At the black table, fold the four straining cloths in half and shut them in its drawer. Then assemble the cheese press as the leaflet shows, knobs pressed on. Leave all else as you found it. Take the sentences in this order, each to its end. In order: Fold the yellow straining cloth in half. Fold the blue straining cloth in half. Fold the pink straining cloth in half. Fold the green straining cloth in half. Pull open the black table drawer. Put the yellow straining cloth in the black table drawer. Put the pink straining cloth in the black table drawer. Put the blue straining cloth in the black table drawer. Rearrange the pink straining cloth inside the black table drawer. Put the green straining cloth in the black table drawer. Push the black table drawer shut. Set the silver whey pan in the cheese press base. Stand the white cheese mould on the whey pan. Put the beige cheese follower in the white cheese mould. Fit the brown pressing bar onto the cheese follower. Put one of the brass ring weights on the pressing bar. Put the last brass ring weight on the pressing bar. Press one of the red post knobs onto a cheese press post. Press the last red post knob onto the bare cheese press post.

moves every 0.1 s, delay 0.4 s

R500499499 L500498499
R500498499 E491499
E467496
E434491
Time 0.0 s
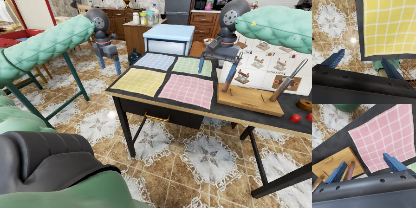C542 R563568375500600500418500557110e653528287 L441575401500600500582500443110e339559340 E534542

E401487
E378483
E369482
E375483
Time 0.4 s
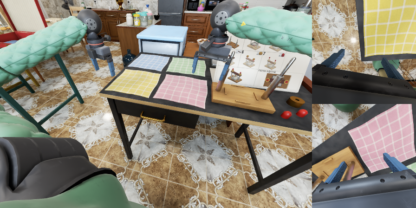C541 R546568381500600500411500546110e646528305 L421576393500600500589500454110e327559319 E528541

E395486
E428490
hold
hold
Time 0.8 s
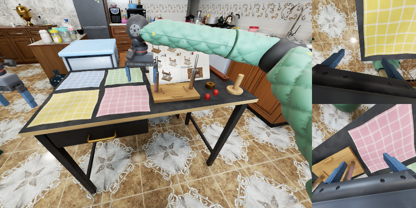C537 R462570382500600500400500494110e587530369 L349577328500600500600500506110e306561216 E496537

hold
hold
hold
hold
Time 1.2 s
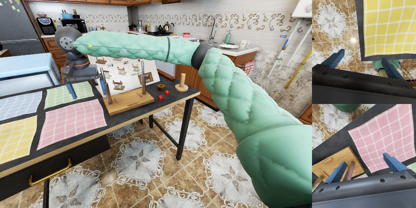C535 R426570368500600500405500470110e550530385 L330578288500600500595500530110e316561169 E482535

hold
R502498499 L502497499
R502495499e496499500 L502494499e499494503
R501490499e495494500 L501490500e499489502
R501485499e495490500 L501486500e499485502
R501482499e495487500 L501482499e499483503
R501479500e495484500 L501478499e499481503
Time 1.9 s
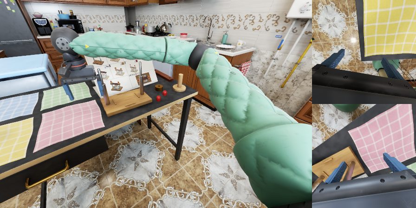C535 R426570367500600500405500469110e550530385 L330577286500600500595500531110e316561168 E482535

R501475500e495481500 L501474499e499478504
R502474499e495480500 L502474499e499476503
R502477499e495481500 L502476499e499476503
R501477499e495482500 L501477499e499476503
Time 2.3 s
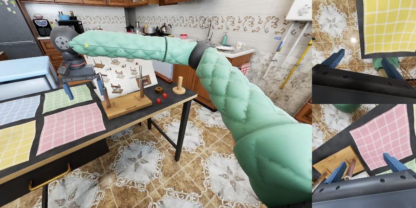C535 R425569367500600500405500469110e550530385 L330577287500600500595500531110e316561168 E482535

R501479500e495482500 L501479500e499477503
R501480499e495483500 L501480500e499478503
R501480499e495484500 L501479499e499479503
R501480499e495485500 L502480499e499480503
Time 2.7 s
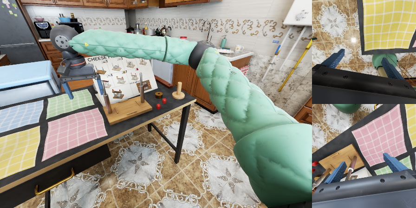C535 R426568367500600500405500469110e550530385 L330576286500600500595500531110e316561168 E482535

R502480500e495485500 L502480499e499480503
R502481499e495486500 L501481499e499480503
R501483499e495487500 L501482499e499482503
R501484499e495488500 L501484500e499484503
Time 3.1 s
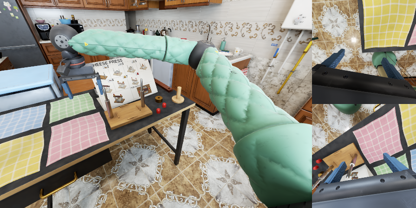C535 R426568367500600500405500469110e550529385 L330576286500600500595500531110e316561168 E482535

R501484500e495487501 L501483500e499483503
R502481499e495485501 L502480499e499480503
R502477499e495482500 L502477499e499476503
R502477499e495482500 L502477499e499477503
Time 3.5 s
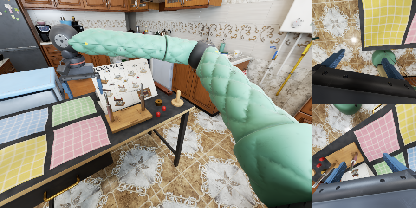C535 R426568367500600500405500469110e550529385 L330575286500600500595500531110e316561168 E482535

R501479499e494483500 L501478499e499478503
R501479500e494482500 L501479500e499477503
R501479499e495483500 L501480499e499477503
R502480499e495484500 L502480499e499479503
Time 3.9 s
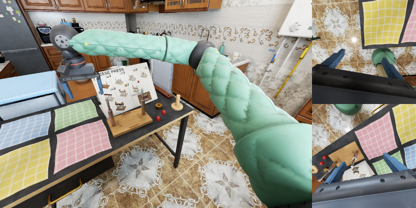C535 R426568367500600500405500469110e550530385 L330576286500600500595500531110e316561168 E482535

R502480499e495484500 L502479499e499479504
R501480499e494484500 L501479499e499479504
R501480499e494485500 L501480499e499479503
R501480499e494485500 L502479499e499479504
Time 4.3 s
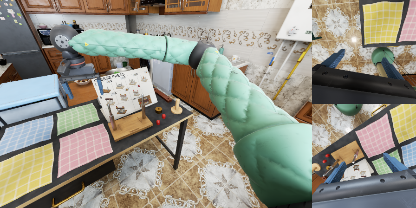C535 R426568367500600500405500469110e550529385 L330576286500600500595500531110e317561168 E482535

R502480499e495485500 L502480500e498480504
R502482499e495486500 L501482500e499481504
R502482500e494486500 L501482499e499481503
R501482500e494486500 L502481499e499480503
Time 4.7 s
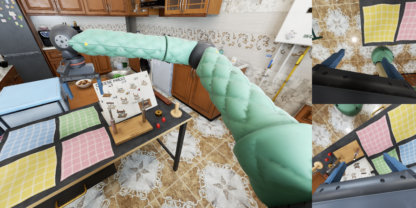C535 R426568367500600500405500469110e550529385 L330576286500600500595500531110e317561168 E482535

R501484499e494487501 L502483499e499481503
R502488499e495489501 L502488499e499482502
R502492499e495494501 L502492499e498487502
hold
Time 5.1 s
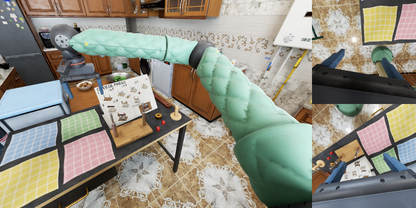C535 R426568367500600500405500469110e550529385 L330576286500600500595500531110e317561167 E482535

hold
hold
hold
hold
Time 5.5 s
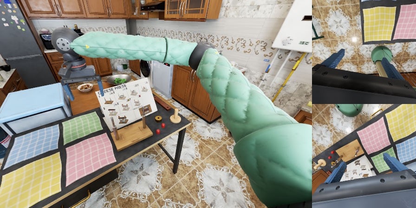C535 R426570367500600500405500469110e550531385 L331578286500600500595500531110e317562167 E482535

B500501501
B501505504
B503512509
B505520515
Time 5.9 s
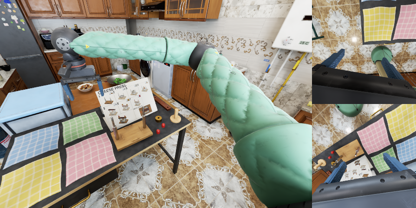C535 R426570367500600500405500469110e551531385 L331578286500600500595500531110e317562167 E482535

B507527520
B508533525
B508538529
B509541531
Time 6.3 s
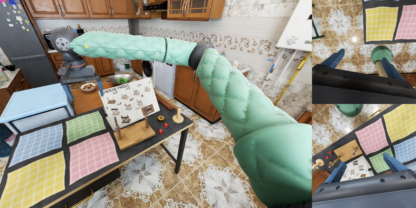C535 R425570367500600500405500469110e547531384 L329577286500600500595500531110e315562166 E482535

B510544533
B509544533
B509542532
B509540530
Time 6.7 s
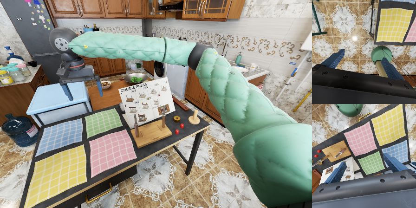C535 R425570367500600500405500469110e550530385 L330578286500600500595500531110e317562166 E482535

B508534526
L503497500 B507529522
B505523518
B503515512
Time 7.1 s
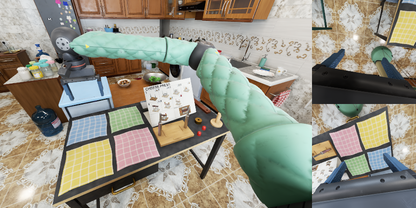C535 R426570367500600500405500469110e551530385 L331578286500600500595500531110e318562167 E482535

B502507506
hold
hold
hold
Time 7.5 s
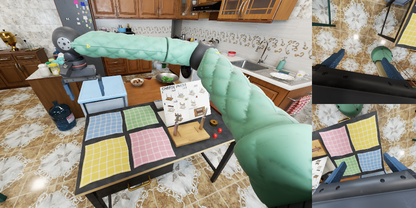C535 R427570367500600500405500469110e553530385 L332578286500600500595500531110e318561168 E482535

hold
hold
hold
hold
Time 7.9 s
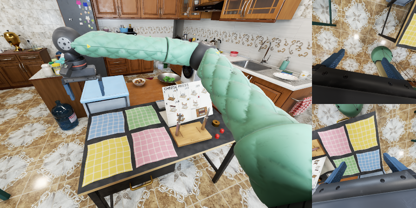C535 R426570367500600500405500469110e551531385 L331577286500600500595500531110e316561167 E482535

hold
hold
E501501
E513510
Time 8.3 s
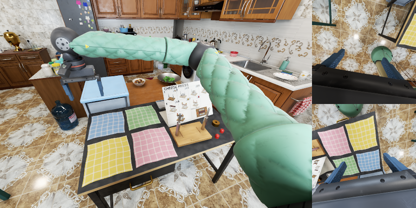C535 R426570367500600500405500469110e551530385 L331578286500600500595500531110e317562167 E482535

E538528
E561545
E569550
E553538
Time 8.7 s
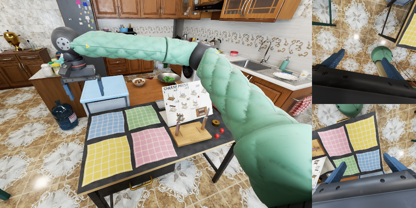C535 R428570368500600500405500470110e552530384 L331577288500600500595500530110e316561169 E483535

hold
hold
hold
hold
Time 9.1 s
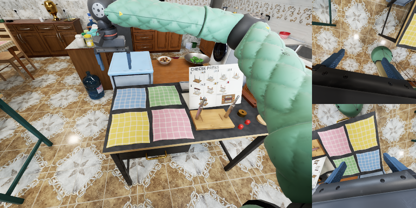C546 R465566384500600500400500496110e590527368 L352574332500600500600500504110e307558221 E498546

hold
hold
hold
hold
hold
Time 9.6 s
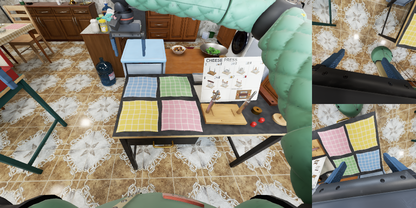C548 R472566386500600500400500500110e596526365 L356573339500600500600500500110e306557230 E500548

L501499499
hold
L502500499500501500500
L502500499
L502500499500501500500
L502501499
L502501499500501499500e500502504
L502501499500502499500e500504505
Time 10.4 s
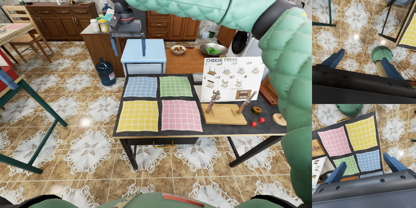C548 R472566386500600500400500500110e596526365 L356574339500600500600500499110e306557230 E500548

L503501499
L503502499500501500500
L503502499500502500500
L503503500501502499500e500503503
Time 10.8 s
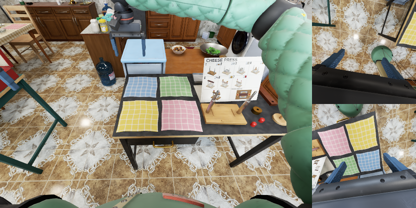C548 R472566386500600500400500500110e596526365 L357575339501600499600499497110e306559230 E500548

L504503500501502499500e500504504
L504503500500503499500e500501506
L504504500e500500506
L504504500500503499500e500502505
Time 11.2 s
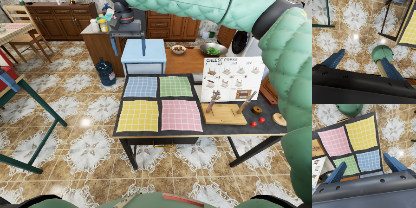C548 R472566386500600500400500500110e596526365 L357577340502600500600498495110e306560230 E500548

L504504500500503499500e500501505
L505505500500503499500e500500505
L505505500500503499500e500501505
L506505501501503499500e500502505
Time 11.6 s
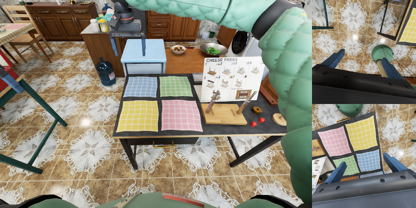C548 R472566386500600500400500500110e596526365 L359580340503600500600497491110e307563231 E500548

L506506501501504499500e500501505
L506505501500504499500e500501507
L507505501500504499500e500502507
L508506501501504499500e501502508
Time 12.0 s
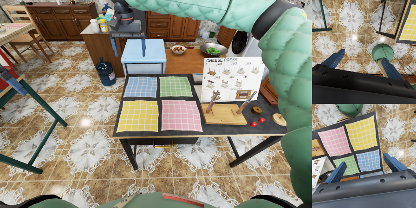C548 R472566386500600500400500500110e596526365 L360583341505600500599495486110e307565232 E500548

L508506502501504499500e500501507
L508506502500505499500e500500509
L509506502500505499500e500499509
L509506502501504499500e500499507
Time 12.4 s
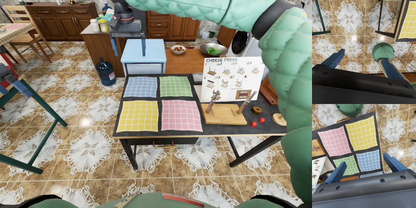C548 R472566386500600500400500500110e596526365 L363586342506600500598494480110e307568233 E500548

L509506502501505499500e500501507
L510506502501505498500e501501509
L511506503500505498500e500500510
L511506503500506499500e500500511
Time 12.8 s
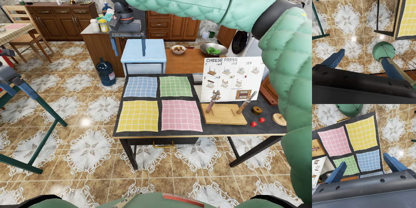C548 R472566386500600500400500500110e596526365 L366589344508600500596492473110e307570236 E500548

L511506503501506499500e500499509
L512506503501506499500e500499509
L512505503501506499500e500499510
L512505503501506499500e500498510
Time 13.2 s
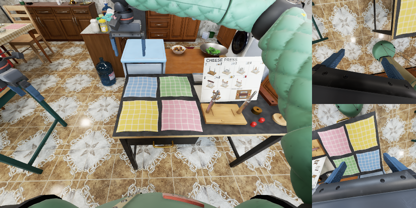C548 R472566386500600500400500500110e596526365 L370593346510600499593491465110e308574239 E500548

L512505503501506499500e500498510
L513505503501506499500e500497511
L514505503501506499500e501499513
L514504503501507499500e502502514
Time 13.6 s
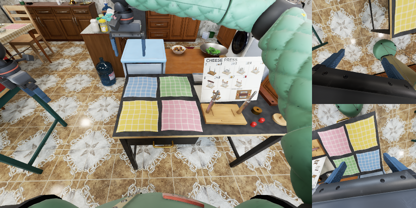C548 R472566386500600500400500500110e596526364 L375596348511599499589490456110e309576243 E500548

L513504503501507500500e502503514
L513504503501507500500e502504514
L514504503501507499500e503506515
L514503503501507499500e504508516
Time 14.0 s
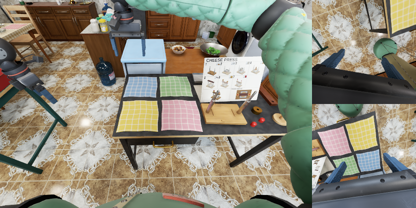C548 R472566386500600500400500500110e596526364 L381599350513599499584489448110e309576247 E500548

L514503503501506500500e504509516
L514503503501506500500e504508516
L514502503501507500500e503508515
L513502503501507500500e504508516
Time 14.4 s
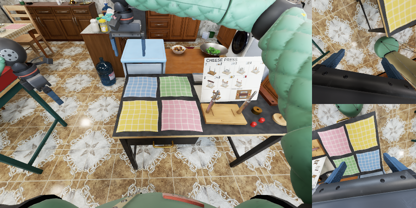C548 R472566386500600500400500500110e596526364 L386602352513599499578489439110e309575252 E500548

L514502503501507500500e504507516
L514502503501507500500e504505516
L513502503501506500500e504504516
L512501503501506501500e503504515
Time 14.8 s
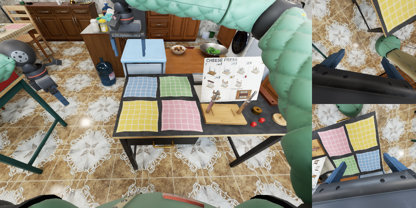C548 R472566386500600500400500500110e596526364 L392603354513599499572490431110e310575257 E500548

L511500502501506501500e504503515
L512500502501507501500e503502514
L512501502501507500500e504501515
L512501502501506501500e502500513
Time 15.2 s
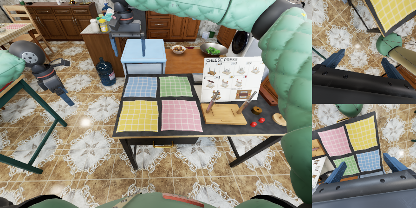C548 R472566386500600500400500500110e596526364 L398605356512599499564491424110e311575262 E500548

L511500501501506501500e503501513
L510500501501506501500e503498513
L509500501501506501500e503499512
L509499501501505501500e503498512
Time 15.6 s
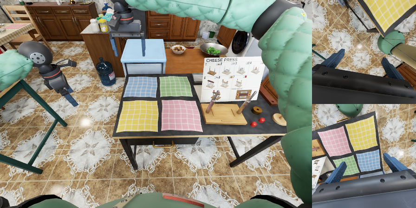C548 R472566386500600500400500500110e596526364 L402606357510599499556493418110e312573267 E500548

L509500501500505501500e503498513
L508500501500505501500e503499512
L507499501501505501500e503497511
L507499500501505502500e503495512
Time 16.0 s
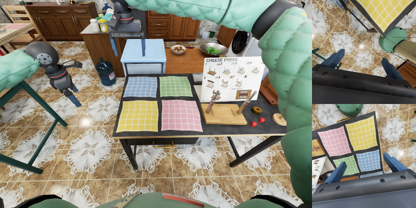C548 R472566386500600500400500500110e595526364 L406607358509600499549495413110e312571271 E500548

L506499500501504502500e503496511
L506499500501504501500e503498509
L506499500500504501500e503498510
L505499500500504501500e503496510
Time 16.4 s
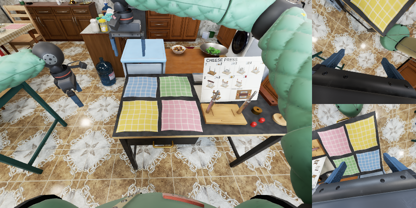C548 R472566386500600500400500500110e595526364 L409607359507600499542496409110e313568275 E500548

L505499500501504501500e503496509
L505499499501503501500e503497508
L504499499500503501500e503499508
L503499500500503501500e503498508
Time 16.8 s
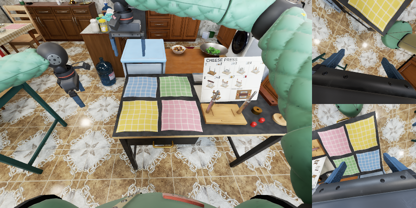C548 R472566386500600500400500500110e595526364 L411608359505600499537497407110e314566278 E500548

L503499500500503502500e502498508
L503498500e502496508
L503498499501502501500e502497506
L502498499501502501500e502499505
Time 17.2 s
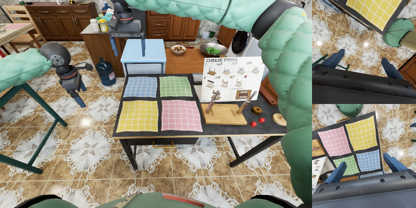C548 R472566386500600500400500500110e595526364 L412608359503600499532498405110e314564280 E500548

L502499499500502501500e502499506
L502499499e502499506
L502498499500501500500e502499505
L502498499500501501500
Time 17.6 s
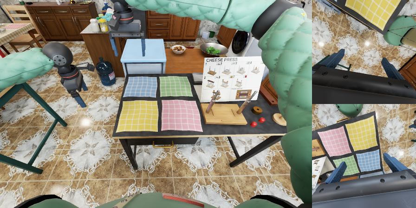C548 R472566386500600500400500500110e595526364 L413608360501600500529500404110e314562281 E500548

L502498499501501501500
hold
L501499499500501500500
hold
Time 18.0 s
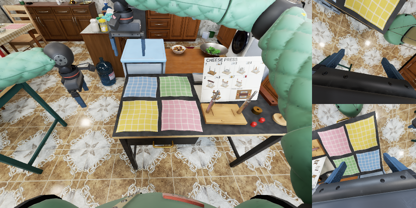C548 R472566386500600500400500500110e595526364 L413608360500600500527499404110e315560282 E500548

hold
hold
hold
hold
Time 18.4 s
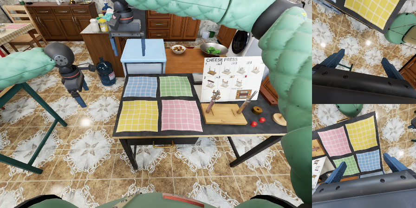C548 R472566386500600500400500500110e595526364 L413608360500600500526500403110e315560282 E500548

L502496498
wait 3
R502499498500501500500 L502499499
R504499497500503500497 L503499500500500500497
R507500497500506500500 L504498501500501500500
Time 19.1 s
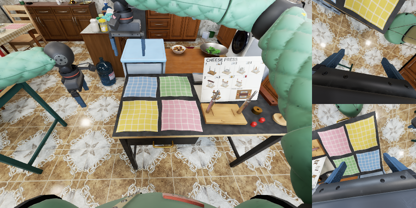C548 R472566386500600500400500500110e595526364 L414608360500600500526500403110e315560282 E500548

R509501496500508500500 L506498502500502500496
R512503494500511500494 L509500503500502500500
R514506494500514500492 L510501504500502500496
R514508494500515500500 L510502504500502500500
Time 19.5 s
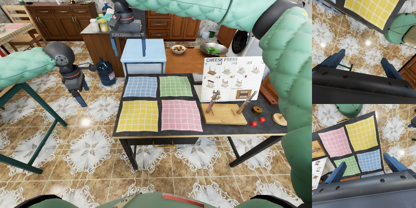C548 R473566385500600500400500505109e597526364 L414608360500600500525500403107e315561283 E500548

R514509494500515500495 L510503504500502500496
R513511494500515500500 L510503504500503500500
R512513494500515500496 L510504504500503500495
R512514494500515500500 L510505504501502501500
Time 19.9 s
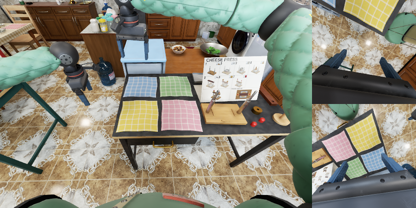C548 R478569383500600500403500525099e602527362 L418609362500600500522500402099e317562288 E500548

R512515494500515500496 L511506504501502501496
R512517495500515500500e508508498 L511506504500503500500e507503513
R511518495500515500496 L511507504500503500496
R510518495501515500500 L511508503500502500500
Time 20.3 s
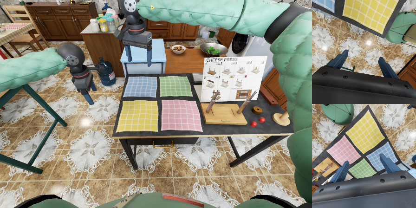C548 R483575381500600500411501546090e607529361 L422611364500600500518500402090e319564292 E500548

R510520495501515500496 L511509503500502500496
R510521495500515500500 L511509503500503500500
R509522495500515501496 L512510503500503500496
R508523496500515501500 L511510503500502500500
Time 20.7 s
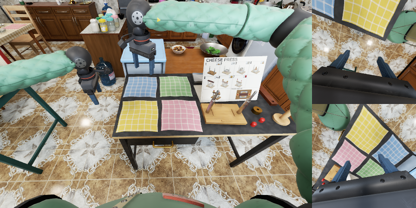C548 R487584379500600500425500566082e612532360 L426615367500600500514500401082e321566297 E500548

R508524496500515500496 L511511503501502500496
R507524496500514500500 L511511503501502500500
R506526496500515500496e502513500 L511512503500503500496
R506527496500515500500e502514500 L511512503500503500500
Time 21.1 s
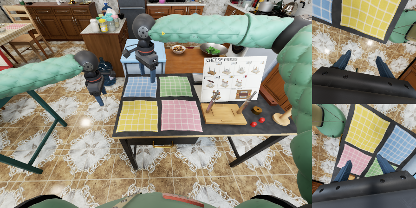C548 R491594378500600500442500582074e616537358 L431620368500600499510499401074e324569302 E500548

R505526497500515500496 L512512503500502500496
R505527497500515500500 L512513503500502500500
R504528497500515500496 L512514502500503500496
R503528497501515500500 L512514502e510507511
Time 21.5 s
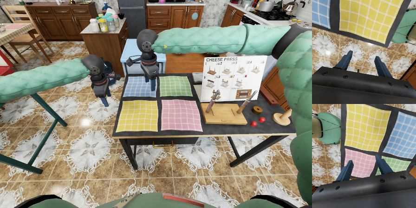C548 R493605377500600500462500593066e618542358 L435626370500600500506500400066e327572306 E500548

R502528497501514500496 L512514503501502500496
R502528497500513500500 L512515502501503500500
R502531497500510500496 L512517502500502500496
R501532498500505500500 L512519503
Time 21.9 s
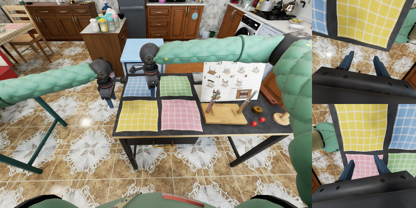C548 R495619376500600500485500599058e618549358 L440633372500600499503499400058e331576309 E500548

R501536498500502500497 L512522502500500500497
R501541498 L512526501
R501542498 L512528501
R501536498e494521500 L511524501
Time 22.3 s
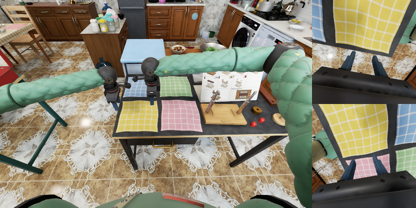C548 R495634375501600500500500600050e618558358 L445642374500600500500500400050e335581313 E500548

R501530498501500501497e494517500 L509519501501500500497
R501518499 L506512500
R501510499 L504507499
R501503499 L502502499
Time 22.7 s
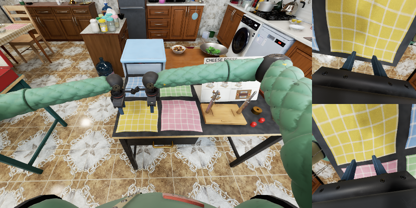C548 R495652375501600499500501600047e616568357 L450654374500600499500499400047e339587316 E500548

hold
hold
hold
hold
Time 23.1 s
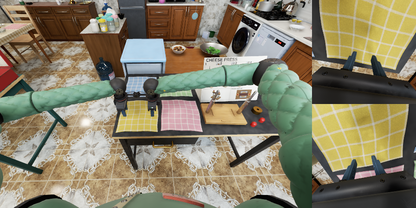C548 R495658375500600500500500600044e616571357 L451658375500600500500500400044e340589317 E500548

hold
R501497498
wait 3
R500500499
R500501499 L501500499
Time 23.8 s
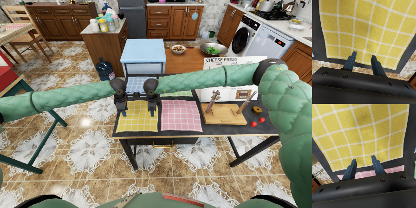C548 R495657375500600500500500600044e616571357 L451658375500600500500500400044e340589317 E500548

R500502499 L500501499
R499503499 L499502499
R499503499 L499503499
R499503499 L500503498
R499504499 L500503498500501500500e503500503
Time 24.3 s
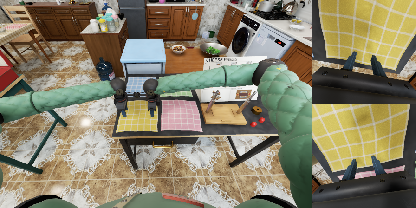C548 R495658375500600500500500600044e616571357 L451659375500600500500500400044e340589317 E500548

R499503499 L500502499
R499502499 L500501500
L500500499
hold
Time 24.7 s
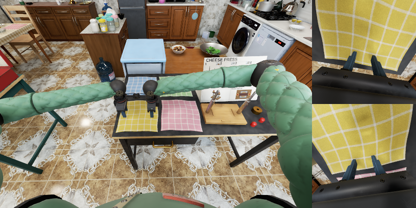C548 R494661374500600500500500600044e615573357 L450661374500600500500500400044e340590316 E500548

hold
hold
R501499499 L501499499
R501500499 L501500499
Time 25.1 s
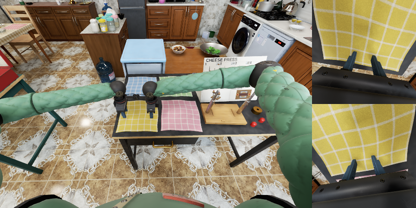C548 R493662374500600500500500600044e614573357 L450661374500600500500500400044e340589316 E500548

R501501499 L501501499
R501502499 L501502499
L501501499
R501501499 L501501499
R501502499 L501501499
L500502499
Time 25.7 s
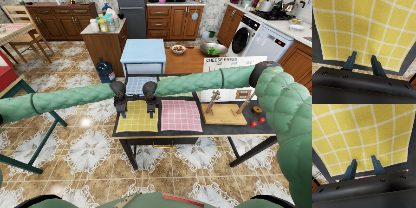C548 R493663374500600500500500600044e614574357 L450662374500600500500500400044e340590316 E500548

hold
R501501499
hold
hold
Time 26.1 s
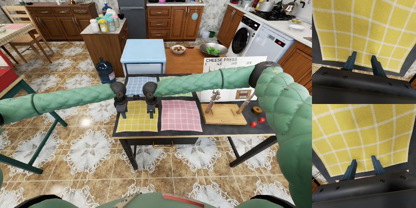C548 R493663375500600500500500600044e614574358 L450663375500600500499500400044e340590316 E500548

R501501499500499500495 L501501499500500501495
hold
R501501499500500500500 L500501499500500500500
L500501499
R501501498500500500494 L500501499500500500494
hold
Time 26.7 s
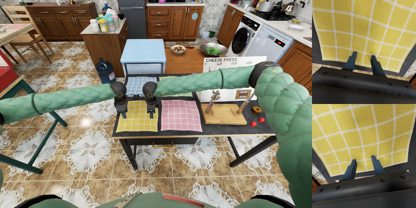C548 R493663375500600500500500600040e614574358 L450663375499600500499500400039e340590317 E500548

hold
hold
R501502499500500500495 L500501499500500500495
hold
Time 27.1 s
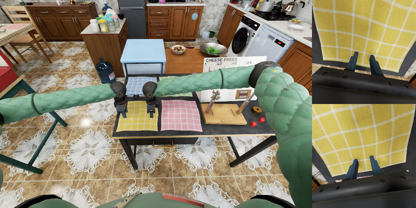C548 R493663375500600500500500600034e614574358 L450663375500600500499500400034e340590316 E500548

R501501499
hold
R501501498500500500494 L500502499500499500494
hold
L500501499
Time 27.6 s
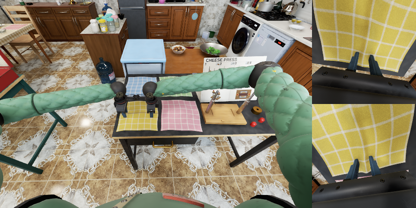C548 R493663375500600500500500600030e614574358 L450663375500600500499500400030e340590316 E500548

R501502499
R501502499500500500495 L501501499500500501495
R501501498
L501501499500500500500
hold
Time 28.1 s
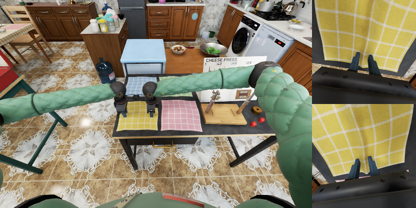C548 R493663375500600500500500600024e614574358 L450663375500600500500500400025e340590316 E500548

R501502499500500500495 L500501499500500500494
hold
R501501499
hold
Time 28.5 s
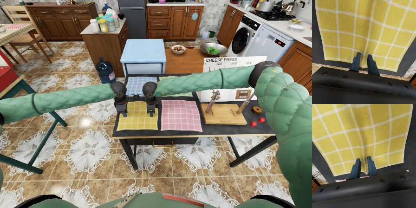C548 R493663375500600500500500600020e614574358 L450663375500600500500500400020e340590316 E500548

R501501499500500500494 L501502499500500500495
hold
R501502499 L500501499500500500497
hold
R501501499500500500497 L501501499500500500497
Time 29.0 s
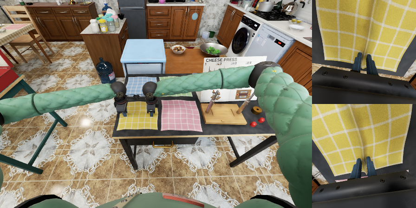C548 R493663375500600500500500600009e614574358 L450663375500600500500500400011e340590317 E500548

hold
R501502498500500500503 L500501499500500500505
hold
R501501499500500500495 L501501499500500500495
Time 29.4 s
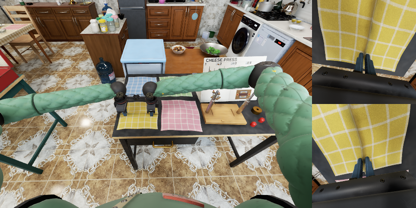C548 R493663375500600500500500600004e614574358 L450663375500600500500500400002e340590317 E500548

hold
hold
hold
R501502498
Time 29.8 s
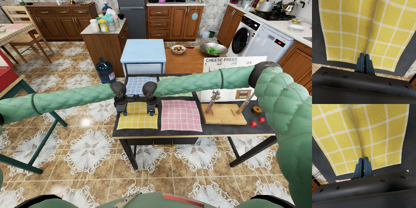C548 R493663375500600500500500600004e614574358 L450663375500600500499500400003e340590316 E500548

hold
R501501498
hold
L500502499
R501502498
L500501499
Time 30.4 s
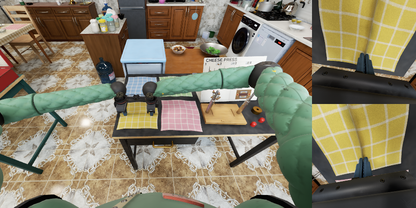C548 R493663375500600500500500600002e614574358 L450663375500600500499500400002e340590316 E500548

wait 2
R501500498 L501500499
R501498498 L500498499
R501494498 L500493499
R501489499 L501488499
R501484500 L501484499
R501482500 L501482499
R501482500 L501481500
R501483500 L500481501500499501500
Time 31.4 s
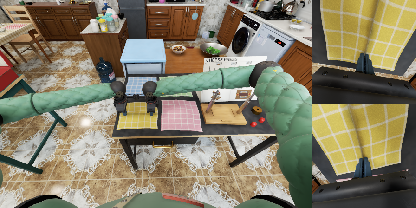C548 R493660374500600500500500600002e614573357 L450661375500600500499500400002e340589316 E500548

R501482500 L500482502
R501482501 L501482502
R501482502 L501482501
R501482502 L501481502
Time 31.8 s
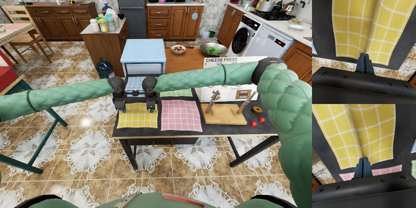C548 R493653375500600500500500600002e615569358 L450653375500600500500500400002e339587317 E500548

R501482503 L501482503
R501482505 L501482504
R501482506 L501482506
R501482506 L501482507
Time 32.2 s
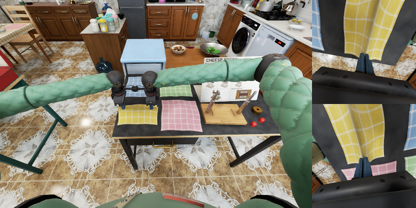C548 R493646376500600500500500600002e616565358 L450645376500600500500500400002e339584318 E500548

R502483506e498491502 L501483507e504492508
R501484507 L500483507
R501485507 L500485506
R501488505 L501488505
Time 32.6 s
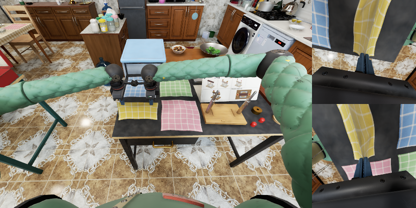C548 R493638379500600500500500600002e616561358 L450638379500600500500500400002e339581319 E500548

R501492503 L501492503
R501495501 L501495501
R501497500 L501497500
hold
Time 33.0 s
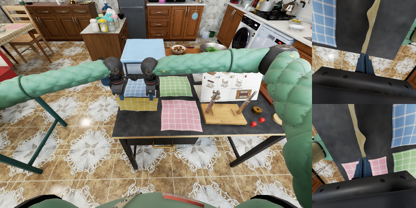C548 R493632382500600500500500600002e616557359 L450632382500600500500500400002e340578321 E500548

hold
hold
hold
hold
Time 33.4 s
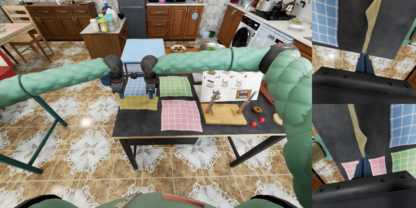C548 R493631383500600500500500600002e616557359 L450631383500600500500500400002e340577321 E500548

hold
hold
hold
R501499498 L501499498501500500500
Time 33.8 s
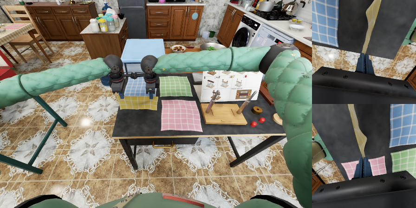C548 R493631383500600500500500600002e616557359 L450631383500600500500500400002e340577321 E500548

R501500497501499500500 L501500497
R501502495502499500500 L500502494502500500500
R501504493503500500500 L501504492503500500500
R501506490504500500500 L501506491504500500500
R502507489505500501500 L501507489505501500500
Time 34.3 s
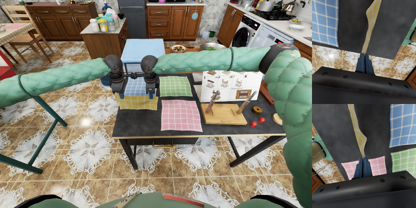C548 R493631382500600500500500600002e616557358 L450631383500600501500501400002e340577321 E500548

R502508488505500501500 L501508488505501500500
R501509488505500500500 L501508488505500500500
R501509488506500500500 L500508488506500500500
R501508488506500500500 L500508487506500500500
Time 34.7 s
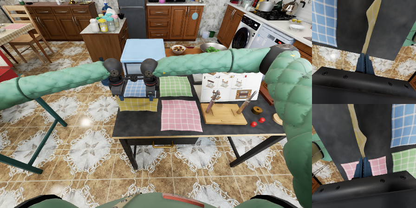C548 R493634379500600505499495600002e617558358 L450634380500600505500505400002e338579318 E500548

R501508487505500500500 L501508488505500500500
R501508488505500500500 L501508488505500500500
R501508488505500500500 L501508488505500500500
R501508488505500500500 L501508488505500500500
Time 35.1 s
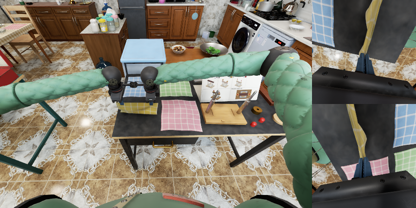C548 R493638375499599513500487599002e617560358 L450638375500599514500514401002e335581314 E500548

R501508488505500500500e497505501 L500507488505500500500
R502508488505500500500e496504501 L501508488506500500500
R501508488506500500500 L501508489506500500500
R501509488506501499500 L500508488505500500500
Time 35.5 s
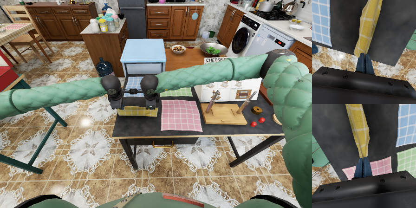C548 R493642370499598521499479598002e617563358 L450642370500598521500521402002e333583311 E500548

R501508488505500499500 L500508488505500501500
R501508488505500500500 L501508488506500501500
R501508489506500500500 L501508489506500500500
R501508488506500500500 L501509488505500500500
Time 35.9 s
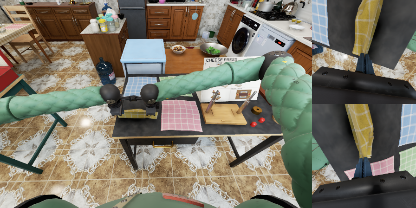C548 R494647365499596529500471596002e615565359 L450647365501596529500529404002e331586307 E500548

R501508488505500500500 L500508489505500500500
R501509489505500500500 L501508488505500500500
R501508489506500500500 L501508488506500500500
R501508488506500500500 L500508489506500500500e500504495
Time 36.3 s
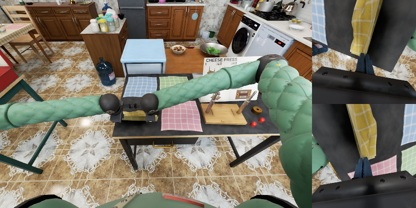C548 R493651360500593537499463593002e613569359 L450651360501593537500537407002e330589303 E500548

R501509488506500500500 L500508488506500500500
R501508489506500500500 L501507489506500500500
R501506489505500500500 L501507490505500501500
R502504492504500500500 L501504492504500501500
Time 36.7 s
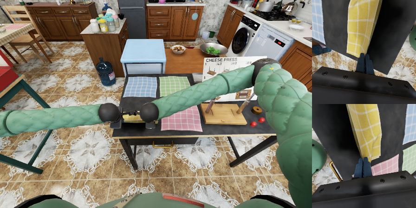C548 R494655356500590544500456590002e611573359 L450655356501590545500545410002e329591300 E500548

R502503495 L501502494
R501502496 L501502496501500500500
R501500498501501500500
hold
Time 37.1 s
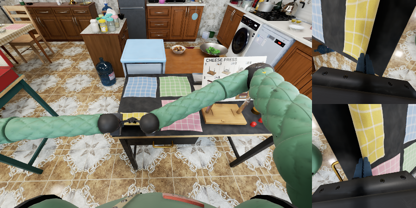C548 R493659352499586551500449586002e609577359 L450659352500586552499552414002e329594297 E500548

hold
R501498498500500500510 L501498498501499500510
R501498497500500500516 L501498497501499500516
R501498495 L500497495
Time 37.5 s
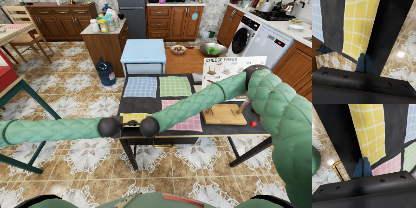C548 R494660351500585553500447585002e608579359 L450660351501585553500553415002e328595297 E500548

R500497492500500499515 L500496492500500501506
R500497489e495498503 L501497489
R501497487500500500506 L501497488500500500507
R501496488 L501496488
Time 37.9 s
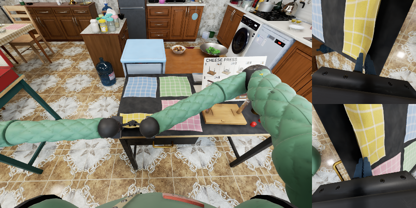C548 R494659350500585553500447585018e608579359 L450660350500585553500553415018e328595296 E500548

R501496490499500500506 L501496489499500500506
R501493493495500500500 L501493493495500500500
R501489495491500500507 L501489496490500500506
R501484497488500500500 L501484497487500500500
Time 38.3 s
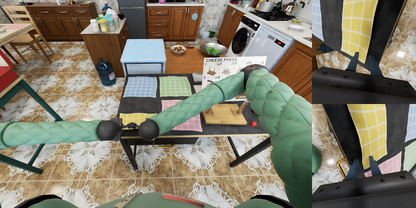C548 R494659345500585553500447585030e606579360 L450658346500585553500553415030e328595295 E500548

R501480497487500500500 L501480497487500500500
R500479498487500501500 L501479498488500501500
R500479501488500501500 L501479501488500501500
R501479507489500500500 L501479508489500500500
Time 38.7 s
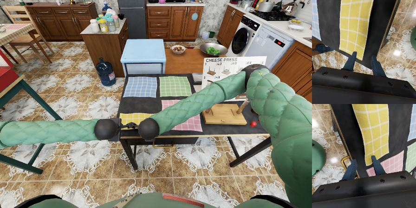C548 R494655343501590544500456590043e609576360 L450655343500590544500544410042e328592297 E500548

R501479514489500500500e510482499 L501478514489500500500e503484515
R501478520489500500500 L501477519489500500500
R501477523489500500500 L501477523489500500500
R501476527489500500500 L501477528489500500500
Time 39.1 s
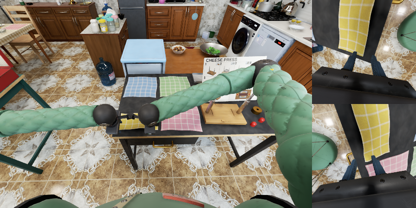C548 R493646343500596527500473596043e614570359 L450646343500596527500527404042e328586302 E500548

R501476530490500500500 L501476530490500500500
R501482523493500500500 L501481523493500500500
R501488514495500500500 L501488514495500501500
R501493505 L501494505
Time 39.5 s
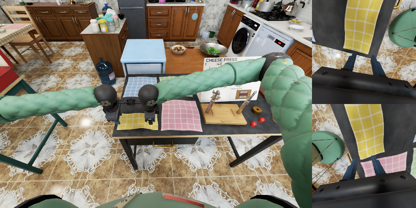C548 R493637353500599510500490599043e617562358 L450637353500599510500510401042e331580309 E500548

R501497501
hold
hold
hold
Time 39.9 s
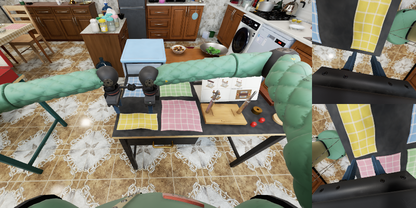C548 R493631361500600499500501600043e618560357 L450631362500600500500500400042e334578313 E500548

hold
L501499500
R501499499
hold
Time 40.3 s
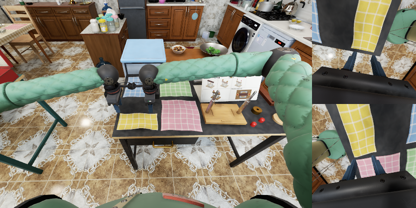C548 R494630362500600500500500600043e618560358 L450630362500600500500500400042e334578314 E500548

hold
R501500503 L501499504
R501500510 L501500510
R501501520 L501501520
R501501529 L501501530
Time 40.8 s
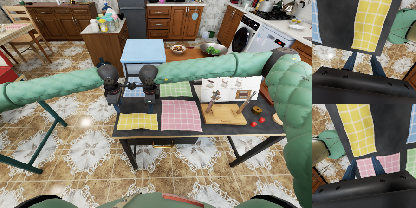C548 R494631362500600500500500600043e618560358 L450631362500600500500500400042e334578314 E500548

R500503538500501501500e494501503 L501502540e513502516
R500504546 L500504547e516501519
R501505547 L500505548e518502520
R501506547 L501505548501501500500e520504521
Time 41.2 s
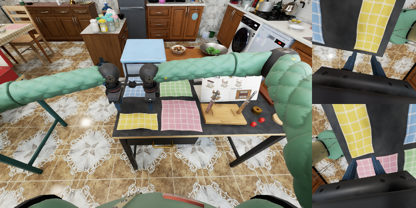C548 R494631369501600500500500600043e618560358 L450631369500600500500500400042e337579317 E500548

R500506544 L501506545e520505520
R500506542501501500500 L500506542e520505519
R501506539 L500506540e521505519
R501507537 L501507538e521506518
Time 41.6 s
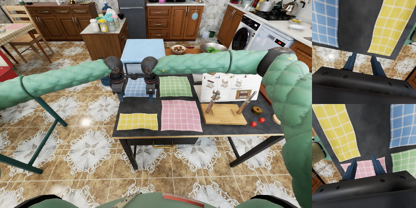C548 R493634389500600499500501600043e614561359 L450634389500600500500500400042e343579324 E500548

R500508535 L501507536501501500500e522506518
R500509532501501501500 L501508534e521505517
R500509530 L501508531
R501509527 L501508528
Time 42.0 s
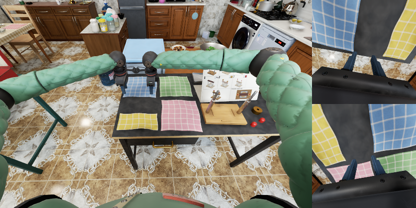C548 R493638407500600499501501600043e608562361 L449638408500600500499500400042e351580331 E500548

R501508524 L500509525500500500500
R500509522501501500500 L501510522500501500500
R501509520 L501510520
R501510518 L501510518
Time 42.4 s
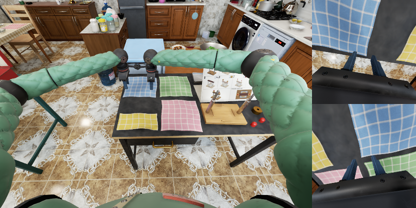C548 R493642422499600499502501600043e603565362 L449642423500600500498500400042e358581337 E500548

R501512517 L501511517
R501513516 L501511516
R501512515 L502512515
R501513513 L501514514
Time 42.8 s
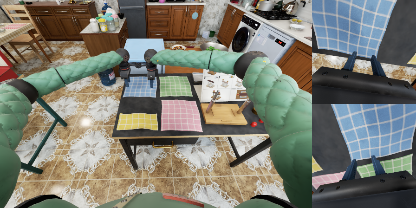C548 R493647432500600500503500600043e597567363 L449647433500600499497499400042e364584340 E500548

R501514511 L501515511
R501515510 L501514509e517507508
R501512507 L500511506e515505507
R501509504 L501509504
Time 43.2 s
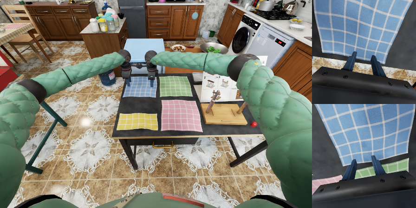C548 R493653439499600500503500600043e592571364 L449653441500600499497499400042e369586343 E500548

R501505501 L502506501
R501503500 L501502500
hold
R501499499 L501499499
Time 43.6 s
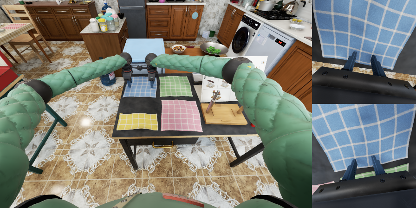C548 R493660443499600500503500600043e589574364 L449660444500600500497500400042e372588344 E500548

hold
hold
hold
hold
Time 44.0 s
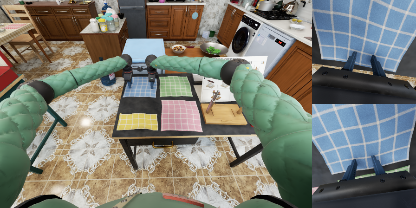C548 R493662444499600500503500600043e588575364 L449662445500600500497500400042e373589344 E500548

L500497499
hold
hold
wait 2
R501500498 L501500499
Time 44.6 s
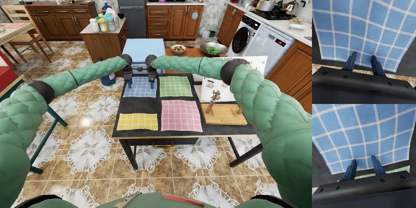C548 R493662444499600500503500600043e588575364 L449661445500600500497500400042e373588344 E500548

R500501498 L501501499
R500502499 L501501499
R501501499 L501501499
R501501499 L501502498
R501502499 L501502499
L500502499
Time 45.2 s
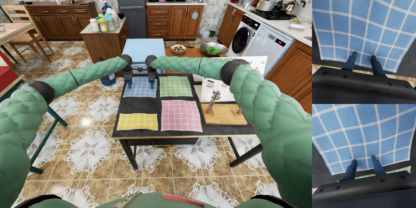C548 R493663444499600500503500600043e588576364 L449662445500600500497500400042e373589344 E500548

hold
hold
R501502499500500500496 L501502499500500500497
hold
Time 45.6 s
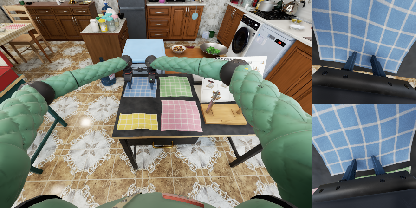C548 R493663444499600500503500600043e588576365 L449663446500600500497500400042e373589345 E500548

hold
R501501499
hold
L500501498
R501501498500500500494 L500501498500500500494
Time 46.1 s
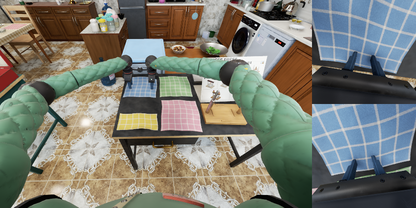C548 R493663444500600500503500600040e587576365 L449663446500600500497500400040e373589345 E500548

hold
L501501499
hold
R501501498500500500494 L501501499500500500494
R501502499
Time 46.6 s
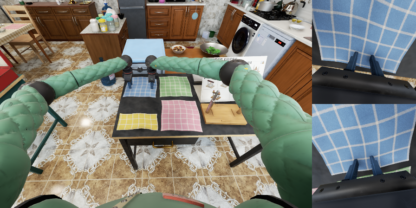C548 R493663444500600500503500600035e588576365 L449663446500600500497500400035e373589345 E500548

hold
R501501498
R501501498500500500495 L501501498500500500495
hold
R501502499
hold
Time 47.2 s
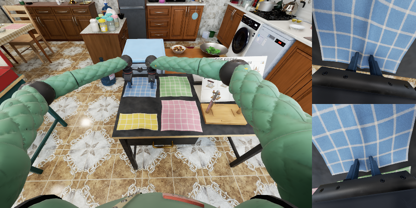C548 R493663444500600500503500600029e588576365 L449663446500600500497500400029e373589345 E500548

R501501498500500500495 L501501499500500500494
hold
hold
hold
R501502498500500500494 L500501498500500500495
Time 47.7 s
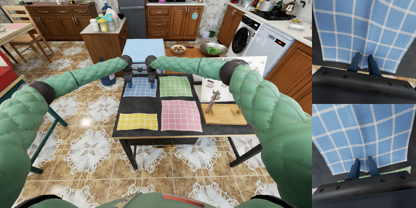C548 R493663444500600500503500600020e588576365 L449663446500600500497500400020e373589345 E500548

hold
hold
R501501499
R501501499500500500494 L501502499500500500495
hold
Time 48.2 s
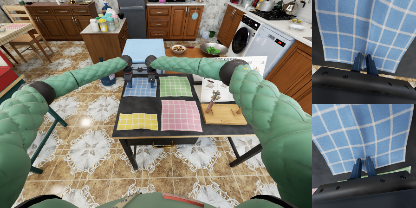C548 R493663444500600500503500600016e587576365 L449663446500600500498500400015e373589345 E500548

L500501498500500500497
R501502498
R501502498500500500496 L500502499500500501497
hold
R501498499 L501498499500500500505
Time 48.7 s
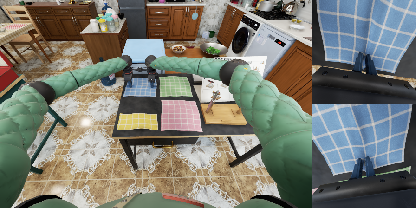C548 R493663444500600500503500600011e587576365 L449663446501600500498500400006e373590345 E500548

hold
hold
hold
hold
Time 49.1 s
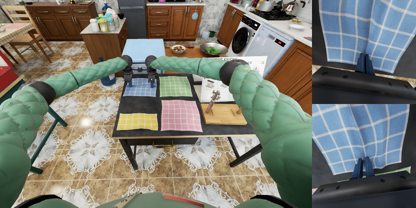C548 R492663444500600500503500600009e587576365 L449663446500600500498500400002e373590345 E500548

R501499498
hold
hold
hold
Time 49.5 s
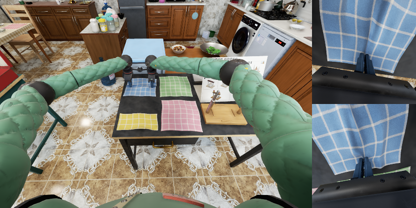C548 R493662444500600500503500600005e588575364 L449663445500600500498500400004e373589344 E500548

R501499499500500500495 L501499499500500500495
hold
hold
hold
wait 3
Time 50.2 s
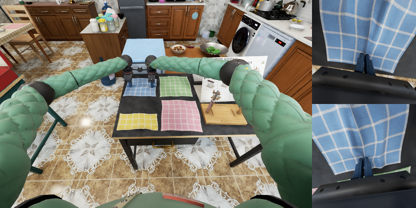C548 R493663444500600500503500600002e588575364 L449663445500600500498500400002e373589344 E500548

hold
R501497498 L500497499
R501495498 L500494499
R501491499 L501490499
R501487499 L501487498
R501483499 L501483498
R502480499 L501480498
R502479498 L501479498
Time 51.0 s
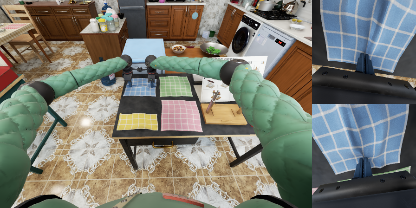C548 R492662444500600500503500600002e588575364 L449662445501600500497500400002e373589344 E500548

R501480497 L501480497500500501500
R500481498 L500481498
R501481498 L500480498
R501480497 L500480496
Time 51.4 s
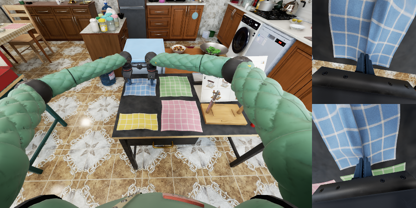C548 R493654444500600500503500600002e590571365 L449655445501600500498500400002e371586344 E500548

R501480496500499500500 L501480495e504492505
R502480494 L501479494
R502479492500499500500 L501478492500499500500
R502480490 L501480489
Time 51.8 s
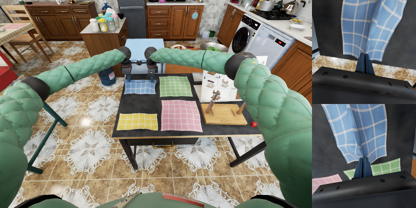C548 R493647443500600500503500600002e591567365 L449646444500600500497500400002e370583344 E500548

R501481489500499500500 L501482488500499500500
R501485488 L501485487
R501489488500499500500 L501489487500499501500
R502492486 L501491485
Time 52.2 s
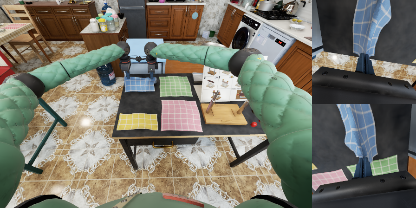C548 R493638441500600500502500600002e595562364 L449638441500600500498500400002e367578344 E500548

R502493484 L502493483
R502493482 L502494481
R502494481 L501495481
R502496482 L501496483
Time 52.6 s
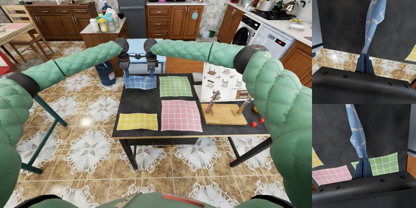C548 R493633436500600500500500600002e598560364 L449633436499600501500501400002e363577342 E500548

R501498486 L501497485
R501499490 L501498489
R501499493 L501499494
L501499497
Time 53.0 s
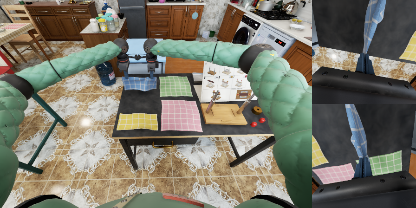C548 R493631428500600501500499600002e602559363 L450631428499600501500501400002e359577339 E500548

hold
hold
hold
hold
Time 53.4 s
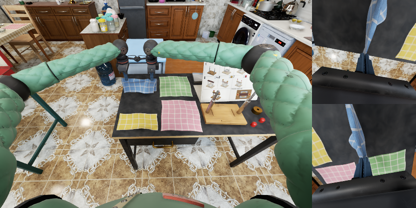C548 R493631425500600500500500600002e604559363 L450631425499600500500500400002e358578338 E500548

hold
R502498499
L501498499
hold
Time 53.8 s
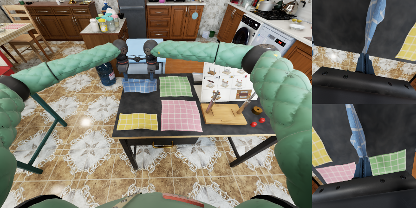C548 R493631425500600500500500600002e604559362 L450631425499600500500500400002e358578338 E500548

hold
hold
hold
hold
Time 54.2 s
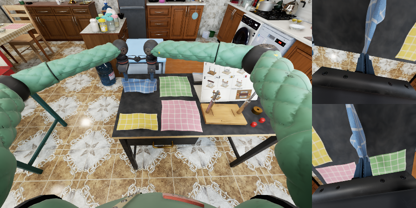C548 R493630425500600500500500600002e604559362 L450631425499600500500500400002e358578338 E500548

hold
hold
hold
hold
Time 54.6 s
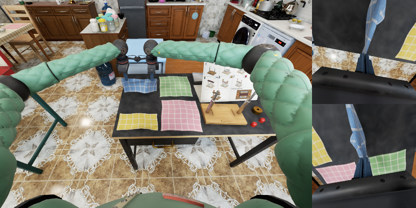C548 R493630425500600500500500600002e604559362 L450631425499600500500500400002e358578338 E500548

R501499498 L501499498
R501500497501500500500 L501500497501500500500
R502503495502500500500 L501502495502500500500
R502505493503500500500 L501504493503500500500e500503499
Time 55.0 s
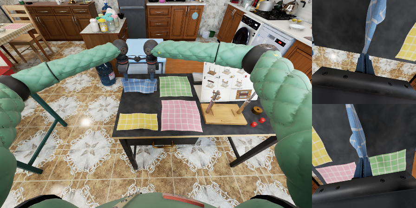C548 R493630425500600500500500600002e604559362 L450631425499600500500500400002e358578338 E500548

R501506490504500500500 L500506491503500500500e498504497
R501508489504500500500 L500507489504500499500e496506495
R501509488505500499500 L501508488505500500500
R501508488505500499500 L501508488505500500500
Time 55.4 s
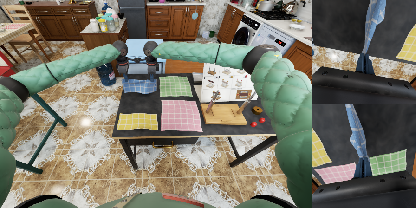C548 R494632423500600503500497600002e605560362 L450632423500600503500503400002e356578336 E500548

R501508488505500500500 L500508488505500500500
R501508488505500500500 L500508488505500500500
R502508488505500500500 L501508488505500500500
R502508488505500500500 L501508488505500500500
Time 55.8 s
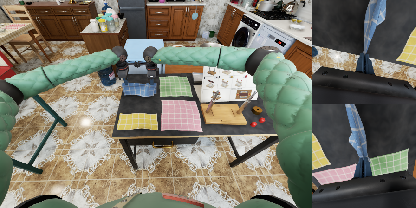C548 R494637419500599510500490599002e608561361 L450636419500600510500510400002e352580332 E500548

R501508488505500500500 L501508487505500500500
R501508488505500500500 L500508488506500500500
R501508487506500500500 L500508488506500500500
R501508487506500500500e499503500 L501508488505500500500
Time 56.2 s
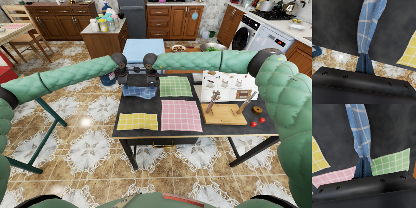C548 R494641414500598518500482598002e610563360 L450641414500598517500517402002e349582328 E500548

R501509488505500500500e499504500 L501508488505500501500
R501508489505500500500 L501507488506500501500
R502509488505500500500 L501508488506500500500
R501508488506500500500 L500509488505500500500
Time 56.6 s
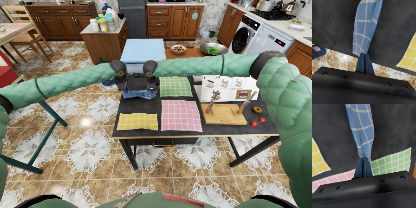C548 R494645409500597526500474597002e612564359 L450645409501597525500525403002e345585324 E500548

R501508488506500500500 L500508488505500500500
R501508488505500500500 L501508489506500500500
R501509488505500500500 L501508488506500500500
R501509488506500499500 L500508488506500500500
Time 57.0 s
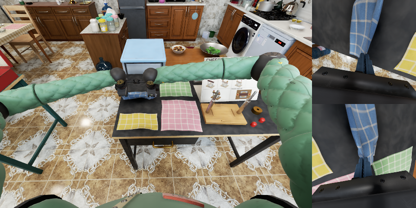C548 R493649404500594534500466594002e613566359 L450649404500594533500533406002e342587320 E500548

R501508489506500500500 L501508488505500500500
R501507489506500500500 L501508489505499500500
R502508488506500500500 L501507489506500500500
R501508487505500500500 L500508488506500501500e497505494
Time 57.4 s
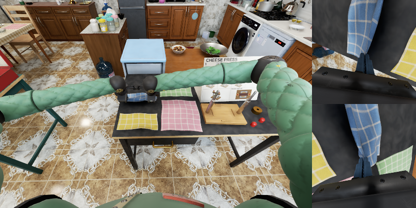C548 R493654399500591542500458591002e614569358 L450653399501591542500542409002e340590316 E500548

R501506490504500500500 L500506490505500501500
R501505492504500500500 L501504492504500500500
R501503495 L501503495
R501501497502500500500 L500502496502500500500
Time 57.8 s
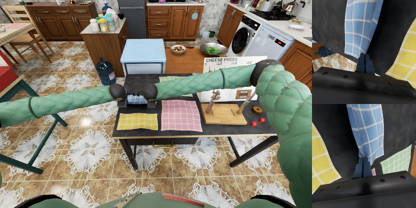C548 R494658395500587549500451587002e614573357 L450658395500587549500549413002e338592312 E500548

hold
hold
hold
hold
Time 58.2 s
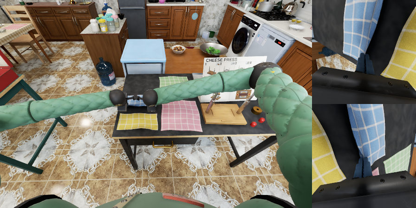C548 R494660393500585553500447585002e614575357 L450660393501585553500553415002e337594311 E500548

R502499498500501500510 L501498498500500501510
R501499497500501499517 L501498497500500501517
R501499494 L501497495
R501497492500500500509 L501496492500499500524
R501496489 L501496489
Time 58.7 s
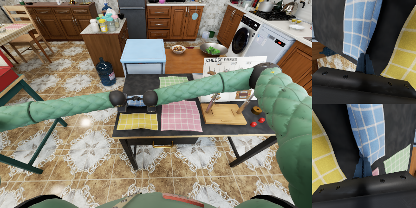C548 R494660392500585553500447585002e614575357 L450660392500585553500553415002e337594311 E500548

R501496487500500500507 L501496487500500501528
R501496488499500500500 L501496488499500501500
R500495491497500500506 L501494492497500500507
R500490494492500500500 L501490494492500500500
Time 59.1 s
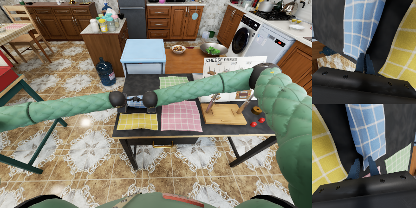C548 R494659389500585553500447585025e614575357 L450659389500585553500553415024e336594309 E500548

R501484495488500500506e501487502 L501485495488500500505
R501481495487500500500 L502481496487500500500
R502479495487500500500 L502479495487500500500
R507479494487500500500 L508479494487500500500
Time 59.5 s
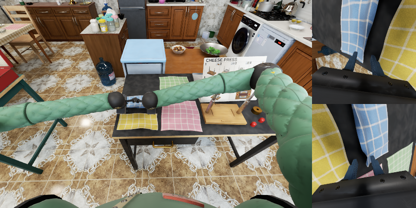C548 R494657386501588548500452588038e615574357 L450657386499588548500548412039e336592310 E500548

R515480494487500500500 L515480494487500500500
R525480494487500500500 L525480493487500500500e523495529
R533480493487500501500 L533479493487500500500
R541479492487501500500 L541478492486500501500
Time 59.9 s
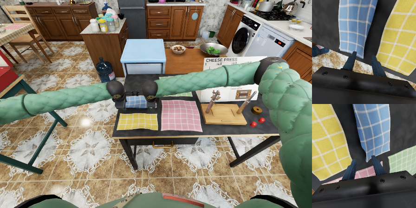C548 R495649383501596530500470596044e617568357 L451649384500596529500529404044e338588315 E500548

R543480492487501500500e533488482 L543480492487500501500
R535484494490500500500 L535484494491500500500
R523489495494500500500 L522490495495500500500
R510495496 L510495496
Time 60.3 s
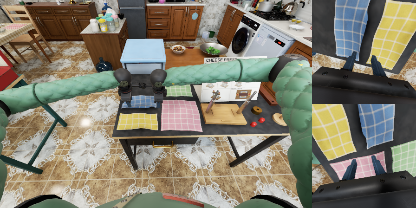C548 R508640381501599510500490599044e630563351 L465640381499600509500509400044e349586328 E500548

L502497498499500500500
hold
hold
hold
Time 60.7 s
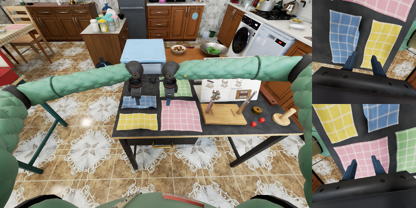C548 R518636379500600500501500600044e638560345 L475636379499600500500500400044e357586336 E500548

hold
L501499499
R499499499 L500500499
hold
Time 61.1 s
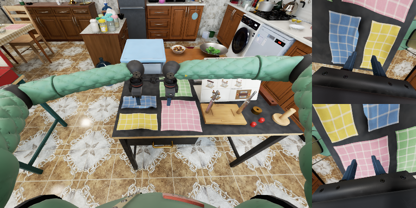C548 R519636379500600500501500600044e639560345 L475636379499600499500499400044e358586336 E500548

L500499499
hold
hold
R505500499500500499500 L505500499500500499500
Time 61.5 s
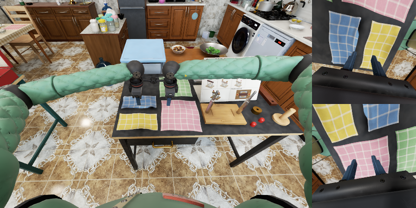C548 R518636379500600500501500600044e638560346 L475636379499600500500500400044e358587336 E500548

R510502498 L511502498
R518504496500500499500 L519505497500501499500
R527507495500501498500 L528507497500501498500
R536511494500501497500 L537510496501501497500
R541513493500501496500 L542513495501501496500e530515515
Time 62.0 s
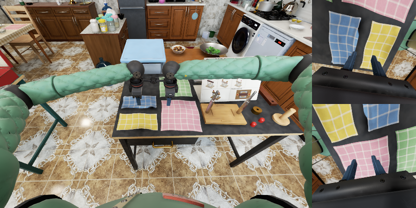C548 R520637379501600500501500600044e640560345 L477636379500600499500499400044e359588337 E500548

R540514493500501496500 L543514495500502495500
R536514494500501496500e518502484 L538513496500502496500
R531514494500501496500e514501487 L532514496501501496500
R526513495500501496500 L528514497501501495500
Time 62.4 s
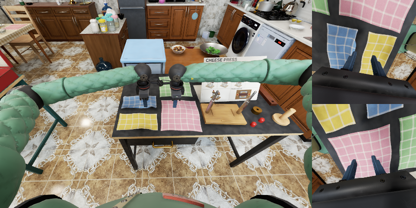C548 R533641377505600500502500600044e649561337 L490641378503600500498500400044e370593342 E500548

R521513496500502496500 L523513498500501495500
R516513498500501496500 L518513498500501496500
R513513499 L513514499
R511513499 L511514499501501499500
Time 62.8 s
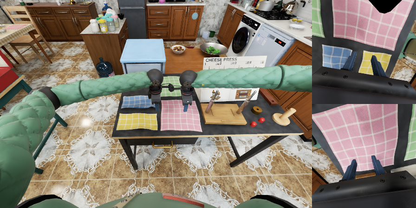C548 R548648375510599500503500600044e656561330 L506648377510600500496500400044e379599346 E500548

R509513499 L509513499
R506512499 L507512499
R503510499 L504510499
R501508499 L502508499
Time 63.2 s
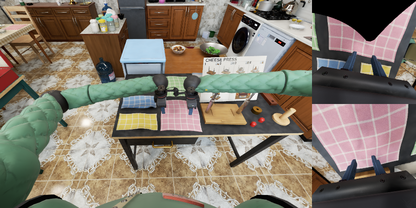C548 R555654374514599499505500600044e659563327 L514654377514599500495500400044e385604346 E500548

R500504499 L500504499
R499502499 L499502499
hold
hold
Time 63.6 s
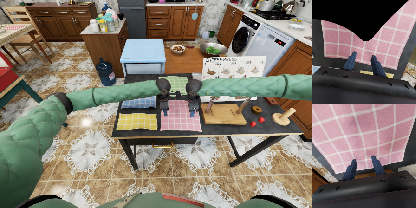C548 R558660374514599499505500600044e659566326 L516660376514599500494501400044e386607346 E500548

hold
hold
hold
R498498499
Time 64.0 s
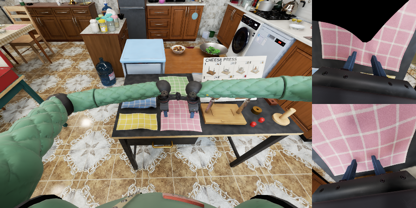C548 R558661374514599499505500600044e659566326 L517661377514599500494501400044e387607346 E500548

L498498499
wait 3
L500499499
R499500499 L500501499
R500501499 L500502499
R500501499 L499501499
R500501499 L499501499
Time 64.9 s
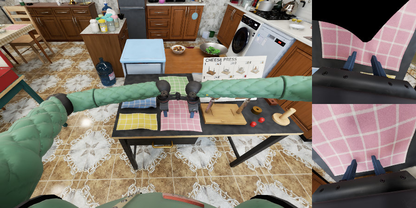C548 R558661374514599499505500600044e659566326 L516661377514599500494501400044e386607346 E500548

R499501499 L499502499
R499501499 L500502499
R499502499 L500502499
hold
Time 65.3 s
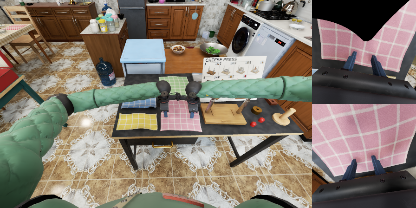C548 R558662374514599499505500600044e659567326 L517662377514599500494501400044e387608345 E500548

hold
R499501499
hold
L500501499
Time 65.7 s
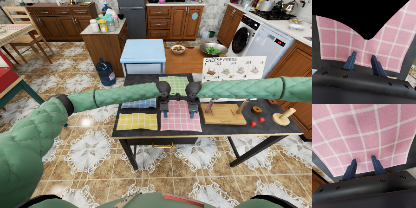C548 R558663375514599500504500600044e659567326 L517663377514599500494501400044e387608346 E500548

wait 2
R499501499501501500495 L500501499500499499495
hold
R499501499500500500500
L499501499501500500500
hold
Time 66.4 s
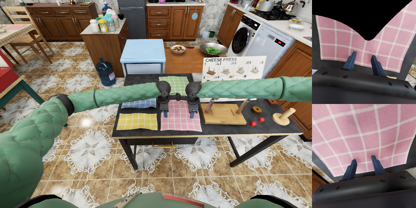C548 R558662375514599500505500600044e659567326 L517663377514599499495500400044e387608346 E500548

hold
hold
L500502499
R499501499501500500494 L500502499500500499495
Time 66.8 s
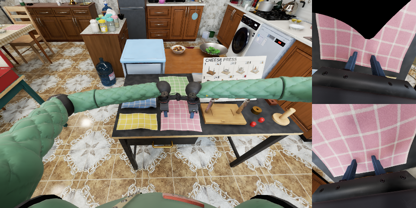C548 R558662375514599499505500600044e659567326 L517663377514599500495501400039e387608346 E500548

L499501499
hold
L500501499501500500500
R500501499500500500495 L500502499501500500494
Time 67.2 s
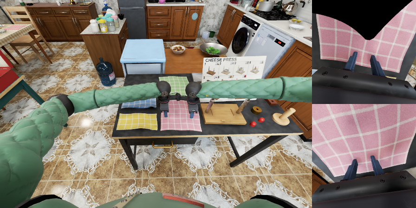C548 R558662375514599500505500600034e659567326 L517663377514599499495500400039e387608346 E500548

hold
L499501500
hold
R499501500500500499494 L499501500500500500495
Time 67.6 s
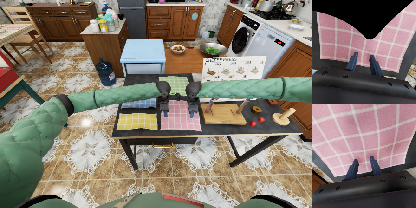C548 R558662375514599500505500600030e659567326 L517663377514599500495501400029e387608346 E500548

L499502500
hold
L499501500
R500501499500501500495 L499501500501500500495
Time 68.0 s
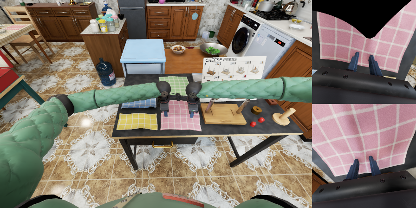C548 R558662375514599500505500600024e659567326 L517663377514599499495500400025e387608346 E500548

hold
hold
hold
R500501499500500500495 L499502500500500499494
hold
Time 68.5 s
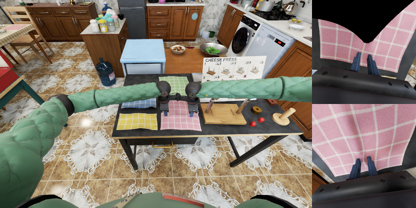C548 R558662375514599499505500600020e659567326 L517663377514599500495500400020e387608346 E500548

hold
hold
R500501499500500499494 L499501499501500500495
hold
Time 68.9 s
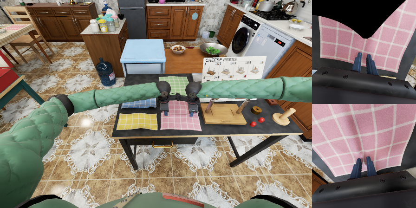C548 R558662375514599500505500600016e659567326 L517663377515599499494500400015e387608346 E500548

R500501498500500500500 L499502499500500500497
hold
R500501498500500500497 L499501500
hold
hold
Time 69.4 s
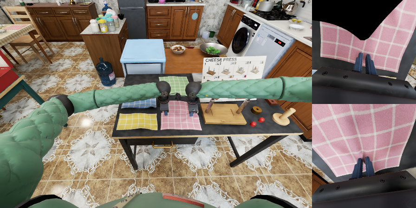C548 R558662375514599500505499600010e659567326 L517663377515599500494501400006e387608345 E500548

L499502499501500500497
R500501498500500499495
L499501499
hold
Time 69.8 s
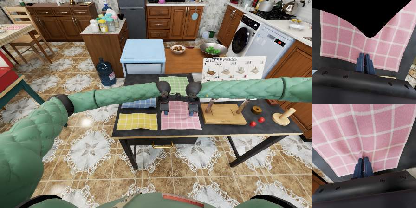C548 R558662375514599500505499600006e659567326 L517663377514599499494500400005e387608346 E500548

L499502499
hold
R500501499
L499501499
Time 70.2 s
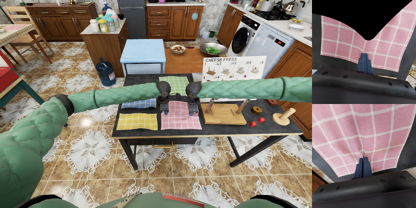C548 R558662375514599500505499600002e659567326 L517663377514599500494501400000e387608346 E500548

hold
L499502499
hold
hold
hold
L499501499
hold
L499502499
hold
hold
L499501499
hold
L499502499
hold
hold
hold
L499501499
hold
L499502499
hold
hold
L499501499
hold
L499502499
hold
hold
hold
L499501499
hold
L499502499
hold
hold
L499501499
hold
L499502499
hold
hold
hold
L499501499
hold
L499502499
hold
hold
L499501499
hold
L499502499
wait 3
L499497499
L498496499
L498494499500499500500
L498492499499499501523
L497493499500500503500
L495496500500500505540
L495498500500500505540
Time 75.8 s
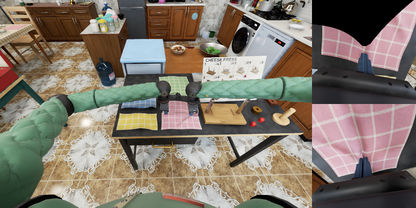C548 R558662375514599500505499600002e659567326 L517662377514599500495501400000e387608345 E500548

L495498500500500505528
L496500500500500504500
L498502500500500503500
L499504499
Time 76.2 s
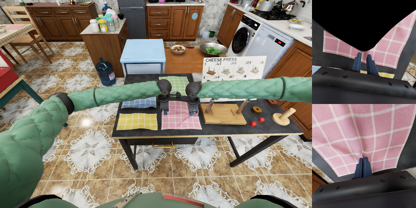C548 R558662375514599500505499600002e659567326 L515660377509600500495500400038e388606347 E500548

L500504499
hold
hold
hold
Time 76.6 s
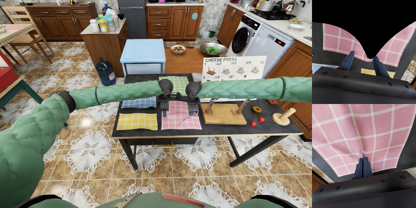C548 R558662375514599500505499600002e659567326 L514661377503600499495500400055e390605348 E500548

L499500499
L499501499
L499501499
L499501499
L500502499
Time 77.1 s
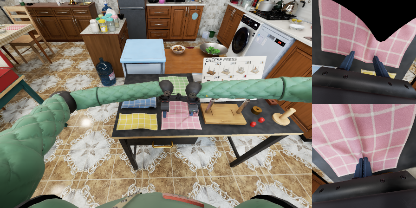C548 R558662375514599500505499600002e659567326 L514662377503600500495500400055e390606348 E500548

L500503499
hold
L499502499
hold
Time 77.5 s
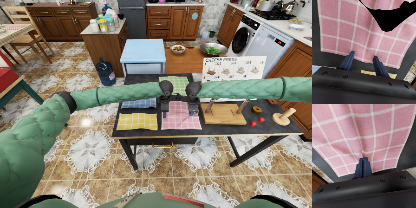C548 R558662375514599500505499600002e659567326 L514663377503600500495500400055e390606348 E500548

hold
hold
hold
L500501499500500500493
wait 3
L499502499500500499494
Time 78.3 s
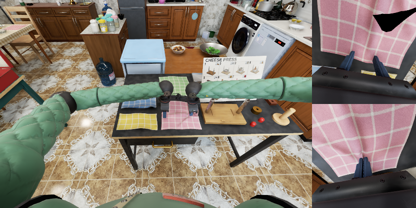C548 R558662375514599500505499600002e659567326 L514663377503600500495500400055e390606348 E500548

hold
L499501498
hold
L499502499500500500493
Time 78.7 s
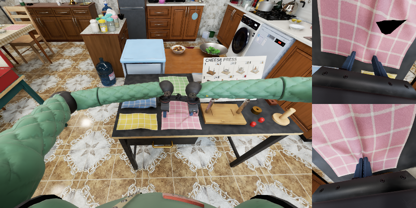C548 R558662375514599500505499600002e659567326 L515663377503600500495500400043e390606348 E500548

hold
L499501499
hold
L499502499500500500493
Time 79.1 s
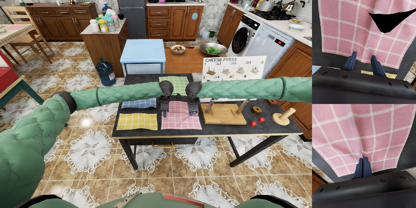C548 R558662375514599500505499600002e659567326 L515663377504600500495500400037e390606348 E500548

hold
L499501499
hold
L499501499500500500494
L499502499
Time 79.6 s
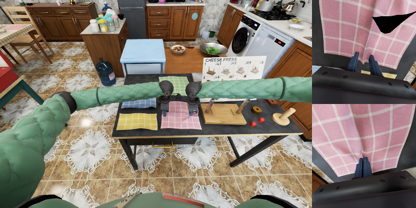C548 R558662375514599500505499600002e659567326 L515663377503600500495500400030e390606348 E500548

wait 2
L499501499500500499493
hold
L499502499500500500500
hold
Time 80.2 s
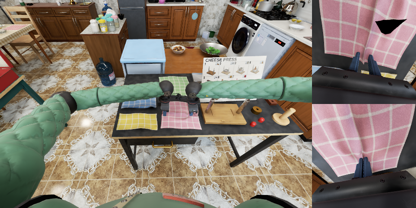C548 R558662375514599500505499600002e659567326 L515663377503600500495500400025e390606348 E500548

L499501499500500500493
hold
hold
L499502499
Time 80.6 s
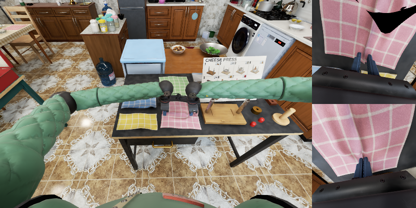C548 R558662375514599500505499600002e659567326 L515663377503600500495500400019e390606348 E500548

L499502499500500500496
hold
L499501499500500500497
hold
L499502498
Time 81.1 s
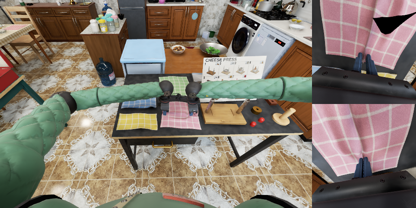C548 R558662375514599500505499600002e659567326 L515663377503600500495500400008e390606348 E500548

hold
hold
hold
L499501499
hold
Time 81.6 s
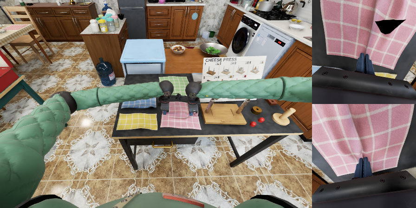C548 R558662375514599500505499600002e659567326 L515663377503600500495500400002e390606348 E500548

hold
L499502498
hold
hold
hold
L499501499
hold
L499502498
hold
hold
hold
L499501499
hold
hold
L499502499
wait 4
L499501498
hold
L499502499
hold
hold
L499501499
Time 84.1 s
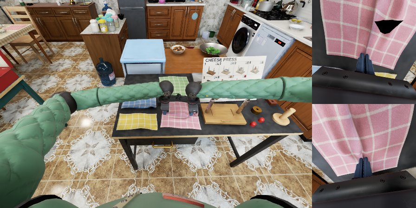C548 R558662375514599500505499600002e659567326 L515663377503600500495500400002e390606348 E500548

hold
L499502499
hold
hold
L499501499
hold
L499502499
hold
hold
L499501499
hold
L499502499
hold
hold
L499501499
hold
hold
L499502499
hold
hold
hold
L499501499
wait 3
R499499498 L499500499
R499498498 L499498499
R499495499 L499494498501500499500
R499490499 L499489498
R498485499 L499485499
R498482499 L499483499
R499481501 L498482499
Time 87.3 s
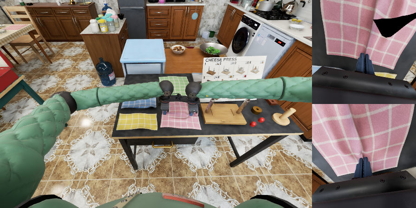C548 R558662374514599500505499600002e659567326 L514662377503600500495500400002e390606348 E500548

R500481502499499500500 L498482500500499500500
R499480502 L499483500
R499480502 L499484500
R499481503 L499483501500499500500
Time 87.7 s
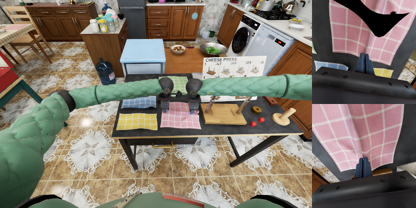C548 R557655375514599500505499600002e660564325 L514655377504600500495501400002e389603349 E500548

R499481503500499500500 L499483501
R499481503e497491504 L499483501
R498482504500499500500 L499483503500499500500
R498482505 L499482504
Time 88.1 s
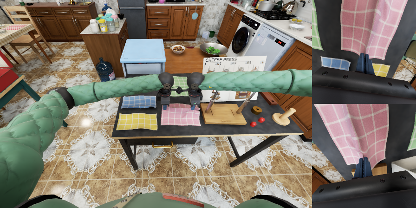C548 R557647376514599499504500600002e661561325 L514648377504600500497501400002e389600350 E500548

R498482506500499500500 L498483505500499500500
R499482506500499500500 L498484505
R499483507500499500500 L499484505500499500500
R499485506 L499485505
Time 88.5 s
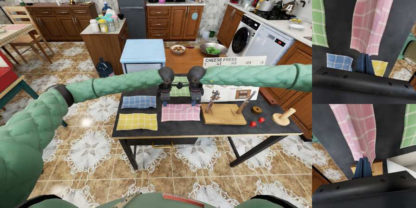C548 R557640378514599500502500600002e661557326 L514641379504600500498501400002e389597351 E500548

R499488504500499500500 L499488504500499500500
R499492502 L499492502
R498494501 L499495501
hold
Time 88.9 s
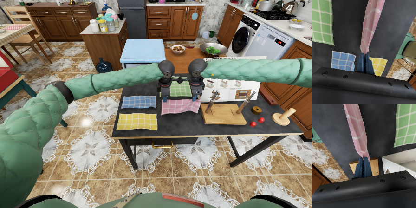C548 R557633382514599500501500600002e660554326 L514635382504600500499500400002e390594353 E500548

R499498499
hold
hold
hold
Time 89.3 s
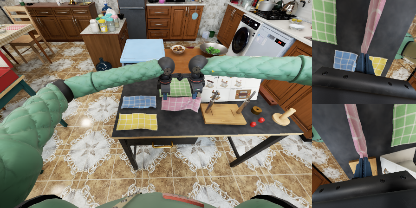C548 R557631383514599500500500600002e660553326 L514633383504600500500500400002e390593353 E500548

hold
hold
hold
hold
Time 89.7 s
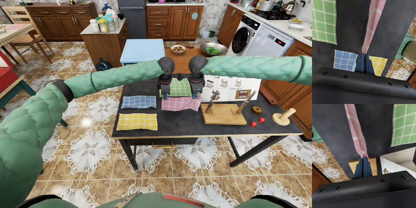C548 R557631383514599500500500600002e660553326 L514633383504600500500500400002e390593353 E500548

hold
hold
hold
hold
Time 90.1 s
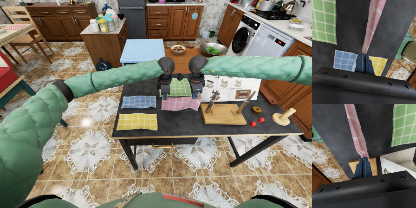C548 R557631383514599500500500600002e660553326 L514633383504600500500500400002e390593353 E500548

hold
hold
hold
hold
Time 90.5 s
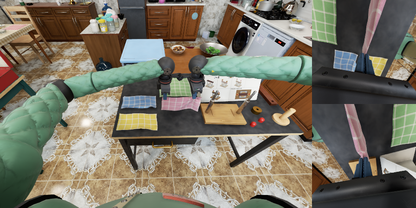C548 R557631383514599500500500600002e660553326 L514633383504600500500500400002e390593353 E500548

hold
R499499498 L499499498
R499501497501500499500 L499500497501500500500
R498503495502500499500 L498502495502500500500
R498504493503499500500 L498503492503500500500
R498506491504499500500 L498505490504500500500
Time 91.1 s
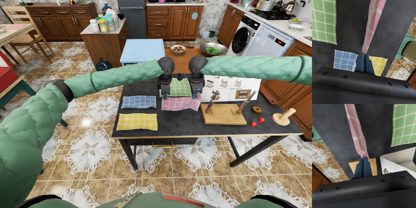C548 R557631382514599500500500600002e660553326 L514633383504600500500500400002e390593353 E500548

R498508490505499500500 L498507489504499499500
R497509488505499500500 L498508488505499499500
R497509488505499500500e499504500 L498508488505500500500
R497508488505499500500 L498508488505500500500e497503498
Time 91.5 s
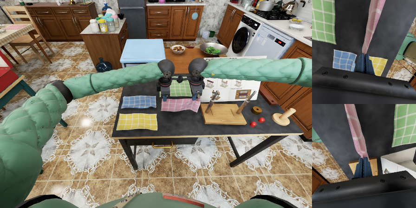C548 R557633380514599504500496600002e661555325 L513635380503600505500505400002e389594352 E500548

R497508489505500500500 L497508489505500500500
R498508488505500500500 L497508488505500500500
R498508488505499500500 L498508488505500500500
R498508488506499500500 L498509488505500500500
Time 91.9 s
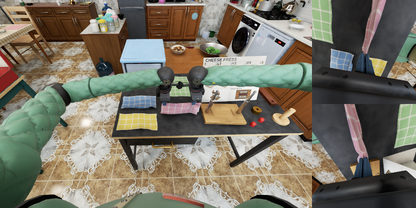C548 R556638375514598512498488599002e662556324 L513639375504599512500512401002e386596351 E500548

R498508488506499500500 L498509487505500500500
R498508488505499500500 L498508488505499500500
R497508487505499500500 L498507488506500500500
R498509488505500500500 L498507488506500500500
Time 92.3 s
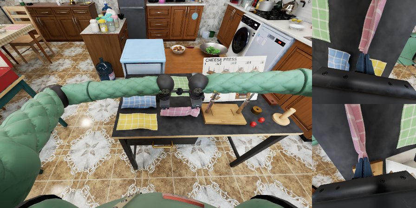C548 R555642371514597520497480598002e664559322 L512643370504598520500520402002e385598349 E500548

R498508488505499500500 L499507488505500500500
R499508488506499499500 L499507488505500500500
R499508489506499499500 L498506488505499500500
R498508489505499500500 L498506488506500500500
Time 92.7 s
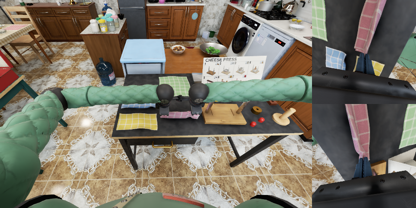C548 R555646366513595527496473596002e665562320 L512647366504596528501528404002e384601348 E500548

R498508488505500500500e501506499 L498506489506500500500
R499509488506500500500 L499506488505500500500
R499508489506499500500 L499507489505500500500
R499508488506499500500 L499508489506500500500
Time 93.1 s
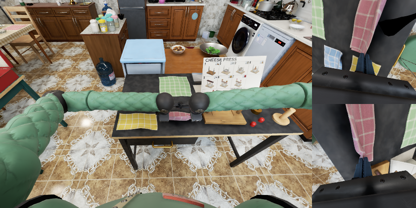C548 R554650361513593535495465594002e666566319 L511651361504593536501536407002e384604346 E500548

R499508488506499500500 L499507490506500500500
R499509488506499500500 L499509490506499500500
R499508488505499500500 L499509491506499500500
R499506490505499500500 L499507493505500500500
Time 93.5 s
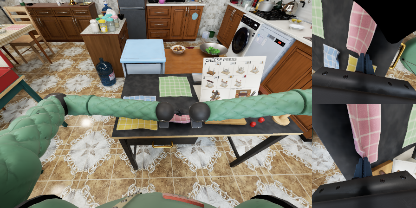C548 R554655356513589543494457590002e666570317 L511654356503590543501543410002e384607345 E500548

R499505491504500500500 L500505494
R499503494502500499500 L500503495502500500500
R499500497501500499500 L499501497502500500500
R499499498501500500500 L499500499
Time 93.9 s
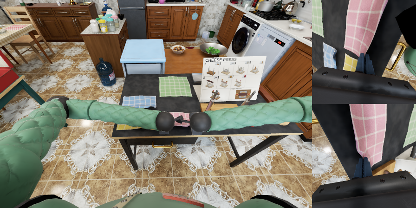C548 R554658352512585551493450586002e667574315 L511659353503586551502551414002e385610344 E500548

hold
hold
hold
hold
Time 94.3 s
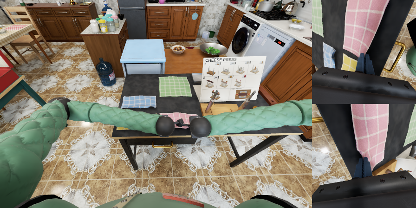C548 R554660350512584553493448585002e667576315 L511660352503585553502553415002e386612343 E500548

R499499499500500500510 L499498498500500499504
L499498497500500499509
R499498498 L499498496
R499498497500499500507 L500497494501500500508e502498503
R500498495 L500497492
R500497493501500500507 L499497490500500500506
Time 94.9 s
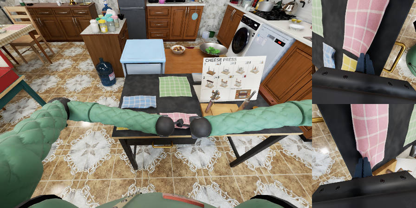C548 R554660350512584553493448585011e667576315 L511660352504585553502553415003e385612343 E500548

R499496490e499498501 L499497488
R498497487500500500506 L499497487500500500506
R499496488499500500500 L499496489499500500500
R499495491497500500506 L499495491498500500507
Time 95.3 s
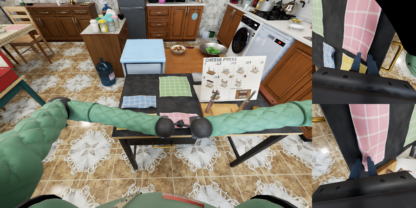C548 R555659349512584553492448585026e668576314 L511659349504585553502553415025e386611344 E500548

R498490494493501500500 L498490493494500500500
R497485495489502499506 L497485494489500500506
R496480495488502499500 L496481496487501500500
R495479496487502500500 L495479497487501500500
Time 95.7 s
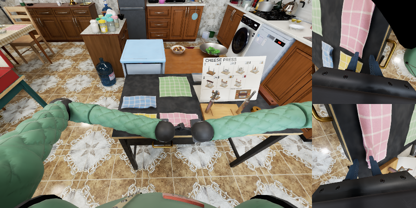C548 R554658344511585552493448585038e668576314 L511658345504585552502552415038e387613344 E500548

R495480501488502500500 L495479500488500500500
R494480506489502500503 L495480506489500500500
R492481514490501500500e492483514 L493482514490500500500
R491481522490501500500 L491482522490500500504
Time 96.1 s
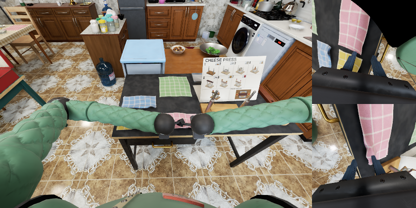C548 R553652342513592538495462593044e667570316 L510652343504592538501538407044e385610344 E500548

R491482529490502500500 L490482530490501500500
R490482535490501500500 L490482535490501500505
R489481541490501500500 L489482540490500500500
R488482543490502500503e479489524 L489482543490500500500e495482505
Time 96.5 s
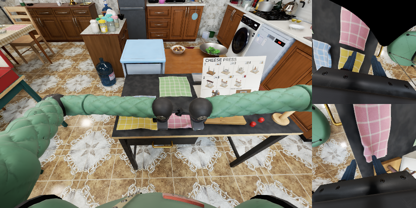C548 R551643347513597522497479598047e664563322 L507643347504598522501522402044e381604345 E500548

R491486534493501500500 L491487534492500500500
R494491521496500500500 L494491521496500500500
R497496507 L497495507
R498497501
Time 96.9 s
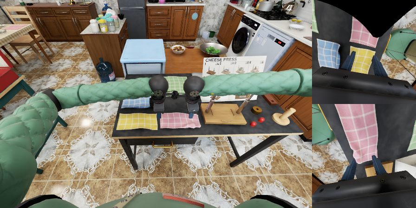C548 R547636364514599506499494600047e657557330 L503636364504600506500506400049e377596346 E500548

L499499499
hold
R499499499
hold
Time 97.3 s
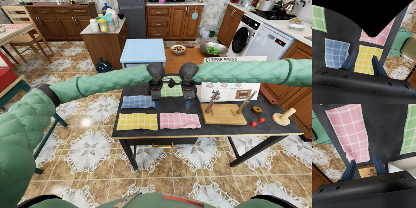C548 R545633371514599500499500600050e655556332 L502633371504600500500500400049e377594346 E500548

hold
hold
R500499504 L500499503
R500500511 L500500510
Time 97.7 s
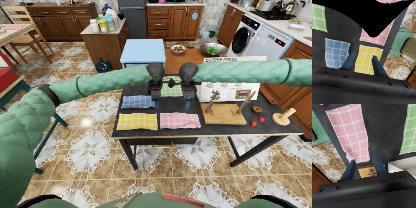C548 R545633372514599500499500600050e655556332 L501633372504600500500500400049e377594347 E500548

R501501520 L501501521
R501502529 L502502530
R502504541e486500513 L503504541
R503505549 L503505548500500499500
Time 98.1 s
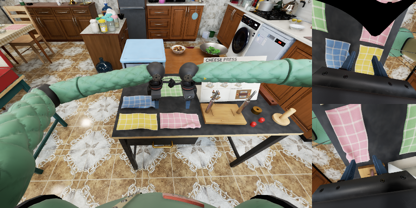C548 R545633373514599500500500600050e654556333 L502633373504600500500500400049e378594347 E500548

R504505550 L504505549
R504506546 L504505547501500499503
R504506543 L504506544e521496510
R503506541 L504507541
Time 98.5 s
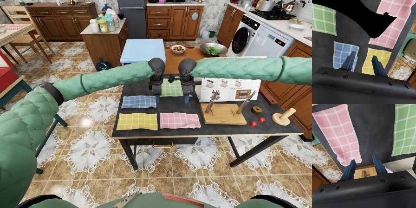C548 R546635389514599500500500600050e650556337 L503635389504600500500500400049e383593350 E500548

R504507539501501499500 L504507540
R504509535501501499503 L504508536
R503508532 L503507532
R503508529 L504508528
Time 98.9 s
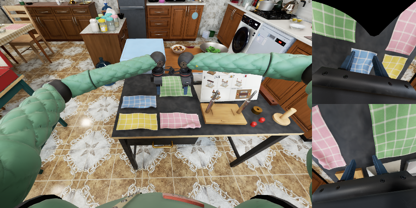C548 R548639409513599500500501600050e643558341 L505639409505600499500499400052e391592353 E500548

R504508524 L504508524
R504508520 L504508520
R503509518 L503509518
R503510518 L504510518500501499500
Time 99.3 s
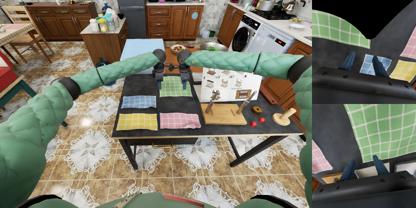C548 R550643425514599499501500600053e636561346 L507643425505600499500499400052e399592356 E500548

R503510517 L503511517
R503511516 L504511516501500500500e523501505
R504511514 L503511513
R504512512 L503512512
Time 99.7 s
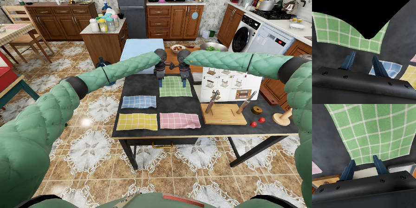C548 R552648435514599500501500600053e632563348 L509648434505600500500500400052e406593358 E500548

R503513509 L504514509
R503512508 L504512507
R503510505 L503510505
R502508502 L502508502
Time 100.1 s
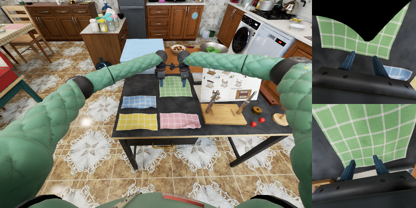C548 R554654442514599500501500600053e628567350 L511654442505600500499500400052e412594359 E500548

R501505500 L501505500
R500502499 L500502499
L499500499
hold
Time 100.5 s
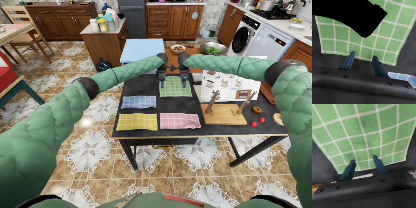C548 R555660445514599500501500600053e626569351 L513660445505600500499500400052e416595359 E500548

hold
R500498501 L499499500
R500499502 L500499502
R499499503 L500499503500499500500
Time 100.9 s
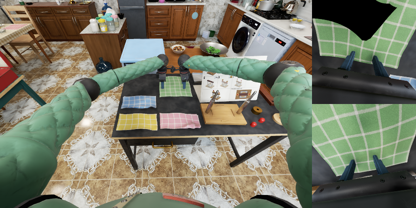C548 R556661445514599500501500600053e626570351 L513662445505600500499500400052e416596359 E500548

R498499503500499500500 L500498502
hold
L499498499
hold
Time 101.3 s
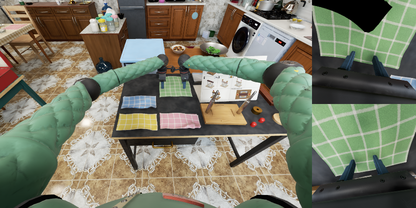C548 R556662447514599500501500600053e625570351 L513662446505600500500500400052e417596359 E500548

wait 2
R500499499 L500500499
R500500499 L500501499
R500501499 L499502499
R499501499 L499502499
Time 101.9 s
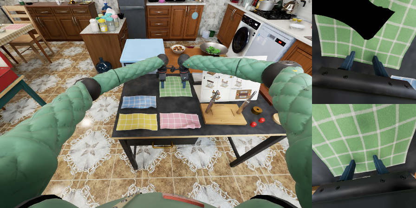C548 R556662447514599500500500600053e625570351 L513662447505600500500500400052e418596359 E500548

R499501499 L499501499
R499502499 L499502499
hold
hold
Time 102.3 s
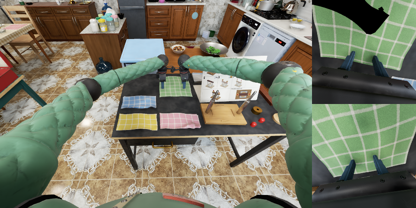C548 R556663447514599500500500600053e625571351 L513663447505600500500500400052e418596359 E500548

R499501499
hold
hold
R499501499500500500493 L500502499500500500494
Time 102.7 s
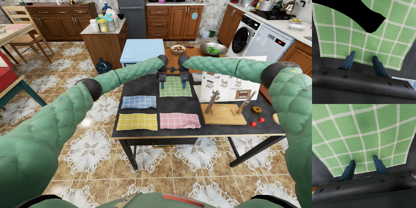C548 R556663448514599500500500600053e624571352 L513663447505600500500500400052e419597360 E500548

hold
L499501499
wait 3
R499501498500500500493 L499502499500500499492
hold
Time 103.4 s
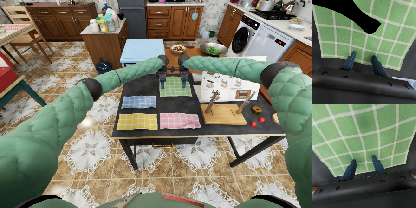C548 R556663448514599500500500600046e624571352 L513663447505600500500500400047e419596360 E500548

L499501498
hold
R500501499500500500493 L499501498500500500493
hold
hold
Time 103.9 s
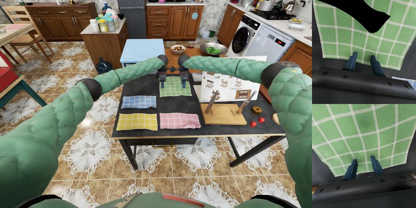C548 R556663448514599500500500600040e624571352 L513663447505600500500500400039e418597360 E500548

R500500498 L499502499
R500500498500500500493 L499502499500500500493
R499501499
L499501498
hold
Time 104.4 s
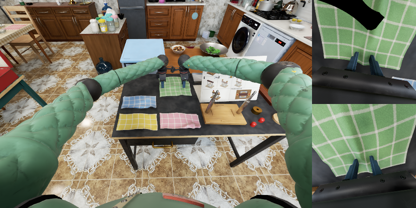C548 R556663448513599500500500600033e625571352 L513663447505600500500500400033e419597360 E500548

R500501499500500499492 L499502498500500500493
hold
hold
hold
R500501498500500500493 L499501499500500500493
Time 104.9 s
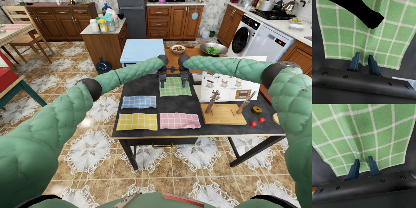C548 R556663448513599500500500600020e624571352 L513663447505600500501500400020e418597360 E500548

hold
hold
L499502498
R499501499500500499495 L499502498500501499495
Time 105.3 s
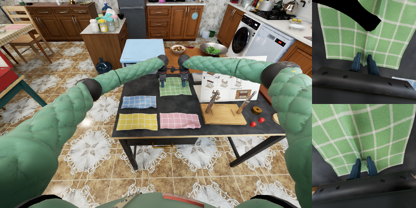C548 R556663448513599500500500600013e624571352 L513663447505600500501500400013e419597360 E500548

L499501499
L499501499500500500500
R500501499 L499502499
L500502499500500500495
hold
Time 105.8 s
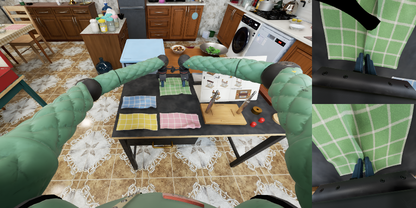C548 R556663448514599500500500600008e624571352 L513663447505600500500500400007e418597360 E500548

hold
L499501499
hold
hold
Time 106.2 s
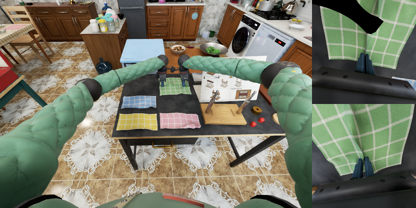C548 R556663448514599500500500600008e624571352 L514663447505600500500500400002e419597360 E500548

hold
L499502499
hold
L499501499
hold
hold
L499502499
R499500499
L499501499
R500501499500500500495
hold
hold
L499502499
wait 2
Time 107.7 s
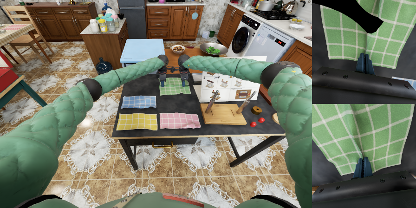C548 R556663448514599499500501600002e624571352 L513663447505600500500500400002e419597360 E500548

L499501499
hold
hold
L499502499
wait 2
R499499500 L499500499
R499497500 L499497499
R499492499 L499493499
R499487498501501500500 L498487498
R499482498 L498481497
R498479498 L498479497
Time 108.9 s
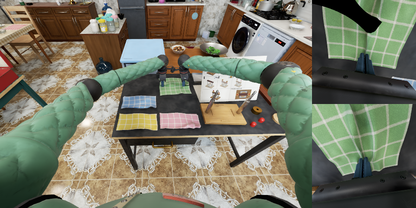C548 R556662448514599499500501600002e624571352 L513663447505600500500500400002e419597359 E500548

R498479497 L497479498
R498481498 L497480499
R498481499 L497480499
R498481497 L497481498
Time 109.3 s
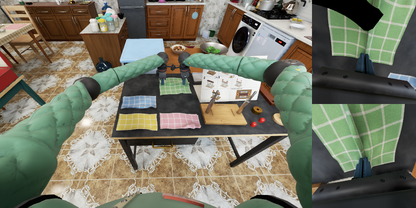C548 R556656447513599500500500600002e626568351 L513656446505600500500500400002e416594360 E500548

R497479495 L497480495
R496478493501500499500 L496479493
R496478491 L495479491
R496480488 L495480489e498493502
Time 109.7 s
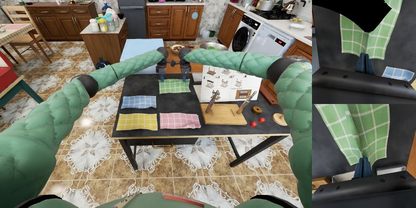C548 R555648446513599500500500600002e627564351 L512648446505600500500500400002e415591360 E500548

R496482487 L496482488
R496483487 L496484488
R497487487 L497489486
R498491486 L498491485
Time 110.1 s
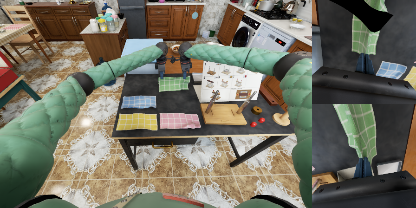C548 R554639443514599501500499600002e630560349 L511640443505600500500500400002e410588360 E500548

R498493484 L498493484
R498493482 L498493483
R498494480 L498494480
R498495480 L498495479
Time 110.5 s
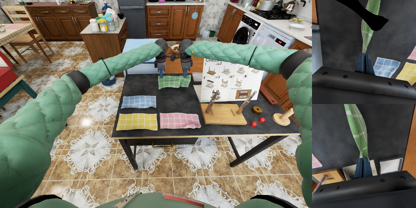C548 R553634437514599501500499600002e634557348 L510635437505600500500500400002e406587360 E500548

R499496482 L498497482
R499497485 L499498486
R499498489 L499498489
R499499493 L499498493
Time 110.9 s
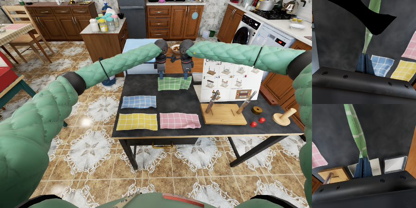C548 R552632429514599501500499600002e638556345 L509633429505600500500500400002e401588358 E500548

hold
hold
hold
hold
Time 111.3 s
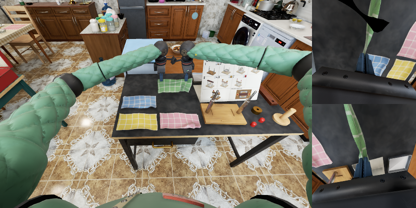C548 R552632425514599501500499600002e640556343 L509632425505600500500500400002e399589358 E500548

hold
hold
hold
hold
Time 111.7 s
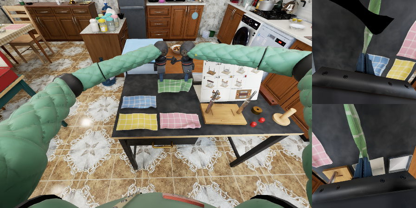C548 R552632425514599501500499600002e640556343 L509632425505600500500500400002e400589357 E500548

hold
hold
hold
hold
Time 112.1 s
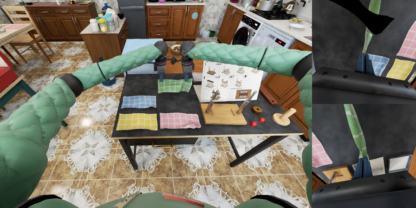C548 R552632425514599501500499600002e640556343 L509632425505600500500500400002e399589358 E500548

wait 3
R499499498 L499499497
R499500497 L499501496501500500500
R499503495502500500500 L498503495502500500500
R499505492503499500500e499503500 L498504493503500500500e499503499
R499507490504499500500 L499506490504500499500e497504498
R499508489505500500500 L499507489505500500500
R499509487505499500500 L499509488506500500500
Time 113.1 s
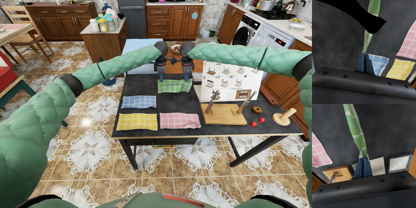C548 R552632424514599501500499600002e641557343 L509633424505600501500501400002e399589357 E500548

R499509488505499500500 L499510488506500500500
R499509488505499500500 L499509488505500500500
R499508487505499500500 L499508488505500500500
R500508487506499500500 L499508487506500500500
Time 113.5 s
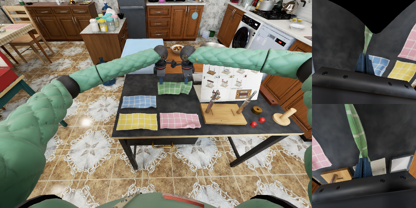C548 R552636420514599508499492600002e644557340 L509636420505600508500508400002e395591355 E500548

R499508487506500500500 L499509486506500500500
R499508487506500500500 L499508487506499500500
R499508487505499500500 L499508488505499500500
R499509487505499500500 L499508487505500500500
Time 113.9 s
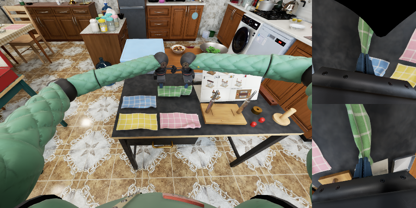C548 R552641415513598516498484599002e648560337 L509641416505599516500516401002e391594353 E500548

R499508488506499500500 L499508487506500500500
R500508488506499499500 L499509487506500500500
R500509488506499499500 L499508488506500499500
R499509487506499500500 L499508488506500500500
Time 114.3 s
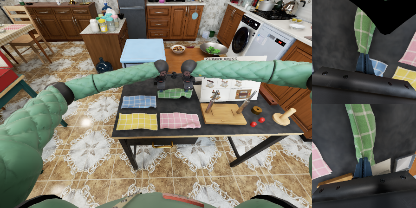C548 R552645410513596524497476597002e651562334 L509645410505597524501524403002e388597351 E500548

R499509487506500500500 L499508488506499500500
R500508488506500500500 L500508487506499500500
R499508488506499500500 L499509487506500500500
R499509488506499500500 L499509487506500500500
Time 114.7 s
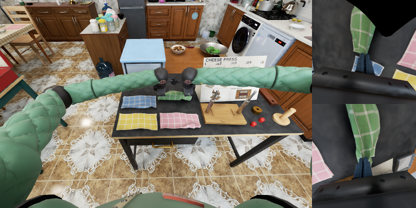C548 R552649405513593533495467594002e654565331 L509649405506594533501533406002e386600348 E500548

R499508488506499500500e501505498 L499508488506500500500
R499508487506499500500e500506498 L499508488506500500500
R499507488506499500500 L498509488506500500500
R500506489505499499500 L499507489505499500500
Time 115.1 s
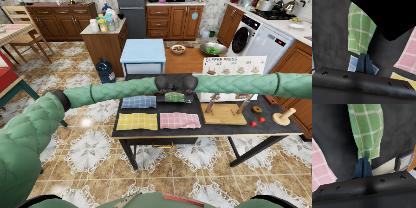C548 R552654400512590542495459591002e656569328 L509654400505591542502542409002e384604346 E500548

R500504492504500499500 L499504492504499500500
R499502494503500500500 L499503494503500500500
R499501496 L499502496
hold
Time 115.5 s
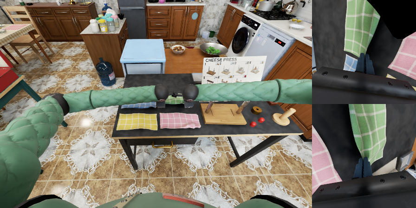C548 R552658396512586549493451587002e658571326 L509659395505587550502550413002e383607344 E500548

hold
hold
R499499498500500500510 L499498499500500500510
R499498497501500500516 L500497498501500500515
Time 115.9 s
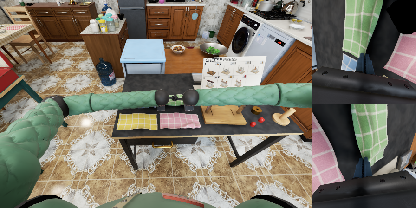C548 R552659394511584552493448585002e658573326 L509660394505585553502553415002e383608343 E500548

R500498496501500499500 L500496495
R500498494500500499505 L500496493500500500509
R499497491 L499497492
R498497489500500500506 L499497490500499500506e500499501
R499497489 L499497489
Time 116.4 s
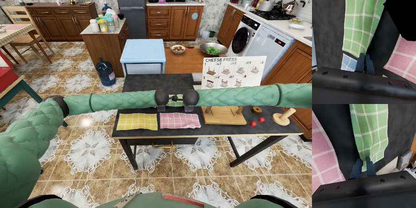C548 R552659393512584553493447585018e659573325 L509660393505585553502553415017e383608343 E500548

R499496489 L499496489
R499493490498501500500 L499494489498501500500
R498490491496501500504 L499490491496501500504
R497484492494501500500 L497484492494500500500
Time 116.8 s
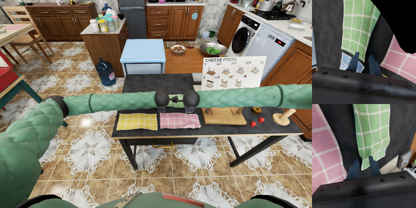C548 R552659389512584553493448585029e660573324 L509659390504585553503553415029e382608343 E500548

R496479493492500500500 L496479493492500500500
R496477492492498500500 L494477491492498499500
R495477489493496500500e500485503 L492478489492495499500
R495476487492494500500 L490479486493493499500
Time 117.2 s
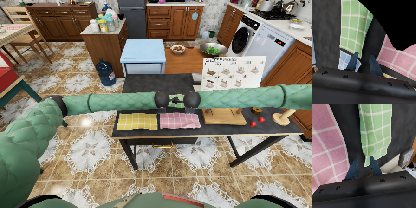C548 R552656386512586549493451587033e660571324 L509656386505587550502549413033e381607343 E500548

R495476486492493500500 L486480485493492499503
R495477483493492501500 L482481482493492498500
R495476481493492501500 L480480479493491498504
R496474479493492501500 L477479476493491499500
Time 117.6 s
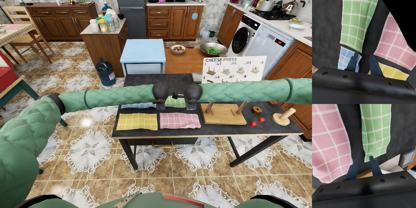C548 R550646382510591539490462592033e661564324 L506646381504592539507539408033e380604344 E500548

R496474477492492501500 L474479475493492499500e481493492
R496474475492492501500e503484497 L472479472493492499500
R495474475493492500500e503486498 L471480472493492499500
R496479480495494500500e501491499 L476485477495494499500
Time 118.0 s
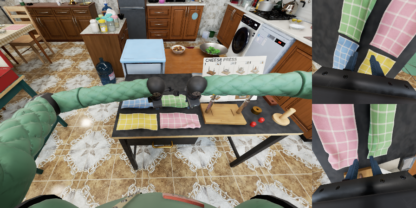C548 R548636374505595530479472594033e664558321 L499638373502596529520528406037e373603341 E500548

R498487487496497500500 L485491485497496500500
R499493494 L493495493498498500500
R499498498499499500500 L498497498
hold
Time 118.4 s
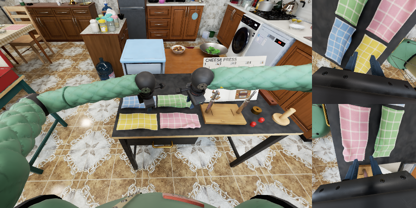C548 R547626364501598520468481593033e667553320 L487630362501598520532519407037e364600336 E500548

hold
hold
B494500500
R499498499 B482499500
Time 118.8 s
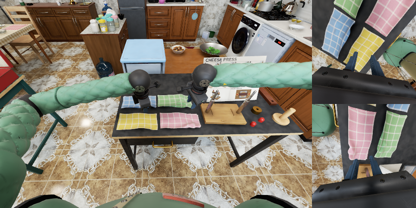C548 R547623362500598517466484592033e667552319 L484628360500598518534516407037e362599335 E500548

B471498501
B460497501
B451496501
B444496501
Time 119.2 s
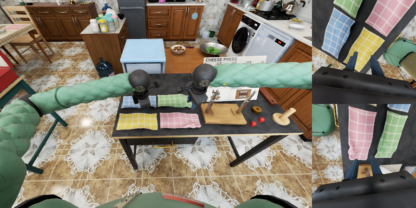C548 R547624361500599517466484593033e667551316 L484628359500599517534516407037e363599332 E500548

B440496501
B436496501
B438496501
B441496501
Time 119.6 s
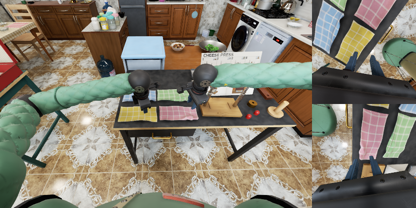C548 R547623361500598518466483592033e667551315 L484627358500598518534517407037e362599331 E500548

B445497501
B453497500
B463497500
B475498501
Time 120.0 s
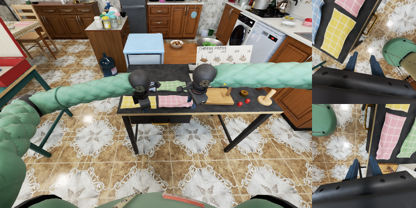C548 R547623362500598518466484592033e667552317 L484628360500598518534517407037e363599332 E500548

B487499500
hold
hold
hold
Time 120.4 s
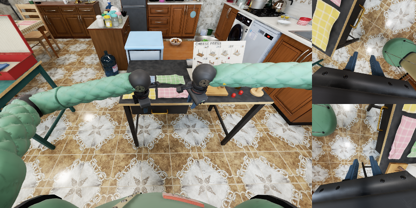C547 R547623363500598518466483592033e666552321 L484628361500598518534517407037e362599336 E500548

hold
hold
hold
hold
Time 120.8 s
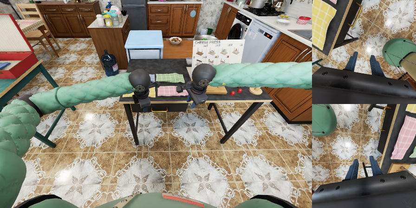C548 R547624363500599517466484593033e667552319 L484628360500598517534516407037e362599335 E500548

hold
L500501500501501500500
L501503499503501500500
L504507500505502500500
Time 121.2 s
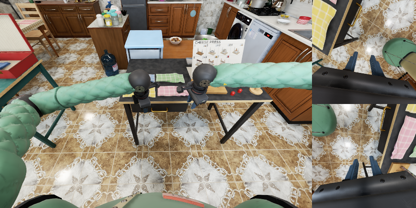C548 R547623362500598518466484592033e667552320 L484628360500598518534517407037e362599335 E500548

L506511501507503500500
L508516502510504501500
L509520504513506501500
L510521506514506501500
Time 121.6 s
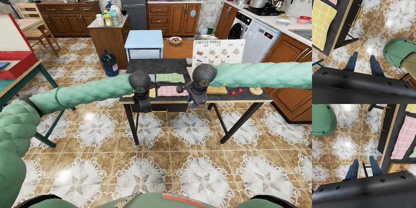C548 R547623362500598517466484593033e667551319 L485629360500598521533519408037e363600335 E500548

R499498499 L510519506514506501500
L510519506514506500500
L509520507514506500500
L508519508513506501500
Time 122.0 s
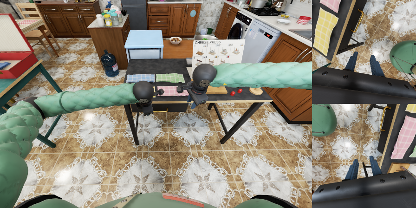C548 R547623362500598517466484592033e667551319 L489637362501593536526535410037e365604335 E500548

L508519509513506501500
L509519510514506501500
L509518510514506500503e503507498
L508516510513505500500e502505499
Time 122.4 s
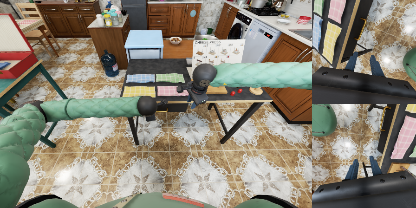C548 R547623362500598517466484592033e667551319 L494646365504584554517553417037e366608333 E500548

L507517510514505501500
L506517510514506501500
L506516511513506500500
L506515511513506500500
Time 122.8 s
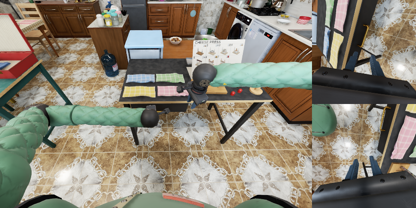C548 R547623362500598517466484592033e667551319 L498655370509571570510569428038e368612332 E500548

L505516510513506501500
L504518511509504501500
L504518511504502500500e507505502
L504517513e508503504
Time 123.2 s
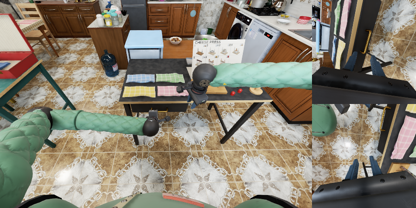C548 R547623362500598517466484592033e667551319 L501663376514556582503582443040e369616330 E500548

L504517515e509504503
L503517517e509504503
L502516518e509503503
L502513515e508503503
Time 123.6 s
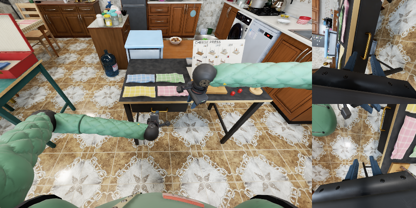C548 R547623362500598517466484592033e667551319 L503671381518547587500588453040e371618330 E500548

L501510512e507502503
L500507508e505502503
L500503504e504501502
hold
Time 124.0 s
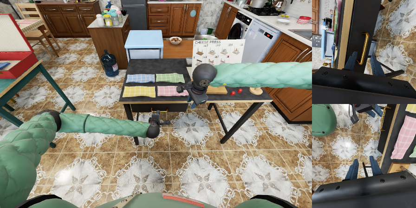C548 R547623362500598517466484592033e667551319 L505679389518547587500588453040e374620331 E500548

L499499500501500500500
L499499499
hold
hold
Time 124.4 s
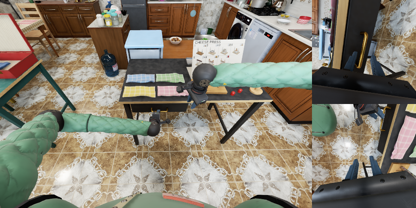C548 R547623362500598517466484592033e667551319 L505682392518547587500588453040e376620331 E500548

hold
L500499500
L500500502
L500501504500500500497
L500501505
L500500505
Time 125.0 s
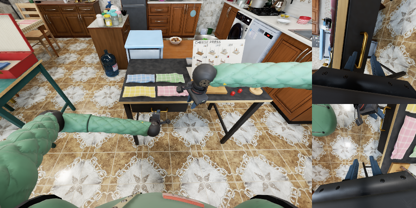C548 R547623362500598517466484592033e667551319 L505682392518546587500588453040e376621331 E500548

L500500504
L501501504
L501501504
L501500504
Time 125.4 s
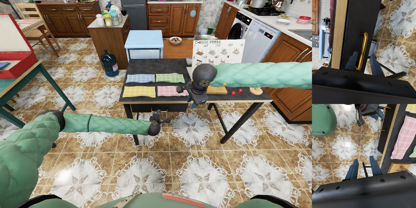C548 R547623362500598517466484592033e667551319 L506683394518546587499588453037e377621332 E500548

L501500504
L500501504
L500501504
L501500504
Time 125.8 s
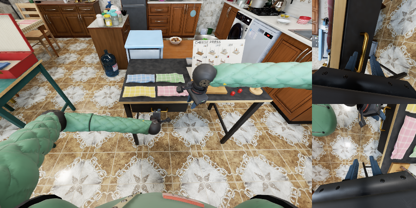C548 R547623362500598517466484592033e667551319 L506684397518546587499588453037e378621332 E500548

L501500504
L500501504e504497505
L500501504
L500500505
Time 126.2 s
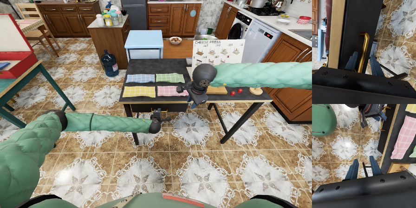C548 R547623362500598517466484592033e667551319 L507685399518546587499588453037e379621333 E500548

L500500504
L500500502
hold
hold
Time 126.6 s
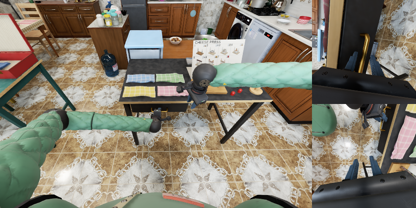C548 R547623362500598517466484592033e667551319 L507686401518546587499588453037e380621334 E500548

L499498499500500500463
hold
hold
hold
hold
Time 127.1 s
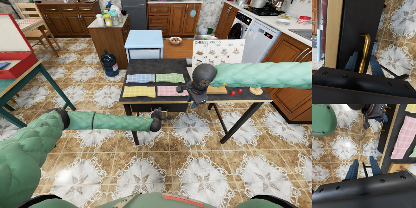C548 R547623362500598517466484592033e667551319 L508687402518546587499588453037e380621334 E500548

R499499499
hold
hold
hold
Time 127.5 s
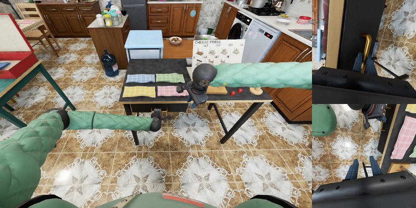C548 R547623362500598517466484592033e667551319 L508686402518546587500588453012e380621334 E500548

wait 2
L499500496
L499500492
L499500487
L499500482
L499500477
L499500474
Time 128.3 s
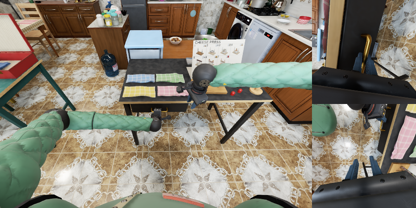C548 R547623362500598517466484592033e667551319 L508686402518546587501588453012e380621334 E500548

L499500474
L498500475
L498500475
L498500475
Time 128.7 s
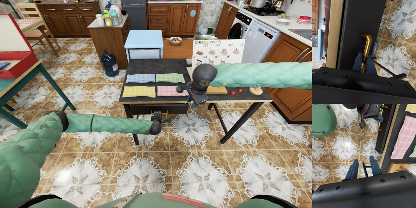C548 R547623362500598517466484592033e666551319 L508686394518546587501588453012e378624330 E500548

L498500474
L497500474
L497500474
L497500475
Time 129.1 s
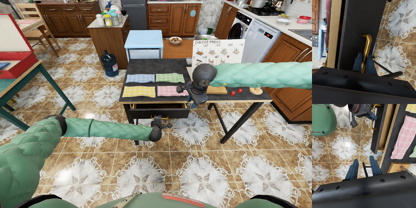C548 R547623362500598517466484592033e666551319 L508686384518546587501588453012e377627327 E500548

L497500474
L496500474
L496500475
L496500474499500501500
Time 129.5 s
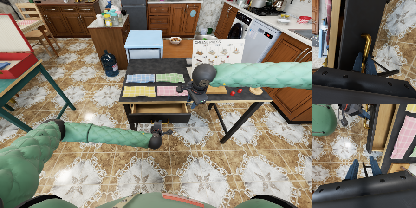C548 R547623362500598517466484592033e666551320 L508686373518546587501588453012e376631323 E500548

L496500474499499501500
L496500476499498501500
L497500480
L497500485500498501500
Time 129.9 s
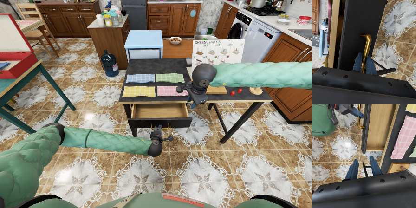C548 R547623362500598517466484592033e666551320 L508686363518546587501588453012e375635319 E500548

L497500490
L497500494
L497500496
hold
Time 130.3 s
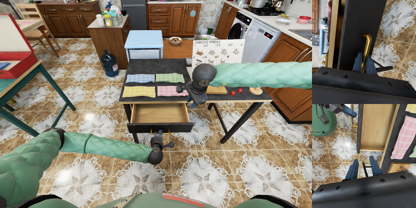C548 R547623362500598517466484592033e666551320 L508686354517547587501588453012e376638316 E500548

hold
hold
L497500496
L497500494
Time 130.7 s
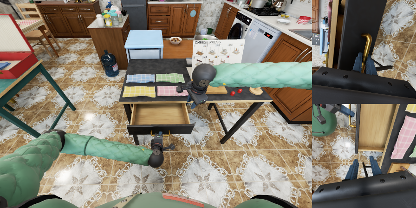C548 R547623362500598517466484592033e666551320 L508686353516546587501588453012e376639316 E500548

L497500493
L497500493
L497500493
L497500492
L497500492
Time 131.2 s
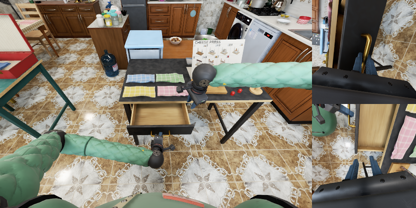C548 R547623362500598517466484592033e666551320 L508686351516546587501588453012e376639315 E500548

L497500492
L497500492
L497500492
L497500492
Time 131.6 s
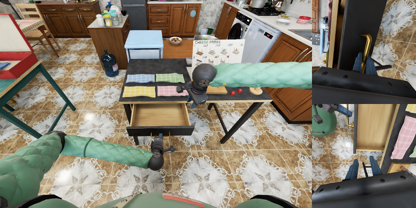C548 R547623362500598517466484592033e666551320 L508686349516546587501588453012e376640314 E500548

L497500491
L497500491
L497500492499499500500
L497500493
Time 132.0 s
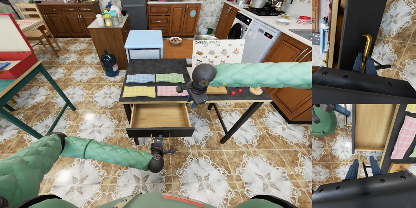C548 R547623362500598517466484592033e666551320 L508686347516546587501588453012e376641313 E500548

L497500493
L497500492
L498500492
L498500492
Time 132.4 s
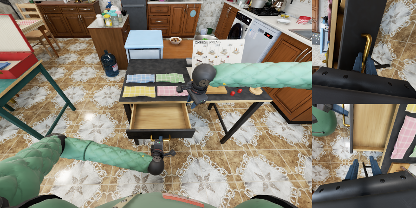C548 R547623362500598517466484592033e666551320 L508686344516547587501588452012e376642312 E500548

L498500492
L498500491
L498500491
L498500492
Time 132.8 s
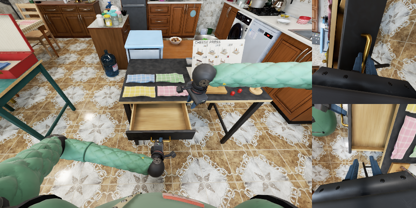C548 R547623362500598517466484592033e666551320 L508686342516547587501588452012e377643311 E500548

L498500493
L498500493
L498500492
L498500492
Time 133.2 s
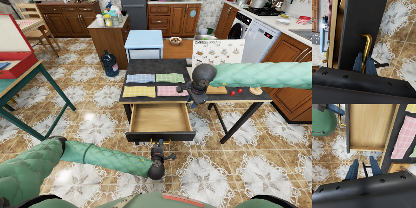C548 R547623362500598517466484592033e666552320 L508686339516547587501588452012e377644310 E500548

L498500492
L498500492
L498500492
L498500492
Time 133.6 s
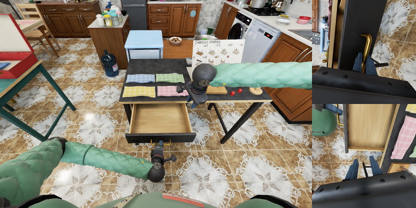C548 R547623362500598517466484592033e666552320 L508686337515547587501588452012e377645309 E500548

L498500492
L498500492
L498500492
L498500492
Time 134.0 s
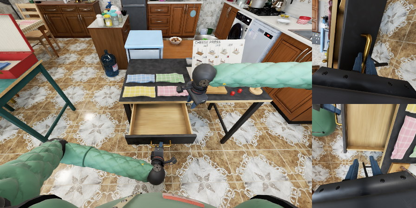C548 R547623362500598517466484592033e666551320 L508686334515547587501588452012e377646308 E500548

L498500492
L498500492
L498500491
L498500491
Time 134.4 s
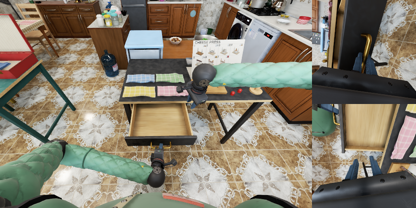C548 R547623363500598517466484592033e666552320 L508686332515547587501588452012e377647306 E500548

L498500492
L498500492
L498500492
L498500492
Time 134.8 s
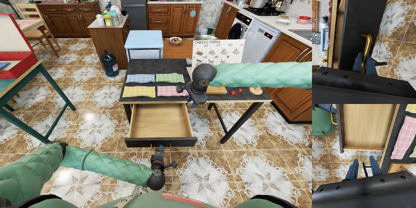C548 R547623363500598517466484592033e666552320 L508686329515547587501588452012e377648305 E500548

L498500492
L498500492
L498500492
L498500492
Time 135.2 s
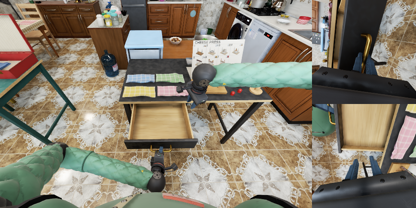C548 R547623363500598517466484592033e666552320 L508686327515547587501588452012e378649304 E500548

L498500492
L498500492
L499500492
L499500492
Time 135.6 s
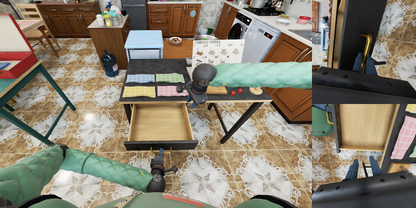C548 R547623363500598517466484592033e666552320 L508686324515547587501588452012e378650303 E500548

L499500492
L499500492
L499500492
L499500492
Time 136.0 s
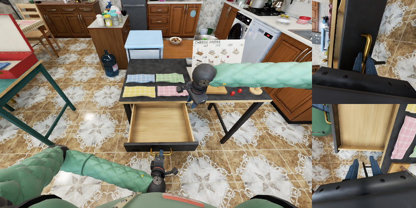C548 R547623363500598517466484592033e666552320 L509686322515547587501588452012e378651302 E500548

L499500492
L499500491
L499500491
L499500492
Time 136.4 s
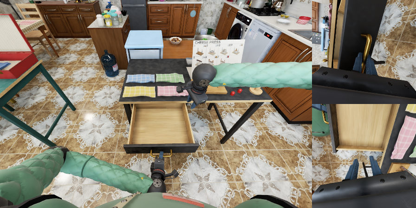C548 R547623363500598517466484592033e666552320 L509686319515547587501588452012e379652300 E500548

L499500491
L499499499500500500500
hold
hold
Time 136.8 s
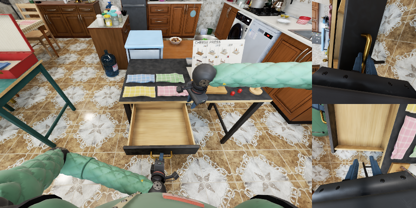C548 R547623363500598517466484592033e666552320 L509686318515547587501588452012e379653299 E500548

hold
hold
L499499498500500500524
hold
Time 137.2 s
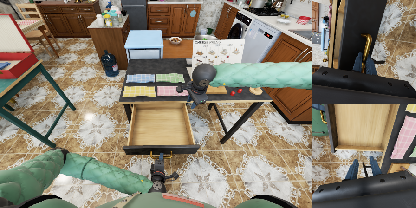C548 R547623363500598518466484592033e666552320 L509686318515547587501588452012e379653299 E500548

hold
hold
hold
hold
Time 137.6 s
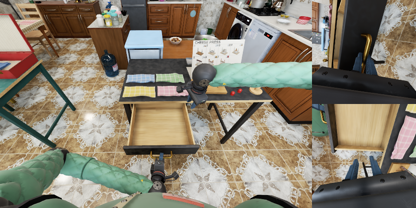C548 R547623363500598517466484592033e666552320 L509686318515547587501588452024e379653299 E500548

L500499498
L499498495
L498497491
L498496488
L497492488
L497487490e500499502
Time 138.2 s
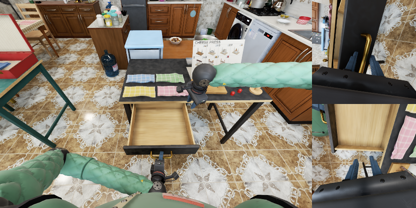C548 R547623363500598517466484592033e666552320 L509686317515547587501588452036e379654299 E500548

L497480495496498500500e501498504
L496473500491495500500e503499504
L495466504489494500500e505499507
L494461507488494501500e507499510
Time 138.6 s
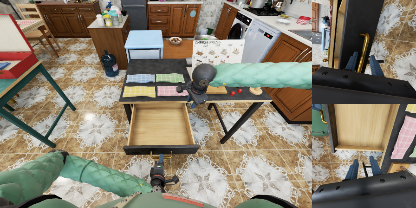C548 R547623363500598517466484592033e666552320 L508684313515547587501588452036e379654297 E500548

R499499500500502500500 L493466511488496501500e505496511
R498500501500503500500 L492474515489498502500
R497502504499504501500 L490481523489499502500
R497504507499505501503 L488484530489500502500
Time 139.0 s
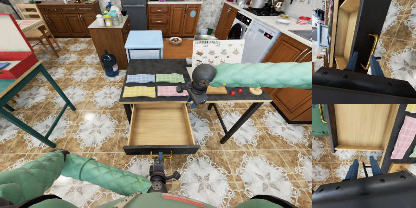C548 R547623363500598517466484592033e666552320 L506671313509558581505581441036e381654300 E500548

R496506509499506501500 L485485538489500503500
R495507511499506501500 L482487543489500503500e483476518
R494508513499505501500 L481489544489500502500e481474517
R494508513499505500500 L481490543489500502500
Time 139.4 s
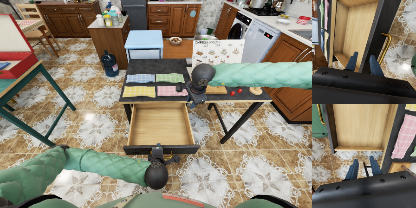C548 R546624364500599516471484594033e665553321 L503661322505572569504569428036e379650305 E500548

R493508513499505500500 L480491542489501502500
R491508513499505501500 L479493539490501502500
R486508513499504501500 L477493537491500501500
R481509514499503500500 L475493535492500501500
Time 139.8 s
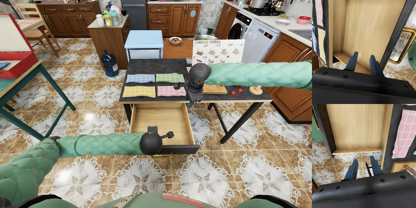C548 R544628370500599514479486597036e662555325 L495656341502583555501555417036e372640311 E500548

R474509515499503500500e472508526 L472494536492500500500
R469509515499504500500e471507527 L469495535492500500500
R464510516499504500500e466510529 L467494536492500500500
R462511518499503501500e462511529 L467494535492500500500
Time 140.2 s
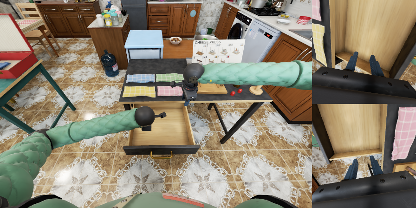C548 R540632376500599512486488598036e656558331 L486653358500591542500542409036e364630314 E500548

R461510518499503501500 L468494534492500500500
R460510518499503500500 L469495532492500500500
R460511519499503500500 L470495533492500500500
R464510519499503501500 L473496531492500500500
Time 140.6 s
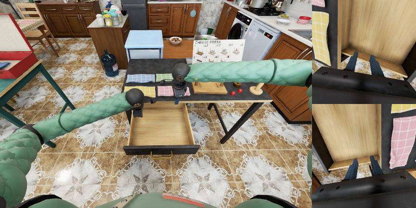C548 R526638384501600510491490599036e642561343 L473651374500596530499530404036e356622314 E500548

R468510519499503501500 L477496529492500500500
R473511519499503501500 L482497527493500500500
R478511519499503501500 L486498527494499501500
R484510520 L490499526496500501500
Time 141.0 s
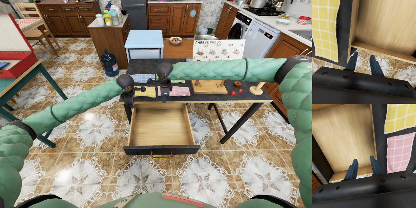C548 R509643392501600507496493600036e625566353 L459650389500599517499517401036e353615315 E500548

R488509521e476506509 L492501524
R488510521 L493505523500500500500
R489510521 L494508522
R491510521 L495510521
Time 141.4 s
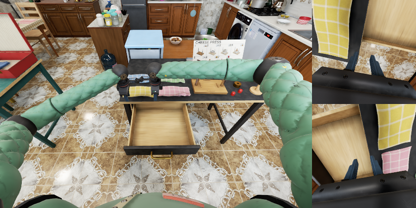C548 R497649401501600505500495600036e614570358 L451650402500600506500506400036e356612319 E500548

R495508519 L498509517
R497505514 L499507512
R499502509 L500504507
R499501505 L501502504
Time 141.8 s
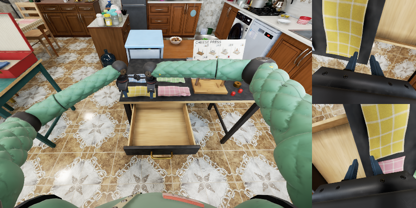C548 R492654411500600505500495600036e605572361 L448653412500600505499505400036e358612322 E500548

hold
hold
hold
hold
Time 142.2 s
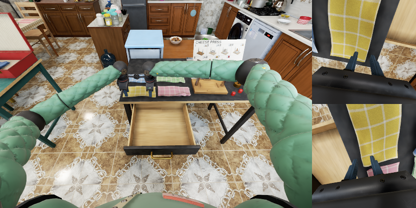C548 R490657417500600505500495600036e602573361 L447657417500600505499505400036e360613323 E500548

R502498500
R503498500 L503498499
hold
hold
hold
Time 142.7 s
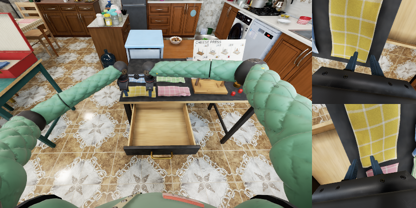C548 R490657417500600505500495600036e602573361 L447657418500600505499505400036e360613323 E500548

R500501498 L500500499
R500503498500501500500 L500503499
R500506499 L500506499
R500507499 L499507499
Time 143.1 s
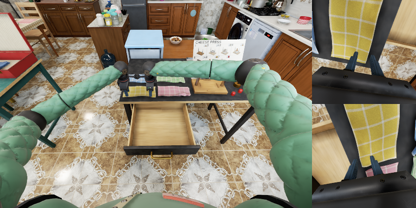C548 R491657417500600505500495600036e602573361 L448657418500600505499505400036e361613324 E500548

R500507499 L499506499
R500504499 L500503499500500501500
R500502499
L501499499
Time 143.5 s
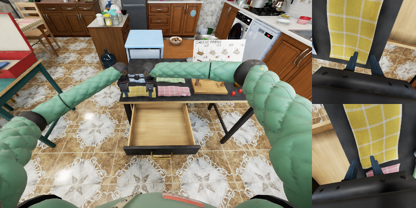C548 R490660417500600505501495600036e602575361 L447660418500600505499505400036e361614323 E500548

hold
hold
hold
R501499499 L500500499
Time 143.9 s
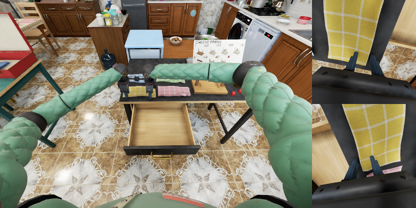C548 R490661417500600505501495600036e601576361 L447661418500600505499505400036e361614323 E500548

R501501499 L500501499
R501502499 L501501499
R501501499 L501501500
R501501499 L501501500
R501501499 L501501499
L501502499
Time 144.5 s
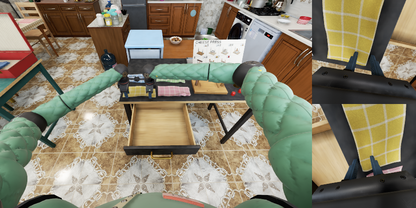C548 R490662417500600505501495600036e601576361 L447662418500600505499505400036e361615323 E500548

R501502499 L501502499
hold
hold
hold
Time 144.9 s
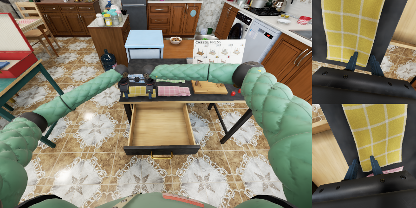C548 R490662418500600505501495600036e601576361 L447663418500600505499505400035e361615323 E500548

R501501500501500500496 L501502500500500500496
R501501501 L501502501
R501501502500500500492 L501501502501500500492
R501501502
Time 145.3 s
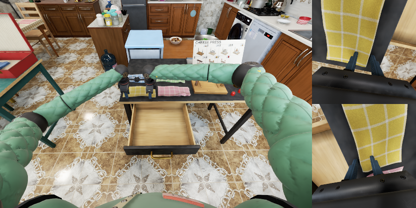C548 R490663418500600505501495600036e601577362 L447663419500600505499505400036e361615323 E500548

R501501503501500500494 L500501503501499500494
R501501504 L500501504
R501501503501500500495 L501500503501500500494
R501501503 L501500503
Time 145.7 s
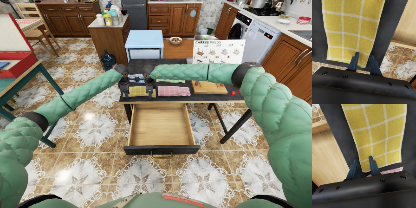C548 R490663418500600504501496600029e600577362 L447663419500600504499504400029e362615324 E500548

R501501503501500500494 L500501503501500500495
R502500503 L500501502
R502501502500500500496 L500501502500500500496
R501501502 L501500502
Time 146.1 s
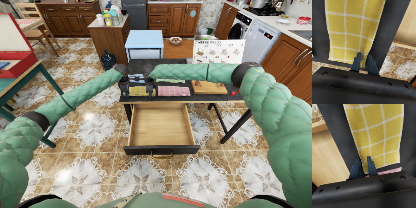C548 R490663420500600505501495600019e600577362 L447663421500600505499505400018e362615324 E500548

R501501502500500500495 L501501502501500501494
R501501503500500500495 L500501503501500501494
L500501502500500500495
R501500501 L500501501500500500495
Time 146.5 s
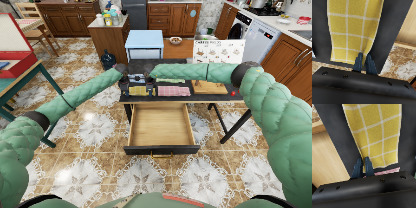C548 R490663421500600505501495600009e599577362 L447663422500600505499505400012e363615325 E500548

L500500501501500500495
hold
hold
hold
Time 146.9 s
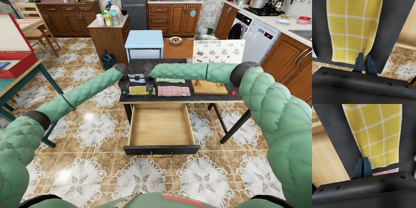C548 R490663422500600505501495600002e599577362 L447663422500600505499505400010e363615325 E500548

hold
R502499501 L501499500
R502497501 L501497500
R501493501 L501493501500500501500
R501488501 L500488501
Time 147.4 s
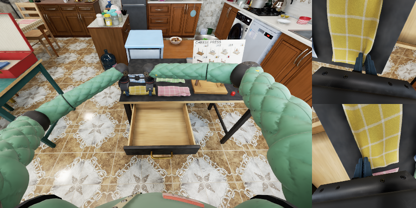C548 R490662422500600505501495600002e599577362 L447663423500600505499505400010e363615325 E500548

R501483501 L501482500
R501481501 L501479499499500500500
R502480500 L500479499
R502480499 L500479500
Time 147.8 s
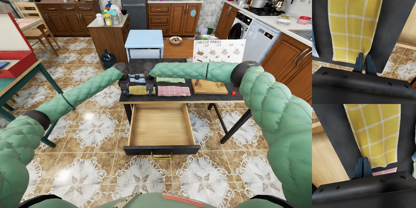C548 R490660422500600505501495600002e599575362 L447660423500600505499505400009e363614325 E500548

R502479499499500500500 L501479500499500500500
R502478499 L502478499
R505476497499500500500 L504476496499500501500
R508474495499500500500 L507474494499500501500
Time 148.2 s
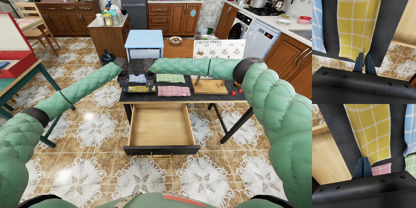C548 R490652423500600505501495600002e600571362 L447652423500600504499504400009e363611327 E500548

R511474493499500500500 L510473493498500500500
R512476491498500500500 L512475491
R514480490 L513480490499500500500e506488512
R514486489 L514487490499500501500e503482512
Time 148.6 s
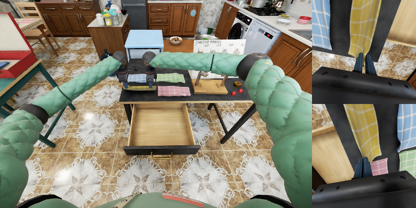C548 R492642422500600503501497600002e604566362 L449642422499600503499503400009e363607329 E500548

R516493489499500499500 L515492489e506490510
R519497487 L518496487499500500500e510501507
R522499484 L522499484e512506506
R525499482 L525499482e509497508
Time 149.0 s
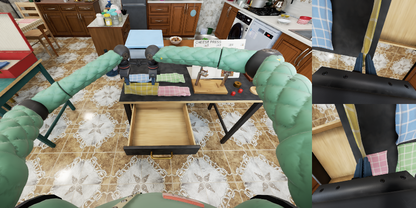C548 R497634418500600502501498600002e610562360 L454634418499600501499501400009e363602333 E500548

R527499480 L527499480e507490510
R528499479 L527498479e510495510
R528499479 L527499479
R527499480 L526499480
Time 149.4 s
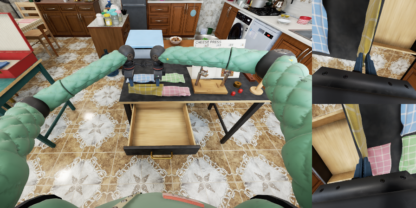C548 R506633412500600501501499600002e619562356 L463634412499600500499500400009e366601335 E500548

R525499482 L525499481e513497510
R522499484 L522499484e509488511
R517498488 L517498488e509492509
R513499491 L512500491e509500506
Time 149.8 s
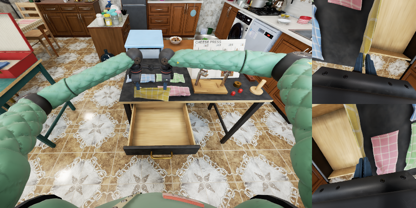C548 R518633403500600501501499600002e632561350 L474633403499600500499500400009e369601338 E500548

R509503493 L508503494
R507506496 L506506496
R505511497 L505511497
R505516497 L504516497
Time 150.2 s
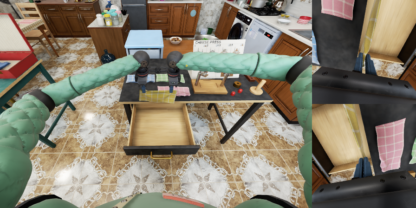C548 R525633398500600501501499600002e639561345 L482634398499600500499500400009e371597341 E500548

R505521497 L504521497
R504524497e498512500 L504524497
R503528497e496513501 L503528497
R503528498500500500500 L502529498
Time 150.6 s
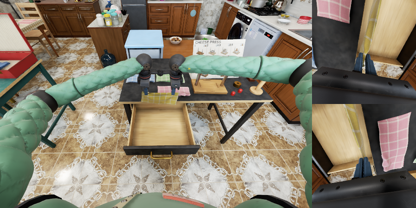C548 R528639397500600501501499600002e641564343 L485639397499600500499500400009e373600341 E500548

R502525498 L501526498
R501520499 L500520499
R499513499 L500513499
R499507499 L499507498
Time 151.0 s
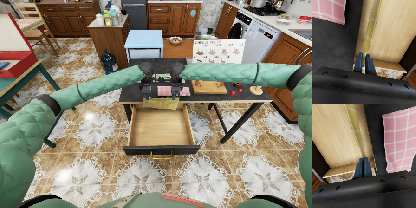C548 R530651396500600501501499600002e641569342 L487651396499600500499500400009e375606339 E500548

R500502499 L499502499
hold
hold
hold
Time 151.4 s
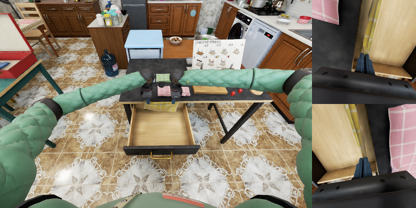C548 R530658396500600501501499600002e640572342 L487658396499600500499500400003e375609338 E500548

hold
R499499499
R498499499 L498499499
hold
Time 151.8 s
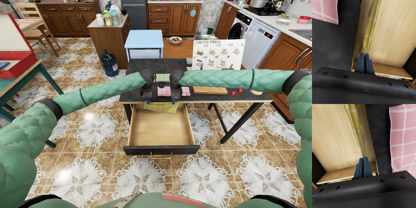C548 R530658396500600501501499600002e640572342 L487659396499600500499500400003e375609338 E500548

R499498499
hold
hold
hold
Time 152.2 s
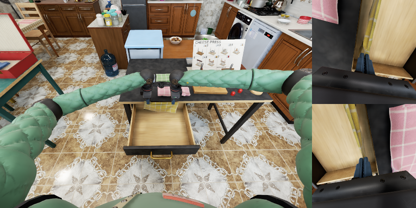C548 R530659396500600501501499600002e640573342 L486659396499600500499500400003e375609338 E500548

hold
hold
hold
R500500498 L499500499
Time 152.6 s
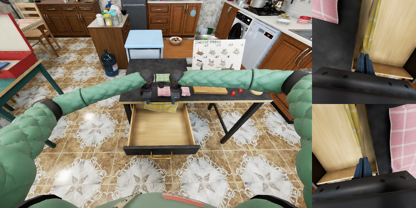C548 R530659396500600501501499600002e640573342 L486659396499600500499500400003e375609338 E500548

R500502498 L499502498
R500505498501500500500 L499505497501500500500
R499507497 L500507497502500499500
R499510495502500500500 L500510495502500499500
R500513494 L500512494502500500500
R500513492502500500500 L500513493502500500500
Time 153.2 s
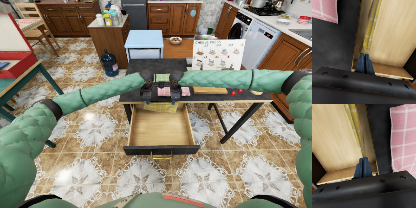C548 R530660396500600501501499600002e640573342 L486660396499600500499500400003e375609337 E500548

R500512492503500500500 L500512492503500500500
R500511491504500500500 L499511491504500500500
R499509491504500500500 L499510491504500499500
R499509489504500499500 L499509489504500499500
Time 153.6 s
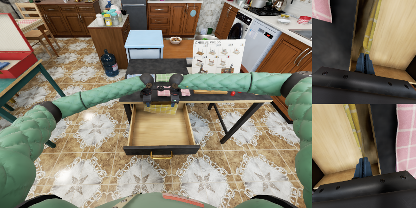C548 R530665394500600503501497600002e641576341 L487665394500600503499503400003e374612335 E500548

R500509488505500499500 L499508488505500500500
R500508487505500500500e501505498 L500508488505500500500
R500508487505500500500 L500508487505500500500
R499507488504500500500 L499508487504500500500
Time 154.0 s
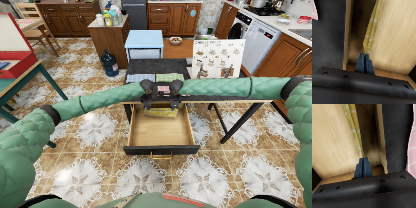C548 R529670390500600509501491600002e641579339 L486670391501600509499509400003e371615332 E500548

R500508487504500500500 L499508487504500500500
R500508487505500500500 L499508488505500500500
R499509487505500500500 L500509487505500500500
R499508489505500500500 L500509488505500500500
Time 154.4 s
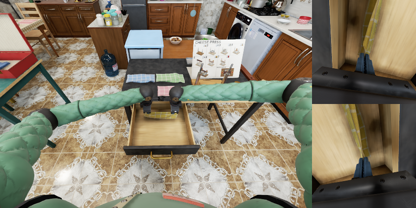C548 R529674385500599516501484599002e643581338 L486674386501599516499516401003e369617329 E500548

R500509489505500500500 L499508488505500500500
R500510488505500500500 L499509488505500500500e498504495
R500508488505500500500 L500509489505500500500
R500508488505500499500 L500508488505500500500
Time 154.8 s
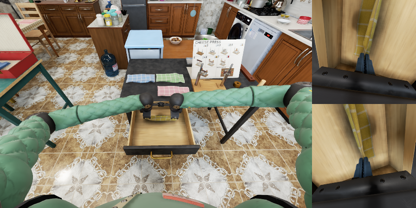C548 R529678380500597523501477597002e644585336 L486679381501597523499523403003e367620325 E500548

R500509488505500499500 L499509488505500500500
R499509488505500500500 L499509488505500500500
R500508488505500500500 L500508488505500500500
R500508488505500500500 L500508488504500500500
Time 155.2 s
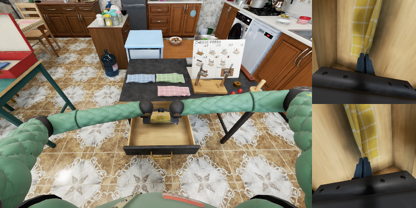C548 R529683376500595530501470595002e645589334 L486683376501595530499530405003e366622322 E500548

R500508488505500500500e498508498 L499508488504500500500
R500507490504500500500 L499507490504500500500
R499505492 L500505492503500500500
R500503494501500500500 L500503494502500500500
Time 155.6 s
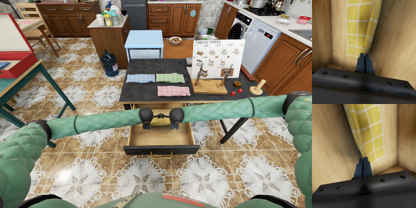C548 R529687371500593537501463593002e646593331 L486687371501593537499537407003e365626319 E500548

R500501496
R500500498501500500500 L500500498
hold
hold
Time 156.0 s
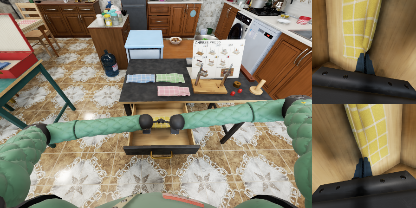C548 R529690367500591541501459591002e646596330 L486690368501591542499542409003e364628316 E500548

hold
R500498499500500500505 L499499498500500500504
R500497498500500499515 L499498497500500500514
R500496496 L499497495
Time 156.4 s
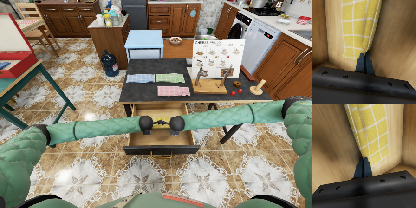C548 R529691367500591542501458591002e646596330 L486691367501591542499542409003e364628316 E500548

R499495493500501500507 L499496493500499500520
R500495490 L500496491
R500496488500500500505 L500496489500500500504
R499494491498499500500 L500493491498501500500
R499490495495500500500 L500490495496500500500
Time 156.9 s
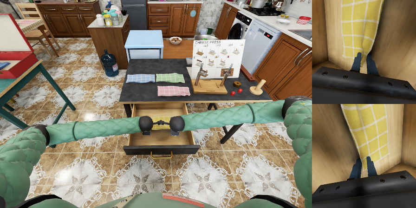C548 R529690365501591542501458591024e646596330 L486690365500591542500542409024e364628315 E500548

R499484498493500500500 L500484498493500500500
R500478500492500500504e500482508 L500478500491500500505
R500473501491500500500 L500474501491500500500e502486515
R500472502491500500500 L500473502491500500500
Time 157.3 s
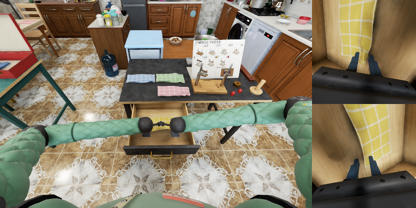C548 R529687362500592539501461592029e647595330 L486687362500592539500539408028e363628316 E500548

R501470506492500500500 L501469507492500500500
R502469511493500500500 L501468511493500500500
R503467518493500500500 L503467517493500500500
R503469520493500500503 L504469520494500501503
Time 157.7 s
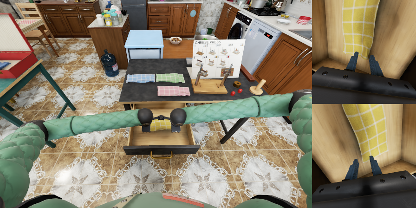C548 R529677362500596527501473596033e648586332 L486677363501596526500526404033e363622321 E500548

R502480513 L502480513
L500493503499500500500
R499498498
hold
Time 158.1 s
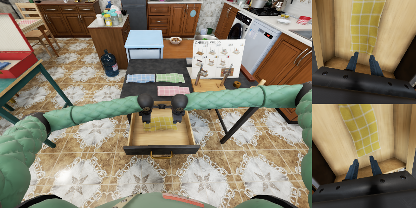C548 R531663369500599516501484599033e649578334 L487663370500599516499516401033e366616328 E500548

hold
hold
hold
hold
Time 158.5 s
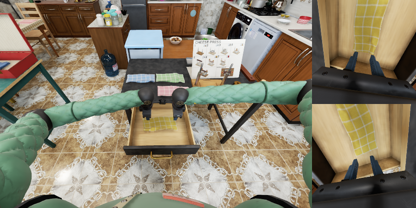C548 R531661370500599515501485599036e650577334 L488662371500599515499515401036e367615328 E500548

R503488511497500500500 L503488510497500500500
R506478522495500500500e496483507 L506478522495500500500
R509479526495500500500e497484506 L509479526495500500500
R511485525496500500500 L512486525496500500500
R518487526 L519488526
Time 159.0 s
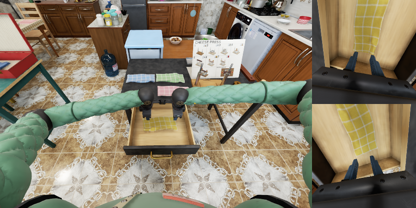C548 R531660372500599514501486599036e650576334 L488660373500599514499514401036e368615330 E500548

R524489527499500500500 L524489527
R529491526 L528490526499500500500
R530491527 L529491527
R527492529499500500500 L528492528
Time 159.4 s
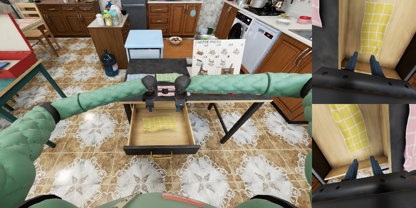C548 R537653384500600508501492600036e651569334 L494653384500600508499508400036e376611337 E500548

R523494528 L524495528500500500500
R515496526e494497506 L515496527
R508498525500500499500 L507497525500500499500
R502501524 L502502524
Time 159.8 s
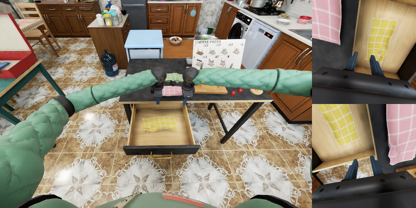C548 R549650397500600506501494600036e655567330 L506650397500600506499506400036e390609346 E500548

R500505523 L500506523500500500500
R499510522 L500510522
R499513520 L500512520
R500510514 L499510514
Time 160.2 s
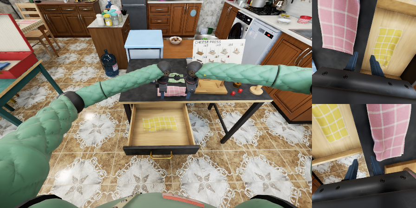C548 R554650408500600505501495600036e653566332 L511650409500600505499505400036e398608350 E500548

R499505508 L499505508
R499501503 L499501503
hold
hold
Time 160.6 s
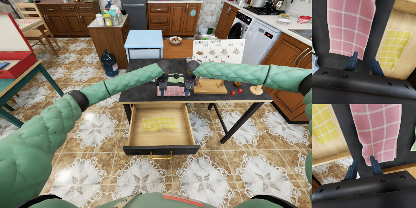C548 R554656417500600505501495600036e648568335 L511656417500600505499505400036e402608351 E500548

R499501499 L499501499
R499504499 L499504500
R499506499 L499507501
R499508498 L499508501
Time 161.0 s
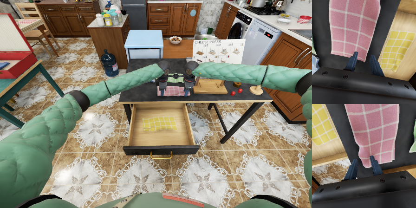C548 R554656418500600505501495600036e648569336 L511656418500600505499505400036e402608351 E500548

R499507498 L499506501
R499505499 L499504500500500499500
R499501499 L499502499e504499502
L499500499e505499502
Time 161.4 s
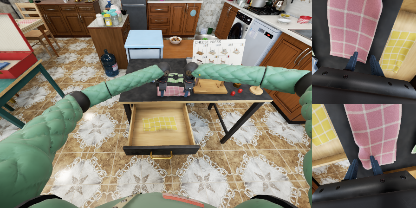C548 R554660418500600505501495600036e647570336 L511660419500600505499505400036e403609350 E500548

hold
hold
hold
R499499499 L499500499
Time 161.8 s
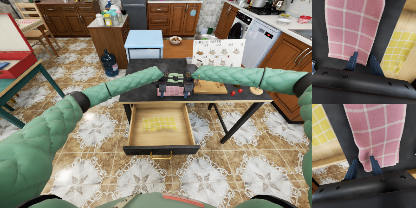C548 R554661418500600505501495600036e647571336 L511661419500600505499505400036e403609350 E500548

R499501499 L499501499
R499501499 L499502499
R499501499 L499502499
R499501499 L499501499
R499501499 L500501499
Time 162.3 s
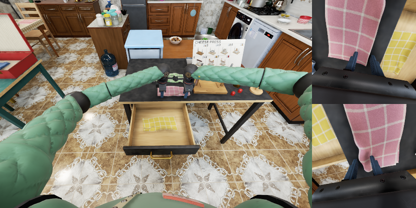C548 R554662418500600505501495600036e647572336 L511662419500600505499505400036e403609350 E500548

L500502499
R499502500
hold
hold
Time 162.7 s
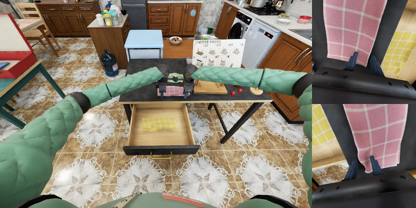C548 R554663418500600505501495600036e647572336 L511663420500600505499505400036e403610350 E500548

hold
R499501500500500500496 L500502500501500500496
R499501501 L500502501
R499501502501500500491 L500501502501500499491
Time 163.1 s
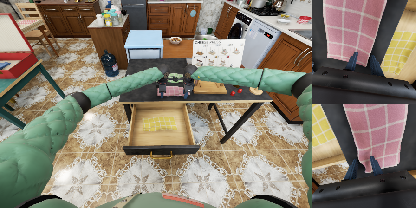C548 R554663419500600505501495600036e647572337 L511663420500600505499505400036e403610351 E500548

R499501502 L499501503
R499501502501500500494 L499501503501500500494
R499500503 L499501503
R499500503501501500496 L499501503501500500495
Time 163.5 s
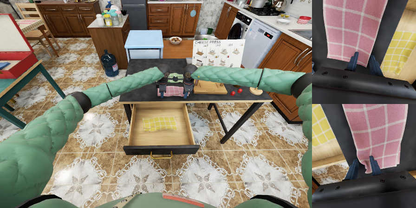C548 R554663419500600504501496600028e646572337 L511663421500600505499505400029e404610351 E500548

R499501503 L499501503
R499501502500500500495 L499501502501500499495
L499501502
R499500501500500500496 L499501502500500500495
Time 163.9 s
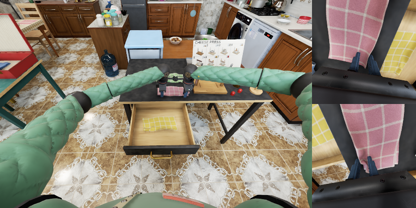C548 R554663420500600505501495600018e646572337 L511663422500600505499505400018e404609351 E500548

R499501503 L499501503
R500501503500500500495 L499501503500500500494
R500501502500500500495 L499501503500500500494
R500501502
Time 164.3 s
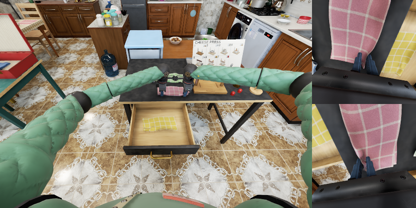C548 R554663421500600505501495600011e645572338 L511663423500600505499505400012e404609352 E500548

L499500501
hold
hold
hold
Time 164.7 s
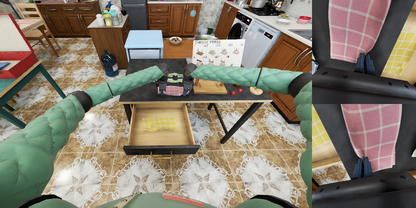C548 R554663423500600505501495600004e645573339 L511663424500600505499505400005e405609352 E500548

R500499500 L500499500
R500497501 L500497500
R500493501 L499492501
R499488501 L499487500501500499495
R498483501 L499482499
R498480500500499499500 L499479499500500500500
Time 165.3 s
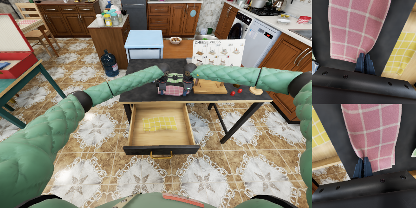C548 R554662423500600505501495600003e645572338 L511663424500600505499505400004e405609352 E500548

R498479500 L498478500
R498479500 L498480500499500500500
R498479500 L498480499
R497478499499500500500 L497478498499500500500
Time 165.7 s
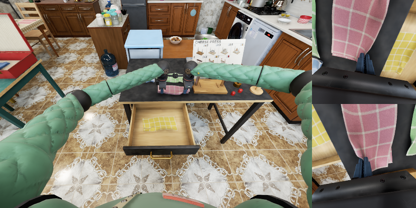C548 R554657423500600505501495600002e645569338 L511657424501600506499506400002e404606352 E500548

R495475495498500500500 L495474496499500500500
R493473493 L494472493498500500500
R492473490499500500500 L492473490
R491475489498500500500 L490476488499500500500
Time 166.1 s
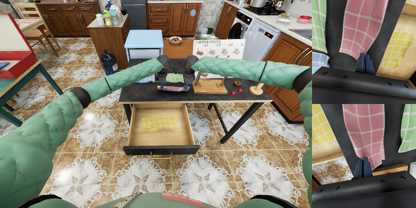C548 R553649424500600505501495600002e646566338 L511649424500600504499504400002e403603354 E500548

R489481487 L490482487498500500500
R488488486499500500500e492496507 L489489486
R486494483 L486494483e488499496
R483497480 L483497480
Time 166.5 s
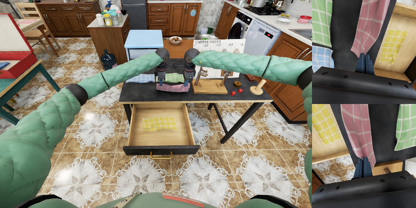C548 R551638420500600502501498600002e646562338 L508637421500600503499503400002e400599354 E500548

R480499475 L480498476
R479499472 L479499472
R478498469 L478499469
R479498467 L479499467
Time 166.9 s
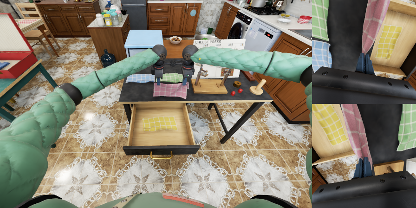C548 R545634414500600501501499600002e646560339 L503634414500600501499501400002e392599351 E500548

R482499467 L483499467
R486499467 L486500467e481495492
R491500468 L490500467e481485496
R494501468 L494500468e486492495
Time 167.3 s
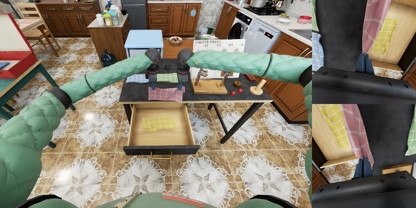C548 R537634402500600501500499600002e646561339 L494634402501600501499501400002e381601345 E500548

R496503468 L497503468e491503493
R497506467 L497506467
R497508466 L497508466
R497510466e502508497 L497510466
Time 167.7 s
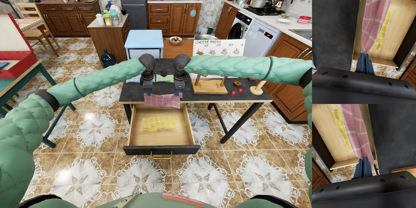C548 R532634388500600501501499600002e647562338 L489634388500600501499501400002e372598342 E500548

R497512466e501507498 L497512467
R497512467 L498513468
R498514467 L499514467
R499514469 L499514469
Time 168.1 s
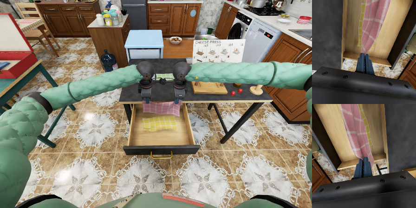C548 R530637374500600501501499600002e650564336 L488637374500600501499501400002e368601337 E500548

R499513472 L498514472
R499513473 L498513473
R499513475 L499512475
R499512477e499508499 L500512477
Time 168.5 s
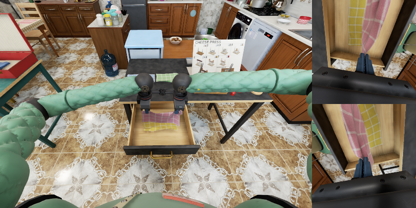C548 R530643360500600501500499600002e651568334 L487643360500600501499501400002e365606333 E500548

R499511479 L500511479
R499512479 L500512479
R500512481 L500512481
R500512482 L499512482
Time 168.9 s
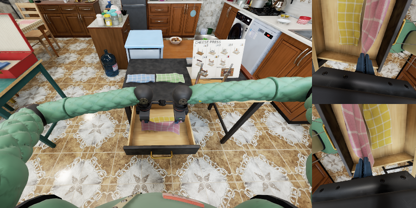C548 R529650349500600501501499600002e652573333 L487649349500600501499501400002e363610329 E500548

R500512483 L499513483
R499512484 L499512484
R499510487 L499510488
R499509490 L500508490
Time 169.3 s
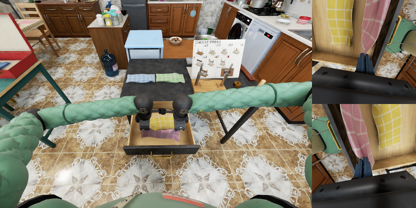C548 R529655340500600501501499600002e652577332 L487655341500600501499501400002e363614326 E500548

R500505494 L500505494
R500502496 L499503496
hold
hold
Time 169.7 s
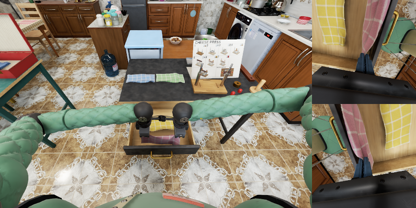C548 R529661334500600501501499600002e652581331 L486661335500600501499501400002e362618323 E500548

hold
hold
hold
hold
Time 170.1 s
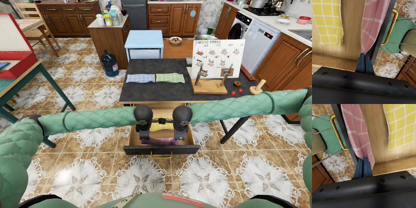C548 R529662333500600501501499600002e652582330 L486662334500600501499501400002e362618323 E500548

hold
hold
hold
hold
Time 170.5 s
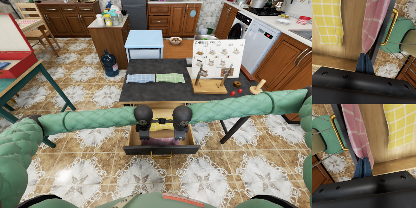C548 R529662333500600501501499600002e652582330 L486662334500600501499501400002e362618323 E500548

hold
hold
hold
R499500500 L500500500
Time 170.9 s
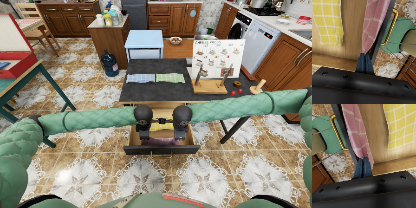C548 R529662333500600501501499600002e652582330 L486662334500600501499501400002e362618323 E500548

R499502501499500500500 L500501501499500500500
R500504502498500500500 L500503502498500500500
R500505504497500500500 L500506504497500500500
R500508507496500500500e496500503 L500508506496500500500
R499509508495500500500e495500504 L500509507495500500500
R499509509495501500500e494502504 L500510509495500500500
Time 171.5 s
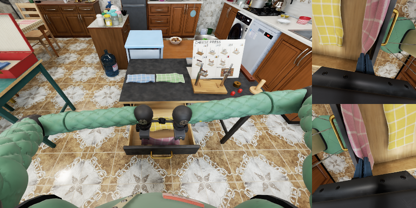C548 R529663334500600499500501600002e652582330 L486663335500600499499499400002e362618323 E500548

R500509509496500500500 L500510509496500500500
R500509510496500500500 L500509510496500500500
R500509511496500500500 L500508511496500500500
R499509511496500500500 L500508511496500500500
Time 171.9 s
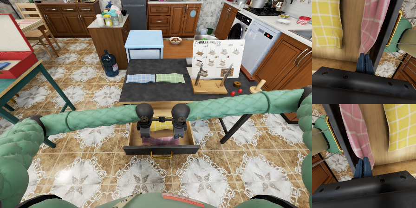C548 R529668338500600492501508600002e650583331 L487668338500600492499492400002e363619323 E500548

R499508510495500500500 L500508511496500500500
R500508510495500500500 L499508511496500500500
R500508511496500500500 L499508510495500500500
R500508511496500500500 L500508510495500500500
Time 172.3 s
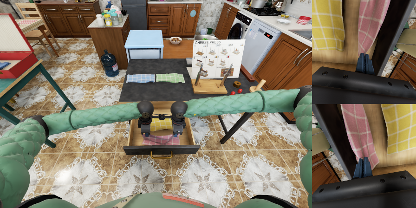C548 R529672343500599485501515599002e649584332 L487672343500599485499485401002e364620323 E500548

R500508511496500500500 L500509510495500500500
R500508510495500500500 L499509511496500500500
R500508510495500500500 L500508510496500500500
R500508510495500500500 L500508510495500500500
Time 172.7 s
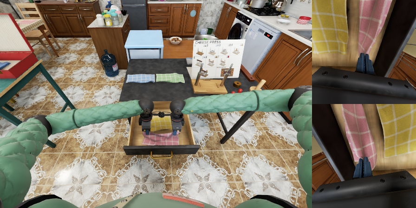C548 R529677348500598478501522598002e647586334 L487676348500598478499478402002e366621324 E500548

R500509510495500500500 L500509510495500500500
R499509509496500500500 L499509510495500500500
R499509509496500500500 L500509509495500500500
R500510509495500500500 L500509508495500500500
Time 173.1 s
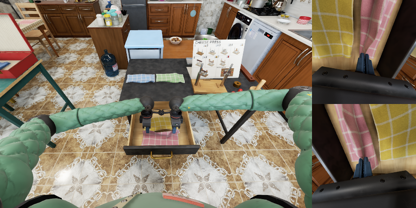C548 R529681353500596470501530596002e644588335 L487681353500596471499471404002e369622325 E500548

R500510508495500500500 L500509508496500500500
R500508506496500500500 L500508507496500500500
R500506504497500500500e491504506 L500507504497500500500e508501505
R500504502498500500500 L500504502498500500500
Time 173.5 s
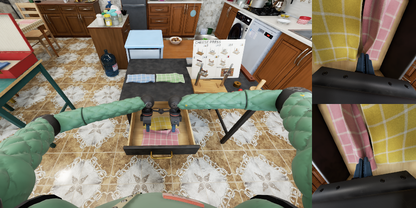C548 R529686357500593463501537593002e641591337 L487686357499593463499463407002e372623326 E500548

R500502501499500500500 L499501501
R500500500 L500500500
hold
L500499499
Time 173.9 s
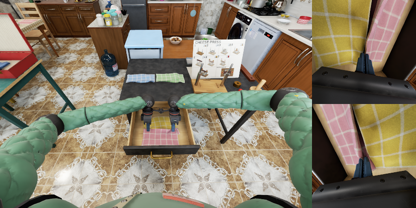C548 R529689359500591458501542591002e638592338 L487689360499591458499458409002e374624328 E500548

hold
R500499499500500500505 L499499499499500500510
R499499500 L499499500499500500506
R499498501500500500516 L500498501500500499511
R500497503 L500497504
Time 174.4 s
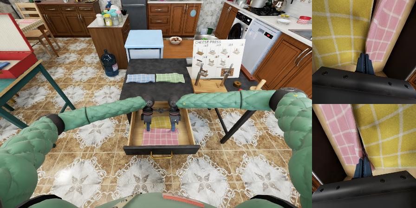C548 R529689360500591458501542591002e638592338 L487689360499591458499458409002e375624328 E500548

R500496506500500500507 L499497506500500500519
R500496509 L500496509
R500495510500500500504 L500495510500500500503
R499492507503500500500 L500492506503500500500
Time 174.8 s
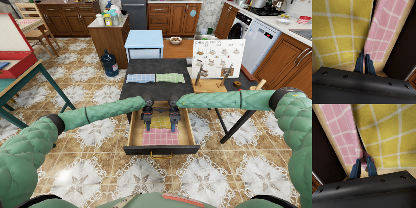C548 R530689361500591458501542591018e638592338 L487689361500591457499457409013e375624328 E500548

R499487502506500500500 L499488501506499500503
R499480498509500500500 L499481498509500500500
R500475497510500500504 L500475498510500500500
R500471499509500500500 L500471499509500500500
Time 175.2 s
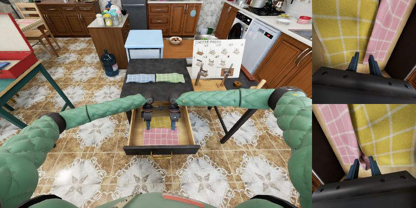C548 R529687364500591459501541591029e637591339 L487687365500591459499459409029e376622329 E500548

R499469502509500500500 L499469501509500500503
R498464506509500499500e504480503 L498464506509500500500
R497460510508500499503e502478505 L497460511508500500500
R496461514508500500500e500481505 L496461514508500499500
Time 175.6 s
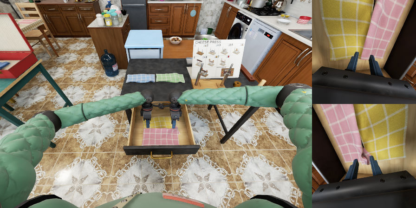C548 R529677364500596472501528596033e642585338 L487678365500596471499471404032e371618330 E500548

R495466515508500500500e499485505 L495465515508500500500
R496479509505500500500e498492504 L496480509505500500500
L499493502
R500499500
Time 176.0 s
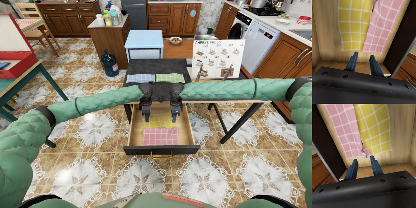C548 R528662369500599485501515599036e644576338 L486661369501599485499485401035e368611332 E500548

hold
hold
hold
L500499499
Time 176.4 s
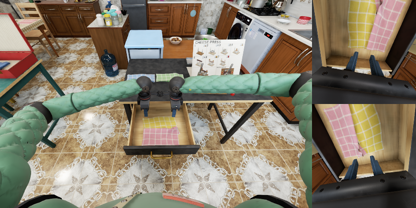C548 R528656372500599489501511599036e644573339 L485656372501599489499489401035e367608333 E500548

L500500499
hold
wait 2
R496494508502500500500 L496493508502500500500
R491489518504500500500 L491489517503500500500
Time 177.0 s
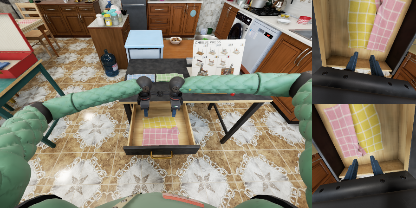C548 R528656372500599489501511599036e644573339 L485657372501599489499489401035e367608333 E500548

R485488524503500500500 L485488524503500500500
R480490527502500500500 L480490528503500500500
R475491532503500500500 L475490533503500500500
R472491535503500500500 L472491535503500500500e492486501
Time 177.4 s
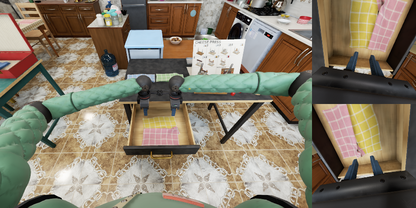C548 R526654376500600492501508600036e642572341 L483655376501600491499491400035e366607333 E500548

R470491538503500500500 L470492538503500500500
R469492539503500500500e460498523 L469492539503500500500
R469493540503500500500 L469493539503500500500
R468493542503500500500 L468493542503500500500
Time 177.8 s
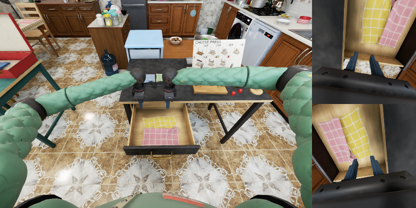C548 R516651390500600495501505600036e632571348 L473651390501600495499495400035e362601333 E500548

R471495541503500500500 L470494542503500500500
R473495541503500500500 L473495542
R477495541503500500500 L477495540503500501500
R482496539503500500500 L482496538503500501500e511493511
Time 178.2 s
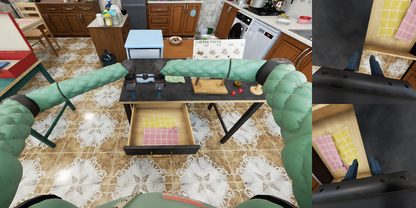C548 R502648408500600498501502600036e615569357 L459648408501600499499499400035e358596332 E500548

R488497536504500500500 L487496536503500500500
R494498532 L493497533503500500500
R498499530502500501500 L498499530
R501501528 L501500527
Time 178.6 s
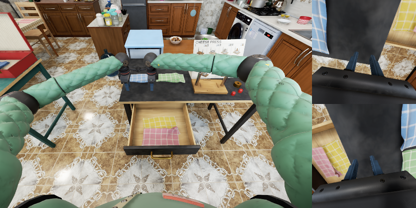C548 R491647426501600502501498600036e600569363 L449647426501600502499502400035e360592334 E500548

R502503526 L502502526
R501505525 L502504525
R500506524 L502507524
R501508523 L501508523
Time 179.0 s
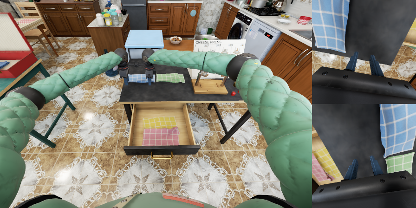C548 R489648440500600504501496600036e591570365 L446648440501600504499504400035e366591339 E500548

R501509522 L501509522
R502510521 L501509521
R501507514 L502506515
R502504508 L501503508
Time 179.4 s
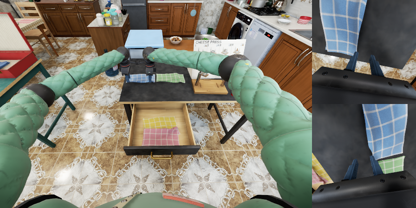C548 R489651452500600504501496600036e583572366 L446651452501600504499504400035e374592344 E500548

R501500503 L501500503
hold
hold
hold
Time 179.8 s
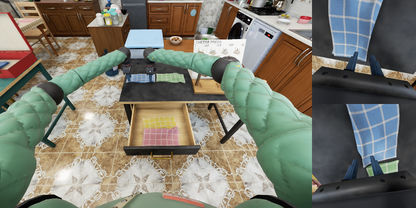C548 R489655459500600504501496600036e577574366 L447655459501600504499504400035e380593347 E500548

hold
hold
L502498499
R502498498
L502497499
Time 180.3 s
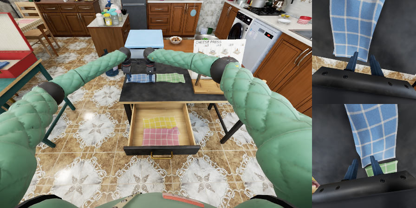C548 R489655459500600505501495600036e577574366 L446655459501600504499504400035e381593347 E500548

Le510499505
hold
hold
R500500499 L501501498
R501502498 L501503498
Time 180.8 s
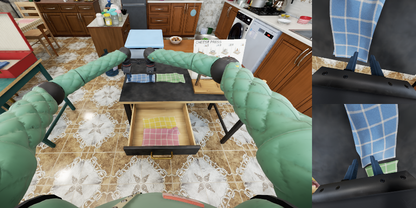C548 R490655459500600505501495600036e577574366 L447655459501600504499504400035e381592348 E500548

R501505497 L501505498501500500500
R501507497501500500500 L500506498
R501507497 L500507498
R501507498 L500506498500500501500
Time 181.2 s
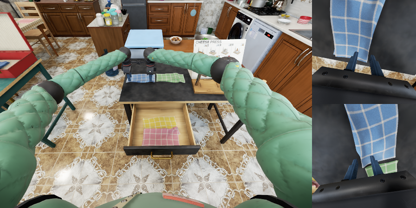C548 R489656459500600505501495600036e577574366 L447656459501600504499504400035e381592348 E500548

R501505498 L501505498
R500503498 L501503498
R501500498
R501499498
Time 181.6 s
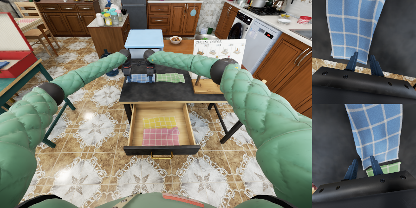C548 R490659458500600505501495600036e577576366 L447659459501600505499505400035e381594347 E500548

hold
hold
hold
R501499499 L501499499
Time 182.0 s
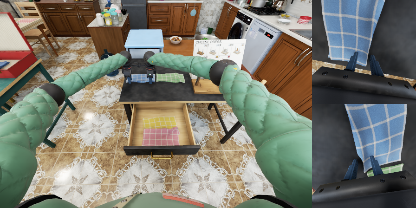C548 R490661458500600505501495600036e577577365 L447661459500600505499505400035e381594347 E500548

R501500499 L501501499
R501501499 L501501499
R501501499 L501501499
R501501499 L500501499
R501501499 L500501499
R501502499 L501501499
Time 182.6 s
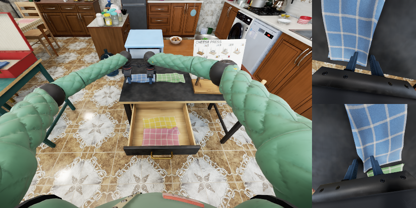C548 R490662458500600505501495600036e577577365 L447662459500600505499505400035e381595347 E500548

L501502499
L501503499
hold
L501503499501500500500
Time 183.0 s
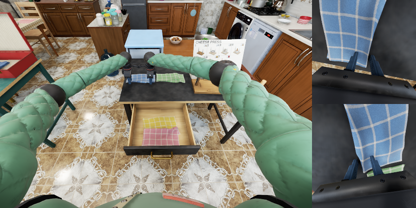C548 R490662458500600505501495600036e576578366 L446663459500600505499505400035e381595347 E500548

hold
hold
R501501499501500500496 L501502500501500500497
R501501500 L501502501
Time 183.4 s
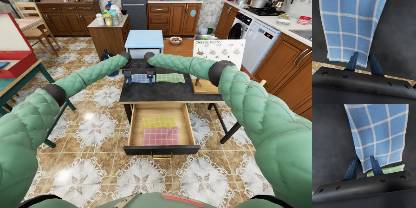C548 R489662459500600505501495600036e575578366 L446663459500600505499505400035e382595348 E500548

R501502501501500500491 L501501502
R501501502 L501501503501500500495
R501501503501500500494 L501501503501500500491
R501501504 L502501503
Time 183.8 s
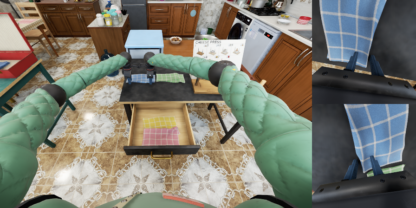C548 R489662459500600505501495600035e575578366 L446663460500600505499505400032e382595348 E500548

R501501503501500500494 L502501502501500500494
R501501503 L502501502
R501500502501500500495 L501500502501500500495
R501500502 L501501502
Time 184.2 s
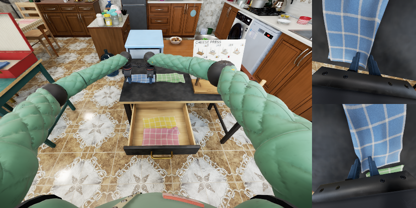C548 R489662460500600505501495600023e574578366 L446663461500600505499505400023e383595348 E500548

R501501502500500500496 L501501502500500500495
R501501502 L501500502
R501500502501501500495 L501501502501500500494
R502501502501500500495 L501501502501500500494
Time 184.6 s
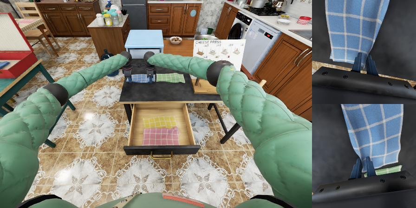C548 R489662461500600505500495600014e573578366 L446663462500600505499505400015e384595349 E500548

R502501501500500500500 L501501502
hold
hold
hold
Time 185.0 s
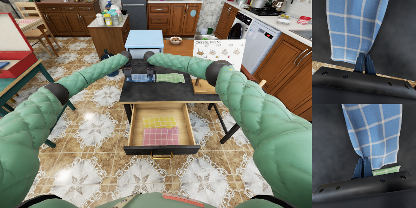C548 R489662463500600506501494600004e572578367 L447663463500600506499506400004e385595349 E500548

hold
R502499501 L500499500
R502497501 L500497500
R502493500 L501492499
R502488499 L501487499499500500500
R501482499500500500500 L501481499499500500495
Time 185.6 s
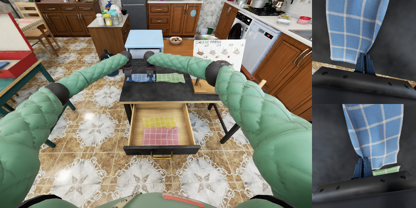C548 R489662463500600505501495600003e572578366 L447663463500600506499506400004e385595349 E500548

R501479499 L501478498
R501479499 L500478498
R501480499499500500500 L501480499499500500500
R501479499 L502479499
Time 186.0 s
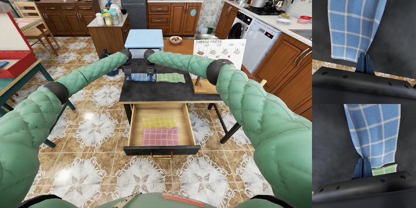C548 R490658462500600505501495600002e573575366 L447658463500600505499505400002e384593349 E500548

R502479498499500501500 L502478498499500500500
R504478494 L503476495499500500500
R505475490499500500500 L505474491498500501500
R507473487498500500500 L507474486e505492505
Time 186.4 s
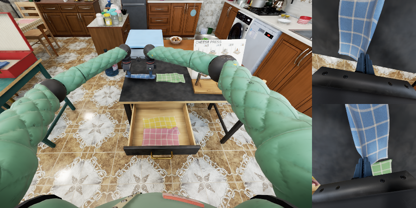C548 R490650463500600504501496600002e574571367 L447650463500600504499504400002e383590350 E500548

R507475485 L508476484498500500500e503493503
R508480483499500500500 L508480483e502496502
R509485481498500500500 L508485482
R510491480 L509491480499500500500
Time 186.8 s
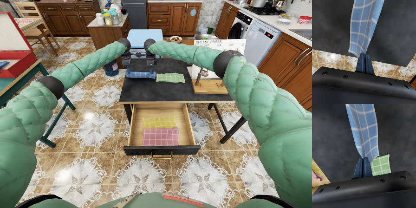C548 R492640459500600502501498600002e580566367 L448640459499600502499502400002e381586350 E500548

R510496479 L511496478
R512499475 L512498475
R513499471 L513498472
R515498467 L515499467
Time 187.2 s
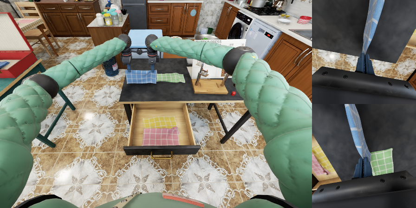C548 R495633452500600501501499600002e589563366 L452633452500600501499501400002e377584348 E500548

R516498465 L516499464
R517499463 L517498463e497506496
R517499461 L518498462
R518499461 L517499461
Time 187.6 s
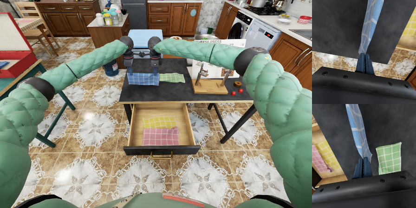C548 R500633440500600501501499600002e602563362 L457633440500600501499501400002e373587345 E500548

R518499462 L517500461
R516499464 L517499464
R515499466 L516499466
R514499469 L514499469
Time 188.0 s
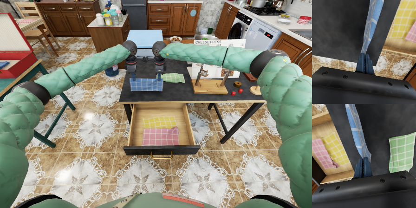C548 R508633423500600501501499600002e616563357 L464633423500600501499501400002e368590341 E500548

R513499473 L512499473
R510499478 L510498478
R509499482 L509499483
R506501488 L507501488
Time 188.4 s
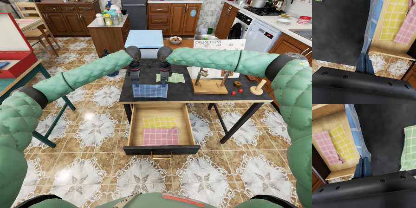C548 R514633409500600501501499600002e627563352 L471633409500600501499501400002e366593339 E500548

R505504492 L505504491
R504509493e499505500 L503509493e504504501
R503515493e499506500 L503515494
R502520494e497513500 L503520495
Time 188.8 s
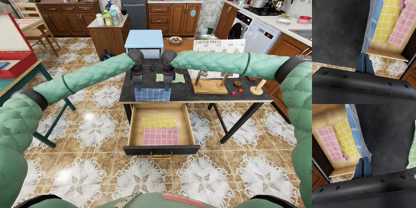C548 R518634402500600501501499600002e632564349 L475634402500600500499500400002e366594339 E500548

R503524495e496516500 L503524495
R503527496 L502526496
R502528496 L502528496
R501525496 L502525497
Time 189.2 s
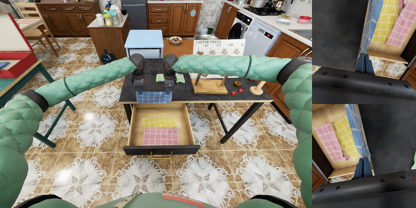C548 R519641399500600500501500600002e634566348 L476641399500600500499500400002e366597338 E500548

R500519498 L501519498
R500512499 L500512498
R500507499 L500507499
R500502499 L500502500
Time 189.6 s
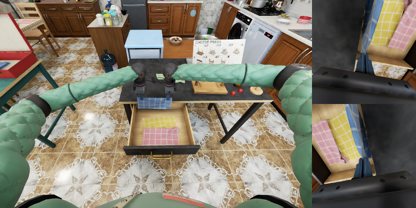C548 R520653398500600500501500600002e633572347 L477653398500600500499500400002e367602336 E500548

L500500499
hold
hold
hold
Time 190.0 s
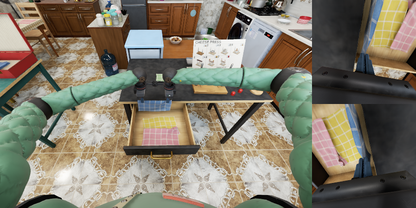C548 R520657398500600500501500600002e633574347 L477657398500600500499500400002e367604335 E500548

hold
hold
L499498499
hold
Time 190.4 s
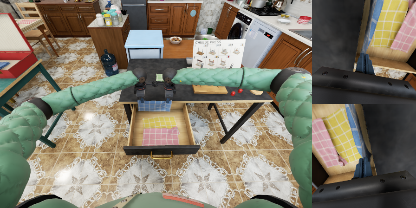C548 R520657398500600500501500600002e633574347 L477657398500600500499500400002e367604335 E500548

hold
hold
hold
R500500499 L500500499
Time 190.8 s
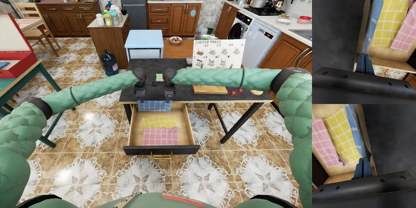C548 R520657398500600500501500600002e633574347 L477657398500600500499500400002e367604335 E500548

R500502498501500500500 L500502499
R499504497 L501505497501500500500
R499507496502500500500 L501507496502500500500
R499509494 L500509494502500500500
R500511492503500500500 L500511493503500500500
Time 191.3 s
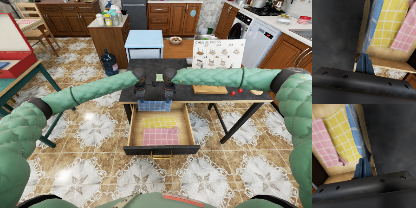C548 R520658398500600501501499600002e633575347 L476658398500600500499500400002e367604335 E500548

R500511492504500500500 L500511492504500500500
R500510491504500500500 L500510491504500500500
R499510490504500500500 L500510490504500500500
R500509490504500500500 L500510490504500500500
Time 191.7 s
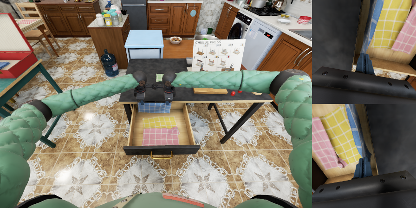C548 R520662395500600504501496600002e633577346 L477662396500600504499504400002e366607333 E500548

R500509488504500500500 L500509488504500500500
R500508487505500500500 L500507487504500500500
R500508487505500500500 L500507487505500499500
R500508487504500500500 L500508487505500500500
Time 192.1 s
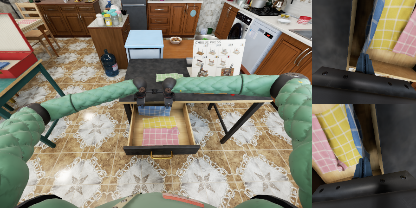C548 R520667392500599510501490599002e634580344 L477668392500600510499510400002e364609330 E500548

R500508488504500500500e499505499 L500508488505500500500
R500508487505500500500 L500508488505500500500
R500508488505500500500 L500509488504500500500
R500509487505500499500 L500508487505500500500
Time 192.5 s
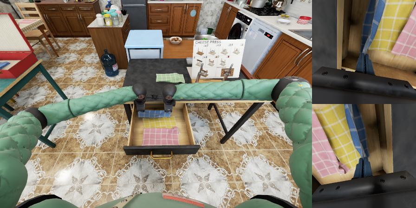C548 R520671387500599517501483599002e636583343 L477671387500599517500517401002e362612326 E500548

R500508488505500499500 L500508488505500500500
R500508488505500500500 L500508488505500500500
R500508488505500500500 L500509488505500500500
R500508489505500500500 L500508489505500500500e498504495
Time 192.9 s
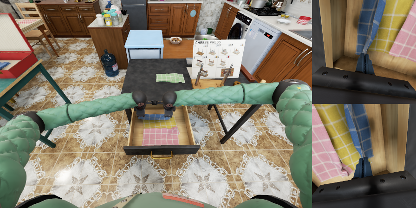C548 R520676382501597524501476597002e637585341 L477676382500597524499524403002e360614323 E500548

R500509489505500500500 L500509489505500500500
R500510489505500500500 L500510489505500500500
R500510490505500500495 L500510490505500500500
R500509491505500500500 L501509491505501500500
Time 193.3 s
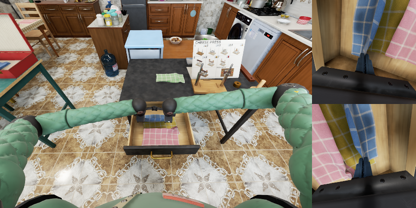C548 R520680377501595531501469595002e637589340 L477680377500595531500531405002e358617320 E500548

R500509492505500500500 L501509492505500500500
R500507494504500500500 L500507494504500500500
R500504496503500500500 L500504496503500500500
R500502497 L500502497
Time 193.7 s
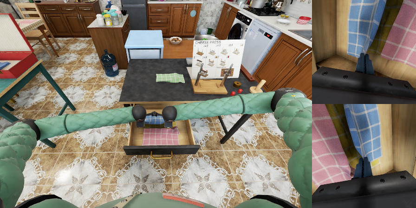C548 R520685373501592538501462592002e638594338 L477685374500593538499538407002e357620316 E500548

hold
hold
R500499499
hold
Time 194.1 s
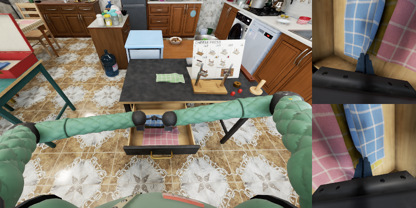C548 R520687372501591542501458591002e637596337 L477688372500591542499542409002e357622314 E500548

R500499499500500500510 L500499499500500500510
R500499499500500500506 L500498499500500500506
R500498497501499500514 L500498498501500500519
R501496494 L500496494
R501495492500500500516 L500494491500500500523
R500492492498500500500 L500492492499500500500
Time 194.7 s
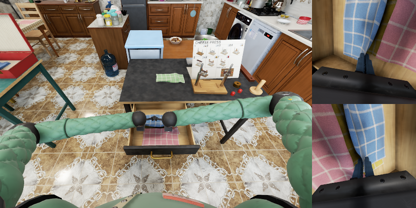C548 R519688371501591542501458591012e637596337 L477688372500591542499542409012e357622314 E500548

R500488494496500500519e500491504 L500489494497500500500
R500480497494500500500e500484507 L500483497494500500500
R500473499492500500500 L500477498491500500504
R500474500490500500500 L500474499490500500500
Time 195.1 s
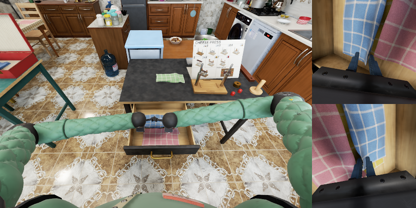C548 R520686369500591542500458591028e638596337 L477686369500591542499542409029e356621314 E500548

R501478499490500500496 L500472500490501500500
R505486496490500500500 L498474503491500500500
R509493493490500500500 L497476504493500500500e501486512
R507497495493501500500 L498485502496500500500
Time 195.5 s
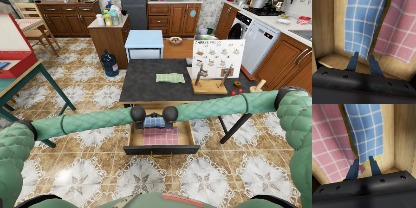C548 R520676368500595531500469595031e639588339 L476677368501595531499531405033e356617317 E500548

hold
L500499500
hold
hold
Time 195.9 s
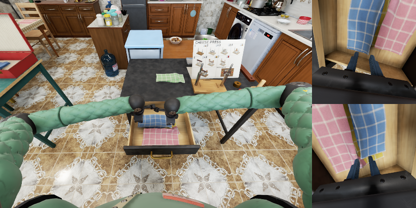C548 R522672366500598518501482598027e642585338 L475667370501598521499521402033e355612321 E500548

hold
R512498493495500500494 L496488504497500501503
R523497487490500500487 L492478510493500501500
R526497486489500500500 L491476514492500500500
R526498486489500499486e515491490 L492478515493500500500
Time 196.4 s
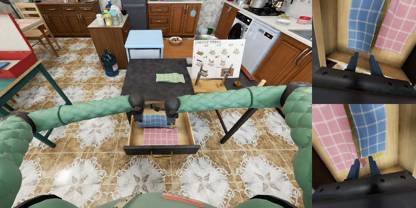C548 R522672366501598517501483598027e642585338 L476667370501598521499521402033e355612321 E500548

R521499488490500499500 L495479516494500500500
R515499490491500499500 L498482517495500500500
R512503491491500499500 L500483519
R511507492492500500497 L502484520
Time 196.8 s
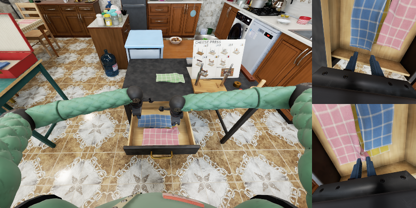C548 R531672362501600504501496600010e650581333 L472659375500599511499511401036e354606324 E500548

R510511492493500500500 L505485521
R508514493494500499495 L506486522
R506517494494500499500 L507488524
R504518494494500499500 L508489524
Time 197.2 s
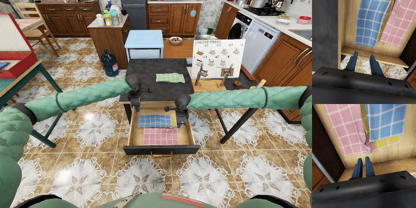C548 R538673358502599490501510599004e653581329 L471652383500600505499505400036e357602329 E500548

R503515496495500499500 L507492519
R501509497497500500500 L504495511
L502497505
hold
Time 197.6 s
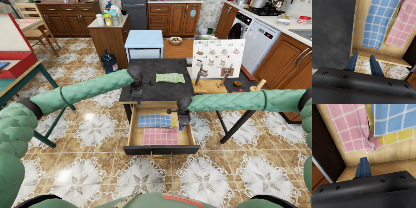C548 R542680355503598480501520598000e652584329 L474647394500600505499505400036e363600334 E500548

hold
hold
L500499499
hold
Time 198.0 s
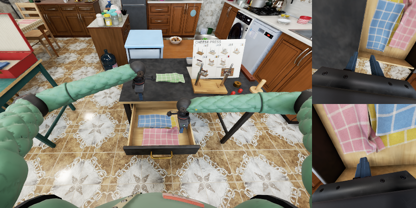C548 R542684354503597476501524597000e652585328 L476645398500600505499505400036e365600336 E500548

R499499499
R498499500
hold
R500499499
hold
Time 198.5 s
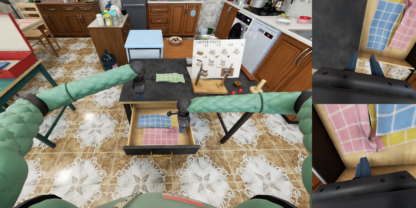C548 R542684354503597476501524597000e652586329 L476645398500600506499506400036e365600336 E500548

hold
R499500499
R499501499499500500500
R499503499498500500500
R499504500497500500500
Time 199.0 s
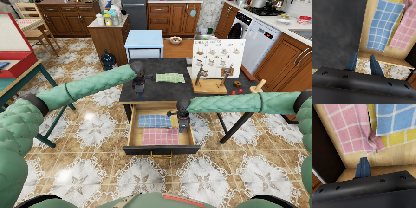C548 R542684354503597476501524597000e652586329 L476645398500600506499506400036e365600336 E500548

R499504500
R499503500498501500500
R499503499498501500500
R499504499498500500500
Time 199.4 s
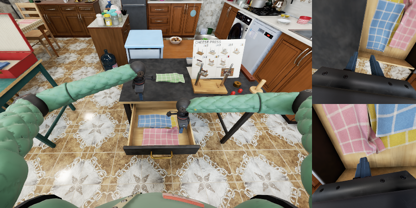C548 R542686354503596473501527596000e651587329 L476645398500600506499506400036e365600336 E500548

R499504500498500499500
R499503500498500499500e492502506
R499503499498500500500e493502505
R500502499
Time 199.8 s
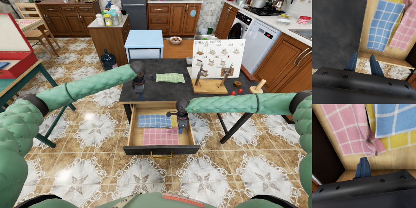C548 R541688354503595470502530595000e650588330 L476645398500600506499506400036e365600336 E500548

hold
R500498500500500500500
hold
R500499499
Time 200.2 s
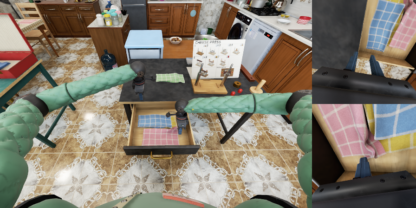C548 R541690354503595467502533595000e648589331 L476646398500600506499506400036e365600336 E500548

hold
R500500499
R500501498
R500501498
R500501498
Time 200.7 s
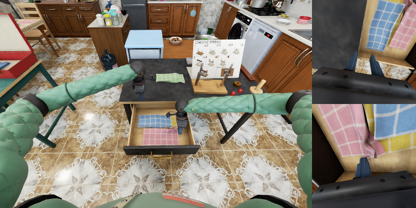C548 R541690355503594467502533595000e648589331 L476646398500600506499506400036e365600336 E500548

hold
R499501499
R499501499
R500501498
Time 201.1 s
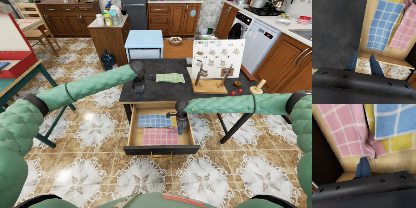C548 R541691354503594467502533595000e648589330 L476646398500600506499506400036e365600336 E500548

R500501498
hold
hold
hold
R500500497
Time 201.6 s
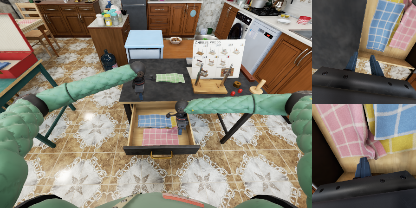C548 R541692354503595468502532595000e648590331 L476646398500600506499506400036e365600336 E500548

R500500496
R500500494
R500500491
R499499489
R499499488
R500498489
R500498489
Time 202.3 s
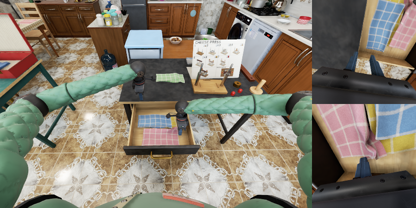C548 R541692353503595468502532595000e649590330 L476646398500600506499506400036e365600336 E500548

R499498489
R499499489
R499500491
R499500493
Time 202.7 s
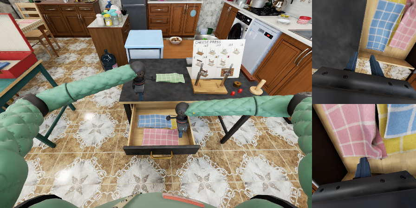C548 R541691348503595467502533595000e650590329 L476646398500600506499506400036e365600336 E500548

R500500495
hold
hold
R501497499502499500500
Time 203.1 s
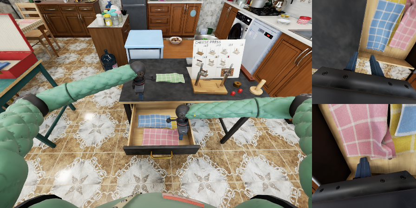C548 R541692344503594467502533595000e651591328 L476646398500600506499506400036e365600336 E500548

R502494499503498500510
R503492500505496501507
R503492502507495501510
R503495503508495501500
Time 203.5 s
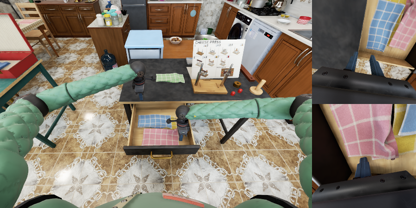C548 R541692344503595468502532595000e651591327 L476646398500600506499506400036e365600336 E500548

R502498504509494501513
R501499505510494501500
R501500507511494501508
R501500507512493501500
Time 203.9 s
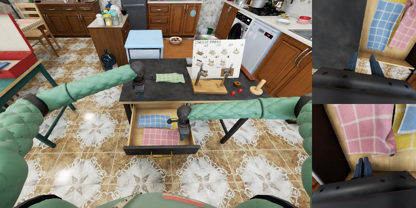C548 R543689345503597476496524597004e654588326 L476646398500600506499506400036e365600336 E500548

R501500506511494501500
R500502505509496501500
R498504503505497501500
R495504501
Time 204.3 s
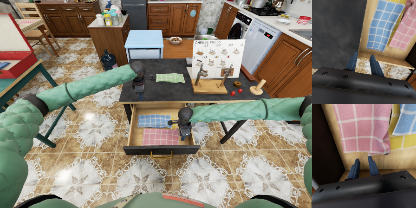C548 R543690348503600492486508599025e656588324 L476646398500600506499506400036e365600336 E500548

R493501500501500500503
R493500500
R495499499
R497498499
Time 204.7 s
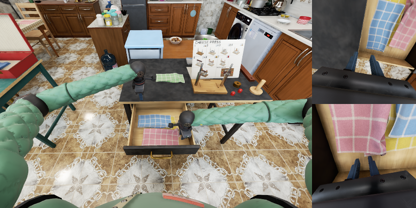C548 R543691350502600503480497598025e656589323 L476646399500600506499506400036e365600336 E500548

hold
hold
hold
hold
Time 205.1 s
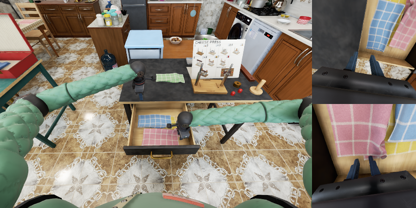C548 R541692350502600504480497598028e654590324 L476646398500600506499506400036e365600336 E500548

hold
R500500499
R500501499
R499501499
R499501499
R500501499
R500501499
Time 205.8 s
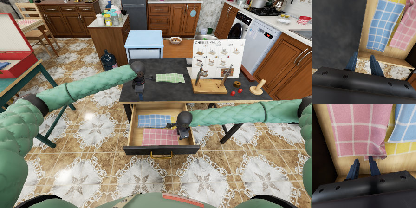C548 R541692350502600504480497598028e654590324 L476646398500600506499506400036e365600336 E500548

R500502499
hold
hold
R500501499
hold
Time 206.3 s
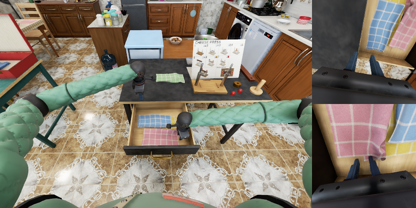C548 R541693350502600504480497598028e654591325 L476646399500600506499506400036e365600336 E500548

hold
R500501500500500499494
R499501501
R499501502500500500488
R499501502
R499501503500500500494
R499501504
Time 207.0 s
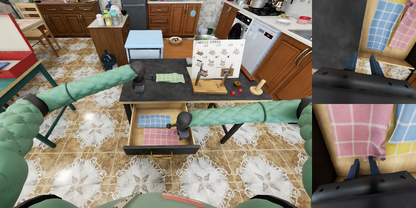C548 R541693351502600504480497598022e654591325 L476646399500600506499506400036e365600336 E500548

R499501503500500500495
R499501503500500499495
R499501503
hold
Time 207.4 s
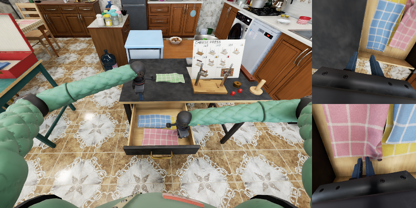C548 R540693352502600503480497598010e653590325 L476646399500600506499506400036e365600336 E500548

hold
hold
hold
hold
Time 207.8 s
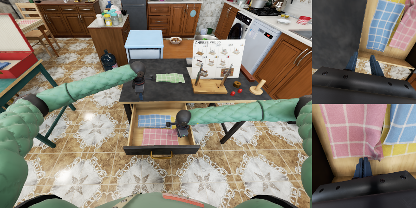C548 R540693353502600503480497598002e653590326 L476646399500600506499506400036e365600336 E500548

R501499499499501500500
R502498497497502500500
R502497494496503500500
R502496492495503500500
R502496491493503500500
R501497490493503500500
R500498492495502499500
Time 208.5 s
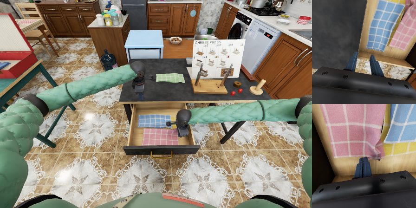C548 R541692352502600499483501599001e653590325 L476646398500600506499506400036e365600336 E500548

R500499496
hold
R500498499501500500500
R501496501503502500500
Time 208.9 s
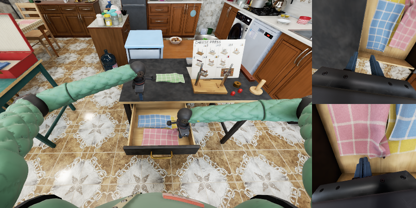C548 R541691348502599490487510599001e654590325 L476646398500600506499506400036e365600336 E500548

R502496503505504501500
R502496504507505501500
R502497506507504500500
R500498508504502500500
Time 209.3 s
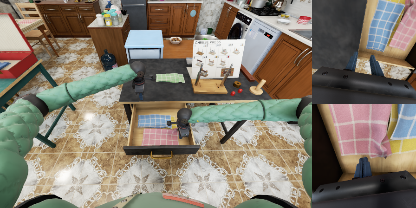C548 R542691348502600491488509599001e654590324 L476646398500600506499506400036e365600336 E500548

R499500509
R499500508
R499500506
R497501503
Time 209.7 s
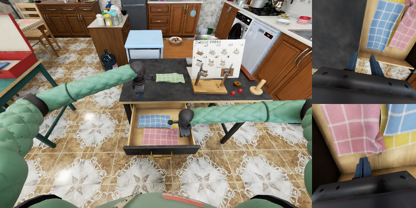C548 R543690352501600500494500600001e656590323 L476646399500600506499506400036e365600336 E500548

R495501500
R494500499
R494500499
hold
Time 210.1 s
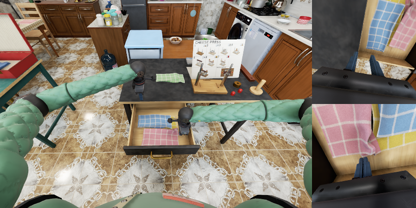C548 R542691354501600500494500600001e655590324 L476646398500600506499506400036e365600336 E500548

hold
hold
hold
R500500499
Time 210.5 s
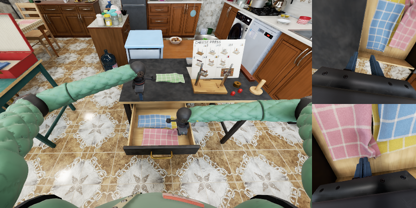C548 R540691354501600500494500600001e653591325 L476646398500600506499506400036e365600336 E500548

R500502499
R499502499
R499501499
R500501499
R500502499
hold
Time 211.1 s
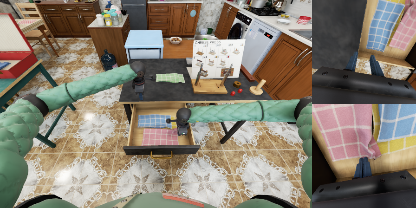C548 R540692354501600500494500600001e653592325 L476646398500600506499506400036e365600336 E500548

hold
hold
R500501499
hold
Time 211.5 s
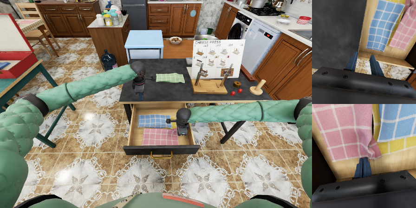C548 R540693355501600500494500600001e653592325 L476646399500600506499506400036e365600336 E500548

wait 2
R500501497
R501501495
R502501492
R502501490
R501502489
R501502489
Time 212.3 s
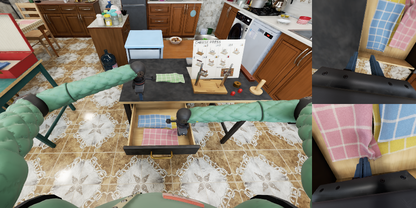C548 R540692354501600500494500600001e653592324 L476646399500600506499506400036e365600336 E500548

R501501489
R501502489
R500502489
R500502490
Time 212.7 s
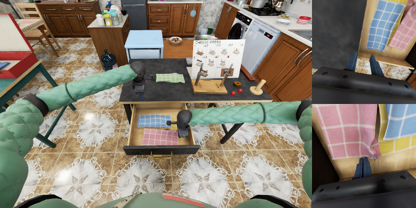C548 R541693350501600500494500600001e655592323 L476646399500600506499506400036e365600336 E500548

R500502491
R500502492
hold
hold
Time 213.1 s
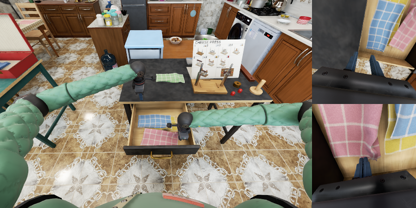C548 R541693347501600500494500600001e655593322 L476646399500600506499506400036e365600336 E500548

hold
R500497499
R501495498500501500507
R501491499
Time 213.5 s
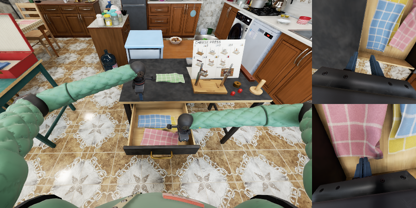C548 R541693345501600500494500600001e656593321 L476646399500600506499506400036e365600336 E500548

R500488500500501500512
R499487501500502500500
R498488502500502500508
R497488504
R495489506500501500508
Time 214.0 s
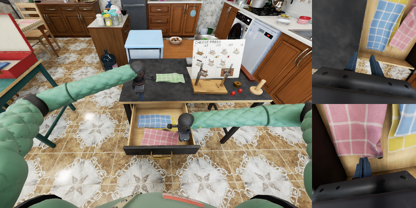C548 R541690345501600500495500600012e657592321 L476646398500600506499506400036e365600336 E500548

R493490507500502500500
R492490508500502500507
R492491509500502500500
R491492509500501500504
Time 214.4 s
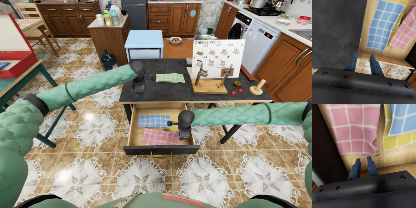C548 R540685347500600500497500600028e656590322 L476646399500600506499506400036e365600336 E500548

R492494508500501500500
R494495506
R496497503
hold
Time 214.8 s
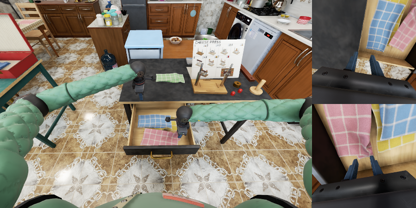C548 R537682350500600500500500600039e654590325 L476646398500600506499506400036e365600336 E500548

hold
hold
R500501499
R499504500
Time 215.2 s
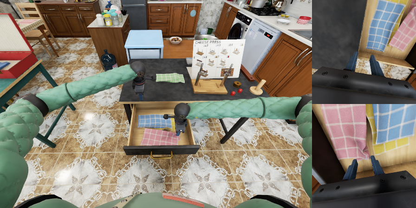C548 R535680353500600500501500600039e652590326 L476646398500600506499506400036e365600336 E500548

R498507500
R497509500e495504504
R497510499e495504504
R498510500
R498511500
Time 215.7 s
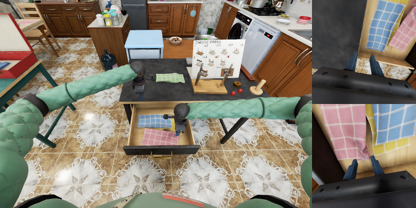C548 R534682353500600500501500600039e652591327 L476646398500600506499506400036e365600336 E500548

R497510499
R497507499
R498505500
hold
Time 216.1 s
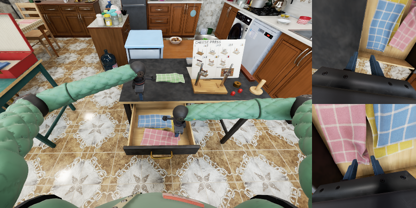C548 R534687354500600500501500600039e650593327 L476646398500600506499506400036e365600336 E500548

hold
hold
hold
R500499499500501500487
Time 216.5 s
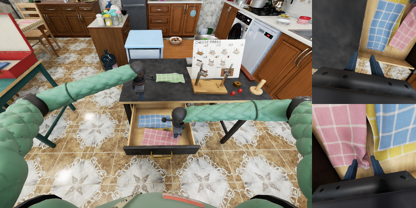C548 R533690354500600500501500600039e649595328 L476646398500600506499506400036e365600336 E500548

hold
hold
hold
R500499499501499500490
R500499499501499500490
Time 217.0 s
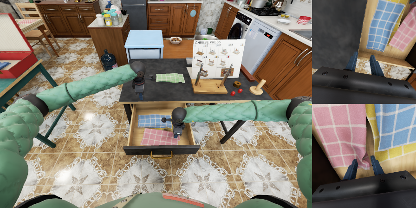C548 R533690354500600500502500600028e649595327 L476646398500600506499506400036e365600336 E500548

R500498499500500500497
hold
hold
hold
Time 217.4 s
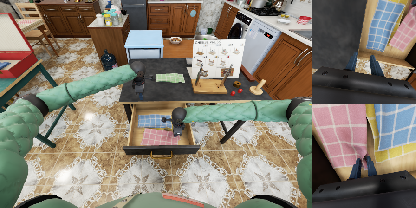C548 R533691354500600500501500600016e649595327 L476646398500600506499506400036e365600336 E500548

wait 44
R499499499500500500493
R499499499500500500493
R500499499500500500495
hold
hold
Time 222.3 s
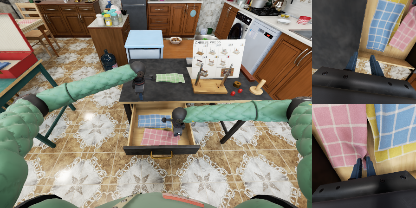C548 R533690354500600500501500600013e649595327 L476646398500600506499506400036e365600336 E500548

hold
hold
hold
hold
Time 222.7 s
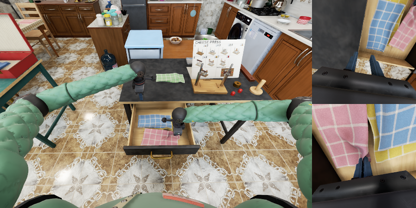C548 R533690354500600500501500600003e649595327 L476646398500600506499506400036e365600336 E500548

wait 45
R499497499
R499495499
R499491499500500500495
R499488499
R498487499
R498487498
R498486498
R497487498
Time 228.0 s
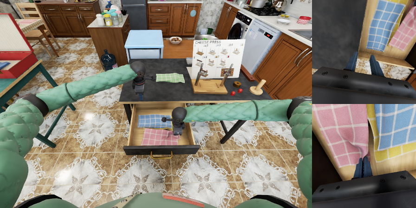C548 R533688353500600500501500600002e650593327 L476646398500600506499506400036e365600336 E500548

R497487498
R497487498
R497487497e498494505
R497487497e498494505
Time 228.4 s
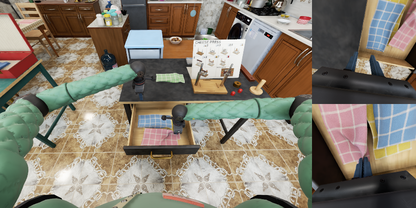C548 R532683353500600500501500600002e650592328 L476646398500600506499506400036e365600336 E500548

R497487498e498495504
R497488497
R497488496
R497488496
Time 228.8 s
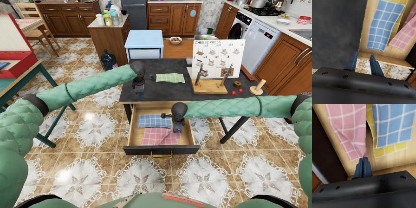C548 R531677352500600500501500600002e650589329 L476645398500600506499506400036e365600336 E500548

R496487497
R496488497
R497491497
R498494498
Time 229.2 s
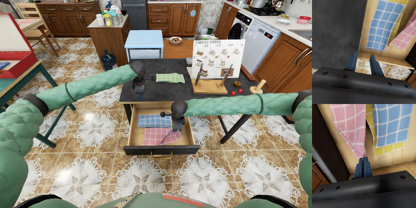C548 R530673351500600500501500600002e650587330 L476646398500600506499506400036e365600336 E500548

R499496498
hold
R500499499
hold
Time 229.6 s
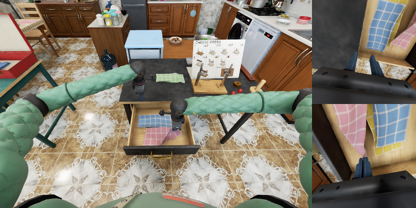C548 R528668350500600500501500600002e649586331 L476646398500600506499506400036e365600336 E500548

hold
R499497498
R499495497
R498491495
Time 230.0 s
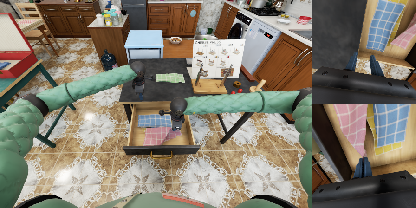C548 R528668350500600500501500600002e649586331 L476646398500600506499506400036e365600336 E500548

R498489492
R498491491
R498494490
R497496489
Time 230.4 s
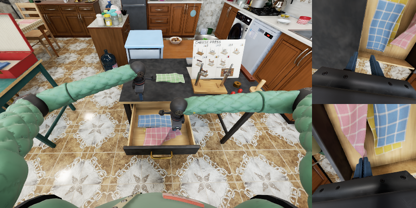C548 R528667350500600500501500600002e650586331 L476646398500600506499506400036e365600336 E500548

R497497488
R498498487
R498498487
R498498486e498500502
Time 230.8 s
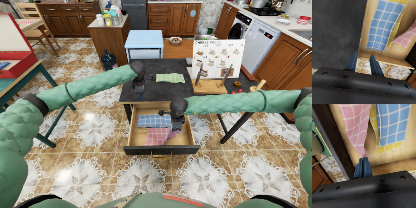C548 R527664346500600500501500600002e650585331 L476646398500600506499506400036e365600336 E500548

R497498486
R498499489
R499499493
R500499496
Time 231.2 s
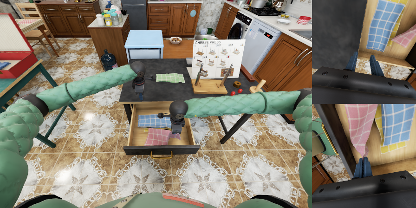C548 R526663341500600500501500600002e649586331 L476646398500600506499506400036e365600336 E500548

hold
hold
hold
R499498499501500500500
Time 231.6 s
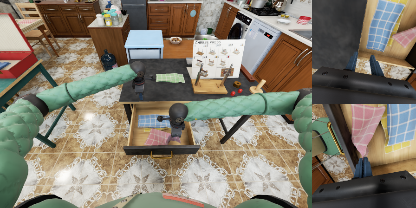C548 R526663337500600500501500600002e649587331 L476646398500600506499506400036e365600336 E500548

hold
R500499499
hold
hold
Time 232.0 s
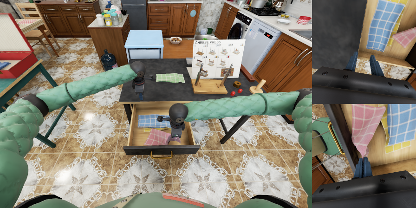C548 R526663337500600500501500600002e649587331 L476646398500600506499506400036e365600336 E500548

hold
R501500500
R502502501499500500500
R505504502498500499500
R507506504498500499500
R508507506498500499500
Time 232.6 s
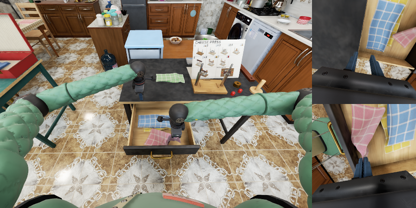C548 R526663337500600501501499600002e649587331 L476646398500600506499506400036e365600336 E500548

R507507506498500498500
R507507506498500498500
R507506506498500498500
R506506506497500499500
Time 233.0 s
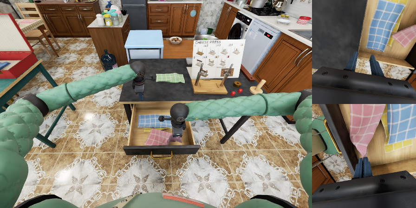C548 R529666339501600497501503600002e651587329 L476646398500600506499506400036e365600336 E500548

R506506507497500499500
R506506508497500499500
R506505508497500499500
R506505508497500498500
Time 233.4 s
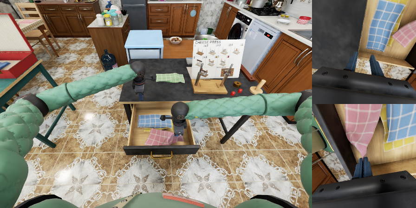C548 R532670342504600493501507600002e651587329 L476646398500600506499506400036e365600336 E500548

R505505508498500498500
R505505509498500499500
R505504509497500499500
R505504509497501499500
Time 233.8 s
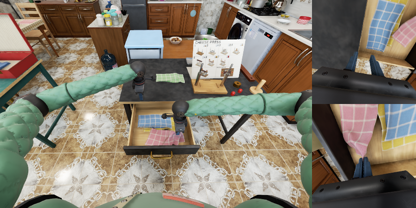C548 R534673346506599489501511599002e651587329 L476646398500600506499506400036e365600336 E500548

R504505508497501499500
R504505509497500498500
R504504509497500499500e492499507
R504504510497500499500
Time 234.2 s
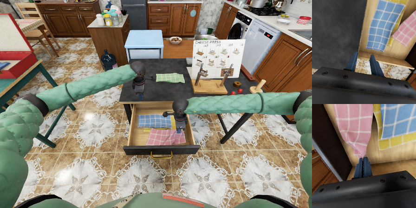C548 R537675350507599484502516599002e651587329 L476646398500600506499506400036e365600336 E500548

R504504510497500499500
R504504510497501499500
R504503509497501499500
R503504509497500499500
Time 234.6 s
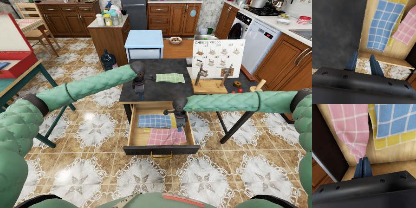C548 R539678355509597479502520598002e649586331 L476646398500600506499506400036e365600336 E500548

R503504509497500499500
R502505509497500499500
R501505509497500499500
R501506508496500499500
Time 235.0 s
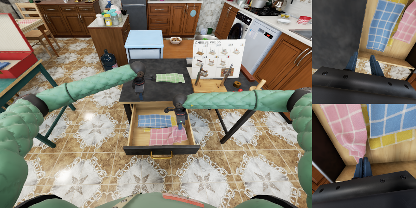C548 R540680359510596475504525597002e647587332 L476646398500600506499506400036e365600336 E500548

R502507508496501499500
R501508506496501499500
R500508505496501499500
R500506504
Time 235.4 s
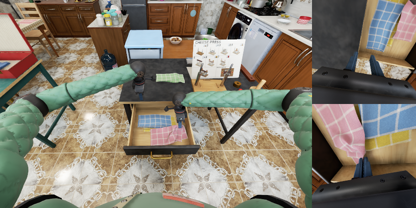C548 R541683364511594469504530595002e645588334 L476646398500600506499506400036e365600336 E500548

R500503503499500500500
R500500501499500500500
R500499499
hold
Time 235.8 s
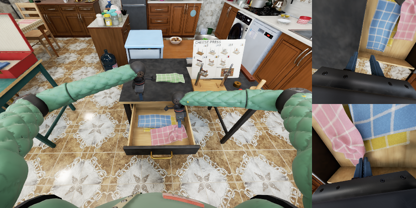C548 R542687366512593464506536593002e642590335 L476646398500600506499506400036e365600336 E500548

R500499499
hold
R500499501
R500499503501500500500
R500498506502499499500
R500498508503499499500
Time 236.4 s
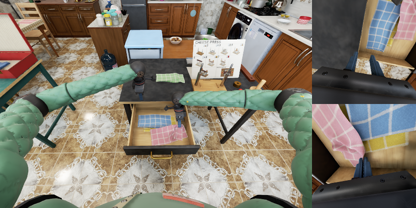C548 R542688367512592463506536593002e641591336 L476646398500600506499506400036e365600336 E500548

R500498508504500500500
R500498508504500500510
R500497506503499500504
R500497504502499500500
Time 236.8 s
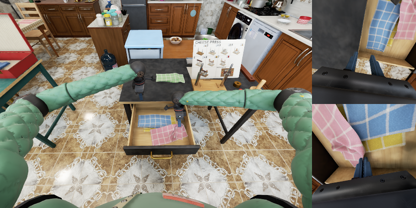C548 R542687369513593465505535594002e641590336 L476646398500600506499506400036e365600336 E500548

R500498501502500500500
hold
R500499499
hold
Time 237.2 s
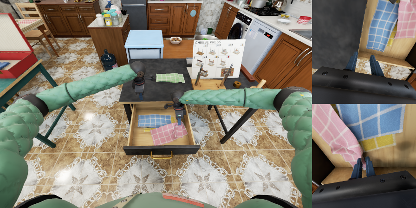C548 R542687372513594470505530595002e641589337 L476646398500600506499506400036e365600336 E500548

hold
hold
R499498500500500499508
R499498501501500499522
R500496504502500500500
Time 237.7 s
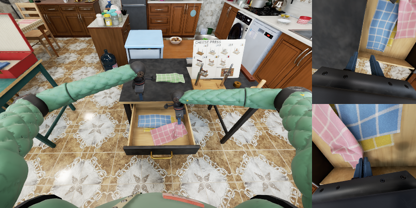C548 R542687373513595471505529596002e641589336 L476646398500600506499506400036e365600336 E500548

R500494506503500500516
R500491505504499500500
R500488502505499501500
R500484501505500502500
R500480500505500502500
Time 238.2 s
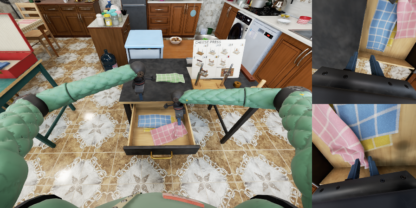C548 R542686374514595473505527596031e641589337 L476646398500600506499506400036e365600336 E500548

R499475500506499501500e505488500
R499473501506499501503e505485501
R500473503505499502500
R501473505505500502505
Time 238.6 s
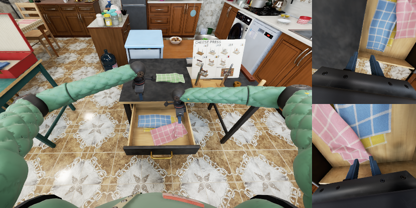C548 R542681376512597480504520598030e644585335 L476646398500600506499506400036e365600336 E500548

R501471509505500502500
R502469514505499502500
R503467518506499502500
R502468518505500502500
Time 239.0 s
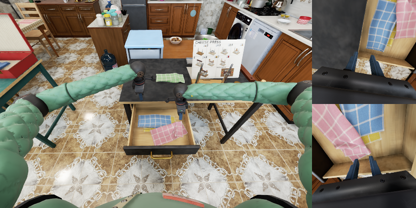C548 R542670377510599488502512599036e648579334 L476646398500600506499506400036e365600336 E500548

R501474514504500501500
R501484509
R500492504501500500500
hold
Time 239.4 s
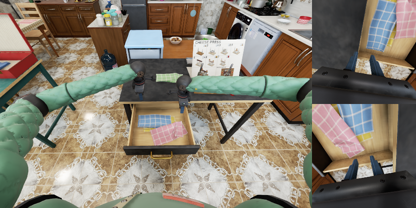C548 R543656384507600497501503600035e651573333 L476646398500600506499506400036e365600336 E500548

hold
R497501494500499500500
R493504488500498499497
R487509479499496498500
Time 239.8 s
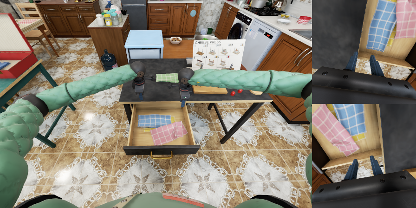C548 R543650388506600500501500600035e651571333 L476646398500600506499506400036e365600336 E500548

R483513472499495498500e488508509
R481515469498494497500
R482515470498494497496
R483516472499494497500
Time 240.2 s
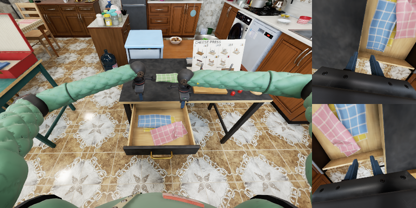C548 R541652384507600499499501600035e650572334 L476646398500600506499506400036e365600336 E500548

R484516473498494497500
R486516475498494498500
R487517476498494498495
R489518477499494497500
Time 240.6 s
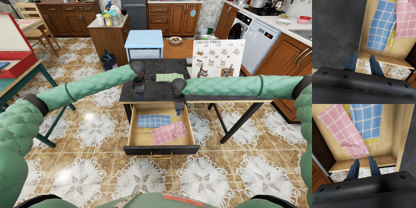C548 R534659371511599498490503599028e644576338 L476646398500600506499506400036e365600336 E500548

R489517480499494497500
R490518480499496497500
R490520480499497498500e483513507
R491520481499497498500
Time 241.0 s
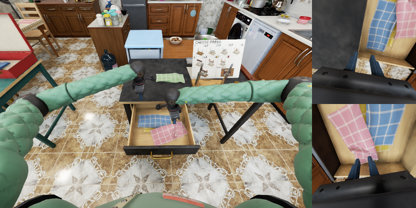C548 R528667361515599496481506598023e638582341 L476646398500600506499506400036e365600336 E500548

R492520483499496497500
R494519486499496497500
R496517489500497498500
R498513494500498499500
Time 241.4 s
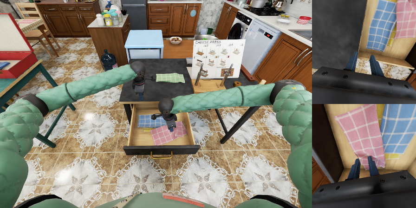C548 R523676352519598496475509596023e632587344 L476646398500600506499506400036e365600336 E500548

R500512497
R502510499
R503508500
R503504500
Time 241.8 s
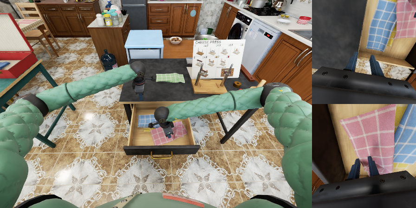C548 R521685347523597496470511595023e627592345 L476646398500600506499506400036e365600336 E500548

R502502500
hold
R501499499
hold
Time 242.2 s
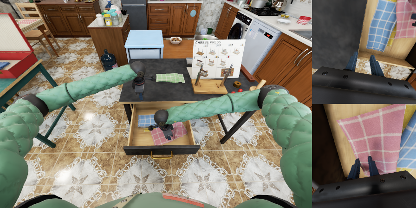C548 R522689347524597496470511595023e627594344 L476646398500600506499506400036e365600336 E500548

hold
R502499500
R504499500
R507499501
R509499502
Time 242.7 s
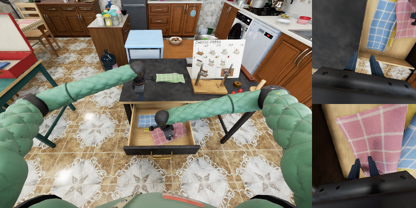C548 R522690347524597496470511595023e628594344 L476646398500600506499506400036e365600336 E500548

R510498503
R510498503
R511499503
R511499502500500499500
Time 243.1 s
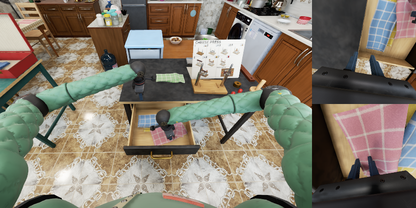C548 R525690348524597496470511595023e630593343 L476646398500600506499506400036e365600336 E500548

R511499502500500499497
R510499502
R510499503
R510499503
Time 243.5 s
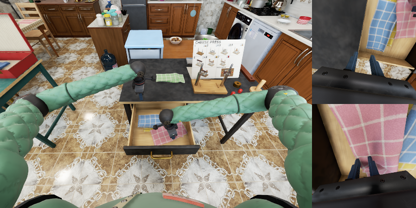C548 R529690350524597496470511595023e633592341 L476646398500600506499506400036e365600336 E500548

R510499502
R510499502
R511499502
R511499503
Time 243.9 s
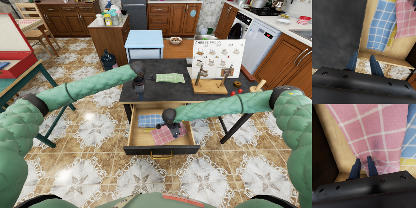C548 R534690351524597496470511595020e637591339 L476646398500600506499506400036e365600336 E500548

R510499503
R510499502
R511499502e504494499
R510499502e504495499
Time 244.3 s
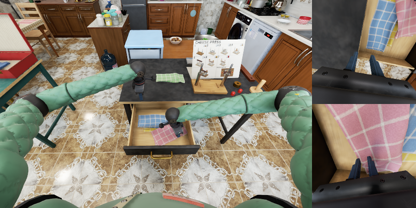C548 R539690353524597496470511595020e641589337 L476646398500600506499506400036e365600336 E500548

R507498502
R504498501
hold
hold
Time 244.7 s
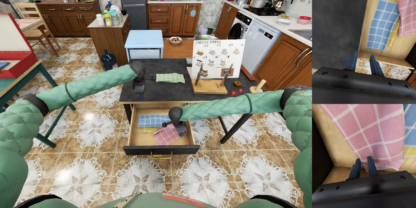C548 R543690354524597496470511595020e644587336 L476646398500600506499506400036e365600336 E500548

R500499499
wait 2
R500497499
R499495499501500500503
R499491500
R499487500500500500505
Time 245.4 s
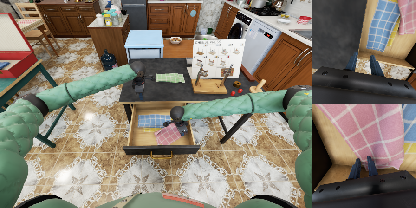C548 R544690355524597496470511595020e644586335 L476645398500600506499506400036e365600336 E500548

R499485501
R498484502500499501503
R497484505501498502500
R497483508501498502503
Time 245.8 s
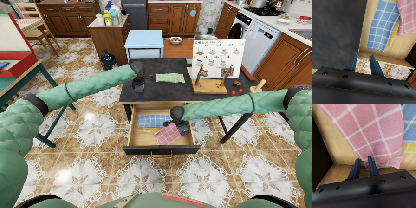C548 R544687355524597497470511595026e645585335 L476645398500600506499506400036e365600336 E500548

R496482512501498502500
R495483514501498502504
R494483517501498502500
R493482519501498502500
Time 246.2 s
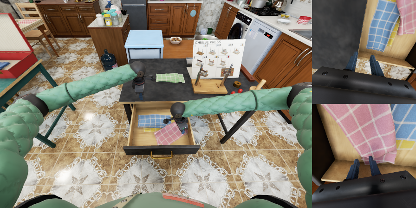C548 R543681357522597498468509594032e646582335 L476645398500600506499506400036e365600336 E500548

R495485515501499502500
R497491508
hold
R499498500500499500500
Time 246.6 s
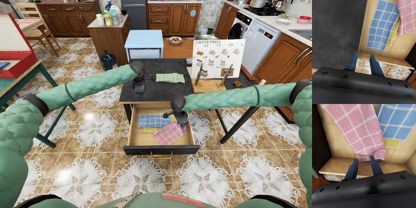C548 R541673364519598500465507593035e646578337 L476646398500600506499506400036e365600336 E500548

hold
hold
R501499501500501500500 L502500494
R501499502 L505503488500499500500
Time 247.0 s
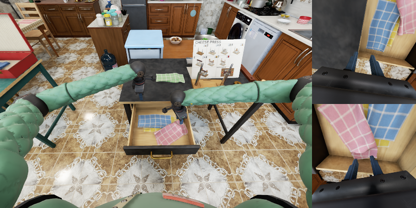C548 R540671367518598500464506593035e646577337 L476645398500600506499506400036e365600336 E500548

R502499504500502501500 L510507480499497500500
R503499507500503501500 L514511472499496500500
R504500508500504500500 L516512469499496500500
R503501507500504500500e497499503 L516512470498496500503
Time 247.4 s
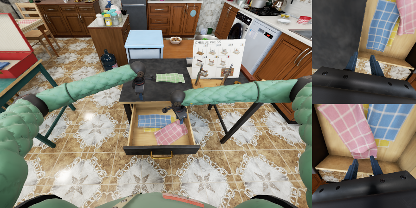C548 R540671368518598500464506593035e646577337 L477646397500600506499506400036e365601336 E500548

R503502507500503501500 L515513472498496500500
R503502507500503501500 L514514474499496500500
R503502506499504500500 L513513475499496500500
R502502505499504500500 L512513476498496500500
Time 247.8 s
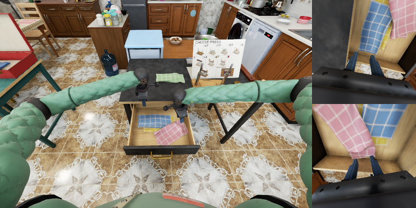C548 R541671371517599499469506595035e646576337 L483651385500600504505504400036e368607334 E500548

R502503505500503500500 L512513479498496499500
R502503504500503501500 L511514482499496499500
R501503504500503501500 L510514484499496500500
R501504504 L510515484500497500500
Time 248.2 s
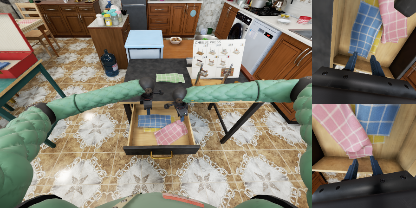C548 R543673375516599497474507596035e646577336 L489658374499600502511502401039e371613333 E500548

R501505503501501500500 L509515485500497500500
R502506503501501500500 L509514487500497500500
R502507503500501500500 L508514488500498500500
R501507503500501500500 L508516488500498500500
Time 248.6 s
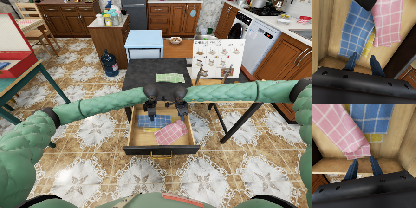C548 R543675377515599496478507597035e646578336 L494664367500600500517500402039e374619331 E500548

R500508503501502500500 L507516489500497500500
R500509502 L507516489500497500500e507508498
R500510501500501501500 L507516491500497499500
R501509501500501501500 L506515494500498499500
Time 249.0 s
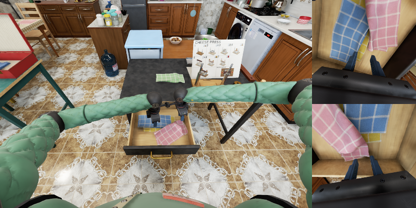C548 R544678379515599496480507598035e646580336 L498671361500600500521500402039e377624330 E500548

R501507501 L504511495500499500500
R500503501 L502506497501499500500
R499500500
R499499499
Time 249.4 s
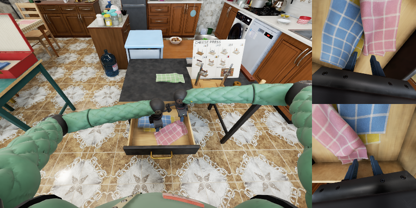C548 R545683380514599496482506598035e645582336 L502679358500600500526500403039e380628328 E500548

hold
hold
R499500499 L500501499
R498501499 L500503499
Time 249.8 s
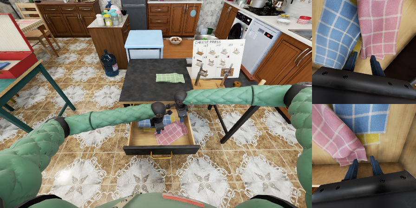C548 R545685381513599496482506598035e645583336 L503682357500600500527500404039e380629327 E500548

R498503499 L501506499
R498505499 L501507500
R498506498 L501508500
R498505498 L501508499500500500500
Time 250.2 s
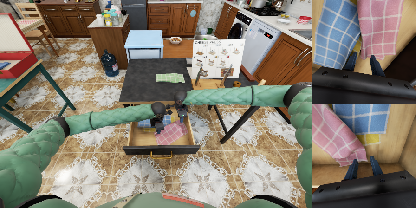C548 R545685381513599496482506598035e645583336 L503683357500600500527500404039e380629327 E500548

R499505498500501499500 L501508498
R499505499 L501508499
R498504499 L501507499
R498502499 L501504499
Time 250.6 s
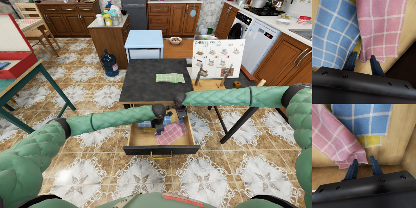C548 R544688380513599496482506598035e644585336 L504687357500600500527500404039e381631327 E500548

hold
L500500499
hold
L499499499
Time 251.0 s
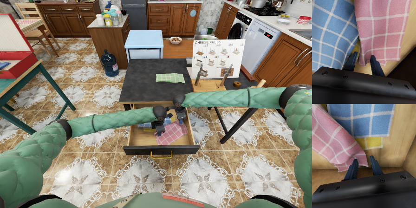C548 R544691380514599496483506598035e643586336 L504691357500600500527500404039e382632326 E500548

hold
hold
hold
hold
hold
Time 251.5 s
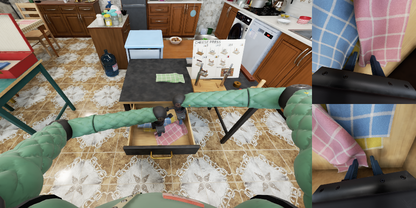C548 R544691380514599496483506598035e643586336 L504691357500600500527500404039e382632326 E500548

R499499499
R499500499
R500501499
R500502499 L499499499
R500502499
R499501499
R500501499
hold
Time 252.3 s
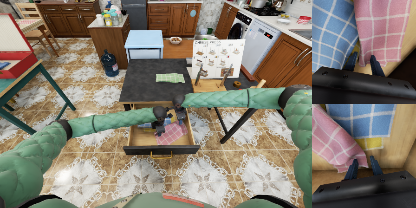C548 R544692380514599496483506598035e643587336 L504691357500600500527500404039e382632326 E500548

hold
R500501499500500500500
hold
hold
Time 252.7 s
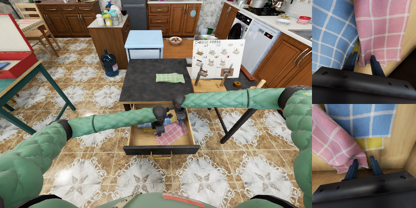C548 R544692380514599497483506598035e643587336 L504691357500600500527500404039e382632326 E500548

R500501498500500500496
R500501497
R500501496499500499490
R500501495 L499498499
R500501495500500500494
R500501493
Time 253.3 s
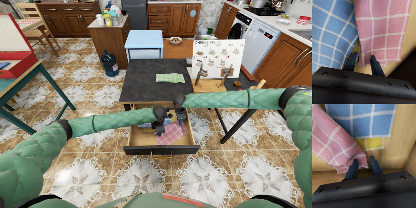C548 R544692380513599497483505598032e643587336 L504691357500600500527500404039e382632326 E500548

R501501493499500500494
R501501495
R500501496500500499495
R500501496
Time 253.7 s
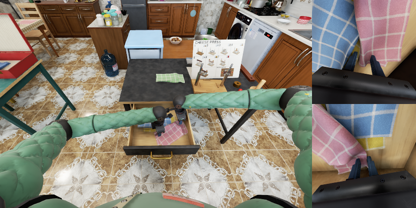C548 R544692379513599497483505598020e644587335 L504691357500600500527500404039e382632326 E500548

R500502496500500500495
R500501495500500500495
hold
hold
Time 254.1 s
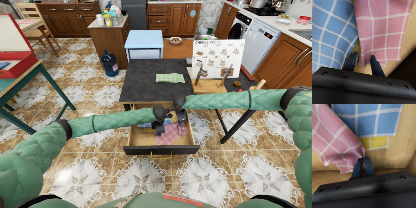C548 R545692377514599497483505598010e644587335 L504691357500600500527500404039e382632326 E500548

hold
hold
hold
L499499501499500500495
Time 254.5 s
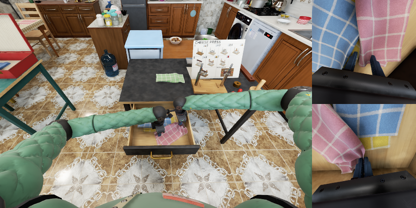C548 R545692377514599497483505598004e644587335 L504691357500600500527500404039e382632326 E500548

L499499502499500500489
L498499502500500500500
L498499502501500500488
L498498503
L499498503500500500493
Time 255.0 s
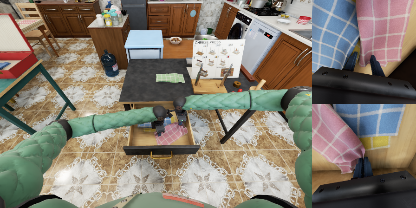C548 R545692377514599497483505598004e644587335 L504691358500600499527499404033e383632326 E500548

L499499503
L498499502500500500495
L498499502
L498499503500500500495
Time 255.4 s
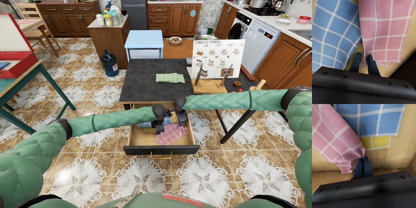C548 R545692377514599497483505598004e644587335 L504691359500600500527500404014e382632327 E500548

hold
L499499502
hold
hold
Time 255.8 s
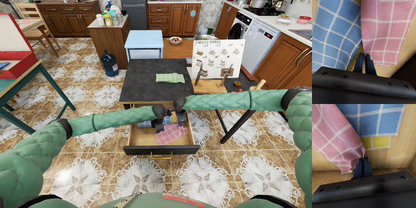C548 R545692377514599497483505598004e644587335 L503691360500600500527500404002e382631327 E500548

hold
hold
R500499498 L499497499
R500497498500499500500 L499494499
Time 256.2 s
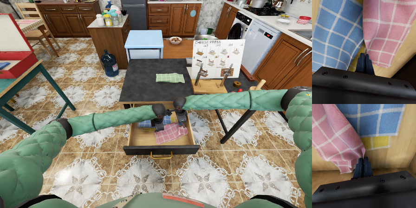C548 R545692377514599497483505598004e644587335 L503691361500600500527500404002e382631327 E500548

R500492498 L498490500
R499486499500499501500 L498486500
R499484499500499501500 L497484499
R499485498501499501500 L497485499
R499485498 L497486499500501499500
R499485498 L496486500
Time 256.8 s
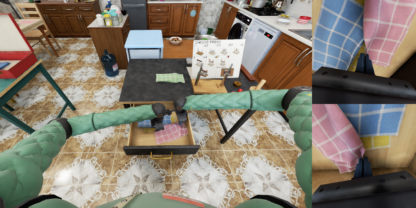C548 R545690376513599497482505598002e646586334 L503688361500600500527500404002e382630327 E500548

R499485497500501501500 L495486500500502500500
R498485496 L495486500
R498485496501502501500 L496486501500502500500
R498485496501502501500 L495485501500502500500
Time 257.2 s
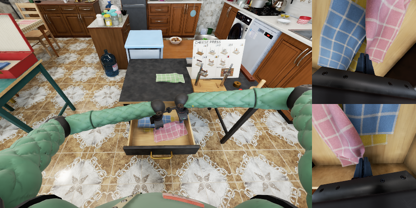C548 R545684376512599498481504598002e648583333 L502682361500600500526500403002e380628328 E500548

R498486495501502501500 L494485501500502500500
R497485495501502501500 L494486501500503500500
R497486496500501501500 L495487501
R498486497500502502500 L494486502500502500500
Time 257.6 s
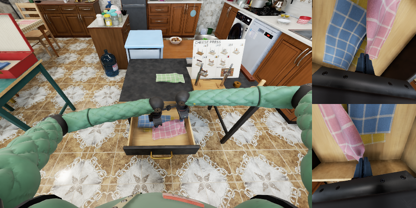C548 R544678374510599499483503598002e650581332 L500676362500600500523500403002e378625329 E500548

R498486498 L494487502501503500500
R498487498500502501500e500494502 L494487502500503500500
R497487499500503501500 L495487503500504500500
R497487499501503501500 L495487504500504500500
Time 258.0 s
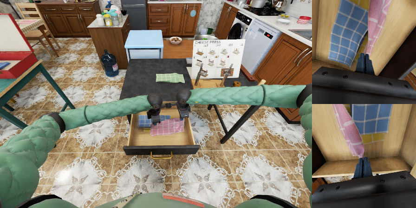C548 R543672373508600499485502599002e652579331 L498670363500600500520500402002e376622330 E500548

R497487499501503501500 L495488505500504500500
R497487499500503501500 L495488505500504500500e498489506
R497487499500503501500 L495488506500504500500
R497488499500503501500 L495488507500504500500
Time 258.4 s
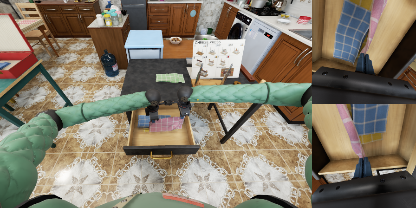C548 R543667373506600499489501599002e653577330 L496665364500600500514500401002e374619332 E500548

R496488499500503501500 L495488508500504500500
R496488499500503501500 L495489509500505500500
R496489499500503501500 L494489509500505500500
R497489500500503501500 L495489509500504500500
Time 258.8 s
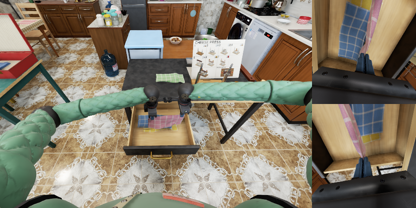C548 R542662372504600500494501600002e654575330 L494660367500600500508500400002e373614334 E500548

R497491500 L496492506
R498494499500502500500 L497495503501502500500
L498497501
hold
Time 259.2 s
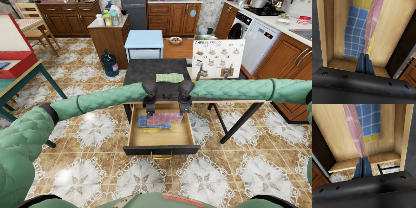C548 R541657372502600499498501600002e654574330 L492656371500600500501500400002e372610335 E500548

hold
hold
hold
hold
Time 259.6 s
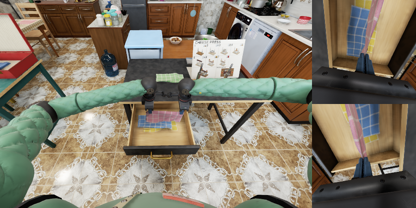C548 R540656372502600499501501600002e654574330 L491654373500600500499500400002e371609335 E500548

hold
hold
hold
hold
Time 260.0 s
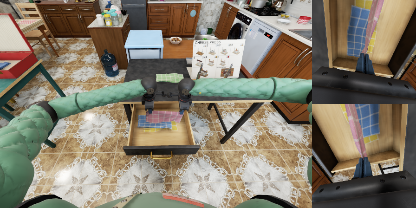C548 R540656372502600499501501600002e654574330 L491654373500600500499500400002e371609335 E500548

R499498502501500500500 L499499502
R499498505 L499499505
R498498509 L498499509
R498497513 L498499513
R497497518 L498499518
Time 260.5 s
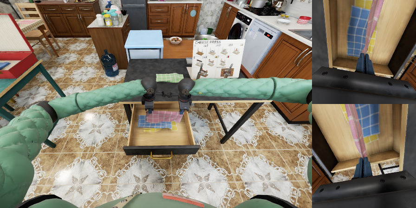C548 R540656373502600500501500600002e654574330 L491654374500600500499500400002e371609336 E500548

R497498521500500499500 L497499521
R497498521 L497499521
R498497520501500499500e488499511 L498499520
R499498518e489498510 L499499518
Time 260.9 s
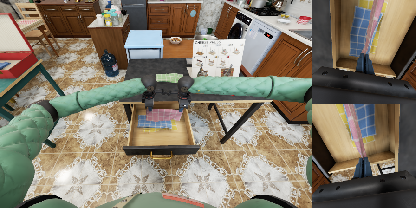C548 R540655379502600500501500600002e652573332 L491655380500600500499500400002e372609337 E500548

R499499518 L499500517500499500500
R500502518 L499503517
R500505517 L500505517
R499507513 L500507513
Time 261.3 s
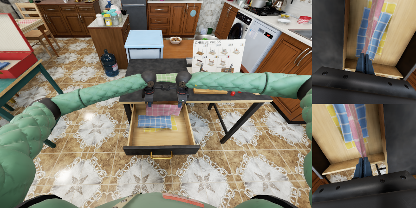C548 R539655388503600500501500600002e649572335 L490655389500600500499500400002e374607339 E500548

R499509508 L499509508
R499511501502500500500 L499511501502500499500
R500511494504500500500 L499511494503500499500
R500511489505500499500 L499511490504500500500
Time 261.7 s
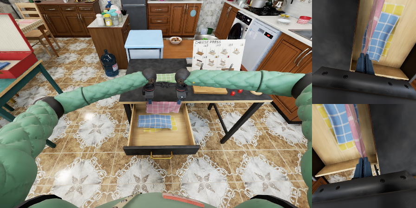C548 R539657396503600500501500600002e646573337 L490658396500600500500500400002e377607340 E500548

R499511488505500499500 L499511488505500500500
R499510487504500500500 L499510487505501500500
R499509487504499500500 L499510487504500500500
R499509487505499500500 L499509487505500500500
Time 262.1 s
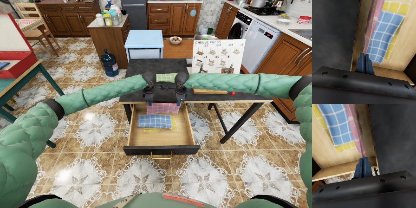C548 R539663394504600505501495600002e646576336 L490663395500600503500503400002e376610338 E500548

R499508487505500500500 L499508487505500500500
R500507486504500500500 L500507486504500500500
R500508486504500500500 L499508486504500500500
R499508486505500500500e500506498 L499508486505500500500
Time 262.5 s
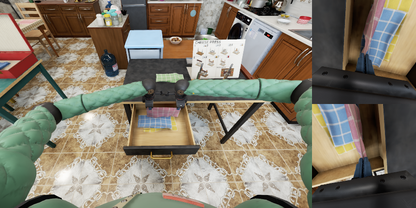C548 R539668389503599512500488599002e648579334 L490668390500599511499511401002e373613335 E500548

R499508487505500500500 L499508487505500500500
R499508487505500500500 L499508487505500500500
R499509486505500500500 L499509487505500500500e497504495
R499508486505500499500 L500509486505500500500
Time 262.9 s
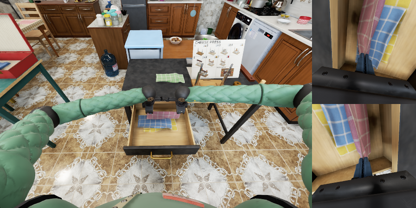C548 R539672384503598518500482598002e650581332 L490672384500598518500518402002e371616331 E500548

R500508487505500499500 L500508487505500500500
R500509488505500500500 L499509487505500500500
R500509487505500500500 L499509487505500499500
R499509487505499500500 L499510487505500499500
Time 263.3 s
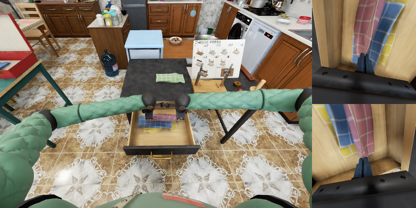C548 R539676378504597526500474597002e652584329 L490676379500597525500525403002e369618329 E500548

R499509488505499500500 L499509488505500500500
R499510488505500500500 L500509488505500500500
R499509488505500500500 L500509488504500500500
R499507489504500500500 L499508490504500500500
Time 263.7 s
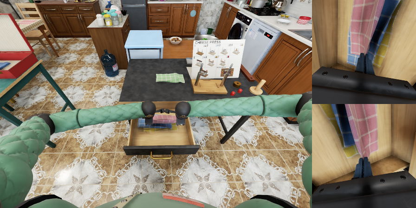C548 R539681373503594533499467594002e653588327 L490681373501595532500532405002e367621325 E500548

R500505492503500500500 L499505492503500500500
R500504495 L499504494502500500500
R499502497501500500500 L500502497
R499500498
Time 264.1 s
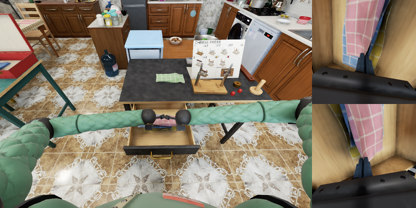C548 R539685368503592539499461592002e653593324 L490685369501592539500539408002e367624322 E500548

L499499499
hold
hold
hold
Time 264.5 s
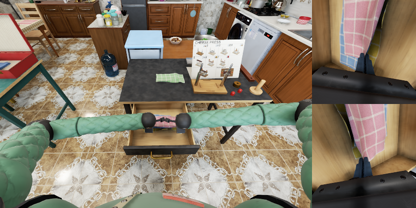C548 R539687367503591541499459591002e653594324 L490687368500592540500540408002e367625321 E500548

R500498499500500499506 L500498499501500500506
R500498498500500499517e497497505 L500497498501501500517
R499497495 L499497495
R499496492500500500522 L499496492500500500508
R499495489 L499495490
R499494490 L499494490
R500490493496500500500 L500490493496500500500
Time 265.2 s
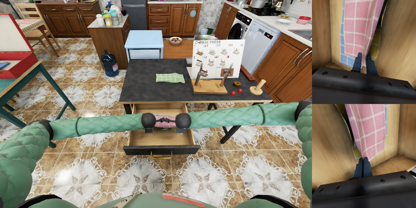C548 R539686367504591541499459591016e653593324 L490686367501591541499541409019e366625321 E500548

R500484497492501500505 L500484497492500500505
R499478499490501500500 L499478499491500500500
R499474500490500500500 L499474500491500500500e502486513
R500471502491500500500 L500471502491500500500
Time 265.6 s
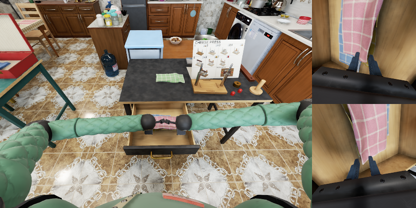C548 R539684363504592540499460592027e654592324 L490684363501592540499540408027e366625321 E500548

R500471505493500500500 L500471505492500500500
R500468513493500501500e499480508 L501469512493500500500
R500470517494500501503e498479509 L502470517494500501503
R499480512496500501500e498488506 L502480512
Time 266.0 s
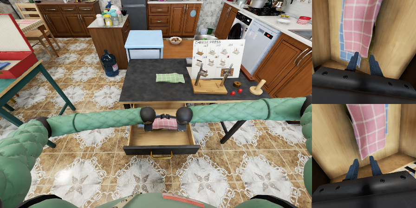C548 R539675363504596527500473596032e655585326 L490674363501596527499527404032e366619325 E500548

R499493503 L500493503499500500500
L499498499
hold
hold
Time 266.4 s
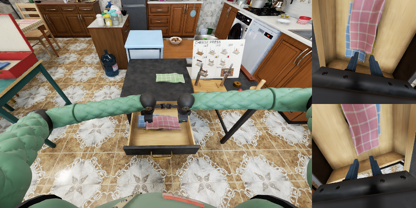C548 R539662369502598518500482598033e656577328 L490662369500598518499518402035e368614331 E500548

hold
hold
hold
R501487512498500500500 L501487512497500500500
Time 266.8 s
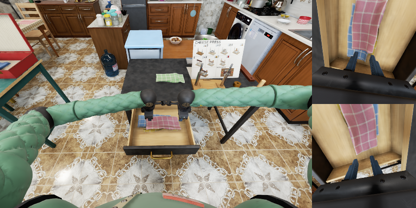C548 R539662369502599517500483599035e656577328 L490662369500598517499517402035e368614331 E500548

R501475525495500501500 L503476525495500500500
R501475531495500501500 L504476531495500500500
R503481531495501501500 L505481531495500500500
R505484534497501500500 L507484533
R506487535499500499500e489492512 L509487535499500499500
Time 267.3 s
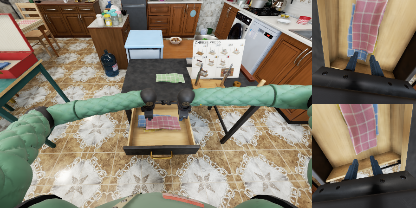C548 R539658373502599514500486599035e655575329 L491658373500599515499515401035e370611334 E500548

R506489537e488491513 L511489537
R508489540500500499500e487494513 L512489540500500500500
R510490543499500498500 L515490543500500500500
R510490544 L515491544
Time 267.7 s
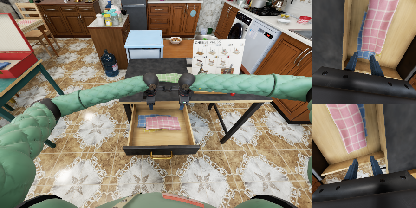C548 R541651387501600508501492600035e653570332 L494651388500600508499508400035e377607340 E500548

R509491544500500499500 L514492544500500499500
R509493543 L514492543
R507494541500500499500 L512493541500500499500e532489517
R506494538500500498500 L509495538
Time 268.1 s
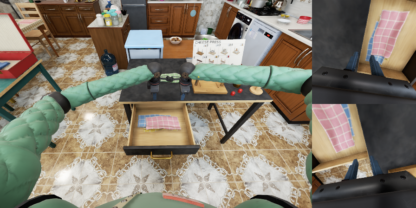C548 R545647406503600506501493600035e648567337 L500647406501600507499507400035e388603348 E500548

R504495536 L506496536
R502497532500500499500 L503497533500500500500
R500499530 L501499530
R500501528 L500501528
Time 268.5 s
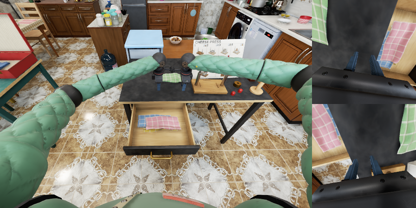C548 R549645425504600505501495600035e641566342 L506645425501600506499506400035e400598354 E500548

R499504527 L500504527
R500506525 L499506525
R499508523 L499509523
R499510523 L499510523
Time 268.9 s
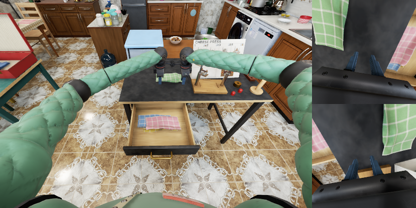C548 R550645439505600505501495600035e633567347 L508645440501600505499505400035e409595358 E500548

R499512521 L500512521
R500513518 L499512518
R499509513 L499509512
R499504507 L499505507
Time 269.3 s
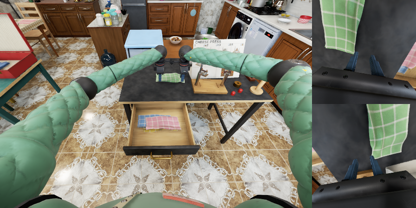C548 R550648451505600505501495600035e625569351 L508649451501600505499505400035e417594360 E500548

R499500502 L499501502
hold
hold
hold
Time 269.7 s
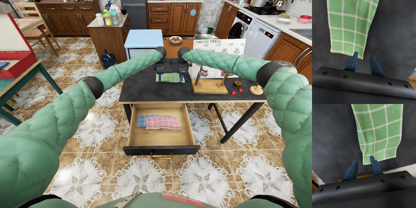C548 R550654458505600505501495600035e620572353 L508654458501600505499505400035e422595360 E500548

R500501499 L500501500
R501503498e488505505 L499503500
R502506498 L499506500
R503507498 L498507501500500499500
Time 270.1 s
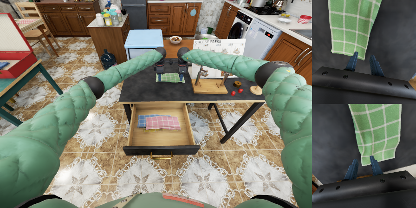C548 R550654459505600505501495600035e620572354 L508654459501600506499506400035e422595360 E500548

R503509497 L498509501
R503508497 L498508502
R502506498 L499506501
R501503499 L499503500500499500500
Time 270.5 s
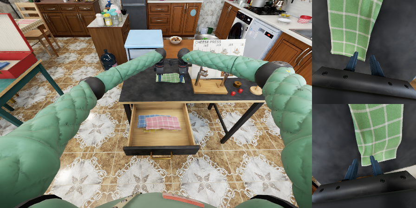C548 R551657459505600505501495600035e620573353 L508657460502600505499506400035e423596360 E500548

L498501499
hold
hold
hold
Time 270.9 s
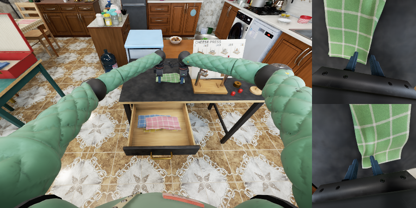C548 R553661458505600505501495600035e620574353 L507661461502600505499505400035e425597359 E500548

hold
hold
R499498498
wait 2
R499497499
hold
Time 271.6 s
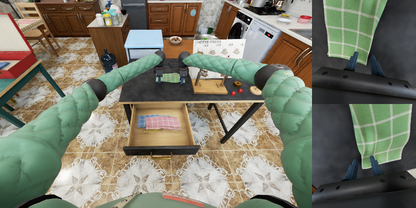C548 R553661458505600505501495600035e620574353 L507662461502600505500505400035e425597359 E500548

hold
hold
R499499499 L499499499
R499500499 L499500499
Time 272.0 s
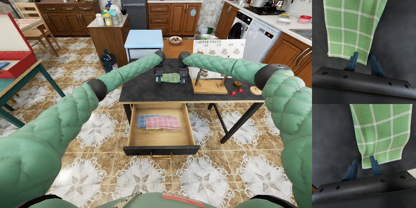C548 R553661458505600505501495600035e620574353 L507662461502600505500505400035e425597359 E500548

R499501499 L500501499
R499501499 L500501499
R500502499 L499502499
R500502499 L499502499
R500502499 L499502499
hold
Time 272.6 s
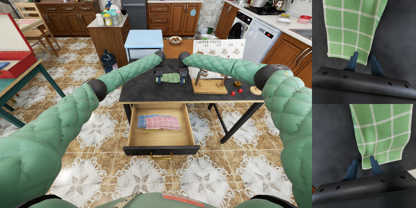C548 R553662458505600505501495600035e620575353 L507663461502600505500505400035e425598359 E500548

hold
R500502499501500499500
hold
hold
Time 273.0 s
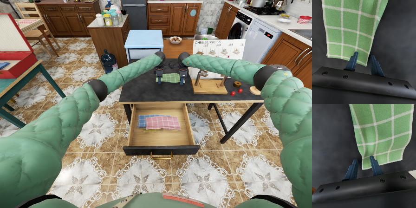C548 R553663459505600505501495600035e619575353 L507663462502600505500505400035e426598360 E500548

R500502499500500500497 L499502499501500500497
R500502500 L499502500
R500501501501500500492 L499501501
R500501503 L499501503501500499494
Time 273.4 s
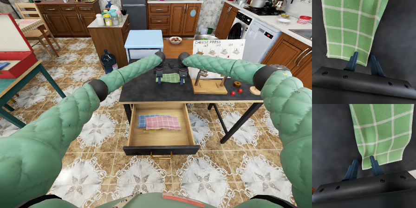C548 R553663459506600505500494600035e619575354 L507663462502600505500505400035e426598360 E500548

R500501503501500499495 L499501504501500499490
R500501503 L499501503
R500501502501500500494 L500501502501501500495
R500501503 L500501502
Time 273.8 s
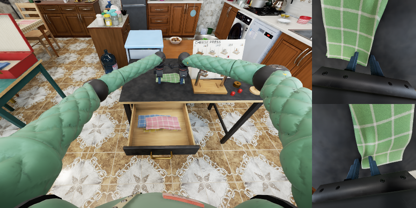C548 R553663459505600505500495600029e619576354 L507663462502600505500505400028e427598361 E500548

R499501502501500499495 L500501501501500500495
R499500503 L499501502
R499501502500500500496 L499501502500500499495
R499501502 L499501502
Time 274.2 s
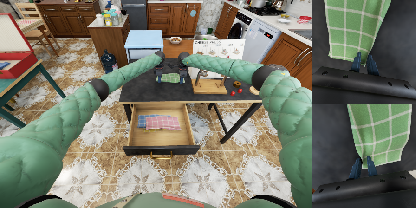C548 R553663460505600505500495600019e618576354 L507663464502600505499505400018e428597361 E500548

R499501502501500500494 L499501502500500500494
R499501502501500499494 L499501503500500500494
R500501502
hold
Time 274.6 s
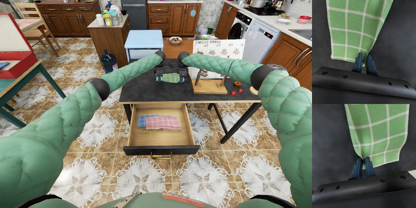C548 R553663462505600505500495600011e617576355 L507663465502600505499505400012e429597361 E500548

hold
hold
hold
R500499499500501500500 L499499500
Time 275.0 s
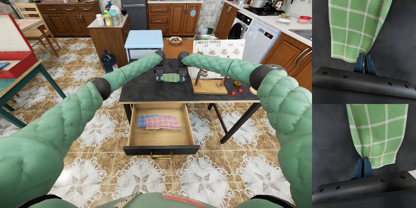C548 R553663463506600506500494600004e616576355 L507663466502600505499505400006e430597361 E500548

R500497500 L499497500
R500493500 L499493499501500500490
R500487499 L499488498
R499481498 L498482498
R497478498 L497479498
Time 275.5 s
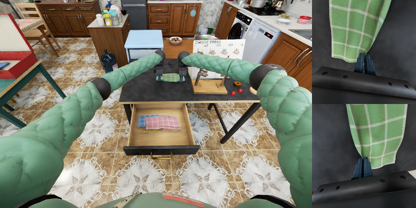C548 R553663463505600505501495600003e616575355 L507662466502600505499505400005e430596361 E500548

R496479498 L496478498
R496480499 L496479499
R496479499 L496479499
R496478498499501500500 L495478497
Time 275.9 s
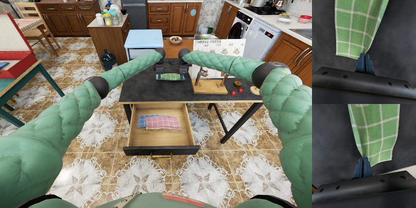C548 R552656462505600506501494600002e618572354 L506656465502600506499506400002e427594361 E500548

R495477495498501501500 L494477493499500501500
R494475491498500501500 L492476489498500501500
R493474488 L492475485498500500500
R491476486498500500500 L492476482498500500500e494493502
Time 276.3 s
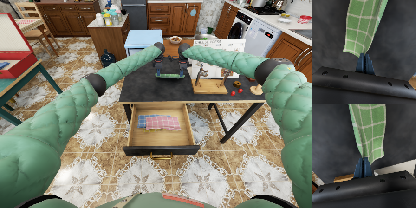C548 R551647462506600505501495600002e618568355 L505647465502600506499506400002e424591362 E500548

R490482484497500501500 L491481480498500501500
R490486483 L491486479498500501500
R491492481499500500500 L491493478498500500500
R491496479 L492496476
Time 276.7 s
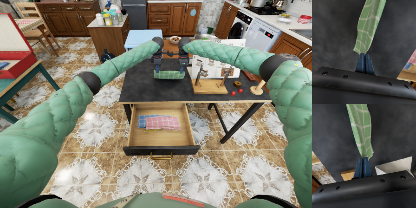C548 R548637457504600502501498600002e621564354 L502637459501600503499503400002e417588362 E500548

R491498474 L490498472499500500500
R490498469 L489498468
R489499464 L488499463
R488499461 L488499460
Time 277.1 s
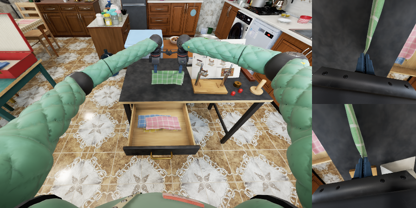C548 R544634449504600501501499600002e625562352 L498634450500600501499501400002e408589359 E500548

R488499458 L489499458e478509489
R489499458 L489500458e479508489
R489499458 L489499459e480509488
R489499458 L489500459e481509488
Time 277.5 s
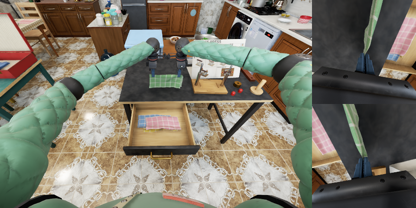C548 R540634435504600501501499600002e631563349 L494633434500600501499501400002e396594354 E500548

R490499462 L490499463
R491499465e504502497 L491499466
R492499469 L492499470
R493499474 L493500475
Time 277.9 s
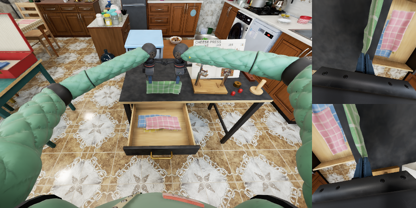C548 R536633417504600501501499600002e638563345 L489633417500600501499501400002e384597348 E500548

R495500482 L495500482
R496501488 L497501488
R497506491 L497506491
R498512492 L497513492
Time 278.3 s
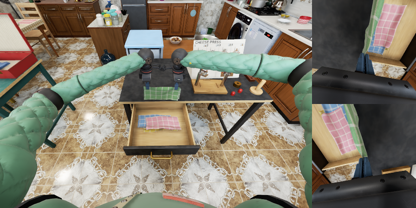C548 R532634404504600501501499600002e641563343 L486634404500600501499501400002e377599344 E500548

R498518493 L498519493
R498523494 L498523494
R498527495 L498527495
R498528496 L499528496
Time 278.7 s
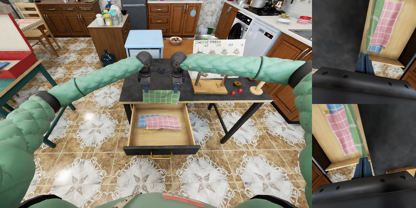C548 R531637399504600500501500600002e641565342 L485637400500600501499501400002e374601341 E500548

R499524497 L499524497
R499520497e493510503 L499520498
R500513499 L500513499
R500507499 L500506499
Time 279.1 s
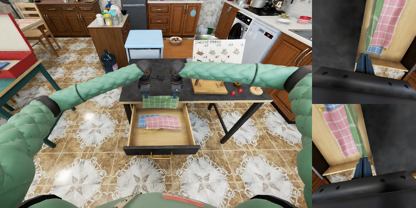C548 R531649398504600500501500600002e640571342 L484649398500600500499500400002e374607338 E500548

L500502499
hold
hold
hold
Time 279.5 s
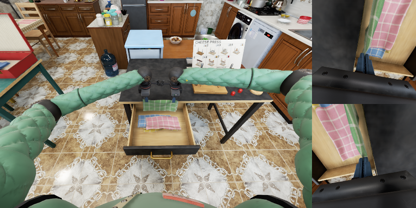C548 R531656397504600500501500600002e639574342 L484656398500600501499501400002e374609337 E500548

R499499499
L499499498
R499500497 L499500497
R499501495 L500501495
R499503494501500500500 L500502493501500500500
R499505492 L499505491502500500500
R499507489502499500500 L499507489
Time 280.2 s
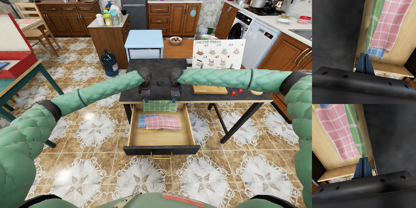C548 R530656397504600500501500600002e639574342 L484656398500600501499501400002e374610336 E500548

R499508487 L499508487502500500500
R500508487503500500500 L500508487503500500500
R500508488504500500500 L500509488503500500500
R500509488503500500500 L500509487503500500500
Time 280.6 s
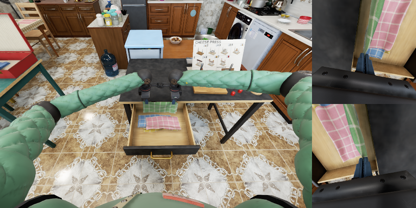C548 R530659394504600502501498600002e640575341 L484659395500600502499502400002e372611335 E500548

R500509488503500500500 L500508487503500500500
R500509487504500500500 L500508488504500500500
R499508487505500500500 L499508488505500500500
R499507488505500500500 L499508487504500500500
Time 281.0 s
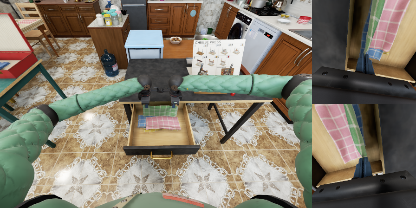C548 R530663389503600506501494600002e642578339 L484663389500600506499506400002e370614332 E500548

R499507487504499500500 L500508487504500499500
R500508487504500500500 L500507488505500499500
R500508487504500500500 L499507487505500500500
R500508488505500500500 L499508487504500500500
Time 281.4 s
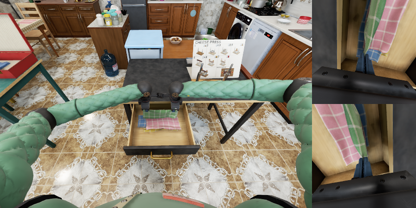C548 R530667384503599512501488599002e644581337 L484667384500599512499512401002e368616328 E500548

R499507488505500500500 L500508488504500500500
R499508487505500500500 L500508488505500500500
R500509487505500500500e499506498 L500508487505500500500e497504495
R500508487505499500500 L499508487505500500500
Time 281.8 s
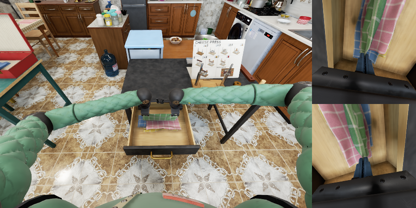C548 R530671379503598519500481598002e645584335 L484671379500598519499519402002e365619325 E500548

R500507488505499500500 L499508488505500500500
R499508488504500500500 L500508488505500500500
R499508488504500500500 L500508488505500500500
R500508488505500500500 L500508488505500500500
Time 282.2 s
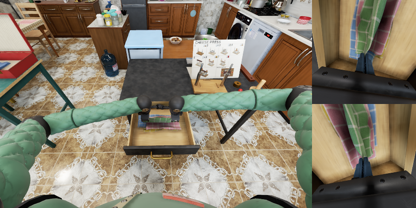C548 R530675374503596526500474597002e646586334 L484675374500597526499526403002e363621322 E500548

R500508487505500500500 L500508488505500500500
R499508487505500499500 L499508487504500500500
R499507489504500499500 L499507488504500500500
R499505491503500500500 L500505491504500500500
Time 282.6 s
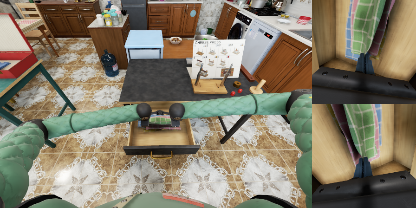C548 R530679369503595533500467595002e647590332 L484679369500594533499533406002e362624318 E500548

R500503492 L500503493
R500502494501500500500 L500502495501500500500
R500500497501500500500 L500501497
hold
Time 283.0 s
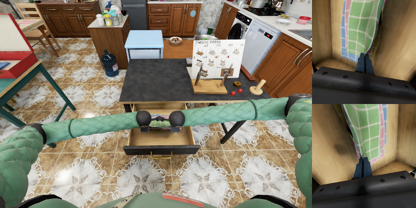C548 R530683364504592539500461592002e647594330 L484683365500592539499539408002e361626315 E500548

hold
hold
hold
R500500500
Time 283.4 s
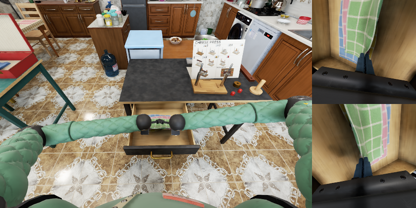C548 R530684363503592540500460592002e647595329 L484684363500592540499540408002e361627314 E500548

hold
R500499499
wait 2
R500498498501500500506 L500498499501500500510
R500498497501500500517 L500498498501500500517
R500498495 L499498495
R500497492500500500524 L499498492500501500513
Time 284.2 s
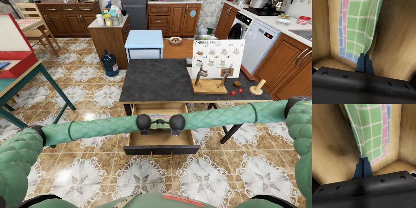C548 R530684363503592540500460592002e647595329 L484684363500592540499540408002e361627314 E500548

R500495490 L500496491
R500493490 L500493490
R500489492499500499500 L500488492499500500500
R500484495497500500500e500489505 L500482496497499500500
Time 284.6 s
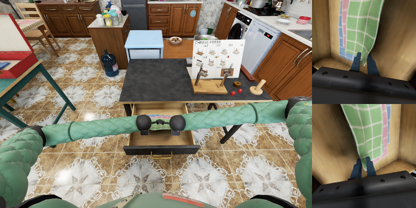C548 R530684361503591541500459591027e648596329 L484684362500591541499541409027e361627313 E500548

R499477497496500500500 L500476498496500500500
R500473498496500500500 L500473497497500500497
R501472498496499500500 L501475495499500499497e500490508
R504471499495497500503 L504478492500500499494
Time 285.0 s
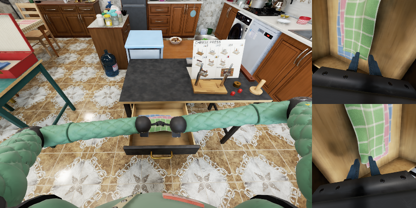C548 R530680358504592540499460592027e648593329 L484680359501592540499540408027e360626314 E500548

R510471502494496500500 L509480486502500498500
R514472505494496500500 L512482482504500498500
R510482503496497500500 L508489487
R503494500 L503496495501500499500
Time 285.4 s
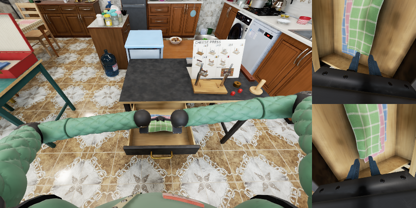C548 R531669357503594534498466594027e651586330 L484670357501593537499537407021e360623317 E500548

hold
hold
hold
hold
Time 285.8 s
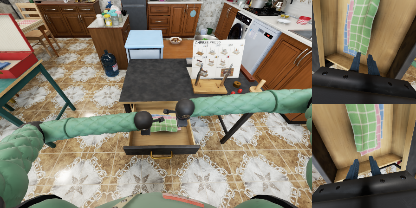C548 R535660359501596527493473596030e655580328 L488664352503592540500540408021e362624318 E500548

hold
hold
R510485503497498499500 L509492486502500499496
R521472508494496499500e517474490 L518486472503500498492
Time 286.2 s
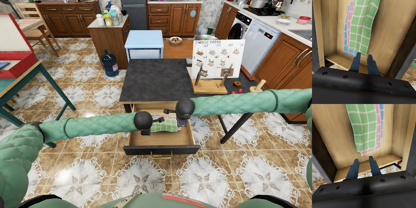C548 R535660359501596527493473596030e656580327 L488664352504592540500540408021e362624317 E500548

R526467511493495500500e520471486 L522485465504500497500
R525468511494495500504e517476486 L520488466505499497497
R522468512494495500500e513476489 L517492468505499498500
R517468513494494500504e508479493 L513497469505500498500
R514469514494494499500 L511500471505500498500
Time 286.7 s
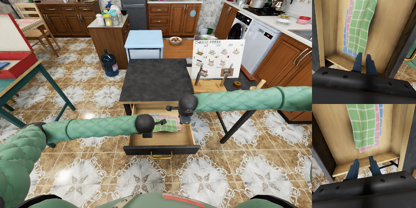C548 R541653361501598522489479597030e662571323 L493661344506590543501543410013e367629318 E500548

R513469515495494499503 L509502470506499498497
R512469516495494499500 L509503469506499498500
R511469517495494499503 L508506469506499498495
R511468519495494499500 L508509468506500498500e511515491
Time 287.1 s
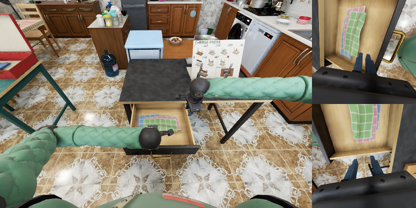C548 R550640367499599513481487597037e667561319 L500658330509586550503549413010e374636318 E500548

R509470518496495500500 L506510470506500498500e510513492
R506478514497496500500 L504508477504499499500e507511493
R503486508498498499500 L502505486502499499500
R500492503499499499500
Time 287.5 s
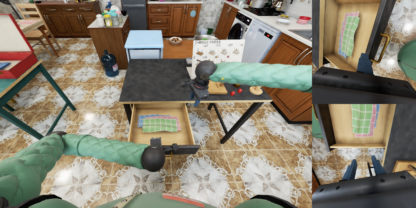C548 R555626375500600505472495596043e668555318 L504661317511581557506557418000e381644313 E500548

L499501497
R499499499
hold
hold
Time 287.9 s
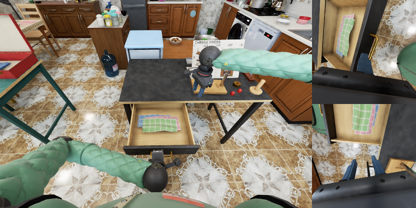C548 R558618381500600500467500594043e667552319 L506664309511578562508561421000e383648310 E500548

L500502500501500500500
L500506502
L500512504502500501500
L501517506503500501500
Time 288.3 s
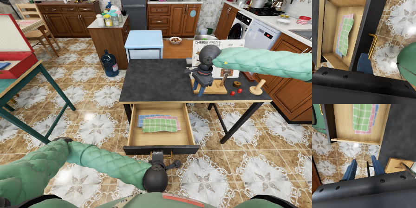C548 R558618381500600500467500594043e667552319 L506664309511578562508561421000e383648310 E500548

L501520509504500501500
L501520510505500501500e497497502
L501516510505499501500e499497503
L501512510504499501500e499498503
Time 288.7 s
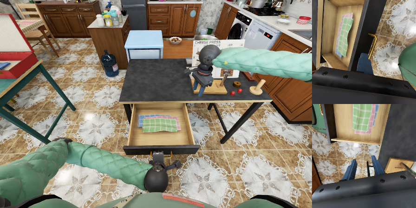C548 R558618381500600500467500594043e667552319 L507670311510576564507564423000e382648309 E500548

L500507509503500500500e498497504
L499503510502500500500
L499500509
L499499509501500500500
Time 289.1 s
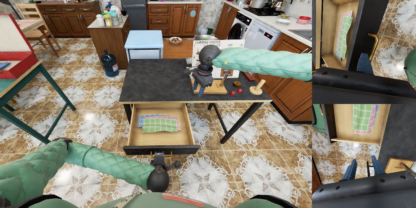C548 R558618381500600500467500594043e667552319 L507678316509572569507569428000e382648310 E500548

L499499511
L500499513
L500499517500500500500
L500499519
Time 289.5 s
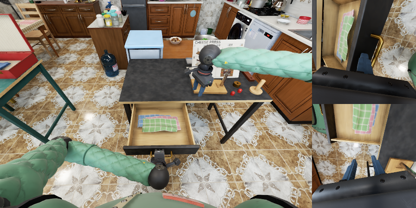C548 R558618381500600500467500594043e667552319 L507679320508570571507570429000e381646311 E500548

L499499521e496489510
L499499523e496488511
L499498525e496489510
L498498526e496489509
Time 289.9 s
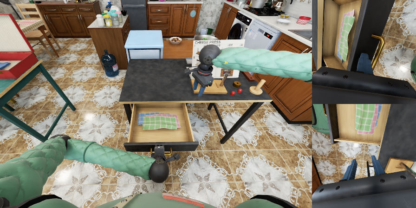C548 R558618381500600500467500594043e667552319 L508679327508570571507570429000e380644313 E500548

L498498526e496489509
L498498527e497489509
L498498528e498489509
L498498528e498490509
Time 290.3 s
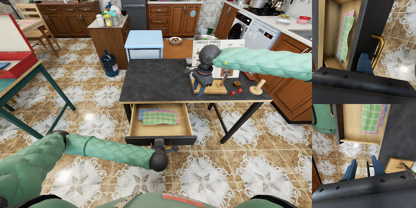C548 R558618381500600500467500594043e667552319 L507679337509571570507570429000e379640317 E500548

L498498528e499491509
L498498526e499491508
L498498526e500491508
L499498526e501492508
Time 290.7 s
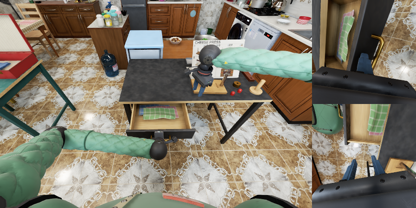C548 R558618381500600500467500594043e667552319 L507679350509571570507570429000e377636320 E500548

L499498526e501492508
L499498525e501492508
L498498526
L498498526
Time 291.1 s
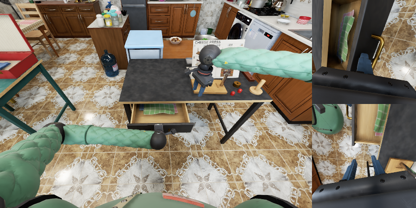C548 R558618381500600500467500594043e667552318 L507679361508571570507570429000e377632323 E500548

L498498526
L498498526
L498498527e504492509
L499498527e505491510
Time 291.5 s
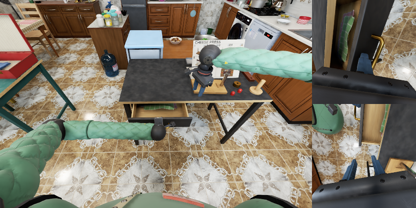C548 R558618380500600500467500594043e667552318 L507679372509571570507570429000e377629326 E500548

L499498527e505492509
L499498526e505494508
L498498523e505495508
L498498520
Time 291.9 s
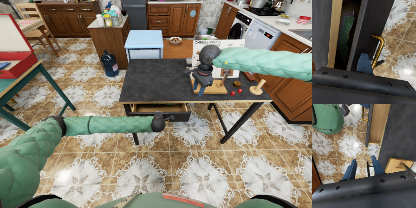C548 R558618380500600500467500594043e667552318 L507679384509571570507570429000e378626329 E500548

L498498515
L499498508
L499498503
hold
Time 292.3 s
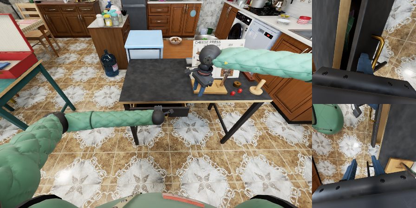C548 R558618380500600500467500594043e667552318 L506679395509570570507570429000e379623332 E500548

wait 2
L499498501
L499498502
L499498503
L499498504
L499498504
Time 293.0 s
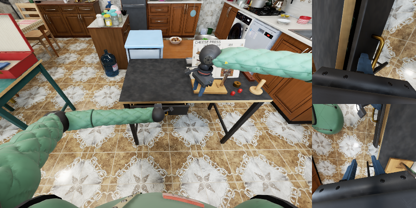C548 R558618380500600500467500594043e667552318 L506679397508570570507570429000e380623332 E500548

L499498504
L499498504
L499498504
L499498504
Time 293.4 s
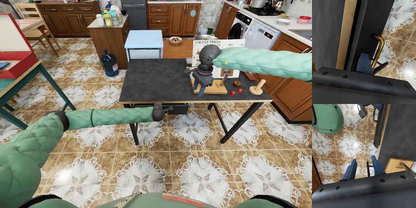C548 R558618380500600500467500594043e667552318 L506679398508570570507570429000e380623333 E500548

L499498504
L499498504
L499498504
L499497505
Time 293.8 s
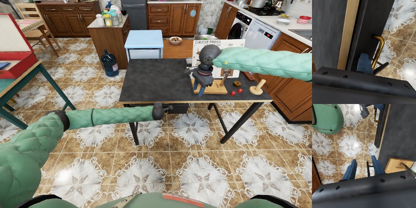C548 R558618380500600500467500594043e667552318 L506679400508570570507570429000e380622333 E500548

L499497504
L499497504
L499498504
L499498504
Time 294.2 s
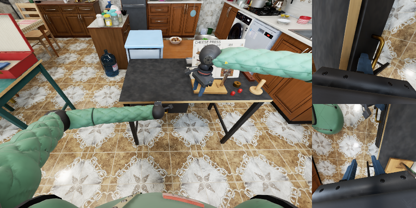C548 R558618380500600500467500594043e667552318 L506679402508570570507570429000e381622333 E500548

L499498504
L499498504
L499498505
L499498507
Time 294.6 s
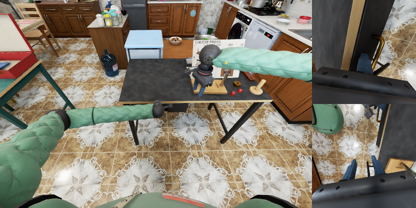C548 R558618380500600500467500594043e667552318 L506679404508570570507570429000e381622334 E500548

L499498499
hold
hold
hold
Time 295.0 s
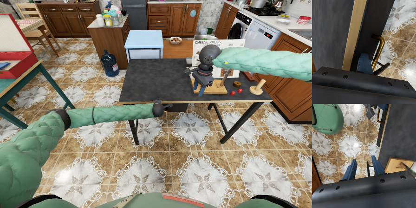C548 R558618380500600500467500594043e667552318 L506679405508571570507570429000e381622334 E500548

hold
hold
L499497498
L499497495
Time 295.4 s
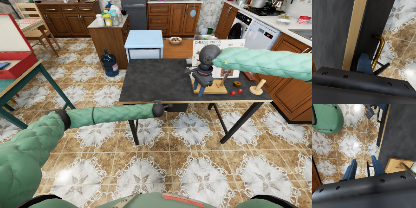C548 R558618380500600500467500594043e667552318 L506679404508570570507570429000e381622334 E500548

L499496490
L499493486
L498490483
L498487481
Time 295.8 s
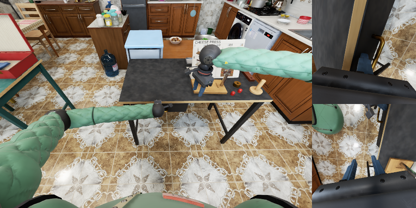C548 R558618380500600500467500594043e667552318 L506678404508570571507570429000e381622333 E500548

L498484482501499501500
L498483485500500501510
L493480487494501501508e494488505
L486477488489501501508e489480507
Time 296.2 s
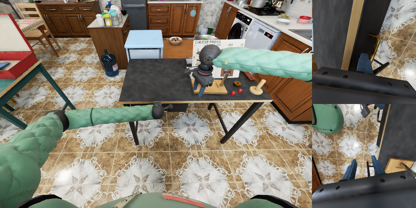C548 R558618380500600500467500594043e667552318 L506675398508570571507570429000e378622332 E500548

L476472489487501502500
L467469489486501502511
L461468490486501502500
L457467491485501502506
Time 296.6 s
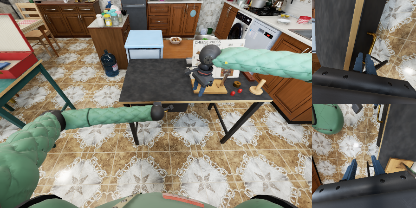C548 R558618380500600500467500594043e667552318 L504667392508574567505567426006e375617333 E500548

L456471493485500502500
L458476495486500502503
L460480497488501502500e473476489
L460482499489501501503e476477488
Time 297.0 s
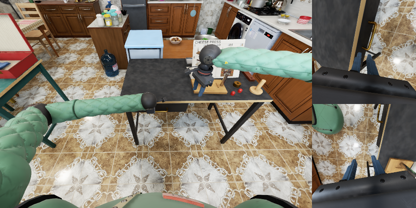C548 R558618380500600500467500594043e668552318 L489654387506586550502550414023e361605331 E500548

L459484500490500501500e478480487
L458484502490500502504
L458486503490500502500
L456487504490500501503
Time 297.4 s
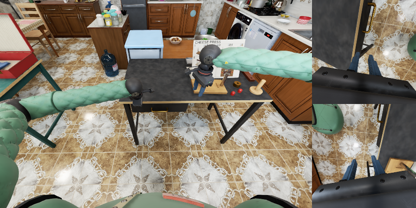C548 R558618380500600500467500594043e668552318 L472645386504594533500533406029e349594325 E500548

L455489506490500501500
L456490507490500502500
L463493506492500502500
L470496506493500501500
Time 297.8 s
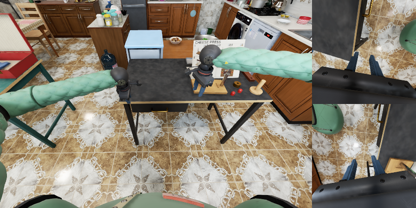C548 R559618380500600500467500594043e668552318 L453639387502598518499518402036e339586318 E500548

L481497504496500501500
L488497502498500501503
L495498500
hold
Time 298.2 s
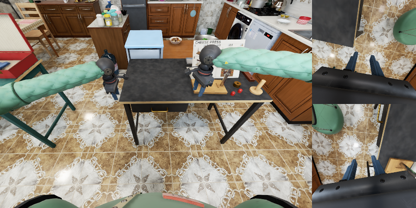C548 R559618380500600500467500594043e668552318 L436636390500600504499504400036e333582313 E500548

L500499499500500500500
hold
hold
hold
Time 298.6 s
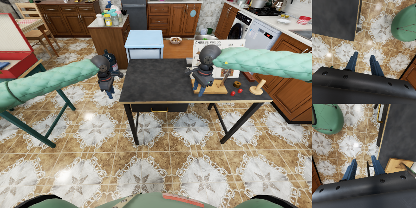C548 R559618380500600500467500594043e668552318 L431635391500600501499501400039e333581311 E500548

hold
L501498499
L502498499
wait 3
R500497499 L500497499e503497505
R500494499e497497504 L500494499e503494505
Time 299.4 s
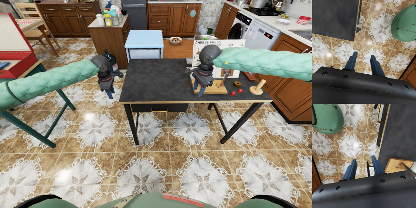C548 R559618380500600500467500594043e668552318 L431635391500600501499501400039e333581312 E500548

R500489499e497492504 L500489498e504491504
R500483498e497486504 L500483498e504487504
R500479498e497483504 L500479499e504484505
R500475499e497482504 L500475499e504483505
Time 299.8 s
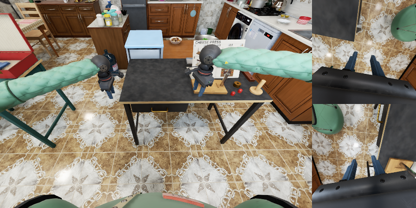C548 R559618380500600500467500594043e668552318 L431635392500600501499501400039e333580312 E500548

R500474499e497481504 L500475499e504482505
R501478499e497483504 L500478499e504483505
R501481499e497485504 L500481499e504485505
R500484499e496487504 L500483499e504487504
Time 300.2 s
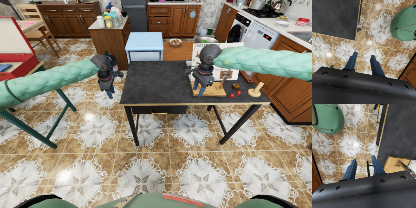C548 R558616380500600500467500594043e668551318 L431634391500600501499501400039e332579312 E500548

R500483499e496485505 L500482499e504486504
R500481499e497483504 L500481499e504484505
R500481499e497485504 L500482499e504485505
R500484498e497487504 L500483499e505487504
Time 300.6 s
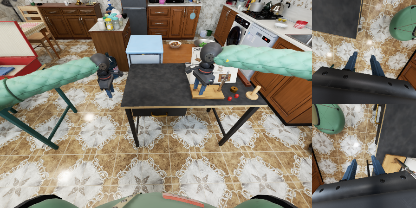C548 R559616380500600500467500594043e668551318 L431633391500600501499501400039e332579312 E500548

R500482498e497484504 L500481499e505485504
R500476499e497480504 L501477499e504481505
R500477499e496481504 L501478498e504482505
R501481499e496483505 L500481498e504484505
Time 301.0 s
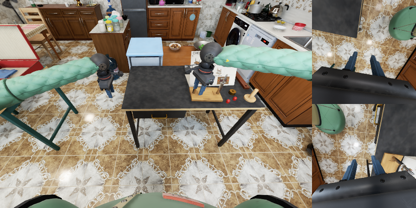C548 R559616380500600500467500594043e668551317 L431633391500600501499501400039e332579312 E500548

R500482499e496485504 L500481499e504485505
R500482499e496486505 L500482499e505486505
R500481499e496484504 L500481499e505484505
R500480499e497482504 L500479499e504483505
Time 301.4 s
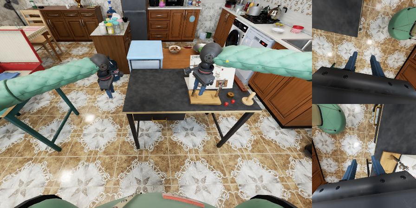C548 R559616380500600500467500594043e668551317 L431633391500600501499501400039e332579312 E500548

R500481498e497485504 L500481499e504485505
R500481498e497486504 L500482499e505486505
R500480499e496483505 L500480499e505484505
R501481499e496482505 L500480498e505483505
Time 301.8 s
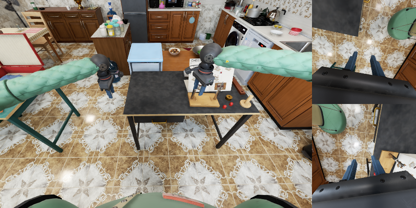C548 R559616380500600500467500594043e668551317 L431633391500600501499501400039e332579311 E500548

R500485499e496484505 L500484498e505484505
R500490498e496489505 L500490499e505490505
hold
hold
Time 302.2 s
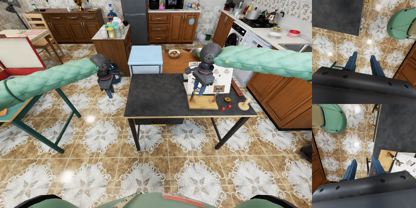C548 R559616380500600500467500594043e668551317 L431634391500600501499501400039e332580311 E500548

hold
R500497499 L501497499
hold
hold
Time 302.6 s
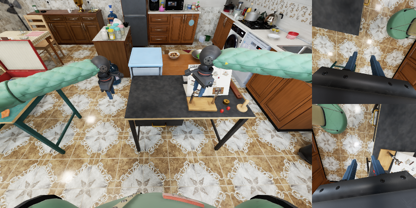C548 R559618380500600500467500594043e668552317 L431635391500600501499501400039e332580311 E500548

L500498498 B501498500
R500498499 B504495500
B506492500
B509489500
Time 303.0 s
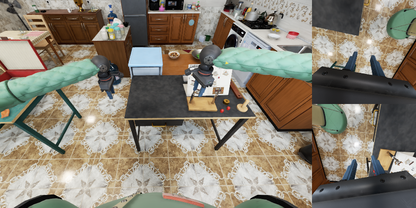C548 R559618380500600500467500594043e668552317 L431635391500600501499501400039e332580311 E500548

B512485500
B514482500
B516479501
B518476501
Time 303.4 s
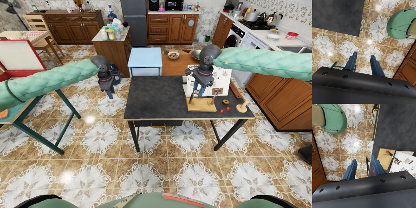C548 R559618380500600500467500594043e669552318 L432635392500600501499501400039e333580312 E500548

B520473500
B523470500
B524469500
B526466500
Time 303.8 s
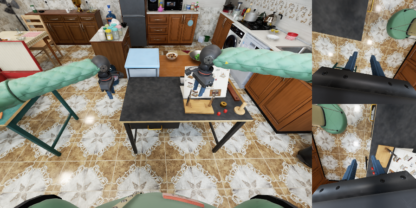C548 R559618380500600500467500594043e669552317 L432635391500600501499501400039e333580311 E500548

B528464501
B529463501
B530460500
B531459500
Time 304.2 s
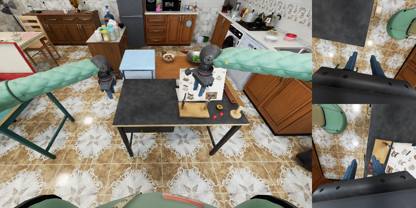C548 R559618380500600500467500594043e669552318 L432635391500600501499501400039e333580312 E500548

B532459500
B533458500
B532458501
B532458501
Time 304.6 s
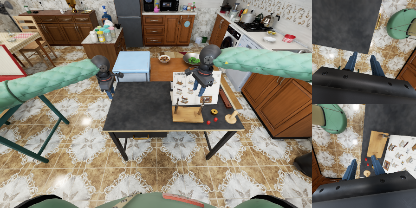C548 R559618380500600500467500594043e669552317 L431635391500600501499501400039e333580311 E500548

B532459500
B532459500
B531459501
B531459501
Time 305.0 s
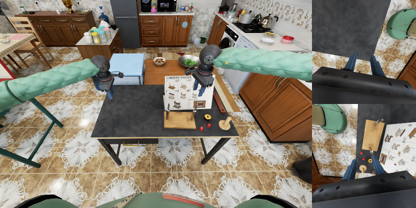C548 R558618380500600500467500594043e668552317 L431635391500600501499501400039e332580311 E500548

B529463500
B528464500
B526465500
B525467500
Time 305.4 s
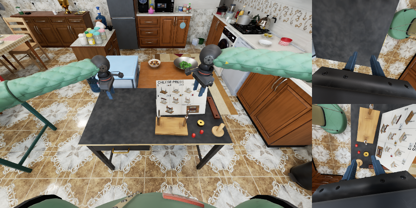C548 R559618380500600500467500594043e668552317 L431635391500600501499501400039e332580311 E500548

B524469501
B521473501
B519475500
B517478500
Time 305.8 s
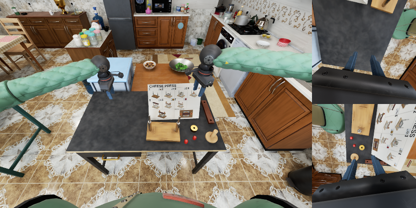C548 R558618379500600500467500594043e668552317 L431635391500600501499501400039e332580311 E500548

B515481500
B512484500
B510487500
B507490500
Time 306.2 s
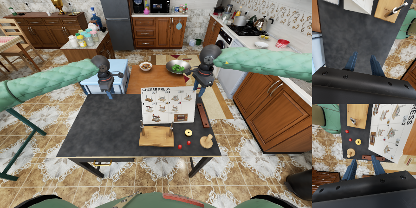C548 R558618379500600500467500594043e668552317 L431635391500600501499501400039e332580311 E500548

B505494500
hold
hold
hold
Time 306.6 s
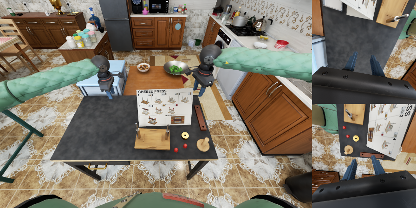C548 R558618379500600500467500594043e668551316 L431635390500600501499501400039e332580310 E500548

hold
hold
hold
hold
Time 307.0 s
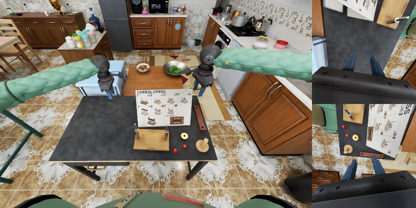C548 R558618379500600500467500594043e668552317 L431635391500600501499501400039e332580311 E500548

E493511
E483529
E475542
E477538
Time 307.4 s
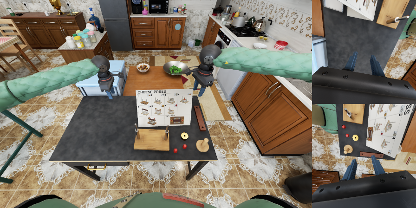C548 R559618380500600500467500594043e668552317 L431635391500600501499501400039e332580311 E500548

hold
hold
hold
hold
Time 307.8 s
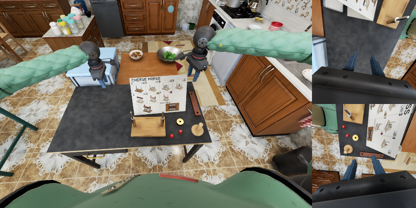C556 R546616386500600500459500591043e661549333 L419633387500600501507501400039e326578299 E495556

hold
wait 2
B500498500
B501494500
B501489500
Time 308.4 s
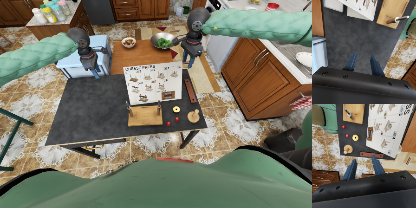C558 R543615388500600500457500590043e659549337 L415632386500600501509501400039e325577296 E494558

B501483500
B501477500
B502471500
B502467500
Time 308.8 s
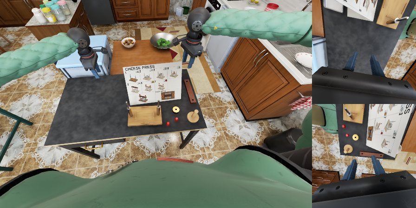C558 R543615388500600500457500590043e660549337 L416633386500600501509501400039e326577296 E494558

B502462500
B502458500
B503454500
B503449499
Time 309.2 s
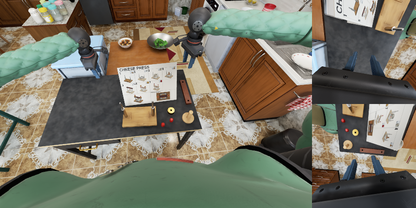C558 R544615388500600500457500590043e660549337 L416632386500600501509501400039e326577296 E494558

B503447499
B503446500
B503442500
B503441500
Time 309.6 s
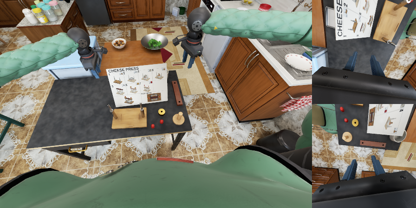C558 R543615388500600500457500590043e660549337 L416633386500600501509501400039e326577296 E494558

B503441499
B504439499
B504440500
B503442500
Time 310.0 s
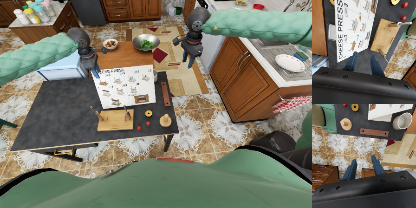C558 R543615388500600500457500590043e658549337 L415632386500600501509501400039e325577296 E494558

B503443500
B503444500
B503448499
B503450499
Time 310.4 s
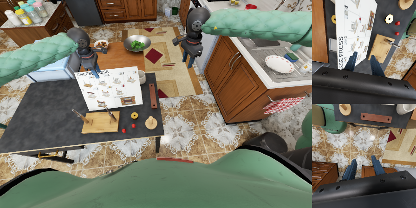C558 R543615388500600500457500590043e658549337 L415632386500600501509501400039e325577296 E494558

B503455500
B502459500
B502463500
B502468500
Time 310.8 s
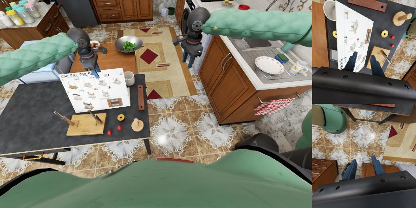C558 R543615388500600500457500590043e658549337 L415632386499600501509501400039e324577296 E494558

B502473500
B501478500
B501484500
B501490500
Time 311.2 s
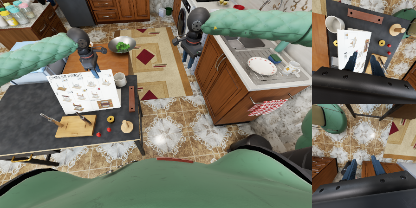C558 R542615388500600500457500590043e658549337 L415632385499600501509501400039e324577295 E494558

B500495500
B500497502
B502495507
B504491513
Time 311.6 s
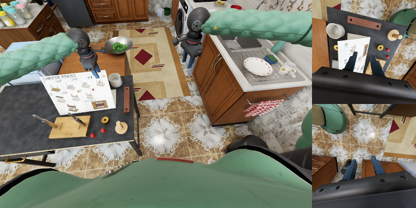C558 R542615388500600500457500590043e657549337 L414632385499600501509501400039e324577295 E494558

B506486518
B508482524
B510478530
B512473535
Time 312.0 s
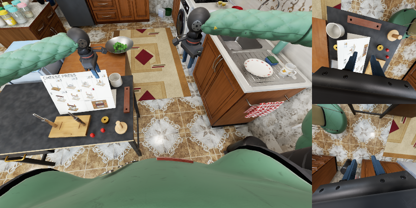C558 R543615388500600501457500590043e660549338 L415632386500600501509501400039e326577297 E494558

B513469539
B515465545
B517462550
B518459553
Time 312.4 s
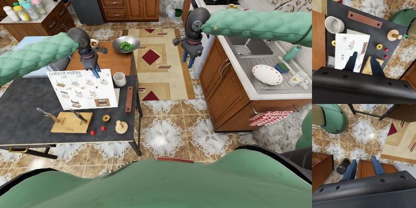C558 R543615388500600500457500590043e659549337 L415632386500600501509501400039e325577296 E494558

B520455559
B522453561
B523450564
B524447569
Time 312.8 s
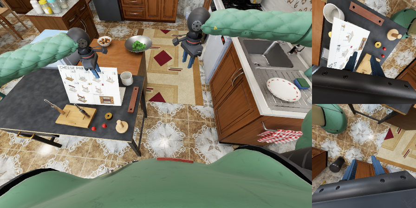C558 R543615388500600500457500590043e659549338 L415632386500600501509501400039e326577297 E494558

B525446571
B526445572
B527443574
B527442576
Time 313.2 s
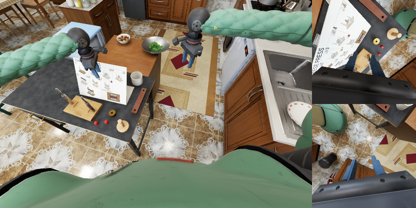C558 R543615388500600500457500590043e658549338 L415632386500600501509501400039e325577296 E494558

B527442576
B528440578
B528441577
B527443576
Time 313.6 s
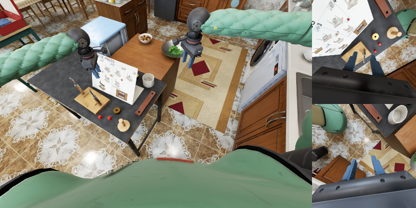C558 R543615388500600500457500590043e658549338 L415632386500600501509501400039e325577296 E494558

B528442576
B527443574
B526445573
B525447570
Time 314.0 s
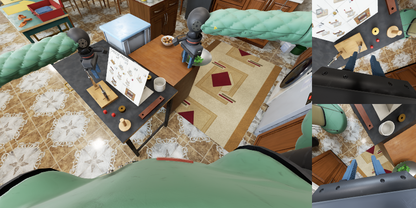C558 R542615388500600500457500590043e658549338 L415632386500600501509501400039e325577296 E494558

B523449566
B522451564
B522452562
B521455558
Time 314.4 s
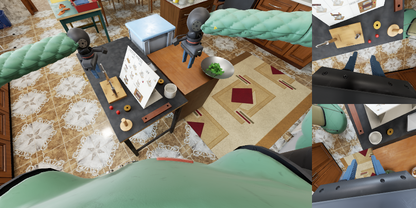C558 R543615388500600500457500590043e658549337 L415632386500600501509501400039e325577296 E494558

B519458555
B517462549
B515466544
B513469540
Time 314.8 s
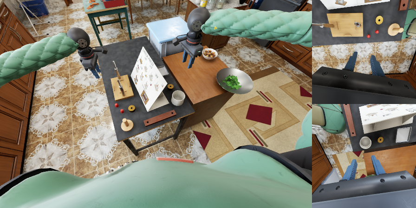C558 R543615388500600500457500590043e658549338 L415632386500600501509501400039e325577296 E494558

B512473535
B510477530
B507482524
B506486518
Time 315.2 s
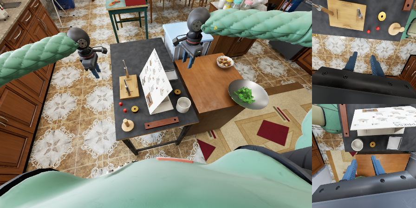C558 R542615388500600500457500590043e658549337 L415632385500600501509501400039e324577295 E494558

B504490512
B502495507
hold
hold
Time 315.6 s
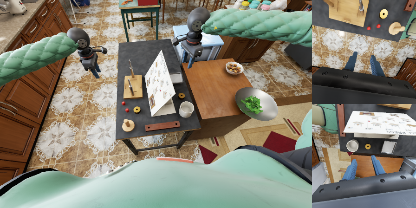C558 R543615388500600500457500590043e658549337 L415632385500600501509501400039e324577295 E494558

hold
hold
hold
hold
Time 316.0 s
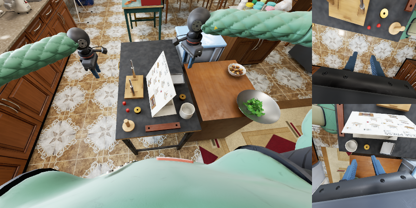C558 R543615388500600500457500590043e659549337 L415632385500600501509501400039e325577296 E494558

E505497
E517491
E527487
E524488
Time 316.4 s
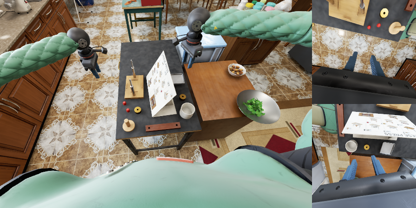C558 R543615388500600500457500590043e659549337 L415632386500600501509501400039e325577296 E494558

hold
hold
hold
hold
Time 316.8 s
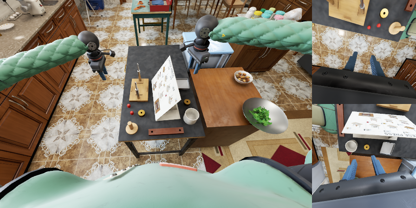C555 R556616383500600500465500594043e667550323 L428633392500600501501501400039e331578310 E499556

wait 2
R501499501500501500500
R503500503500503500500
R506501508500507500500
R508503513500510500500
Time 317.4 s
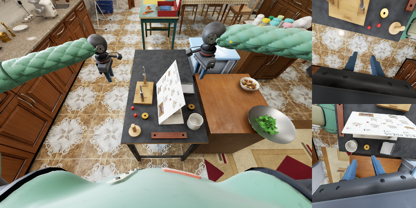C555 R559616382500600500467500594043e668550319 L431633393500600501499501400039e332578313 E500555

R510506517500513500500
R512509521500516500497
R513510522501517500500
R513511521501517500500
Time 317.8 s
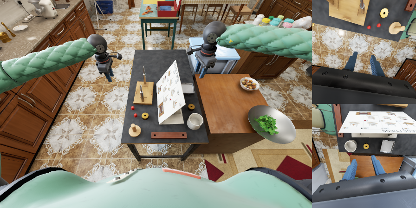C555 R561617386500600500476500597043e668550319 L431633393500600501499501400039e332578313 E500555

R512513521501517500500
R511514520500517500500e492505510
R512516520500518500500
R511517520501517500500
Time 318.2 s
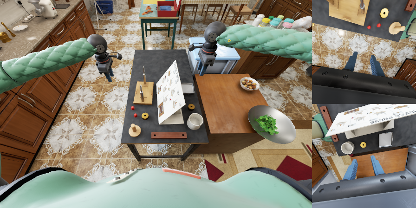C555 R566622396500600500502500600040e668553320 L431633393500600501499501400039e332578313 E500555

R511518519501517499497
R510519518500517499500
R509520518500517500500
R509521518501517500497
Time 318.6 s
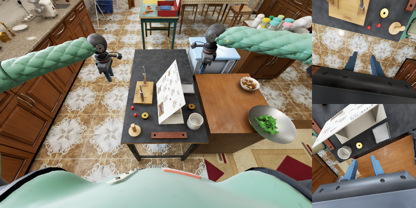C555 R571629405500600500528500596040e666555322 L431632393500600501499501400039e332578313 E500555

R510521517501517500500
R509522516501517500500
R508524516500517500500
R507523516500517500500
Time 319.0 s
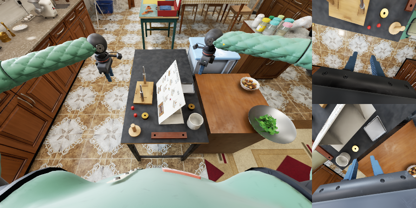C555 R576639414500600500552500585036e663559325 L431633393500600501499501400039e332578313 E500555

R507524516501517500497
R507525516501517500500e483513515
R506524514501517500500
R506525514501517500500
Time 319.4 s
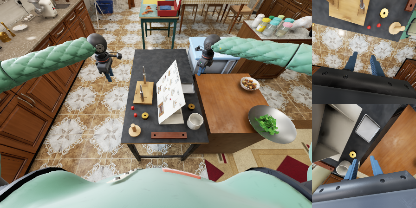C555 R579649422500600499573501569036e660564327 L431632393500600501499501400039e332578313 E500555

R506528513500517500500
R505530513500517500497
R505533512501517499500
R504536512501517499500
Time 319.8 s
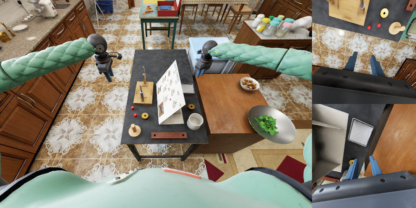C555 R582662429500600500588500547033e656570331 L431633393500600501499501400039e332578313 E500555

R505538511501517500500
R504540510501517500500
R504533508501514500500
R502526507500511500497e477517511
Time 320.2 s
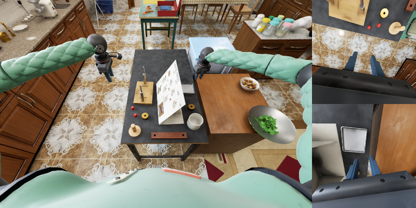C555 R584677435500600499598500522030e649578334 L431633392500600501499501400039e332578313 E500555

R502516504500507500500e481511510
R500509502501504500500
hold
R501499499
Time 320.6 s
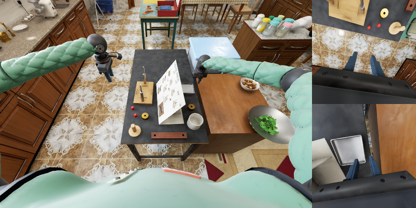C555 R586693439500600499600500500030e643586337 L431633392500600501499501400039e332578312 E500555

hold
hold
R500499499500501500500
hold
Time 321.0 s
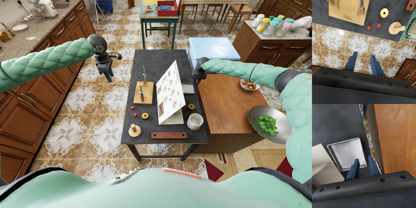C555 R586696440500600500600500496027e642587337 L431633392500600501499501400039e332578312 E500555

hold
hold
R500500499
R500502499
R500506498
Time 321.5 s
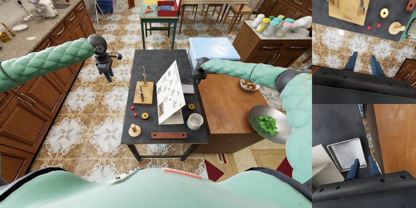C555 R586696440500600500600500495027e642588337 L431633392500600501499501400039e332578312 E500555

R500509498500499500497
R500513499
R500516499
R500518499
R500517499501500499500
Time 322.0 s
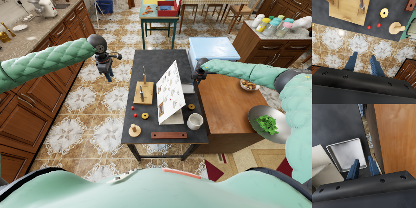C555 R586698440500600500600500496027e641589338 L431633392500600501499501400039e332578312 E500555

R500514499
R500511498500500500497
R500506499500500500497
R500503499
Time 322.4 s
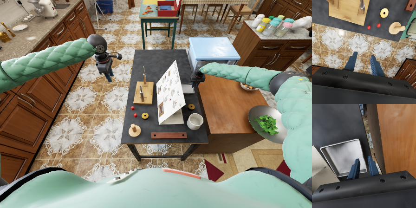C555 R586706440500600500600500496024e637593338 L431633392500600501499501400039e332578312 E500555

hold
hold
hold
hold
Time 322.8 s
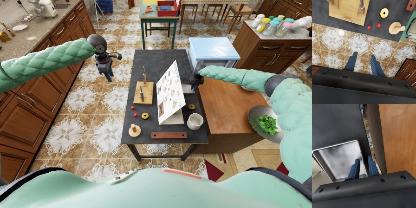C555 R586711440500600500600500496021e635596339 L431633392500600501499501400039e332578312 E500555

hold
R500498499500500500479
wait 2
R501499499
hold
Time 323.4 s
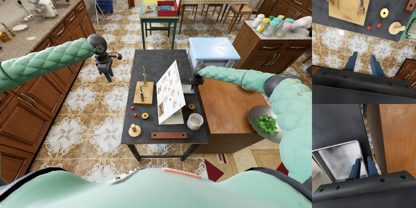C555 R586711440501600500600499496021e635596339 L431633392500600501499501400039e332578312 E500555

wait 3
R501497499
R501494499
R500489499
R500484499
R500478499
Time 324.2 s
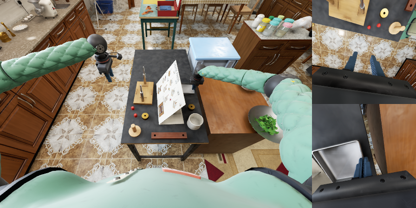C555 R586711440500600500600500496002e635596339 L431633392500600501499501400039e332578313 E500555

R500475498500501501500
R500479498
R501483499
R500488500
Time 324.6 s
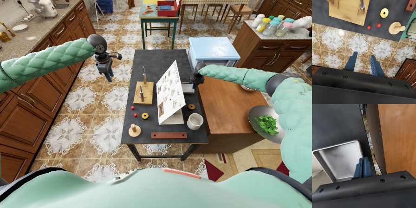C555 R586706440501600500600499496002e638592338 L431633392500600501499501400039e332578312 E500555

R500492499
hold
hold
hold
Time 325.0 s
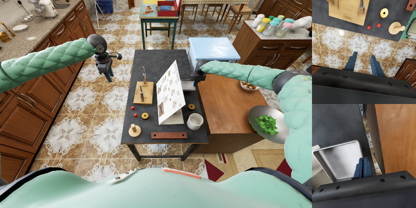C555 R586698440500600500600500495002e641589338 L431633392500600501499501400039e332578313 E500555

R501494499
R501488499
R500479499
R500471498
R500460498
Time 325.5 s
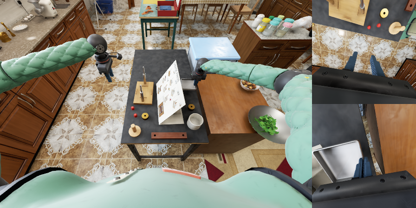C555 R586697440500600500600500495002e641588337 L431633392500600501499501400039e332578312 E500555

R500454497e504481503
R500450497e505478502
R500452496
R500454496500500501500
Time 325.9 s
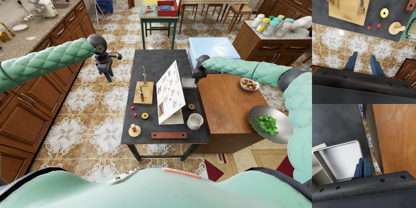C555 R586687440500600500600500495002e645583336 L431633392500600501499501400039e332578312 E500555

R499453496
R495452494
R489451492
R481452490
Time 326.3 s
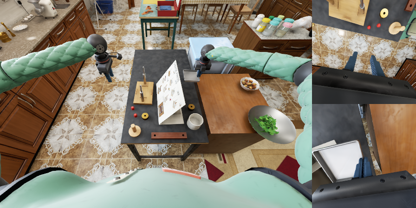C555 R586667439500600500600500495002e651573334 L431633392500600501499501400039e332578312 E500555

R475455490
R471466490e487488514
R468476491
R463484492
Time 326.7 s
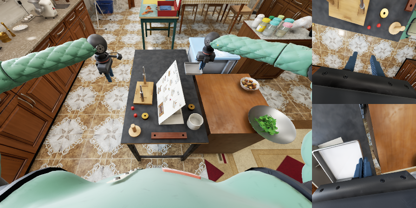C555 R582646436499600501600501495002e654565333 L431633392500600501499501400039e332578312 E500555

R458489491
R454491491
R450492492
R450494494
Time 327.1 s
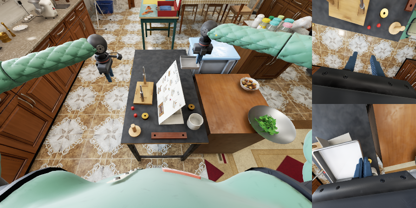C555 R569633433500600501600500495002e651560337 L431633393500600501499501400039e332578313 E500555

R451496495e463502526
R452499496
R453502497
R452506498
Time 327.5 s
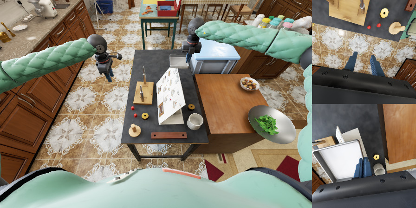C555 R548630430500600500600500495002e641561345 L431633392500600501499501400039e332578312 E500555

R453507498
R454509498
R458511498
R462515498
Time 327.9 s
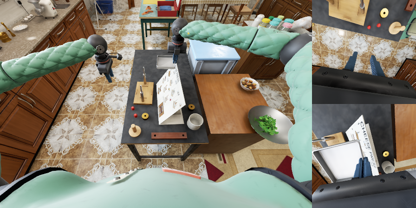C555 R526631429500600500600500495002e627562354 L432634392500600501499501400039e333578312 E500555

R465519499
R468527499
R470536498e461520510
R479541499e466522507
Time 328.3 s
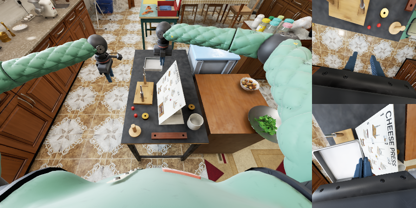C555 R507637428500600500600500495002e612566360 L432634392500600501499501400039e333578312 E500555

R488541499e475526502
R495542498
R500541499
R501538498
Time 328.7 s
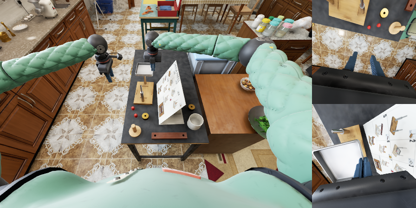C555 R492650428500600500600500495002e599573364 L432633392500600501499501400039e333578313 E500555

R501530498
R500519499
R500511499
hold
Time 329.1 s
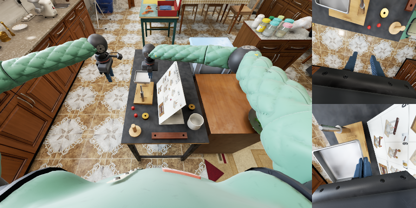C555 R490670428500600500600500495002e595583362 L432633392500600501499501400039e334578312 E500555

hold
R502498499
hold
hold
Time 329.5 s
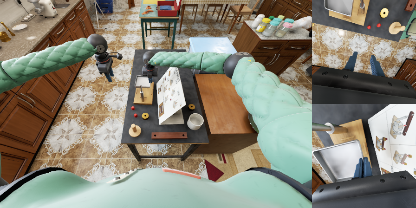C555 R490678428500600500600500495002e593587362 L432633392500600501499501400039e333578312 E500555

hold
R501497499
hold
hold
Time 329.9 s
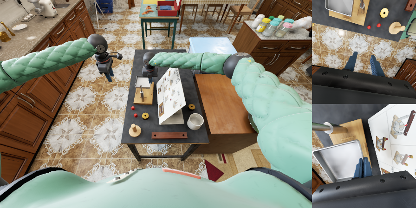C555 R490678428500600500600500495002e593587362 L432633392500600501499501400039e333578313 E500555

hold
R502501499
R502504499
R501510498
R500515498
R501521499
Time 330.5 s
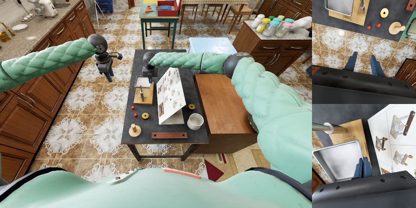C555 R490678428500600500600500495002e593587362 L432633392500600501499501400039e333578313 E500555

R501526498
R501529498500500500500
R500527498
R501523499
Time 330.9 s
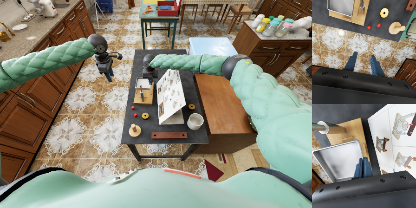C555 R490684429500600500600500495002e591590361 L432633392500600501499501400039e333578313 E500555

R501518499501500500500
R501511498
R501505498
R501501499500500500500
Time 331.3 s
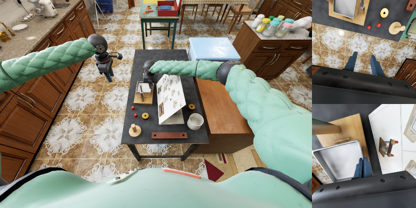C555 R490697428500600500600500496002e588597359 L432633392500600501499501400039e334578313 E500555

hold
hold
hold
hold
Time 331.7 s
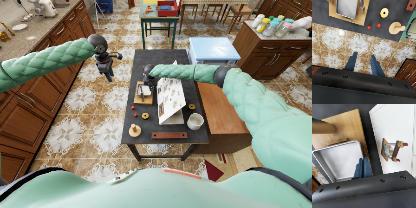C555 R490702428500600500600500495002e586599359 L432633392500600501499501400039e334578313 E500555

R500499499
R500500499
R501501499
R501501499
R501501499
R501501499
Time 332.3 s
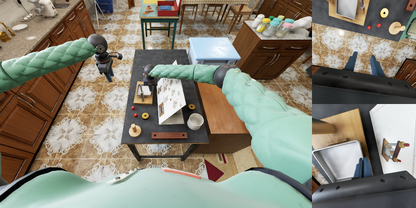C555 R490703428501600500600500495002e586599359 L432633392500600501499501400039e334578313 E500555

R501501499
R501501499500500501500
R501501499
R501501499
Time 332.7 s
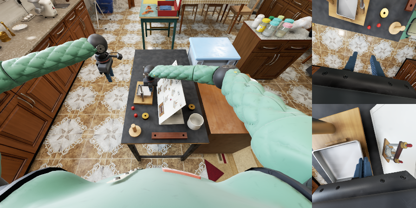C555 R490704428500600500600500495002e585600359 L432633392500600501499501400039e334578313 E500555

R501498498
hold
hold
hold
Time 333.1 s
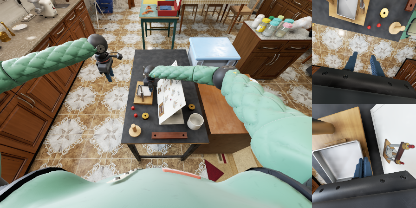C555 R490705429500600500600500496002e585601358 L432633392500600501499501400039e334578313 E500555

R501498499
hold
R501498499500500500514
hold
hold
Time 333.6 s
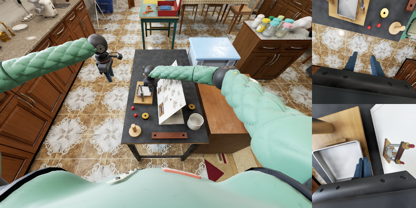C555 R490705428500600500600500496002e585601358 L432633392500600501499501400039e334578313 E500555

hold
hold
hold
R501493499
R501486499500500500503
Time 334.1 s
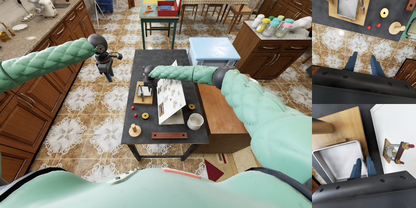C555 R490705428500600500600500496016e585601358 L432633392500600501499501400039e334578313 E500555

R501475499
R500466498500500500505
R500461499
R501463499
R501473499
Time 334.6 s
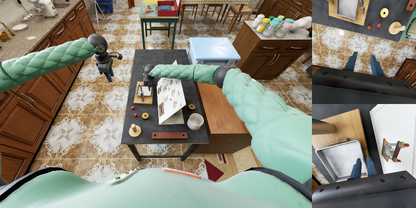C555 R490700428500600500600500496019e587598359 L432633392500600501499501400039e334578313 E500555

R501483499
R501492499
R501496499
hold
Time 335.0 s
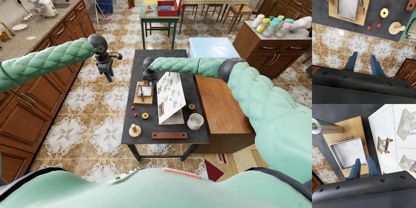C555 R490685428500600500600500495021e591591361 L432633392500600501499501400039e333578313 E500555

hold
R501494498
R502487498
R503478498
R504469498500500500503
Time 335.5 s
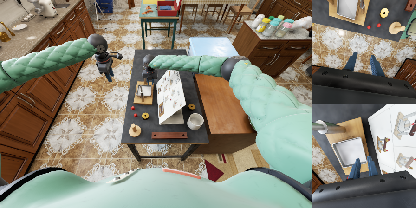C555 R490683428500600500600500495021e592590361 L432633392500600501499501400039e334578313 E500555

R507460496
R510452494
R513454492500500500500
R516458490
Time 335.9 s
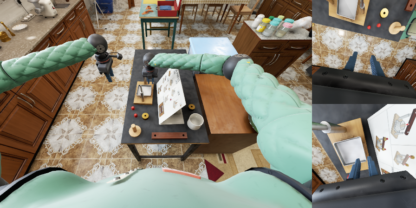C555 R490677428500600500600500495021e595586362 L432633392500600501499501400039e334578312 E500555

R520462488
R523465486e520484496
R530468482500500500503e526484493
R536470478e532486489
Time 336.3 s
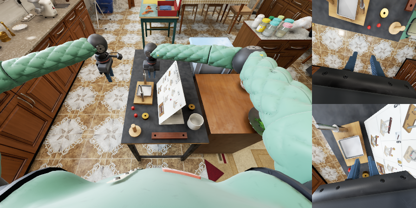C555 R495658425500600500600500496024e604576361 L432633392500600501499501400039e333578313 E500555

R540474475e536489485
R541479473
R539487473
R539492473
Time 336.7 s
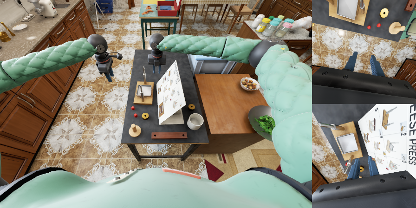C555 R506643419500600501600500496026e619568357 L432633392500600501499501400039e333578312 E500555

R538496472
R539497470
R539498468
R538498468e531496474
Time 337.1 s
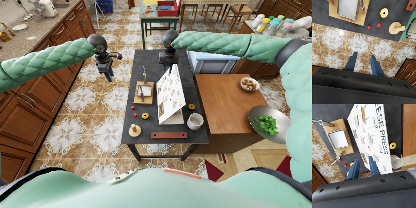C555 R523635408500600501600500495027e637564347 L432633392500600501499501400039e333578313 E500555

R538498468
R538498467
R537500468
R536502469
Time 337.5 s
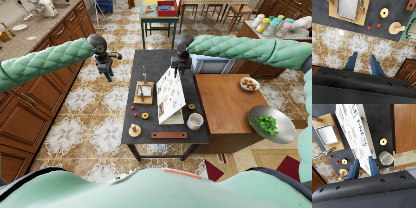C555 R540635395500600501600500495027e653562334 L431633392500600501499501400039e333578313 E500555

R536508468
R537514467e525501465
R537521468e523501465
R534525469
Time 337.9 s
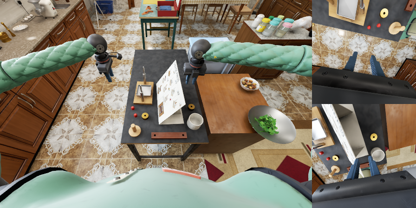C555 R555635382500600501600500496027e668561319 L431633393500600501499501400039e332578313 E500555

R529530472
R524531477
R518534482
R512536485
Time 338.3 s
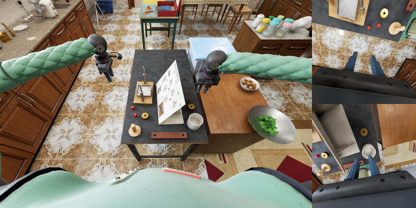C555 R571642368500600501600500495027e679562302 L431633393500600501499501400039e332578313 E500555

R509541487
R507543489e497512503
R505539492
R503531495
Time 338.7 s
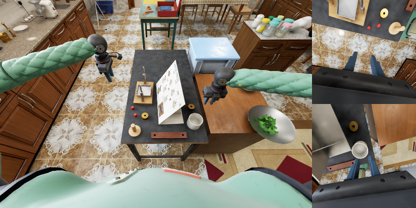C555 R581657359500600500600500496027e683566293 L431633393500600501499501400039e332578314 E500555

R501522496
R500512498
R499505498
hold
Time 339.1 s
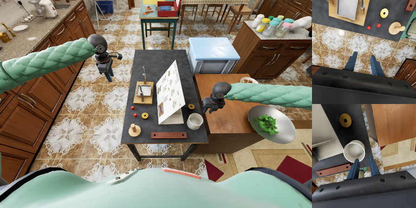C555 R584676355500600500600500495027e682572293 L431633393500600501499501400039e332578314 E500555

hold
hold
hold
hold
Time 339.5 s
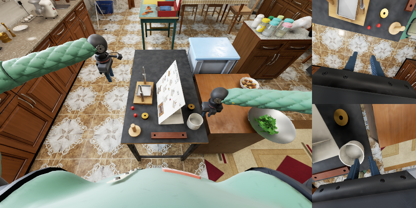C555 R584681355500600500600500495027e681573293 L431633393500600501499501400039e332578314 E500555

R499498499
R498499499
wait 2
R500498499
hold
R500501499
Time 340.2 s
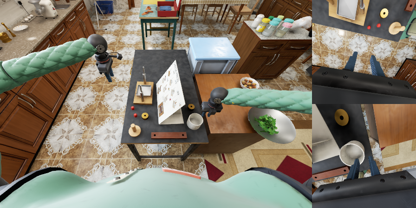C555 R584681355500600500600500495027e681573293 L431633393500600501499501400039e332578314 E500555

R499504499
R499508499
R500513499500500500497
R500519499
R500522499500500500496
R500524499e492509512
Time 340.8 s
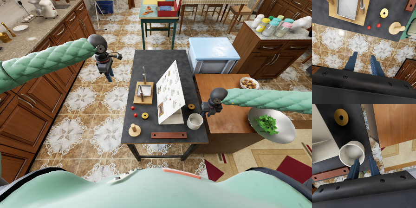C555 R584683355500600501600500496027e681575294 L431633393500600501499501400039e332578314 E500555

R500524498e491510512
R500520499
R500515499500500499500
R500509499
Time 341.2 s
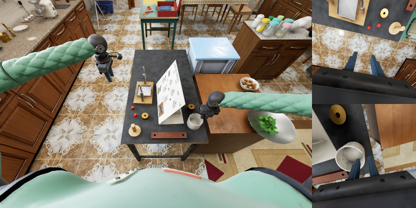C555 R584692355500600500600500496023e679578296 L431633393500600501499501400039e332578314 E500555

R500505498500500500500
R500501499
hold
hold
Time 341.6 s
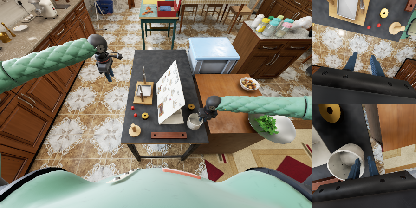C555 R584700355500600500600500496023e677582298 L431633393500600501499501400039e332578313 E500555

hold
R499499499500500500477
hold
hold
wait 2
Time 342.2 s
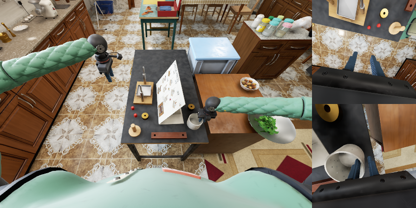C555 R584701355500600500600500496023e677582298 L431633393500600501499501400039e332578314 E500555

hold
hold
hold
hold
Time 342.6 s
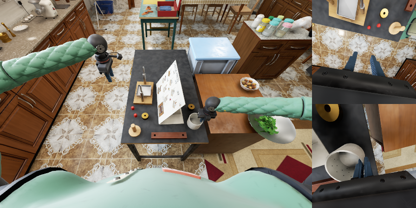C555 R584702355500600500600500496004e677582298 L431633393500600501499501400039e332578314 E500555

hold
R500496499
R500493499
R500488499
R500483499
R499478498
R499474498
R500476499
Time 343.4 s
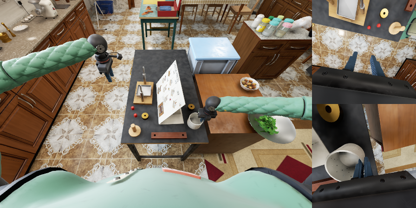C555 R584699355500600500600500496004e677581297 L431633393500600501499501400039e332578313 E500555

R500481499e501491503
R500487500500501500500
R499491500
hold
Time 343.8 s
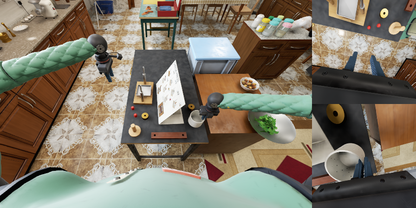C555 R584689355500600500600500496004e680577295 L431633393500600501499501400039e332578314 E500555

hold
hold
hold
hold
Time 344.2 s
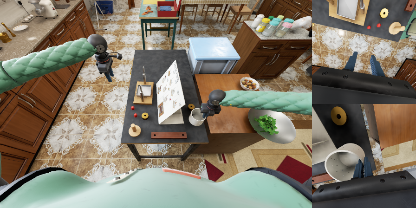C555 R584686355500600500600500495004e680575295 L431633393500600501499501400039e332578314 E500555

R500498498
hold
R500499499
R500499499
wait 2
R499494499
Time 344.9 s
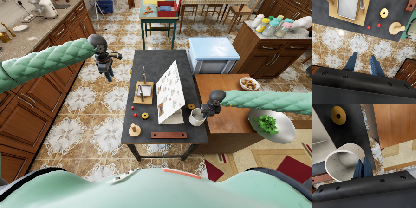C555 R584686355500600500600500495004e680575295 L431633393500600501499501400039e332578314 E500555

R499488499
R500478500
R500469501
R499459503
R499454504
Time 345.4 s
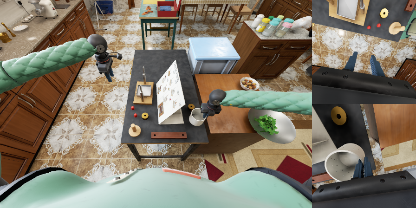C555 R584684355500600500600500495004e681574294 L431633393500600501499501400039e332578314 E500555

R499452507500499500500e502483502
R499454508e501483504
R498455510e500487505
R498457511e499488507
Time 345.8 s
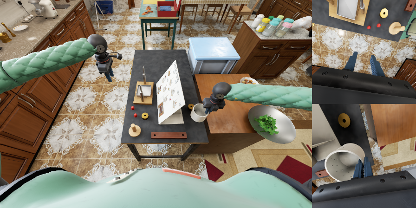C555 R584667356500600500600500495004e683569291 L431633393500600501499501400039e332578314 E500555

R495457514
R491458518
R484458523500500501500
R477462526
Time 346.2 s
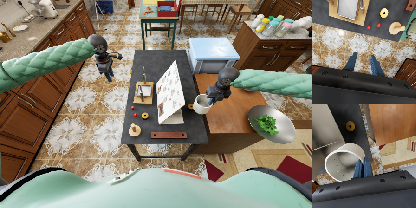C555 R584648361500600500600500496004e684561291 L431633393500600501499501400039e332578314 E500555

R474470528
R472478529e477495541
R470486529e474496542
R469490529
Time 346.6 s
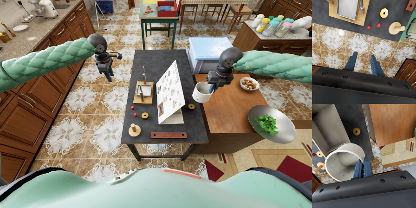C555 R577630371499600500600501496004e681557299 L431633393500600501499501400039e332578314 E500555

R467493529
R464493531501500500500
R463494531
R462495530
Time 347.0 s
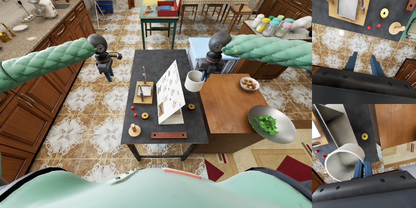C555 R565624384500600499600500496004e671556315 L431633393500600501499501400039e332578313 E500555

R461497528e460500539
R461498527e459500537
R461498526
R461500525
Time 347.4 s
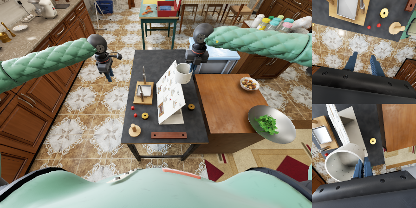C555 R549622398500600500600500496004e657557332 L431633393500600501499501400039e332578313 E500555

R460502525
R459504524
R459505523
R461507520
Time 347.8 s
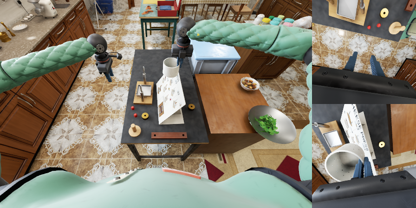C555 R531622410500600500600500496004e640556346 L431633392500600501499501400039e333578313 E500555

R462508517
R463510514
R462517511
R463524508e454516515
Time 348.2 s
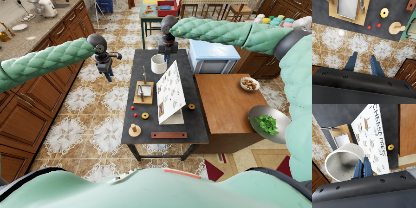C555 R513625421500600500600500496004e622559356 L432633392500600501499501400039e333578312 E500555

R466531506e457517512
R473536505e462524508
R483541502e471526504
R493541500e479525501
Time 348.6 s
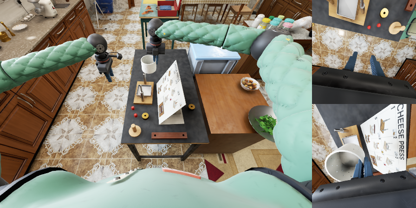C555 R496634427500600500600500496004e605564363 L432633392500600501499501400039e333578312 E500555

R499541499
R500543498
R500541498
R501540498
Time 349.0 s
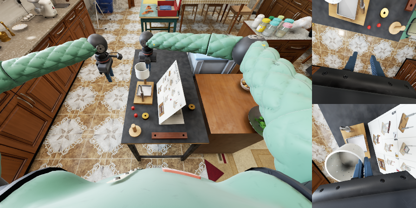C555 R487651428500600500600500496004e596572365 L432633392500600501499501400039e334578312 E500555

R501535499
R501533499
R501532498
R501529498
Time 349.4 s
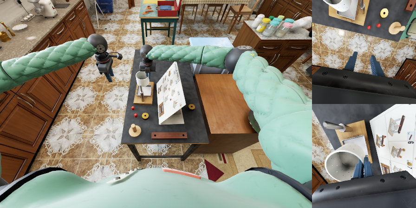C555 R487670428500600500600500496004e592582363 L432633392500600501499501400039e333578313 E500555

R502523499
R501517498
R501510499
R501504499
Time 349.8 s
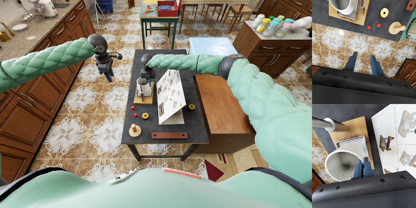C555 R487685428500600500600500496004e588590362 L432633392500600501499501400039e334578312 E500555

hold
R500499498
hold
hold
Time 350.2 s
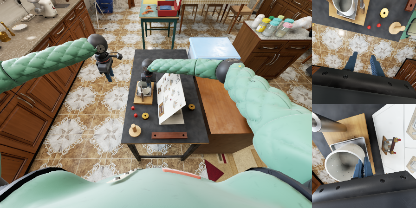C555 R487691428500600500600500496004e587593361 L432633392500600501499501400039e334578313 E500555

hold
hold
R502498499
hold
R502497499
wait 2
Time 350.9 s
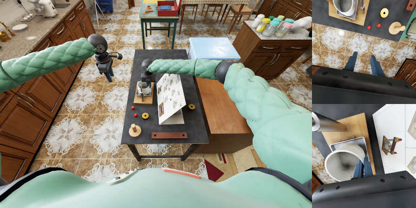C555 R487692428500600500600500496004e587594361 L432633392500600501499501400039e334578313 E500555

hold
R501499499
hold
R501500499
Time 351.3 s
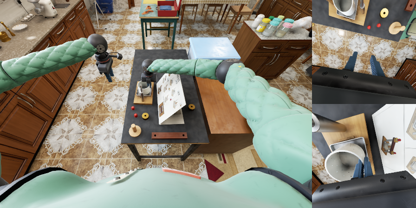C555 R487691428500600500600500496004e587593361 L432633392500600501499501400039e334578313 E500555

R501500499
R501501499
R501501499
R500501498
R501501499
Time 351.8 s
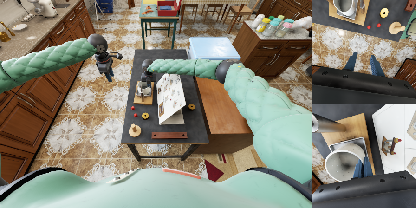C555 R487692428500600500600500496004e587594361 L432633392500600501499501400039e334578313 E500555

R501501499
R501501499
R501501499
R501501499
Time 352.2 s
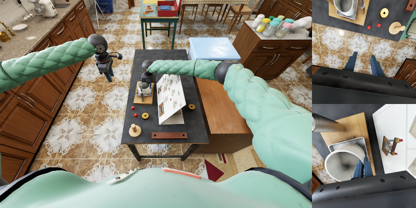C555 R487694428500600500600500496004e586595361 L432633392500600501499501400039e334578313 E500555

R501498499
hold
R501498499
hold
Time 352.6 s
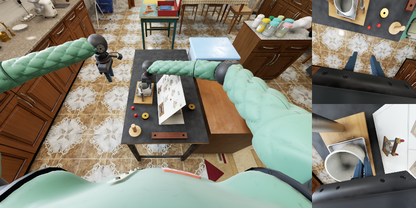C555 R487694429500600500600500496004e586595361 L432633392500600501499501400039e334578313 E500555

hold
hold
R501498499500500500516
hold
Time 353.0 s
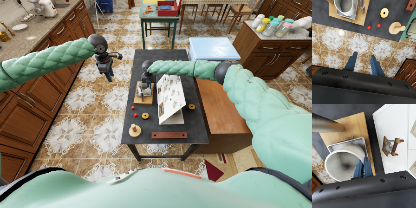C555 R487694428500600500600500496004e586595360 L432633392500600501499501400039e334578313 E500555

hold
hold
hold
hold
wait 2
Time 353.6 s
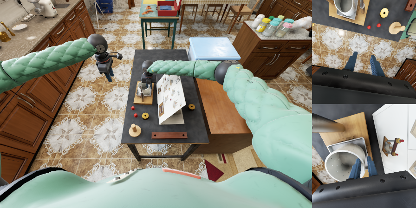C555 R487694428500600500600500496020e586595360 L432633392500600501499501400039e334578313 E500555

R501493498
R501485498500500500503
R501473499
R501463499500500500506
R501458499
R502460498
R501471498
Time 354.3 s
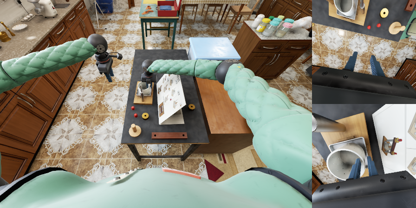C555 R487690428500600500600500496021e588592361 L432633392500600501499501400039e334578313 E500555

R501482499
R501491499
hold
hold
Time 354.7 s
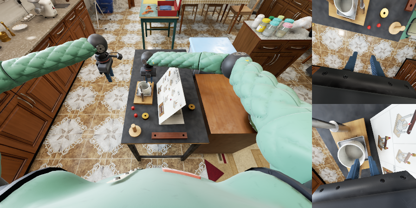C555 R487674428500600500600500496026e592584363 L432633392500600501499501400039e333578313 E500555

hold
R501493498500500500503 L502499496
R502487498500500500505 L502500494
R504478498 L503501490
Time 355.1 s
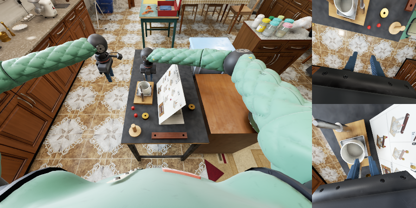C555 R487671428500600500600500496026e592583363 L432633392500600501499501400039e334578313 E500555

R507471497500500500505 L505503486500500500504
R511463495 L507505482
R515458494500500500504 L508507478499500500506
R520461493 L510509475
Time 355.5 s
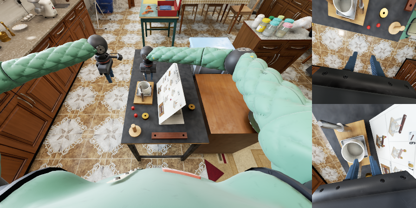C555 R488666428500600500600500496031e594581363 L433634390500600501499501400039e333578312 E500555

R524467492500500500504 L511511474
R532472489 L513512474
R538475487499500500503e531487490 L515512473500501500504
R544478485 L517514472
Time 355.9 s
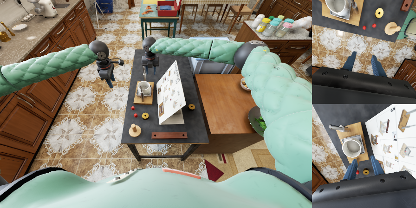C555 R494649426500600500600500496040e603572363 L436638381500600500499500400045e332580309 E500555

R547482483500500500504 L517514472500500500500
R547489483 L516515473
R544494483499500500505 L516514474500500500503
R543497482 L516515475e507510505
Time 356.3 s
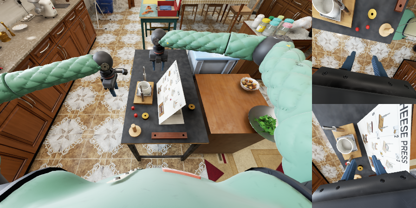C555 R509639421500600500600500496047e619566357 L442644370500600500498500400049e332584308 E500555

R544499482500500500505 L516516475
R545499481 L516516476
R545499479499500500504e531497476 L517517477500500500503
R544499478 L516518478
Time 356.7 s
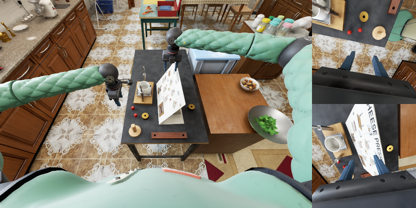C555 R529636414500600500600500496056e637564348 L448651359500600500498500400052e333589308 E500555

R541499479500500500504 L514518480
R538504479 L513521482
R535509479500500499503 L512523485
R531519479 L509525487
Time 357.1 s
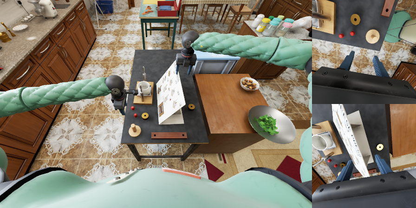C555 R548636405500600500600500496065e653562335 L455659349500600500498500400055e336595309 E500555

R528528480 L508525488
R523530482e511508485 L507523490
R516524486 L505518494
R510516490 L502512496
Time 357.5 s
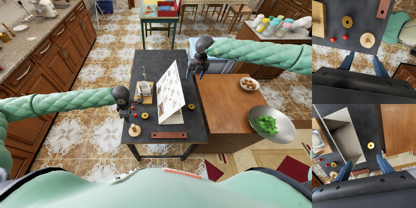C555 R563640397500600501600500496072e664563323 L460670343500600500498500400055e339602309 E500555

R506510493500500500503 L501507497
L500502498
hold
hold
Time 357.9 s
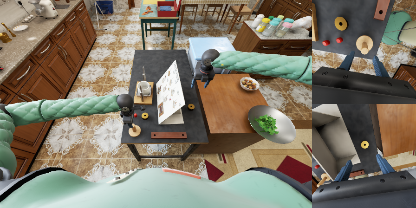C555 R571652391500600500600500496072e669566316 L462679340500600500498500400055e341607308 E500555

R499499499
hold
hold
hold
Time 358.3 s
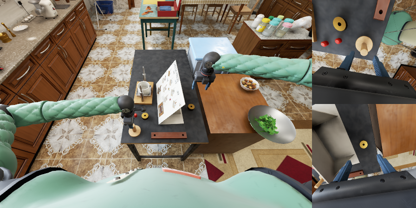C555 R572653390500600500600500496075e670566315 L462679340500600500498500400055e341608308 E500555

hold
hold
R498498499 L498499499
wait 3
L500501499
L500504499500500500497
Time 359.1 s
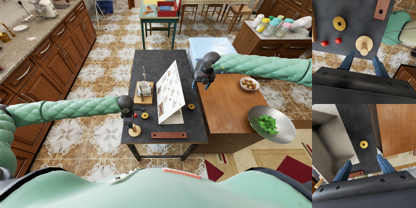C555 R572653390500600500600500496075e669566316 L462679340500600500498500400055e341608308 E500555

L499507498
L499511498
L499516499
L499519499500500500496
L499520499e504506501
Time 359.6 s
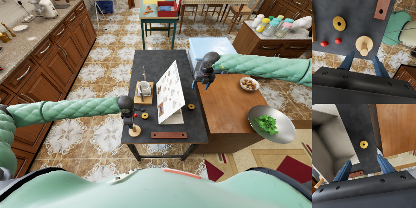C555 R572653390500600500600500496075e669566315 L462681340500600500498500400055e341608308 E500555

L499520499e504506501
L499517499e504506500
L499513499e504505501
L500508499
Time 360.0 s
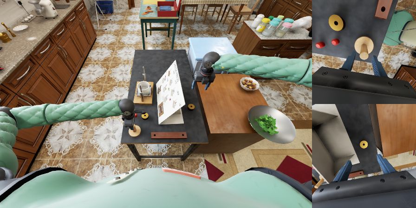C555 R572653390500600500600500496075e669566316 L462689340500600500498500400048e343611307 E500555

L500504499
L499501499
hold
hold
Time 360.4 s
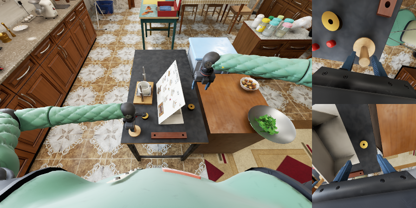C555 R572653390500600500600500496075e669566315 L462696340499600500498500400048e344613306 E500555

L500499499500500500460
L500499499500500500460
L499499499500500500460
L499499499500500499473
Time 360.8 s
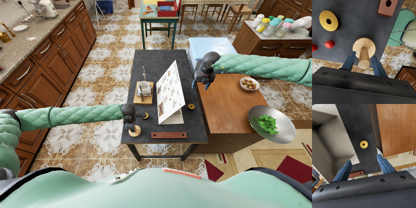C555 R572653390500600500600500496075e669566316 L462697340500600500498500400048e344614306 E500555

hold
hold
hold
hold
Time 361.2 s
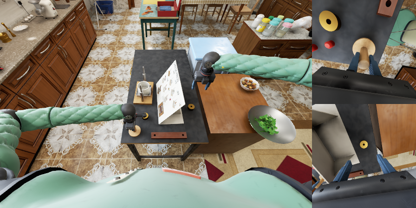C555 R572653390500600500600500496075e669566316 L462697340500600500498500400027e343613306 E500555

L500495499
L499489500
L499481501
L499474501
L497468504
L496465509501499501500
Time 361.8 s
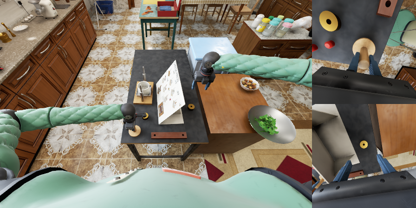C555 R572653390500600500600500496075e669566315 L462695340500600500498500400027e343613306 E500555

L494467516
R499499499 L492472522500500500500
L489475531
L486478537
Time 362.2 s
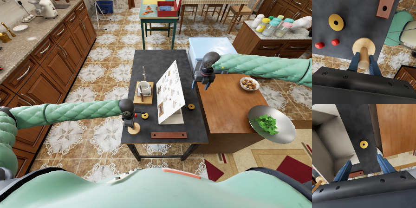C555 R572653390500600500600500496075e669566315 L461684342500600500498500400027e341608308 E500555

L484480542e501482513
L485482545
L488484545
L490487544
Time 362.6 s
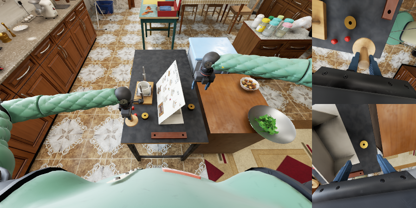C555 R572653390500600500600500496075e669566316 L457672354500600500499500400027e339601311 E500555

L493489544
L495490543
L496491544
L496493544
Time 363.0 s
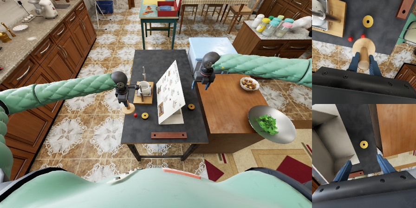C555 R572653390500600500600500496075e670566315 L452665374500600500499500400027e341595316 E500555

L498494542e520497523
L499495543e522497524
L505497542e528501526
L510498543e532502528
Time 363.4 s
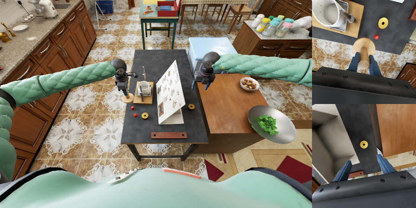C555 R572653390500600500600500496075e670566315 L449662393500600500499500400027e346594323 E500555

L516498540
L521498534
L526498524
R499498498 L529499515
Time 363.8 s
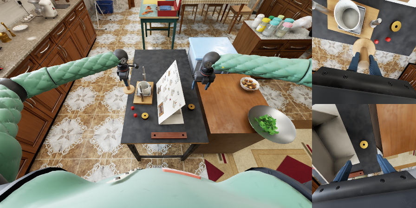C555 R572653390500600500600500496075e670566315 L450661413500600500499500400027e356592333 E500555

L533501509
L534502506
L526505504
L515507502
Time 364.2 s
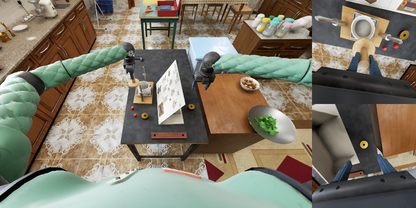C555 R572653390500600500600500496075e669566314 L460661426500600500499500400027e368594341 E500555

L505509500
L501511499
L499509498
L499504498
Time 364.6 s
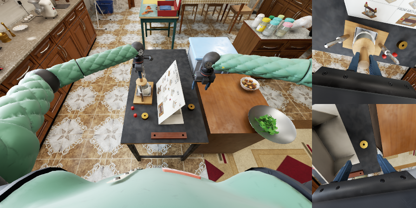C555 R572653389500600500600500496075e669566314 L473663430500600500499500400027e377596346 E500555

L499501499
hold
hold
hold
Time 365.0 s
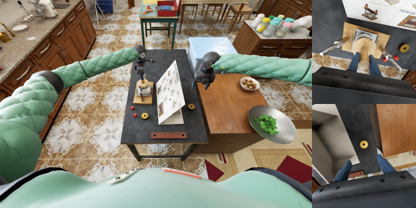C555 R572653389500600500600500496075e669566314 L474668430500600500499500400027e379598346 E500555

hold
hold
L498497498
hold
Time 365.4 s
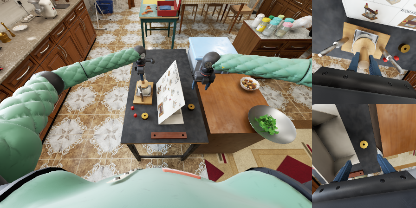C555 R572653389500600500600500496075e669566314 L474668430500600500499500400027e379599346 E500555

hold
hold
L499499499
L499500499
L500501499
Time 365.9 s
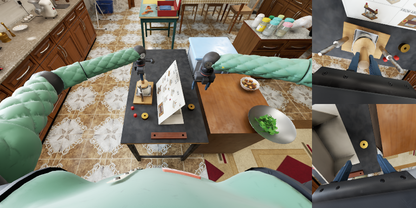C555 R572653389500600500600500496075e669566314 L474668430500600500499500400027e378598346 E500555

L500503498500501500500
L499504498e509500505
L499504499
L499503499
L499504498
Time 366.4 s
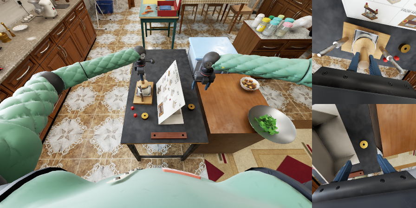C555 R572653389500600500600500496075e669566314 L474669429500600500498500400027e379599346 E500555

L499503499
L499503499
L499504499
L499504499
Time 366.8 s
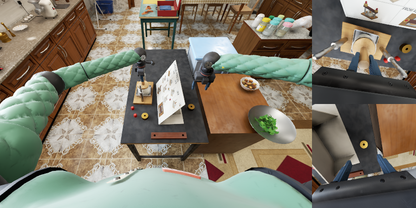C555 R572653389500600500600500496075e669566314 L474672429500600500498500400027e379599346 E500555

L499504499
L499504499
L499504499
L499504498
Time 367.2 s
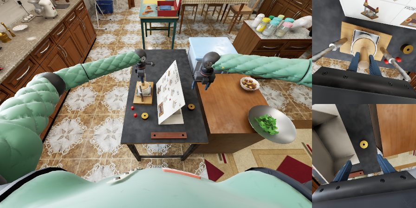C555 R572653389500600500600500496075e669566314 L474674429500600500498500400027e380600346 E500555

L499503498
L499504499
L499504499
L499504498
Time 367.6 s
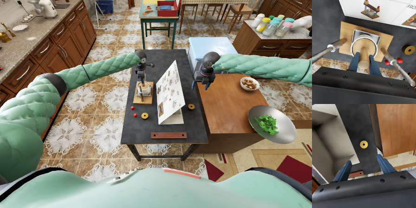C555 R572653389500600500600500496075e669566314 L474677430500600500498500400027e380601345 E500555

L499503499
L499503499
L499504499
L499504499
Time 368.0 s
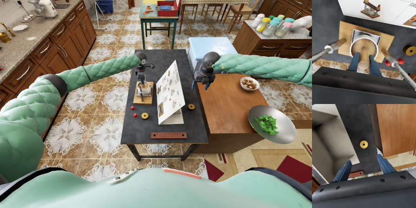C555 R572653389500600500600500496075e669566314 L474679429500600500498500400027e380602345 E500555

L499504499
L499503499
L499503499
L500503498
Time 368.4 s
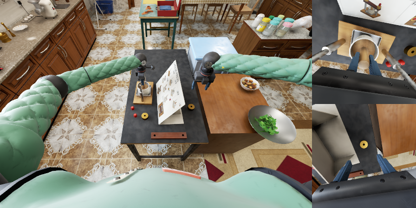C555 R572653389500600500600500496075e669566314 L474682430500600500498500400027e381604345 E500555

L500503498
L499503499
L499503499
L499502499
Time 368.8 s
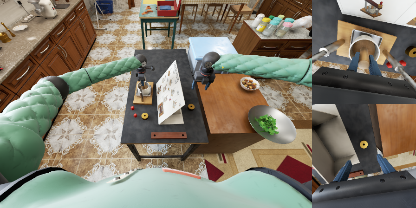C555 R572653389500600500600500496075e669566314 L474684429500600500498500400027e382605345 E500555

L499502499
L499502499
L499502498
L499501498
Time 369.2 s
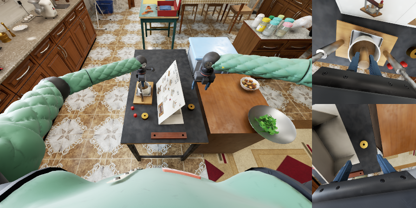C555 R572653389500600500600500496075e669566314 L474686430500600500498500400027e382605344 E500555

L499501499
L499501499
L499501499
L499501499
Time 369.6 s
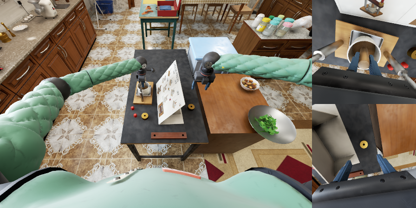C555 R572653389500600500600500496075e669566314 L474688429500600500498500400027e382606344 E500555

L499498499
hold
hold
hold
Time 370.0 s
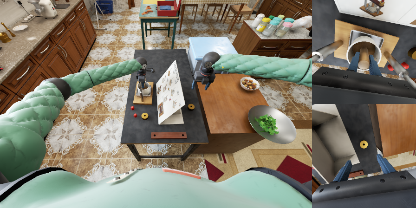C555 R572653390500600500600500496075e669566315 L474688430500600500498500400027e383607344 E500555

hold
hold
L499498499500500500515
hold
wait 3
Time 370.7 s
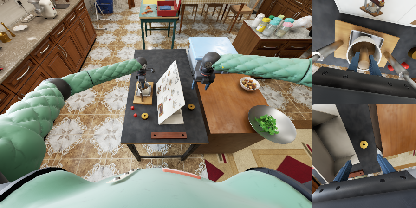C555 R572653389500600500600500496075e669566315 L474688430500600500498500400027e383607344 E500555

hold
L499495499
L499489499
L499480499
L499472498
L499462498
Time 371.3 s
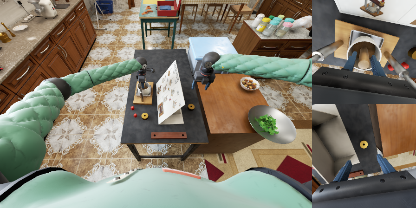C555 R572653390500600500600500496075e669566315 L474688430500600500498500400042e383606344 E500555

L499455498500500499504
L498451496e497482507
L498452491500499500503e496482506
L499453483e493483503
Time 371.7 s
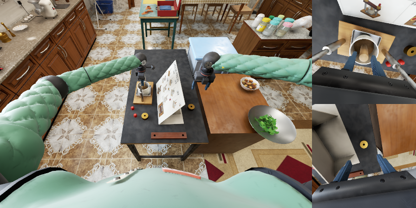C555 R572653389500600500600500496075e669566314 L474676429500600500498500400042e380602345 E500555

L499460473499500500503
L499474467
L499491462499500500503
L501499457
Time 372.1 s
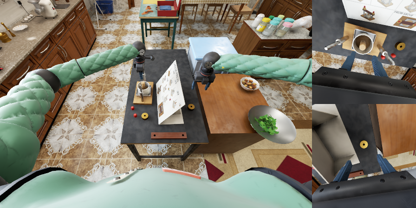C555 R572653389500600500600500496075e669566314 L474656425500600501499501400049e374594345 E500555

L502499452500500500504
L504499449e489505490
L505500449
L506500449
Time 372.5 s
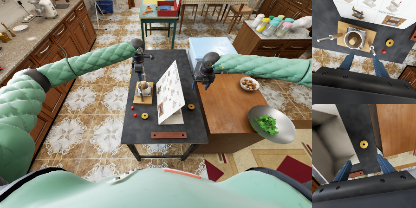C555 R572653390500600500600500496075e669566315 L474650410500600500499500400055e367593341 E500555

L506501451499500500503
L507504452
L509507451
L511510450
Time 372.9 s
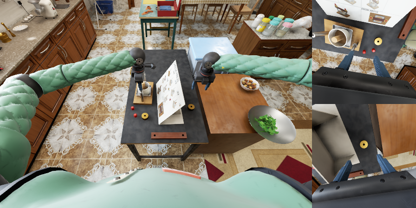C555 R572653390500600500600500496075e669566315 L477650388500600501499501400059e361596336 E500555

L513513451500499500500e505514497
L515515453
L516517456499499499503
L517518460
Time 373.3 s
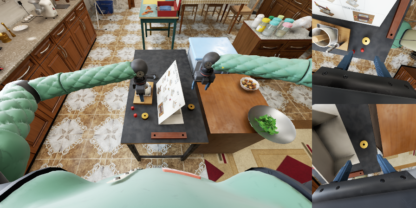C555 R572653390500600500600500496075e669566315 L481653367500600500499500400062e360601332 E500555

L518519464
L522520470500500500500
L526521474
L531521478
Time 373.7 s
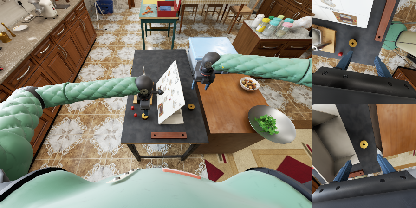C555 R572653390500600500600500496075e669566315 L488660348500600500501500400065e363609331 E500555

L537524480
L537526484
L534528487
L525533492e526517501
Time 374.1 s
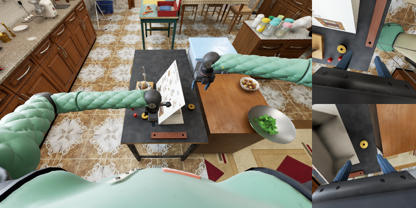C555 R572653390500600500600500496075e669566315 L500670336500600500501500400065e375619332 E500555

L515536496
L507533499
L504528499
L501520498
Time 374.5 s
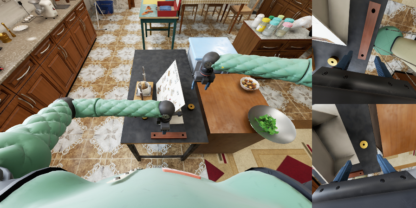C555 R571653390500600500600500496075e668566316 L515684331500600500500500400065e389629333 E500555

L500512499
hold
L499500499
L499499499
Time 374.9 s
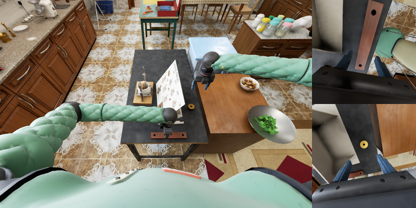C555 R571653390500600500600500496075e669566316 L517697331500600500501500400065e392634330 E500555

hold
hold
hold
L499500499
L499503499500499500500
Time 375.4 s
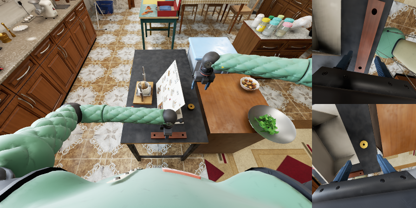C555 R571653390500600500600500496075e668566316 L517698331500600500501500400065e392634330 E500555

L499506499
L499508498500500500497
L499512498
L499515499501500500496
L499516499
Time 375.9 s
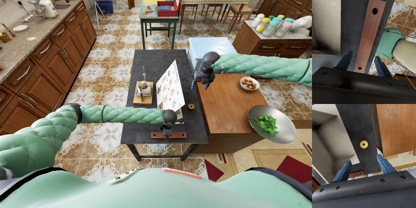C555 R571653390500600500600500496075e668566316 L517700331500600500501500400065e392635329 E500555

L499516499
L499513499500500500500
L499511499
L499507499
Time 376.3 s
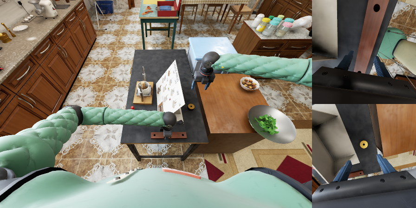C555 R571653390500600500600500496075e668566316 L517707331500600500501500400061e392637327 E500555

L500503499
hold
L499499499
hold
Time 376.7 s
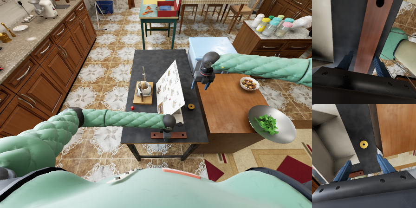C555 R571653390500600500600500496075e668566316 L517712331500600500501500400061e393639326 E500555

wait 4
L500499499
hold
hold
hold
L499499499500500500460
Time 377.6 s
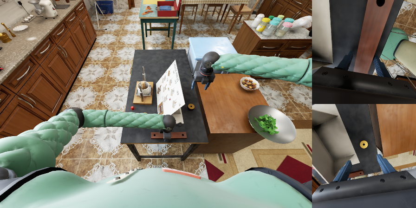C555 R571653390500600500600500496075e668566316 L517712331500600500501500400061e393639326 E500555

L499499499500500500460
L499499499500500500460
L499499499500500500460
L499499500500500500490
L499499500500500500490
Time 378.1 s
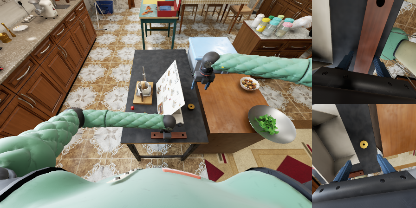C555 R571653390500600500600500496075e668566316 L517712331500600500501500400049e393639326 E500555

L499499500500500500490
hold
hold
hold
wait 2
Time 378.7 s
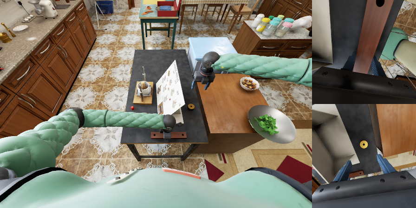C555 R571653390500600500600500496075e668566316 L517712331500600500501500400043e393639326 E500555

L500496498
L499491498
L499484498e500493506
L498477497e499491508
L497469497e497490508
L495463497e495488509
L492461499500502499500e493484511
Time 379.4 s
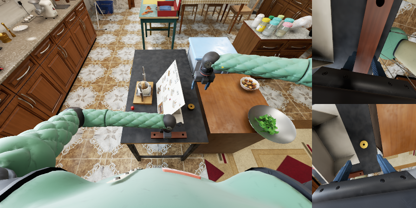C555 R571653390500600500600500496075e668566316 L517709331500600500501500400043e393638327 E500555

L489460500500505500500
L482459501500508500500
L476458502500510500500
L471460504500511500500
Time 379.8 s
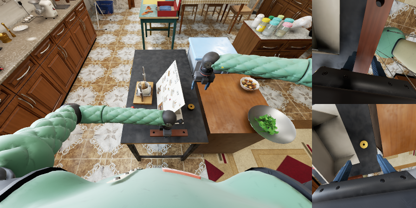C555 R571653390500600500600500496075e668566316 L515694330500600500500500400043e390633330 E500555

L470463505500512500500
L474470506500513500500
L477475507500514500500
L478477508500516500500
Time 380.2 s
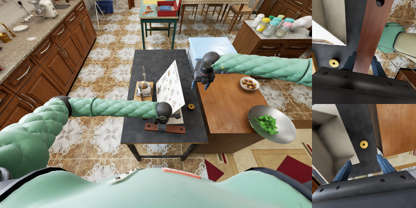C555 R571653390500600500600500496075e668566315 L506677332500600500485501401043e380621334 E500555

L478479509500516500500
L480481511500516500500
L480482513500517500500
L481483514500516500500
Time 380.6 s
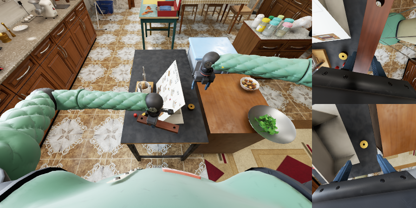C555 R572653390500600500600500496075e669566315 L496665335501600500464501407043e370610335 E500555

L482484515500516500500
L483487516500516500500
L485488517500516500500
L487489519500516500500
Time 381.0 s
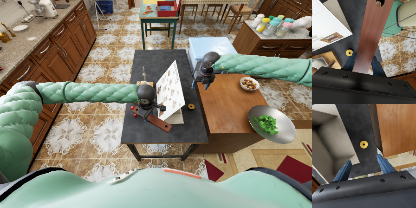C555 R572653390500600500600500496075e669566315 L487658341501600500442501419043e361599335 E500555

L488490520500516500500
L488491523500516500500e495482503
L488491527500516500500
L489491531501516500500
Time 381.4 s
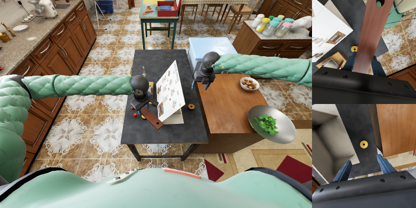C555 R572653390500600500600500496075e669566315 L481653349501600500423500436043e356591334 E500555

L490492532501515500500
L491492534500516500500
L492493535500516500500
L494494537501516500500
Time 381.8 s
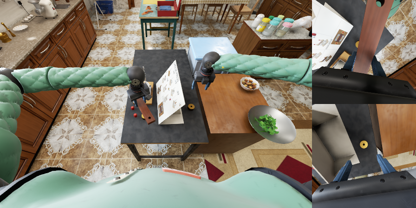C555 R572653390500600500600500496075e669566315 L476650361500600500410500457043e353583335 E500555

L496496536501515500500
L498497537500512500500e513492513
L499498540500509500500
L500499543501506500500
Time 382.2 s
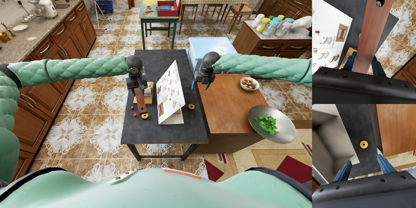C555 R572653390500600500600500496075e669566315 L473647378500600500402500481043e354579337 E500555

L500499545501504500500
L500499548500503500500
L500501548500503499500
L500502544501503499500
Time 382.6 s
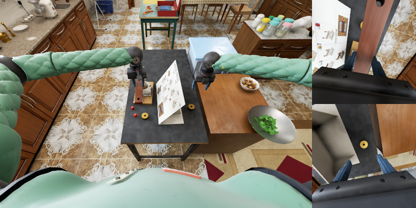C555 R572653390500600500600500496075e669566315 L473647396500600499400500496043e359576342 E500555

L500502540501503500500e526500516
L500502532501503500500
L499503526501502500500
L499508520
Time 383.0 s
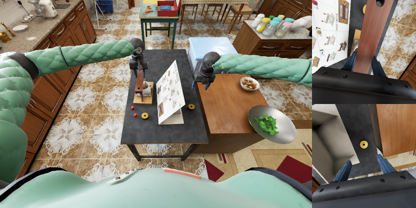C555 R572653390500600500600500496075e669566314 L473648417501600499400501501043e368576347 E500555

L499510516
L500511511
L499510507
L499507504
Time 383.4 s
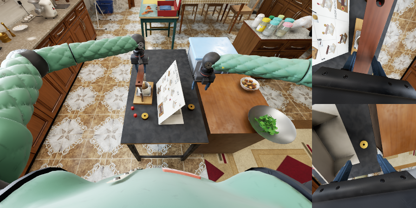C555 R572653389500600500600500496075e669566314 L473651430500600499400500504043e374577351 E500555

L499502501
L500499499
hold
hold
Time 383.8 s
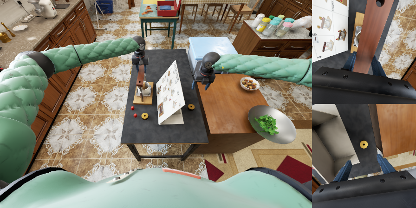C555 R572653389500600500600500496075e669566314 L474657434500600499400500504043e378579352 E500555

hold
L499499499
hold
L498500498
L498501498
L498501498
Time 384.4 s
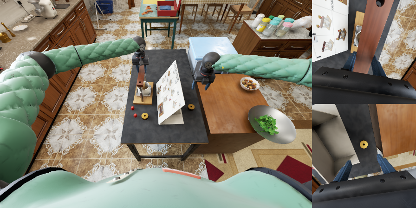C555 R572653389500600500600500496075e669566314 L474657434500600500400500504043e378579352 E500555

L499501498
L499502498
L499502499
L499501499
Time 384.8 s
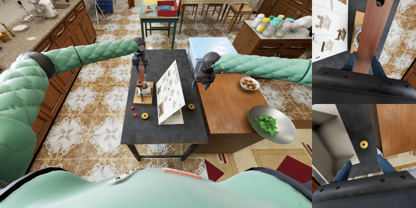C555 R572653389500600500600500496075e669566314 L473658434500600500400500504043e378580352 E500555

L499501499
L499501499
L499501498
L498501498
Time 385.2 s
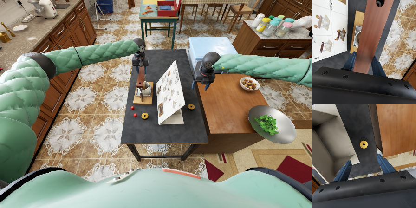C555 R572653389500600500600500496075e669566314 L474659434500600500400500504043e378581352 E500555

L498502499
L499502499
L499501499
L499501499
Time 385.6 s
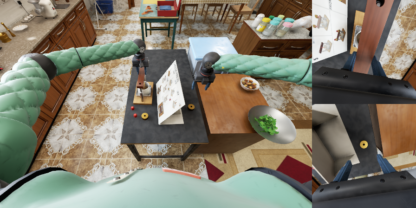C555 R572653389500600500600500496075e669566314 L473661434500600500400500504043e378581352 E500555

L499502499
L499502498
L499502498
L499502499
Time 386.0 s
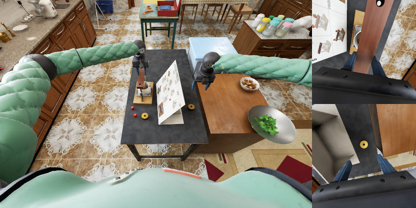C555 R572653389500600500600500496075e669566314 L473662434500600500400500504043e378582352 E500555

L499503499e510502505
L499503499
L499503499
L499504499
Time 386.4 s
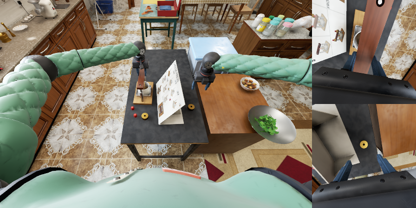C555 R572653389500600500600500496075e669566314 L473664434500600500400500504043e379583352 E500555

L499504498
L499503498
L499503499
L499504499
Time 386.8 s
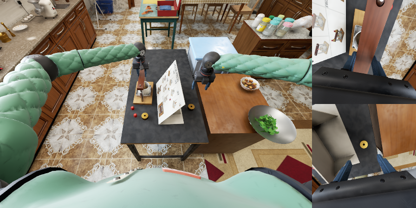C555 R572653389500600500600500496075e669566314 L473666434500600500400500504043e379583352 E500555

L499504499
L499504499
L499504499
L499504498
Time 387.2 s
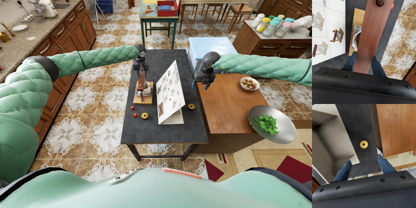C555 R572653389500600500600500496075e669566314 L474669434500600500400500504043e380584352 E500555

L499503498
L499503499
L499504499
L499504499
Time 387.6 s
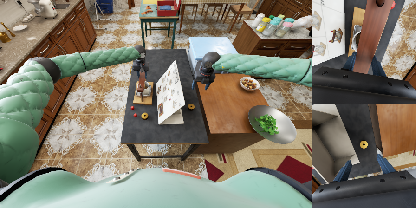C555 R572653389500600500600500496075e669566314 L473671434500600500400500504043e380586352 E500555

L499503499
L499503499
L499503498
L499502498
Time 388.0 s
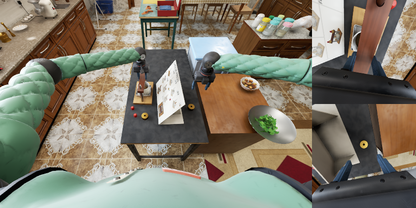C555 R572653389500600500600500496075e669566314 L473674434500600500400500504043e381587351 E500555

L499502499
L499502499
L499502499
L499501499
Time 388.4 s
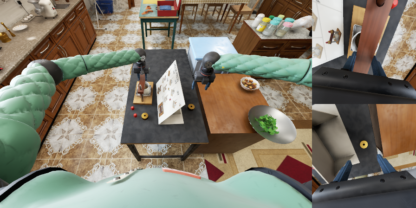C555 R572653389500600500600500496075e669566314 L473676434500600500400500504043e381588351 E500555

L499501498
L499502498
L499498499
hold
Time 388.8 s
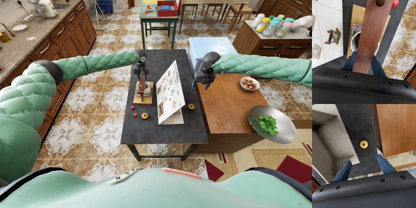C555 R572653389500600500600500496075e669566314 L473677434500600500400500504043e381589351 E500555

L499498499
hold
hold
hold
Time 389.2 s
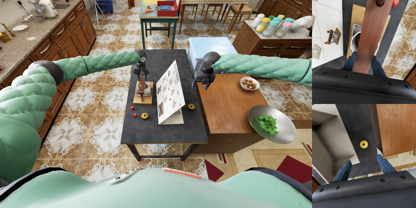C555 R572653390500600500600500496075e669566315 L473677434500600500400500504043e382589351 E500555

L499499498
L499500498500500500517
hold
hold
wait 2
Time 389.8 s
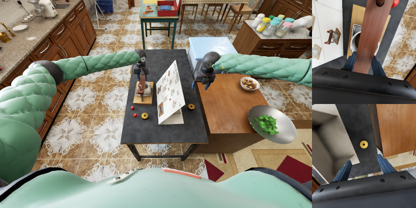C555 R572653389500600500600500496075e669566314 L473677434500600500400500504043e381589351 E500555

hold
R499499499 L499493499
R499500499 L499487499
R499503499 L499479499500501500500
R499505499 L499472498500501500503
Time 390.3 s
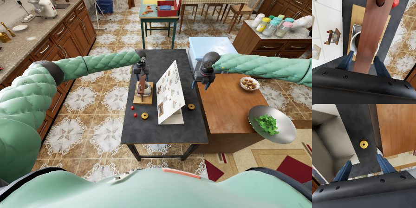C555 R572653389500600500600500496075e669566314 L473678434500600500400500504060e381589351 E500555

R499508499 L499464497
R499511499 L498462495500498500505
R499514499 L496464489500492500500e496487502
R500516499 L494468482500486500500e492489499
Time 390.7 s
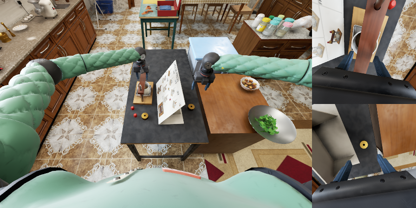C555 R572655390500600500600500496075e669567315 L474670434500600500400500505060e380586351 E500555

R500517499 L492472474500483500500e487492495
R499516499 L492477468500483500503
R498513499 L493485468500483500500
R499511499 L496493469499483500500
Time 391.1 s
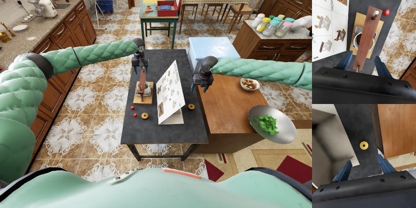C555 R572662390500600500600500496075e668570315 L472654429500600500400500493065e374579350 E500555

R499509499 L498498471499483500500
R499507499 L499499472500483500500
R499505499 L499500472500483500500
R499505499 L499500471499483500503
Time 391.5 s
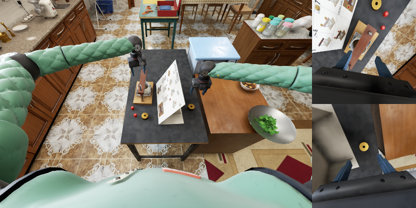C555 R572668390500600500600500496075e667573316 L470648416500600500406500467068e365577345 E500555

R499504499 L499500471499483500500e495504495
R499503499 L499500472500483500504
R499504499 L499500472500483500500
R500504498 L499501473500483499500
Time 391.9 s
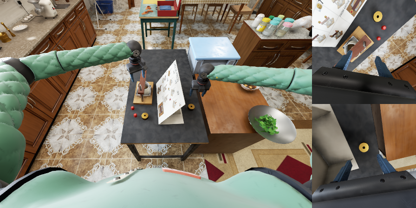C555 R572672390500600500600500496075e666574316 L470648404500600500418500443068e360580341 E500555

R500504499 L500501475500484499500
R499505499 L500502475499483500500
R499506499 L500503475499483500503
R499506499 L501503476500483500500
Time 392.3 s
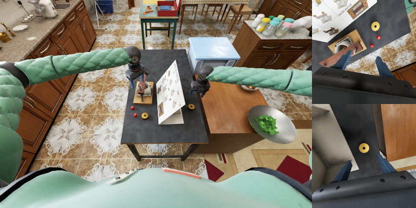C555 R572674390500600500600500496075e666576317 L470649392500600501435501424072e356582337 E500555

R499508499e493503508 L503508477500483500500
R499510499 L506516477500483500500
R499512499 L510528477500484500500e509520499
R499515499 L513539478500484500500e513526499
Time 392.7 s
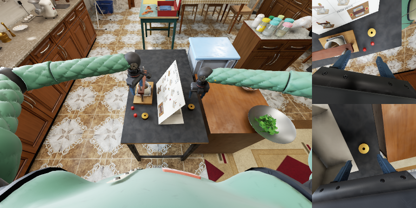C555 R572678390500600500600500496075e665577317 L471650382500600500457500409075e354585334 E500555

R499515499 L512544483500483500500e514530498
R499515498 L511547487500484500500e515531497
R499513499 L507545493500490500500
R499511499 L503542497
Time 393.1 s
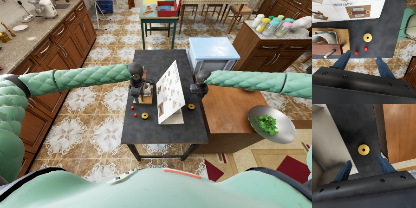C555 R572684390500600500600500496075e664579318 L475663373500600500482500402075e356594333 E500555

R499509498 L501536498
R499507498 L500528499
R499504499 L499518499
L499510499
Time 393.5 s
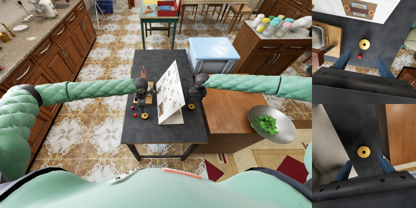C555 R572690390500600500600500496075e662582319 L479683369499600500498500400075e361606330 E500555

R499499499 L499504499
hold
hold
hold
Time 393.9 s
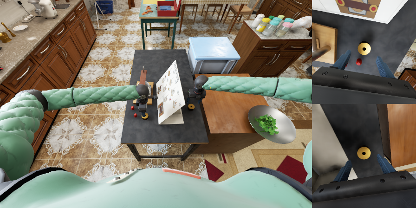C555 R572693390500600500600500496075e662583319 L479693369500600500498500400075e363610329 E500555

R499500499 L499501499
R499503499500500500497 L499503499500500500497
R499508499 L499507499
R500512499 L499512499
R500516499 L499517499500499499500
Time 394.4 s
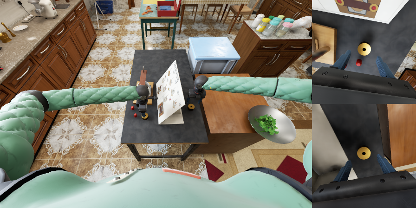C555 R572693390500600500600500496075e662583319 L479693369500600500498500400075e363610329 E500555

R500520499 L499520499500499499497e506508500
R499522499500501500500 L499522499e508508501
R499521499500501500496 L499522499
R499518499 L499519499
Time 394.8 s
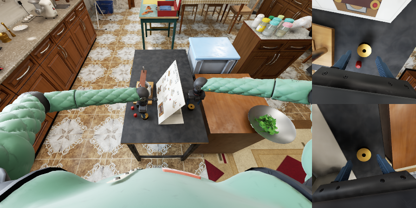C555 R572699390500600500600500496072e660586320 L479699369500600500498500400072e363613328 E500555

R499514498 L499515498
R500508499 L499509499
R500504499 L499504499
R499501499 L499501499
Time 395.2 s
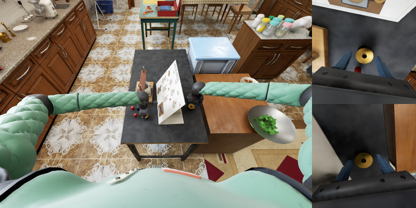C555 R572709390500600500600500495068e658591320 L479709369500600499498499400069e366616327 E500555

hold
hold
hold
R499498499500500500460 L499499499500500500460
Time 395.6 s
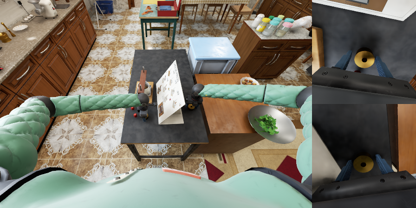C555 R572712390500600500600500495068e657593321 L479712369500600500499500400069e366617327 E500555

R499498499500500500460 L499499499500500500460
R499498499500500500460 L499499499501500499460
hold
R500499499500500500460 L499498499500500500460
R500499499500500500490 L499499499500500500490
R500499499500500500490 L500498499500500500490
R500499499500500500490 L500498499500500500490
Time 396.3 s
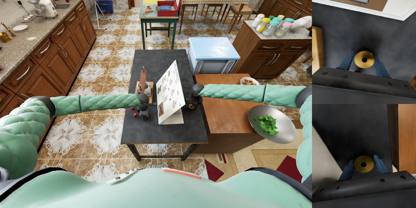C555 R572712390500600500600500495050e657593321 L479712369501600500499500400048e366618326 E500555

hold
hold
hold
hold
hold
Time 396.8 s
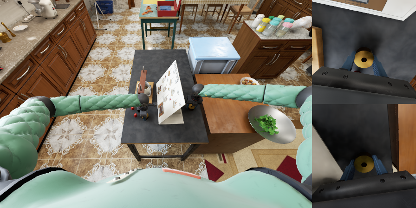C555 R572712390500600500600500495050e657593321 L479712369500600500499500400048e366618326 E500555

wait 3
R500495499 L500494499
R500491499e497497505 L500490499
R499483499e498493506 L499483499
R498476499 L498476499
R498465499 L498467500
R499460499500499499500 L499461501
R499458500 L499459502e499483510
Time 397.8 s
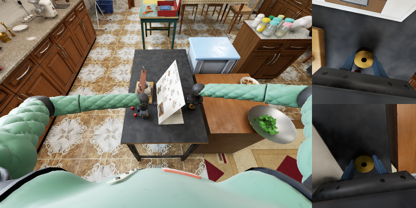C555 R572709390500600499600500495050e658590320 L479708369500600500499500400048e365616326 E500555

R500457500 L499458503500501501500e499482511
R499457500500500500500 L498457505e499482510
R499457501 L497455506500500500500e498481510
R499454503 L497453510e498480510
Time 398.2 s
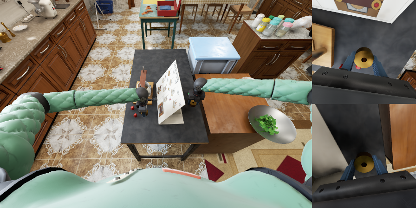C555 R572693390500600500600500496050e662584319 L479693370501600500499500400048e362610329 E500555

R498454503 L497454513e500481511
R499455505 L495457516e501480511
R499457505 L495461519
R499459506 L494464526
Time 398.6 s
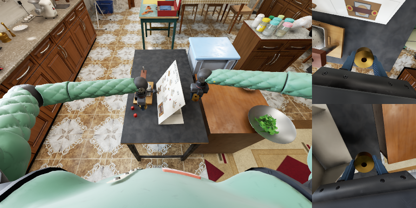C555 R572675391500600500600500496050e665576317 L478674373500600500498500400048e359601332 E500555

R498461508e497485508 L493467533
R497462510 L492474537
R497463512 L492483538
R494466513 L493494536
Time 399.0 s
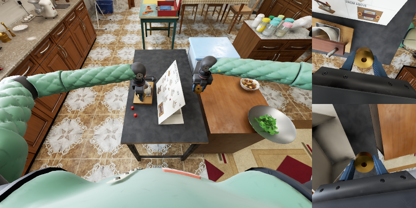C555 R572657394500600500600500496050e668569317 L476658383500600500498500400048e359593335 E500555

R492469513 L494502532
R492475510 L496507519
R494485504 L498508505
R496491501 L499507498
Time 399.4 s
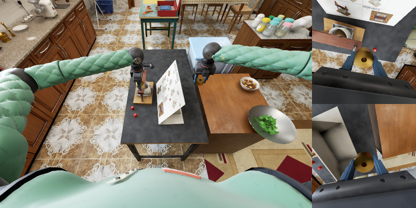C555 R571642399500600500600500496050e667562319 L473651399500600500498500400048e361588339 E500555

L499503497
R499496499 L500501498
hold
L499498499
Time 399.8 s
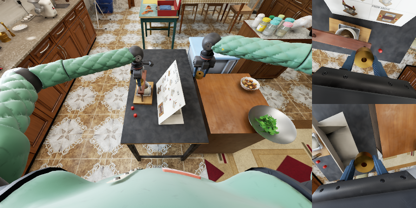C555 R569636402500600500600500496050e665560321 L472655404500600500498500400048e363590339 E500555

hold
hold
hold
hold
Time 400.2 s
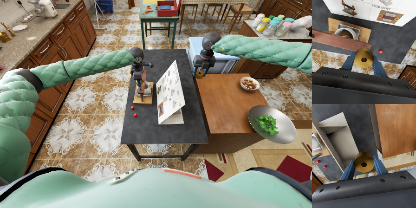C555 R569636402500600500600500496050e665560321 L472656404500600500498500400048e363590340 E500555

R498496497 L498498497
hold
R499497499
hold
hold
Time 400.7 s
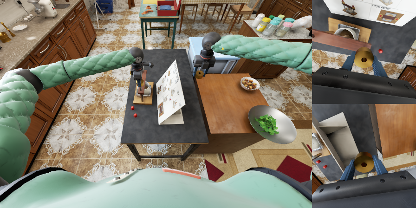C555 R569636402500600500600500496050e665560321 L472656404500600500498500400048e363590339 E500555

hold
L499498499
L499499499
L499500499e507500505
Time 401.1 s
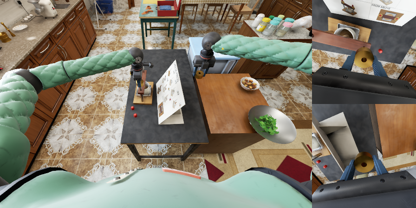C555 R569636402500600500600500496050e665560321 L472656404500600500498500400048e363590339 E500555

L499500499
L499500499
L499500499
L499500499
L499501499
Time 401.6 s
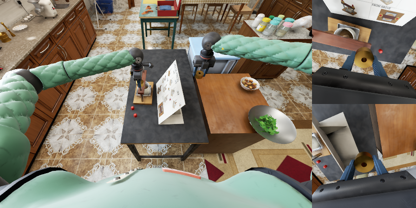C555 R569635402500600500600500496050e665560321 L472657404500600500498500400048e363590339 E500555

L500501498
L499500498
L499500499
L499500499
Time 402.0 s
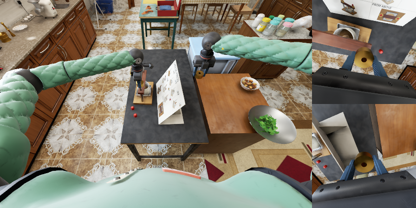C555 R569636402500600500600500496050e665560321 L472658404500600500498500400048e363591339 E500555

L499500499
L499501499
L499501499
L499501499
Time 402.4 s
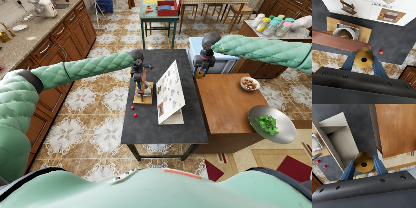C555 R569635402500600500600500496050e665560321 L472660404500600500498500400048e364591339 E500555

L499501499
L499502499
L499502499
L499502499
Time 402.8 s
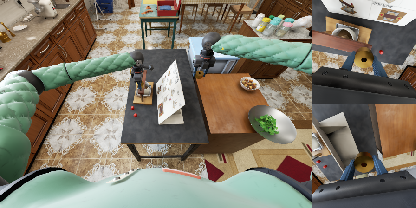C555 R569636402500600500600500496050e665560321 L472661404500600500498500400048e364592339 E500555

L499502499
L499503499
L499503499
L499503499
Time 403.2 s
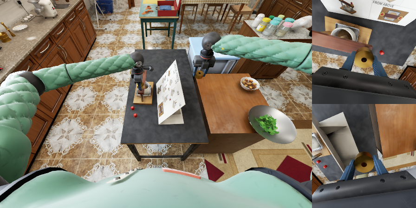C555 R569636402500600500600500496050e665560321 L472663404500600500498500400048e364593339 E500555

L499503499
L499504499
L499503499
L499503499
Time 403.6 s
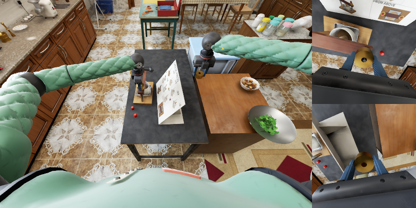C555 R569635402500600500600500496050e665560321 L472666404500600500498500400048e364594339 E500555

L499503499
L499502499
L499501499
L499501499
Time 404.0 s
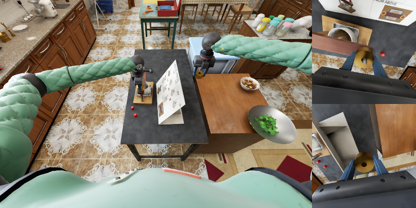C555 R569636402500600500600500496050e665560321 L472668404500600500498500400048e365595338 E500555

L499501499
L499501499
L499501499
L499500499
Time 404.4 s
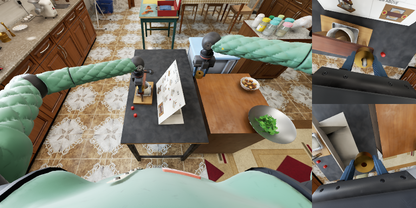C555 R569636402500600500600500496050e665560321 L472670404500600500498500400048e365596338 E500555

L499497499
hold
hold
hold
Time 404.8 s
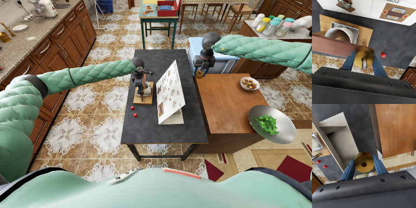C555 R569635402500600500600500496050e665560321 L472672404500600500498500400048e365597338 E500555

hold
hold
hold
L499499499
L499501499500500500518
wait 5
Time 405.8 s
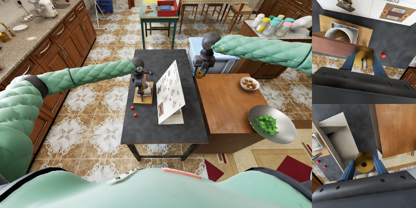C555 R569635402500600500600500496050e665560322 L472672404500600500498500400048e365597338 E500555

hold
R498496499 L499494498
R496495502 L499488498
R492494506 L499480499
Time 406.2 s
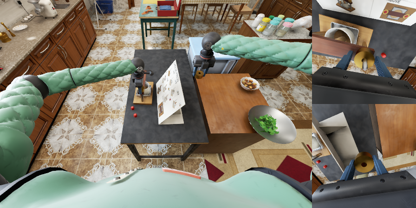C555 R568636402500600500600500496050e665560321 L472673404500600500498500400066e365597338 E500555

R488493509 L499473499
R483492514 L499467499
R479492518 L498467497500500500497
R475492522 L495474495
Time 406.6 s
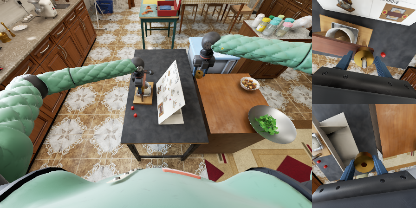C555 R568635403500600500600500496050e663560323 L472669404500600500498500400066e365595338 E500555

R472493525 L492481491500500500493
R468494527 L486487486
R465495529501500500500 L480489482500500499496
R463495529e458502533 L479493481e484494489
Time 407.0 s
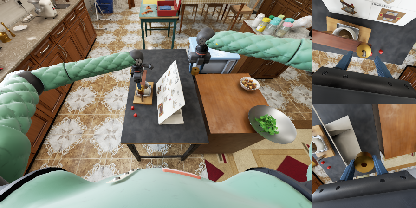C555 R560633411500600500600500496050e655561332 L472656404500600500498500400066e362590339 E500555

R464496527e457501531 L480496483500500500497
R464497526 L483501486
R464499525 L485508487
R463501525 L486515488
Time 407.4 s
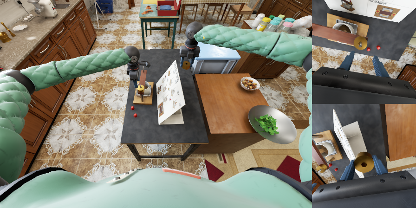C555 R546632424500600500600500496050e641561344 L465651398500600500498500400055e354587333 E500555

R463502524 L487520488500500500495
R463503521 L489522490
R461504518 L492523491
R461505515 L496521494
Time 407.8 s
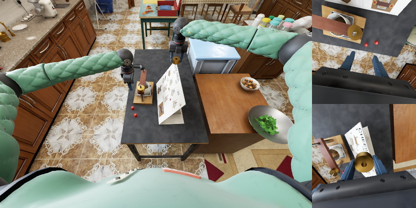C555 R530632436500600500600500496050e624562355 L458653392500600500498500400052e349587327 E500555

R462505512 L498519496
R460508511 L499520497
R460511510 L500519498500500500497
R459513508 L500520498
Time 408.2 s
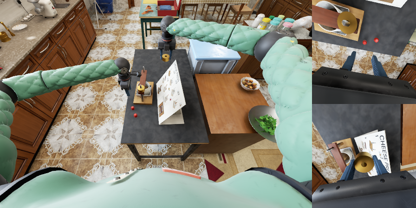C555 R513635445500600500600500496050e607564362 L454664388500600500498500400047e347591323 E500555

R460514507 L501522498
R462516504 L501524499e509510504
R466517502 L501527499
R474518501 L502528499
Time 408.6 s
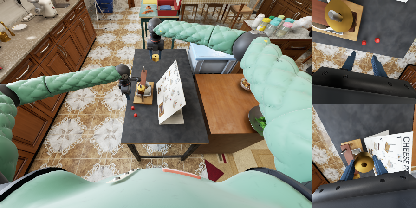C555 R495640451500600500600500496050e588568367 L453673387500600500498500400043e348595322 E500555

R483517500 L502528498
R492514499 L501521498
R499509498 L501514498
R502504498 L502507499
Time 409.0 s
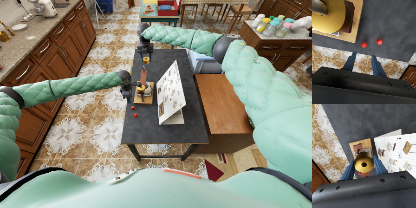C555 R479648453501600500600499496050e572572368 L454685387501600500498500400044e350600321 E500555

R502501499 L502503499
R501499499
L500499499
hold
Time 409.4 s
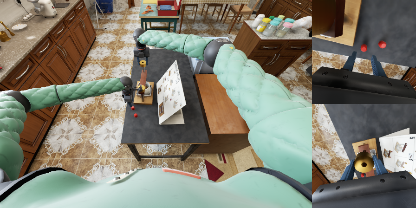C555 R476655453500600500600500496050e568575368 L454695387500600500498500400044e352603321 E500555

hold
hold
hold
R502496498 L502498499
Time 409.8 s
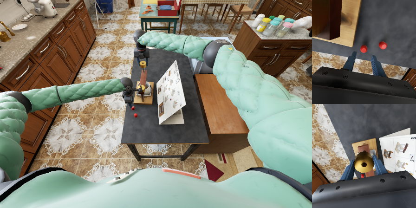C555 R475656453500600500600500496050e568576368 L454695387500600500498500400044e352604321 E500555

R504496499 L503498500
L503498500
hold
R501497498
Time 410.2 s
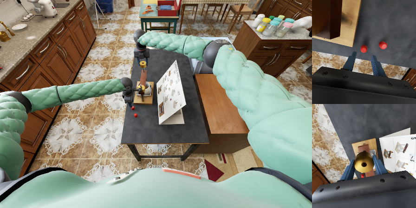C555 R475656453500600500600500496050e568576368 L454695387500600500498500400044e352604321 E500555

hold
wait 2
R501498498
R501499498
R501500498
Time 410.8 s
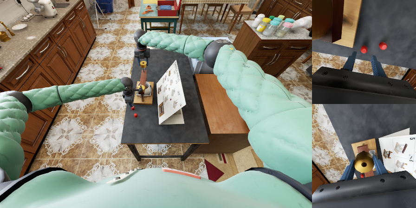C555 R476656454500600500600500496050e569576368 L454695388500600500498500400044e352604321 E500555

R501500498
R501500498
R501500499
R501500499
R501500498
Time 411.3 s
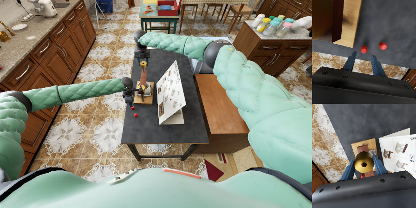C555 R476657453500600500600500496050e568576368 L454695388500600500498500400044e352604321 E500555

R501500498
R501500498
R501500498
R502500499
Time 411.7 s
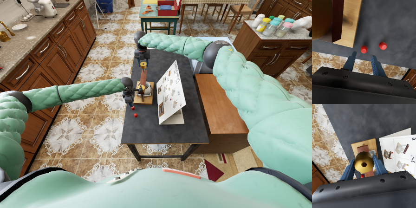C555 R476658453500600500600500496050e568577367 L454695388500600500498500400044e352604321 E500555

R502500499
R501500498
R501500498
R501501499
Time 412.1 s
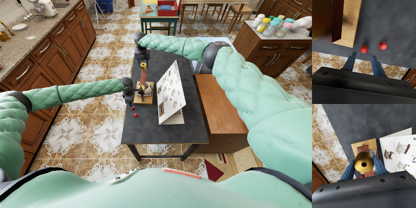C555 R476660453500600500600500496050e568578367 L454695388500600500498500400044e352604321 E500555

R501501499
R501502498
R501502498
R501502498
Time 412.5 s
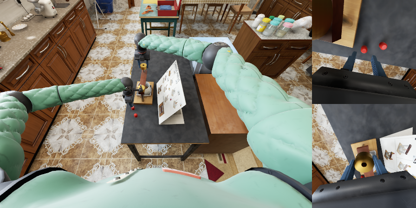C555 R476661453500600500600500496050e567579367 L454695388500600500498500400044e352604321 E500555

R501502499
R501502499
R501502498
R501502498
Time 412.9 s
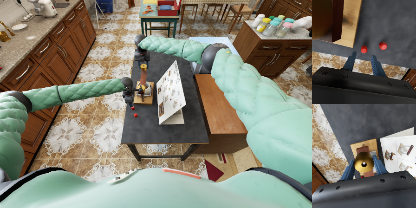C555 R476664453500600500600500496050e567580367 L454695388500600500498500400044e352604321 E500555

R501503498
R501502498
R501502499
R501502499
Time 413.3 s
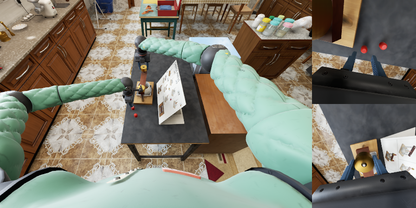C555 R476666453500600500600500496050e566581367 L454695388500600500498500400044e352604321 E500555

R501502498
R501501498
R502501498
R502500499
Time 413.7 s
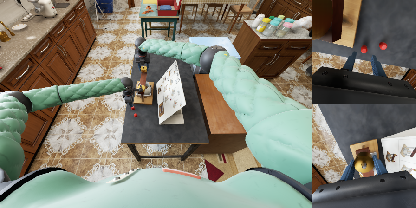C555 R476668454500600500600500496050e565582366 L454695388500600500498500400044e352604321 E500555

R501500499
R500500498
R501500498
R502497498
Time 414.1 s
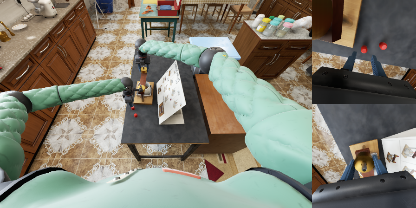C555 R476671453500600500600500496050e565583366 L454695388500600500498500400044e352604321 E500555

hold
hold
hold
hold
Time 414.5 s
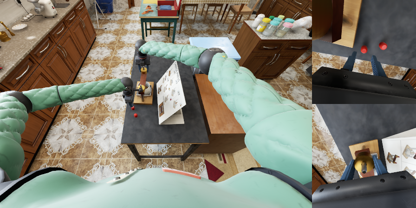C555 R476672453500600500600500496050e565584366 L454695388500600500498500400044e352604321 E500555

hold
R501497499
hold
R501499499500500500515
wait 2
R501499499
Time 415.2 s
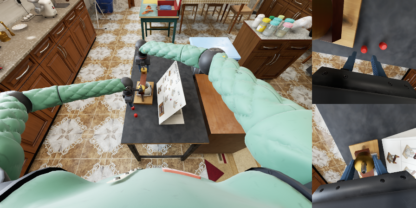C555 R476672453500600500600500496050e565584366 L454695388500600500498500400044e352604321 E500555

hold
hold
hold
R502494498
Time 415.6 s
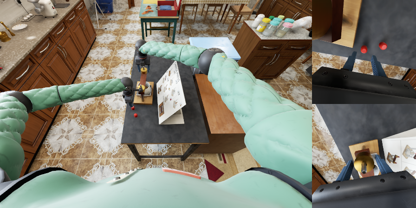C555 R476672454500600500600500496065e564584366 L454695388500600500498500400044e352604321 E500555

R501488498 L501499499
R501479499 L501500499
R501471498 L501501498
R502463498 L500502498
R504458497500500501500 L500503499500500501500
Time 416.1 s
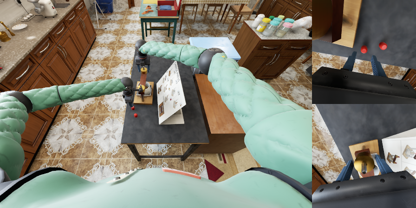C555 R476671454500600500600500496065e565583366 L454695388500600500498500400044e353604321 E500555

R513458494 L501504499
R522461491 L502505499500500500497
R532464487 L501505499500500500497
R537469484 L501504499
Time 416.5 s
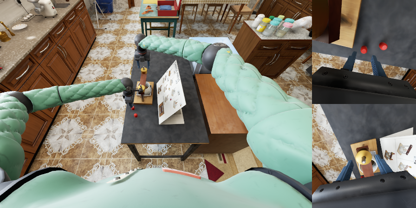C555 R476657453500600500600500496065e570575368 L454697388500600500498500400044e353604321 E500555

R539475483 L501504498
R539480482 L500505499
R538483482 L500505499
R540485481 L500505499
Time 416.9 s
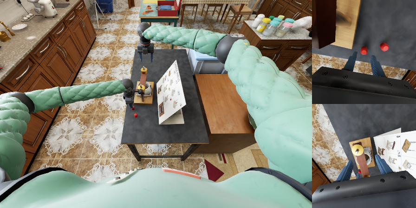C555 R487641449500600501600500495065e587568367 L454699388500600500498500400041e354606321 E500555

R543487480 L501505499
R545488479 L501504499
R544490479 L501504499
R545492479 L501505499
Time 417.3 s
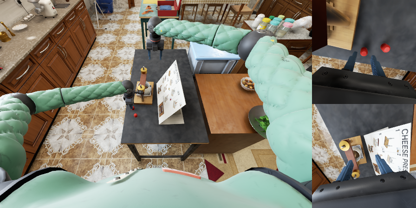C555 R503633442499600501600501496065e606564362 L454702388500600500498500400041e354607321 E500555

R543495479 L501505499
R543497478 L501505499
R541499478 L500505499
R542499478e528499481 L500504499500500500497
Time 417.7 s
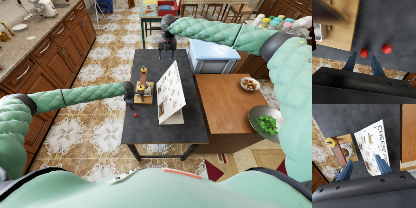C555 R522628433499600501600501496065e626562354 L453705388500600500498500400041e354608321 E500555

R542499477e530498478 L500504499
R542498477e529498477 L501504499
R540498477 L500504499
R540498477 L500504499
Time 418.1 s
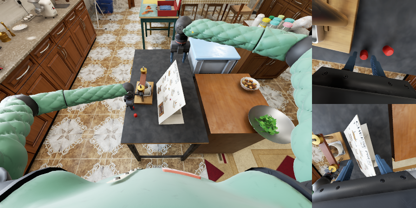C555 R540628424499600501600501496065e642560344 L453708388500600500498500400041e354610321 E500555

R534499480 L500504499
R525499484 L499502499
R516499489 L498502500
R509499494
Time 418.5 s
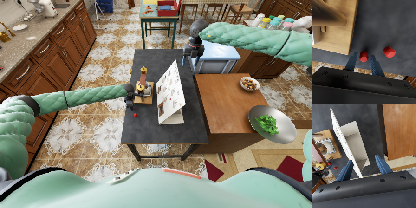C555 R558628415499600501600501496065e657559331 L453710388500600500498500400038e355611321 E500555

R504498497 L499500499
hold
R499498498
hold
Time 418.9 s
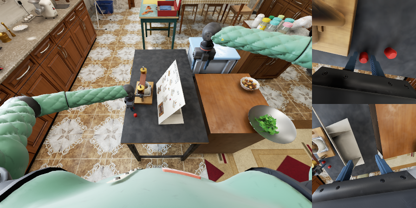C555 R568628409499600500600501496065e663559324 L453711389500600500498500400038e355611321 E500555

hold
hold
R498499499
R496499499 L498499499
hold
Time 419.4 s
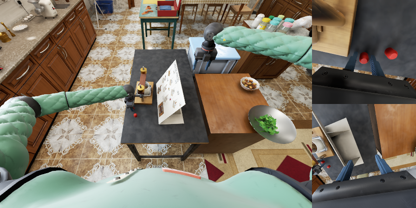C555 R569628409499600500600501496065e664559324 L453712388500600500498500400038e355611321 E500555

L498499499
hold
hold
L500499499500500500462
hold
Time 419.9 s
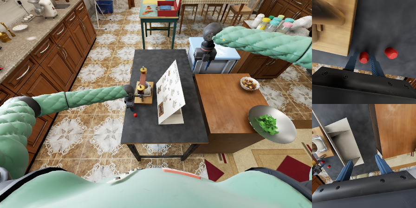C555 R569628409499600500600501496065e663559324 L453712388500600500498500400038e355611321 E500555

hold
hold
hold
hold
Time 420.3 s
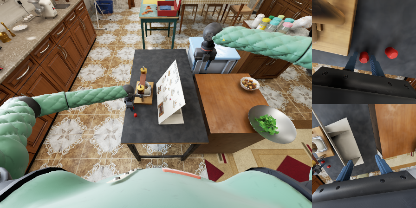C555 R569628409499600500600501496065e663559324 L453712388500600500498500400026e355611321 E500555

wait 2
L499495499
L499490499
L499483499
L499477499
L499468499e496487505
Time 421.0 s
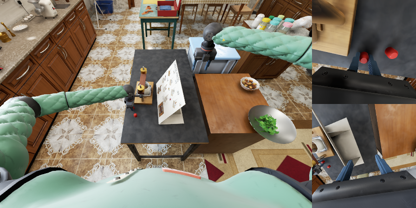C555 R569628409499600500600501496065e663559324 L453711388500600500498500400025e355611321 E500555

L499462499e495483506
L499458499
L499458499500500500500
L500456500
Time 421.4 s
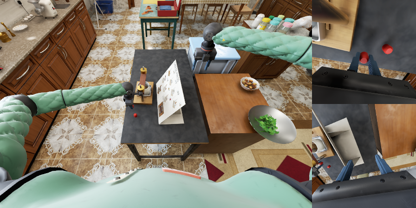C555 R569628409499600500600501496065e663559324 L452702388500600500498500400025e352607321 E500555

L501456501
L503455503
L504456504e503484512
L506459505e505485513
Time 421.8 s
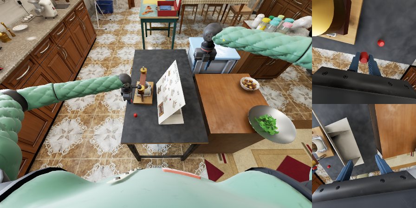C555 R569628409499600500600501496065e663559324 L452683388500600500498500400025e348599322 E500555

L509462508e509488515
L516465513e516492520
L523468518e522493525
L526478520
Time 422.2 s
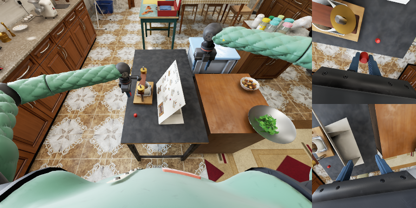C555 R569628409500600500600501496065e663559324 L454665391500600500498500400025e347592325 E500555

L528488520
L526498516
L521504513
L511508507
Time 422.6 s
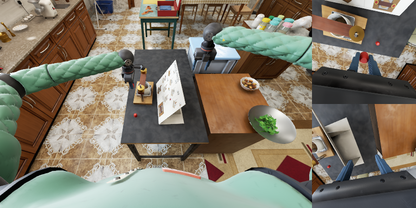C555 R569628409500600500600500496065e663559324 L463652398500600500498500400025e354588334 E500555

L502509500
L498508498
L498505498
L499502499
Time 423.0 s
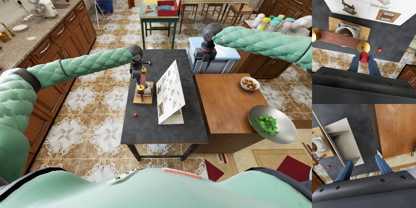C555 R568628408499600500600501496065e663559324 L472653404500600500498500400025e363590339 E500555

hold
hold
hold
hold
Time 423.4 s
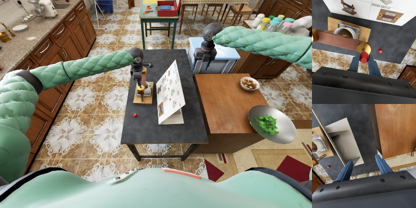C555 R569628409499600500600501496065e663559324 L472656404500600500498500400025e363591339 E500555

L499499498
L499500499
L499501499
L499501499
L499501499
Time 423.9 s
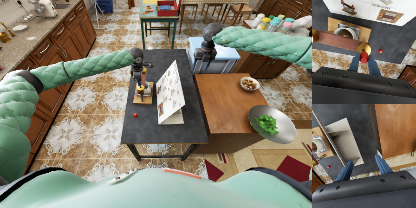C555 R568628408499600500600501496065e663559324 L472656404500600500498500400025e363591339 E500555

L499502499
L499502499
L499501498
L499501498
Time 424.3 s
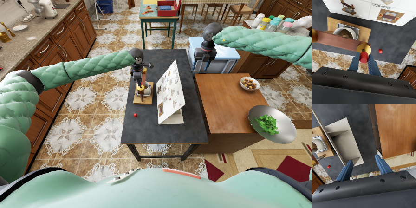C555 R569628409499600500600501496065e663559324 L472657404500600500498500400025e364592339 E500555

L499501499
L499501499
L499502499
L499502499
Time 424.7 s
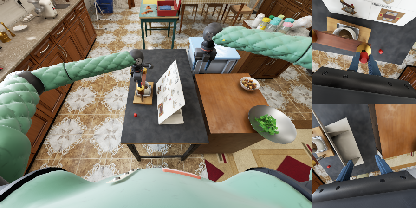C555 R569628408499600500600501496065e663559324 L472659404500600500498500400025e364592339 E500555

L499501499
L499501499
L499502499
L499502498
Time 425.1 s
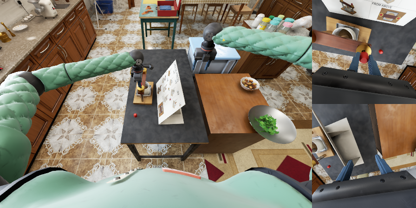C555 R569628409499600500600501496065e663559324 L472660404500600500498500400025e364593339 E500555

L499502498
L499502499
L499503499
L499499499
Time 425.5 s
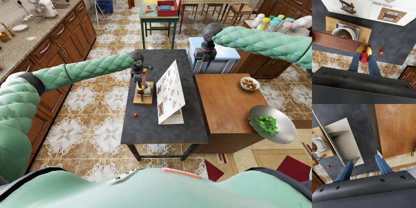C555 R569628409499600500600501496065e663559324 L472661404500600500498500400025e364594339 E500555

hold
L499499499
hold
hold
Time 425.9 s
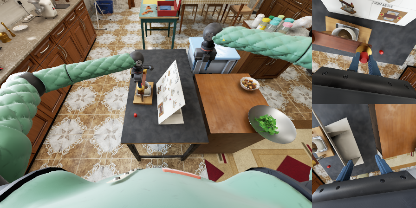C555 R569628409499600500600501496065e663559324 L472661405500600500498500400025e364594339 E500555

hold
L499500498
L499503498
L499505499
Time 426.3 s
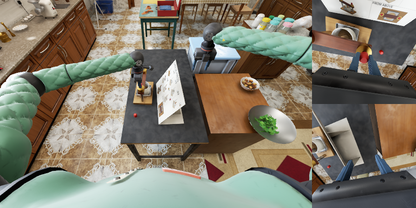C555 R569628409499600500600501496065e663559324 L472661404500600500498500400025e364594339 E500555

L499508499
L499510499
L499510499
L499511499
L499510499500499500500
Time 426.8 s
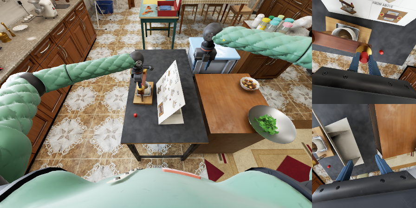C555 R569628409499600500600501496065e663559325 L472662405500600500498500400025e364594339 E500555

L498510499
L498509499
L498510499
hold
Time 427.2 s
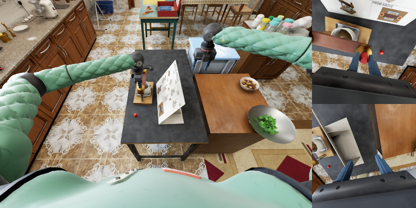C555 R569628409499600500600501496065e663559325 L472663405500600500498500400025e365595340 E500555

L498511499
hold
hold
L498510499
hold
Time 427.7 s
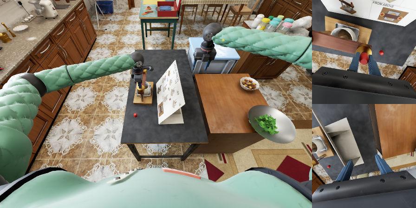C555 R568628410499600500600501496065e663559325 L472663405500600500499500400025e364595340 E500555

L498510499
L498510499
hold
L498511499
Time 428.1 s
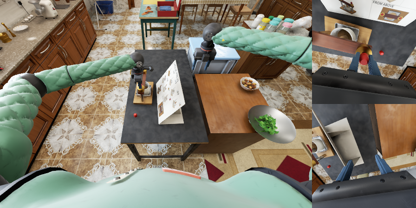C555 R568628410499600500600501496065e663559325 L472664405500600500499500400025e364595340 E500555

hold
hold
L499501499
L499506499
L499509499
R499498498 L498498499
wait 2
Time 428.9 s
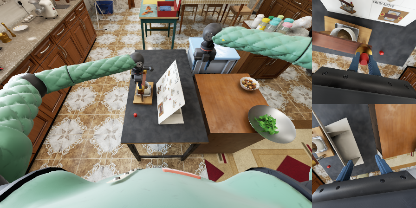C555 R568628409499600500600501496065e663559325 L472663405500600500499500400025e365595339 E500555

hold
hold
hold
hold
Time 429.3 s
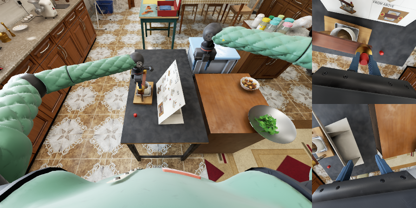C555 R568628409499600500600501496065e663559324 L472663404500600500499500400025e364595338 E500555

hold
hold
L498497499
hold
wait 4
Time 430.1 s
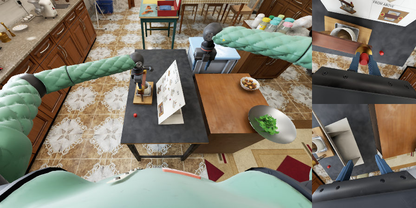C555 R568628408499600500600501496065e663559324 L472664404500600500499500400025e364595338 E500555

hold
hold
L499498499
L499498499500500500500
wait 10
L499499499500500500516
L499498499
hold
hold
hold
hold
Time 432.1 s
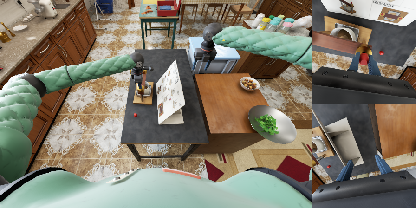C555 R568628409499600500600501496065e663559324 L472664404500600500499500400025e364595338 E500555

L499494498
L499489498
L499482499
L498477498500501500500
L497478494
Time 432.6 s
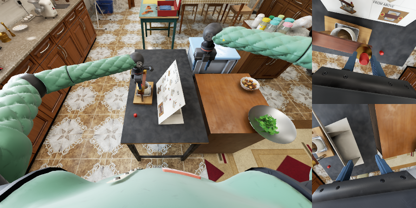C555 R568628409499600500600501496065e663559324 L472663404500600500499500400041e364595338 E500555

L495484487500500500503
L489489472
L483494457
L482500456e479500482
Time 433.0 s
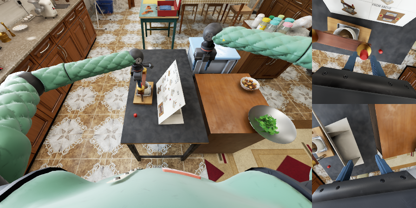C555 R568628409499600500600501496065e663559324 L472655404500600500498500400041e363592338 E500555

L484507461
L487521465
L489535470
L490544475
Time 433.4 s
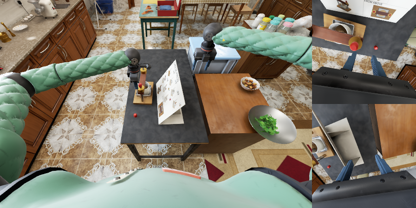C555 R568628408499600500600501496065e663559324 L467652390500600501498501400044e353590331 E500555

L492548480
L495546487
L497543493e507516497
L499544495
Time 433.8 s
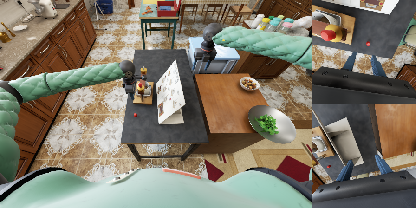C555 R569628409499600500600501496065e663559325 L462663377500600500498500400044e347596323 E500555

L500543497
L499540497
L499535499501500500497
L499530500
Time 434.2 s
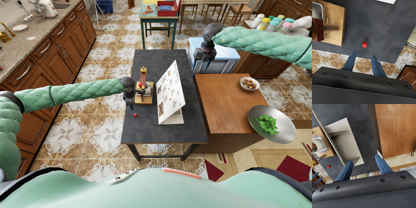C555 R569628409499600500600501496065e663559324 L460684372500600500498500400044e348604319 E500555

L499528498
L499521499
L500514499
L500508499
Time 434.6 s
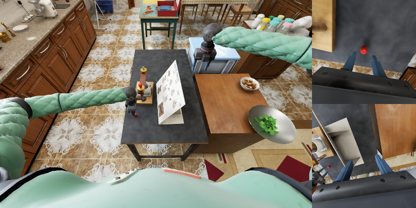C555 R569628409499600500600501496065e663559324 L460702371500600500498500400041e352611317 E500555

L500504499
L499501499
Le504499505
hold
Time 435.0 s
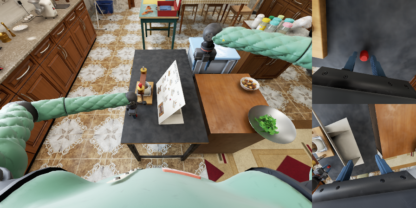C555 R569628409499600500600501496065e663559324 L460711371500600500498500400041e353615317 E500555

hold
L500499499500500500460
hold
hold
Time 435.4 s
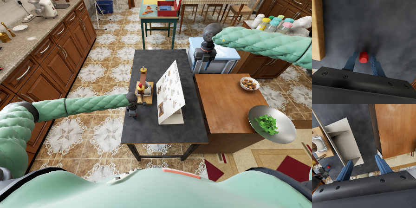C555 R569628409499600500600501496065e663559324 L460712371500600501498501400041e353614317 E500555

hold
hold
hold
hold
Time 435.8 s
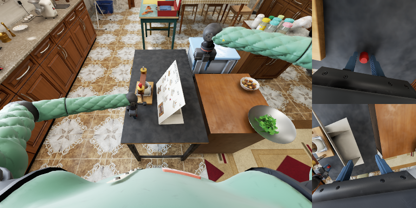C555 R569628409499600500600501496065e663559324 L460712371500600501498501400025e354614317 E500555

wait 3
L499495499
L499490499
L499483499
L499476500
L498467501
L497461502
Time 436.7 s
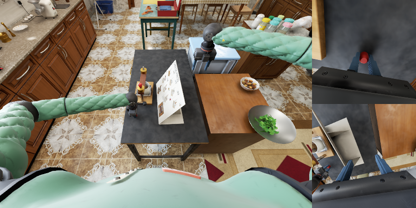C555 R569628409499600500600501496065e663559324 L460710371500600501498501400024e353614317 E500555

L497458503499500500500
L498459504e496482509
L496457509
L494455513
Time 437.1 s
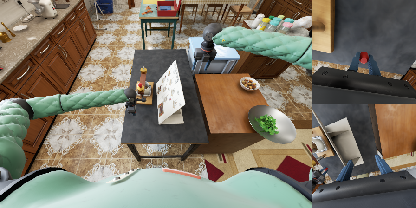C555 R569628409499600500600501496065e663559324 L459697372500600501498501400024e350608318 E500555

L494456516
L494458520
L495461523
L497466525
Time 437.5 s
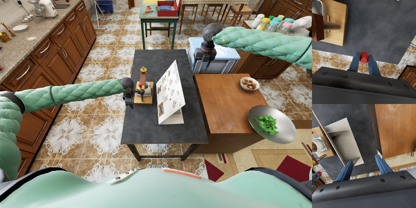C555 R569628409499600500600501496065e663559324 L458678376500600500498500400024e347599320 E500555

L499467530e511485519
L500470534
L501472539
L501477541
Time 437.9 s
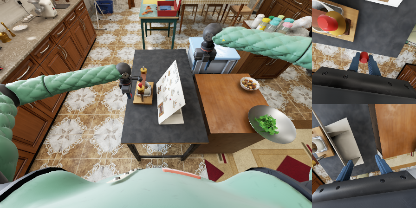C555 R569628409500600500600500496065e663559324 L456661387500600500498500400024e347592324 E500555

L501485542
L502492542
L505496543
L509498544e534499526
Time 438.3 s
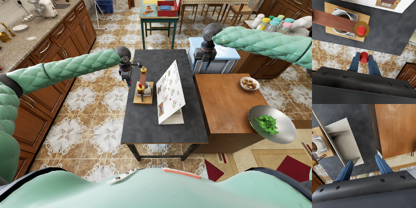C555 R569628409500600500600501496065e663559324 L456649404500600499498499400024e352587332 E500555

L514499545e539499528
L517499543e541500527
L517499540e542500526
L517499536
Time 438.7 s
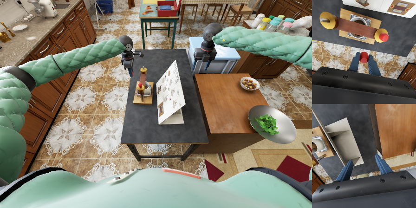C555 R569628409500600500600500496065e663559324 L459648424500600499498499400024e363586341 E500555

L518502533
L520505530
L517509523
L512512516
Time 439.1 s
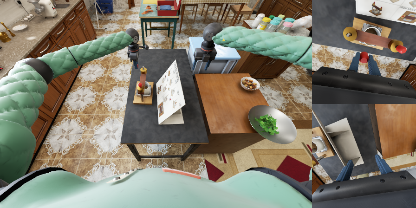C555 R568628408499600500600501496065e663559323 L466648442500600499498499400024e377584350 E500555

L505513507
L501511500
L498507498
L499504499
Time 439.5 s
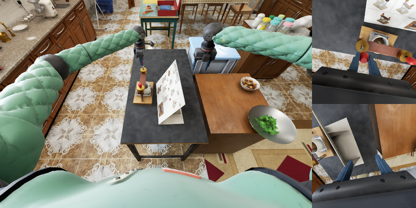C555 R568628408499600500600501496065e663559323 L474652453500600499498499400024e391586356 E500555

L499502499
hold
hold
hold
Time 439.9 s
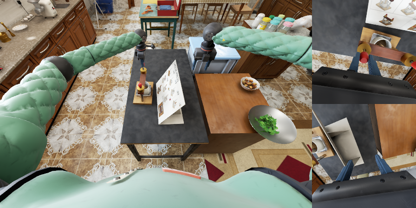C555 R568628408500600500600501496065e663559323 L474656454500600500498500400024e392588356 E500555

hold
hold
hold
L498498498
hold
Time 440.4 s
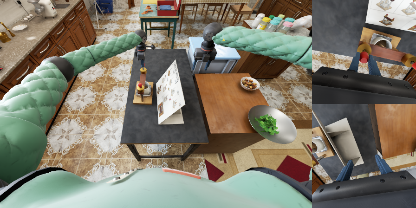C555 R568628408499600500600501496065e663559323 L474656454500600500498500400024e392588356 E500555

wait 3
L499499499
L499500499
L500501498
L500501498
L499501499
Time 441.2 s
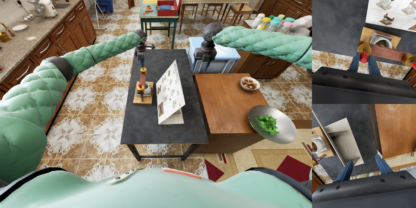C555 R568628408499600500600501496065e663559323 L474656453500600500498500400024e392588356 E500555

L499501499
L499501499
L499501499
L499501498
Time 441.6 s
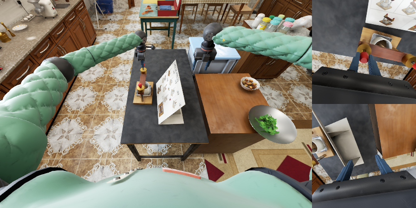C555 R568628408499600500600501496065e663559323 L474657453500600500498500400024e392588356 E500555

L499501498
hold
L499501499
L499501499
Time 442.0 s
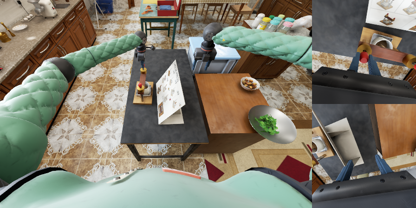C555 R568628408499600500600501496065e663559323 L474659454500600500498500400024e392589356 E500555

L499501499
L499501499
L499501498
L499500498
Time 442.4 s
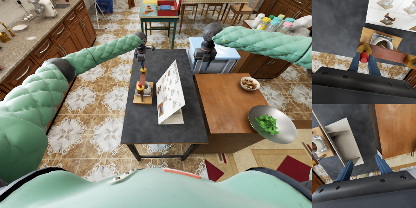C555 R568628408499600500600501496065e663559323 L474660454500600500498500400024e393589356 E500555

L499500499e512500504
L499501499e512499504
L499498498e512504503
hold
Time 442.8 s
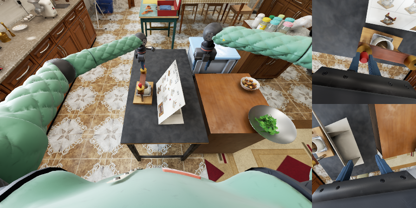C555 R568628408499600500600501496065e663559323 L474661453500600500498500400024e393590356 E500555

hold
hold
hold
hold
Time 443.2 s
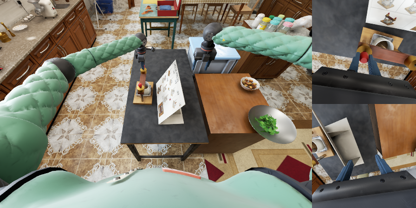C555 R568628408499600500600501496065e663559324 L474661454500600500498500400024e393590356 E500555

L498499499
L498502499
L499504498
L499507498
L499510498
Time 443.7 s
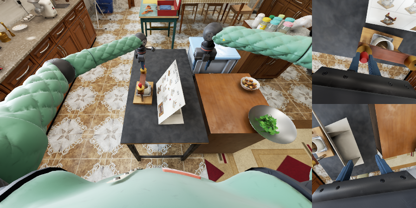C555 R568628408499600500600501496065e663559323 L474661453500600500498500400024e393590356 E500555

L499511498
L498512498
hold
L498513498
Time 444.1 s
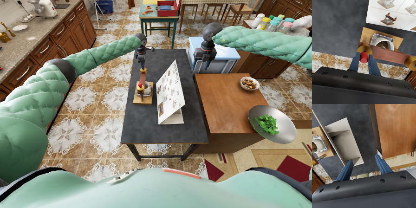C555 R568628409499600500600501496065e663559324 L474661454500600500498500400024e393590356 E500555

hold
hold
L498512498
L498512498
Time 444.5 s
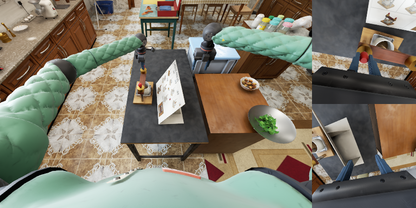C555 R568628409499600500600501496065e662559325 L474662455500600500498500400025e394591357 E500555

L498512498
hold
L498512498
hold
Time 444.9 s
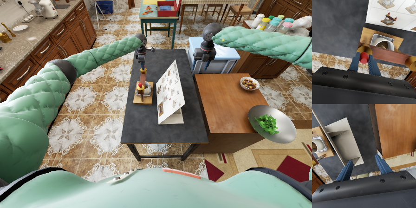C555 R568628409499600500600501496065e662559325 L474662455500600500498500400025e394591357 E500555

hold
L499500499500500500500
L499505499
L499509498
L498510498
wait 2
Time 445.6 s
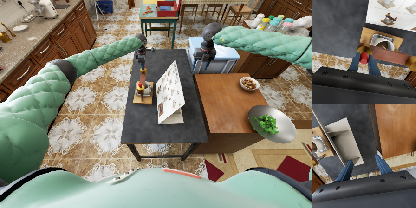C555 R568628409499600500600501496065e662559325 L474662455500600500498500400024e394591357 E500555

hold
L498509498
hold
hold
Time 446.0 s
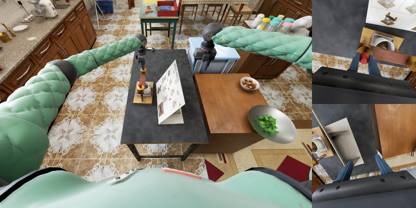C555 R568628409499600500600501496065e662559325 L474662455500600500498500400024e394591357 E500555

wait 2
L498508498
L498506498
L498505498
L498503498
L498502498
L498501498
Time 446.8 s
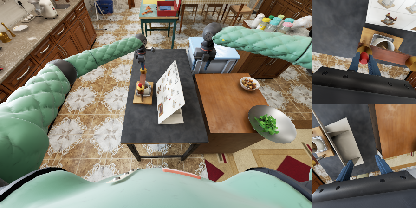C555 R568628409499600500600501496065e662559325 L474662455500600500498500400024e394591356 E500555

L499500498
L499499498
L499498498
hold
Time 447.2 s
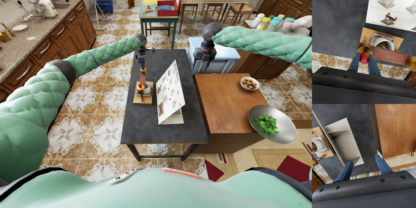C555 R568628409499600500600501496065e662559324 L474662454500600500498500400024e393591356 E500555

hold
hold
hold
hold
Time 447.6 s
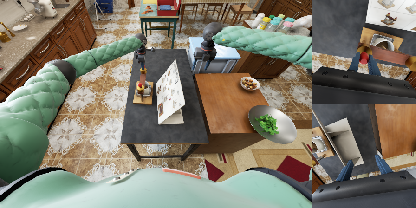C555 R568628408499600500600501496065e663559323 L474662453500600500498500400024e393591355 E500555

hold
L498497498
hold
hold
L499496498
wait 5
L499498498
hold
hold
hold
L499498498500500500519
hold
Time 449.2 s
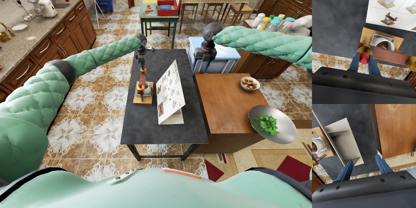C555 R568628408499600500600501496065e663559323 L474662453500600500498500400024e393591355 E500555

L498497498
hold
hold
hold
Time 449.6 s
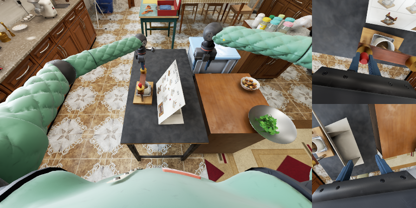C555 R568628408499600500600501496065e663559323 L474662453500600500498500400044e393591355 E500555

hold
hold
L500499499
hold
L500498499
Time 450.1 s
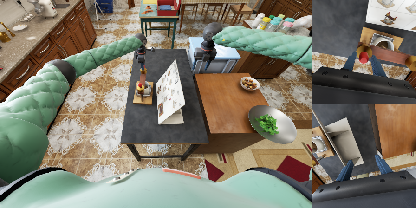C555 R568628408499600500600501496065e663559323 L474662453500600500498500400043e393591355 E500555

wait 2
L499496499
L499491499500500500503
L499485498
L498479498500499500507
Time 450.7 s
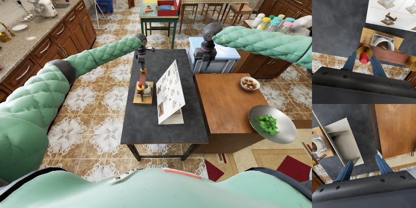C555 R568628408499600500600501496065e663559323 L474662454500600500498500400043e393591355 E500555

L496473498
L494469496500500500508
L485469491
L474469486500500500507e482488496
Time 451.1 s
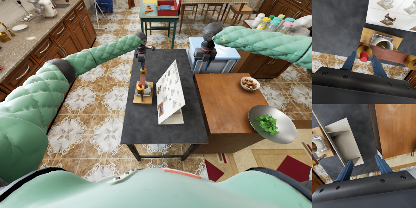C555 R568628408499600500600501496065e663559323 L474658453500600500498500400051e392589356 E500555

L465473482e474489491
L461478479499500499506e472493488
L462484478
L464488479500500500506
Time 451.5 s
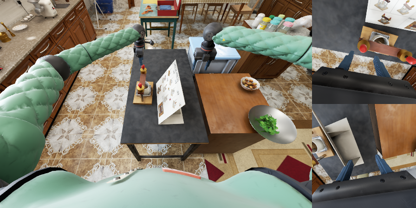C555 R568628408499600500600501496065e663559323 L470645451500600500498500400065e383583354 E500555

L464491479
L463491477499500500506
L462493475
L463494475500500500503e475496481
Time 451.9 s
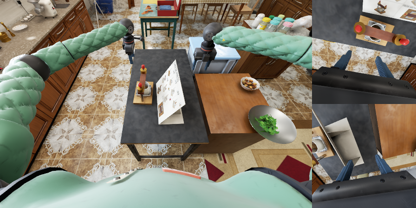C555 R568628408499600500600501496065e663559324 L454636443500600500499500400077e367580346 E500555

L468495478
L474496482
L483499487
L490499492
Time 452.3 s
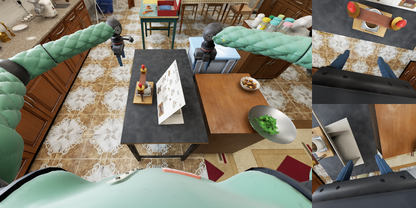C555 R569628408499600500600501496065e663559323 L438634433500600500499500400086e352578335 E500555

L496499496
hold
hold
hold
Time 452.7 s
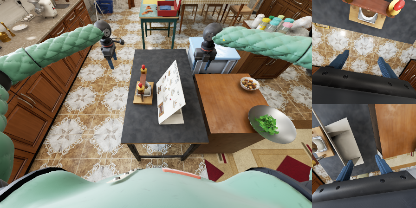C555 R569628409500600500600500496065e664559324 L429633427500600500498500400086e346578329 E500555

hold
hold
hold
hold
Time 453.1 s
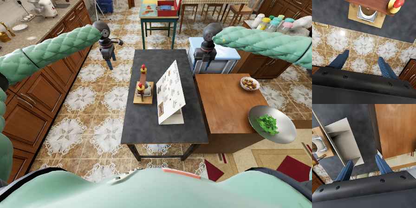C555 R569628409500600500600501496065e663559324 L428633426500600500498500400086e345577328 E500555

hold
hold
hold
hold
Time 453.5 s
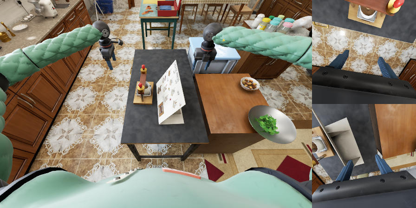C555 R569628409500600500600500496065e663559324 L428633426500600500499500400086e345577328 E500555

hold
hold
hold
hold
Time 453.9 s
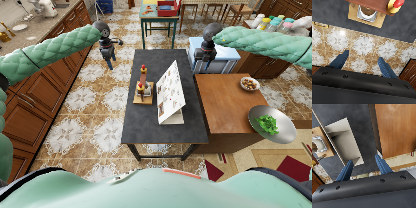C555 R569628409500600500600500496065e663559324 L428633426500600500499500400086e345577328 E500555

done
